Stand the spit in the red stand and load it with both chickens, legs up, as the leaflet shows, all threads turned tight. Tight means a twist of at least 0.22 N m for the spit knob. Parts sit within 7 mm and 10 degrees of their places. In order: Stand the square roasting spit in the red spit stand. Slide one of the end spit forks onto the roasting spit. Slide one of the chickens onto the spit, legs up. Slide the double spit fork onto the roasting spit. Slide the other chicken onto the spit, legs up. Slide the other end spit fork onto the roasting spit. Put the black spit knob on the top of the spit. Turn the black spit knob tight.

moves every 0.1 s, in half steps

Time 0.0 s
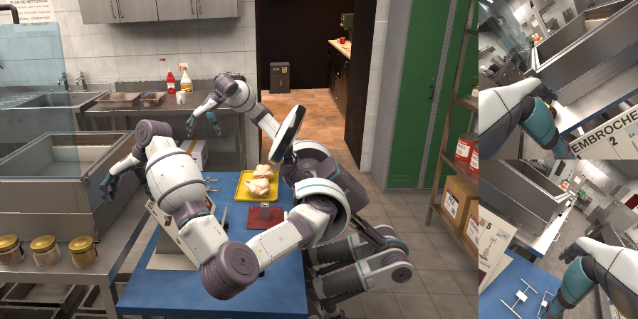C524 R453643641500600501400500509119t521486652i530630654m506630655e523651726 L406644499500600500600500490119t521514652i530370654m506370654e486655421

hold
R500498500 L500498500
R502490499e490502497 L502490499e493504505
R502480499e485500495 L502480499e486502508
R502472499e485490495 L503472501e489494511
R502464499e489480494 L503464501e493482509
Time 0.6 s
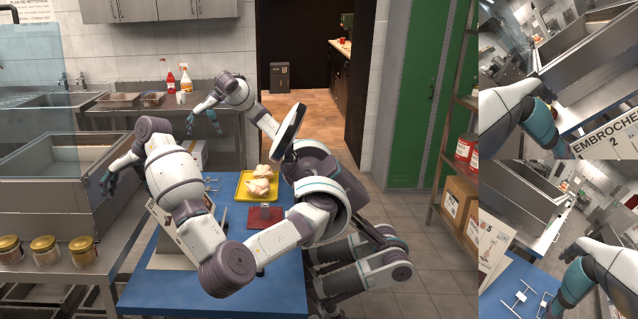C524 R453639641500600500400500509119t521486652i530630654m506630655e520650725 L406640499500600500600500490119t521514652i530370654m506370654e484655423

R504456499e489476494 L503456501e492474512
R503452501e488472490 L502452499500500500500e491472514
R500452500e493468492 L500452500e494472513
R500456500501500502500e497466493 L500456500e496466512
R500454500e500464494 L501456502e501464508
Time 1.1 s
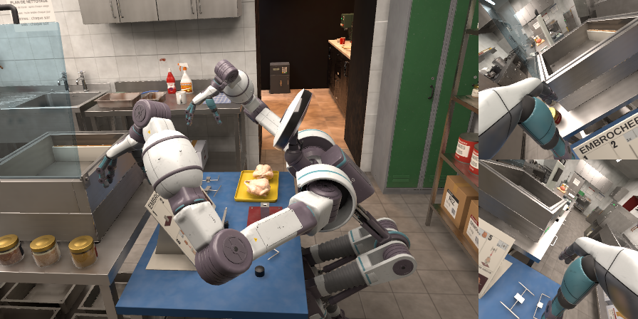C524 R454627641499600500400499509119t521486652i530630654m506630655e518642722 L407627499500600500600500490119t521514652i530370654m506370654e483647426

R500460500e502464495 L502458499e503464507
R500458500e502462493 L500456500e503462507
R500456500e502460493 L500458500e503462507
R500454500e502460493 L500456500e503460507
R500456500e500460494 L500456500e501462508
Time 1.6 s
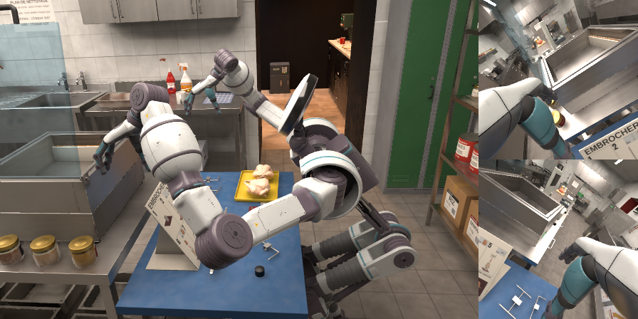C524 R454616641499600501400499509119t521486652i530630654m506630655e518632721 L407617499500600500600500490119t521514652i530370654m506370654e483637428

R500456500e500462494 L500454500e501462508
R500456500e500462494 L498456501e501462508
R500456500e500460494 L498456501e501462508
R500456500e500460494 L498456501e501462508
R498454501e500458494 L500454500e501460508
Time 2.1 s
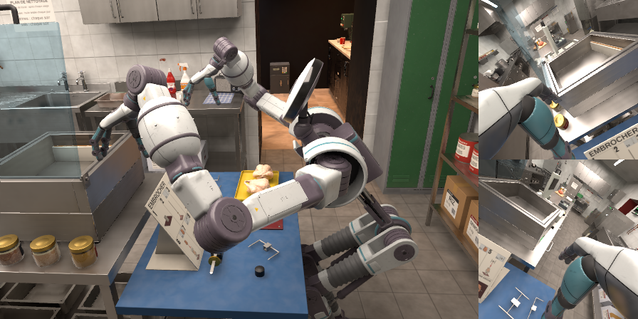C524 R454604641499600501400499509119t521486652i530630654m506630655e518622719 L407604499499600500600501490119t521514652i530370654m506370654e483627431

R498454501e500458494 L500454500e501460508
R499454498e500458494 L500454500e501460508
R499454498e497460493 L500456500e501462508
R500456500e497462493 L500456500e501462508
R499454503e497460493 L498454501e499460509
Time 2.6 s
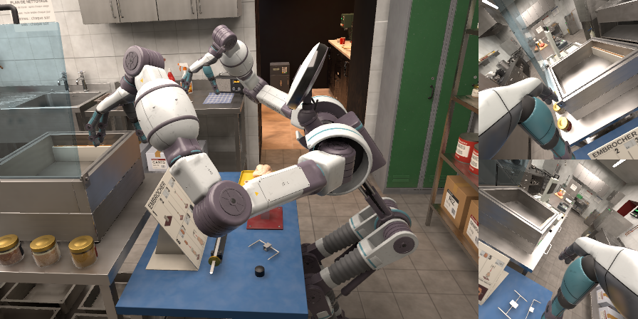C524 R454592641499600501400499508119t521486652i530630654m506630655e518612718 L407593499499600500600501490119t521514652i530370654m506370654e483617433

R498452501e497460493 L498450501e496460512
R500454500e495460493 L500454500e497462510
R500456500e497462493 L500458500e501462508
R499454498e495462493 L500454500e499462509
R499452498e495460491 L500452500e496462512
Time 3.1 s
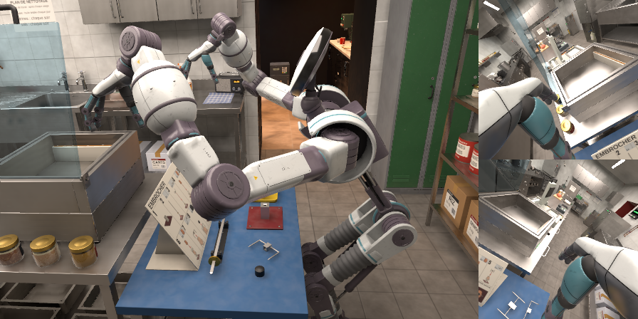C524 R454579641499600500400499509119t521486652i530630654m506630655e517601716 L407579499499600500600501490119t521514652i530370654m506370654e483606435

R500454500e495462493 L498454501e497462510
R499462503e497468493 L498464501e497468510
R498468501e498470494 L500468500e499472509
R497470499499500498500e504466499 L498470501e500472506
R499476498e504472499 L498478501e498480507
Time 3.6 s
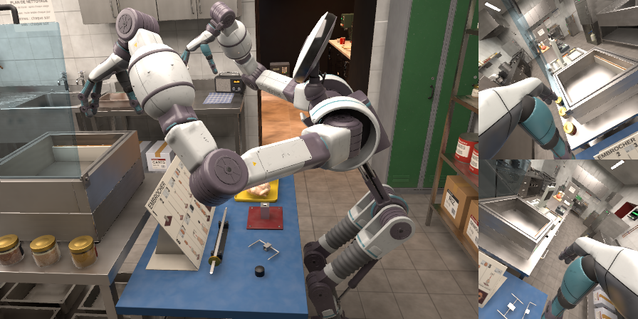C524 R453569641499600500400499509119t521486652i530630654m506630655e517593715 L406569499499600500600501490119t521514652i530370654m506370654e483598437

R500486500e502484499 L498488501499500498500e494494511
Re499494498 Le494502511
R498500501 L498500501
hold
hold
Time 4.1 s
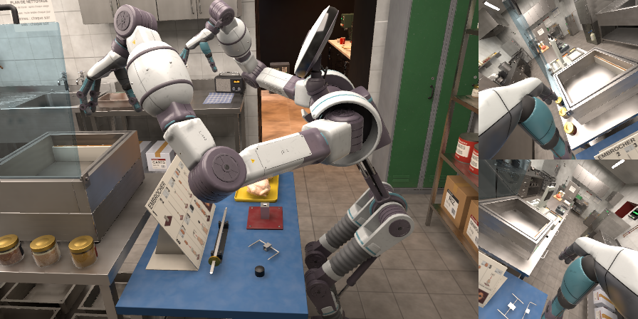C524 R453568641500600500400500509119t521486652i530630654m506630655e517591714 L406569499500600500600500490119t521514652i530370654m506370654e482598439

hold
L502496499
B496499500
B489496500
B479493500
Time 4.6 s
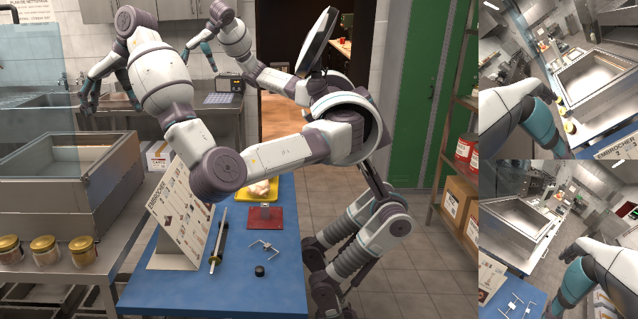C524 R453568641500600500400500509119t521486652i530630654m506630655e519591715 L406569499500600500600500490119t521514652i530370654m506370654e483598439

B469490501
R512494504 B460487501
B452484501
B446481501
B441480501
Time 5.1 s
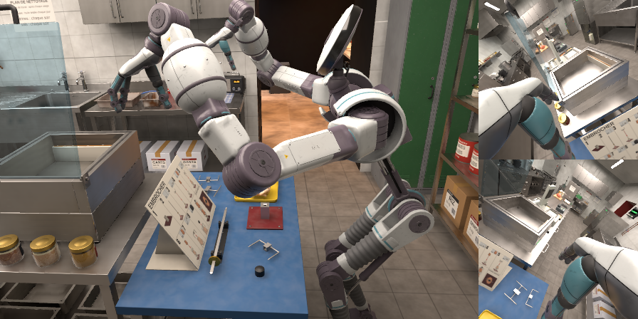C524 R476568646500600500400500508119t521486652i530630654m506630655e541591720 L430568504500600500600500491119t521514652i530370654m506370654e506597444

B437478502
B434478502
B432477502
B432478501
B434478501
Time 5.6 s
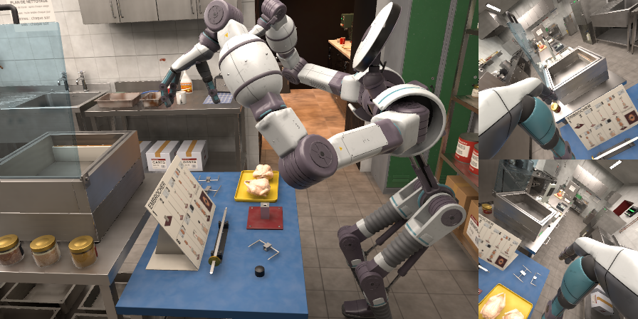C524 R508568653500600500400500508119t521486652i530630654m506630655e575591728 L462568511500600500600500491119t521514652i530370654m506370654e542597452

B438479501
B443480501
B449483501
B455485501
B463488501
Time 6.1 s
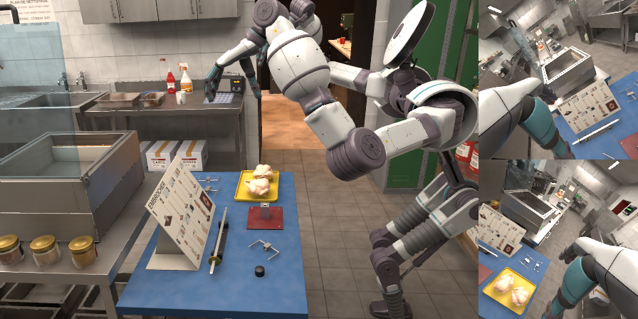C524 R541567661499600500400499507119t521486652i530630654m506630655e604591735 L496568519500600500600500492119t521514652i530370654m506370654e572598459

B472491501
B482494500
B492497500
hold
hold
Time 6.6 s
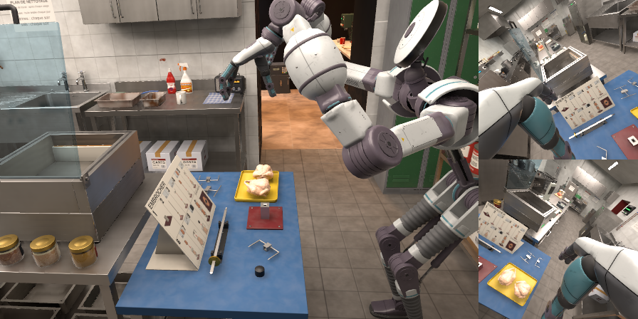C524 R550567663499600500400499507119t521486652i530630654m506630655e613591737 L505568520500600500600500492119t521514652i530370654m506370654e581598461

hold
hold
hold
hold
hold
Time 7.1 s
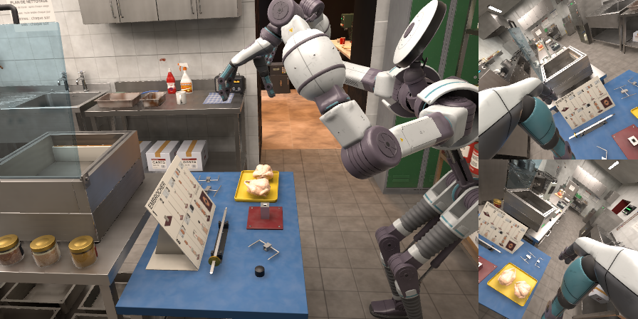C524 R550567663499600500400499507119t521486652i530630654m506630655e612591737 L505568520500600500600500492119t521514652i530370654m506370654e581597461

hold
hold
hold
hold
Ri498500500m500484500
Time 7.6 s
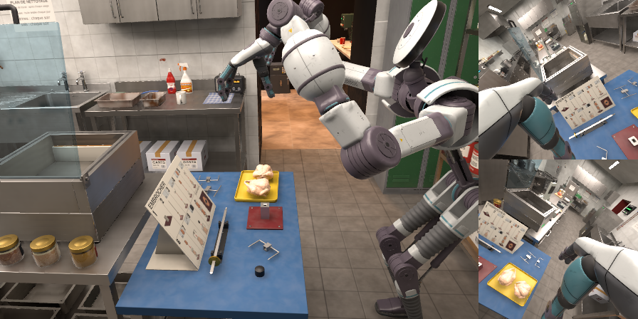C524 R549568663500600500400500507119t521486652i530630654m506630655e612591737 L504568520500600500600500492119t521514652i530370654m506370654e581597461

Ri495500500m500452488
Ri493500499m502431459
Ri494500499m503445442
Rm503474453
hold
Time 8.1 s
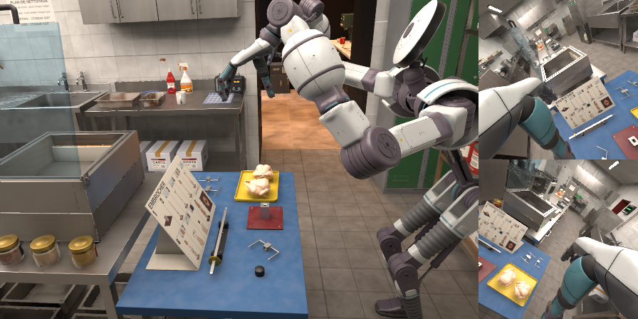C524 R549568663500600500400500507086t521486652i522629653m508555599e612591737 L504568520500600500600500492119t521514652i530370654m506370654e581597461

hold
hold
hold
R494508500499500503500t500502501i500491502e511498506 L496508501501500502500t500498501i500502501m500502500e507502491
R487518501498500505500t500505501i500487502e520502514 L493520503502500506500t500495501i500506501m500506500e517506478
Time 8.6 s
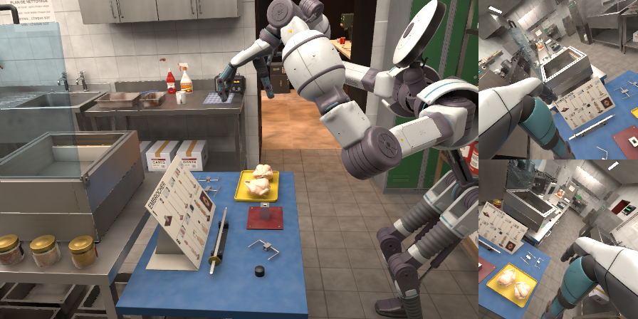C524 R549568663499600500400499507084t521486652i522627653m509554593e613591737 L504569520500600500600500492119t522513652i530371654m506370654e581597461

R480532503495498508500t500509501i500486501 L486538503504498511500t500492501i500509501m500509500e529516465
R470546505494498511500t500511501i500488500 L480556503506496515500t500490501i500509500m500511500
R455566505491496514500t500511501i500489500 L472578506508496521500t500489500i500509500m500511500
R445580506488496520500t500507499i500489500 L465594509509496524500t500489500i500510500m500511500
R439588508487496522500t500504498i500489500 L462602508512496525500t500489500i500510500m500511500
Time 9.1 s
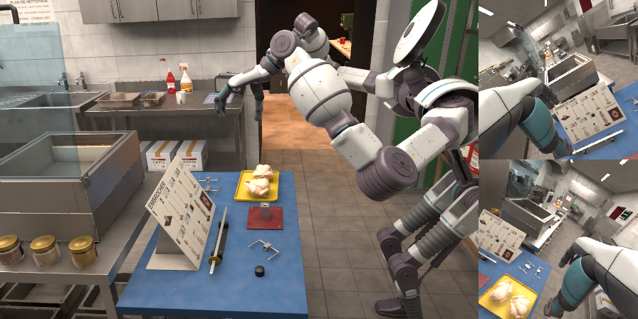C524 R537584664486599493401487505057t522502654i522604654m509554593e621601743 L496587523482598506598518495088t522496653i530388655m506388654e589609452

R439588508487496522500t500506499i500489500 L464602507513496527500t500489500i500511500m500511500e551576461
R440590506487496522500t500509500i500490500 L468604506511496528500t500489500i500511500m500511500e556572461
R440590506487496522500t499510500i500490500 L471606503510496526500t500490500i500511500m500511500e554568468
R438590505487498522500t500511500i500496500 L474608499509496522500t500490500i500511500m500511500e554564473
R437590503484498521500t500511500i500496500 L476612494507496519500t500491500i500511500m500511500e553558476
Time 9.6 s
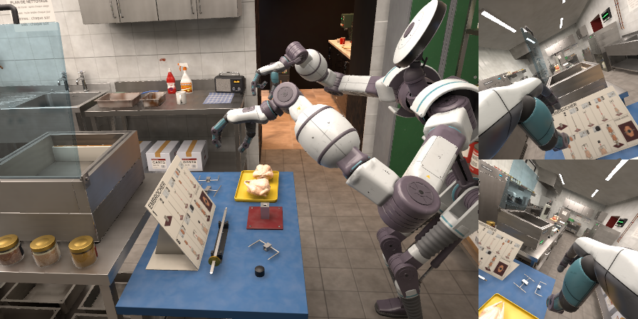C524 R520607665469593481405470504037t521515653i522591654m509554593e632617748 L488614524461591513592539501055t522480653i530405655m506405654e602627444

R435588499484498519500t500512500i500496500 L479614491506496515500t500491500i500511500m500511500e550554479
R434586495486498518500t500511500 L480612488504498511500t500491500i500506500m500505500e543554488
R432584490485498516500t500502500i500497500m500500499 L479610489t500492500i500505500m500505500e532556499
R430586486484500515500t501512498i502485497m500500497 L474610488500500500500t500494499i500507499m500503499
R429586487483500513500t500501500i500500501m499500500e490558478 L470608488498500494500t500501500i500502500m500501500
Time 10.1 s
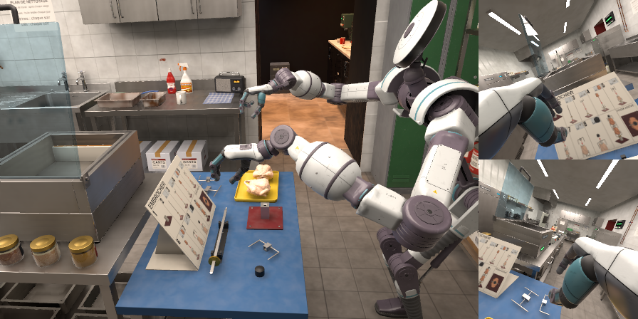C524 R502628662458585469410458508018t522529652i523580653m509554591e635631746 L481642521457589515590543503032t522469653i530417654m506415654e611641442

R429586487485500510500t500503501i500503501m500500501e484556474 L466604489496502489500t500499500m500501500
R430586490488502507500i499508501e480554471 L467604493494504483500t500492499i500504499m500503500
R431588494491502504500 L471602496492504479500t500499500i500499500m500501500
R432588496491500499500 L475600501491504476500t499500500
R434590500494500496500t500500499 L477600507489506472500
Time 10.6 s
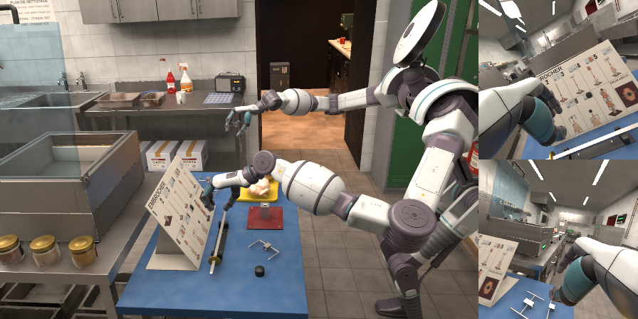C524 R484650660456581460410457512022t522529654i523587654m509554593e628644738 L474669520474596510596527497031t521467653i530416655m506416654e607647448

R434590502495502493500 L478598510489506470500t500501500
R432590502496502491500 L483594511488506468500e453506544
R432590502497500486500 L486580509489506472500e457502540
R433586504498498484500 L488560507490504478500
R434586506500498478500 L491540505493502488500
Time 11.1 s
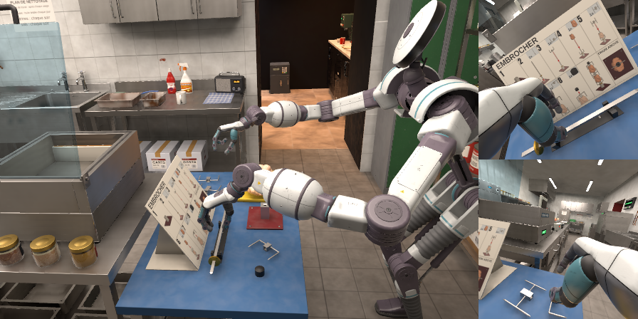C524 R467673661467584458406469512022t522529653i523587654m509554593e617650728 L471690522498600501600502491031t521468653i530416655m506416654e596649458

R432584507500496472500 L497524503497502493500
R432582507501494470500e419482433 L500512500499500496500
R436576507503494469500
R447564507504494473500
R457552506504496477500
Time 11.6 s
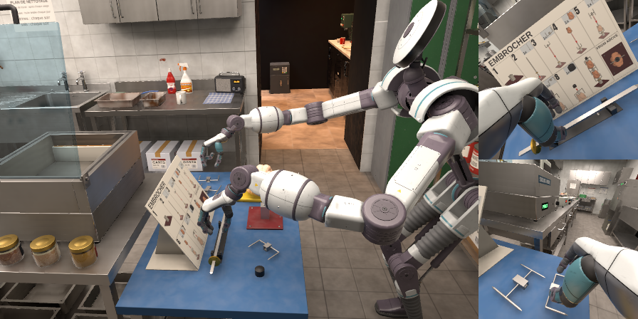C524 R453693663493590457400494506022t522529653i523587654m509554593e597647710 L471693522500600500600500491031t521468653i530416655m506416654e594649461

R472534504503498486500
R484518502502498493500
R494508502503500497500
hold
hold
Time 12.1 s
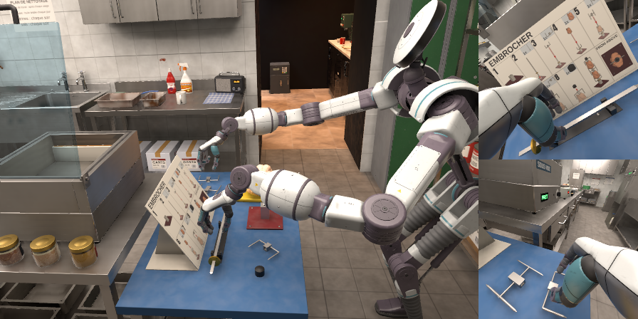C524 R450697663498591458400500505022t522529653i523587654m509554593e590645702 L471693522500600500600500491031t521468653i530416655m506416654e594649461

hold
L500506500
L500514500
L500528500500502500500
L500536500
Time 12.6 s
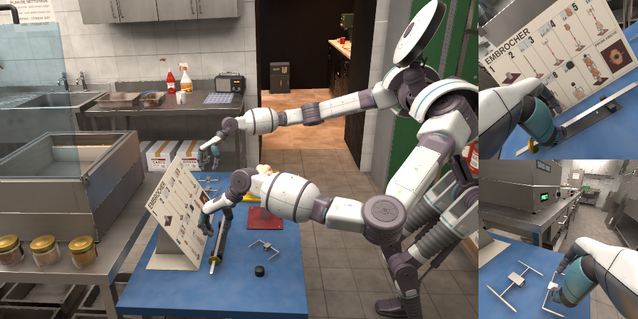C524 R450697663498591458400500505022t522529653i523587654m509554593e590645702 L471695522500600500600500490031t521468653i530416655m506416654e595650461

L500542500
L500538500
L501534502
L501526502
L500518500
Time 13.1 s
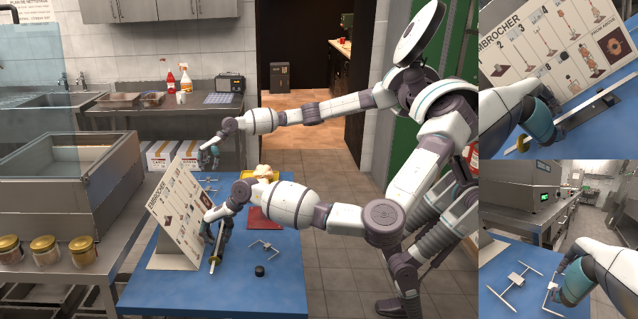C524 R450697663498591458400500505022t522529653i523587654m509554593e590645702 L471705523500600500599500490031t521468653i530416655m506416654e596654462

L499510498
hold
L500502500
hold
hold
Lt501486500i501509500m499509501
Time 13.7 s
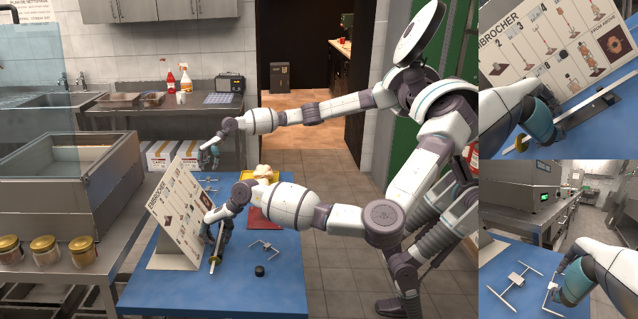C524 R450697663498591458400500505022t522529653i523587654m509554593e590645702 L471706522500600500600500490031t521468653i530416655m506416654e596655462

Lt501484500i501512499
Lt502483499i500513498m500510501
Lt502490499i499514496m501508499
Lt502487497i499514495
Lt502483495i499515494m500506498
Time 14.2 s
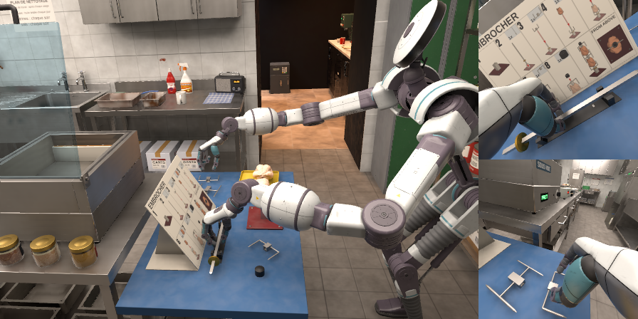C524 R450697663498591458400500505022t522529653i523587654m509554593e590645702 L471706522500600500600500490005t523454654i530429653m506428655e596655462

Lt502477492m500508497
Lt502475491m500510496
Lt502473490i500514495m501511495
Lt502471489m501513494
Lt502470488m501514493
hold
Lt498492497m501503499
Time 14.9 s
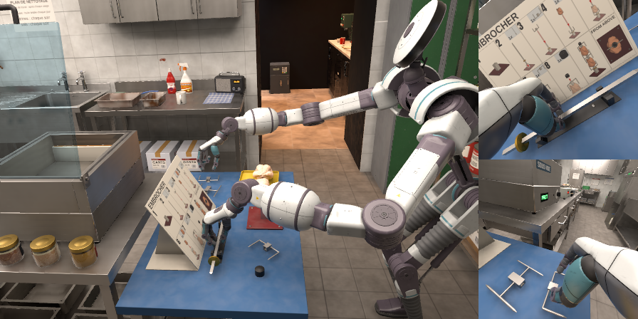C524 R450697663498591458400500505022t522529653i523587654m509554593e590645702 L471706522500600500599500490004t522453654i531428654m505428655e596655462

L499496498t498488495m501505498
L500490500t499484492m501506497
L500478500t500478490m501508496
L500464500t501472487m501509495
L501450502502500499500t502468485m500510494e494478490
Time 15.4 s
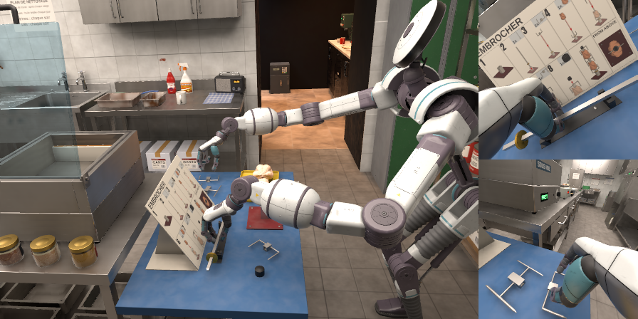C524 R450697663498591458400500505022t522529653i523587654m509554593e590645702 L471702522500600500600500490004t521453652i531430654m507428655e596654462

R500500500 L504440505506500500500e495476487
L507436508513500499500e501480485
L512434510516500498500
L521436516525500497500
L528436522533500496500
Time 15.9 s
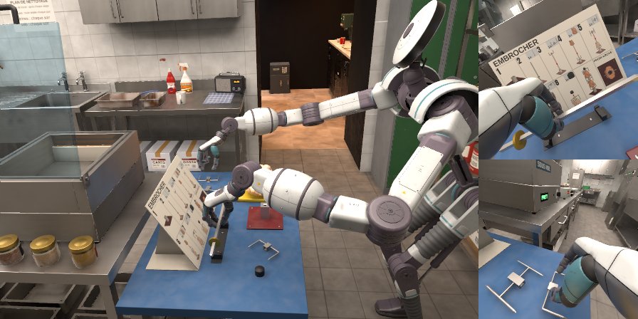C524 R450697663498591458400500505022t522529653i523587654m509554593e590645702 L473687525501599512600500490004t521451651i531428654m505427655e597649458

L531436525537500496500t497493500m501504500
L533436524539500496500t498489499m501507499
L533438526539500496500t498487498m501510499
L533438526541500495500t501481496m500511497e529500476
L533438526541500495500t504474492m500514495
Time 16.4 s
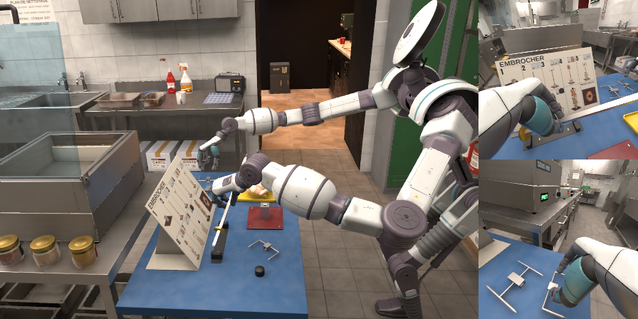C524 R450697663498591458400500505022t522529653i523587654m509554593e590645702 L483669534505588547600500490005t517456655i530434652m506428657e603649452

L533438526542500497500t507468488m500515492
L534442528539500496500
L533442526539500496500
L532442526541500495500t502489494m502500497
L534444528541500495500m503499497
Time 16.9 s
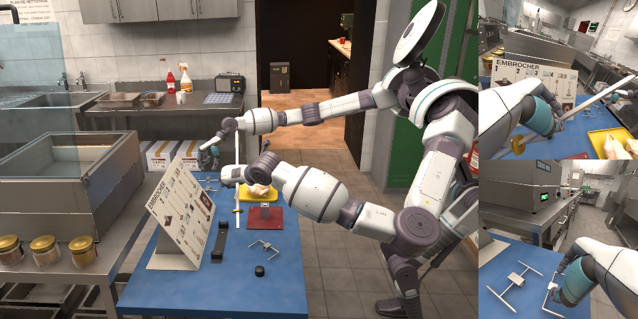C524 R450697663498591458400500505022t522529653i523587654m509554593e590645702 L492653543507566575600500490005t520455654i531430653m506429655e610653448

L536452531540500498500t501488494m503498498
L539462534540500498500t504478490m502501498
L540478538539500496500t508470488m500505499e536538499
L543492539539500496500t511470488m498511498e540544504
L547508544539500496500
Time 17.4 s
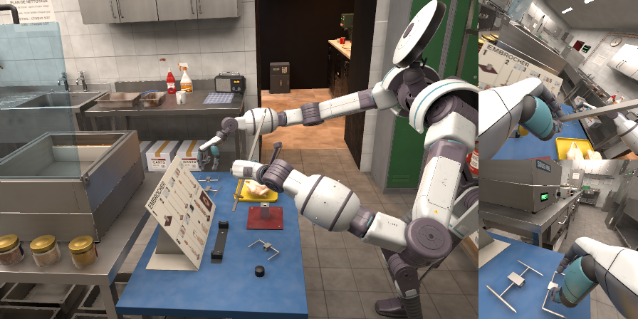C524 R450697663498591458400500505022t522529653i523587654m509554593e590645702 L502645552509540591600500490005t517453651i531432653m507424656e619661448

L550518547539500496500
L552522546539500496500m500509497
L549520545537500496500t506473489i499515494m500510496
L541518540532500499500m500511495
L532514533525500499500m501513494
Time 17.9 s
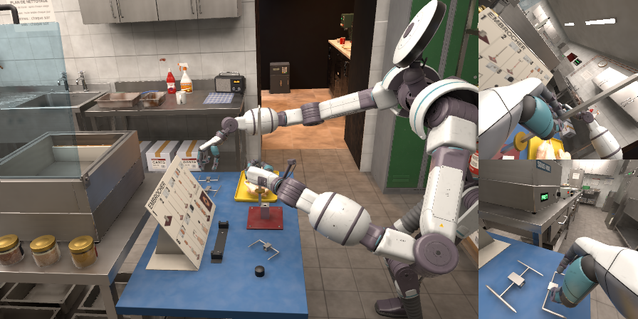C524 R450697663498591458400500505022t522529653i523587654m509554593e590645702 L515649564509506599600500491004t520453652i531428654m505428655e632679455

L521510522516500498500m502515492
L514506514510502498500m502516491
hold
hold
L500498500
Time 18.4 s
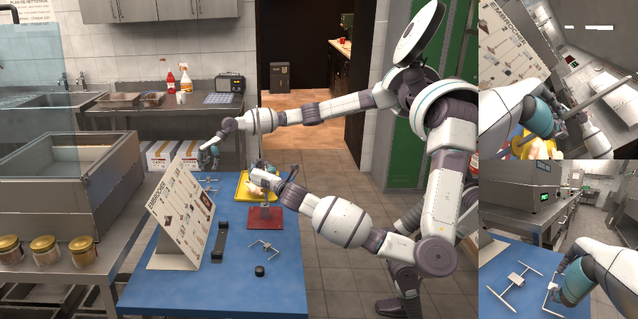C524 R450697663498591458400500505022t522529653i523587654m509554593e590645702 L517650567510500600600500490004t521453652i531428654m506430654e635685459

hold
hold
hold
L502500499503498501500
L502500499503496503500
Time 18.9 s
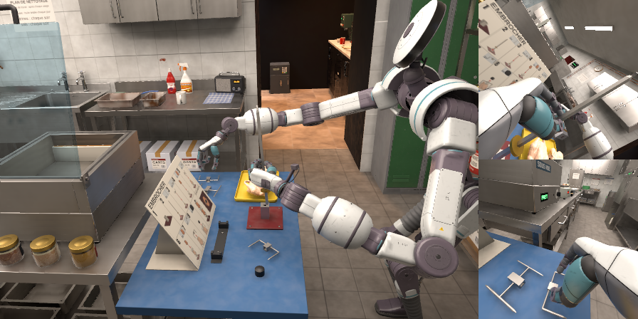C524 R450697663498591458400500505022t522529653i523587654m509554593e590645702 L517650567509500600600500491004t521453652i531428654m506430654e635685460

L503502501506494504500
L505500502508492505500
L508504503510490505500
L507502502511490506500
L505504502511492506500
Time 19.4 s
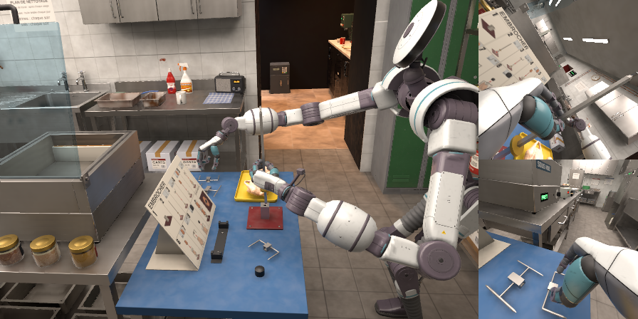C524 R450697663498591458400500505022t522529653i523587654m509554593e590645702 L518650567502492600600506499004t521453652i531428654m506430654e641691464

L505504502508492505500
L503502501506494504500
L503500501505496502500
hold
hold
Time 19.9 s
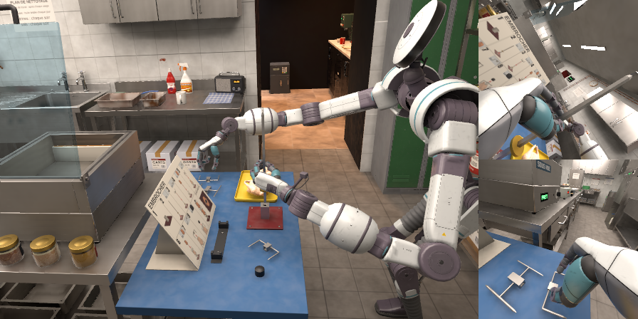C524 R450697663498591458400500505022t522529653i523587654m509554593e590645702 L519651567498487599600508503004t521454652i531428654m506430654e645697469

hold
L500500500
L500504500
L500510500
L502516499
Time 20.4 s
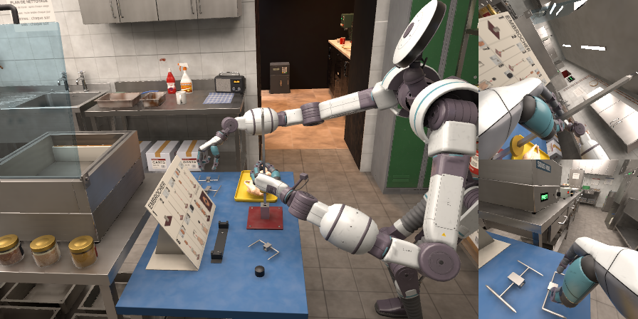C524 R450697663498591458400500505022t522529653i523587654m509554593e590645702 L518653567498487599600508503004t521454652i531428654m506430654e645697470

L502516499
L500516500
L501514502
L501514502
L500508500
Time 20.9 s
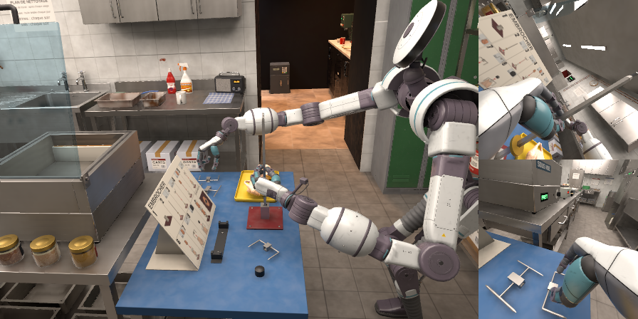C524 R450697663498591458400500505022t522529653i523587654m509554593e590645702 L518657567498487599600508503004t521454652i531428654m506430654e647700473

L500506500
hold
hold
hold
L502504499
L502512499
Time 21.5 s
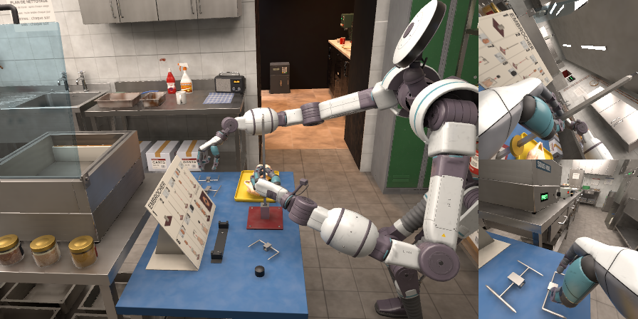C524 R450697663498591458400500505022t522529653i523587654m509554593e590645702 L518658567498487599600508503004t521454652i531428654m506430654e648701474

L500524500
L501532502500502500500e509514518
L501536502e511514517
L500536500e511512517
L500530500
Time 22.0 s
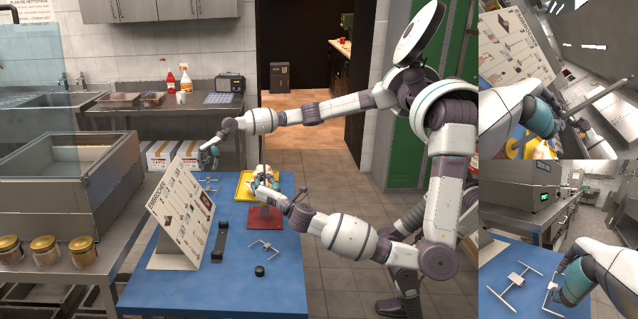C524 R450697663498591458400500505022t522529653i523587654m509554593e590645702 L518665567499487599600508502003t524453652i531429654m506430654e650704479

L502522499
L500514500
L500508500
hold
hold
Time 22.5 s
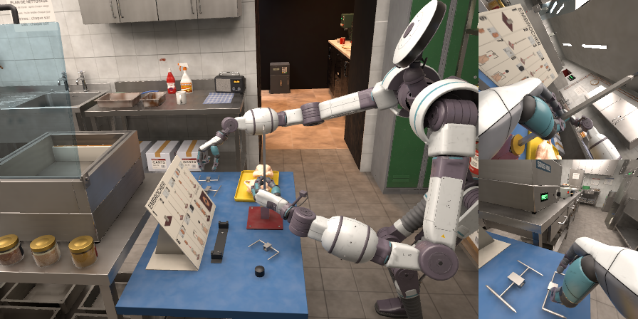C524 R450697663498591458400500505022t522529653i523587654m509554593e590645702 L518669567499487599600508502003t524453652i531429654m506430654e651705481

hold
R500506500 Lt501486495i499508497m500500501
R499514498 Lt501500500i500501500m500501500
R499526498 Lt500501500i500499500m500500499
R497532499 Lm500500499
R497538499 Lt500500499i500499499m500499499
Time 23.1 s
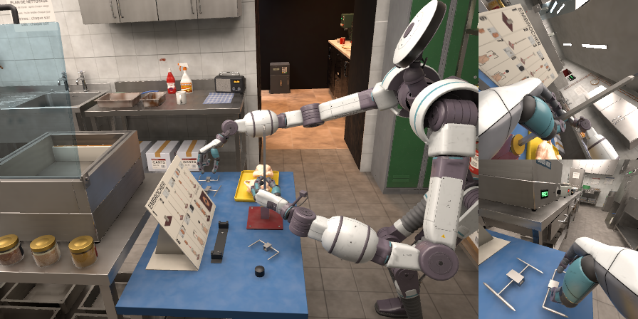C524 R450701663498591458400500505022t522529653i523587654m509554593e590647700 L518669567499487599600508502007t524456653i531427654m506429654e651705481

R497538499 Lt500501500i500499500
R499534498498502501500 L499500498t500505500i500495500m500495500
R500526500 L500500496t499510500i500490500m500490500
R500516500500500500500 L501502487t498512500i499488500m500488500
R500508500 L502504478t498512501i499488501m500488501
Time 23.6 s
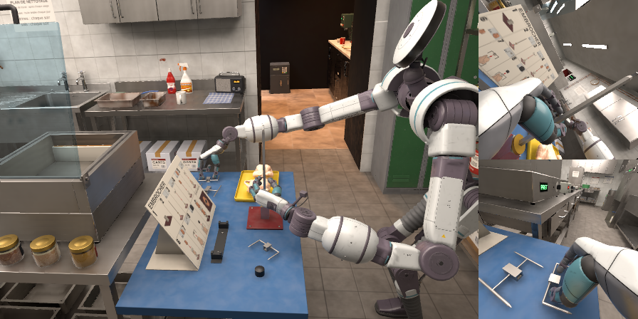C524 R449709663498590457400500505022t522529653i523587654m509554593e590650697 L519669566499487599600508502026t523465653i531417654m506419654e652705480

L501506459t499512501i499489501m500489501
L499506442t499511500i500489500m500489500
L500508434t500512500i500489500m500489500
L501510431t500512500i500489500m500489500
L501508446t500512500i500489500m500489500
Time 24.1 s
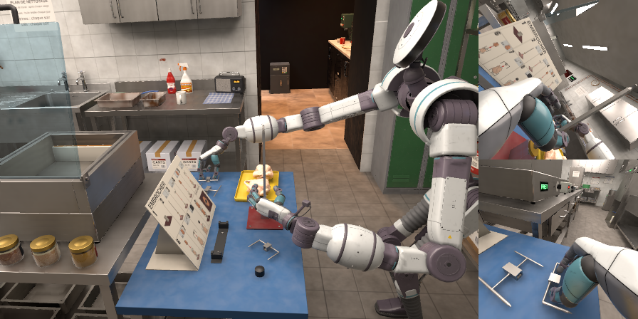C524 R449710663498591458400500505022t522529653i523587654m509554593e590650697 L519671553499487599600508503058t521480653i530401655m506403654e655704478

L500504468t500511500i500489500m500489500
L501502487t500511500i500489500m500489500
Lt500511500i500489500m500489500
L499500498t500511500i500489500m500489500
Lt500511500i500489500m500489500
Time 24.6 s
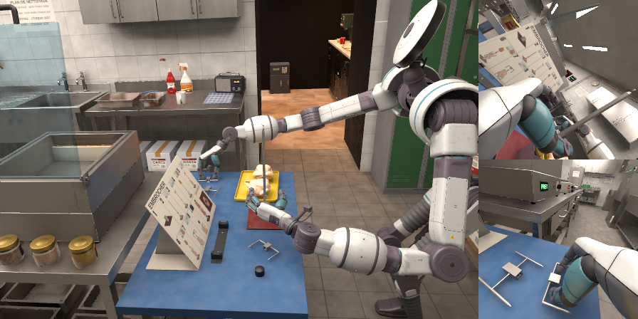C524 R449710663498591458400500505022t522529653i523587654m509554593e590650697 L519671547499487599600508502093t521498653i530383655m506386654e656704477

Lt500511499i500491499m500489500
Lt500510499i500493499m500489500
hold
hold
hold
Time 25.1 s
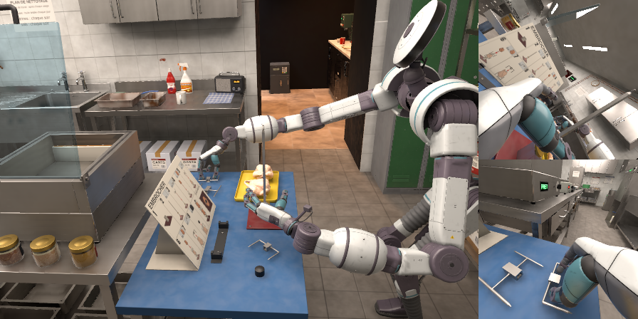C524 R449710663498591458400500505022t522529653i523587654m509554593e590650697 L519671547499487599600508502119t521513652i530370654m506370655e656704477

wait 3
Rt500503500i500497500
Rt500504500i500496500
hold
Rt499503500i500496500
Rt499503500i500496500
hold
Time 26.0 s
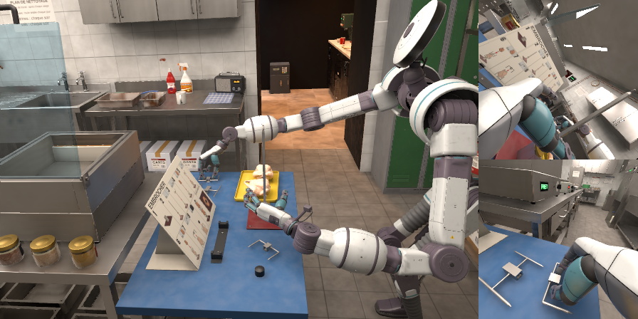C524 R449710663498591458400500505014t521534653i523582655m509554593e590650697 L519671547499487599600508502119t521513652i530370654m506370655e656704477

Rt500503500i500496500
Rt500503500i500496500
Rt500503500i500496500
Rt500503500i500496500
Rt500503500i500496500
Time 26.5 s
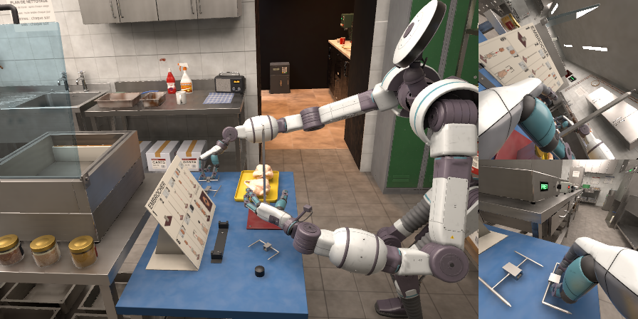C524 R449710663498591458400500505008t521538653i523577655m509554593e590650697 L519671547499487599600508502119t521513652i530370654m506370655e656704477

Rt500501500i500501500
Rt501504499i501495498m500500499
Rt501510497i502489496m500500496
Rt502516495i503482494
Ri502484495m500500496
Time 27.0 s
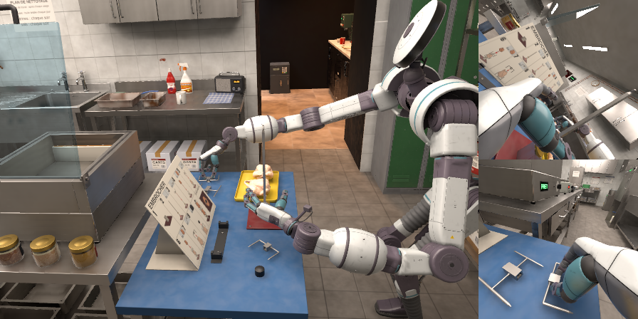C524 R449710663498591458400500505004t521540653i524574654m509555589e590650697 L519671547499487599600508502119t521513652i530370654m506370655e656704477

R500496500m500500496 L506502498
R500490500m500500496 L511506496
R500480500m500500496 L524510489
R500470500m500500496e499484513 L537516484
R500456500e501478519 L547522478
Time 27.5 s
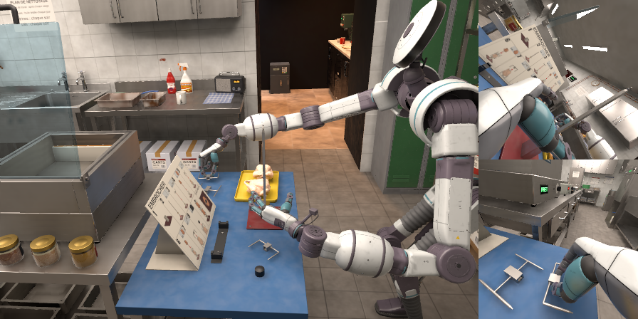C524 R449707663498591458400500505004t521540652i524575654m509555584e590649698 L523673545499487599600508503119t521513652i530370654m506370655e661705476

R501442502m500500496 L555526475
R506432498500498500500 L555524475e557500493
R509422496502496499500 L547522478
R518420491504490500500m500501498 L535516485
R527424486507484502500 L522510491
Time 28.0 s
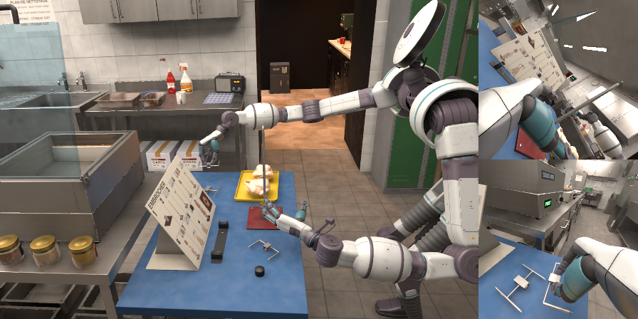C524 R451689662499591459400499502005t521540652i524575654m509555580e591642705 L535679539498487599600508503119t521513652i530370654m506370655e675705475

R535432480510478503500 L509504496
R545438472512472504500e512474532
R552446469515466505500e512474532
R556448468517464504500
R557450465517464504500
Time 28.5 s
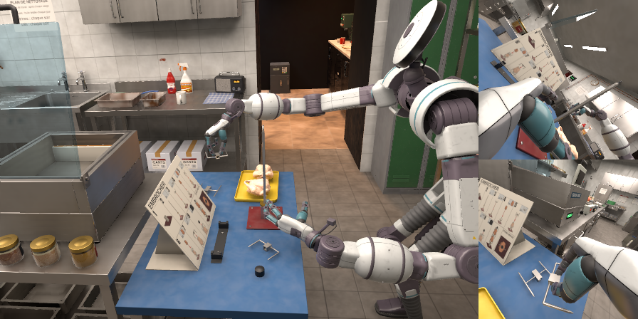C524 R465672655503596473404496474005t521540652i524575654m509556579e595636713 L537680539499487599600508502119t521513652i530370654m506370655e676705476

R555448466517464504500
R555450466516464502500
R557448463516464502500
R557448465515464505500
R557448465515464505500e503472514
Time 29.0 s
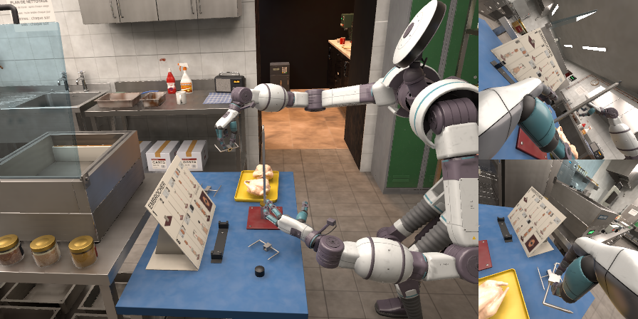C524 R478660647504599488415497448005t521540652i524575654m509556579e597631718 L537680539499487599600508502119t521513652i530370654m506370655e676705476

R557450465514464508500e506474515
R557450465512464510500e508478516
R561452468511466511500
R560450466509466512500
R560448466509464512500
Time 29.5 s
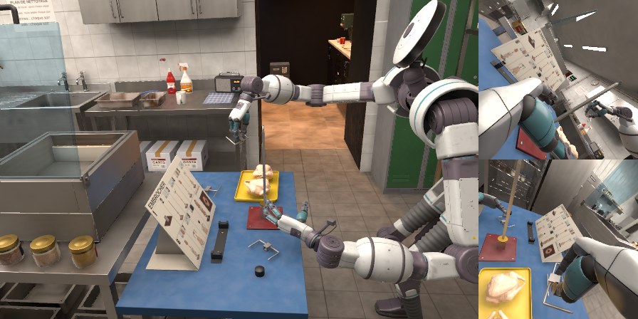C524 R495646638494600501438497422005t521540652i524575654m509556579e599626723 L537680539499487599600508502119t521513652i530370654m506370655e676705476

R561450468509464514500
R560450466508464514500
R560452466508464514500
R559452469507464512500e504480509
R559450469508466514500e504478509
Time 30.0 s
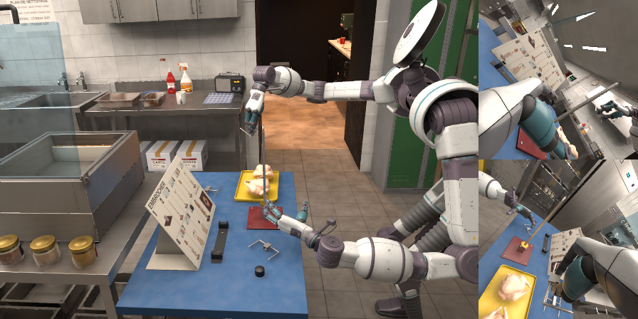C524 R510634630479598505465497406005t521540652i524575654m509556579e602622726 L537680539499487599600508502119t521513652i530370654m506370655e676705476

R559450469508466514500e503480507
R561450468506464515500
R561450470501464515500
R559450471499466515500
R558452471498466516500
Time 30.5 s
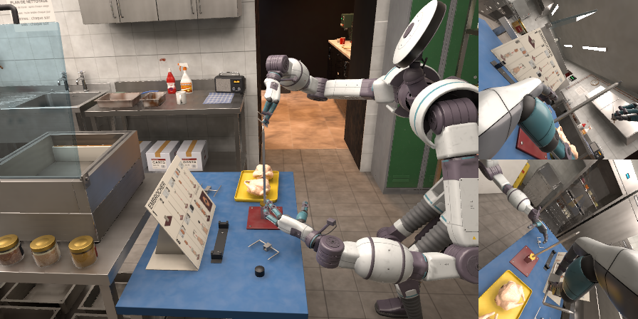C524 R525620622463593499496498400005t521540652i524575654m509556579e603619728 L537680539499487599600508502119t521513652i530370654m506370655e676705475

R558452471498464516500
R560452473496464517500
R559452471496464517500e504492505
R558452471495466515500
R558450471495466515500
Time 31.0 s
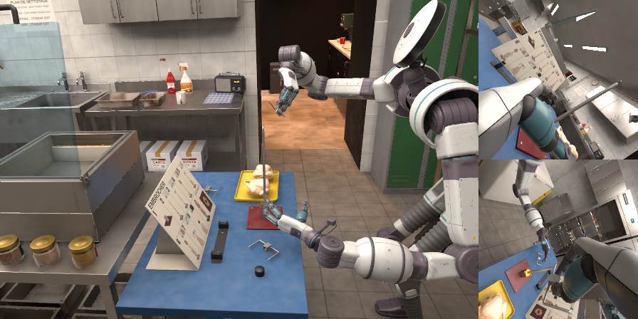C524 R540608614452586484527497404005t521540652i524575654m509556579e605617730 L537680539499487599600508502119t521513652i530370654m506370655e676705476

R553452471495464515500
R549456471496464517500
R533464468493464516500
R515474466491466514500
R492486462487466511500
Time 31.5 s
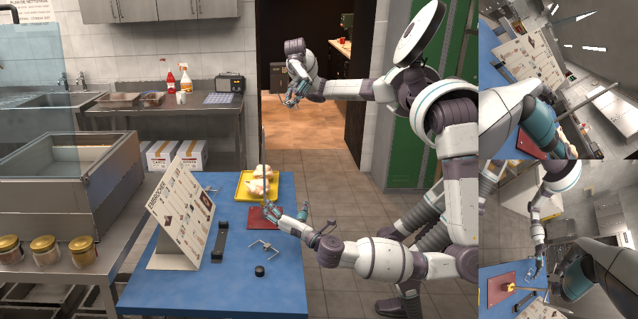C524 R549598605448577463556498417005t521540652i524575654m509556579e601619726 L537680539499487599600508502119t521513652i530370654m506370655e676705476

R474496461486464509500e467530459
R462504457485464510500
R455506455485466510500
R453510456485466510500
R451508457485466510500
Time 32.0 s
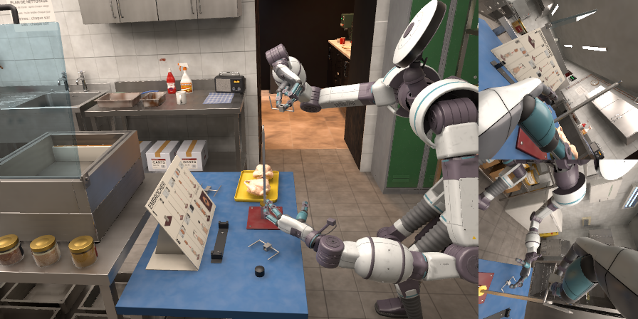C524 R539598593458566438580494440005t521540652i524575654m509556579e591628712 L537680539499487599600508502119t521513652i530370654m506370655e676705476

R451510455485466510500
R451508455485468510500
R451508455485468510500e461514427
R451508455485466510500e462510424
R453508456485468510500e461502421
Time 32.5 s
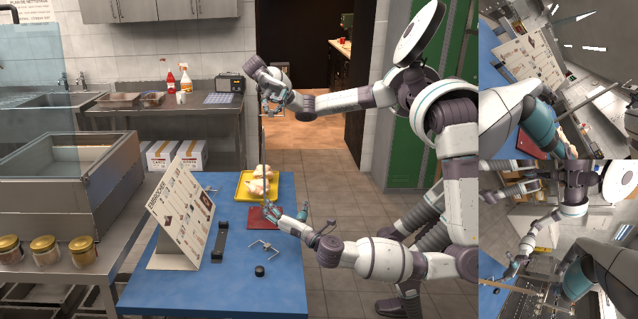C524 R527600581476552418595495469005t521540652i524575654m509556579e580634693 L537680539499487599600508502119t521513652i530370654m506370655e676705476

R455508455486468509500e462496418
R459506460488472509500e468490429
R466506466490478508500
R476504477494486507500
R487500488497492503500
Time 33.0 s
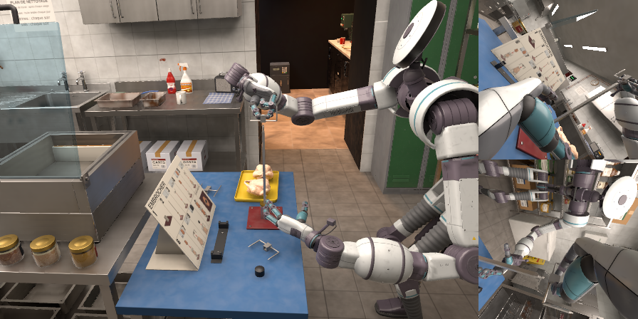C524 R518601572491543410600499490005t521540652i524575654m509556579e573632675 L536680539499487599600508502119t521513652i530370654m506370655e676705475

R494500496
R497498499498500501500
R500500500
hold
R500500500
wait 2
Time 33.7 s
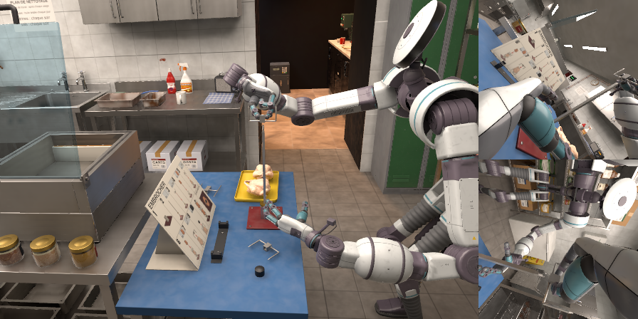C524 R518601572492542409600500491005t521540652i524575654m509556579e572632674 L537680539499487599600508502119t521513652i530370654m506370655e676705475

R500502500
R503506501499498498500
R503510501
R500514500499498498500
R500518500
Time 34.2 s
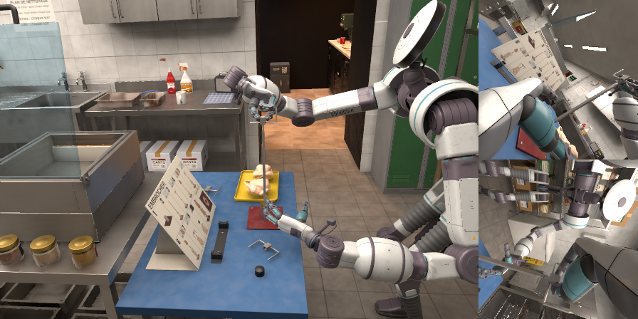C524 R518603572493541409600498492005t521540652i524575654m509556579e573634673 L537680539499487599600508502119t521513652i530370654m506370655e676705475

R500520500
R500520500
R501520502
R503520501
R502522499e507510506
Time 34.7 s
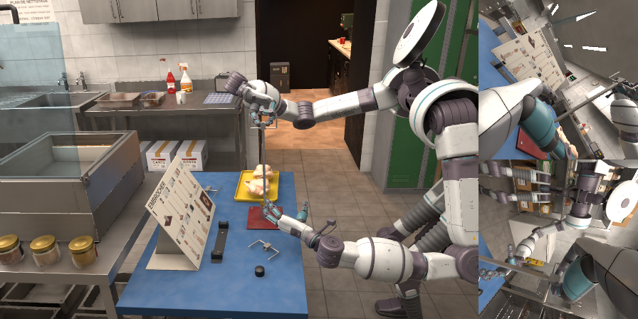C524 R518609572493541409600498492005t521540652i524575654m509556579e574637674 L537680539499487599600508502119t521513652i530370654m506370655e676705475

R500530500e507512506
R500540500e508520505
R500560500e513532506
R500576500e517540506 L500500500
R500588500e522546507
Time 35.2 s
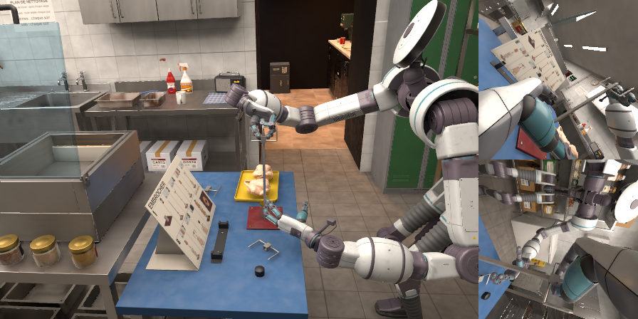C524 R518624572493541409600498492005t521540652i524575654m509556579e577644675 L537680539499487599600508502119t521513652i530370654m506370655e676705475

R500590500e521546505
R500592500e521544505
R500594500e523544504
R502594499e522542502
R502594499e522538500
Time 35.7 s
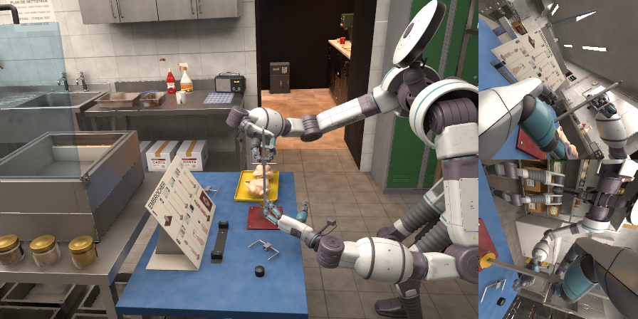C524 R518648571494541409600498492005t521540652i524575654m509556579e582656676 L537680539499487599600508502119t521513652i530370654m506370655e676705475

R501594502e521536498
R501592502e520534497
R500594500e520534497
R502594499e518532495
R502592499e517532494
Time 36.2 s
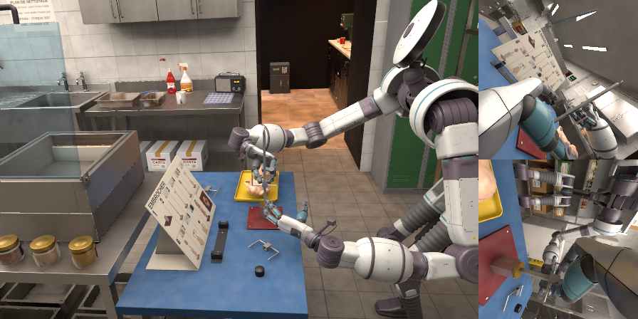C524 R518673572494541409600498492005t521540652i524575654m509556579e588665675 L537680539499487599600508502119t521513652i530370654m506370655e676705476

R502590499e516530492
R500580500t503515495e514524491
R500568500e512518491
R501546502
R503530501
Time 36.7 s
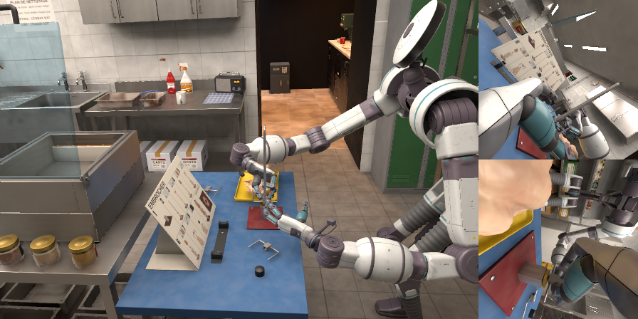C524 R518690572494541409600498492005t522540652i524574654m509556579e591671673 L537680539499487599600508502119t521513652i530370654m506370655e676705475

R502516499
R502508499
R500508500
hold
hold
hold
hold
hold
hold
hold
hold
hold
Rt505516496i502486495
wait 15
Rt506515496
hold
hold
hold
hold
hold
hold
hold
hold
hold
hold
hold
hold
hold
hold
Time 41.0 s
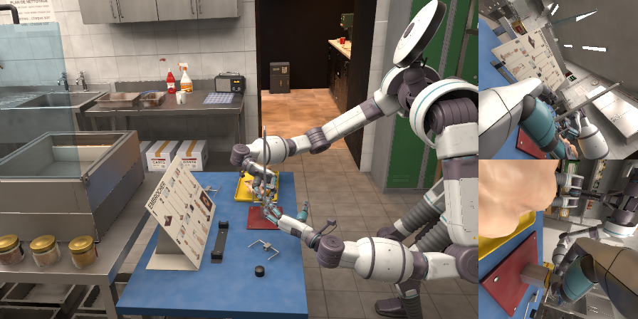C524 R518691572493541409600498492005t521540653i524575654m509556578e591671672 L537680539499487599600508502119t521513652i530370654m506370655e676705476

hold
hold
hold
hold
hold
hold
hold
Rt507516496i502486496
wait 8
Rt505513496i502488496
Rt502506499i501495499
Rt500499500i500501500
hold
Ri500501500
Rt501500500i500501500
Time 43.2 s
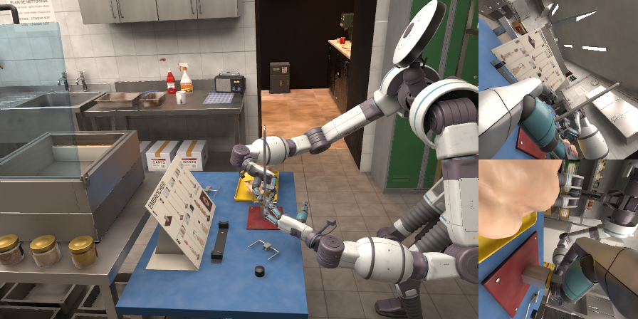C524 R518692572493541409600498492008t521538653i524576655m509556578e591671672 L537680539499487599600508502119t521513652i530370654m506370655e676705475

Rt501498500i500502500
Rt501494500i499507500m500500502
Rt500490500i498511500m500499506
Rt500490500i498512500m500498509
Rt500491500i499505500m500498509
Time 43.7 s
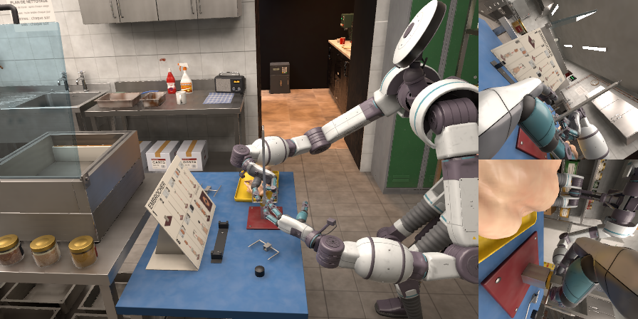C524 R518692572493541409600498492021t521529653i522587655m509554584e591671672 L537680539499487599600508502119t521513652i530370654m506370655e676705475

Ri500499500m499500507
Rt500499500i500499500m499501506
Rt500504500i500498500
Rt501511499i501492498m500500499
Rt501517497i502486497m500500496
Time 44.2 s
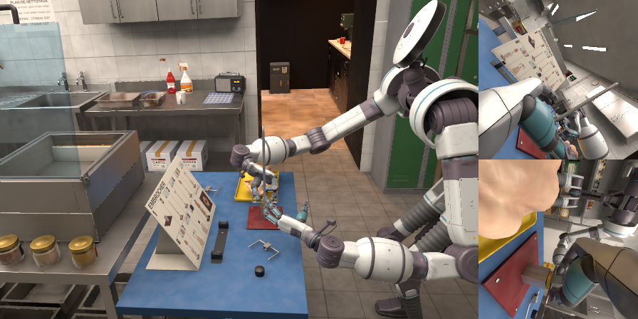C524 R518692572493541409600498492016t521532652i523583654m508554591e591671672 L537680539499487599600508502119t521513652i530370654m506370655e676705476

R501500502t501517496i502485496
R501496508t500495501i499506501m500500503
R501492515t499489503i498511503m500500503
R502484523t499488503i498512503
R501474532t500496501i499504501m500500501
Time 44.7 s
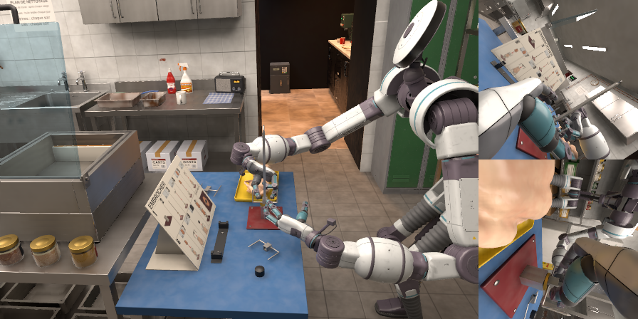C524 R519689575493541409600498492022t521528654i522587655m508554592e592671674 L537680539499487599600508502119t521513652i530370654m506370655e676705476

R502460540
R505448545t500502499i500499499e502482540
R513436546e505482547
R525428542t500501500e510484548
R540424532e516490547
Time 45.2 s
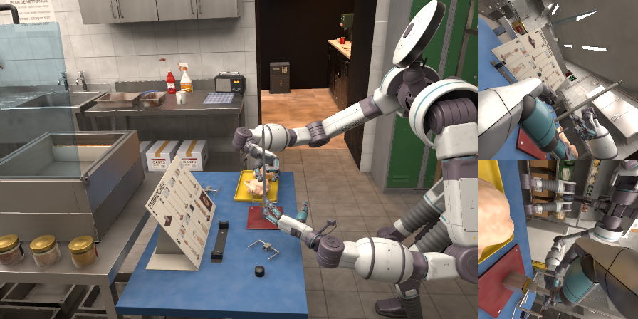C524 R522674586493542409600499491020t521530653i522586654m508554593e594668685 L537680539499487599600508502119t521513652i530370654m506370655e676705475

R552420525e520492548
R565422518e525498548 L501498504
R572422515e526498546 L504494509496502500500
R578420513e525496544 L509488518490502502500
R577420511e525492542 L513478527482504503500
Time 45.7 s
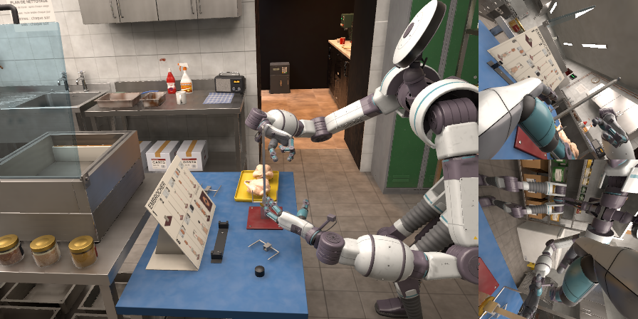C524 R541653591492542410600499491020t521530653i522586654m508554593e600666698 L538678541500492600600509501119t521513652i530370654m506370655e676704473

R577420511e521492539 L518470542475506503500
R577420511e518488536 L520460552470508505500
R578424513e518488536 L523456560466508507500
R577428517e521486537 L524452562462508506500
R577446526e528492541 L525452565462508506500
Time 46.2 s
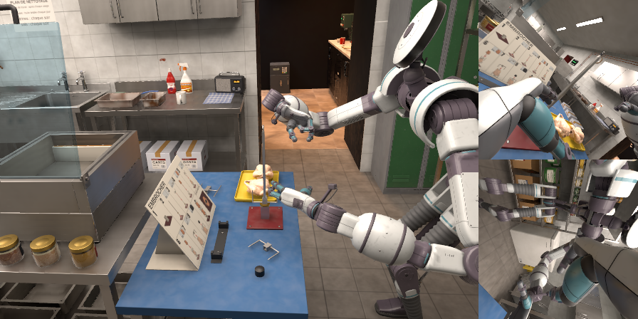C524 R561634594492542410600499491020t521530653i522586654m508554593e606662709 L544669556506521597599512491119t521513652i530370654m506370655e668688453

R576462537e539496547 L526454567462508506500
R575488550e558504555 L522462575464510505500
R573506562e576506563 L516466582464510507500
R574524570e590506568 L509478591464510507500
R574532576497498499500e601502573 L502488600464510507500
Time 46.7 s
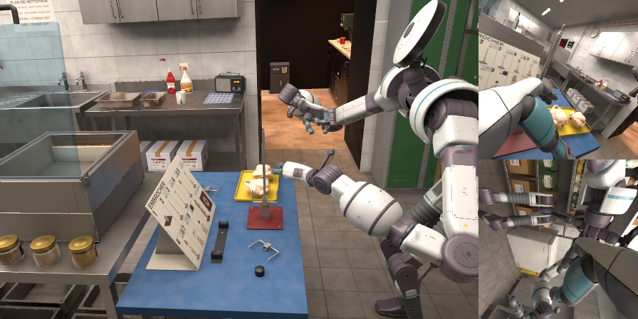C524 R581634609493542409600499491020t521530653i522586654m508554593e622662724 L550663577512552585597513478119t521513652i530370654m506370655e647674444

R573536579e609496572 L497498608464512507500
R573536579e613486570 L492504614462512508500
R572536575e616474567 L492506614462512508500
R569534574e614464563 L494510614464510505500
R561528564e600458554 L491512606464510505500
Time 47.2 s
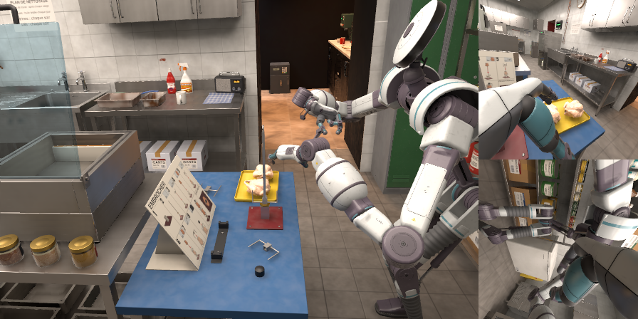C524 R600642629493541409600499491020t521530653i522586654m508554593e653657742 L548666604515577562593510465119t521513652i530370654m506370655e616681468

R550524552e583458543 L490520596462508506500
R533518535 L487526582462506506500
R519510523 L485534572462504506500
R511506511 L482540565461502504500
L481540561463500504500
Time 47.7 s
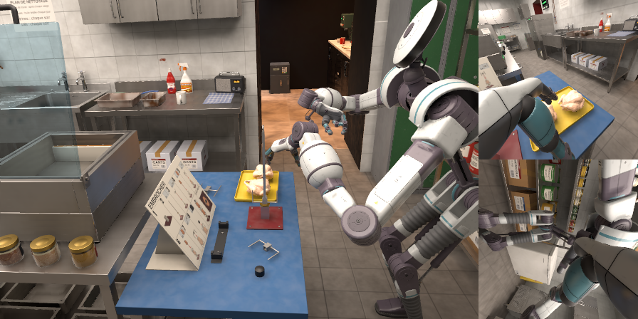C524 R606646635493541409600498492020t521530653i522586654m508554593e667649749 L545675621514592536591502459119t521513652i530370654m506370655e593678493

R500500500 L475538563465496505500
L468534568468492506500
L460528575473488508500
L454522580478482509500
L449518584482478509500
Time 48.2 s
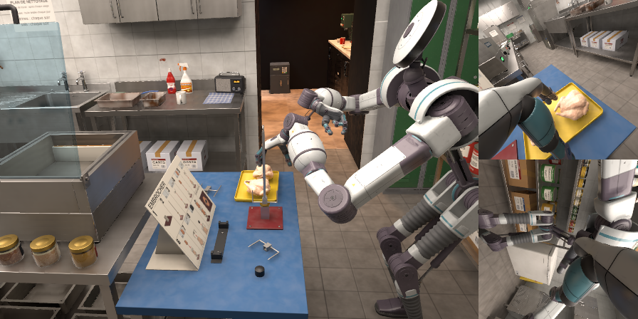C524 R606646635494541409600498492020t521530653i522586654m508554593e667649749 L535683639508599511595496468119t521513652i530370654m506370655e580672520

L444514584485478510500e468470611
L450512575488480509500e475470597
L458508559490482508500
L473506540494488507500
L483504524498492505500
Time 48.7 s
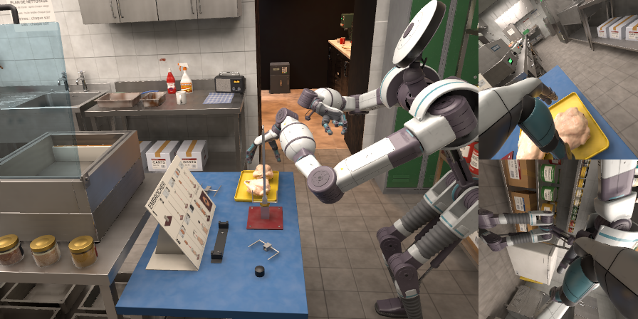C524 R606646635494541409600498492020t521530653i522586654m508554593e667649749 L523686656501600500599499485119t521513652i530370654m506370655e574666544

L491502510
hold
L498500501500500500500
hold
hold
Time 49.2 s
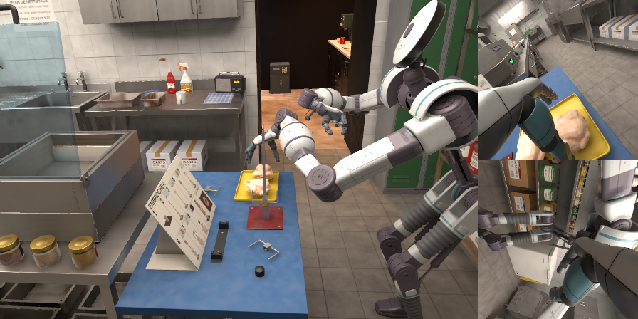C524 R606646635494541409600498492020t521530653i522586654m508554593e667649749 L522686657500600500599500486119t521513652i530370654m506370655e574665546

hold
L502508499
L499516498
L499530498
L497538499
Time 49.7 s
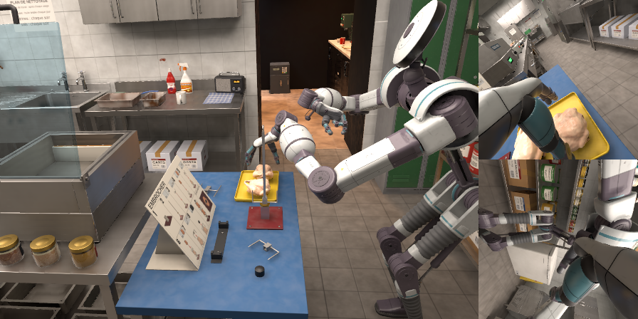C524 R606646635494541409600498492020t521530653i522586654m508554593e667649749 L522691657500600500599500486119t521513652i530370654m506370655e575667546

L500546500
L499544498501500502500e509514490
L499542498
L499536498
L500532500
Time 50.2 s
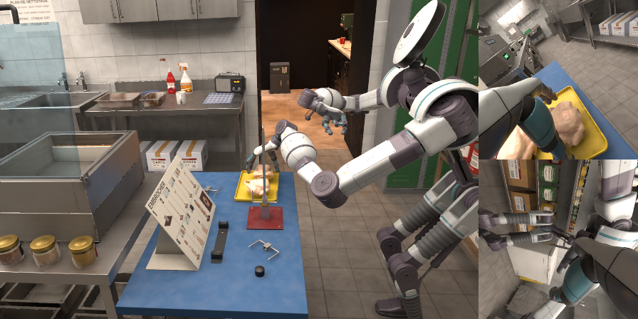C524 R606646635494541409600498492020t521530653i522586654m508554593e667649749 L521701656500600500599500486119t521513652i530370654m506370655e578671544

L501526502
L500518500
L500510500
hold
hold
L500500500
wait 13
Lt500494502i500504501m500501500
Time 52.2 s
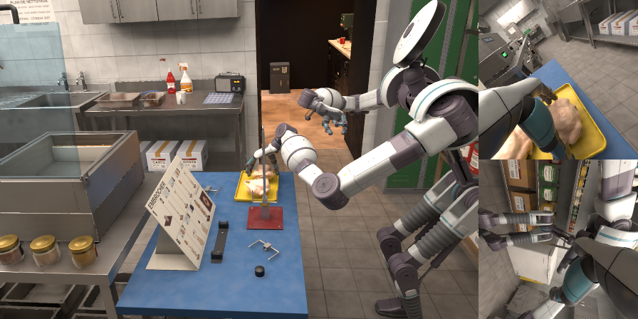C524 R606646635494541409600498492020t521530653i522586654m508554593e667649749 L521705657500600500599500486119t521513652i530370654m506370655e579673544

Lt500490501i500507501m500505500
Lt500491501i500507501
Li500505500m500505500
Lt500496500i500505500m500505500
Lt500495500i500504500m500505500
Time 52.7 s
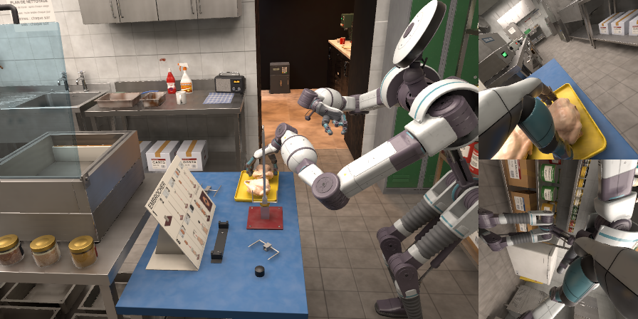C524 R606646635494541409600498492020t521530653i522586654m508554593e667649749 L521705657500600500599500486104t521503653i530380655m506376654e579673544

Lt500495500i500504500m500505500
Lt501500500i500504500m500505500
Lt500501500i500499500m500501500
Lt500487501i500506501m500503500
Lt501471500i499515501m500507500
Lt502458498i499525501m500512500
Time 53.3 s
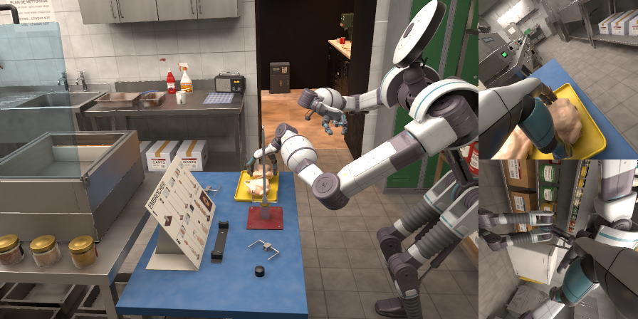C524 R606646635494541409600498492020t521530653i522586654m508554593e667649749 L522705657500600500599500486096t521499653i530384655m506380654e579673544

Lm500513500
L500496500t502461497i500526500m500514500
L500492500
L498480501
L500468500
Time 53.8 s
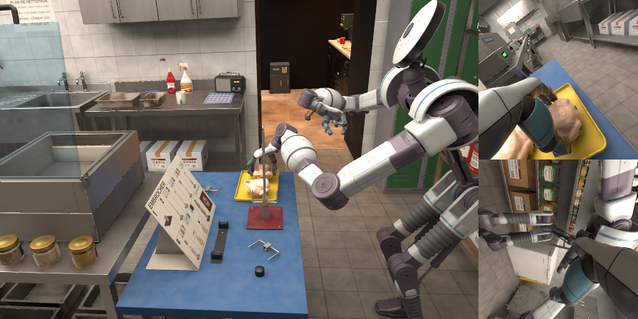C524 R606646635494541409600498492020t521530653i522586654m508554593e667649749 L521704656500600500599500486090t521495654i530386655m506383655e579672544

L502454499e484478502
L501444497498502501500
L500434494495506504500
L502432489491508510500
L503430480489512515500
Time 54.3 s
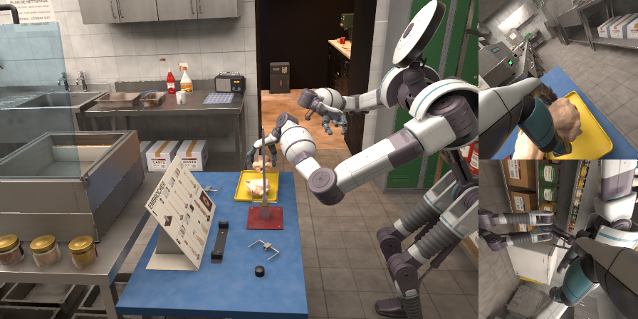C524 R606646635494541409600498492020t521530653i522586654m508554593e667649749 L521690655496600497598504483090t521495654i530386655m506383655e574666543

L504428471486516518500e472456472
L503426464482518520500e469450465
L505426462481520522500e470448462
L505428462481522522500e473450459
L504426460479522523500e476446455
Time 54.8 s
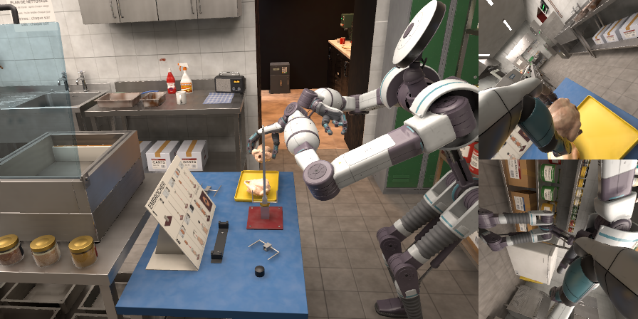C524 R606646635494541409600498492020t521530653i522586654m508554593e667649749 L522673647477596486593517467089t522495654i530386655m506383655e567654534

L503426458479520523500e478446455
L504426460481520522500e478442455
L504430460481520522500
L503428458479522523500
L505428457479522523500
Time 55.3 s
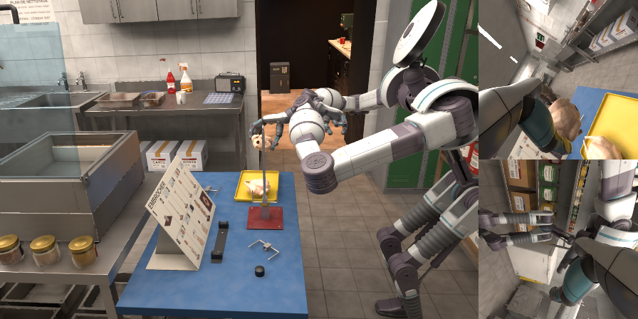C524 R606646635494541409600498492020t521530653i522586654m508554593e667649749 L521653634451584476577529444089t522495654i530386655m506384655e562640521

L503428458481520524500e491442443
L503430458481520524500e493442443
L503430458481520522500e496442439
L504430455481522522500e502442439
L502428456481522522500
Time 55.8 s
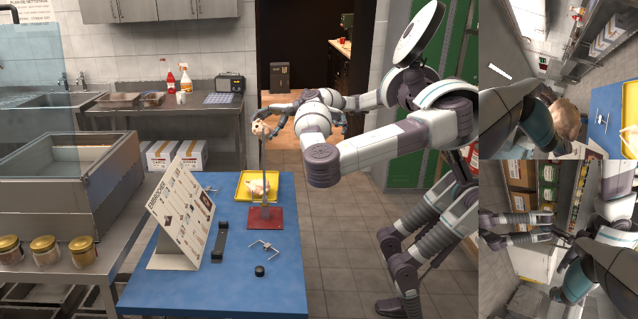C524 R606646635494541409600498492020t521530653i522586654m508554593e667649749 L521634623429566474558533425089t522495654i531386655m506384655e561625506

L504430455481520522500
L502430456480520525500
L502430456480522525500t500463496e520444428
L502430454481522524500e526444422
L501428452481520522500e529446420
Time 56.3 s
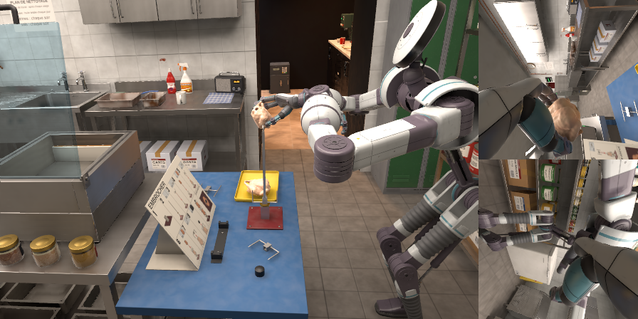C524 R606646635494541409600498492020t521530653i522586654m508554593e667649749 L521617613414546479537529412089t522495654i531386655m506384655e566612487

L501432452481520522500e536452420
L499430453481522524500e543452421
L499432453481522524500e548454419
L500438451481520522500
L499446447483518522500
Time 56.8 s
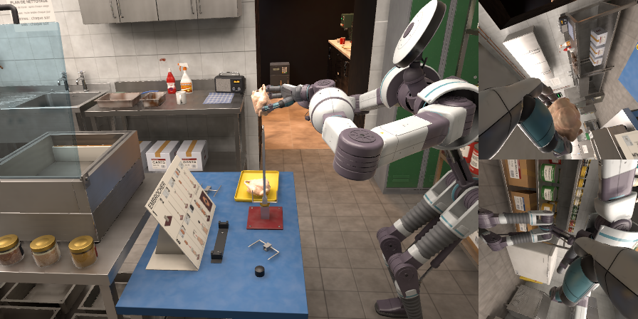C524 R606646635493541409600498492020t521530653i522586654m508554593e667649749 L521599602403523491513518403089t522495654i531386655m506384655e577600467

L499462441486516518500
L498476434487514516500
L496490429490512512500
L497502426492510512500e578502425
L497508426491510510500e582502428
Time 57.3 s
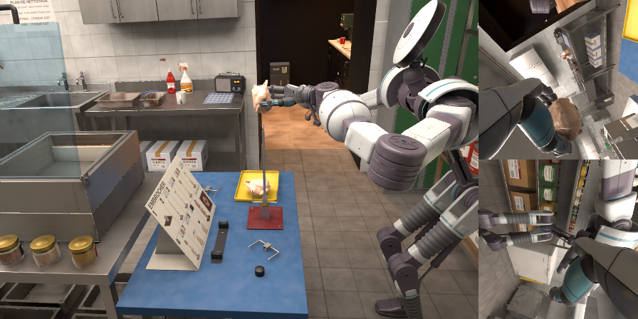C524 R606646635493541409600498492020t521530653i522586654m508554593e667649749 L521591584400507503498506400089t522495654i531386655m506384655e595598446

L498510428491508510500e580502435
L498508439495508508500
L498508451496506506500
L498504467495504504500
L498502479
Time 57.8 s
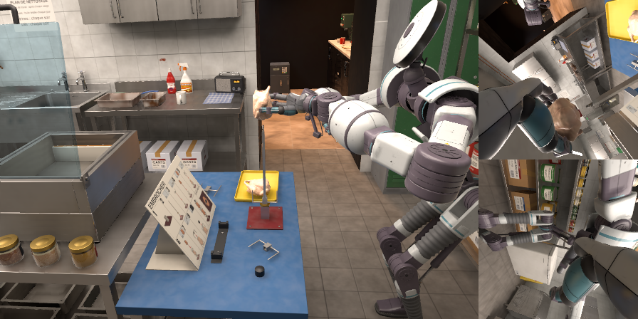C524 R606646635493541409600498492020t521530653i522586654m508554593e667649749 L520593570400500509491500400089t522495654i531386655m506384655e611599434

L499500492t499463496m501512499
hold
hold
hold
L504502499
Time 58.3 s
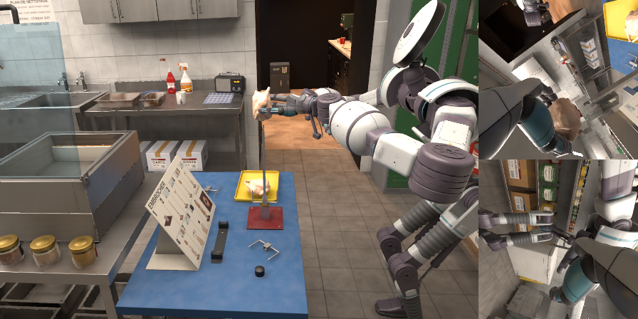C524 R606646635494541409600498492020t521530653i522586654m508554593e667649749 L520594569400500509491500400089t522495654i531386655m507383655e612599433

L506506498
L506512498503500501500
L506514498
L503516497
L501514497
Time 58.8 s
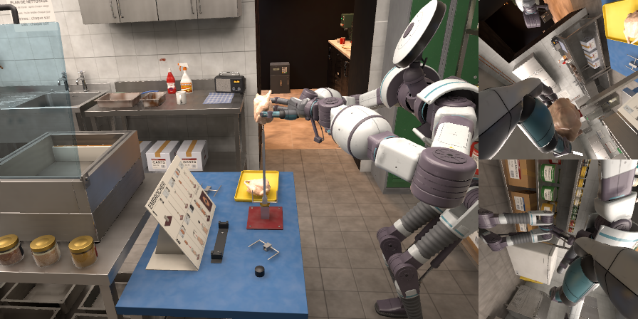C524 R606646635494541409600498492020t521530653i522586654m508554593e667649749 L521597568400500509491501400089t522495654i531386655m507383655e613602432

L500516500500502500500
L501518502
L500520500
L502522499
L502524499
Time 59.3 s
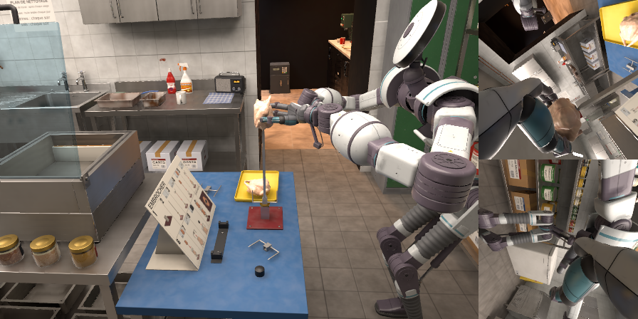C524 R606646635494541409600498492020t521530653i522586654m508554593e667649749 L521602568401500510490501401089t522495654i531386655m507383655e614605432

L500528500
L500544500
L500562500e503530501
L500578500
L500586500
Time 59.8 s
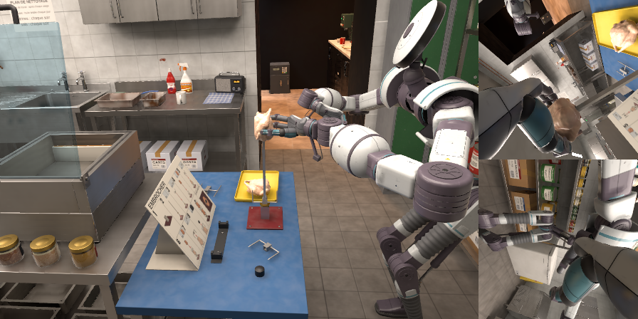C524 R606646635494541409600498492020t521530653i522586654m508554593e667649749 L521613568401500510490501401089t521495654i531386655m507383655e615612432

L502592499
L503592501
L503592501e508552505
L502590499t501464496i498524499e509550507
L502590499e512552508
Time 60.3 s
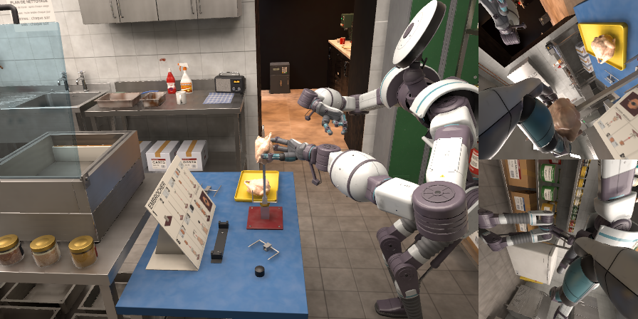C524 R606646635494541409600498492020t521530653i522586654m508554593e667649749 L521637568401500510490501401089t521495654i531386655m507383655e617627433

L503592501e511554511
L502590499
L502590499
L502590499
L502588499e514552514
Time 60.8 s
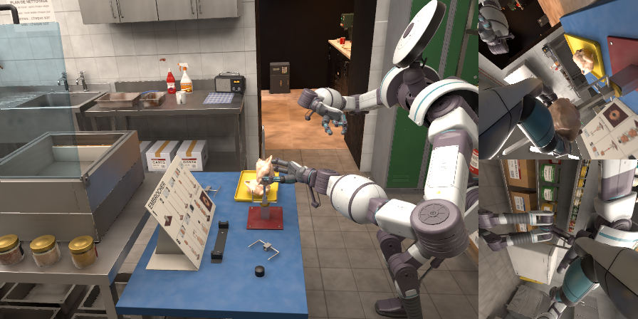C524 R606646635494541409600498492020t521530653i522586654m508554593e667649749 L521661568401500510490501401089t522495654i531387655m507384654e621642436

L503576501
L501558502
L500538500
L502522499
L502510499
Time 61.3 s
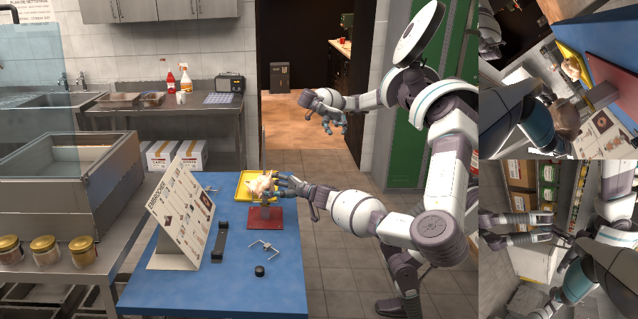C524 R606646635494541409600498492020t521530653i522586654m508554593e667649749 L521677568401500510490501401089t521495653i530387655m507384654e624651439

L502508499
hold
Lt504463497m500512500
hold
hold
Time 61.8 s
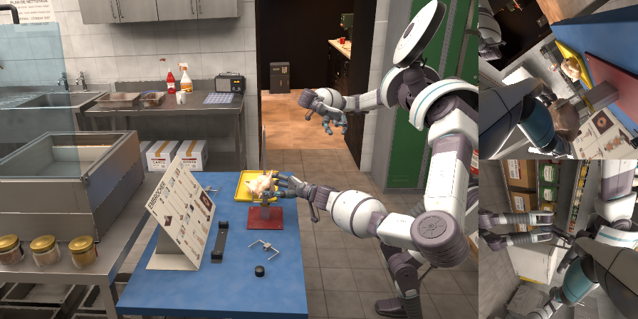C524 R607646635494541409600498492020t521530653i522586654m508554593e667649749 L521678568401499510490501401089t519495653i530387655m506384655e624651439

R494502500499504498500 L500506500t503476499i500515500m500508500
R485504499500508496500 Lt501494500i500504500m500502500
R472506500500512494500 Lt500501500i500499500m501500500
R461508500501518491500 Lm501500500
R449512500500526489500e507496502 L502506499t500499500m500499500
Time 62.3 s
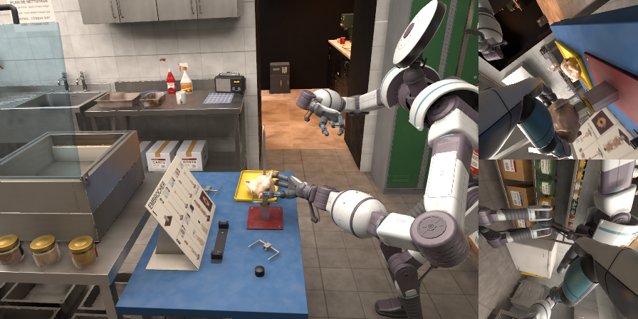C524 R601647635488541410598494484020t521530653i522586654m508554593e667651749 L521678568401500510490501401095t519499653i529384655m506382654e624651439

R440514500499532487500e508494503 L504504499t501499500i500500501m500499500
R435516499501536487500 L510502498t501501500i500497500m500497500
R433518498501536485500 L518502497t502508500i501493500m500493500
R433516498501536485500 L531496497t502512500i500493500m500490500
R433516498501536485500e499502498 L544498496t502511499i500491499m500491500
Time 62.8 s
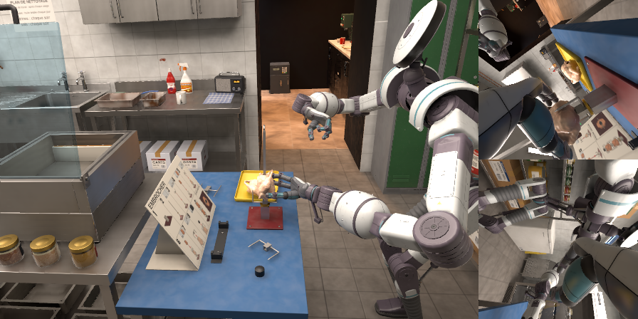C524 R583651635468545417588481456020t521530653i522586654m508554593e667652748 L525678568401500510490501401111t520507653i530377655m506374655e626651437

R433514498501536485500e497498499 L558496495t501507499i500494499m500495500e523484481
R433514498500536483500e495500498 L568496493i500496499e528482478
R435516497500536483500e493502498 L564496495e527484481
R435516497500536483500e493502498 L554496494
R437518496500536483500e489500498 L537498496
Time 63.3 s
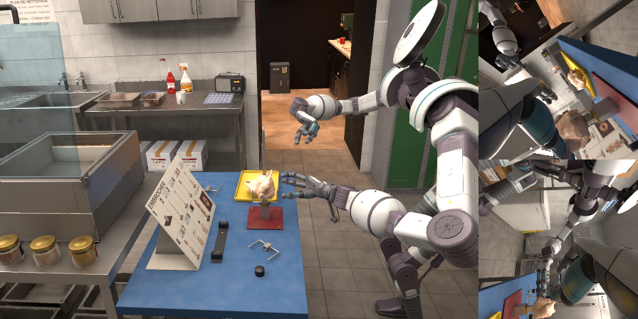C524 R565655635451552430566469432020t521530653i522586654m508554593e664652747 L541677566401500510490501401119t521513652i530370654m506369655e633647433

R437516496499534481500e487498499 L523498498
R438516496501534480500e484498498 L508500499
R439516498501534480500e482496498
R440518495499534481500e480494499
R440516495499534481500
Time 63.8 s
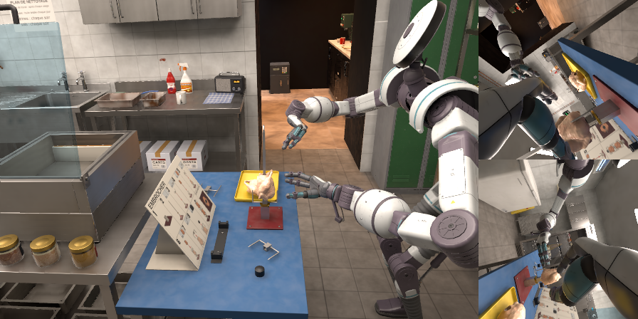C524 R549660635443562446537460416020t521530653i522586654m508554593e659652747 L543677566401500510490501401119t521513652i530370654m506369655e634646432

R438514496499534481500
R438516496499534481500
R436518495499534481500
R436518495497534480500
R436518495497534480500
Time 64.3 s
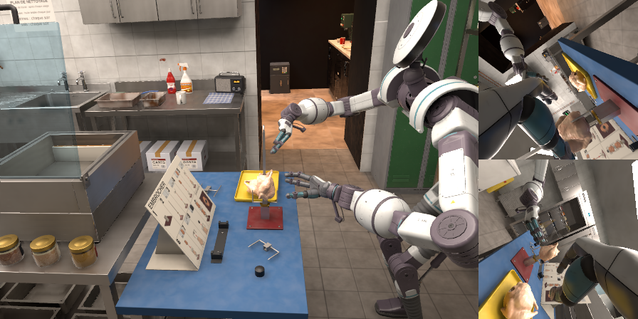C524 R532665634442572462502455411020t521530653i522586654m508554593e649650745 L543677566400500510490501401119t521513652i530370654m506369655e634646432

R435520497497534482500e456482491
R433522498499534481500e453486488
R435524497497534480500
R435526497497534480500
R433526498497534480500
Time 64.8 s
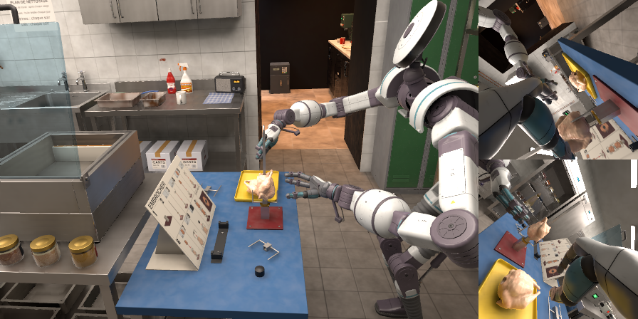C524 R517671634447581475471455416020t521530653i522586654m508554593e637650740 L543677566400500510490501401119t521513652i530370654m506369655e634646432

R433524498497534482500
R435526497497536482500
R435522497497536482500
R436522495497536482500
R436522495497536482500
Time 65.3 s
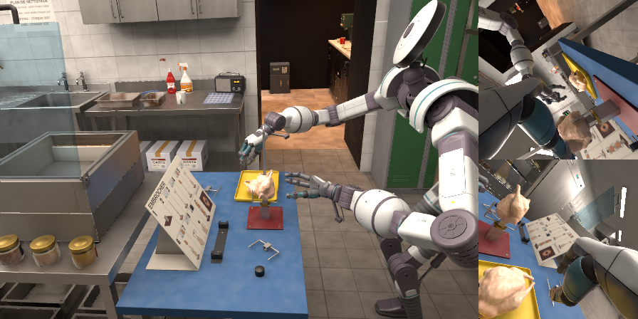C524 R498678634458590487437461433020t521530653i522586654m508554593e625659728 L543677566400500510490501401119t521513652i530370654m506369655e634646432

R435520493497536482500
R435518493496536484500
R439520491496536484500
R440522493498536484500
R440518493498536484500e446508437
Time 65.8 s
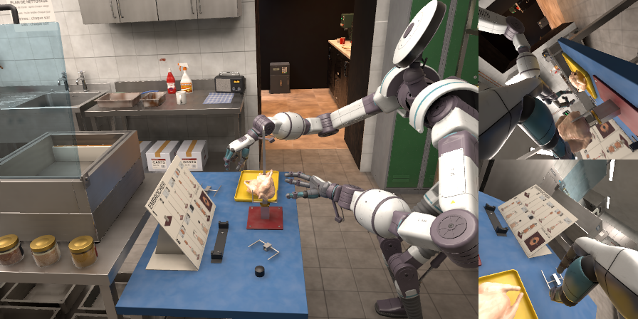C524 R484684633469595494416469455020t521530653i522586654m508554593e612666712 L543677566400500510490501401119t521513652i530370654m506369655e634646432

R440518493498536484500
R440520493498536484500
R441520492499536485500
R441520492499536485500
R441520492501536485500
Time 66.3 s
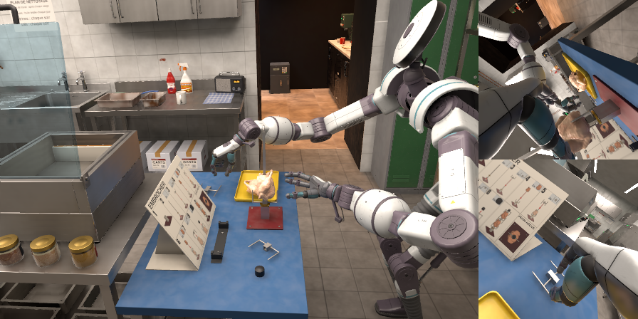C524 R467690631484599498402484488020t521530653i522586654m508554593e598666694 L543677566400500510490501401119t521513652i530370654m506369655e634646432

R441522492501536485500
R443522492501536487500
R446520493499536487500
R455516494500530489500
R466514496502524493500
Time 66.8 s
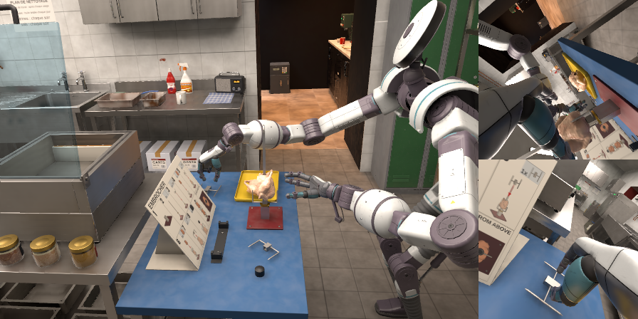C524 R454695629498600499402498518020t521530653i522586654m508554593e584660675 L543677566400500510490501400119t521513652i530370654m506369655e634646432

R478510498502516495500
R485504499501510497500
hold
hold
hold
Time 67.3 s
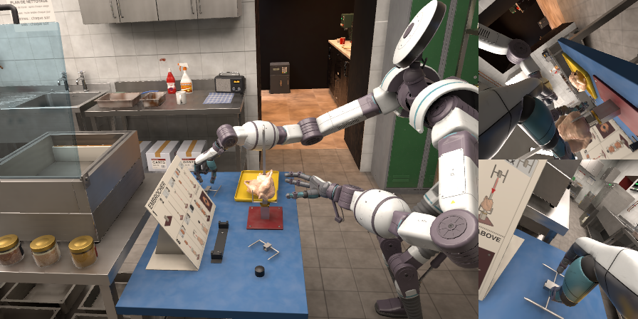C524 R450697629500600499403501526020t521530653i522586654m508554593e581657669 L543677566401500510490501401119t521513652i530370654m506369655e634646432

R497508499
R497516499e499498498
R496528500503502501500e500500496 L500500500
R494534502
R496542500
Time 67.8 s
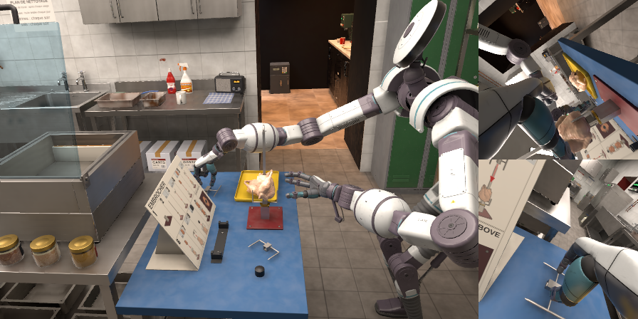C524 R449702629500600501404500527020t521530653i522586654m508554593e581658668 L544677566401500510490501401119t521513652i530370654m506369655e634646432

R497538499
R500532500
R501526502
R498516501
R500510500
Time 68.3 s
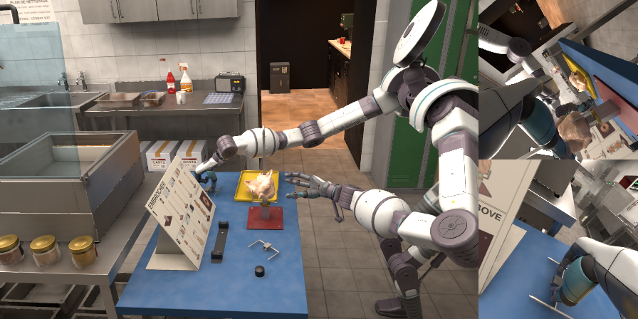C524 R449709629500600500404500527020t521530653i522586654m508554593e582660666 L544677566401500510490501401119t521513652i530370654m506369655e634646432

R500504500
hold
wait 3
Li501500500m501500500
Li503500500m502500500
Li504499500m503500500
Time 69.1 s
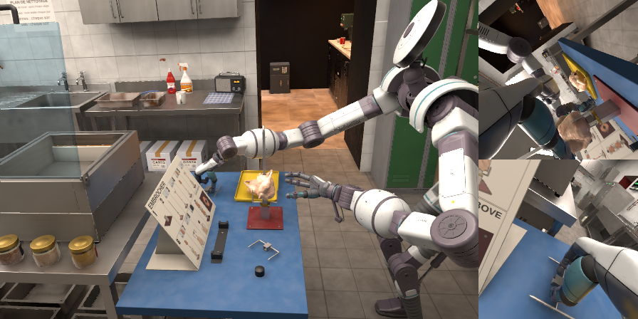C524 R449710629500600501404499527020t521530653i522586654m508554593e582660666 L544677566401500510490501401119t521513652i531372654m507369655e634646432

hold
hold
hold
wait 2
Rt500504500i500498501 Lt500493501i500504501m500504500
Rt500505500i500497501 Lt500489501i500507501m500507500
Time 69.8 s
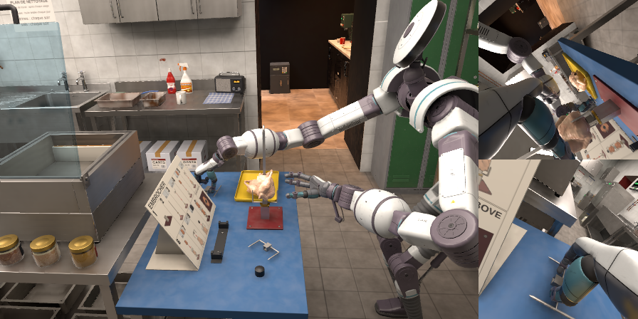C524 R449710629500600501404499527019t521531653i522586655m508554593e582660666 L544677566401500510490501401119t521512652i534371654m509370655e634646432

Rt500505500i500496500 Lt500487501i500509501m500510500
Rt500505500i501493500 Lt500489500i500507499m500511500
Rt500505500i501493500 Lt500489500m500511500
Rt500505500 Lt500489500i500505499m500511500
Rt500499500i501494500 Lt500489500i500507500m500511500
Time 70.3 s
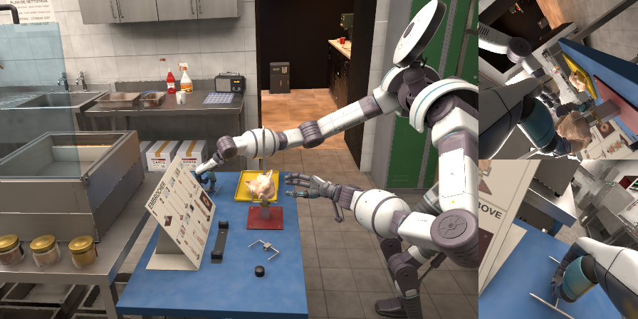C524 R449710629500600501404499527008t521538654i523578655m508554593e582660666 L544677566401500510490501401089t521494653i533384655m509385655e634646432

Ri501494500 Lt500489500i500509500m500511500
Rt500504499i500496499 Lt500491500i500510500m500511500
Rt501513497i501492497m500500497 Lt500497500i500510500m500505500
Rt502520495i502487495m500499496 Lt500499500i500510500m500505500
Rt502520494i503484494 Lt500498500i500504500m500504500
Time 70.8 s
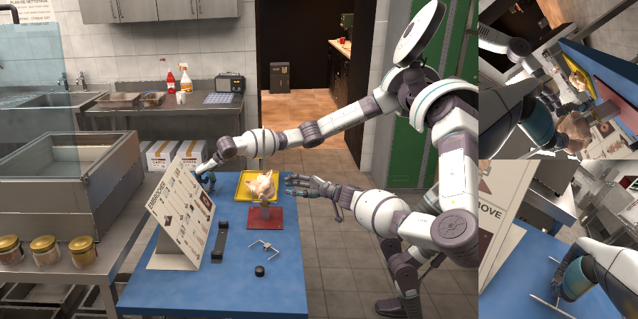C524 R449710629500600501404499527004t521540653i524575655m508554590e582660666 L544677566401500510490501401062t521482653i533400655m509400655e634646432

Ri503483494m500500496 Lt500502500i500500499m500501500
Rm500500496 Lt500496499i500502499m500502499
Rm500500496 Lt500499500i500502500m501501500
Rm500500496 Lt500497500m500502500
R500498500 L500500496499500498500t501491499i500504500m500505499
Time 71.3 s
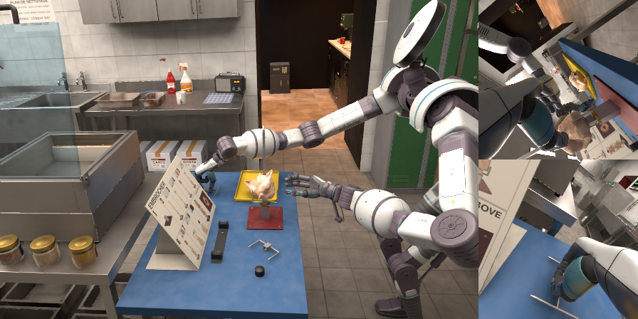C524 R449710629500600501404499527003t521540653i524575655m508554584e582660666 L544677566401500510490501401056t521480653i533403655m509404654e634646432

R500492500m500500496 L500502489500500496500t500501500i500501500m500501500
R500484500 L500502478503500490500t500502500m500499500
R500474500m500501497 L502504465504498483500
R502462499 L502506450503498475500
R507446497496500501500 L501508435506500470500
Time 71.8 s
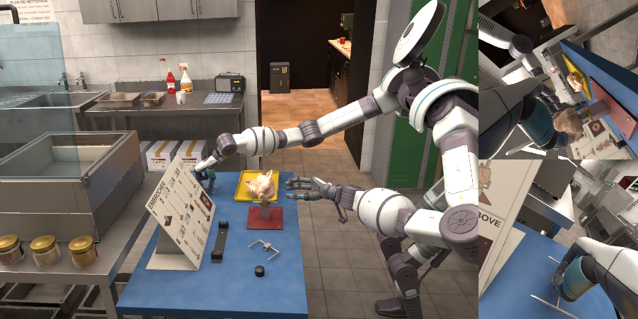C524 R449705629499600500404499527004t521540653i524575655m509555580e582659667 L544679559401512509491504400055t522479653i533404655m509404654e638639428

R514436492492500501500m500501499 L497508426506500466500
R522428490485498501500e506496532 L498510423507500463500
R527420481480498503500e510500537 L495510425507498463500
R534414478474498504500e517508538 L492514428508494465500
R541412472467496504500e520516535 L488518434511492466500
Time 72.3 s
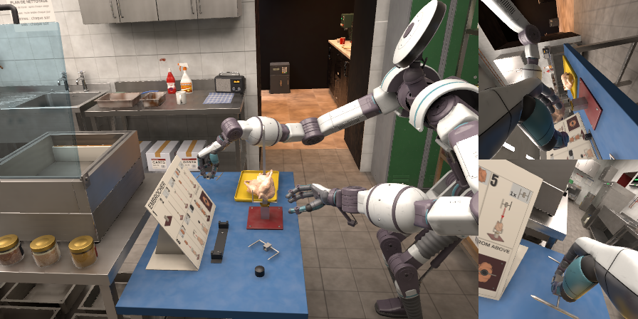C524 R455686625496599486403500526004t521541653i524575655m509556579e584659675 L543683540410541510495513401055t522480653i533404655m509404654e648621420

R543408473464496505500e521516533 L481522439514488469500
R544410470463496504500 L476526443516484470500
R542408469463496504500t504518494 L472528449517482472500
R543410466461496504500 L471530451517480472500
R544410468462496506500 L469528452518478474500
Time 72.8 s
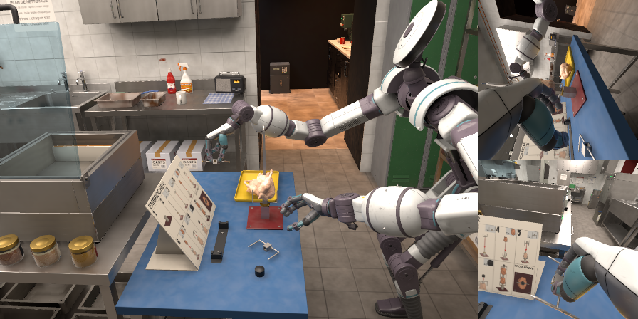C524 R465664617492591459403502523004t521541653i524575655m509556579e590664681 L538690527421561506511525404055t522480653i533404655m509404654e650616419

R544410468462496506500 L469524452516478475500
R544410468464496505500 L471524453515476477500
R543410466463496504500e511516496 L469516454515474477500
R543412466461496504500e510518494 L469514454515472477500
R541410467462496506500 L465510453514472480500
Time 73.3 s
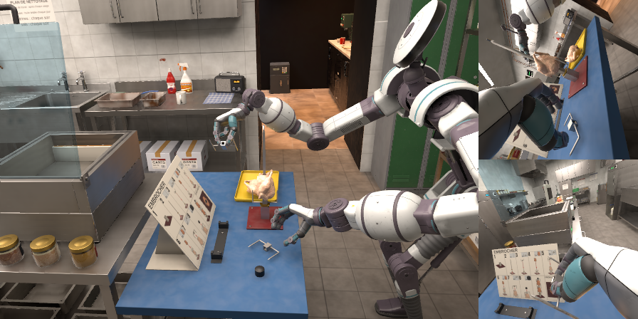C524 R478638606489570429402503518004t521541653i524575655m509556579e593670680 L530696513438578501541533415055t522480653i533404655m509404654e648615419

R541412467462496506500 L468512455514470480500
R543412466462496506500 L468508455513470482500
R543412466464496505500 L468506455513470482500
R543412466464496505500 L468506456512470480500
R542414465464496505500e504518466 L469502458511470479500
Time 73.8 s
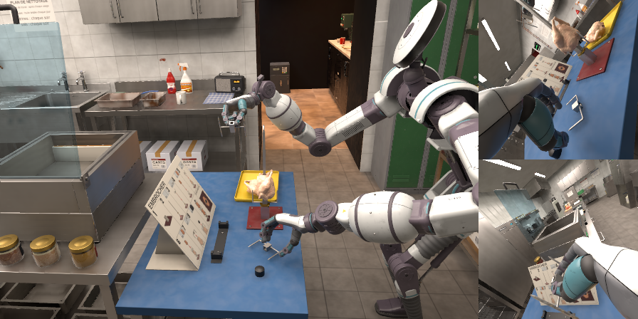C524 R488616598488545412401502515004t521541653i524575655m509556579e595675673 L523699502452587497565533432055t522480653i533404655m509404654e645615420

R542422465464496507500e508512493 L469498463511470479500
R544432464468496506500e509512496 L471496468509470479500
R548450462472496504500e512518498 L471494475509470479500
R550466457474496506500e519520504 L472492477507470480500
R551486455480498503500e524528495 L473492474507470478500
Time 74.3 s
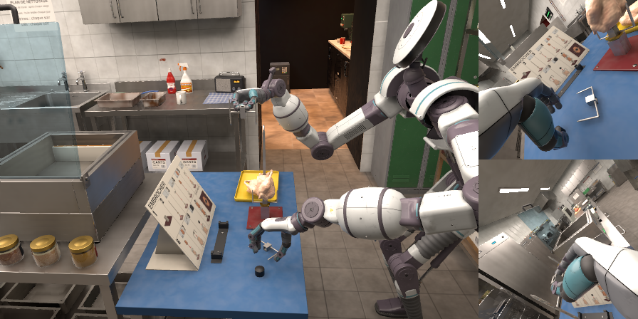C524 R501597586489516402401501511004t521541653i524575655m509556579e598679672 L515699493473596495588522458055t522480653i533404655m509404654e640615421

R554498456484498502500e527532486 L472490477508470477500
R553510454486498503500e529528502 L474492478508472477500
R551510455488498502500e527526504 L474490476507472480500
R547510461490498502500e525528488 L477492479505476481500
R539508468492498501500e522524490 L481494484504480483500
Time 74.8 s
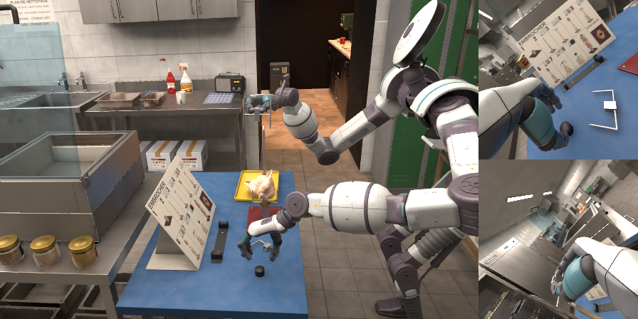C524 R513597576490505401401500510004t521541653i524575655m509556579e604687670 L509697487492600498598508480055t522480653i533404655m509404654e632616424

R527506477494498500500t504518495e515514501 L486496486504484488500
R518504485496498501500e510508503 L491496493502490493500
R510504492e506506500 L494498496501494497500
Re502502499
hold
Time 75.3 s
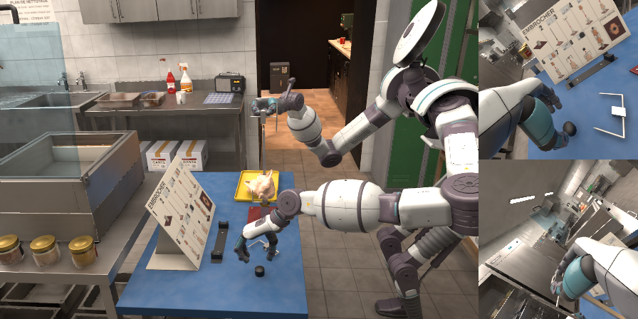C524 R518599571491501400400499509004t521540653i524575655m509556579e607689669 L507697485500600500600500491055t522480653i533404655m509404654e629617425

hold
R501500502497500499500
R501504504497502497500
R502508506498502494500
R504512505
R503516503
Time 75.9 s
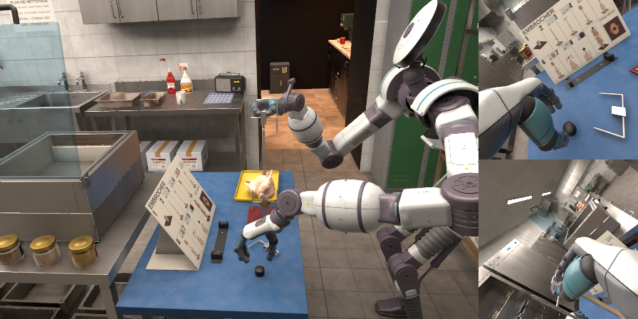C524 R519600572490500401401502510004t521540653i524575655m509556579e608690669 L507697485500600500600500491055t522480653i533404655m509404654e629617425

R501520502499500498500
R498520501
R500522500
R500524500
R500528500
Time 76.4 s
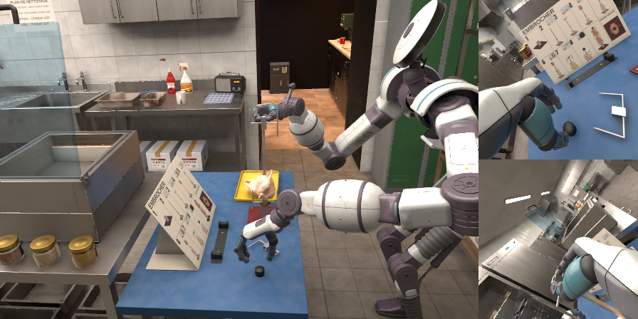C524 R519606572490500401401503510004t521540653i524575655m509556579e612693670 L507697485500600500600500491055t522480653i533404655m509404654e629617425

R500540500
R500556500
R500576500e546528514
R500586500e552530519
R500594500 Le496494501
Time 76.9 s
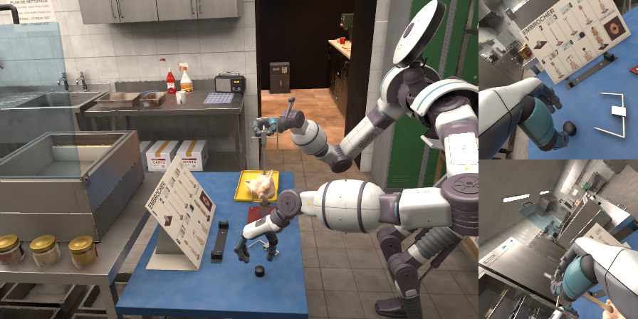C524 R519619572490500401401503510004t522540653i524575655m509556579e622699672 L507697485500600500600500491055t522480653i533404655m509404654e629617425

R500594500
R499594503t505518494
R499592503
R500580500
R500566500
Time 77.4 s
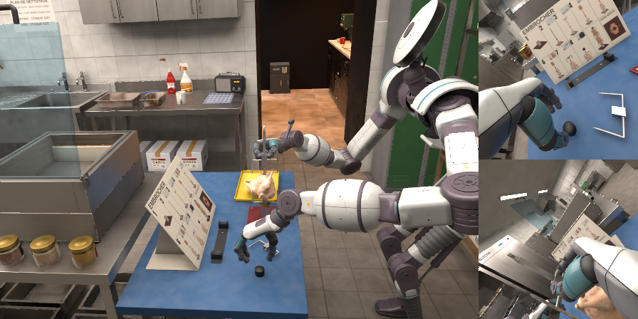C524 R518645572490499401401503510004t522541653i524575655m509556579e635704676 L507697485500600500600500491055t522480653i533404655m509404654e629616425

R500544500
R500526500
R500512500
R500508500
hold
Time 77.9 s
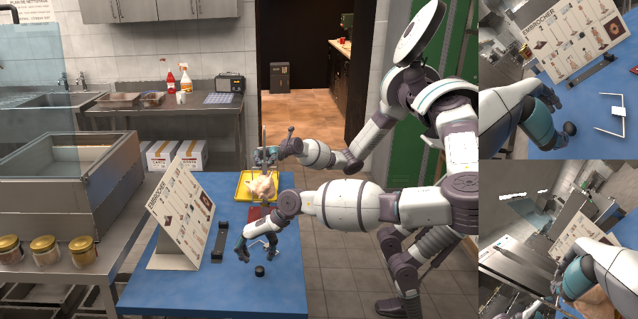C524 R518652572490499401401503510004t523541653i524575655m509556579e638705677 L507697485500600500600500491055t522480653i533404655m509404654e629616425

hold
hold
hold
Rt502509498i501491498
Rt500501500i500499500
Rt500499500i500501500
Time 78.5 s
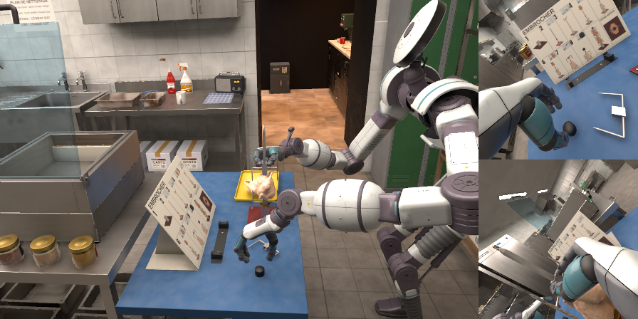C524 R518652572490499401401503510006t522540653i524576655m509556579e638705677 L507697485500600500600500491055t522480653i533404655m509404654e629616425

hold
Rt500499499i500501499
hold
Rt500495500i499505500m500500501
Rt499491500i498509500m500499506
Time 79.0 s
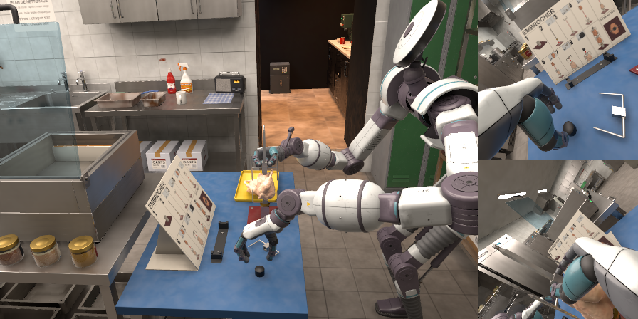C524 R518653572490499401401503510012t523536653i524580655m509555579e638705677 L507697485500600500600500491055t522480653i533404655m509404654e629616425

Rt499491500m500500507
Rt499495500m500501506
Rm500501505
Rm500500503
Rt500501500m500500503
Rm500500503
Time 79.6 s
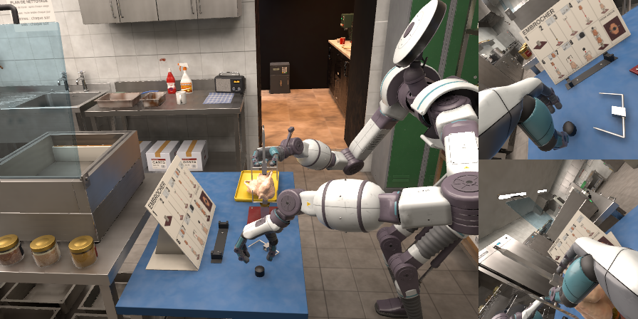C524 R518653572490499401401503510022t522529653i522586655m509555589e638705677 L507697485500600500600500491055t522480653i533404655m509404654e629616425

hold
Rm500500502
R500500504m500499502
R502500512
R502498523
R505498535m500500501
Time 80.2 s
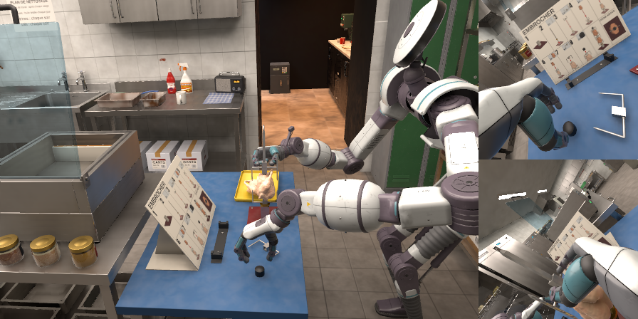C524 R519652574490500401401503510020t522530653i522586655m509554592e638705680 L507697485500600500600500491055t522480653i533404655m509404654e629616425

R505496547
R505494558
R504492561
R504492554
R505494541500500500500
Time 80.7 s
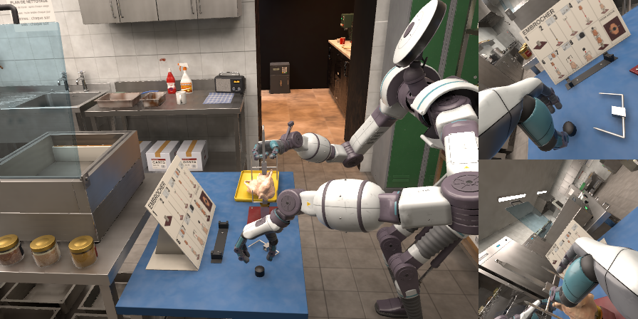C524 R520651587490500401401503510020t522530653i522586655m509554593e642701692 L507697485500600500600500491055t522480653i533404655m509404654e629616425

R504494526
R501498515
hold
R498500501
hold
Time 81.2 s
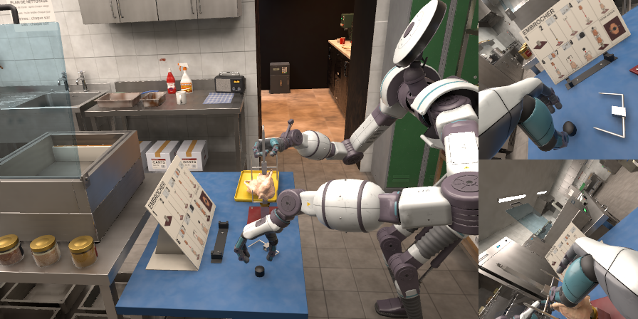C524 R520650592490500401401503510020t522530653i522586655m509554593e643699696 L507697485500600500600500491055t522480653i533404655m509404654e629616425

hold
Rt500499501i500502501m500500501
Rt499490502i501513502m499501513
Rt499475502i501523502m498512538
Rt500464499i503531499m497547555
Rt501470498i502529497m498571545
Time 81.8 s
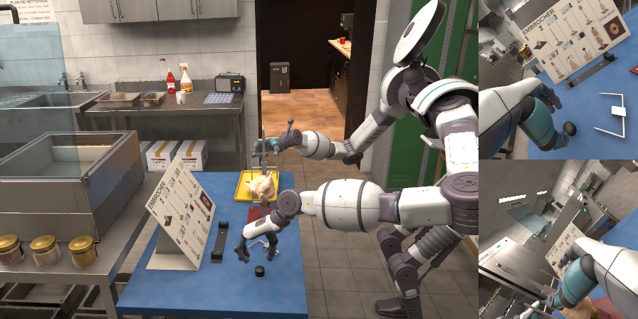C524 R520650592490500401401503510062t521507655i524610657m507567633e643699695 L507697485500600500600500491055t522480653i533404655m509404654e629616425

Rt501479497i506520497m499562522
Rm500529503
Rt500496499m500511499
hold
hold
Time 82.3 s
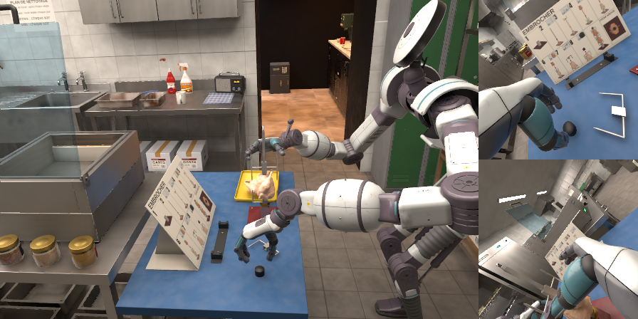C524 R520650592490500401401503510119t522486652i530630654m506628654e643699695 L507697485500600500600500491055t522480653i533404655m509404654e629616425

R501502502503500501500
R500504504503498503500
R497508508507494506500
R496512512510490509500
R496518519514486514500
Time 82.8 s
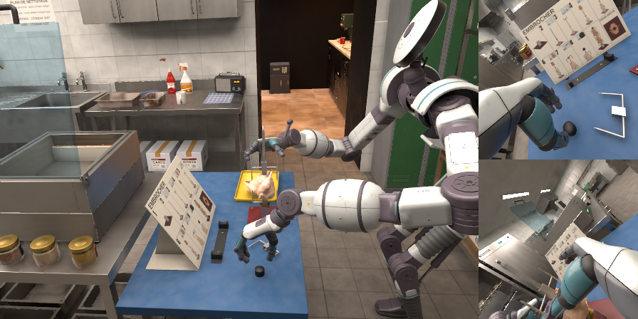C524 R520652593493504400400498507119t522486652i530630654m505630654e641696701 L507697485500600500600500491055t522480653i533404655m509404654e629616425

R492522524520482518500
R491524527522480519500
R491524527522478519500
R494526524522478519500
R494524524523478521500
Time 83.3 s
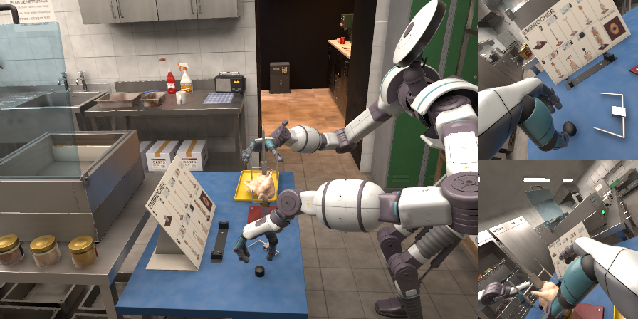C524 R519659600509523403402482487119t522486652i530630653m505630654e636688708 L507697485500600500600500491055t522480653i533404655m509404654e629616425

R494524524523478521500
R496522523523478521500
R497524520523478521500
R498522518522478519500
R498524516524478519500e469476508
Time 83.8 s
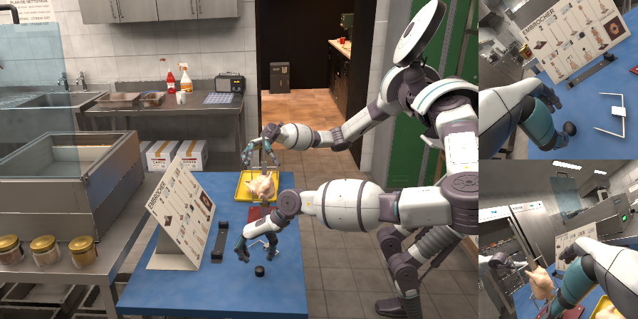C524 R519666606520544413412469464119t522486652i530630653m505630654e630684708 L507697485500600500600500491055t522480653i533404655m509404654e629616425

R498524516524478519500e467474508
R498524518524478519500
R498522516524478519500
R498518516525478520500
R497518514525478520500
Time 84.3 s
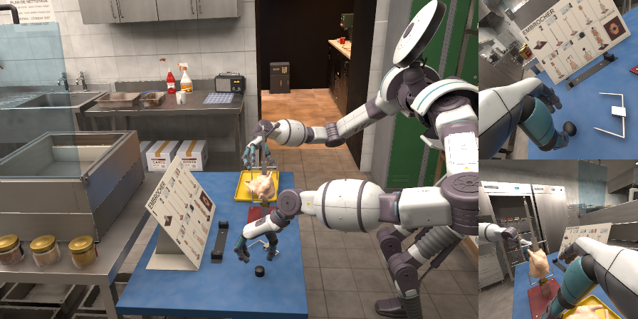C524 R518673611526566429427465441119t522486652i530630653m505630654e622678709 L507697485500600500600500491055t522480653i533404655m509404654e629616425

R495518515524478519500
R494518513524478519500
R494518513526478518500
R496516512527480520500
R496514512525480520500
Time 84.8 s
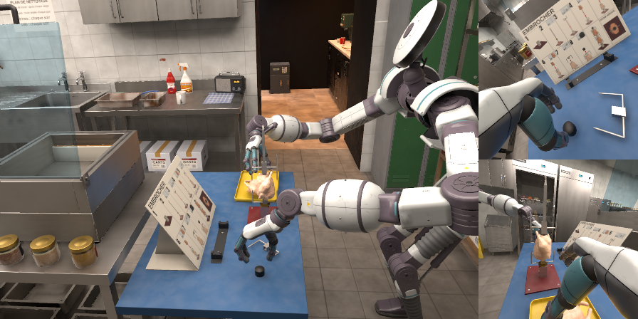C524 R517678615524584451447470421119t522486652i530630653m505630654e614671709 L507697485500600500600500491055t522480653i533404655m509404654e629616425

R496516512524478519500
R495514510526478518500
R496514506527480520500
R497514503525480520500
R497514503525480520500
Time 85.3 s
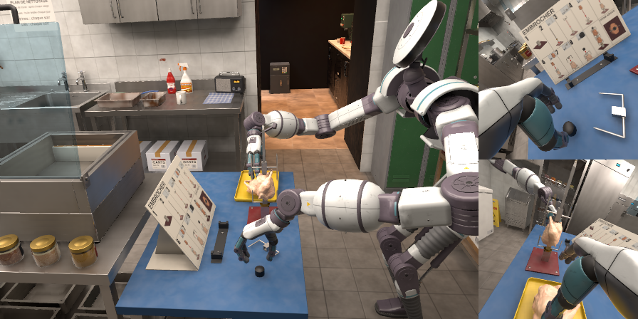C524 R516683618515596476467482407119t522486652i530630653m505630654e608665708 L507697485500600500600500491055t522480653i533404655m509404654e629616425

R496514506524480519500
R495512504524482519500
R497512503521484516500
R499508503518486513500
R499506503512490510500
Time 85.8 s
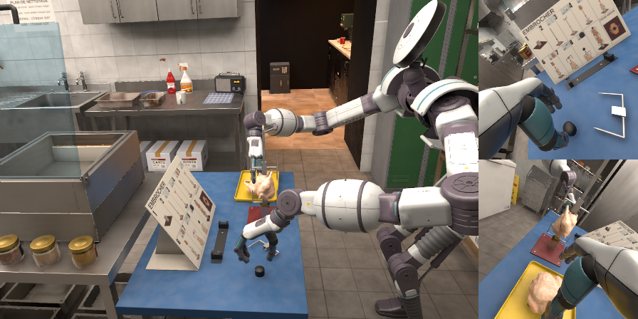C524 R514687620503600497484497401119t522486652i530630653m505630654e604661708 L507697485500600500600500491055t522480653i533404655m509404654e629616425

R500504500509494507500
R500502500
hold
hold
R500502500
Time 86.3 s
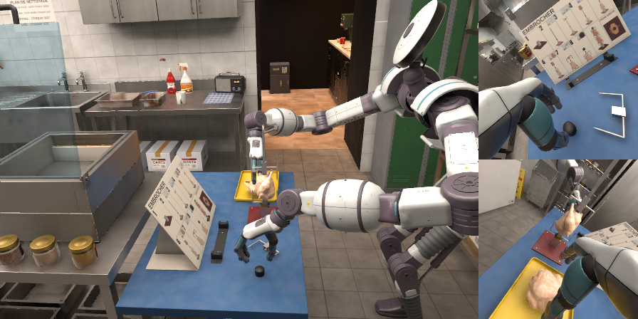C524 R514687621499600501487501401119t522486652i530630653m505630654e603660708 L507697485500600500600500491055t522480653i533404655m509404654e629616425

R500510500
R498520501
R498534501e504506500
R496544501497498499500
R498548501
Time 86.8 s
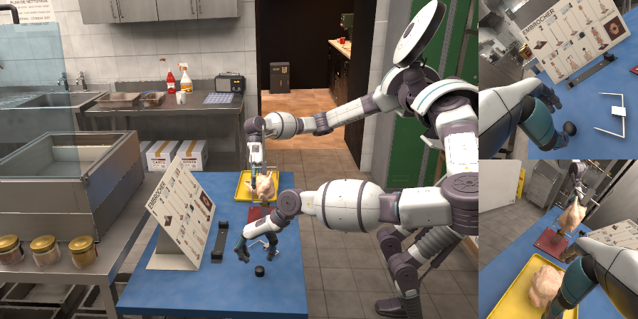C524 R514695621500600500487500401119t522486652i530630653m505630654e604662708 L507697485500600500600500491055t522480653i533404655m509404654e629616425

R500546500
R500540500
R500534500
R500524500
R500514500
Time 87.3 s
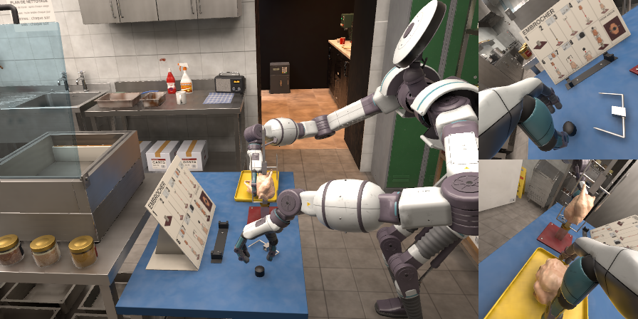C524 R514704621500600500487500401119t522486652i530630653m505630654e606666706 L507697485500600500600500491055t522480653i533404655m509404654e629616425

R500506500
hold
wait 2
Rt500503501i500494501m500496500
Rt500505501i500492501m500494500
Ri500493500m500494500
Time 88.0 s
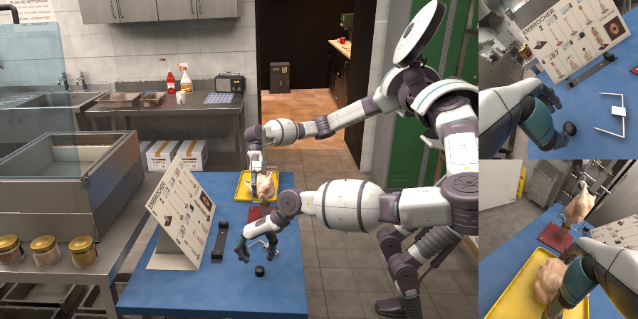C524 R514704621500600500487500401116t522489653i530624655m506627654e606666706 L507697485500600500600500491055t522480653i533404655m509404654e629616425

Rt500504500i500495500m500494500
Rt499506500i500495500m500494500
Rt499506500i500494500m500494500
Rt500506500i500494500m500494500
Rt500506500i500499500m500499500
Rt500508501i500495500m500498500
Rt500522502i500486501m500493500
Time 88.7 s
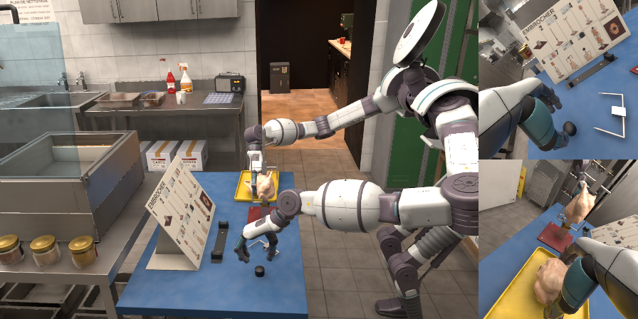C524 R514704621500600500487500401099t521498653i530616654m506619654e606666706 L507697485500600500600500491055t522480653i533404655m509404654e629616425

Rt501535500i500477500m500487500
Rt502539499i500474500m500486500
R499496498t502539498i500474500m500485500
R500492500t502539497i500474499
R500484500
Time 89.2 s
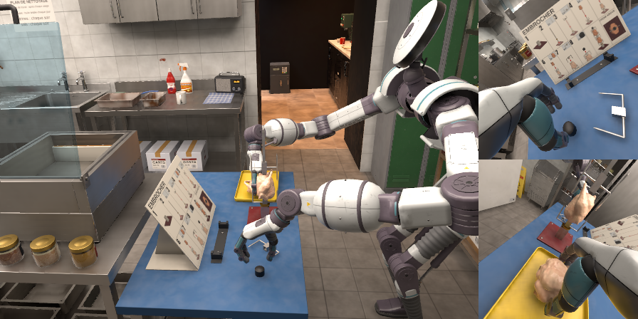C524 R514704621500600500487500401090t521502654i530611655m506615655e606666706 L507697485500600500600500491055t522480653i533404655m509404654e629616425

R500472500
R501458497501500502500
R502446499501500504500 L502500499
R505434496500500506500
R505424492501500513500
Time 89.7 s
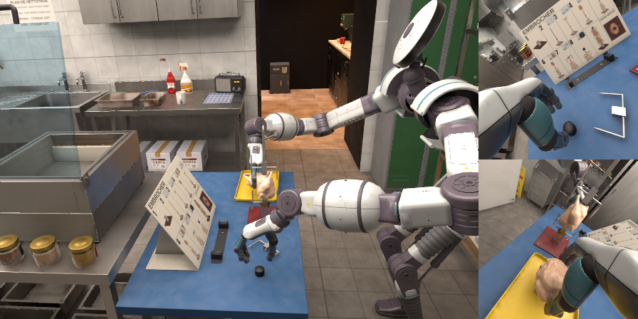C524 R514695621498600500487500401090t522503654i530611655m506615655e605662708 L507697485500600500600500491055t522480653i533404655m509404654e629616425

R508414486502500521500e498472522
R508404482502500527500
R509400479503500531500
R508398477503500535500
R510398477504498537500
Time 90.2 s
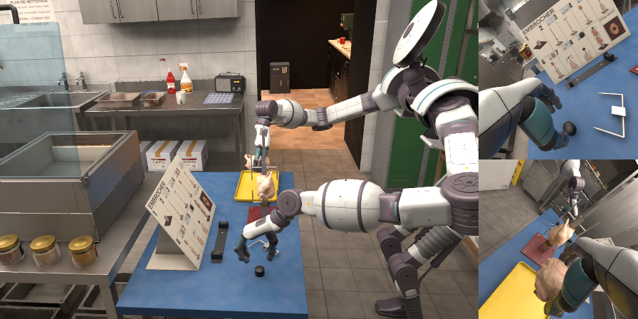C524 R515669616473596503487499401090t522503654i530611655m506615655e605656713 L507697485500600500600500491055t522480653i533404655m509404654e629616425

R510398477504498537500
R510398477504498537500
R510400477504500537500
R508398476504500539500
R508398476504498539500
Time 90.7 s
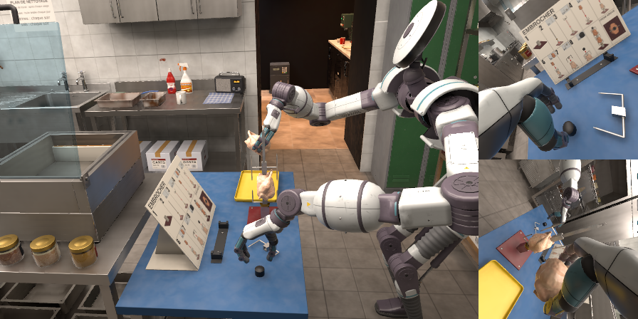C524 R516643610442581506488499401090t522503654i530611655m506615655e602650715 L507697485500600500600500491055t522480653i533404655m509404654e629616425

R510400475504498537500
R510402475504498537500
R508402476504500537500
R507402478504500539500
R508402477504498539500
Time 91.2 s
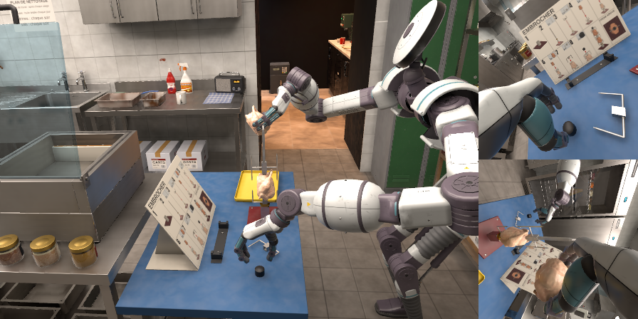C524 R516616604418557509489499401090t523503654i530611655m506615655e597643713 L507697485500600500600500491055t522480653i533404655m509404654e629616425

R508402476504498539500t499537497i499475499m501487499
R506404476504498537500
R505408474504500537500
R506420470503500535500
R507438463504500533500
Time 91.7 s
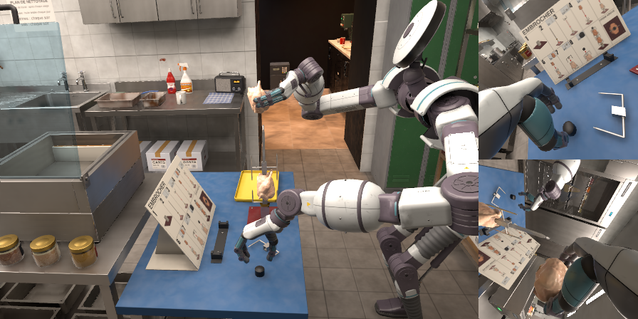C524 R517591597404527509490499401090t522503654i530611655m507614655e591638708 L507697485500600500600500491055t522480653i533404655m509404654e629616425

R507462457504498526500
R508484448502498521500
R508504443502500516500
R508520437501500515500
R507526435501500513500
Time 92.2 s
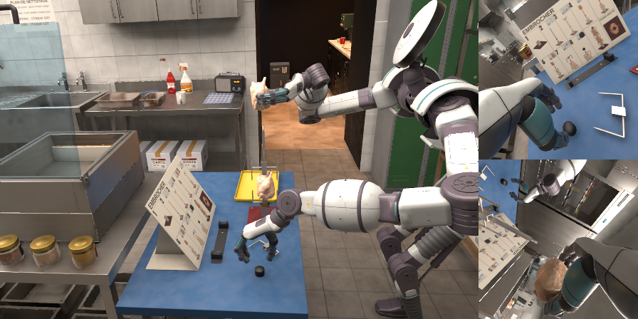C524 R519587584401509510490499400090t522503654i531611655m507614655e586642697 L507697485500600500600500491055t522480653i533404655m509404654e629616425

R509528434502500512500
R508524443502500510500
R507520452501498508500
R506514466500498506500
R505506479
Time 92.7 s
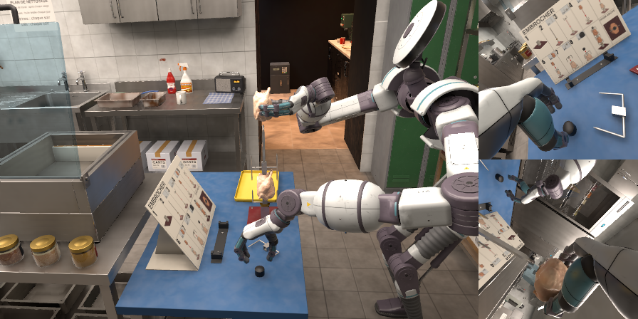C524 R520593571400501509491500400090t522503654i531611655m507614655e583649686 L507697485500600500600500491055t522480653i533404655m509404654e629616425

R503502490501500502500
R501500497
hold
hold
R502502499
R502504499498498501500
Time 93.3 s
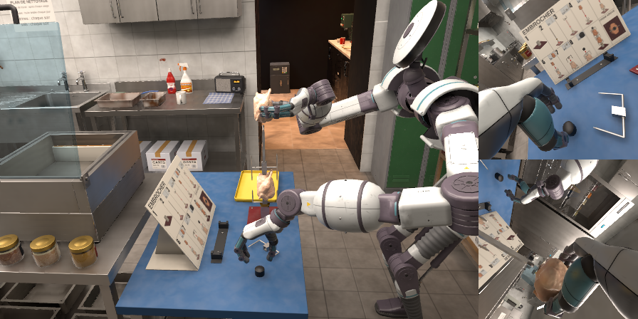C524 R520594569400500509491500400090t522503654i531611655m507614655e583650685 L507697485500600500600500491055t522480653i533404655m509404654e629616425

R501510497
R502512499
R502516499
R502516499
R500518500e507508508
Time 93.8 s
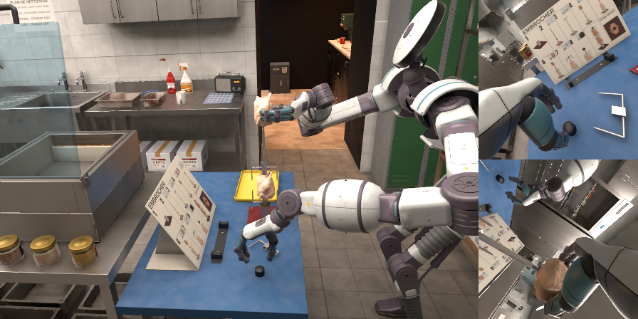C524 R520597568400500509491499400090t522503654i531611655m507614655e585653685 L507697485500600500600500491055t522480653i533404655m509404654e629616425

R500520500
R500522500
R502526499
R502534499
R502548499
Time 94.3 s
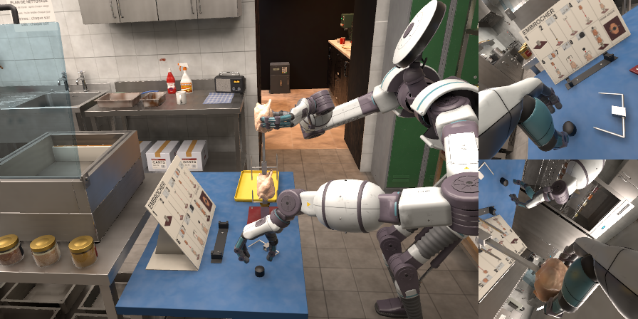C524 R520605568400500509491499400090t522503654i531611655m507614655e588657687 L507697485500600500600500491055t522480653i533404655m509404654e629616425

R500566500
R500580500
R501590502
R503588501
R502576499e541542512
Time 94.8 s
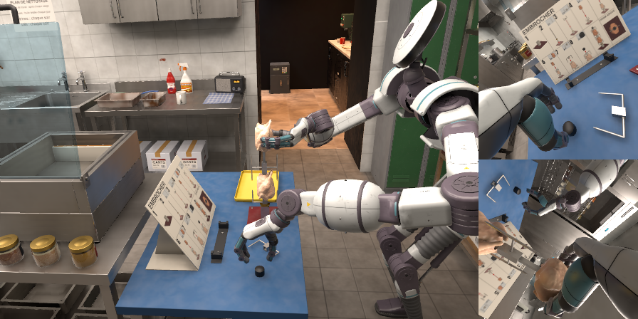C524 R520625569400500509491499400090t522503654i531611655m507614655e599671689 L507697485500600500600500491055t522480653i533404655m509404654e629616425

R503562497
R502542499
R502528499
R500512500
R500506500
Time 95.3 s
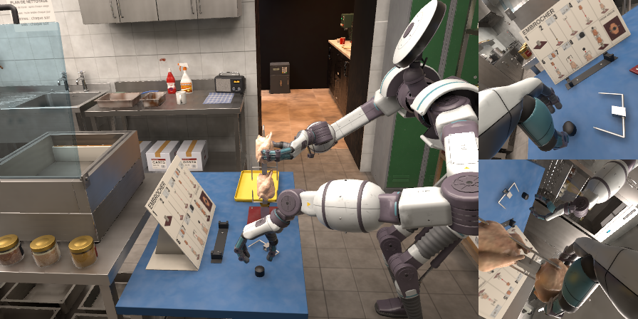C524 R520636568400500509491499400090t521503654i530611655m507615655e604677690 L507697485500600500600500491055t522480653i533404655m509404654e629616425

hold
R500504500
hold
Rt503537497m500487499
Rt503528500i499481500m500490500
Rt501510500i500494500m500497500
Rt499500500i500501500m501500500
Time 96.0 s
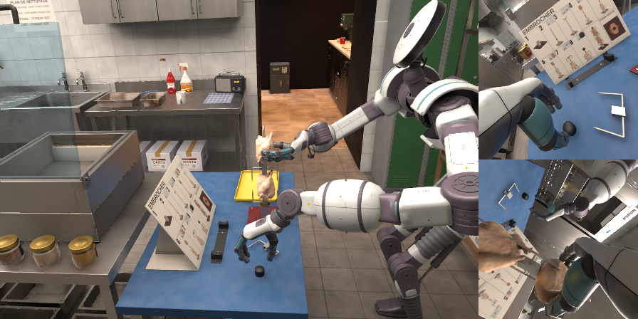C524 R520636568400500509491499400091t520502653i530612655m506615655e605677690 L507697485500600500600500491055t522480653i533404655m509404654e629616425

Rt499500500m500501500
Rt500501500
R500502500t500501500i500501500m500501500
Rt501500501i500502500m501502500
Rt501496501i500508500m501506500
Rt503493501i500509501m500510500
Rt502489498i500512499m499511500
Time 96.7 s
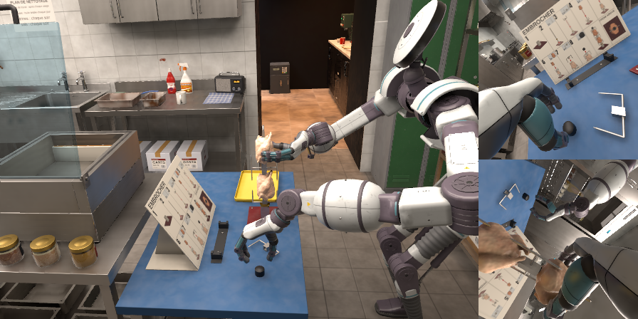C524 R520637568400500509491499400105t520496654i530620655m507621655e605677690 L507697485500600500600500491055t522480653i533404655m509404654e629616425

Ri500507498
Rm500503500
hold
hold
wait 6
R503500501
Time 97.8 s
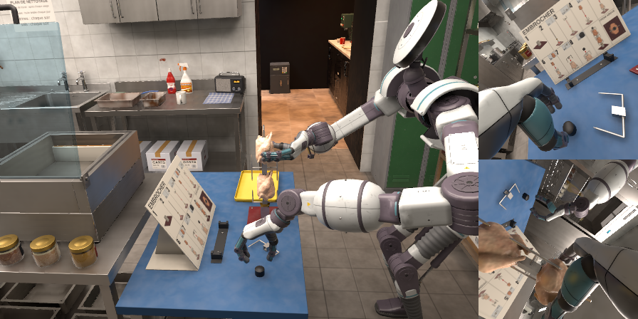C524 R520636568400500509491499400119t521486652i530624655m506631655e605677690 L507697485500600500600500491055t522480653i533404655m509404654e629616425

R511500500
R519500499
R531498497
R544498496
R560498494
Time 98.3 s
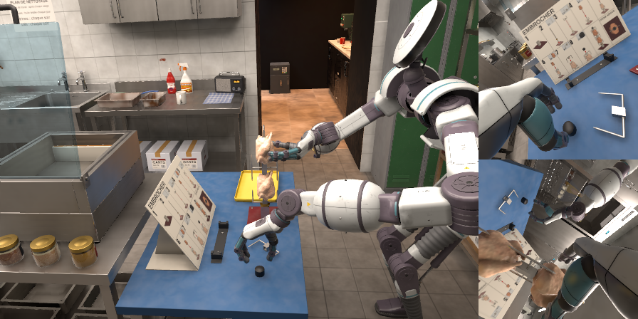C524 R528636568400500509491499400119t521486652i530624655m506631655e606679690 L507697485500600500600500491055t522480653i533404655m509404654e629616425

R566498494
R564494495e510514494
R554494496
R538498498
R523500498
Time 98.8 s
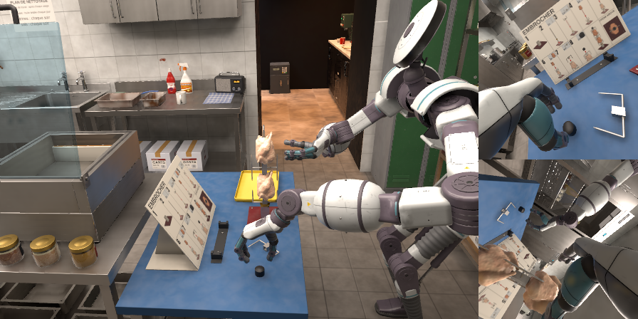C524 R542635566400500508492499400119t521486652i530624655m506631655e610683688 L507697485500600500600500491055t522480653i533404655m509404654e629616425

hold
hold
R500500500
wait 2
Ri499506498m500493500
Ri497506498m500469495
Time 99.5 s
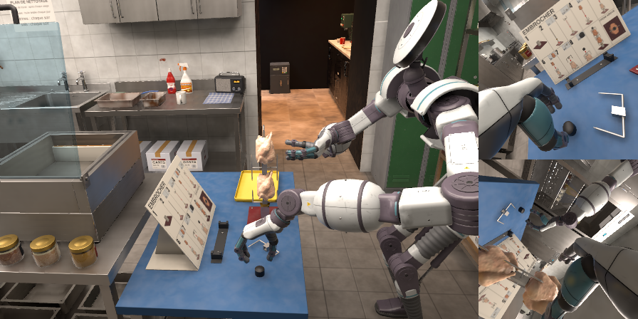C524 R543635566400500509491499400119t521486652i529626655m506626655e610683687 L507697485500600500600500491055t522480653i533404655m509404654e629616425

Ri494505498m501439473
Ri493502498m502435446
Rm502459451
Rm501486472
Rm501497491
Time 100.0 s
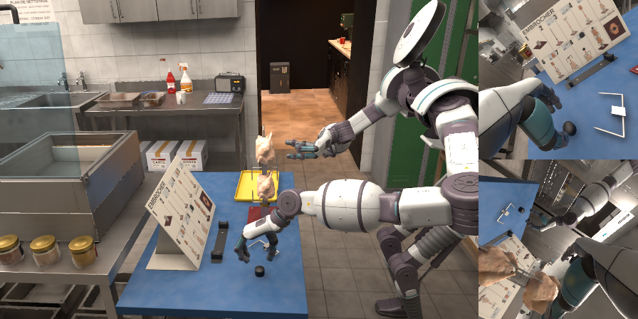C524 R543635566400500509491499400086t521486652i521629653m508555600e610683687 L507697485500600500600500491055t522480653i533404655m509404654e629616425

Ri500501500m500499493
hold
Rt500503501i500498501m500500496
R500500496t500509501i500488502 L502500495
R503502486497502497500t500513502i500485502 L507500484
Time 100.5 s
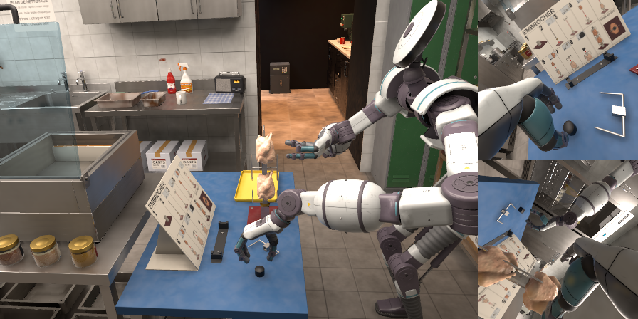C524 R543635566400500509491499400080t521489652i521626654m508554593e610684687 L507697485500600500600500491055t522480653i533404655m509404654e629616425

R507504469493504492500t500513501i500485501 L515500466
R510506453489508489500t500512500i500489500 L525500448
R514506435485512484500t500511500i500490500 L537500428
R518510418481516479500t500510500i500490500e496542360 L545500412
R519510409480518476500t500510500i500489500 L548498402
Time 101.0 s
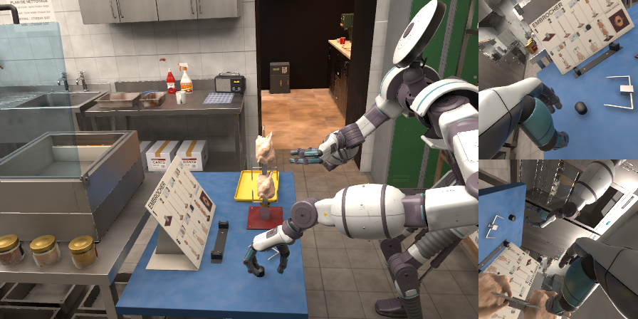C524 R545638553402513516483489402051t521509653i521605655m508554593e608692664 L514697470500600500600500491055t522480653i533404655m509404654e640612421

R519512409479518474500t500510500i500489500 L549498400
R518512412479518474500t500510500i500489500e516522352 L545498410
R516514414479520474500t500510500i501490500e497496375 L537500428
R514512420480520476500t500509500i500495500e471470397 L525498448
R509512424482520475500t500499500i500499500e458454413 L515500466
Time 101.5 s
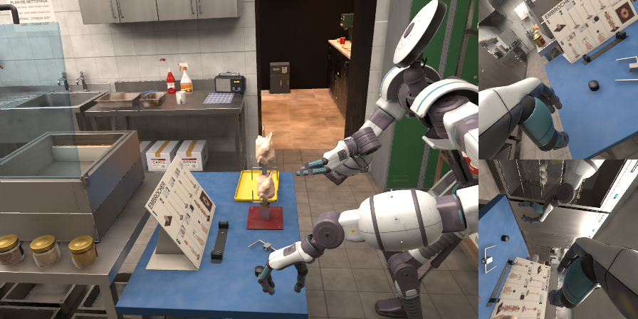C524 R550642531412539527462477410028t521524653i522589655m508554593e608693630 L525696449499600500600501491055t522480653i533404655m509404654e654606417

R506514427481520473500t500507498i501489498m500500498e458448420 L507502484
R503512428481520473500t500501500i500498500m500501500e460444423 L502500495
R498510432483522472500t500504500m500500501e461442427
R495508436484522474500t500505500i500496500m500500501e465438430
R489506438484522474500t501518496i502483496m500500496e474442433
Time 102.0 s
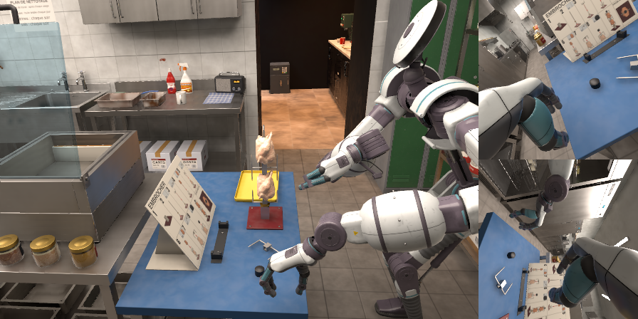C524 R550647512432564535438476425019t522530653i523583654m509554593e597679610 L525696447500600500600500491055t522480653i533404655m509404654e655605417

R486506441484522474500t500501500i500502500m500501500e485450433
R485506444482522475500i499508501m500500501e490454435
R484508448482524475500e495458442
R485512454482524475500e492456452
R486516458483524477500e471438470
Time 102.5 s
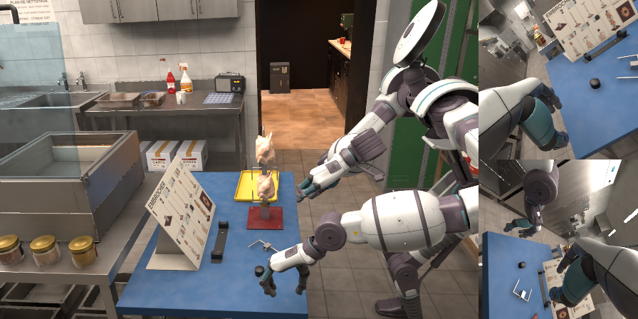C524 R547650498457583536419482445021t521529653i523587655m509554593e594666593 L525696447500600500600500491055t522480653i533404655m509404654e655605417

R486520465483524479500e450416491
R487520471483526479500e443404503
R490524478483526477500e451412506
R492526484483526479500e464428505
R494528490482528481500e476450505
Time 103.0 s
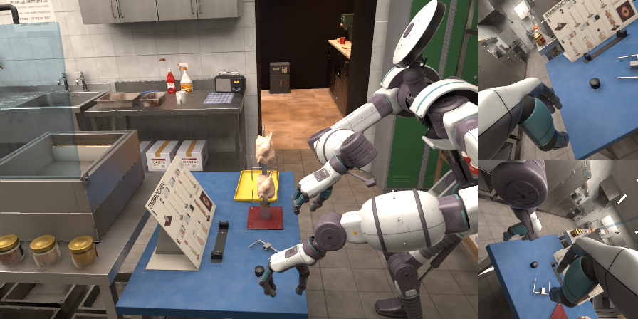C524 R546657491482593532406492468021t521529653i523587655m509554593e582644592 L525696447500600500600500491055t522480653i533404655m509404654e655605417

R496528495482530481500e488472502
R494534500482530481500e493490505
R491534504482530486500e495498508
R486536508482530487500e494500513
R482534509483532489500e494500513
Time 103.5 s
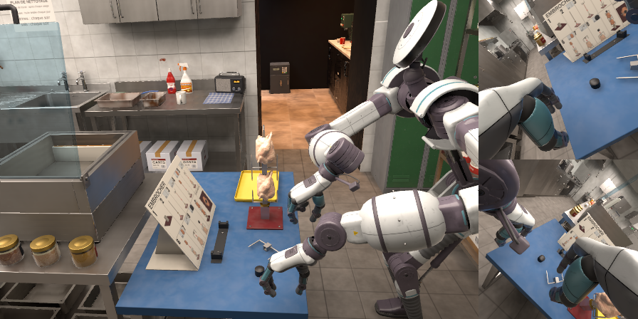C524 R545665491500598520400502493021t521529653i523587655m509554593e580640594 L525696447500600500600500491055t522480653i533404655m509404654e655605417

R475536512484532491500e493500516
R472538515483534494500e493502520
R469538520483534496500e490500523
R468540523485534499500e488500526
R470540527485534501500e485496529
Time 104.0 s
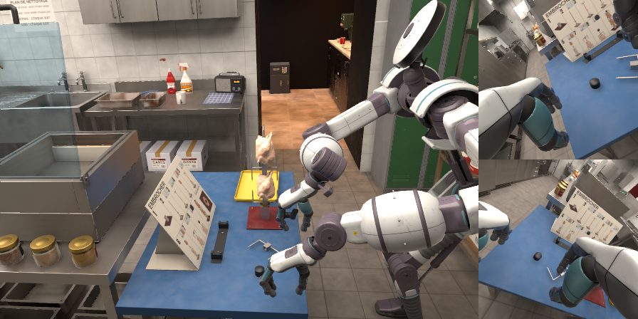C524 R537676495509600502404508526021t521529653i523587655m509554593e578640599 L525696447500600500600500491055t522480653i533404655m509404654e655605417

R469540531486534503500e483488534
R467542536487534505500e482482537
R464542540490534506500e481478535
R463542542491534510500e481476533
R459540544492534512500e482472531
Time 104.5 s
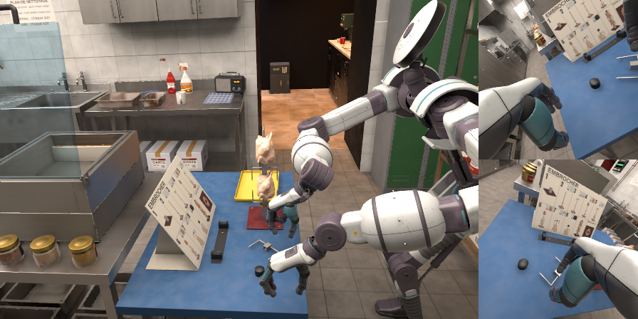C524 R528688505501599490416506553021t521529653i523587655m509554593e573636608 L525696447500600500600500491055t522480653i533404655m509404654e655605417

R457536544492532514500e487482527
R456534547492532514500e494502524
R463534542494528513500
R468526534495524510500
R477520524498516507500
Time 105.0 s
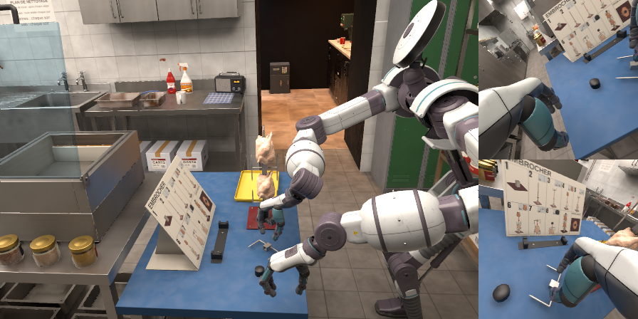C524 R518695514488598485430502571021t521529653i523587655m509554593e572637613 L525696447500600500600500491055t522480653i533404655m509404654e655605417

R485512516500510504500
R492506507500506504500
hold
hold
hold
R500506500
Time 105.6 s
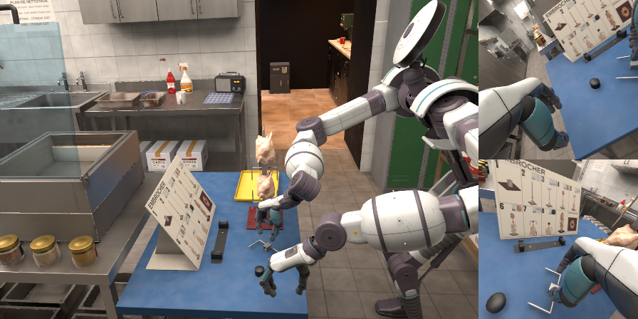C524 R515697516484598486434500575021t521529653i523587655m509554593e572638614 L525696447500600500600500491055t522480653i533404655m509404654e655605417

R500514500
R499528503502500499500
R499536503
R499542503
R498540501e505512496
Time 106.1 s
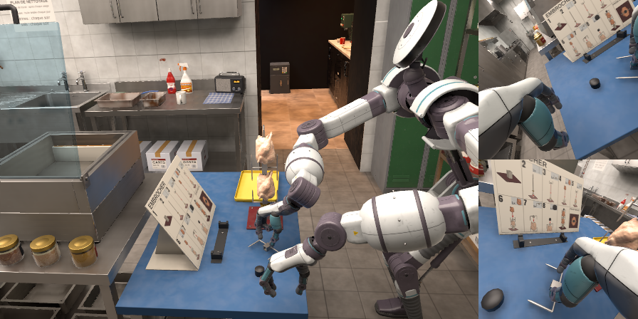C524 R515704517485598487434500575021t521529653i523587655m509554593e574642613 L525696447500600500600500491055t522480653i533404655m509404654e655605417

R500534500
R500526500
R501518502
R501510502
R500504500
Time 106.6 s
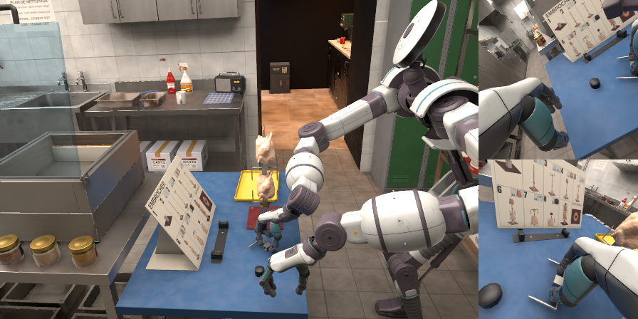C524 R515710517485598487434500575021t521529653i523587655m509554593e575644612 L525696447500600500600500491055t522480653i533404655m509404654e655605417

hold
hold
hold
Rt500504500i500498500
Rt500506500i500496500
hold
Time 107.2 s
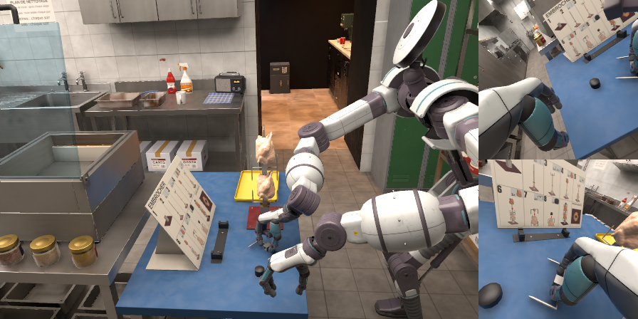C524 R515710517484598487434500575016t521533653i523585655m509554593e575644612 L525696447500600500600500491055t522480653i533404655m509404654e655605417

Rt500504500i500496500
Rt500503500i501496500
Rt500503500i501496500
Rt500503500i501496500
Rt500504500i500496500
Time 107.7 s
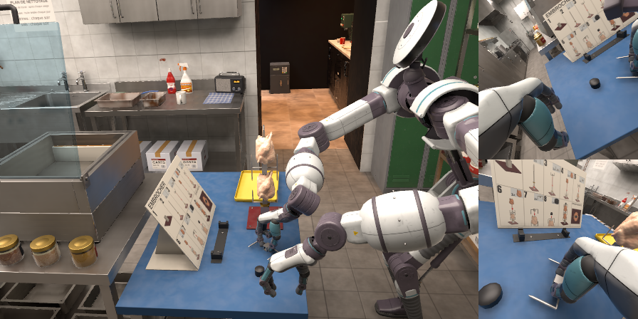C524 R515710517484598486434500575009t522538653i524579655m509554593e575644612 L525696447500600500600500491055t522480653i533404655m509404654e655605417

Ri500496500
Rt500504500i500496500
Rt500502499i500498499
Rt500508498i501492498m500500498
Rt501515495i502486495m500499496
Rt502517495i503484495
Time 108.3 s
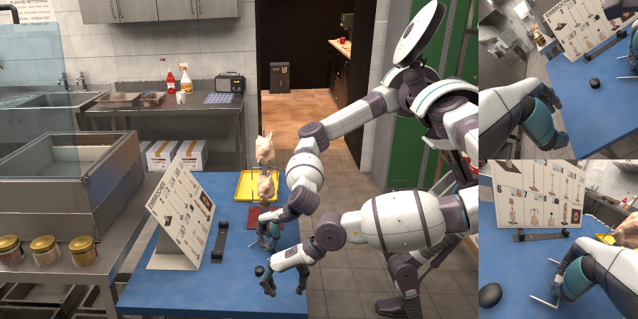C524 R515710517484598487434500575005t521540653i524576655m509554592e575644612 L525696447500600500600500491055t522480653i533404655m509404654e655605417

R500498500t502517495i503484495m500500496
R500492500m500500496
R500482500m500500496
R500474500m500500496
R500462500
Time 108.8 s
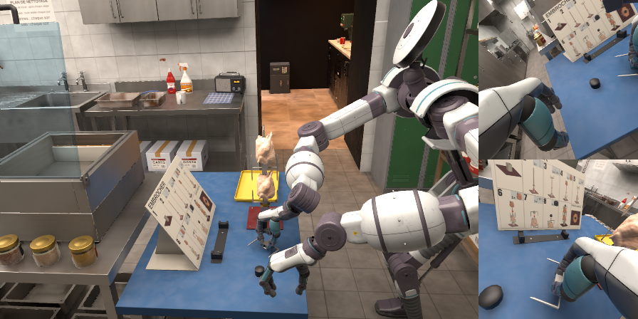C524 R515707517484598486434500575003t521541653i525576655m509554585e574643613 L525696447500600500600500491055t522480653i533404655m509404654e655605417

R500448500m500500496e489472504
R502436499502498499500e487464505
R504430500504492499500t503516495m500501497e486462508
R507434502506486498500e485462512
R510438503509480496500e485460516
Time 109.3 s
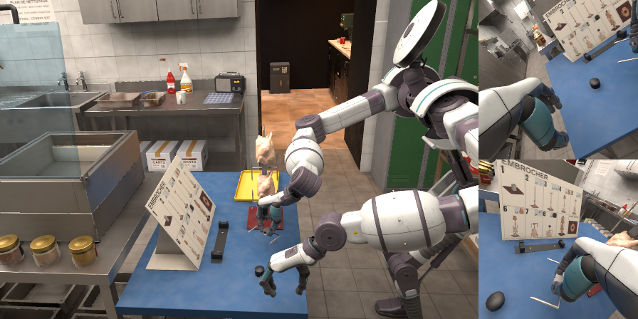C524 R516691517485598488430499571004t521541653i525576655m509555580e571635615 L525696447500600500600500491055t522480653i533404655m509404654e655605417

R511446506511474496500m500501499e484460521
R512454508514470497500e484460525
R514460509514466497500e485460527
R516462507515464494500e487460527
R514458508515464494500
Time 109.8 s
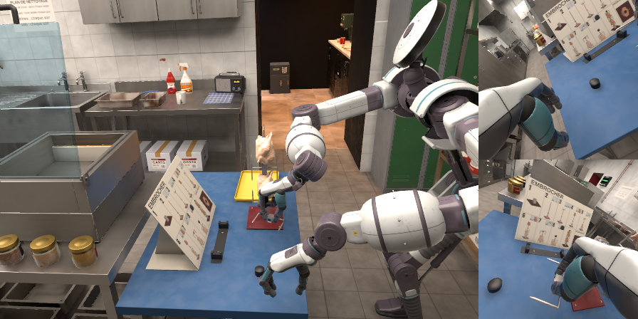C524 R519681519490599495415494552004t521541653i525576655m509556579e567624621 L525696447500600500600500491055t522480653i533404655m509404654e655605417

R514460508515466494500
R514460509513466495500
R514460509513464495500
R514460509514464497500e491456527
R516460509516466496500e493454520
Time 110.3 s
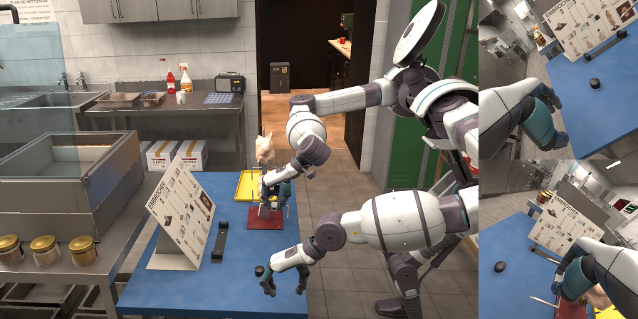C524 R524669522493599508402492518004t521541653i525576655m509556579e565614628 L525696447500600500600500491055t522480653i533404655m509404654e655605417

R516462509515466494500e494458524
R516462507515464494500e496462527
R516460507513464495500e496462523
R514460509513466495500e497462525
R516460509514466497500
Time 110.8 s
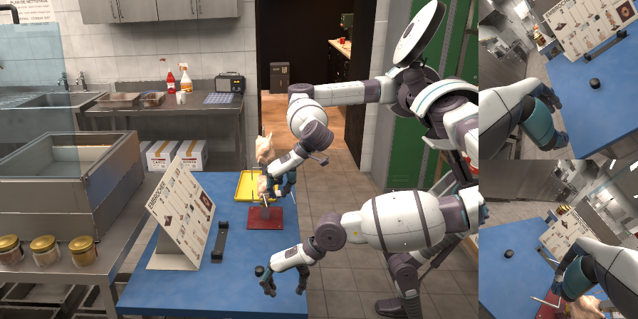C524 R528659525493598519401496485004t521541653i525576655m509556579e564603634 L525696447500600500600500491055t522480653i533404655m509404654e655605417

R519458510515464499500
R519456510513464499500t504516495
R520456512513466501500
R522452513513466506500e502458527
R524450512510464509500e503456531
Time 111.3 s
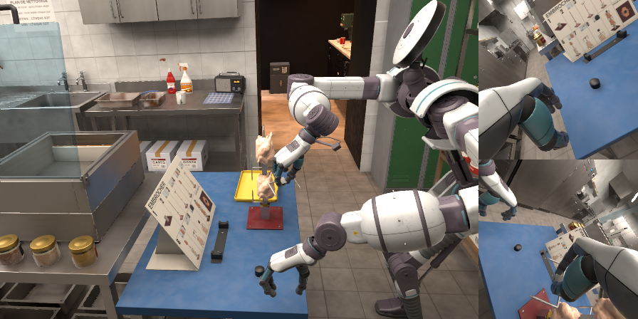C524 R533648528483595528411498454004t522541653i525576655m509556579e564594641 L525696447500600500600500491055t522480653i533404655m509404654e655605417

R525450514510464509500e504458539
R525450514510466509500e505458536
R523450515510466509500e506462538
R523450515510464509500e508462538
R524450517510464509500
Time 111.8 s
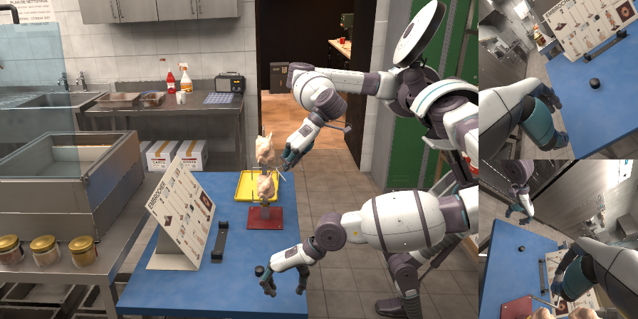C524 R538635531465589528431496428004t522541653i525576655m509556579e565583650 L525696447500600500600500491055t522480653i533404655m509404654e655605417

R525448516510466509500
R525450516510466509500
R523450515510466509500
R524450517508464510500e515468544
R524448517508464510500e515470546
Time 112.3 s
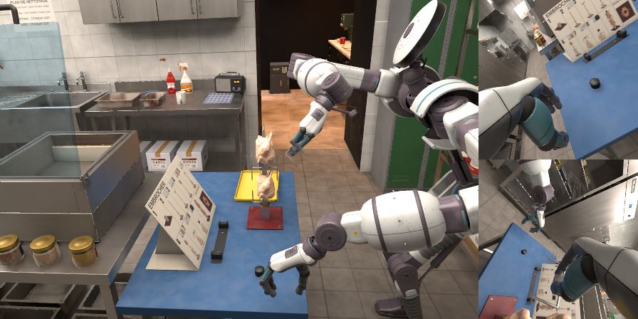C524 R544621535449583522458498409004t523541653i525576655m509556579e568574661 L525696447500600500600500491055t522480653i533404655m509404654e655605417

R524446519506464510500e517474549
R524448519504466511500e517478556
R523446521501466513500e520480559
R523446521499466513500
R524446523499464513500
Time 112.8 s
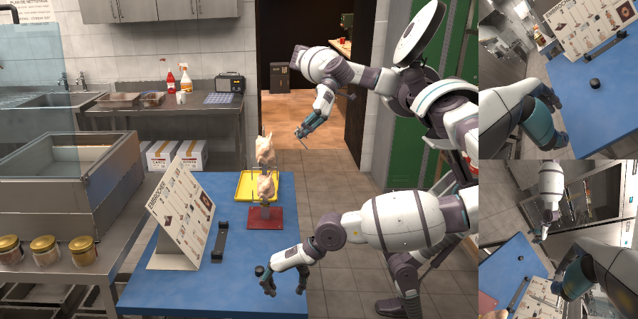C524 R550607539434575506489498401004t523541653i525576655m509556579e573569675 L526696447500600500600500491055t522480653i533404655m509404654e655605417

R523444521499464513500
R523446521499464513500
R523446521497466514500
R521446522497466514500
R521446522499464513500e529494558
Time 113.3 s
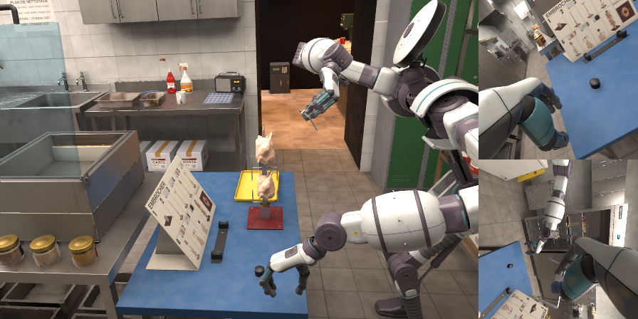C524 R556592544427566482521497402004t523541653i525576655m509556579e579568691 L525696447500600500600500491055t522480653i533404655m509404654e655605417

R517448521499464513500
R511456524496464512500
R499472524495464510500
R483486528494466511500
R467502530491466510500
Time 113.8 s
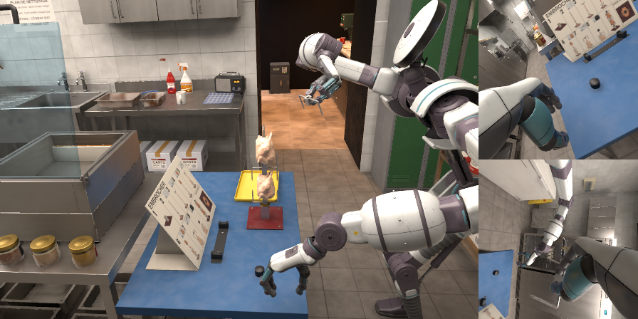C524 R559582549429556457551499414004t523541653i525576655m509556579e585574704 L526696447500600500600501491055t522480653i533404655m509404654e655605417

R453518533488464509500
R443532535488464507500
R436538535485466506500
R436540533486464508500
R435540531488464507500e494622483
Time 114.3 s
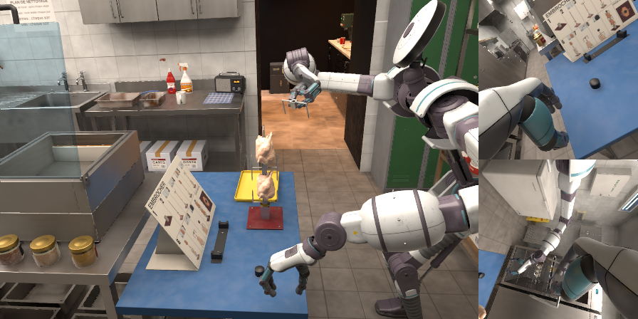C524 R546588557443544430576496435004t523541653i525576655m509556579e585605709 L525696447500600500600500491055t522480653i533404655m509404654e655605417

R437540531488464507500e494608474
R437538531488466507500e490590463
R437540531488466507500e490582457
R437540531488464507500e485562450
R438540528488464507500e481546445
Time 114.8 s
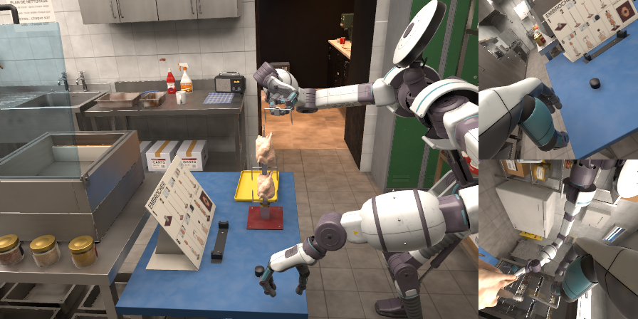C524 R531597565467531411593496464004t523541653i525576655m509556579e582628700 L525696447500600500600500491055t522480653i533404655m509404654e655605417

R437538526490466506500e478530442
R445534523491470505500e477518445
R456528519493476505500e480514448
R469522514495482504500e484518453
R479514508497488503500e489518459
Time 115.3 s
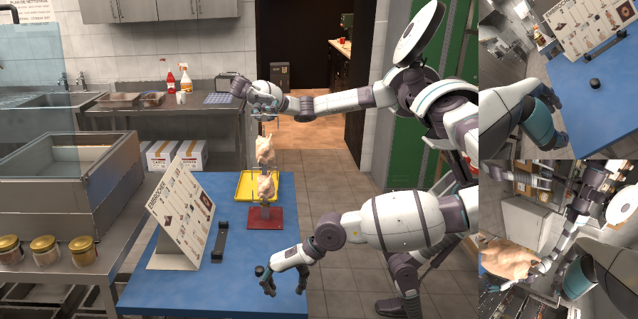C524 R520603570488522403599499487004t523541653i525576655m509556579e577634686 L525696447500600500600500491055t522480653i533404655m509404654e655605417

R488510502e494514474
hold
hold
hold
hold
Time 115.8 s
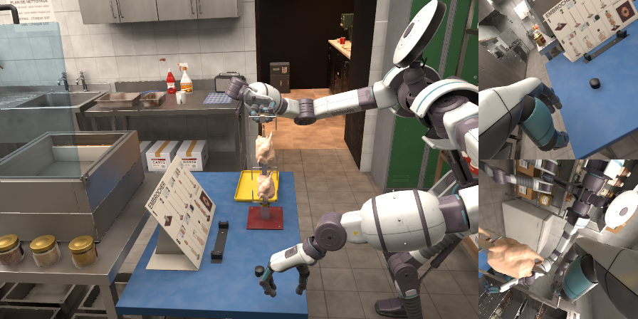C524 R518605571491521403600500491004t523541653i525576655m509556579e577636683 L526696447500600500600500491055t522480653i533404655m509404654e655605417

R501502502498498501500
R503506503497496499500
R503510503496494500500
R503514503496494500500
R501516504
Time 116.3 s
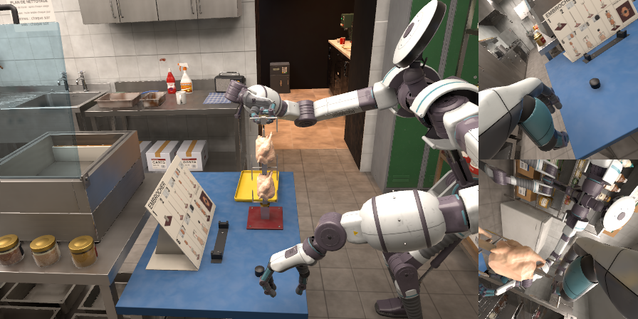C524 R518607572495518402600499494004t523541653i525576655m509556579e577638682 L525696447500600500600500491055t522480653i533404655m509404654e655605417

R501518502
R501518502
R502520499
R500520500
R500522500
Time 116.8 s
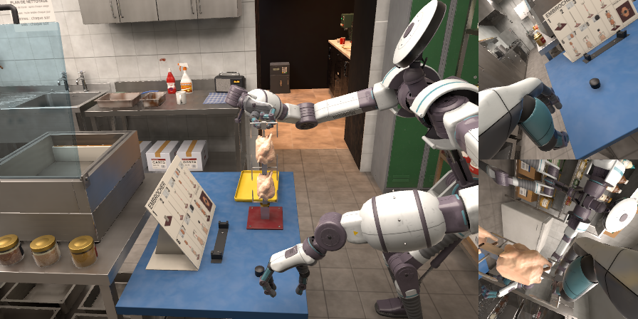C524 R518612572495518402600499494004t523541653i525576655m509556579e578641682 L525696447500600500600500491055t522480653i533404655m509404654e655605417

R500520500e504504505
R500518500
R500512500
R500510500
hold
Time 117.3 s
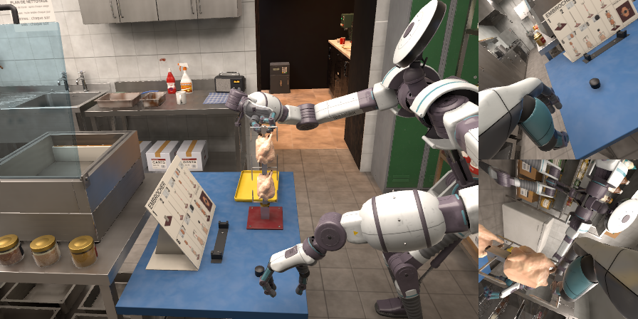C524 R518616572495518402600499494004t523541653i525576655m509556579e579643682 L525696447500600500600500491055t522480653i533404655m509404654e655605417

hold
hold
Rt502508498i501492498 L503500503499500503500
Rt501500500i500499500 L505500507498500505500
Rt500499500i500501500 L507502512495500510500
L507502519494500517500
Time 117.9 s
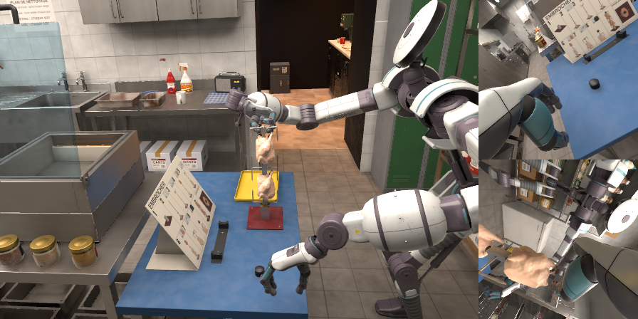C524 R518616572495518402600499494006t523540653i524577655m509556579e579643682 L526696448497600499600503491055t522480653i533404655m509404654e657604417

R501500502t499500500i500501500 L505502530493500522500
Rt500499500 L498502546493502522500
R501500504t499495500i499505500m500500501 L487506561496502519500
R500500506t498490499i498510499m500499506 L473508570498500511500
R499500509t498489499i498511499m500498509 L458506576499500503500
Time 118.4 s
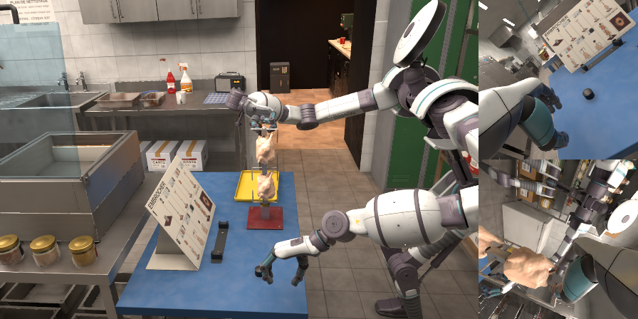C524 R519615573495518402600499494014t523535653i524582655m509555581e579643683 L524697461480598494598520490055t522480653i533404655m509404654e656606417

R499500513t498491500i498509499m500498509 L447502580502500493500
R500496523t499496501m500500507 L441502580504500483500e411534524
R501492536t500501501i500498501m500501505 L441498574507500478500e407524527
R502486549t500503500 L449492562507500478500
R503482557i500496501e511488534 L463492548505500481500
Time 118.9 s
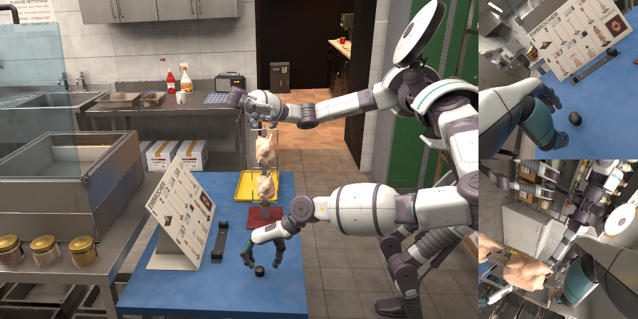C524 R519614580495518402600499494023t521528653i522589655m509554592e581643687 L510697480493600498599506491055t522480653i533404655m509404654e635613423

R504478556i500498500e509484535 L476494533504500488500
R504478550t500501500 L486494520502500493500
R502486533 L495500510
R500490522 L497498503
R499496509
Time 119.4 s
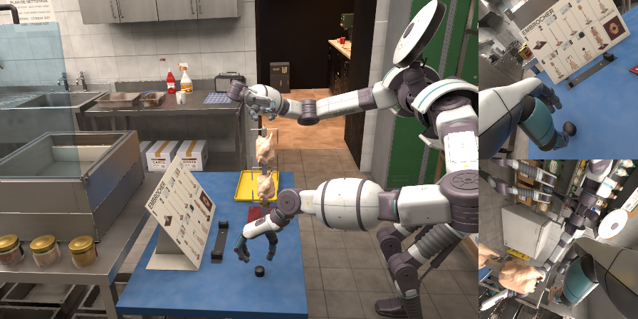C524 R520610591494518402600499494021t521530653i522587655m509554592e583640694 L507697485500600500600500491055t522480653i533404655m509404654e628615425

hold
hold
hold
L502506499
L502516499
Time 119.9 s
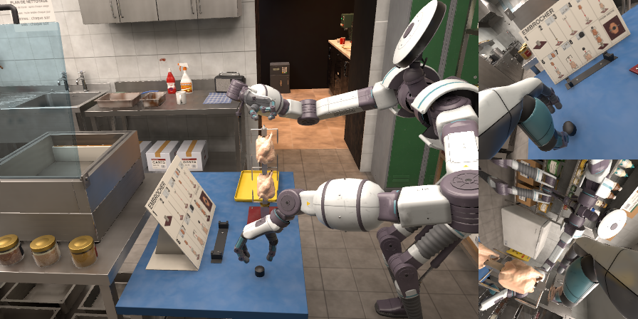C524 R519609592495518402600499494021t521530653i522587655m509554592e583640694 L507697485500600500600500491055t522480653i533404655m509404654e628615425

L504528500
L504536500502500499500
L504540500
L504540500
L503536501
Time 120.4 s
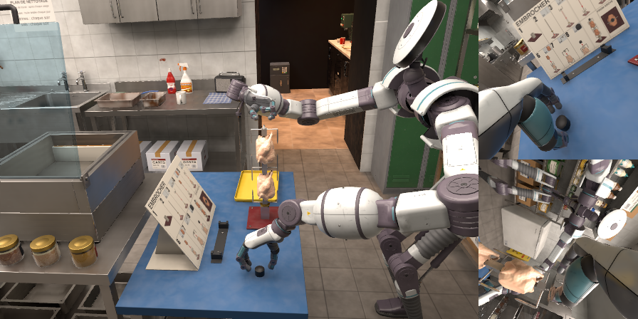C524 R519609592495518402600499494021t521530653i522587655m509554592e583640694 L508707485500600500600500491055t522480653i533404655m509404654e628617426

L502526499
L500518500
L500512500
hold
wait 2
Lt500497500i500503500m500503500
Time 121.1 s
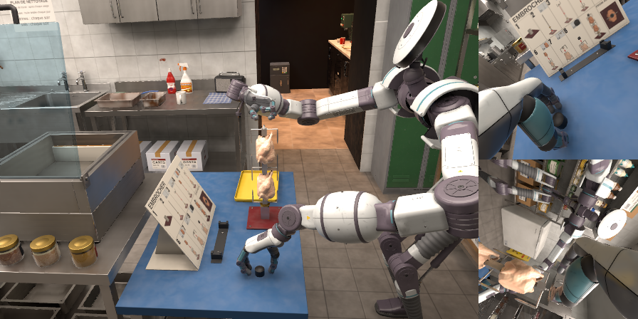C524 R519609592495518402600499494021t521530653i522587655m509554592e583640694 L508710485500600500600500491055t522480653i533404655m509404654e627619427

Lt500495500i500505500m500505500
hold
Lt500496500i500505500m500504500
Lt500497500i500505500m500504500
Lt500497500i500505500m500504500
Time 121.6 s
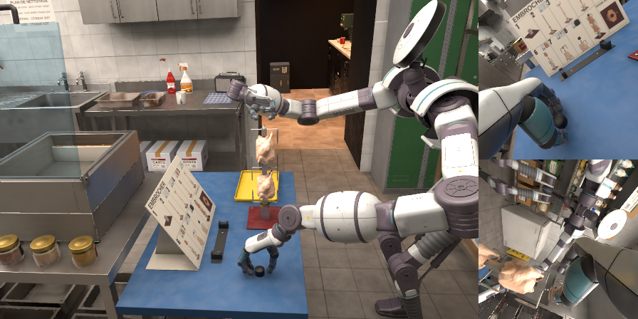C524 R519609592495518402600499494021t521530653i522587655m509554592e583640694 L508710485500600500600500491042t522474653i533412655m509411654e627619427

Lt500497500i500505500m500504500
Lt500497500i500505500m500504500
Lt500497500i500505500m500504500
Lt499496500i500505500m500504500
Li500505500m500504500
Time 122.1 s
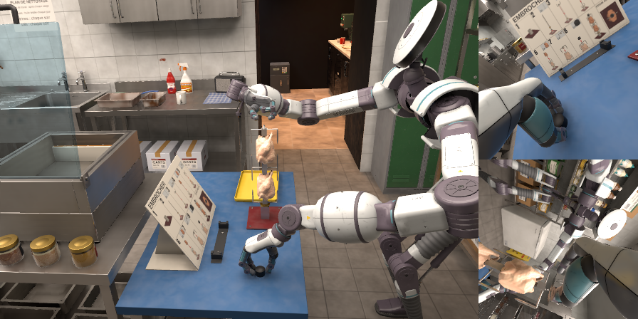C524 R519609592495518402600499494021t521530653i522587655m509554592e583640694 L508710485500600500600500491030t521469653i533420655m509417654e627619427

Lt500496500i500505500m500504500
Lt500501500i501500500m500504500
Lm500504500
Lt501493499i499505499m500502499
Lt502479495i498511497m500506497
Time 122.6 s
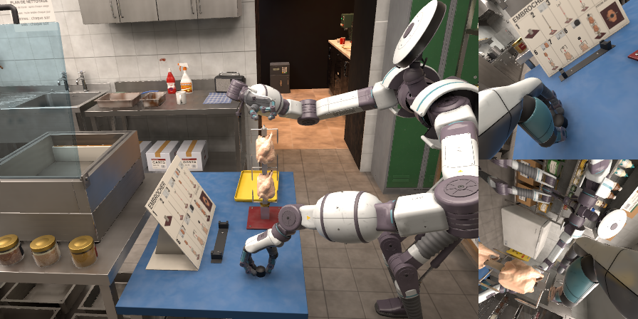C524 R519609592495518402600499494021t521530653i522587655m509554592e583640694 L508710485500600500600500491027t521469653i534422655m509421654e627619427

Lt502477495i498512497m500507497
Lt502476493i498513496m500509496
R501498504 L500498500t503475493m499510496
R500496511 L500494500
R498492522 L500484500i498514496
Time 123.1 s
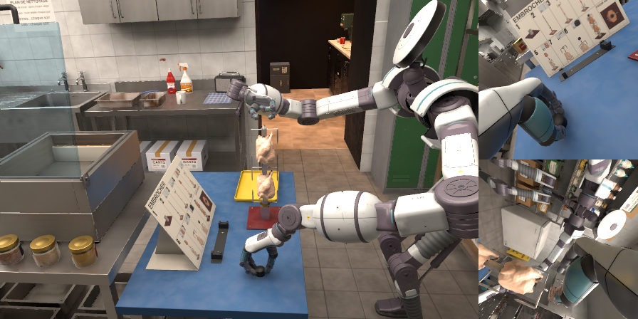C524 R520609592495518402600499495021t521530653i522587655m509554592e583640694 L508710485500600500600500491024t520466653i534422655m508421654e627619426

R496488534 L500474500
R496482546e506484521 L499462503
R495480555e506478526 L500452504500498500500
R494478556e507480523 L498442507500492500500
R495482549e505486518 L497434514500486500500
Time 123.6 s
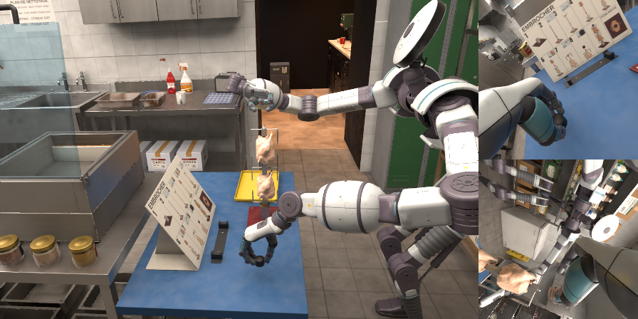C524 R518605604495518402600499494021t521530653i522587655m509554592e585636699 L508699486500600500600500493024t520466653i534422655m508421654e629616425

R495486536 L499428524500480500500t505473491i497515494m500512495
R496492523 L500424534500474500500t505471491i497516494
R498494511 L501420540500468500500t506468489i497517493m500514494e474484510
L503418546499464498500t506466488i497519494m499515494
L504416550499462498500
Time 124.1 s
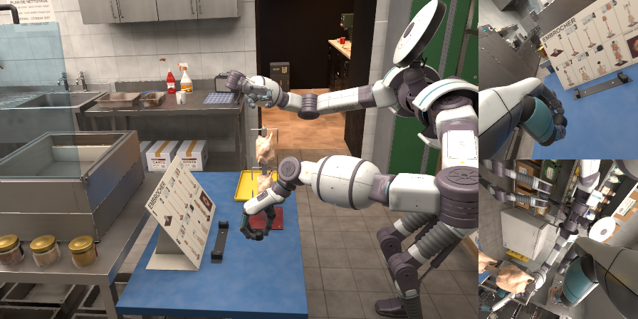C524 R518602610495518402600499495021t521530653i522587655m509554592e585635701 L509677496500600501598500521023t520466653i534422655m508421654e624612427

L506418549499462498500
L504416550497462499500i497519493
L504416550497462499500e438482533
L505416552499462498500
L504416550499464498500
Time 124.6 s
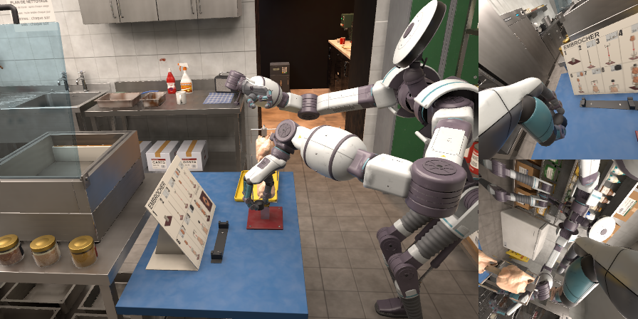C524 R518602610495518402600499495021t521530653i522587655m509554592e585635701 L510658507499600501587500550023t520466653i534423655m508421654e611609434

L506418549499464498500
L506418549499462498500
L504418550499462498500e426468558
L505416552497462497500e429438560
L505422547497466497500e442416555
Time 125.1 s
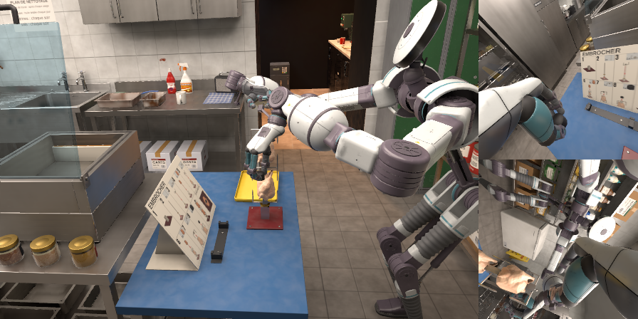C524 R518602610495518402600499495021t521530653i522587655m509554592e585635701 L512637519499600501565500576023t520466653i534423655m508421654e594601447

L503432542497470499500e456416547
L503440535499474498500e467410543
Re501502502 L504442533499474498500e478394543
L503436535500472500500e484378549
L504430539500470500500e488374558
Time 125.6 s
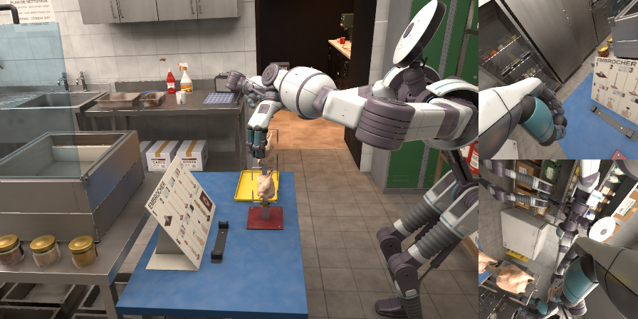C524 R518602610495518402600499495021t521530653i522587655m509554592e585635701 L513621528499600501544500590023t520466653i534423655m508421654e587576458

L506424543500468500500e492374567
L505422547499466498500e497374576
L505426552499466498500e500380584
L506440554500468500500e498402584
L507458557500474500500e495428577
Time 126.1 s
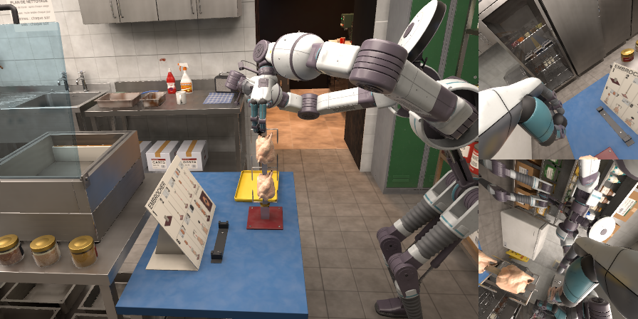C524 R518602610495518402600499495021t521530653i522587655m509554592e585635701 L514602541500600501515500599023t520466653i534423655m508421654e586545478

L507474562500478500500e490448575
L507490568500482500500e485464572
L508504572499486498500e480478570
L508508570499488498500e480486565
L506508566500488500500e482490560
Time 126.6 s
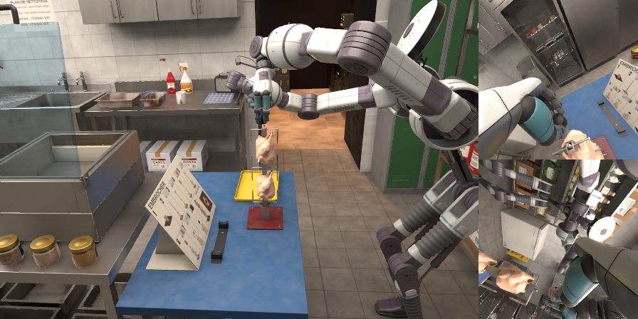C524 R518602610495518402600499495021t521530653i522587655m509554592e585635701 L516600558500600500498500600023t520466653i534423655m508421654e582536496

L506508555500490500500e487490550
L506506545500492500500e496482545
L504504528e505478535
L502502516502498499500e507480523
L500500506t507466488i496520492
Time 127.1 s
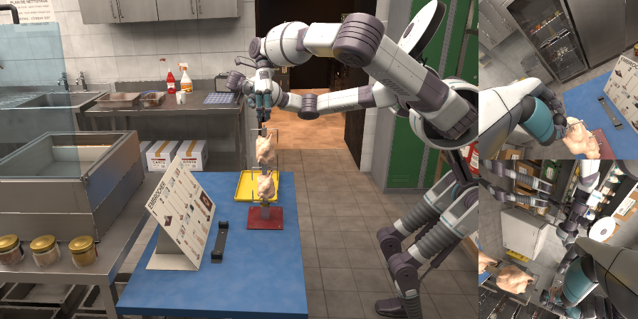C524 R518602610495518402600499495021t521530653i522587655m509554592e585635701 L518602569500600500492500600023t520466653i534423655m508421654e581532507

hold
hold
hold
L503502501499500503500
L506506500
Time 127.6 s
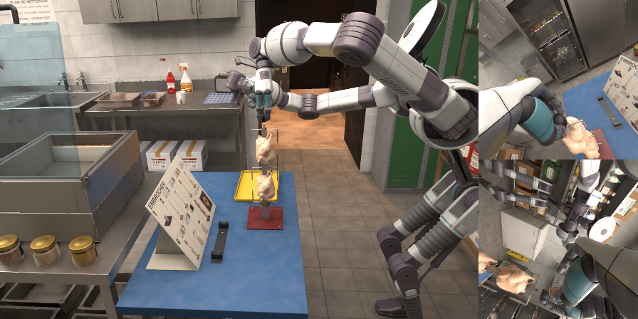C524 R518602610495518402600499495021t521530653i522587655m509554592e585634701 L518602568499600500492500600023t521466653i533422655m508422654e581532507

L507512497
L505516496
L503518497
L500516500
L501516502
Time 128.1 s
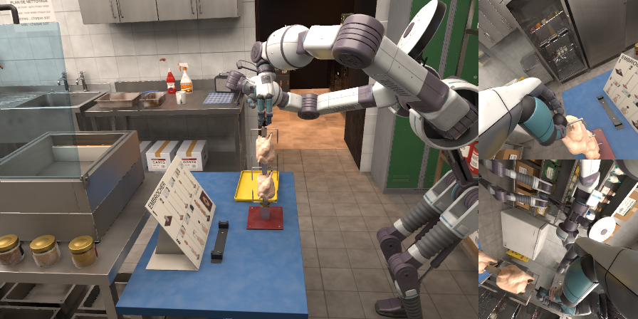C524 R518602610495518402600499494021t521530653i522587655m509554592e585634701 L519606568499600500492500600023t521466653i533422655m508422654e581533506

L501516502t505466487m500513494
L500512500
L500506500
L500504500
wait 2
L498504501498546501500e514492475
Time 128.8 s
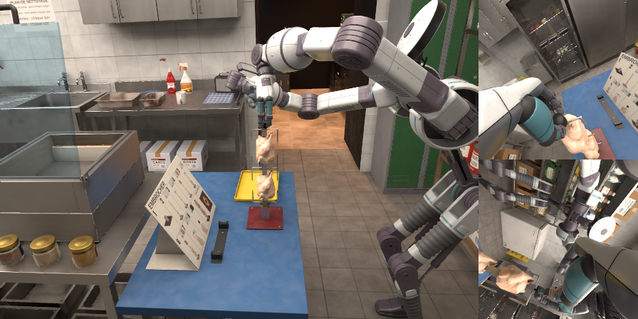C524 R518602610495518402600499494021t521530653i522587655m509554592e585634701 L519608568499600500492500600023t521466653i533423655m508422654e580534506

L498502501497590499500
L501502497497612499500e535500414
L502502495500614500500t504467488e531530390
L501502497500616500500e523564371
L499502496500616500500e519594364
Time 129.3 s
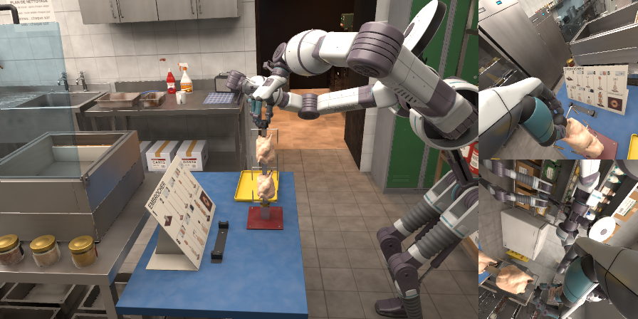C524 R518602610495518402600500494021t521530653i522587655m509554592e585635701 L519608568500600499575501567023t521466653i533423655m508422654e586539484

L499502496500612500500
L499502496500610500500e539574389
L501502497500604500500
L501502497502596499500e535562422
L499502496502590499500
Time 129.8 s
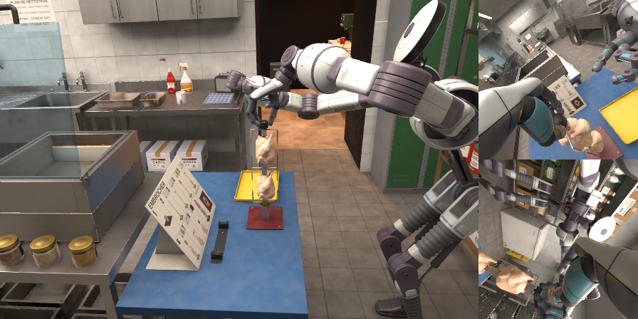C524 R518602610495518402600500494021t521530653i522587655m509554592e585635701 L519608568499600498598500478023t521466653i533423655m508422654e594557459

L497504497502586499500e516552458
L497504499501584497500
L497504499501584497500
L497504499501582497500e482548498
L497504499501582497500
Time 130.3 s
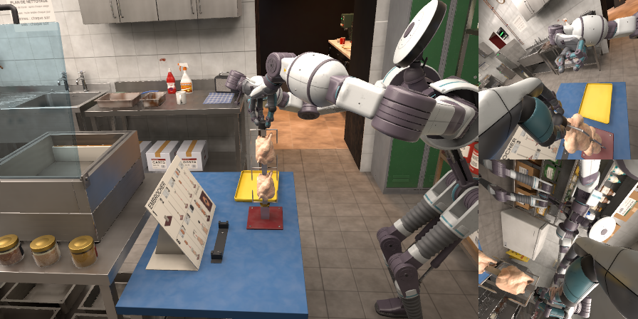C524 R518602610495518402600499494021t521530653i522587655m509554592e585635701 L519608568499600499556500417023t521466653i533423655m508422654e594569453

L499504498499586498500e462538525
L497506499499590498500
L498506501499594496500e444532554
L499506503497604497500
L499506503497612497500e429520589
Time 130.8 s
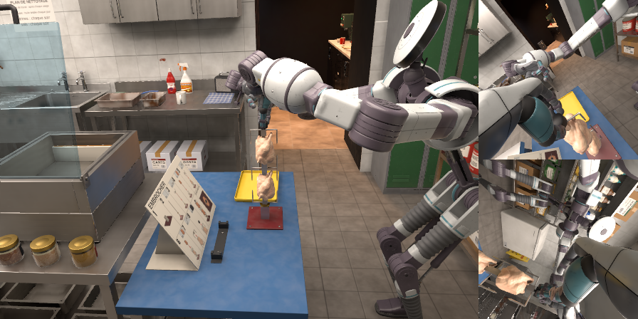C524 R518602610495518402600500494021t521530653i522587655m509554592e585635701 L519608568498600500477500403023t521466653i533423655m508422653e581579464

L499506503497614497500e430506602
L499506503495606498500e442490599
L500506504495586498500
L501506502496560500500
L500506500496530500500e486496531
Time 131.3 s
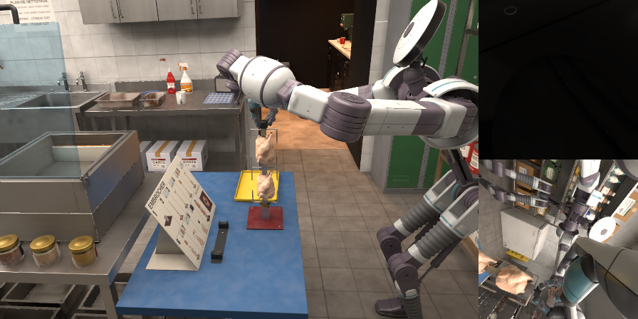C524 R518602610495518402600499495021t521530653i522587655m509554592e585634701 L519607568499600501413499451023t520466653i533423654m508422653e569579484

hold
hold
hold
hold
Lt502481495i499511497m500507498
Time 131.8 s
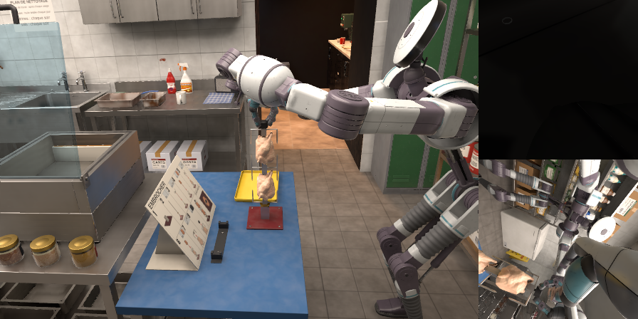C524 R518602610495518402600499495021t521530653i522587655m509554592e585634701 L519607568499600500411499454023t520466653i533423655m508422653e568578486

L499504498t500498500i500501500m500501500
L499504498500498500500t500501500i500499500m500499500
hold
L498502501500498500500i499499500m500499500
L498502501500492500500t500500499m500499500
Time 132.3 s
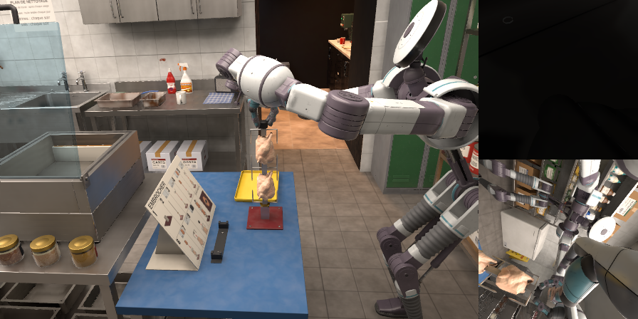C524 R518602610495518402600499494021t521530653i522587655m509554592e585634701 L519608568499600500412499453028t520469653i533421655m508420654e568578486

L500502500501456502500t500503500i500496500m500495500
L499502498501418502500t501505500i500491499m501492500e542496424
L500498494503398501500
L500496494503392501500t501501501i500495500m501497501e566484404
L501496497505392502500i500499501
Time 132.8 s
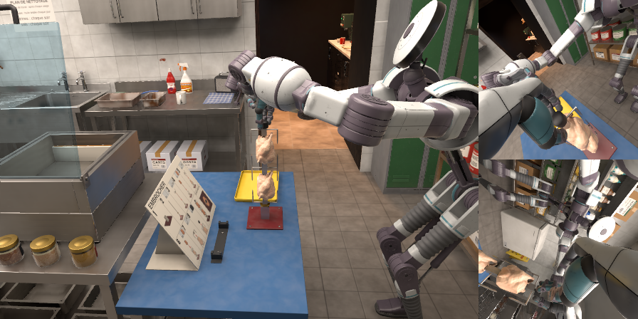C524 R518602610495518402600500495021t521530653i522587655m509554592e585635701 L519608568500600497470497405040t521473653i533412654m509412654e578577469

L500496500506394504500t500498500e573474416
L500498500506402504500
L500496500506410504500t500499500
L502498499503416503500e549456466
L502498499503418503500
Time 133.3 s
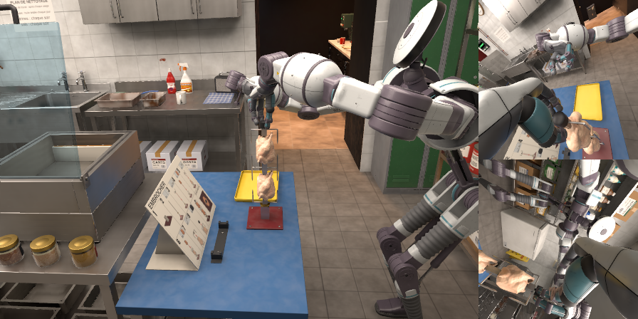C524 R518602610495518402600499495021t521530653i522587655m509554592e585635701 L519608568500600499551499414038t521471653i533412655m509413655e593568454

L501496502503420503500
L501498502501422504500e520452503
L500498500501422504500e505464513
L500500500501420504500e482496520
L498500501501412502500e455522534
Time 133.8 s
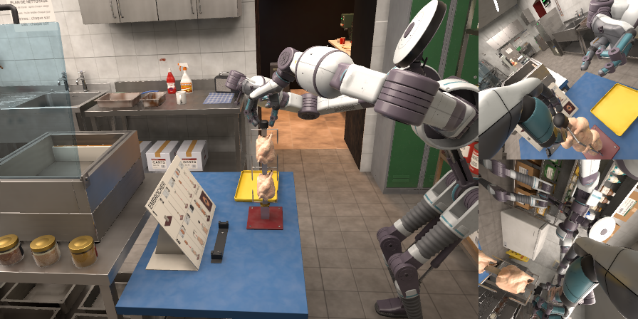C524 R518602610495518402600500495021t521530653i522587655m509554592e585635701 L519608568500600500595500469038t521471653i533412655m509413655e596560455

L498502501499406503500
L499500503499400503500
L502498506498396501500
L502498506498392501500e457434604
L501498504498392501500
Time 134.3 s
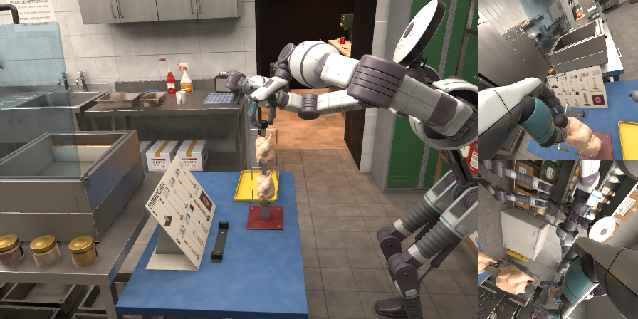C524 R518602610495518402600499495021t521530653i522587655m509554592e585635701 L519608568500600502587500548038t521471653i533412655m509413655e584554473

L499498503496394501500e466440612
L500502500496396500500e480430615
L500498500496412500500e496428600
L500496500497434499500
L500494500497462499500e493484539
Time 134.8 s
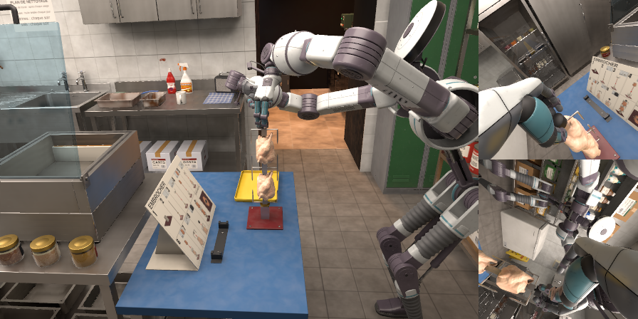C524 R518602610495518402600499495021t521530653i522587655m509554592e585635701 L519608568499600500521500598038t521471653i533412655m509413655e579540496

hold
hold
hold
Lt500498500i501503500m500502500
L503502501500502500500t500495500i501507500m500505500
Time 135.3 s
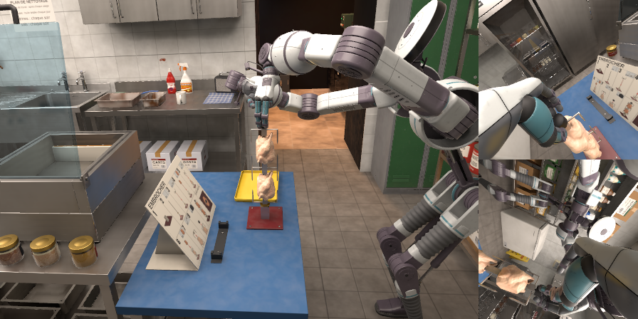C524 R518602610495518402600499495021t521530653i522587655m509554592e585635701 L519608568499600499518501598036t521470653i534414655m509414655e579539499

Lt500495500m500505500
L502502499500502500500t500495500i500507500m500505500
L499500498t500495500i500507500m500505500
L500500500500502500500t500499499i499503499m500501499
Lt501486496i498507497m500506497
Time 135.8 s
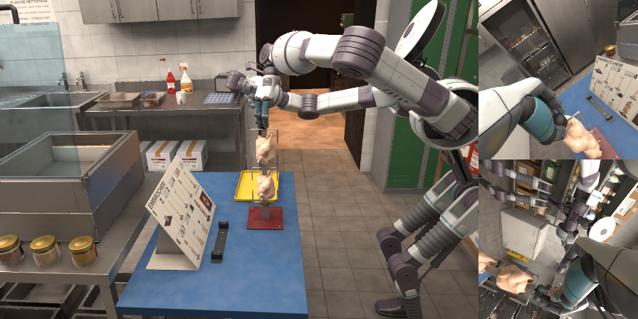C524 R518602610495518402600499495021t521530653i522587655m509554592e585635701 L519608568499600500520501598027t521468654i534421655m509419654e579539498

L500500500500502500500t503472491i498513495m499511495
Lt504463487i498518494m499516494
L500498500500510500500t504465487
L500498500500544500500i497518494m499516494
L499498498500582500500t503472490i497516495m500513495e528504434
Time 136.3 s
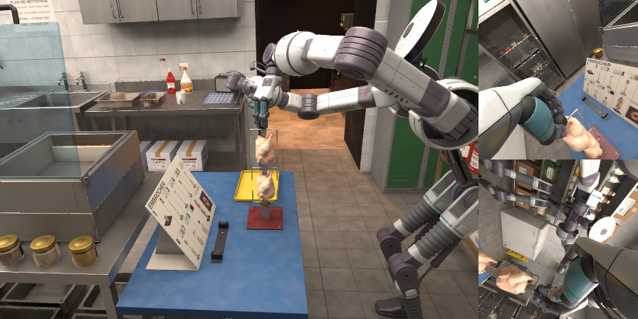C524 R518602610495518402600499494021t521530653i522587655m509554592e585635701 L519608568500600499540501592023t522464653i535421655m508420654e580539495

L501498497500602500500t502475492i497514496m500512496
L503498497500606500500t503471490i497516495m500514495e542522398
L501498497500606500500t503468488i497518494m499516494e534558386
L499498498500606500500t503466487i497519493m499516493
L499498496502604499500
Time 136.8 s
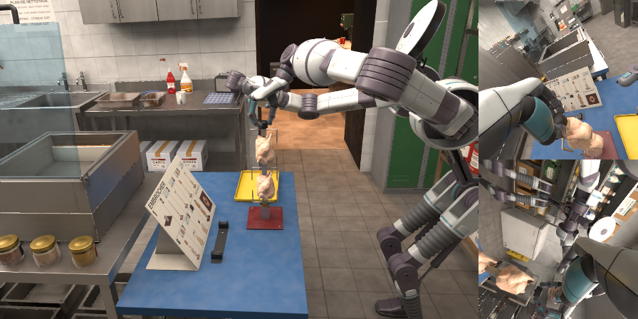C524 R518602610495518402600499494021t521530653i522587655m509554592e585635701 L519608568499600498598501521023t522464653i534421655m509420654e588549471

L499498496502602499500
L501498497502596499500e533564425
L499498498502590499500
L499500498504586499500e517550459
L497500499503584497500
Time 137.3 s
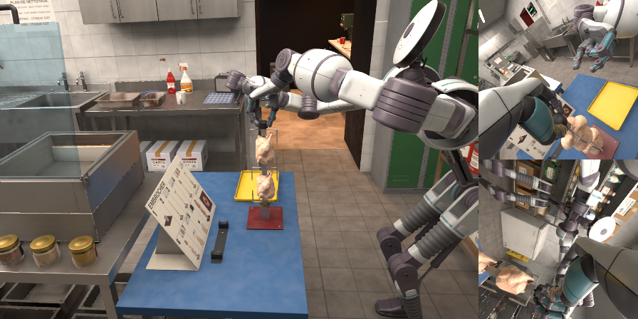C524 R518602610495518402600500494021t521530653i522587655m509554592e585635701 L519608568499600498581500442023t522464653i534421655m509420654e595564454

L497500499501582497500
L497500499501582497500e483544500
L500500500501582497500
L500500500501584497500
L498502501499590496500e453534539
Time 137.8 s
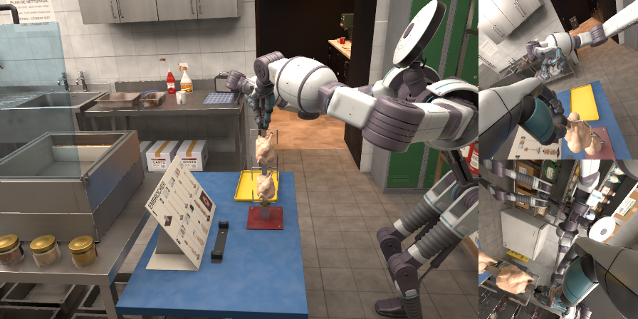C524 R518602610495518402600500494021t521530653i522587655m509554592e585635701 L519608568498600499520500402023t522465653i534421654m509420654e590575455

L498502501499596496500
L500502504499600496500e435524572
L500502504497604497500
L501502504497606497500e434504596
L501502502497604497500e443488597
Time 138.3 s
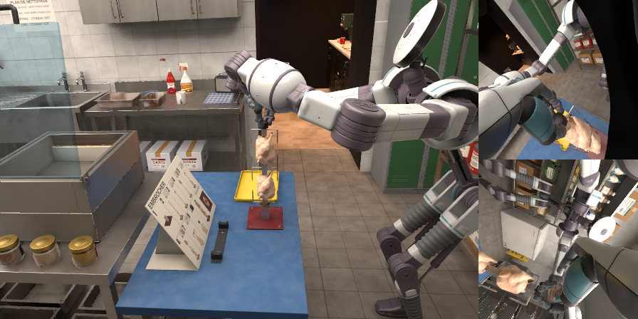C524 R518602610495518402600499494021t521530653i522587655m509554592e585635701 L519608568498600501442499418023t522465653i534421654m509421654e575581473

L501502502495586498500
L501502502495564498500
L501502502495534498500t502465487i497518494
L500502500497512499500
hold
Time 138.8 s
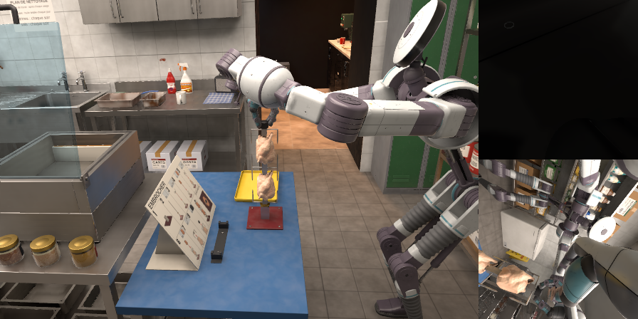C524 R518602610495518402600499495021t521530653i522587655m509554592e585634701 L519608568499600500411499454023t522465653i534421655m509420654e568580486

hold
hold
Lt500480494i499510497m500508497
Lt500498500i500501500m500501500
L500502500498498501500t500501500i500499500m500499500
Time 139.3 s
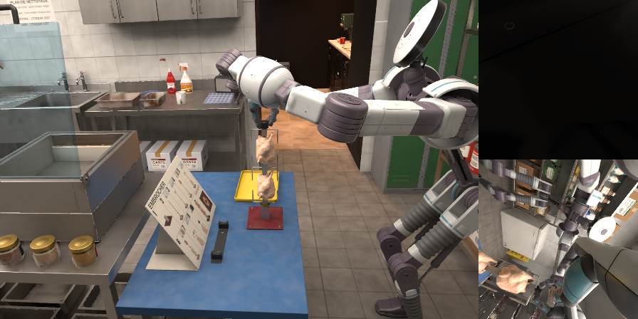C524 R518602610495518402600499495021t521530653i522587655m509554592e585634701 L519608568499600500411499454026t522466653i534420655m509420654e568580486

L500504500
Re498500501 L500504500500498500500t500500499i500499500m500499500e503494497
L500502500500490500500i500499500m500499500
L500500500500454500500t500503500i500495500m500496500
L499500498503412501500t500505500i499492500m500493500e544498419
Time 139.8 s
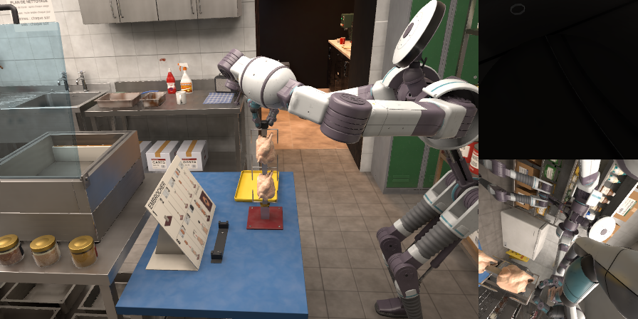C524 R517602610495518402600499494021t521530653i522587655m509554592e585634701 L519608569499600498424498435032t522469653i534416655m509416654e569579482

L500500494503390501500t500505500m500494500
L502496493505386502500t500502500i500498500m500498500e568488399
L501498497505392502500
L500498500506398504500e569474422
L499498503506404504500
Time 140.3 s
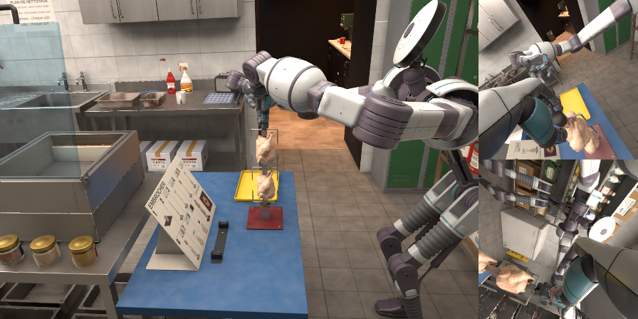C524 R518602610495518402600499494021t521530653i522587655m509554592e585634701 L519608568500600498510498401039t521472653i534413655m509413654e585575460

L500496500506412504500e555464453
L502498499503418503500
L500496500503420503500
L501498502503420503500e528452494
L500498500501420504500
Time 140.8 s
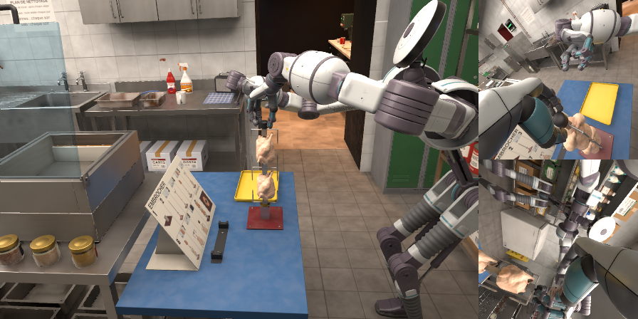C524 R518602610495518402600499495021t521530653i522587655m509554592e585634701 L519608568500600499575499433039t521472653i534413655m509413654e595565453

L501498502501420504500e501466515
L501498502501418504500e477500524
L499500503501412502500e459510537
L498502501501404502500
L499498503499398503500
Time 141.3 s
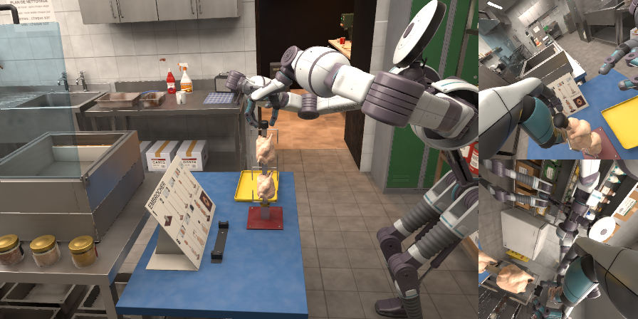C524 R518602610495518402600499495021t521530653i522587655m509554592e585634701 L519608568500600501600500497039t521472653i534413655m509413654e590561460

L500498504498392501500e451444596
L502498506498388501500
L501498504496386501500e453446617
L499502503496392500500e468434617
L499498503496410500500e489426601
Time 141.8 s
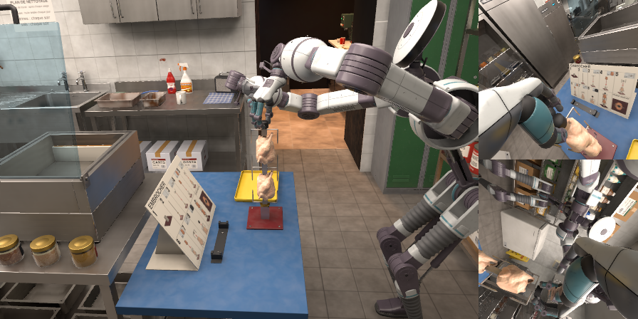C524 R518602610495518402600499495021t521530653i522587655m509554592e585634701 L519609568499600501551500586039t521472653i534413655m509413654e580548485

L501496502497436499500e496446574
L502496499498466501500
L501498497498488501500
hold
hold
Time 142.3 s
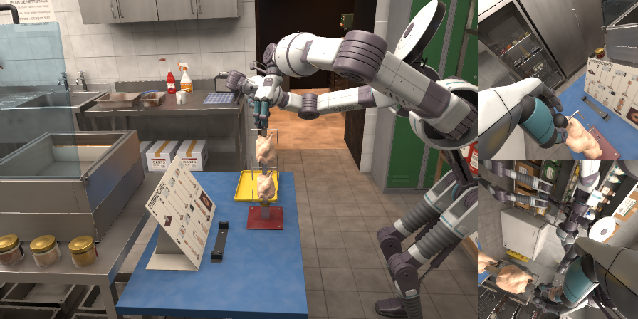C524 R518602610495518402600499495021t521530653i522587655m509554592e585634701 L519608568499600500531500595039t521472653i534413655m509413654e579541495

Lt500498500i500503500m500501500
L501500502t500495500i500506500m500504500
L501500502500502500500
L502500499t500496500i500506500m500504500
L502500499500502500500t500497500i500506500m500504500
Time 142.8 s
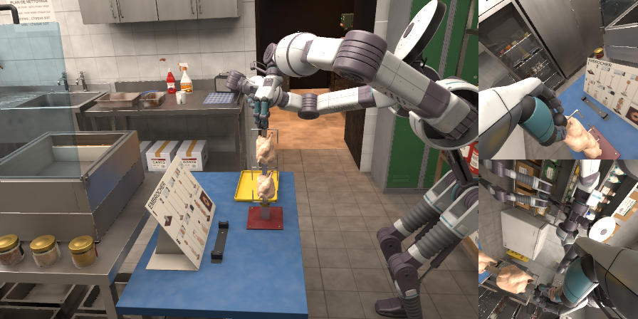C524 R518602610495518402600499494021t521530653i522587655m509554592e585634701 L519608568499600500532501595029t522467653i534419655m509417654e579541495

L500500500t500501500i500501499m500504500
L500500500500502500500i499500499m500504500
Lt500499500i499503499m500499500
L500500500500502500500t501485496i499509498m500504498
L500500500500506500500t502474493i498514497m500509496
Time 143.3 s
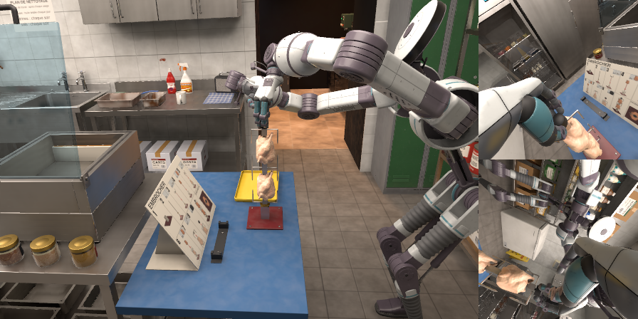C524 R518602610495518402600499494021t521530653i522587655m509554592e585634701 L519608568499600500534501594025t522467653i534421654m509420654e579541494

L498500501500518500500t502474492i498514496m500510496
L496500500499534498500
L497500499499564498500m499510496e522508446
L499500498500592500500t503473492i498516495m499511496
L500500496500608500500t503470490i497517494m499513495e543530396
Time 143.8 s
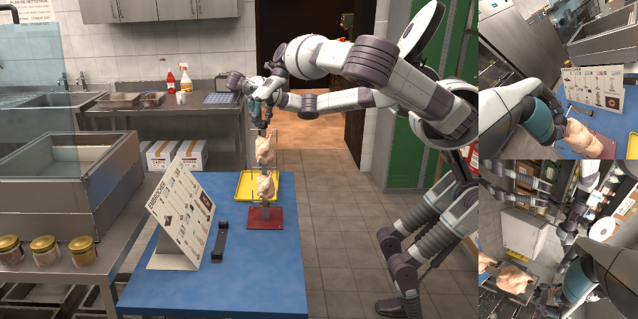C524 R518603610495518402600499495021t521530653i522587655m509554592e585635701 L519608569500600499570501571024t521465653i534422655m509421654e583544484

L500500496500610500500t504467488i497519493m499514494
L500500496500608500500t504466488e545552395
L499500498500606500500
L499500498502598499500e538558419
L499500498502592499500
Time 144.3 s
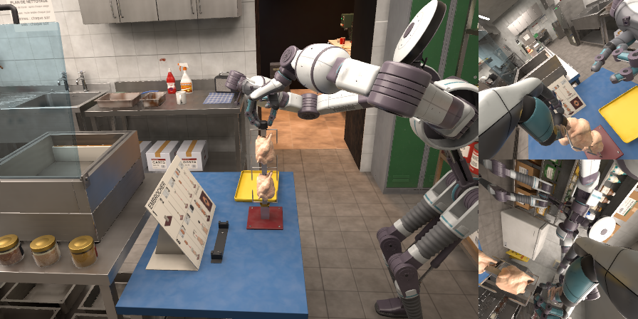C524 R518602610495518402600499494021t521530653i522587655m509554592e585634701 L519608568499600498597500476023t521465653i534422654m508421654e593556460

L499500498502588499500
L499502498502584499500e509552467
L497502497501582497500
L497502499501582497500
L498502501501582497500e478544504
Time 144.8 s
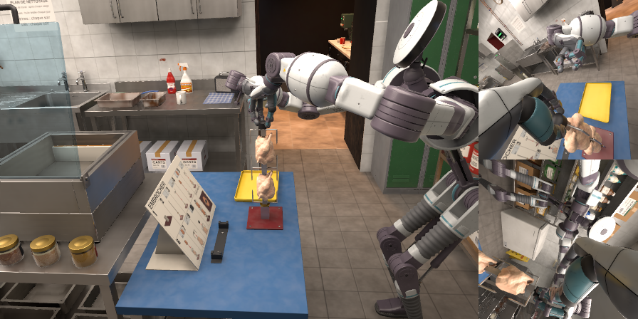C524 R518602610495518402600500494021t521530653i522587655m509554592e585634701 L519608568498600498554500416023t521465653i534422654m508421653e594569453

L498502501501582497500
L498504501500586496500e456540532
L498504501499592496500
L499504503499600496500e439528564
L500504504499606496500
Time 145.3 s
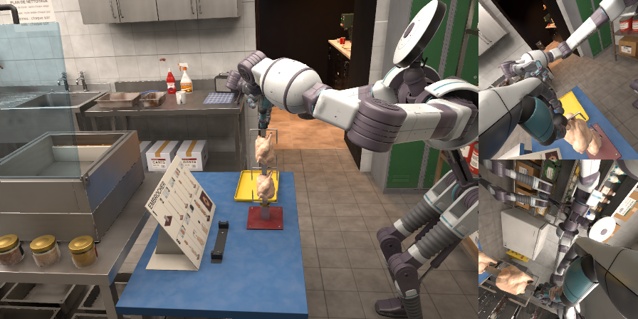C524 R518602610495518402600499494021t521530653i522587655m509554592e585634701 L519608568498600500475500403023t521465653i534422654m508421653e583578462

L501504504497608497500e431516593
L501504504497610497500e432506603
L501504502495594498500
L499504503495572498500
L501504502495544498500e476498548
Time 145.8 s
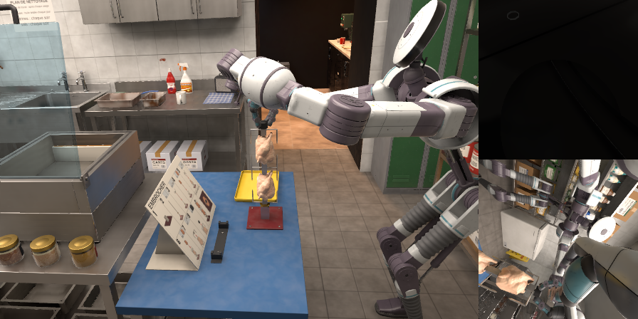C524 R518602610495518402600499495021t521530653i522587655m509554592e585634701 L519608568498600501413499450023t521465653i534422654m508421653e569581483

L501504502497520497500
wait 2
L500504500
Lt504469489i497518494m500512495
Lt502486496i499508498m500505498
L500504500500498500500t500501500i500499500m499500500
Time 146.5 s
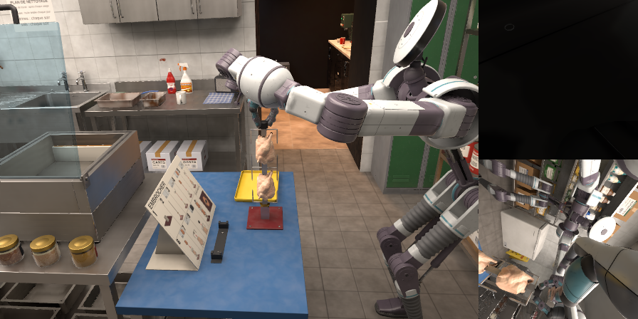C524 R518602610495518402600499494021t521530653i522587655m509554592e586634701 L519608568499600500411499454023t521465653i534422654m508421653e568580486

Lm500499500
L500506500500498500500i500499500
Lt501500500i500499500m500499500
L500504500499496498500t500501500i500498500m500498500
L499502498500466500500t500505500i500493500m500494500e514498469
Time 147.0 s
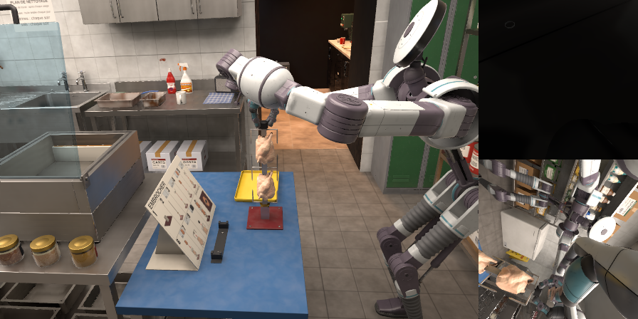C524 R518602610495518402600499495021t521530653i522587655m509554592e586634701 L519608568499600500412499453028t521468653i534419655m508419654e568581485

L497502499500422500500t500505500i499492500m501492501e539496429
L500498496503394501500t500503500i499495500m501495501
L502496495503386503500e568488397
L500494496505390502500t501499500
L500496500505396502500e569478418
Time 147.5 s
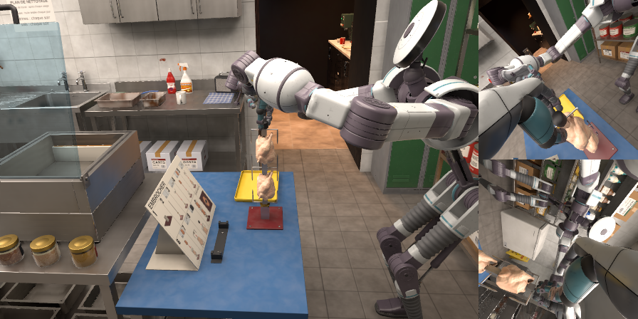C524 R518602610495518402600500495021t521530653i522587655m509554592e585634701 L519608568499600497478497402039t521472653i533413655m509412655e581578465

L499498503505402502500
L501498502504410505500e557466448
L500498500504416505500
L502496499503418503500e541458473
L500496500503418503500
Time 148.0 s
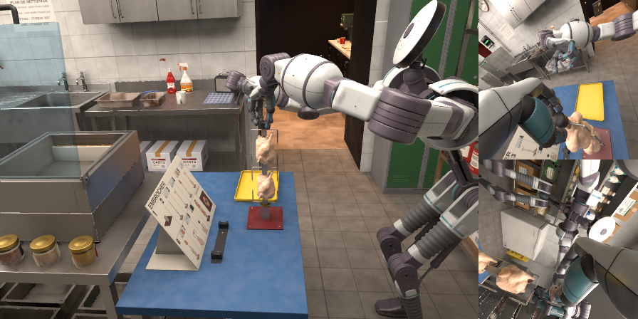C524 R518602610495518402600499495021t521530653i522587655m509554592e585635701 L519609568500600498555499417038t522471653i533413655m509412655e593569454

L500496500503418503500e522450500
L501500502501418504500e506462510
L501498502501416504500e483492522
L501500502501414502500e462512534
L499500503501406502500
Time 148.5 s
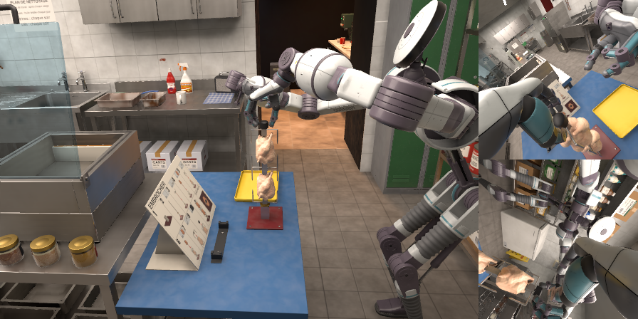C524 R518602610495518402600499495021t521530653i522587655m509554592e585635701 L519608568500600500597500477038t522471653i533413655m509412655e592564457

L499500503499400503500
L500498504499394503500
L500496504498388501500e446452606
L501498504498386501500e455438616
L501500504496388500500e471420620
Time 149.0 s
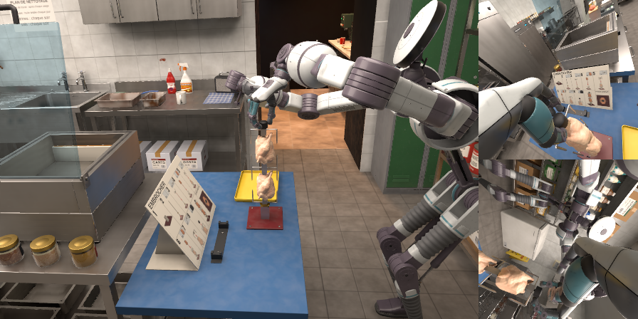C524 R518602610495518402600499495021t521530653i522587655m509554592e585635701 L519609568499600502575499566038t522471653i533413655m509412655e581554478

L501498502496406500500e485424606
L501496502496430500500e495442581
L500496500496460501500
L499498498498484501500e500482523
hold
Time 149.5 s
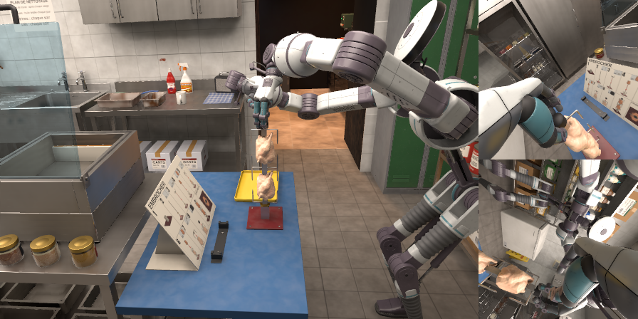C524 R518602610495518402600499495021t521530653i522587655m509554592e585634701 L519609568499600500531501595038t522471653i533413655m509412655e579542495

hold
Lt500499500i500501500m500501500
L503500501t500496500i500505500m500505500
L502500499500502500500t500496500
Lt500496500i500505500m500505500
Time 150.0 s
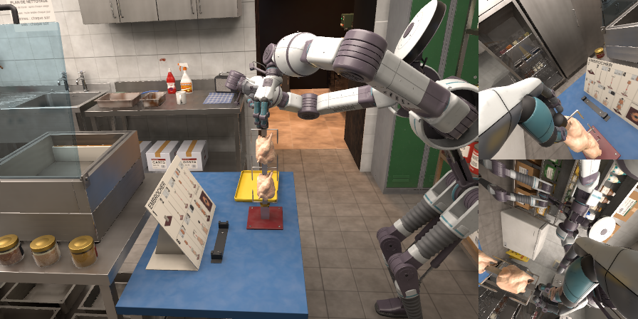C524 R518602610495518402600499494021t521530653i522587655m509554592e585634701 L519608568499600500531501595032t522468653i533416655m509416655e579541495

L501500497500502500500t500496500i500505500m500505500
L500500500500502500500i500505500m500505500
L500500500500502500500t499500500i500501500m500501500
L501500502500502500500t501487497i499505498m500505497
L500500500500502500500t502473492i499511496m499511495
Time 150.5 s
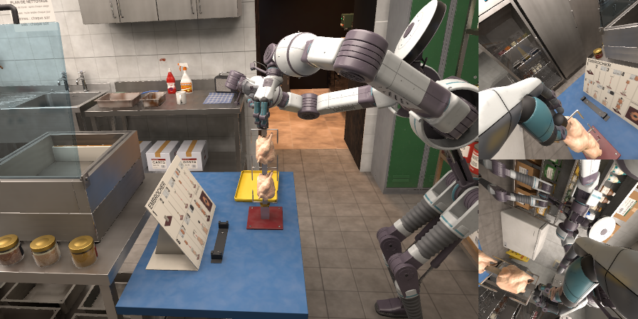C524 R518602610495518402600499495021t521530653i522587655m509554592e585634701 L519608568499600500533501594028t522468653i533420655m509419655e580541494

L500500500500510500500t503464487i498516494m499516493
L499500498499546498500t503466487
L501500497497586499500t503466487i497518494m499517493e531512424
L501498497498608501500
L503498497500614500500t503467488e547536388
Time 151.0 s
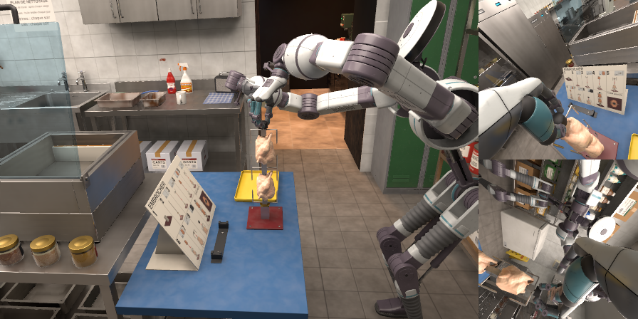C524 R518602610495518402600499494021t521530653i522587655m509554592e585635701 L519608568499600499568502573023t522464653i533420654m508420654e584544482

L500500496502614499500
L499500496502610499500e547558394
L499500496500602500500
L499500498502596499500e534558427
L499500498502590499500
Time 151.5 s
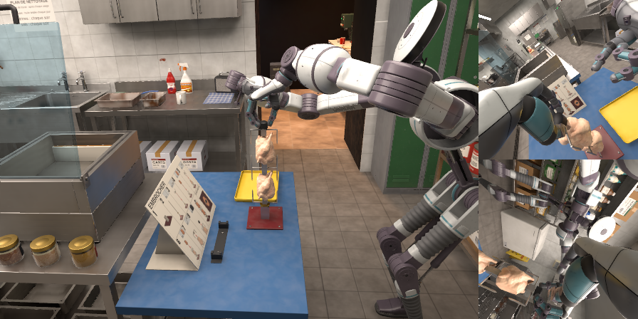C524 R518602610495518402600499494021t521530653i522587655m509554592e585634701 L519608568499600498597501477023t523464653i533420654m508421654e594557458

L499500498502586499500
L499500498501584497500e504548473
L497500499501582497500
L498502501501580497500t501467487
L498502501501580497500e472544511
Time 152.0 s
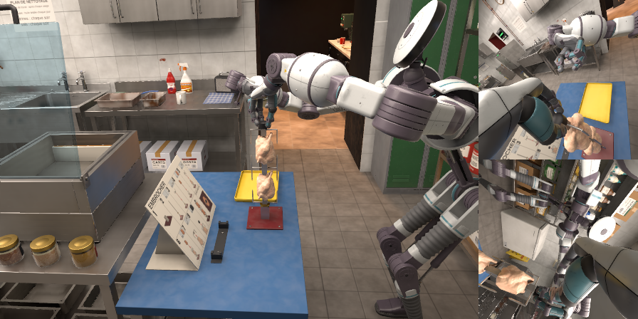C524 R518602610495518402600499494021t521530653i522587655m509554592e585634701 L519608568498600499561500421023t523464653i533420654m508421654e594569453

L500502500499584496500
L500502500499590496500e451534540
L498502501499596496500
L499502503497604497500e432524575
L499504503497610497500
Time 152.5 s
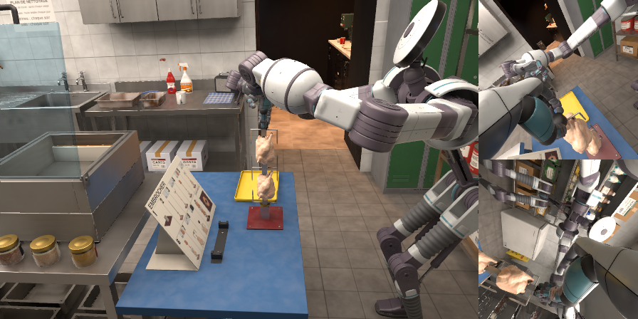C524 R518602610495518402600499494021t521530653i522587655m509554592e585634701 L519608568498600500476500403023t523464653i533420654m508421654e582578463

L500504504497614497500e428512603
L500504504495606498500t500467487
L501502504495584498500e453498584
L501502502495558498500
L502502499496530500500
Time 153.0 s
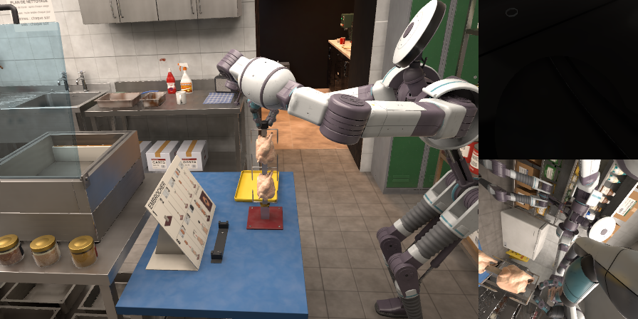C524 R518602610495518402600499495021t521530653i522587655m509554592e585634701 L519608568499600501413499450023t522464653i533420654m508421654e569580484

hold
hold
hold
Lt500479494i499511497m500510496
L500504500t500496499i500502499m500502499
L500504500500498500500t500501500i500499500m500499500
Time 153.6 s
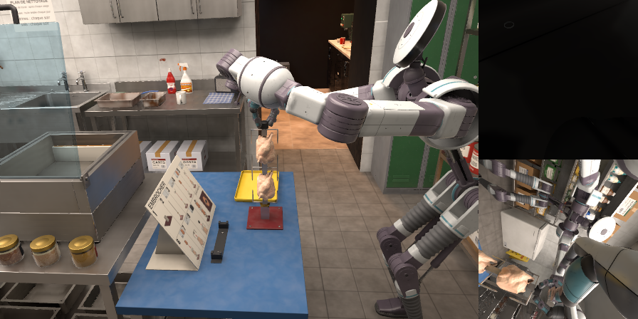C524 R518602610495518402600499495021t521530653i522587655m509554592e585634701 L519608568499600500411499454025t522466653i533420654m508420654e568580485

hold
L500504500500498500500t500500499i500499500m500499500
L500504500498490501500i500499500m500499500
L499502498500452500500t500503500i500496500m500496500e524494457
L499500498500412500500t500505500i500493500m500493500
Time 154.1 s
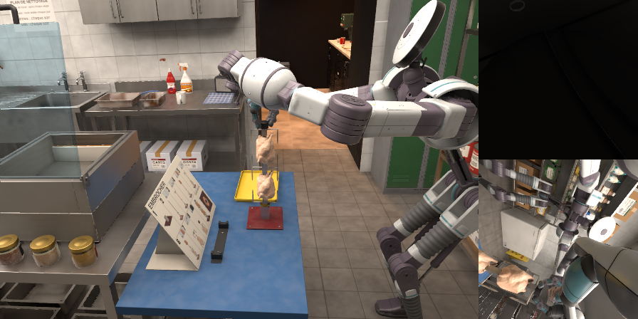C524 R517603611495518402600499494021t521530653i522587655m509554592e585634701 L519609568499600499424498435031t522468653i533416654m508417654e570580482

L500496496503390501500t499505501i500492500m501495500e559492402
L500498496505388502500t499502500i500497500
L501496497505392502500i500501500e573484406
L500498500505396502500t500499500
L501496502506404504500e566464436
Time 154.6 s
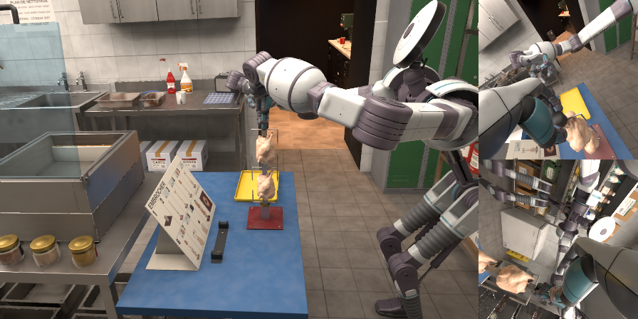C524 R518602610495518402600499495021t521530653i522587655m509554592e585635701 L519609568500600498511498401038t521471653i533413654m509413654e585576460

L500498500506414504500
L502496499503418503500
L500498500503420503500
L501498502503420503500e529452491
L500498500501420504500
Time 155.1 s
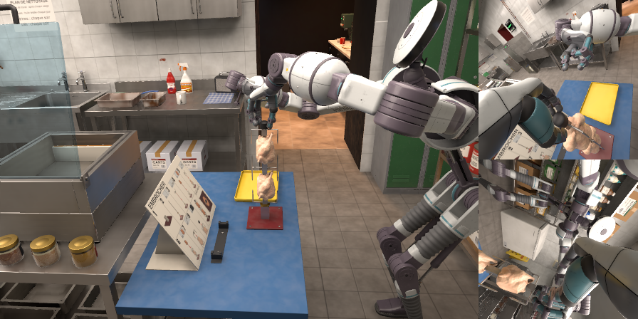C524 R518602610495518402600499495021t521530653i522587655m509554592e585635701 L519609568500600500575500433038t521471653i533413654m509413654e595566453

L501498502501420504500e501466515
L501500502501418502500e475502525
L501502502501412502500e457514538
L498500501501404502500
L499500503499398503500
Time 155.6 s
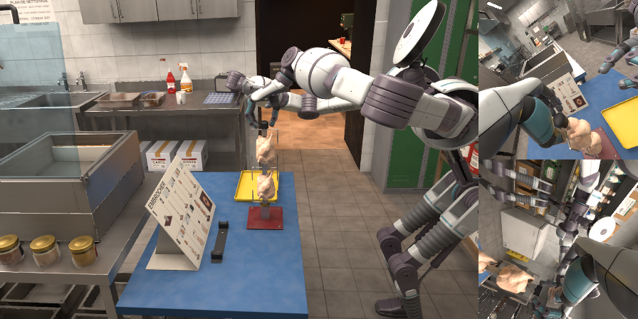C524 R518602610495518402600499495021t521530653i522587655m509554592e585634701 L519609568500600501600500497038t521471653i533413654m509413654e590563460

L500498504498392501500e449446597
L502496506498388501500
L502498506496386501500e458432619
L499500503496390500500e476416621
L498496501496410500500e490422602
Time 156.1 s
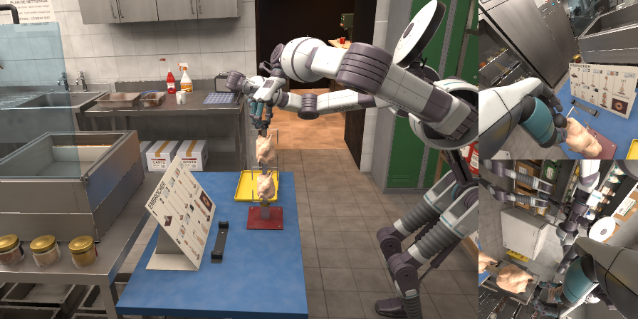C524 R518602610495518402600499495021t521530653i522587655m509554592e585634701 L519609568499600501558500582038t521471653i533413654m509413654e580548485

L500496500496436500500e496446574
L502498499498466501500
L502498499498488501500
L499500498
hold
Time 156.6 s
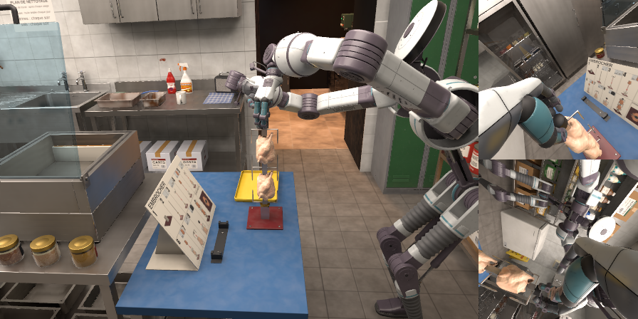C524 R518602610495518402600499495021t521530653i522587655m509554592e585634701 L519608568498600500531501595038t521471653i533413654m509413654e579541495

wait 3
L500500500
hold
hold
Lt500501500i500499500
L501500502t500497500i500502500m500503500
Lt500496500i500503500m500504500
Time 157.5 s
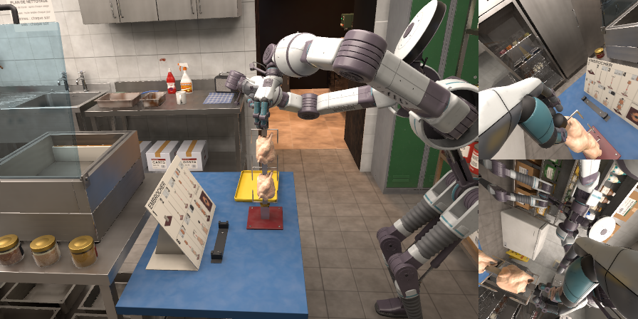C524 R518602610495518402600499495021t521530653i522587655m509554592e585634701 L519608568499600499531501595038t521471653i533413654m509413654e579541495

L501500504500502500500m500504500
Lt500496500i500503500m500504500
L501500502500502500500t500497500i500503500m500504500
Lt500501500i500503500m500501500
L500500500500502500500i500503500m500499500
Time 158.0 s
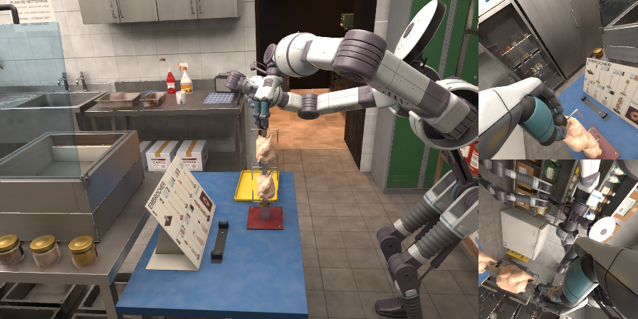C524 R518602610495518402600499495021t521530653i522587655m509554592e585634701 L519608569499600499532501595029t522467653i533418654m509418655e579541495

Li500503500
L500500500500502500500t500499500i500499500m500501500
L500500500500504500500t501487497i499504499m500507498
L499500498500516500500t502479495i499508498m499510497
L497500497500536500500t501483496i499508498e515498471
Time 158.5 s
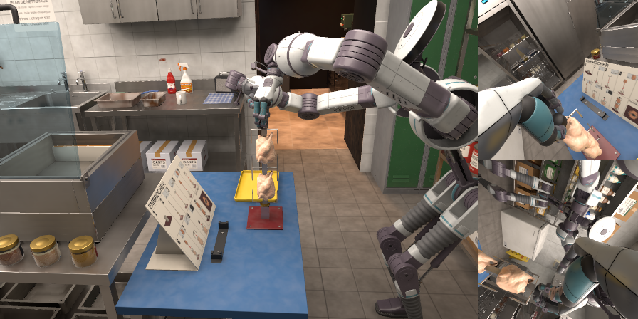C524 R518602610495518402600499494021t521530653i522587655m509554592e585634701 L519609569499600499538501593026t522465653i533419654m509419654e580541494

L499500496499566498500t501481494i499509497m499510496
L499500496499592498500t501478493i499511496m500511495e535516414
L500500496500606500500t501474492i499512497m500513495
L500498496500610500500t502471490i498513496m500514494e546542390
L500498496500608500500t502468488i498515495m499516493
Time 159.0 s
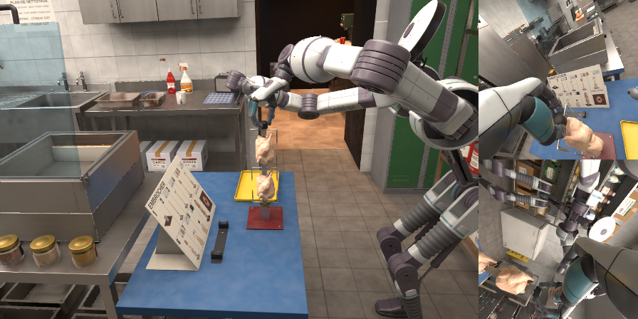C524 R518602610495518402600499494021t521530653i522587655m509554592e585634701 L519609568500600498592501538024t522464653i534420654m509419654e588546474

L499500498502606499500e544560402
L499500498502598499500
L499498498502592499500e529556435
L499500498502588499500
L499500498504584499500
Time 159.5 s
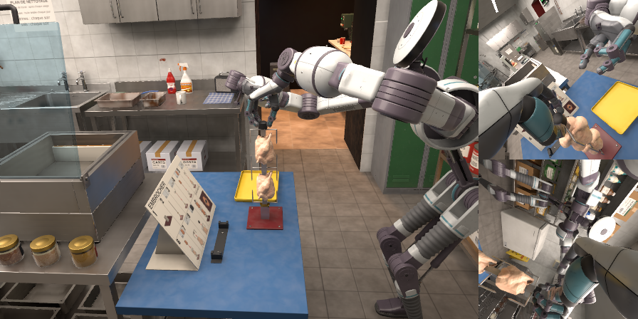C524 R518602610495518402600500494021t521530653i522587655m509554592e585634701 L519609568499600498589500454023t522463652i534421654m508419654e595560455

L497500499504582499500e500546478
L497500499501582497500
L497500499501582497500
L498502501501582497500
L498502501499584498500e456540532
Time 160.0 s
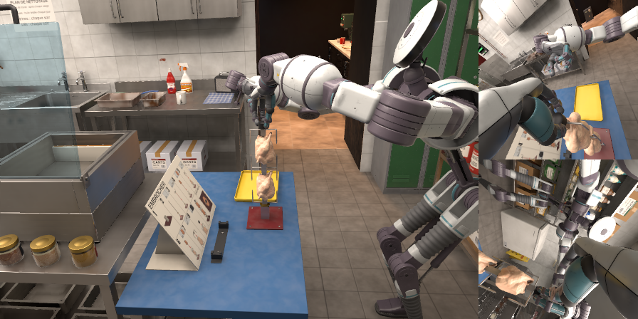C524 R518602610495518402600499494021t521530653i522587655m509554592e585634701 L519609568498600499535500406023t522464652i534421654m508419654e591573454

L500502500499588496500
L501502502499596496500e440526562
L499502503499604496500
L500502504497610497500e431514593
L501502504495610498500t501469489
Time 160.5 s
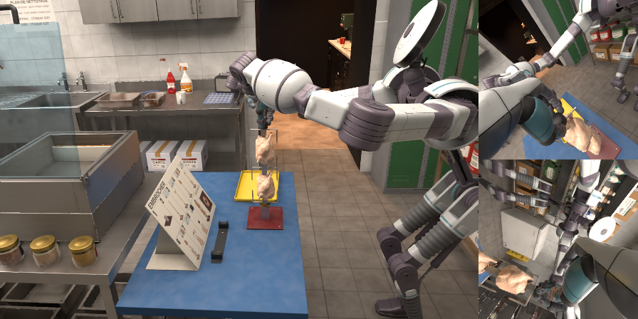C524 R518602610495518402600500494021t521530653i522587655m509554592e585634701 L519608568498600501459500409023t522464652i534421654m508419654e577580470

L501502504495596498500e444500594
L501502502494576496500
L501502502495548498500
hold
L500502500497504499500
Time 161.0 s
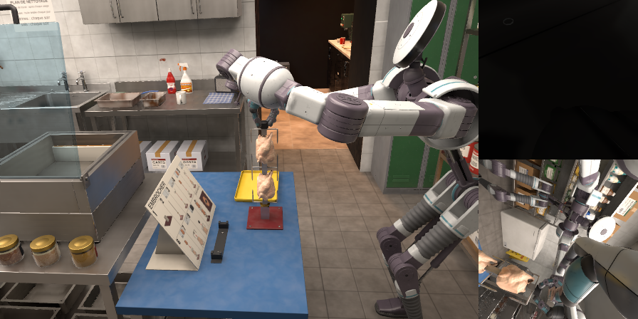C524 R518602610495518402600499495021t521530653i522587655m509554592e585634701 L519608569498600500411499454023t522464652i534421653m508419654e568580486

hold
hold
L500502500t501474491i497512496m500514495
Lt500489497i499505499m500506498
L500504500500498500500t500501500i501500500m500500501
Li501499500m500499500
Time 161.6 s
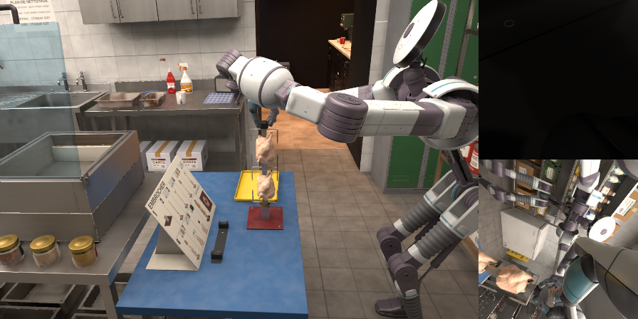C524 R518602610495518402600499495021t521530653i522587655m509554592e585634701 L519608568499600500412499453026t522466653i535420654m508419654e568580486

Li500499500
L499504498500490500500t500499500i499499500m500499500
L499502498500452500500t500501500i500498500m500498500e522494457
L499500498500412500500t500505500i500494500m500495500
L500498496503390501500t500506500i499493500m501495500e562488399
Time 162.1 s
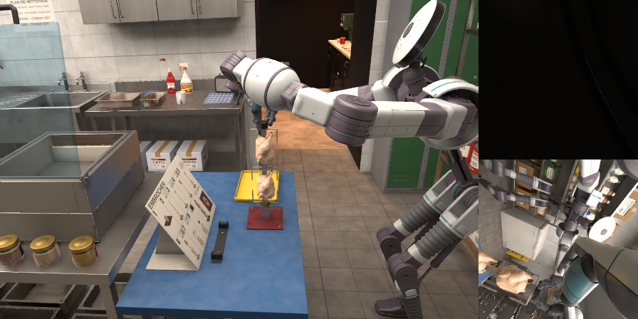C524 R517602610495518402600499494021t521530653i522587655m509554592e585634701 L518609569499600498431498428031t522468653i535417654m508416654e572580478

L502498495503386503500t500504500m501497500
L501496497505392502500i499499500e570482409
L500498500505398502500i500501500
L498498501505404502500e562472438
L500496500506412504500i500500501
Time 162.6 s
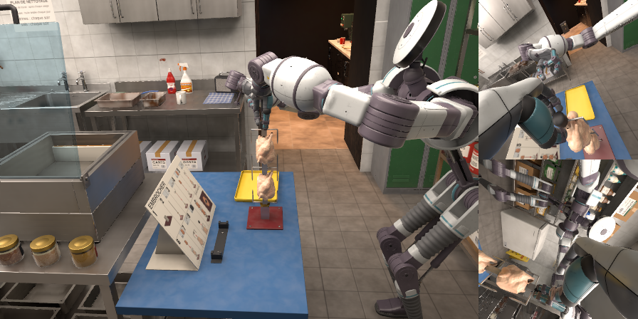C524 R518602610495518402600499494021t521530653i522587655m509554592e585634701 L519609568500600498526498403039t521472653i534413654m509413654e588574457

L502498499504418505500e548460464
L502498499503420503500
L501496502503420503500
L499498503501420504500e517452504
L501500502501420504500e501466515
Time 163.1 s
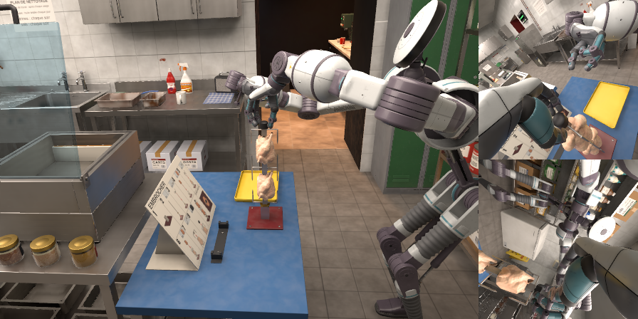C524 R518602610495518402600499495021t521530653i522587655m509554592e585634701 L519609568500600500579500439039t521472653i533413655m509413654e596563453

L501498502501418502500e477498524
L500500500501412502500e459512537
L498500501501404502500
L500500504499398503500
L500498506498392501500e449446597
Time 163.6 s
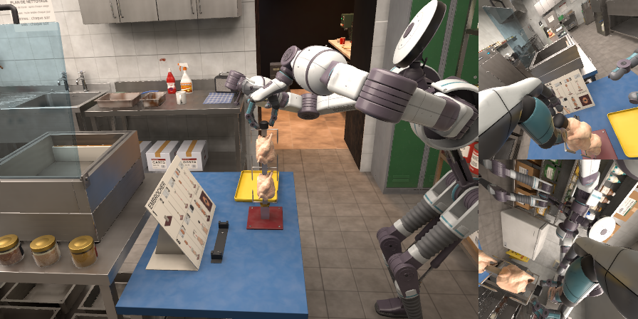C524 R518602610495518402600499495021t521530653i522587655m509554592e585634701 L519609568500600501599500516039t521472653i533413655m509413654e587560464

L501498504498388501500
L501500502498386501500e454448614
L499502503496390500500e476418621
L499498503496410500500e491416606
L501494502496434501500e500438577
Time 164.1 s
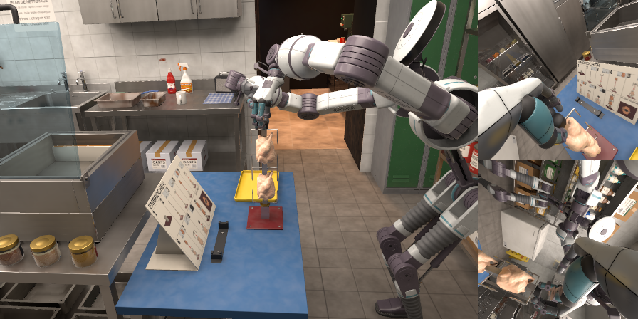C524 R517602610495518402600499495021t521530653i522587655m509554592e585634701 L519609569499600501540500592039t521472653i533413655m509413654e580544490

L502496499498464501500
L501498497497488499500
hold
hold
hold
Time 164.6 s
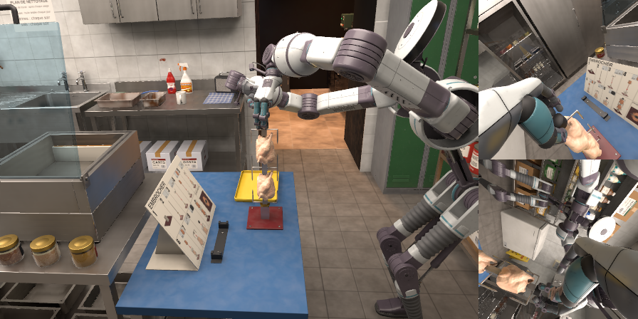C524 R518602610495518402600499495021t521530653i522587655m509554592e585634701 L519609568499600500531501595039t521472653i533413655m509413654e579541496

Lt500501501i500501500
Lt500497501i500504500m500503501
L500500500500502500500t500496500i500506500m500504500
L500500500t500494500i500506500m500505500
L500500500500502500500t500495500i500506500m500506500
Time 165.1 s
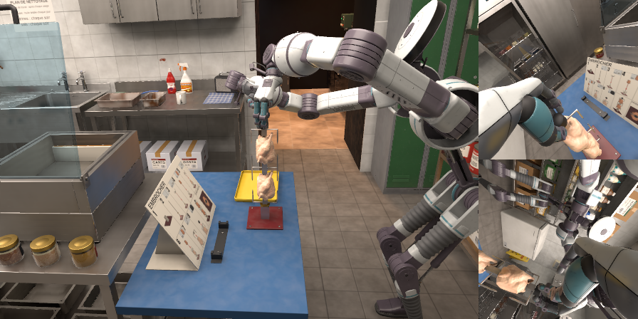C524 R518602610495518402600499495021t521530653i522587655m509554592e585634701 L519609568499600499532501595029t522468653i533419655m509417655e579541496

Lt500496500i500506500m500505500
L501500502500502500500t500501500i500501500m500505500
Lt500493498i500504498m500503498
L500500500500502500500t502478494i499510497m500508496
Lt503465488i498516495m499513494
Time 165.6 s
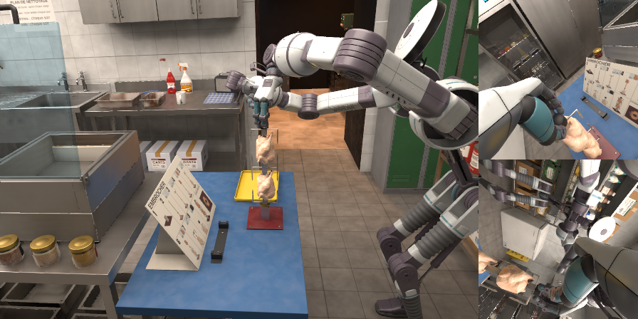C524 R518602610495518402600499494021t521530653i522587655m509554592e585634701 L519609569499600499533501594024t522465653i534422655m509420654e579541495

L502498499500510500500t504464487i497517494m499516493
L500498500500546500500i497518494m499517493e519498461
L499498498500588500500
L502498495500608500500e542524396
L502498495500614500500t503465487e547534388
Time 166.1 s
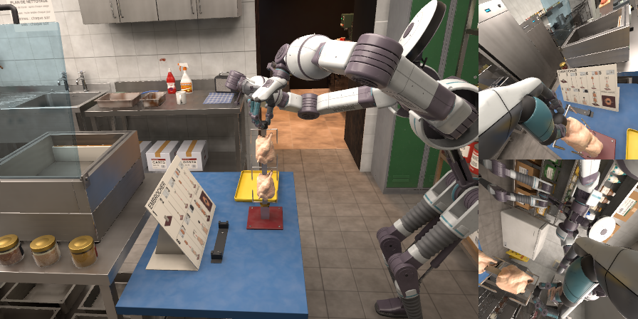C524 R518602610495518402600499494021t521530653i522587655m509554592e585634701 L519609569500600499582501558022t522464653i534422655m508421654e584543483

L500498496500612500500
L499498498500610500500e546558392
L499498498500602500500
L499498498502596499500
L499498498502590499500e525556441
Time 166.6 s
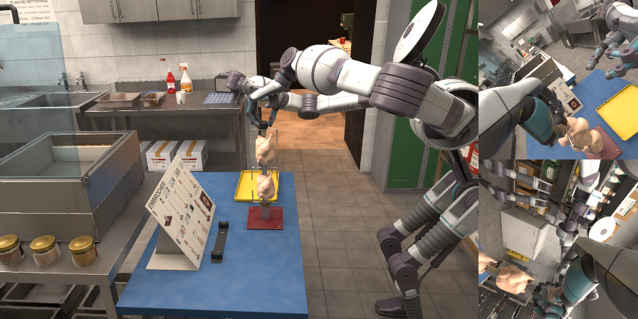C524 R518602610495518402600499494021t521530653i522587655m509554592e585634701 L519609569499600498595500469022t522464653i534422655m508421654e594556459

L499500496502586499500
L499500498501584497500
L499500498501582497500e495548482
L498500501501582497500
L497500499501582497500
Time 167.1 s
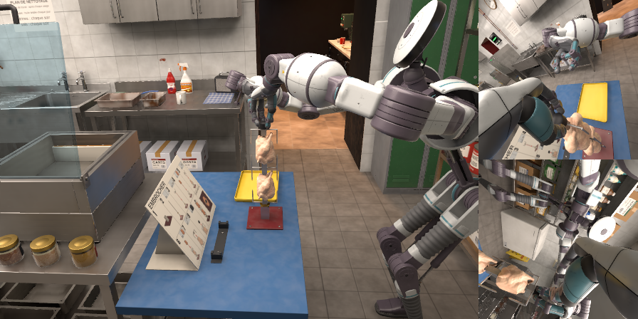C524 R518602610495518402600499494021t521530653i522587655m509554592e585634701 L519609569498600499549500413022t522464653i534422655m508421654e594568453

L498502501500584496500e462542523
L500502500499588496500
L501502502499594496500e444530554
L499502503499602496500
L499502503497610497500e427522590
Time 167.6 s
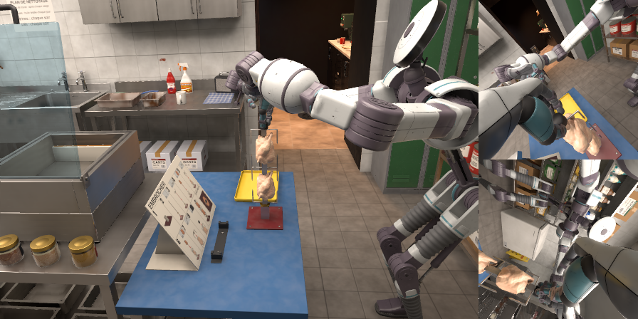C524 R518602610495518402600499494021t521530653i522587655m509554592e585634701 L519608568498600500467500406022t522464653i534422655m508421654e582578463

L500502504497614497500e428514603
L500502504497606497500e435502604
L501502504495586498500
L501502502495558498500
L502502499496530500500
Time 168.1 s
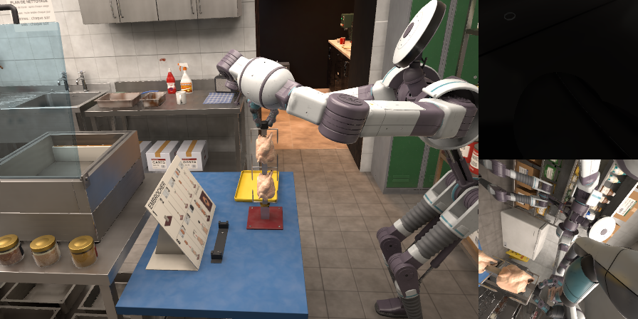C524 R518602610495518402600499495021t521530653i522587655m509554592e585634701 L519608569499600501412499453022t522464653i534422655m508421654e568580484

hold
hold
hold
Lt501478493i498511496m500510496
L500502500499498498500t500496499i500502499m500502499
L500504500t500501500i500499500m500499500
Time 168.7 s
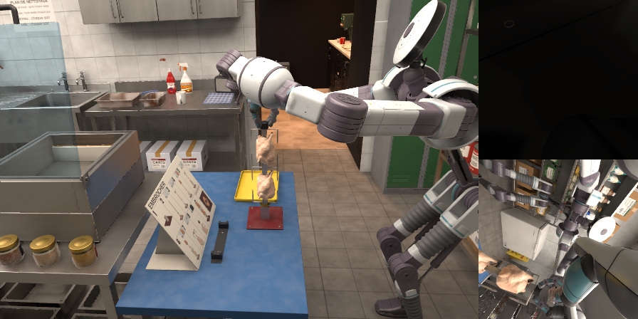C524 R518602610495518402600499495021t521530653i522587655m509554592e585634701 L519608569499600500411499454025t522466653i535422654m508420654e568580486

L500504500500498500500
Lt500500499i500499500m500499500
L500502500500490500500t500500499i500499500m500499500e505494492
L500502500500452500500t500503500i500496500m500496500e522494457
L499500498501412502500t500506500i499491500m500492500
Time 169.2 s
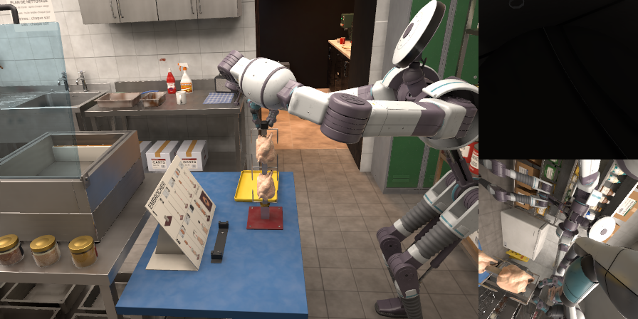C524 R517602610495518402600499494021t521530653i522587655m509554592e585635701 L519609569499600498424498435031t522469653i535418655m508417654e569580482

L500498494503390501500i499491500m500494500e560492400
L500498494505388502500t500502500i499496500m500498500
L499496498505392502500e572478408
L500498500505396502500m501501500
L501496502503404503500i500501500
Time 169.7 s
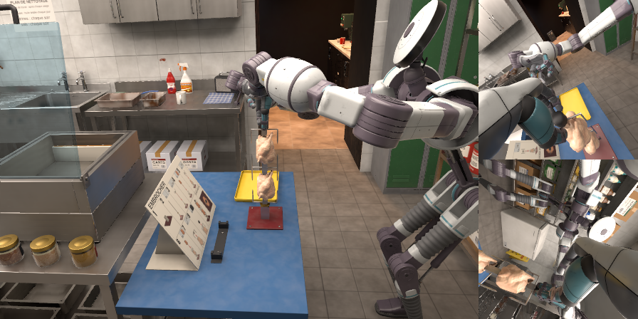C524 R518602610495518402600499494021t521530653i522587655m509554592e585634701 L519609568500600498511498401039t522472653i534412655m509413654e585575460

L500498500504414505500e555464453
L500498500504418505500
L502498499504420505500
L503496501503420503500
L500496500503420503500e520450503
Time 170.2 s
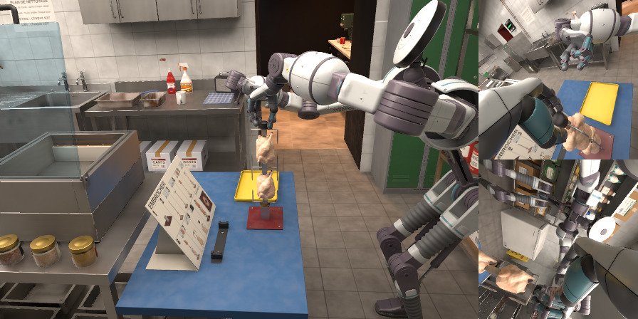C524 R518602610495518402600499495021t521530653i522587655m509554592e585634701 L519609568500600499575500433039t522472653i534413655m509413654e595565453

L499498503501420504500e501466515
L501500502501418502500e477498524
L501500502501412502500e457514538
L498500501501404502500
L500500504499398503500e454454580
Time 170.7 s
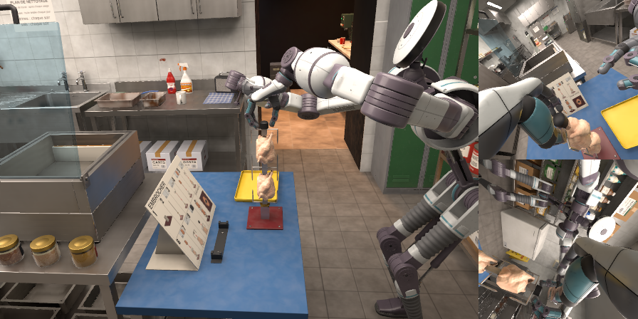C524 R518602610495518402600499495021t521530653i522587655m509554592e585635701 L519609568500600501600500506039t522472653i534413655m509413654e590562460

L500498504498392501500
L502498506498388501500e448448610
L501500504496386501500e453448617
L499500503496390500500e468434617
L498498501496410500500e487430601
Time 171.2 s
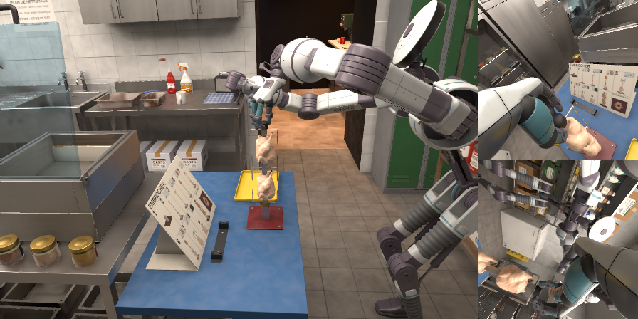C524 R518602610495518402600499495021t521530653i522587655m509554592e585635701 L519610569499600501558499582039t522472653i534413655m509413654e579549486

L500494500496436501500e496446574
L502496499498466501500
L502498499497488499500
hold
hold
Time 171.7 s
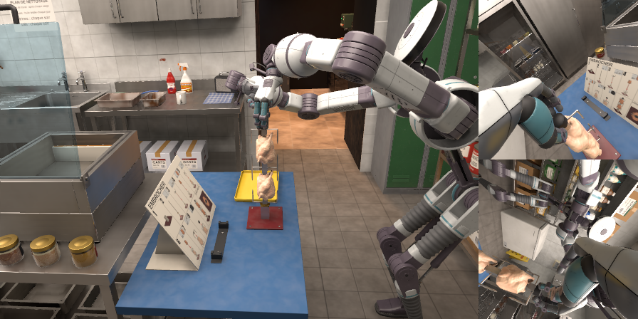C524 R518602610495518402600499495021t521530653i522587655m509554592e585634701 L519609568499600499531501595039t522472653i534413655m509413654e579542495

L500500500500500500500
Lt500501500
Lt500497500i500504500m500504500
L498500501500502500500t500496500i500505500m500505500
L499500503i500505500m500505500
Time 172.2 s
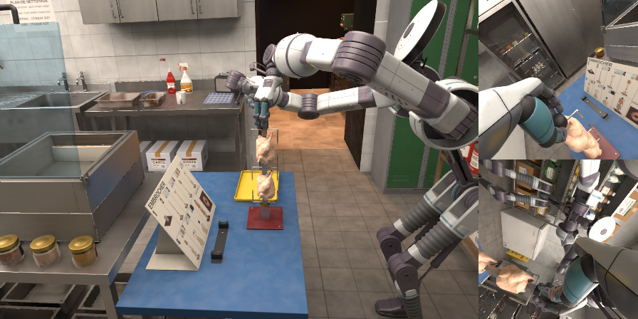C524 R518602610495518402600499495021t521530653i522587655m509554592e585634701 L519609569499600499531501595032t522469653i534417655m509417654e579542495

L499500503500502500500t500497500i500505500m500505500
Lt500497500i500505500m500505500
L500500500500502500500t500502500i500505500m500499500
Lt499500500i500501500m500501500
L500500500500502500500t501486497i499506498m499507497
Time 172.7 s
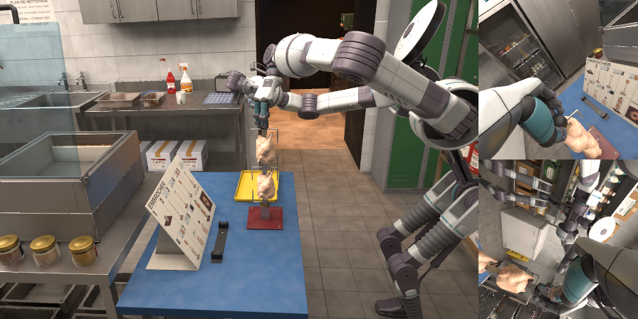C524 R518602610495518402600499495021t521530653i522587655m509554592e585634701 L519609569499600499533501595029t522470653i534421655m509419655e579542495

L501500502500502500500t502472492i498511496m499513495
L501500502500502500500t502478494i498509497m499510496
L499498498500512500500t502478494i498510497m499511496
L499494496500526500500t502477493i498511496m499512495
L498494494500552500500t502476493e523500453
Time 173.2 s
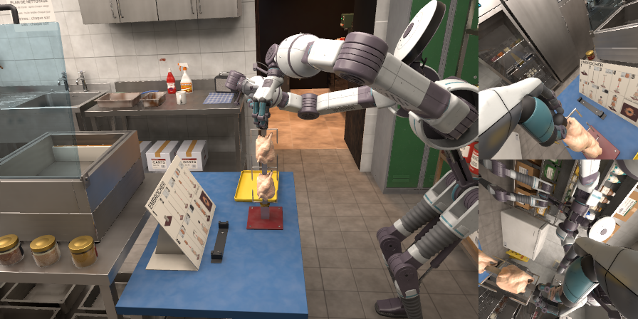C524 R518602610495518402600499494021t521530653i522587655m509554592e585634701 L519609569499600499542501591024t522466653i533422654m508421654e579542493

L500494496500582500500t502474492i499512496m500512495
L503494497500602500500t502471490i499514495m500514494e541522401
L502494495500610500500t502468488i498516494m500516493
L500494496500610500500m499516493e548546391
L499494498500606500500t501466488i497518494m499518493
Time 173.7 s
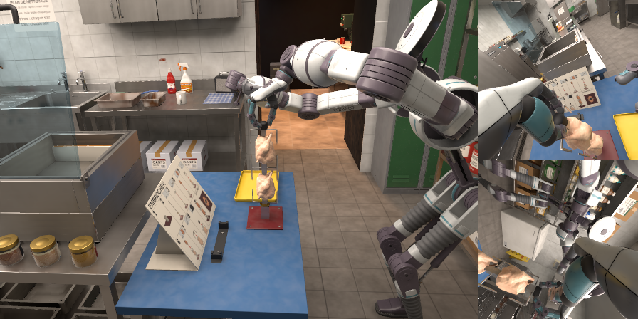C524 R518602610495518402600499494021t521530653i522587655m509554592e585634701 L519609568500600498598501518023t523465652i534422654m509421654e589549470

L500494500502602499500e540558414
L499494498502594499500
L500494496503590501500e525556443
L501496497504586499500
L499496498503582497500
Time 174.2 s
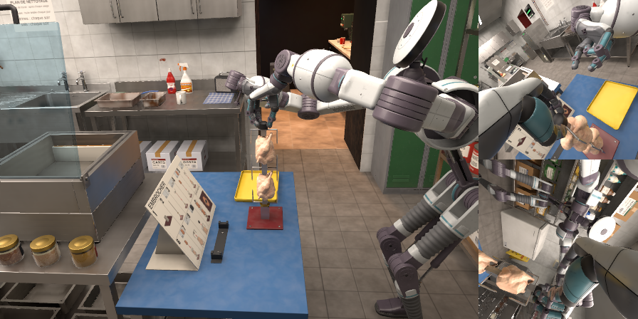C524 R518602610495518402600499494021t521530653i522587655m509554592e585634701 L519609568499600498584500446023t523465653i534422654m509421655e595563454

L500496500501580497500e490544491
L500496500501582497500
L500496500501582497500e471542513
L500498500501584497500
L500498500500590496500e450534543
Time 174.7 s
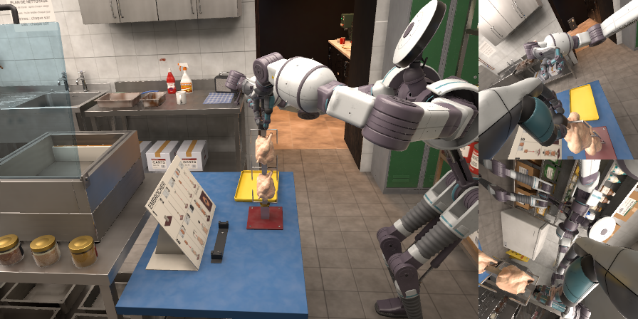C524 R518602610495518402600499494021t521530653i522587655m509554592e585634701 L519609568497600499518500402023t523466653i534422654m509422655e590575455

L501498502499596496500
L499498503497604497500e433520577
L501498502497608497500
L501500504496610495500e432508601
L501498504494602496500
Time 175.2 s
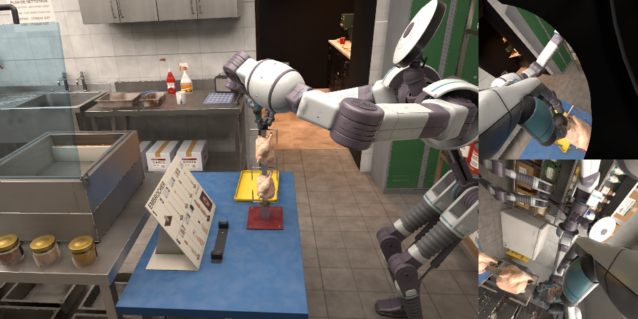C524 R518602610495518402600499495021t521530653i522587655m509554592e585634701 L519608568498600501432499427023t523466653i534422654m509422655e574581473

L501498504495582498500e455496584
L501498504495556498500
L502498499495528498500
L502498499
hold
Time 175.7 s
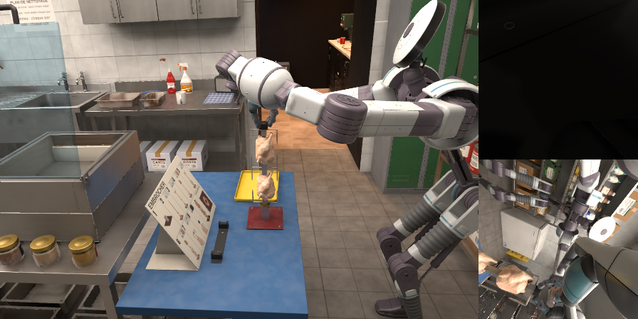C524 R518602610495518402600499495021t521530653i522587655m509554592e585634701 L519608568499600500411499454023t523466653i534422654m509422655e568581486

Lt500466487i497517494
Lt499468489i497516495m499516493
Lt499484496i499508498m499508497
L500500500t501500500i501500500m500501500
L500502500t501500500i500499500m500499500
L500504500500498500500t500500499
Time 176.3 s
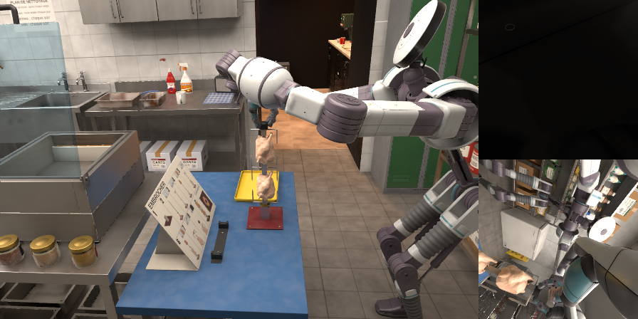C524 R518602610495518402600499495021t521530653i522587655m509554592e585634701 L519608568499600499411499454027t523468653i535421655m509421655e567581486

L500506500i499499500m500499500
L500504500500498500500t500500499i500498500m500498500
L500502500501470502500t500504500i500494500m500494500e515498471
L500502500501426502500t499505501i500491500m500491500e539494429
L500498496501396502500i500494500m500494500
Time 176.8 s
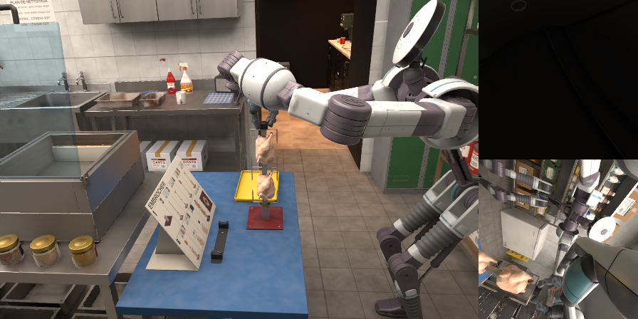C524 R517602611495518402600499494021t521530653i522587655m509554592e585634701 L519609569499600498425498434036t523472653i534415655m509415655e571580480

L502498493503386501500t499500501e569492394
L500494496505388502500t499498500
L499496498506396504500m500501500e573478412
L498498501506402504500
L498498501506410504500
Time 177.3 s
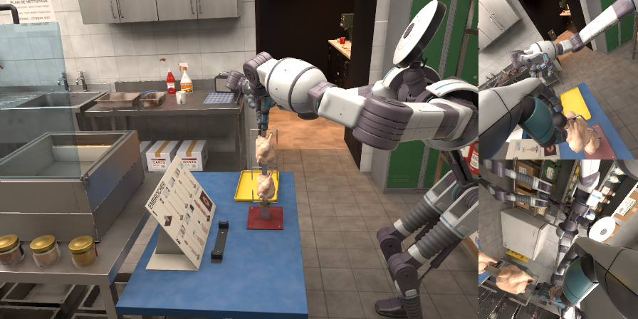C524 R518602610495518402600499495021t521530653i522587655m509554592e585635701 L519609568500600498512498401039t521472653i534412655m509413655e587575458

L500498500506416504500e549466460
L502498499503418503500
L502496499503420503500e532452488
L500498500501422504500
L498498501501420504500
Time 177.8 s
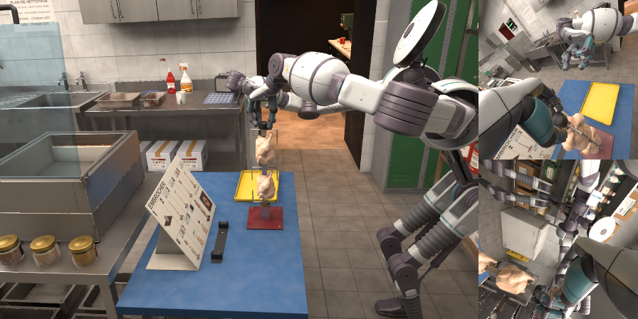C524 R518602610495518402600499495021t521530653i522587655m509554592e585635701 L519609568500600499571500429038t521472653i534412655m509413655e595565453

L499498503501418504500e484488521
L501498502501416502500e463514531
L500502500501408502500
L498502501499400503500
L500498504499394503500
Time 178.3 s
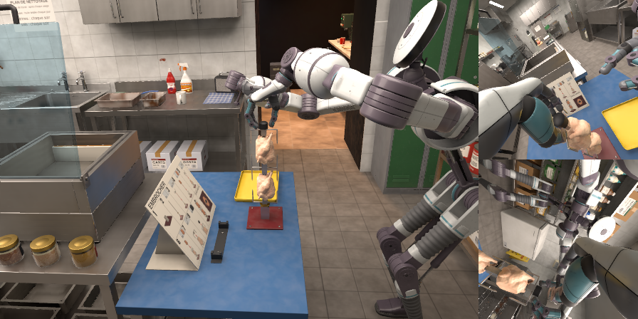C524 R518602610495518402600499495021t521530653i522587655m509554592e585634701 L519609568500600501600500508038t521472653i534412655m509413655e588562462

L500496506498388501500e446450604
L501498504498386501500e451444613
L501500502496386500500e472414622
L500500500496402500500e487414612
L500494500496424501500e495436588
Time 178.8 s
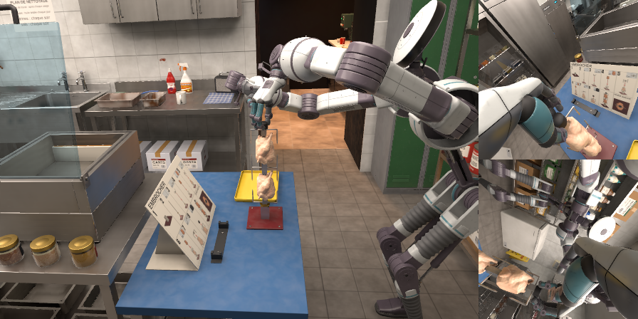C524 R518603610495518402600499495021t521530653i522587655m509554592e585634701 L519609568499600501549499587038t521472653i534412655m509413655e579545489

L500496500496454501500
hold
hold
hold
Li499501500m500501500
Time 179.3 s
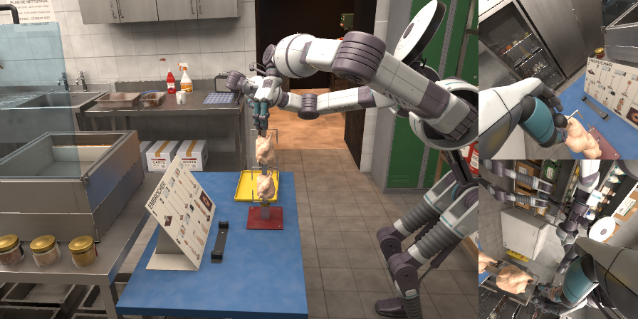C524 R518602610495518402600499495021t521530653i522587655m509554592e585635701 L519609568498600499531501595038t521472653i534412655m509413655e579542495

Lt500496500i499504500m500505500
L500500500500502500500t500495500i500505500m500505500
Lt500495500i500505500m500506500
L499500498500502500500t500496500i500505500m500506500
Lt500501500i500505500m500501500
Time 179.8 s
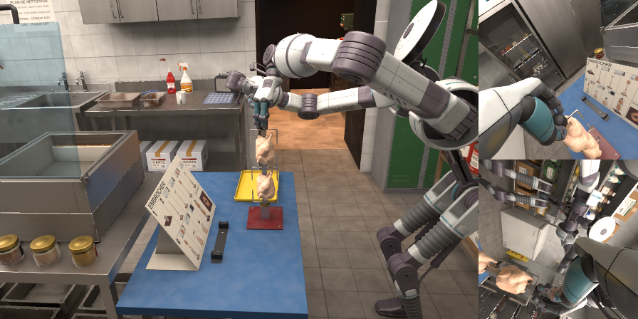C524 R518602610495518402600499494021t521530653i522587655m509554592e585635701 L519609568499600499532501595029t522467653i534418655m509418655e579542495

L500500500500502500500i500505500
Lt500493498i500503499m500504498
L501500502500502500500t501479494i499507497m499511496
L500500500500506500500t502476494i499508497m499511496
L500496500500518500500t502475493i498510497m499512496
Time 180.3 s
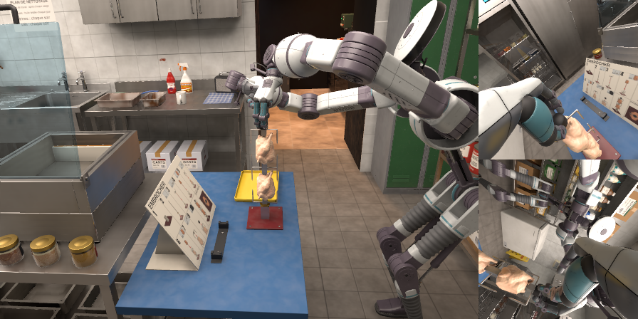C524 R518602610495518402600499495021t521530653i522587655m509554592e585635701 L519609568499600499534501594025t522466653i534421654m509421654e579542494

L500494500500534500500t502475493i498511497e515494473
L500494500499566498500i498512496m500513495
L499494498499596498500t502472491i498514496m500514494e538514410
L500496496500612500500t502469489i498516495m499516493
L502494495500614500500t503465487i498517494m499518492e549546383
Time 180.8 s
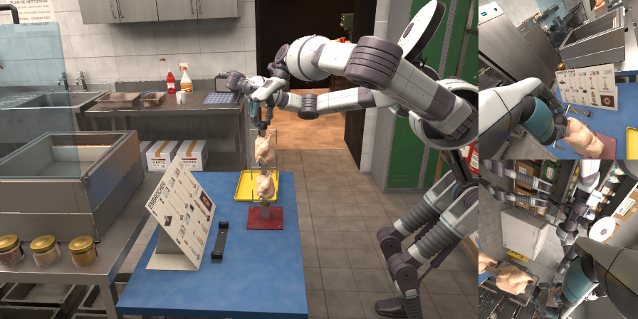C524 R518602610495518402600499494021t521530653i522587655m509554592e585634701 L518609569500600498584501554024t522465653i534421654m509421655e585545478

L501494497502610499500
L499496498502606499500e544558404
L499494498502598499500
L501496497502590499500
L499496498504586499500e520552452
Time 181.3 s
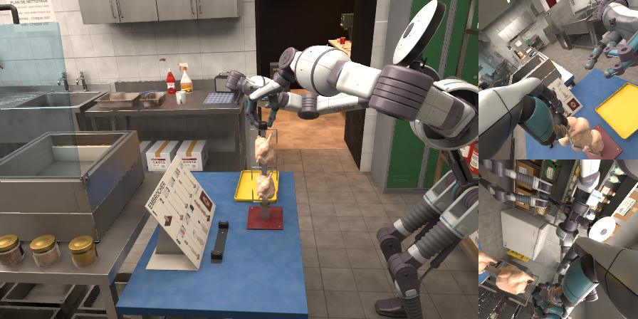C524 R518602610495518402600499494021t521530653i522587655m509554592e585634701 L519609568499600497594500466023t522465653i535422654m509421655e594559457

L499496498504584499500
L499496498502582499500
L499496498501580497500
L499496498501580497500e476538509
L498498501501582497500
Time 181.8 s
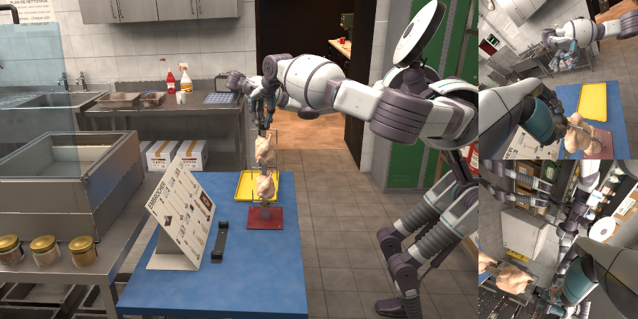C524 R518602610495518402600499494021t521530653i522587655m509554592e585634701 L519609568498600499547500412023t522465653i535422654m509421655e593571453

L500498500501578497500
L500498500499568496500e460528535
L501498502499548496500
hold
L502498499499506498500t503468489i497515495m499516493
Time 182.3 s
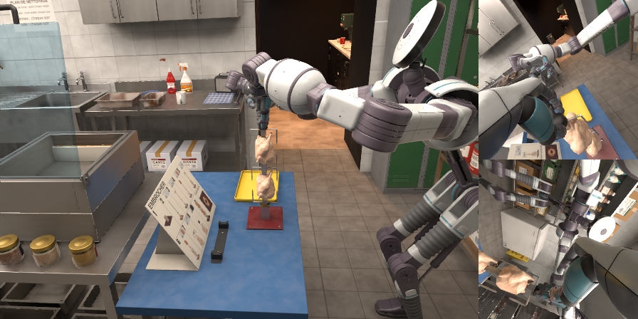C524 R517602610495518402600499494021t521530653i522587655m509554592e585635701 L519609568499600500499500400023t522465653i535422654m509421654e585577459

Lt502475492i497511497m499513495
L500498500
hold
L500498500498524501500t502475492
L502498499497564499500e460508547
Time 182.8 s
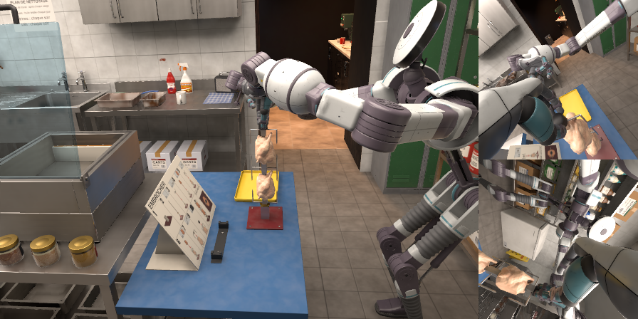C524 R518602610495518402600499495021t521530653i522587655m509554592e585635701 L519609568498600500493500400024t522465653i534421654m509421655e584578461

L501500502497596499500t502474492i498513496m500514494
L500500504497608499500t502470490i498515495m500515493e432506597
L500500504497588497500t502467488i498516494m499517492
L501498502497546497500t503465487i497517494
L502498499
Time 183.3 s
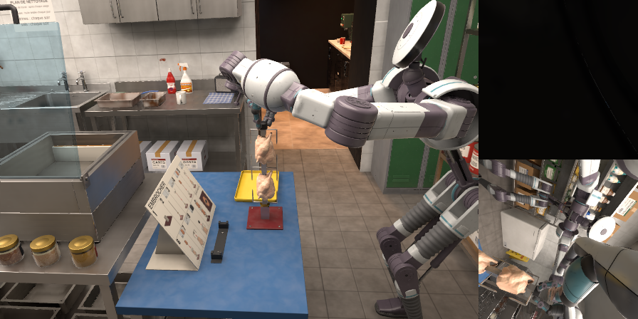C524 R517603610495518402600499495021t521530653i522587655m509554592e585635701 L518609569499600501429500430023t522465653i534422654m508422654e572581478

hold
L502498499498500501500
Lt502467488i498516495m500516493
Lt501484496i499508498m500508497
L500500500t500501500i500501500m499500500
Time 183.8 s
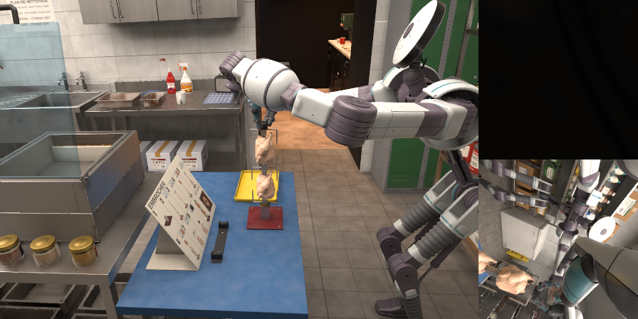C524 R518602610495518402600499494021t521530653i522587655m509554592e585635701 L519609568499600500428499430024t522466653i533421654m508422654e571580478

L502502499500498500500i500499500m500499500
L500504500m500499500
L500504500500498500500t500499500i500499500m500499500
L500504500500498500500t500501500i500498500m500498500
L500502500500472500500t500504500i499494500m500494500
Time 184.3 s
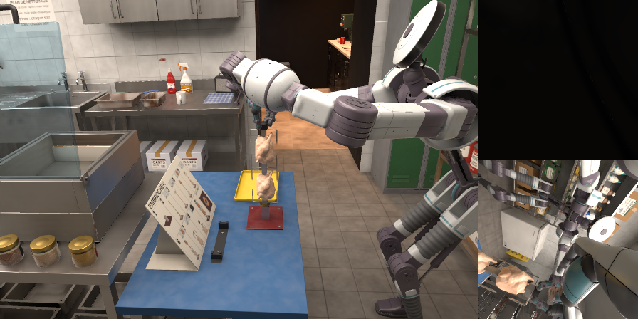C524 R518602610495518402600499495021t521530653i522587655m509554592e585635701 L519609568499600500430499429029t522468654i534419655m508419654e572581478

L499500498501432502500t500505500i500493500m501492500e540490437
L500498496501404502500t499503500i500495500m501494500
L502496495503394503500t499501500m501498500e567482412
L501496497503398503500t500499500
L500496500505404502500t500499500e562468438
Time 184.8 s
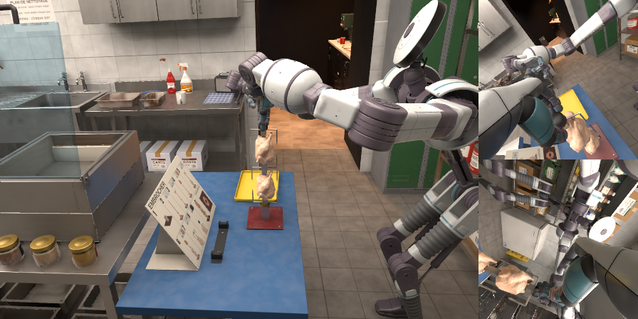C524 R518602610495518402600500495021t521530653i522587655m509554592e585634701 L519609568500600498500498400039t521472653i533413655m509412654e584577460

L499498503505410502500
L498498501504416505500
L500496500502420506500e537456479
L502496499501420504500
L503496501503420503500e520448503
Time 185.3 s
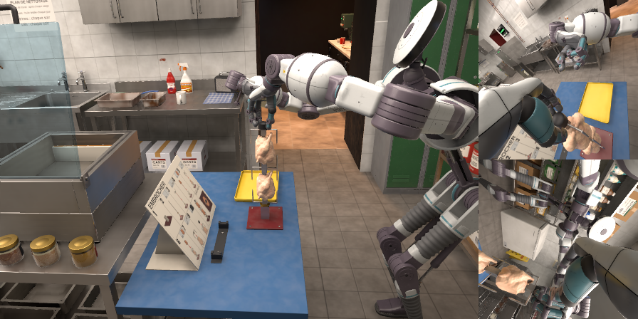C524 R518602610495518402600499495021t521530653i522587655m509554592e585634701 L519609568500600499569499427039t522472653i533413655m509413654e595566453

L501498502501422504500e506462510
L501498502501418504500e479496523
L499500503501412502500e458516535
L496500501501404502500
L499500503499398503500
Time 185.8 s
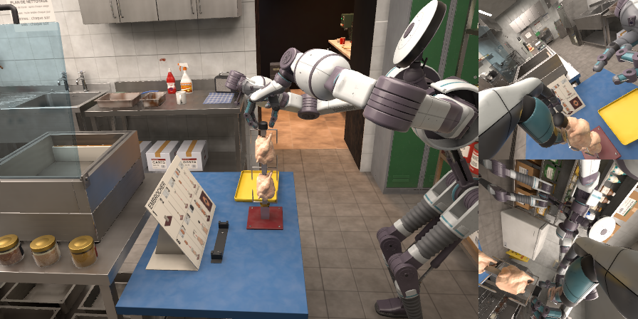C524 R518602610495518402600499494021t521530653i522587655m509554592e585635701 L519609568500600501599500487039t522472653i533413655m509413654e589563460

L501496504499394503500e452448591
L502496506498394501500
L501498504496394501500e456444609
L499502503496394500500e472422618
L498498501496404500500e488418608
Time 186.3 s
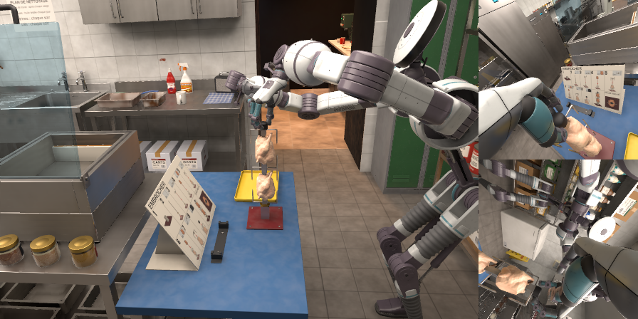C524 R518602610495518402600499495021t521530653i522587655m509554592e585634701 L519610568499600501562500579039t522472653i533413655m509413654e579550484

L501494502498424501500e494438586
L503496501498452501500
L501498497497478499500
hold
hold
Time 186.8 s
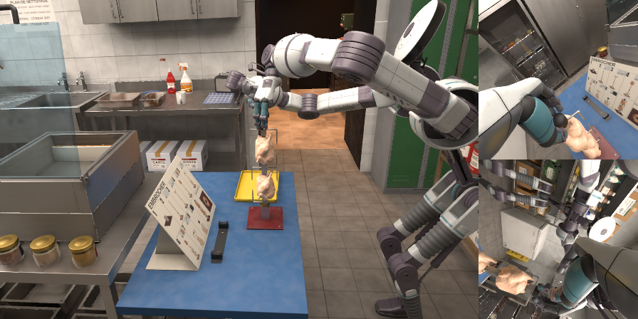C524 R518602610495518402600499495021t521530653i522587655m509554592e585634701 L519609568499600500527500596039t522472653i533413655m509413654e578542496

hold
Lt500496500i500503500m500503500
L498498501t500494500i500505500m500505500
L497500499500502500500m500505500
Lt500495500i500505500m500505500
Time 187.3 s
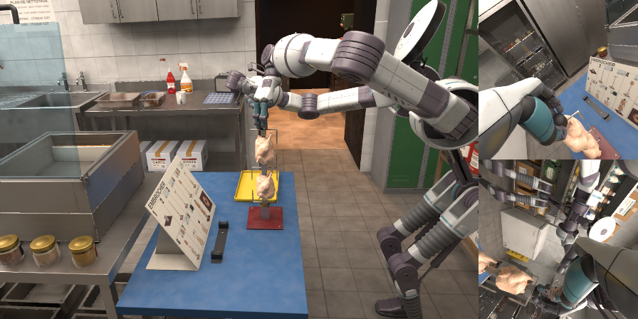C524 R518602610495518402600499494021t521530653i522587655m509554592e585634701 L518609568499600499528501596030t522467654i533417655m509417654e578542496

L499500498500502500500t500500499i500505500m500505500
L500500500500502500500i500505500m500499500
Lt500491498i500502499m500503499
L500500500500502500500t502476494i499507497m499508496
Lt502471492i499510497m499512496
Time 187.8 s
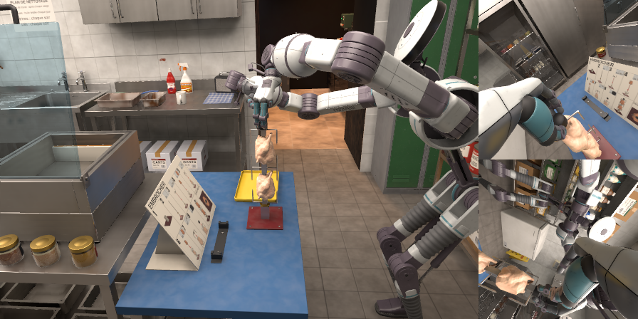C524 R518602610495518402600499495021t521530653i522587655m509554592e585634701 L518609568499600500529501596026t522466653i534419654m509419654e578542495

L500498500500506500500t502474492
L502496499500518500500t502474491i498513496m500512495e510492488
L502494499500534500500t502471490i498515495m500514494
L502494499500556500500t502468488i497516494m500516493
L502494499500574500500t502466487i497517494m499516493e528510434
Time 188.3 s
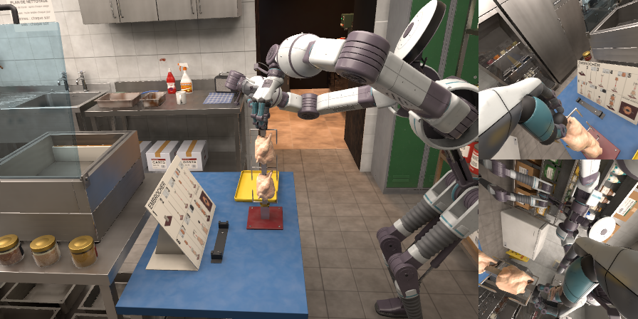C524 R518602610495518402600499495021t521530653i522587655m509554592e585634701 L518609568500600499551501586024t523464653i534420654m509420654e581542490

L501494497500582500500
L501494497501580502500e535520422
L501494497501552502500
hold
hold
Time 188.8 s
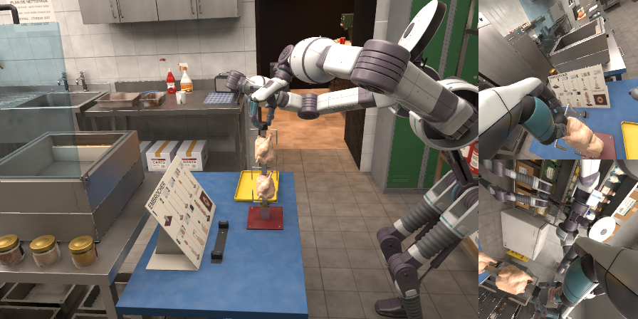C524 R518602610495518402600500494021t521530653i522587655m509554592e585634701 L519609568499600499587501549024t524464653i533419654m508420654e587545476

Lt500467487
hold
hold
L500494500500544500500
L500494500499588498500e535544418
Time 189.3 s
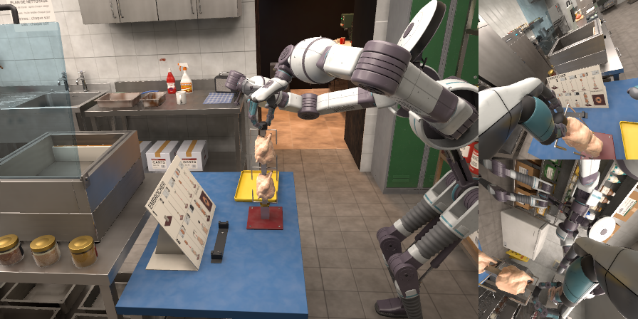C524 R518602610495518402600499495021t521530653i522587655m509554592e585634701 L519609569499600499592501540024t523464653i533419654m508420654e588547473

L500494494500602500500
L502494493500598500500t499467487e538556419
L499494498501570502500
L498494501503532501500
hold
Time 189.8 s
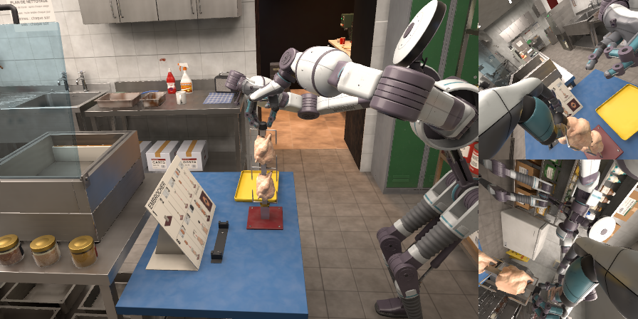C524 R518602610495518402600499494021t521530653i522587655m509554592e585634701 L519609568499600499596501474024t524464653i533419654m508420654e594558458

hold
L500494500500530500500
L500494500500560500500t498467487e510530475
L499494498500574500500
L499496498500570500500
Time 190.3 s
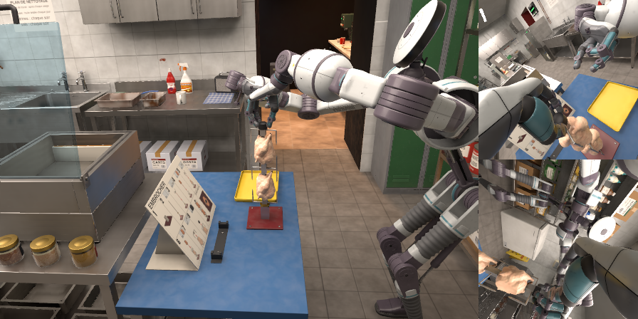C524 R518602610495518402600499494021t521530653i522587655m509554592e585634701 L519609568499600499583501444024t524464653i533419654m508420654e596563454

L498494501500546500500t496467487
hold
hold
hold
L500496500499530498500t494467487e493512503
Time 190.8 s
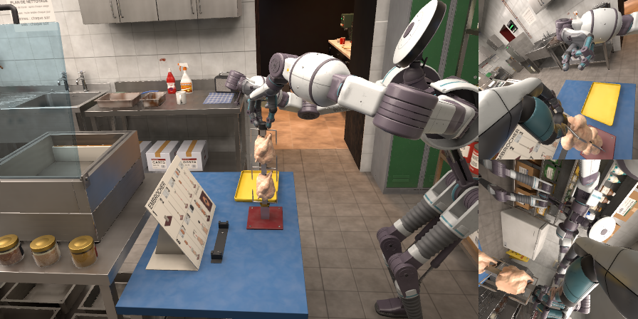C524 R518602610495518402600499494021t521530653i522587655m509554592e585634701 L519609568498600499570501429023t525464653i533419654m508421654e595567452

L501496502499556498500
L501496502500546500500
Lt492467487
hold
L501496502
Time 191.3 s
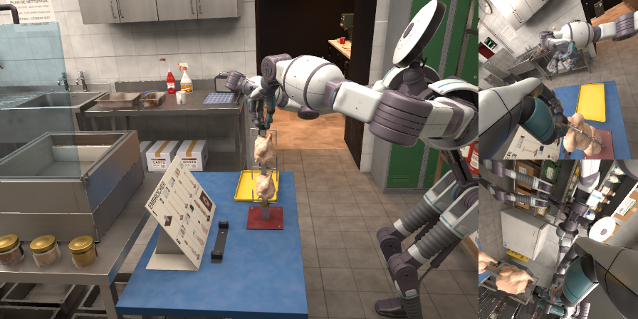C524 R518602610495518402600499495021t521530653i522587655m509554592e585634701 L519609568498600500550501413023t525464653i533419654m508421654e593571453

L501496502499506498500
L501496502499526498500e490504508
L501496502500544500500t491467487
L501496502500536500500
hold
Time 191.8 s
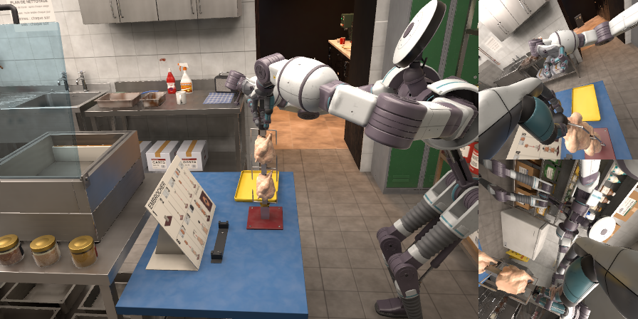C524 R517602610495518402600499494021t521530653i522587655m509554592e585634701 L519609568499600500532501405023t525463653i533419654m508422654e591573454

Lt490468487i499518494
hold
L503496501500500500500
L500496504500488500500
L497496508500472500500
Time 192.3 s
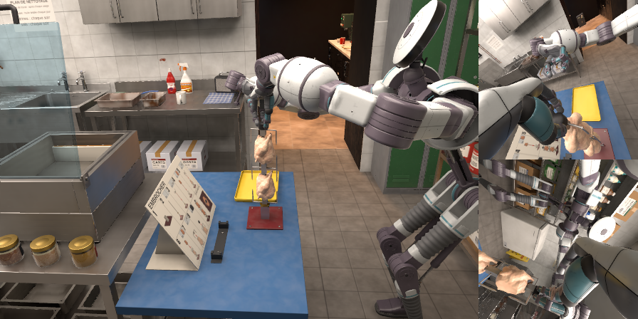C524 R518602610495518402600499495021t521530653i522587655m509554592e585634701 L519609568499600500535500406023t524464653i534420654m508421654e591573454

L498496507500456500500t490467487i498516495m501514494e516468496
L500496504499444503500
L499494503499438503500
L498494501501442502500t497468488i497513496m500517493
L498494501501464502500t501468488e508474503
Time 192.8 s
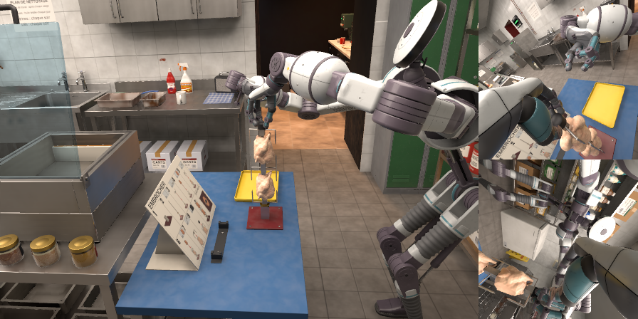C524 R518602610495518402600499494021t521530653i522587655m509554592e585634701 L518609569499600500577500436022t512463652i535424653m509418655e595565454

Lt505468489
hold
Lt507468489m499519492
L502494499500498500500
L506494500500488500500t508468489
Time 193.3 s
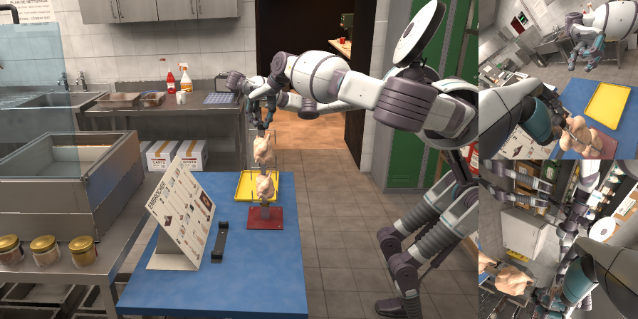C524 R518602610495518402600499495021t521530653i522587655m509554592e585634701 L518609569499600500579501439022t512463652i535424653m510418655e595563454

L510494498500478500500
L508494499t510468489i497512496
L504494500500494500500
Lt511467489
hold
Lt508475492i497509497m499515494
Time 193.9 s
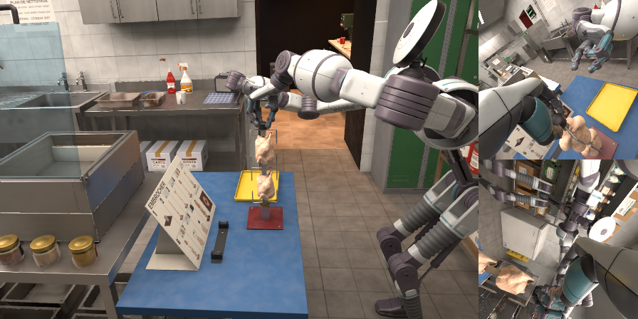C524 R518602610495518402600499495021t521530653i522587655m509554592e585634701 L519609569499600500584501447023t514464652i535423654m509418655e596562454

Lt502491498i499503499m500505498
Lt499500500i500499500m500499500
Lt500501500
Li500499500
Lt500500499m500500499
Lt500502500i500498500m500497500
Lt503507500i499493500m500493500
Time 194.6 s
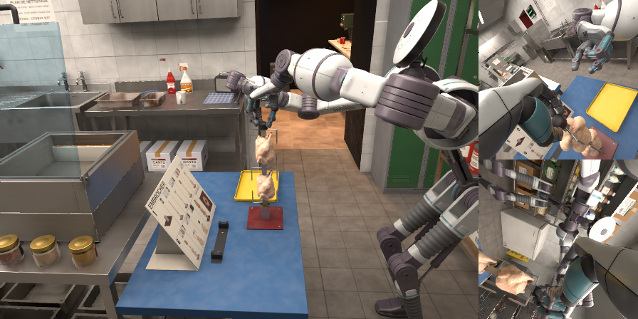C524 R518602610495518402600499495021t521530653i522587655m509554592e585634701 L519608569499600500585501447028t513467652i535421654m510416655e596562454

Lt506510500i499487500m500491500
Lt506511500i499487500m500490499
Lt504510501i499488501m500490500
Lt502509501i499490501m499491500
Lm499495500
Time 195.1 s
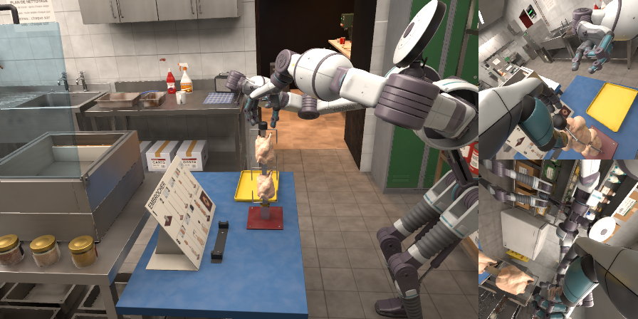C524 R518602610495518402600499495021t521530653i522587655m509554592e585634701 L519608569499600500585501447057t520480653i534404655m510402654e596562454

Lt501503500i500497500m500499500
hold
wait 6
L500496500
L500494500
L500486500
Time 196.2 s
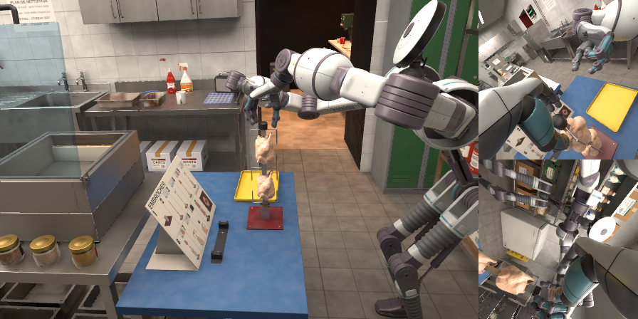C524 R518602610495518402600499495021t521530653i522587655m509554592e585634701 L519608569499600500585501447064t521484653i534400655m509399655e596562454

L502478499e504484505
L502466495
L506460487
L512456474
L515456462
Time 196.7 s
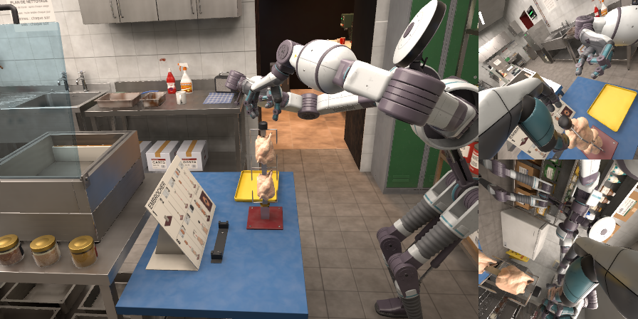C524 R518602610495518402600499495021t521530653i522587655m509554592e585634701 L520601567499600500585501447064t521484653i534400655m509399655e599559453

L520458445e528518468
L524462435e534528459
L527466430
L527464432
L525472441
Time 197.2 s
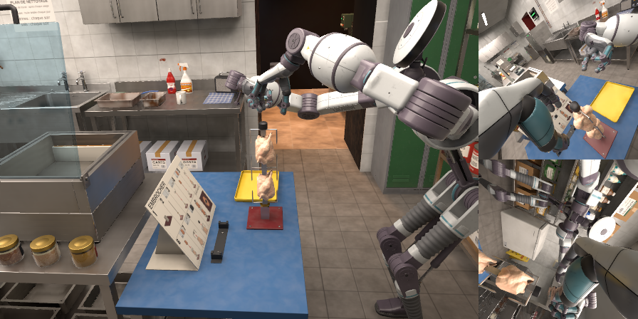C524 R518602610495518402600499494021t521530653i522587655m509554592e585634701 L527590550498600500585501447065t521484653i534400655m509399655e608564443

L520478456
L510486470e510518488
L504492483e500520494
L502498493
hold
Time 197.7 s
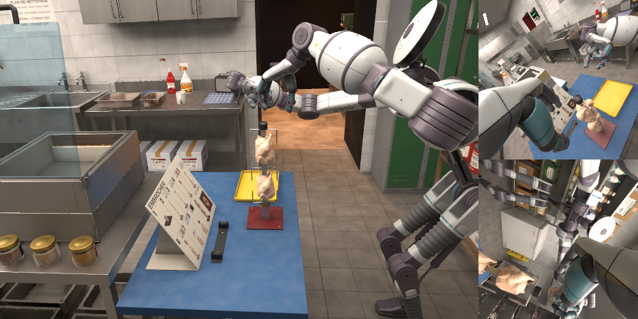C524 R518602610495518402600499494021t521530653i522587655m509554592e585635701 L530586543499600500585501447065t521484653i534400655m509399655e612568439

hold
L500500500
hold
hold
hold
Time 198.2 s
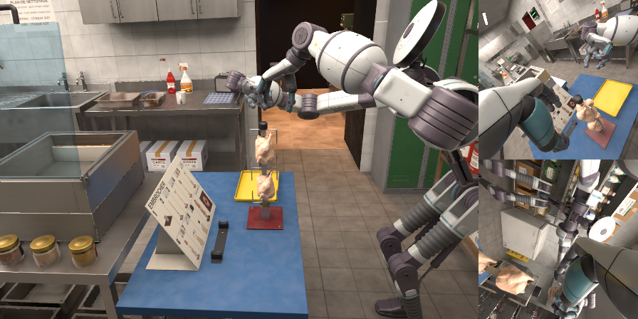C524 R518602610495518402600499495021t521530653i522587655m509554592e585635701 L530586543499600500585501447065t521484653i534400655m509399655e612568439

L499500498
hold
hold
hold
hold
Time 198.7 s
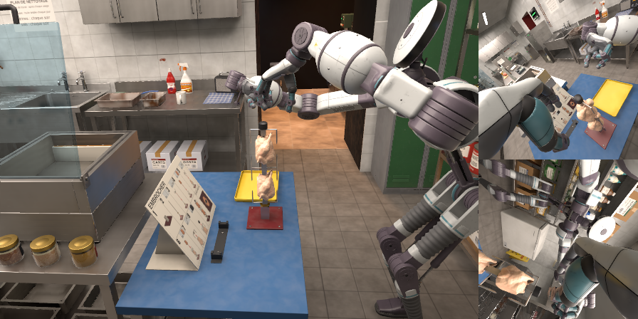C524 R518602610495518402600499495021t521530653i522587655m509554592e585635701 L530586543499600500585501447065t521484653i534400655m509399655e612568439

hold
hold
hold
hold
hold
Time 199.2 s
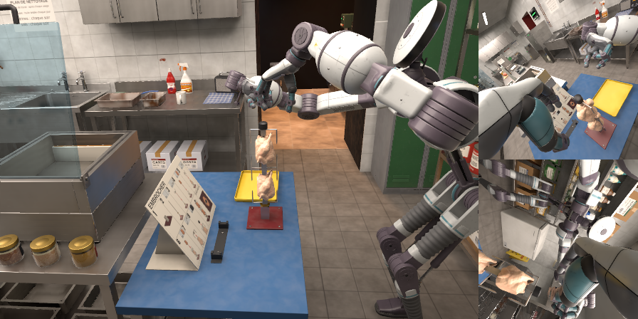C524 R518602610495518402600499495021t521530653i522587655m509554592e585635701 L530586543499600500585501447065t521484653i534400655m509399655e612568439

done
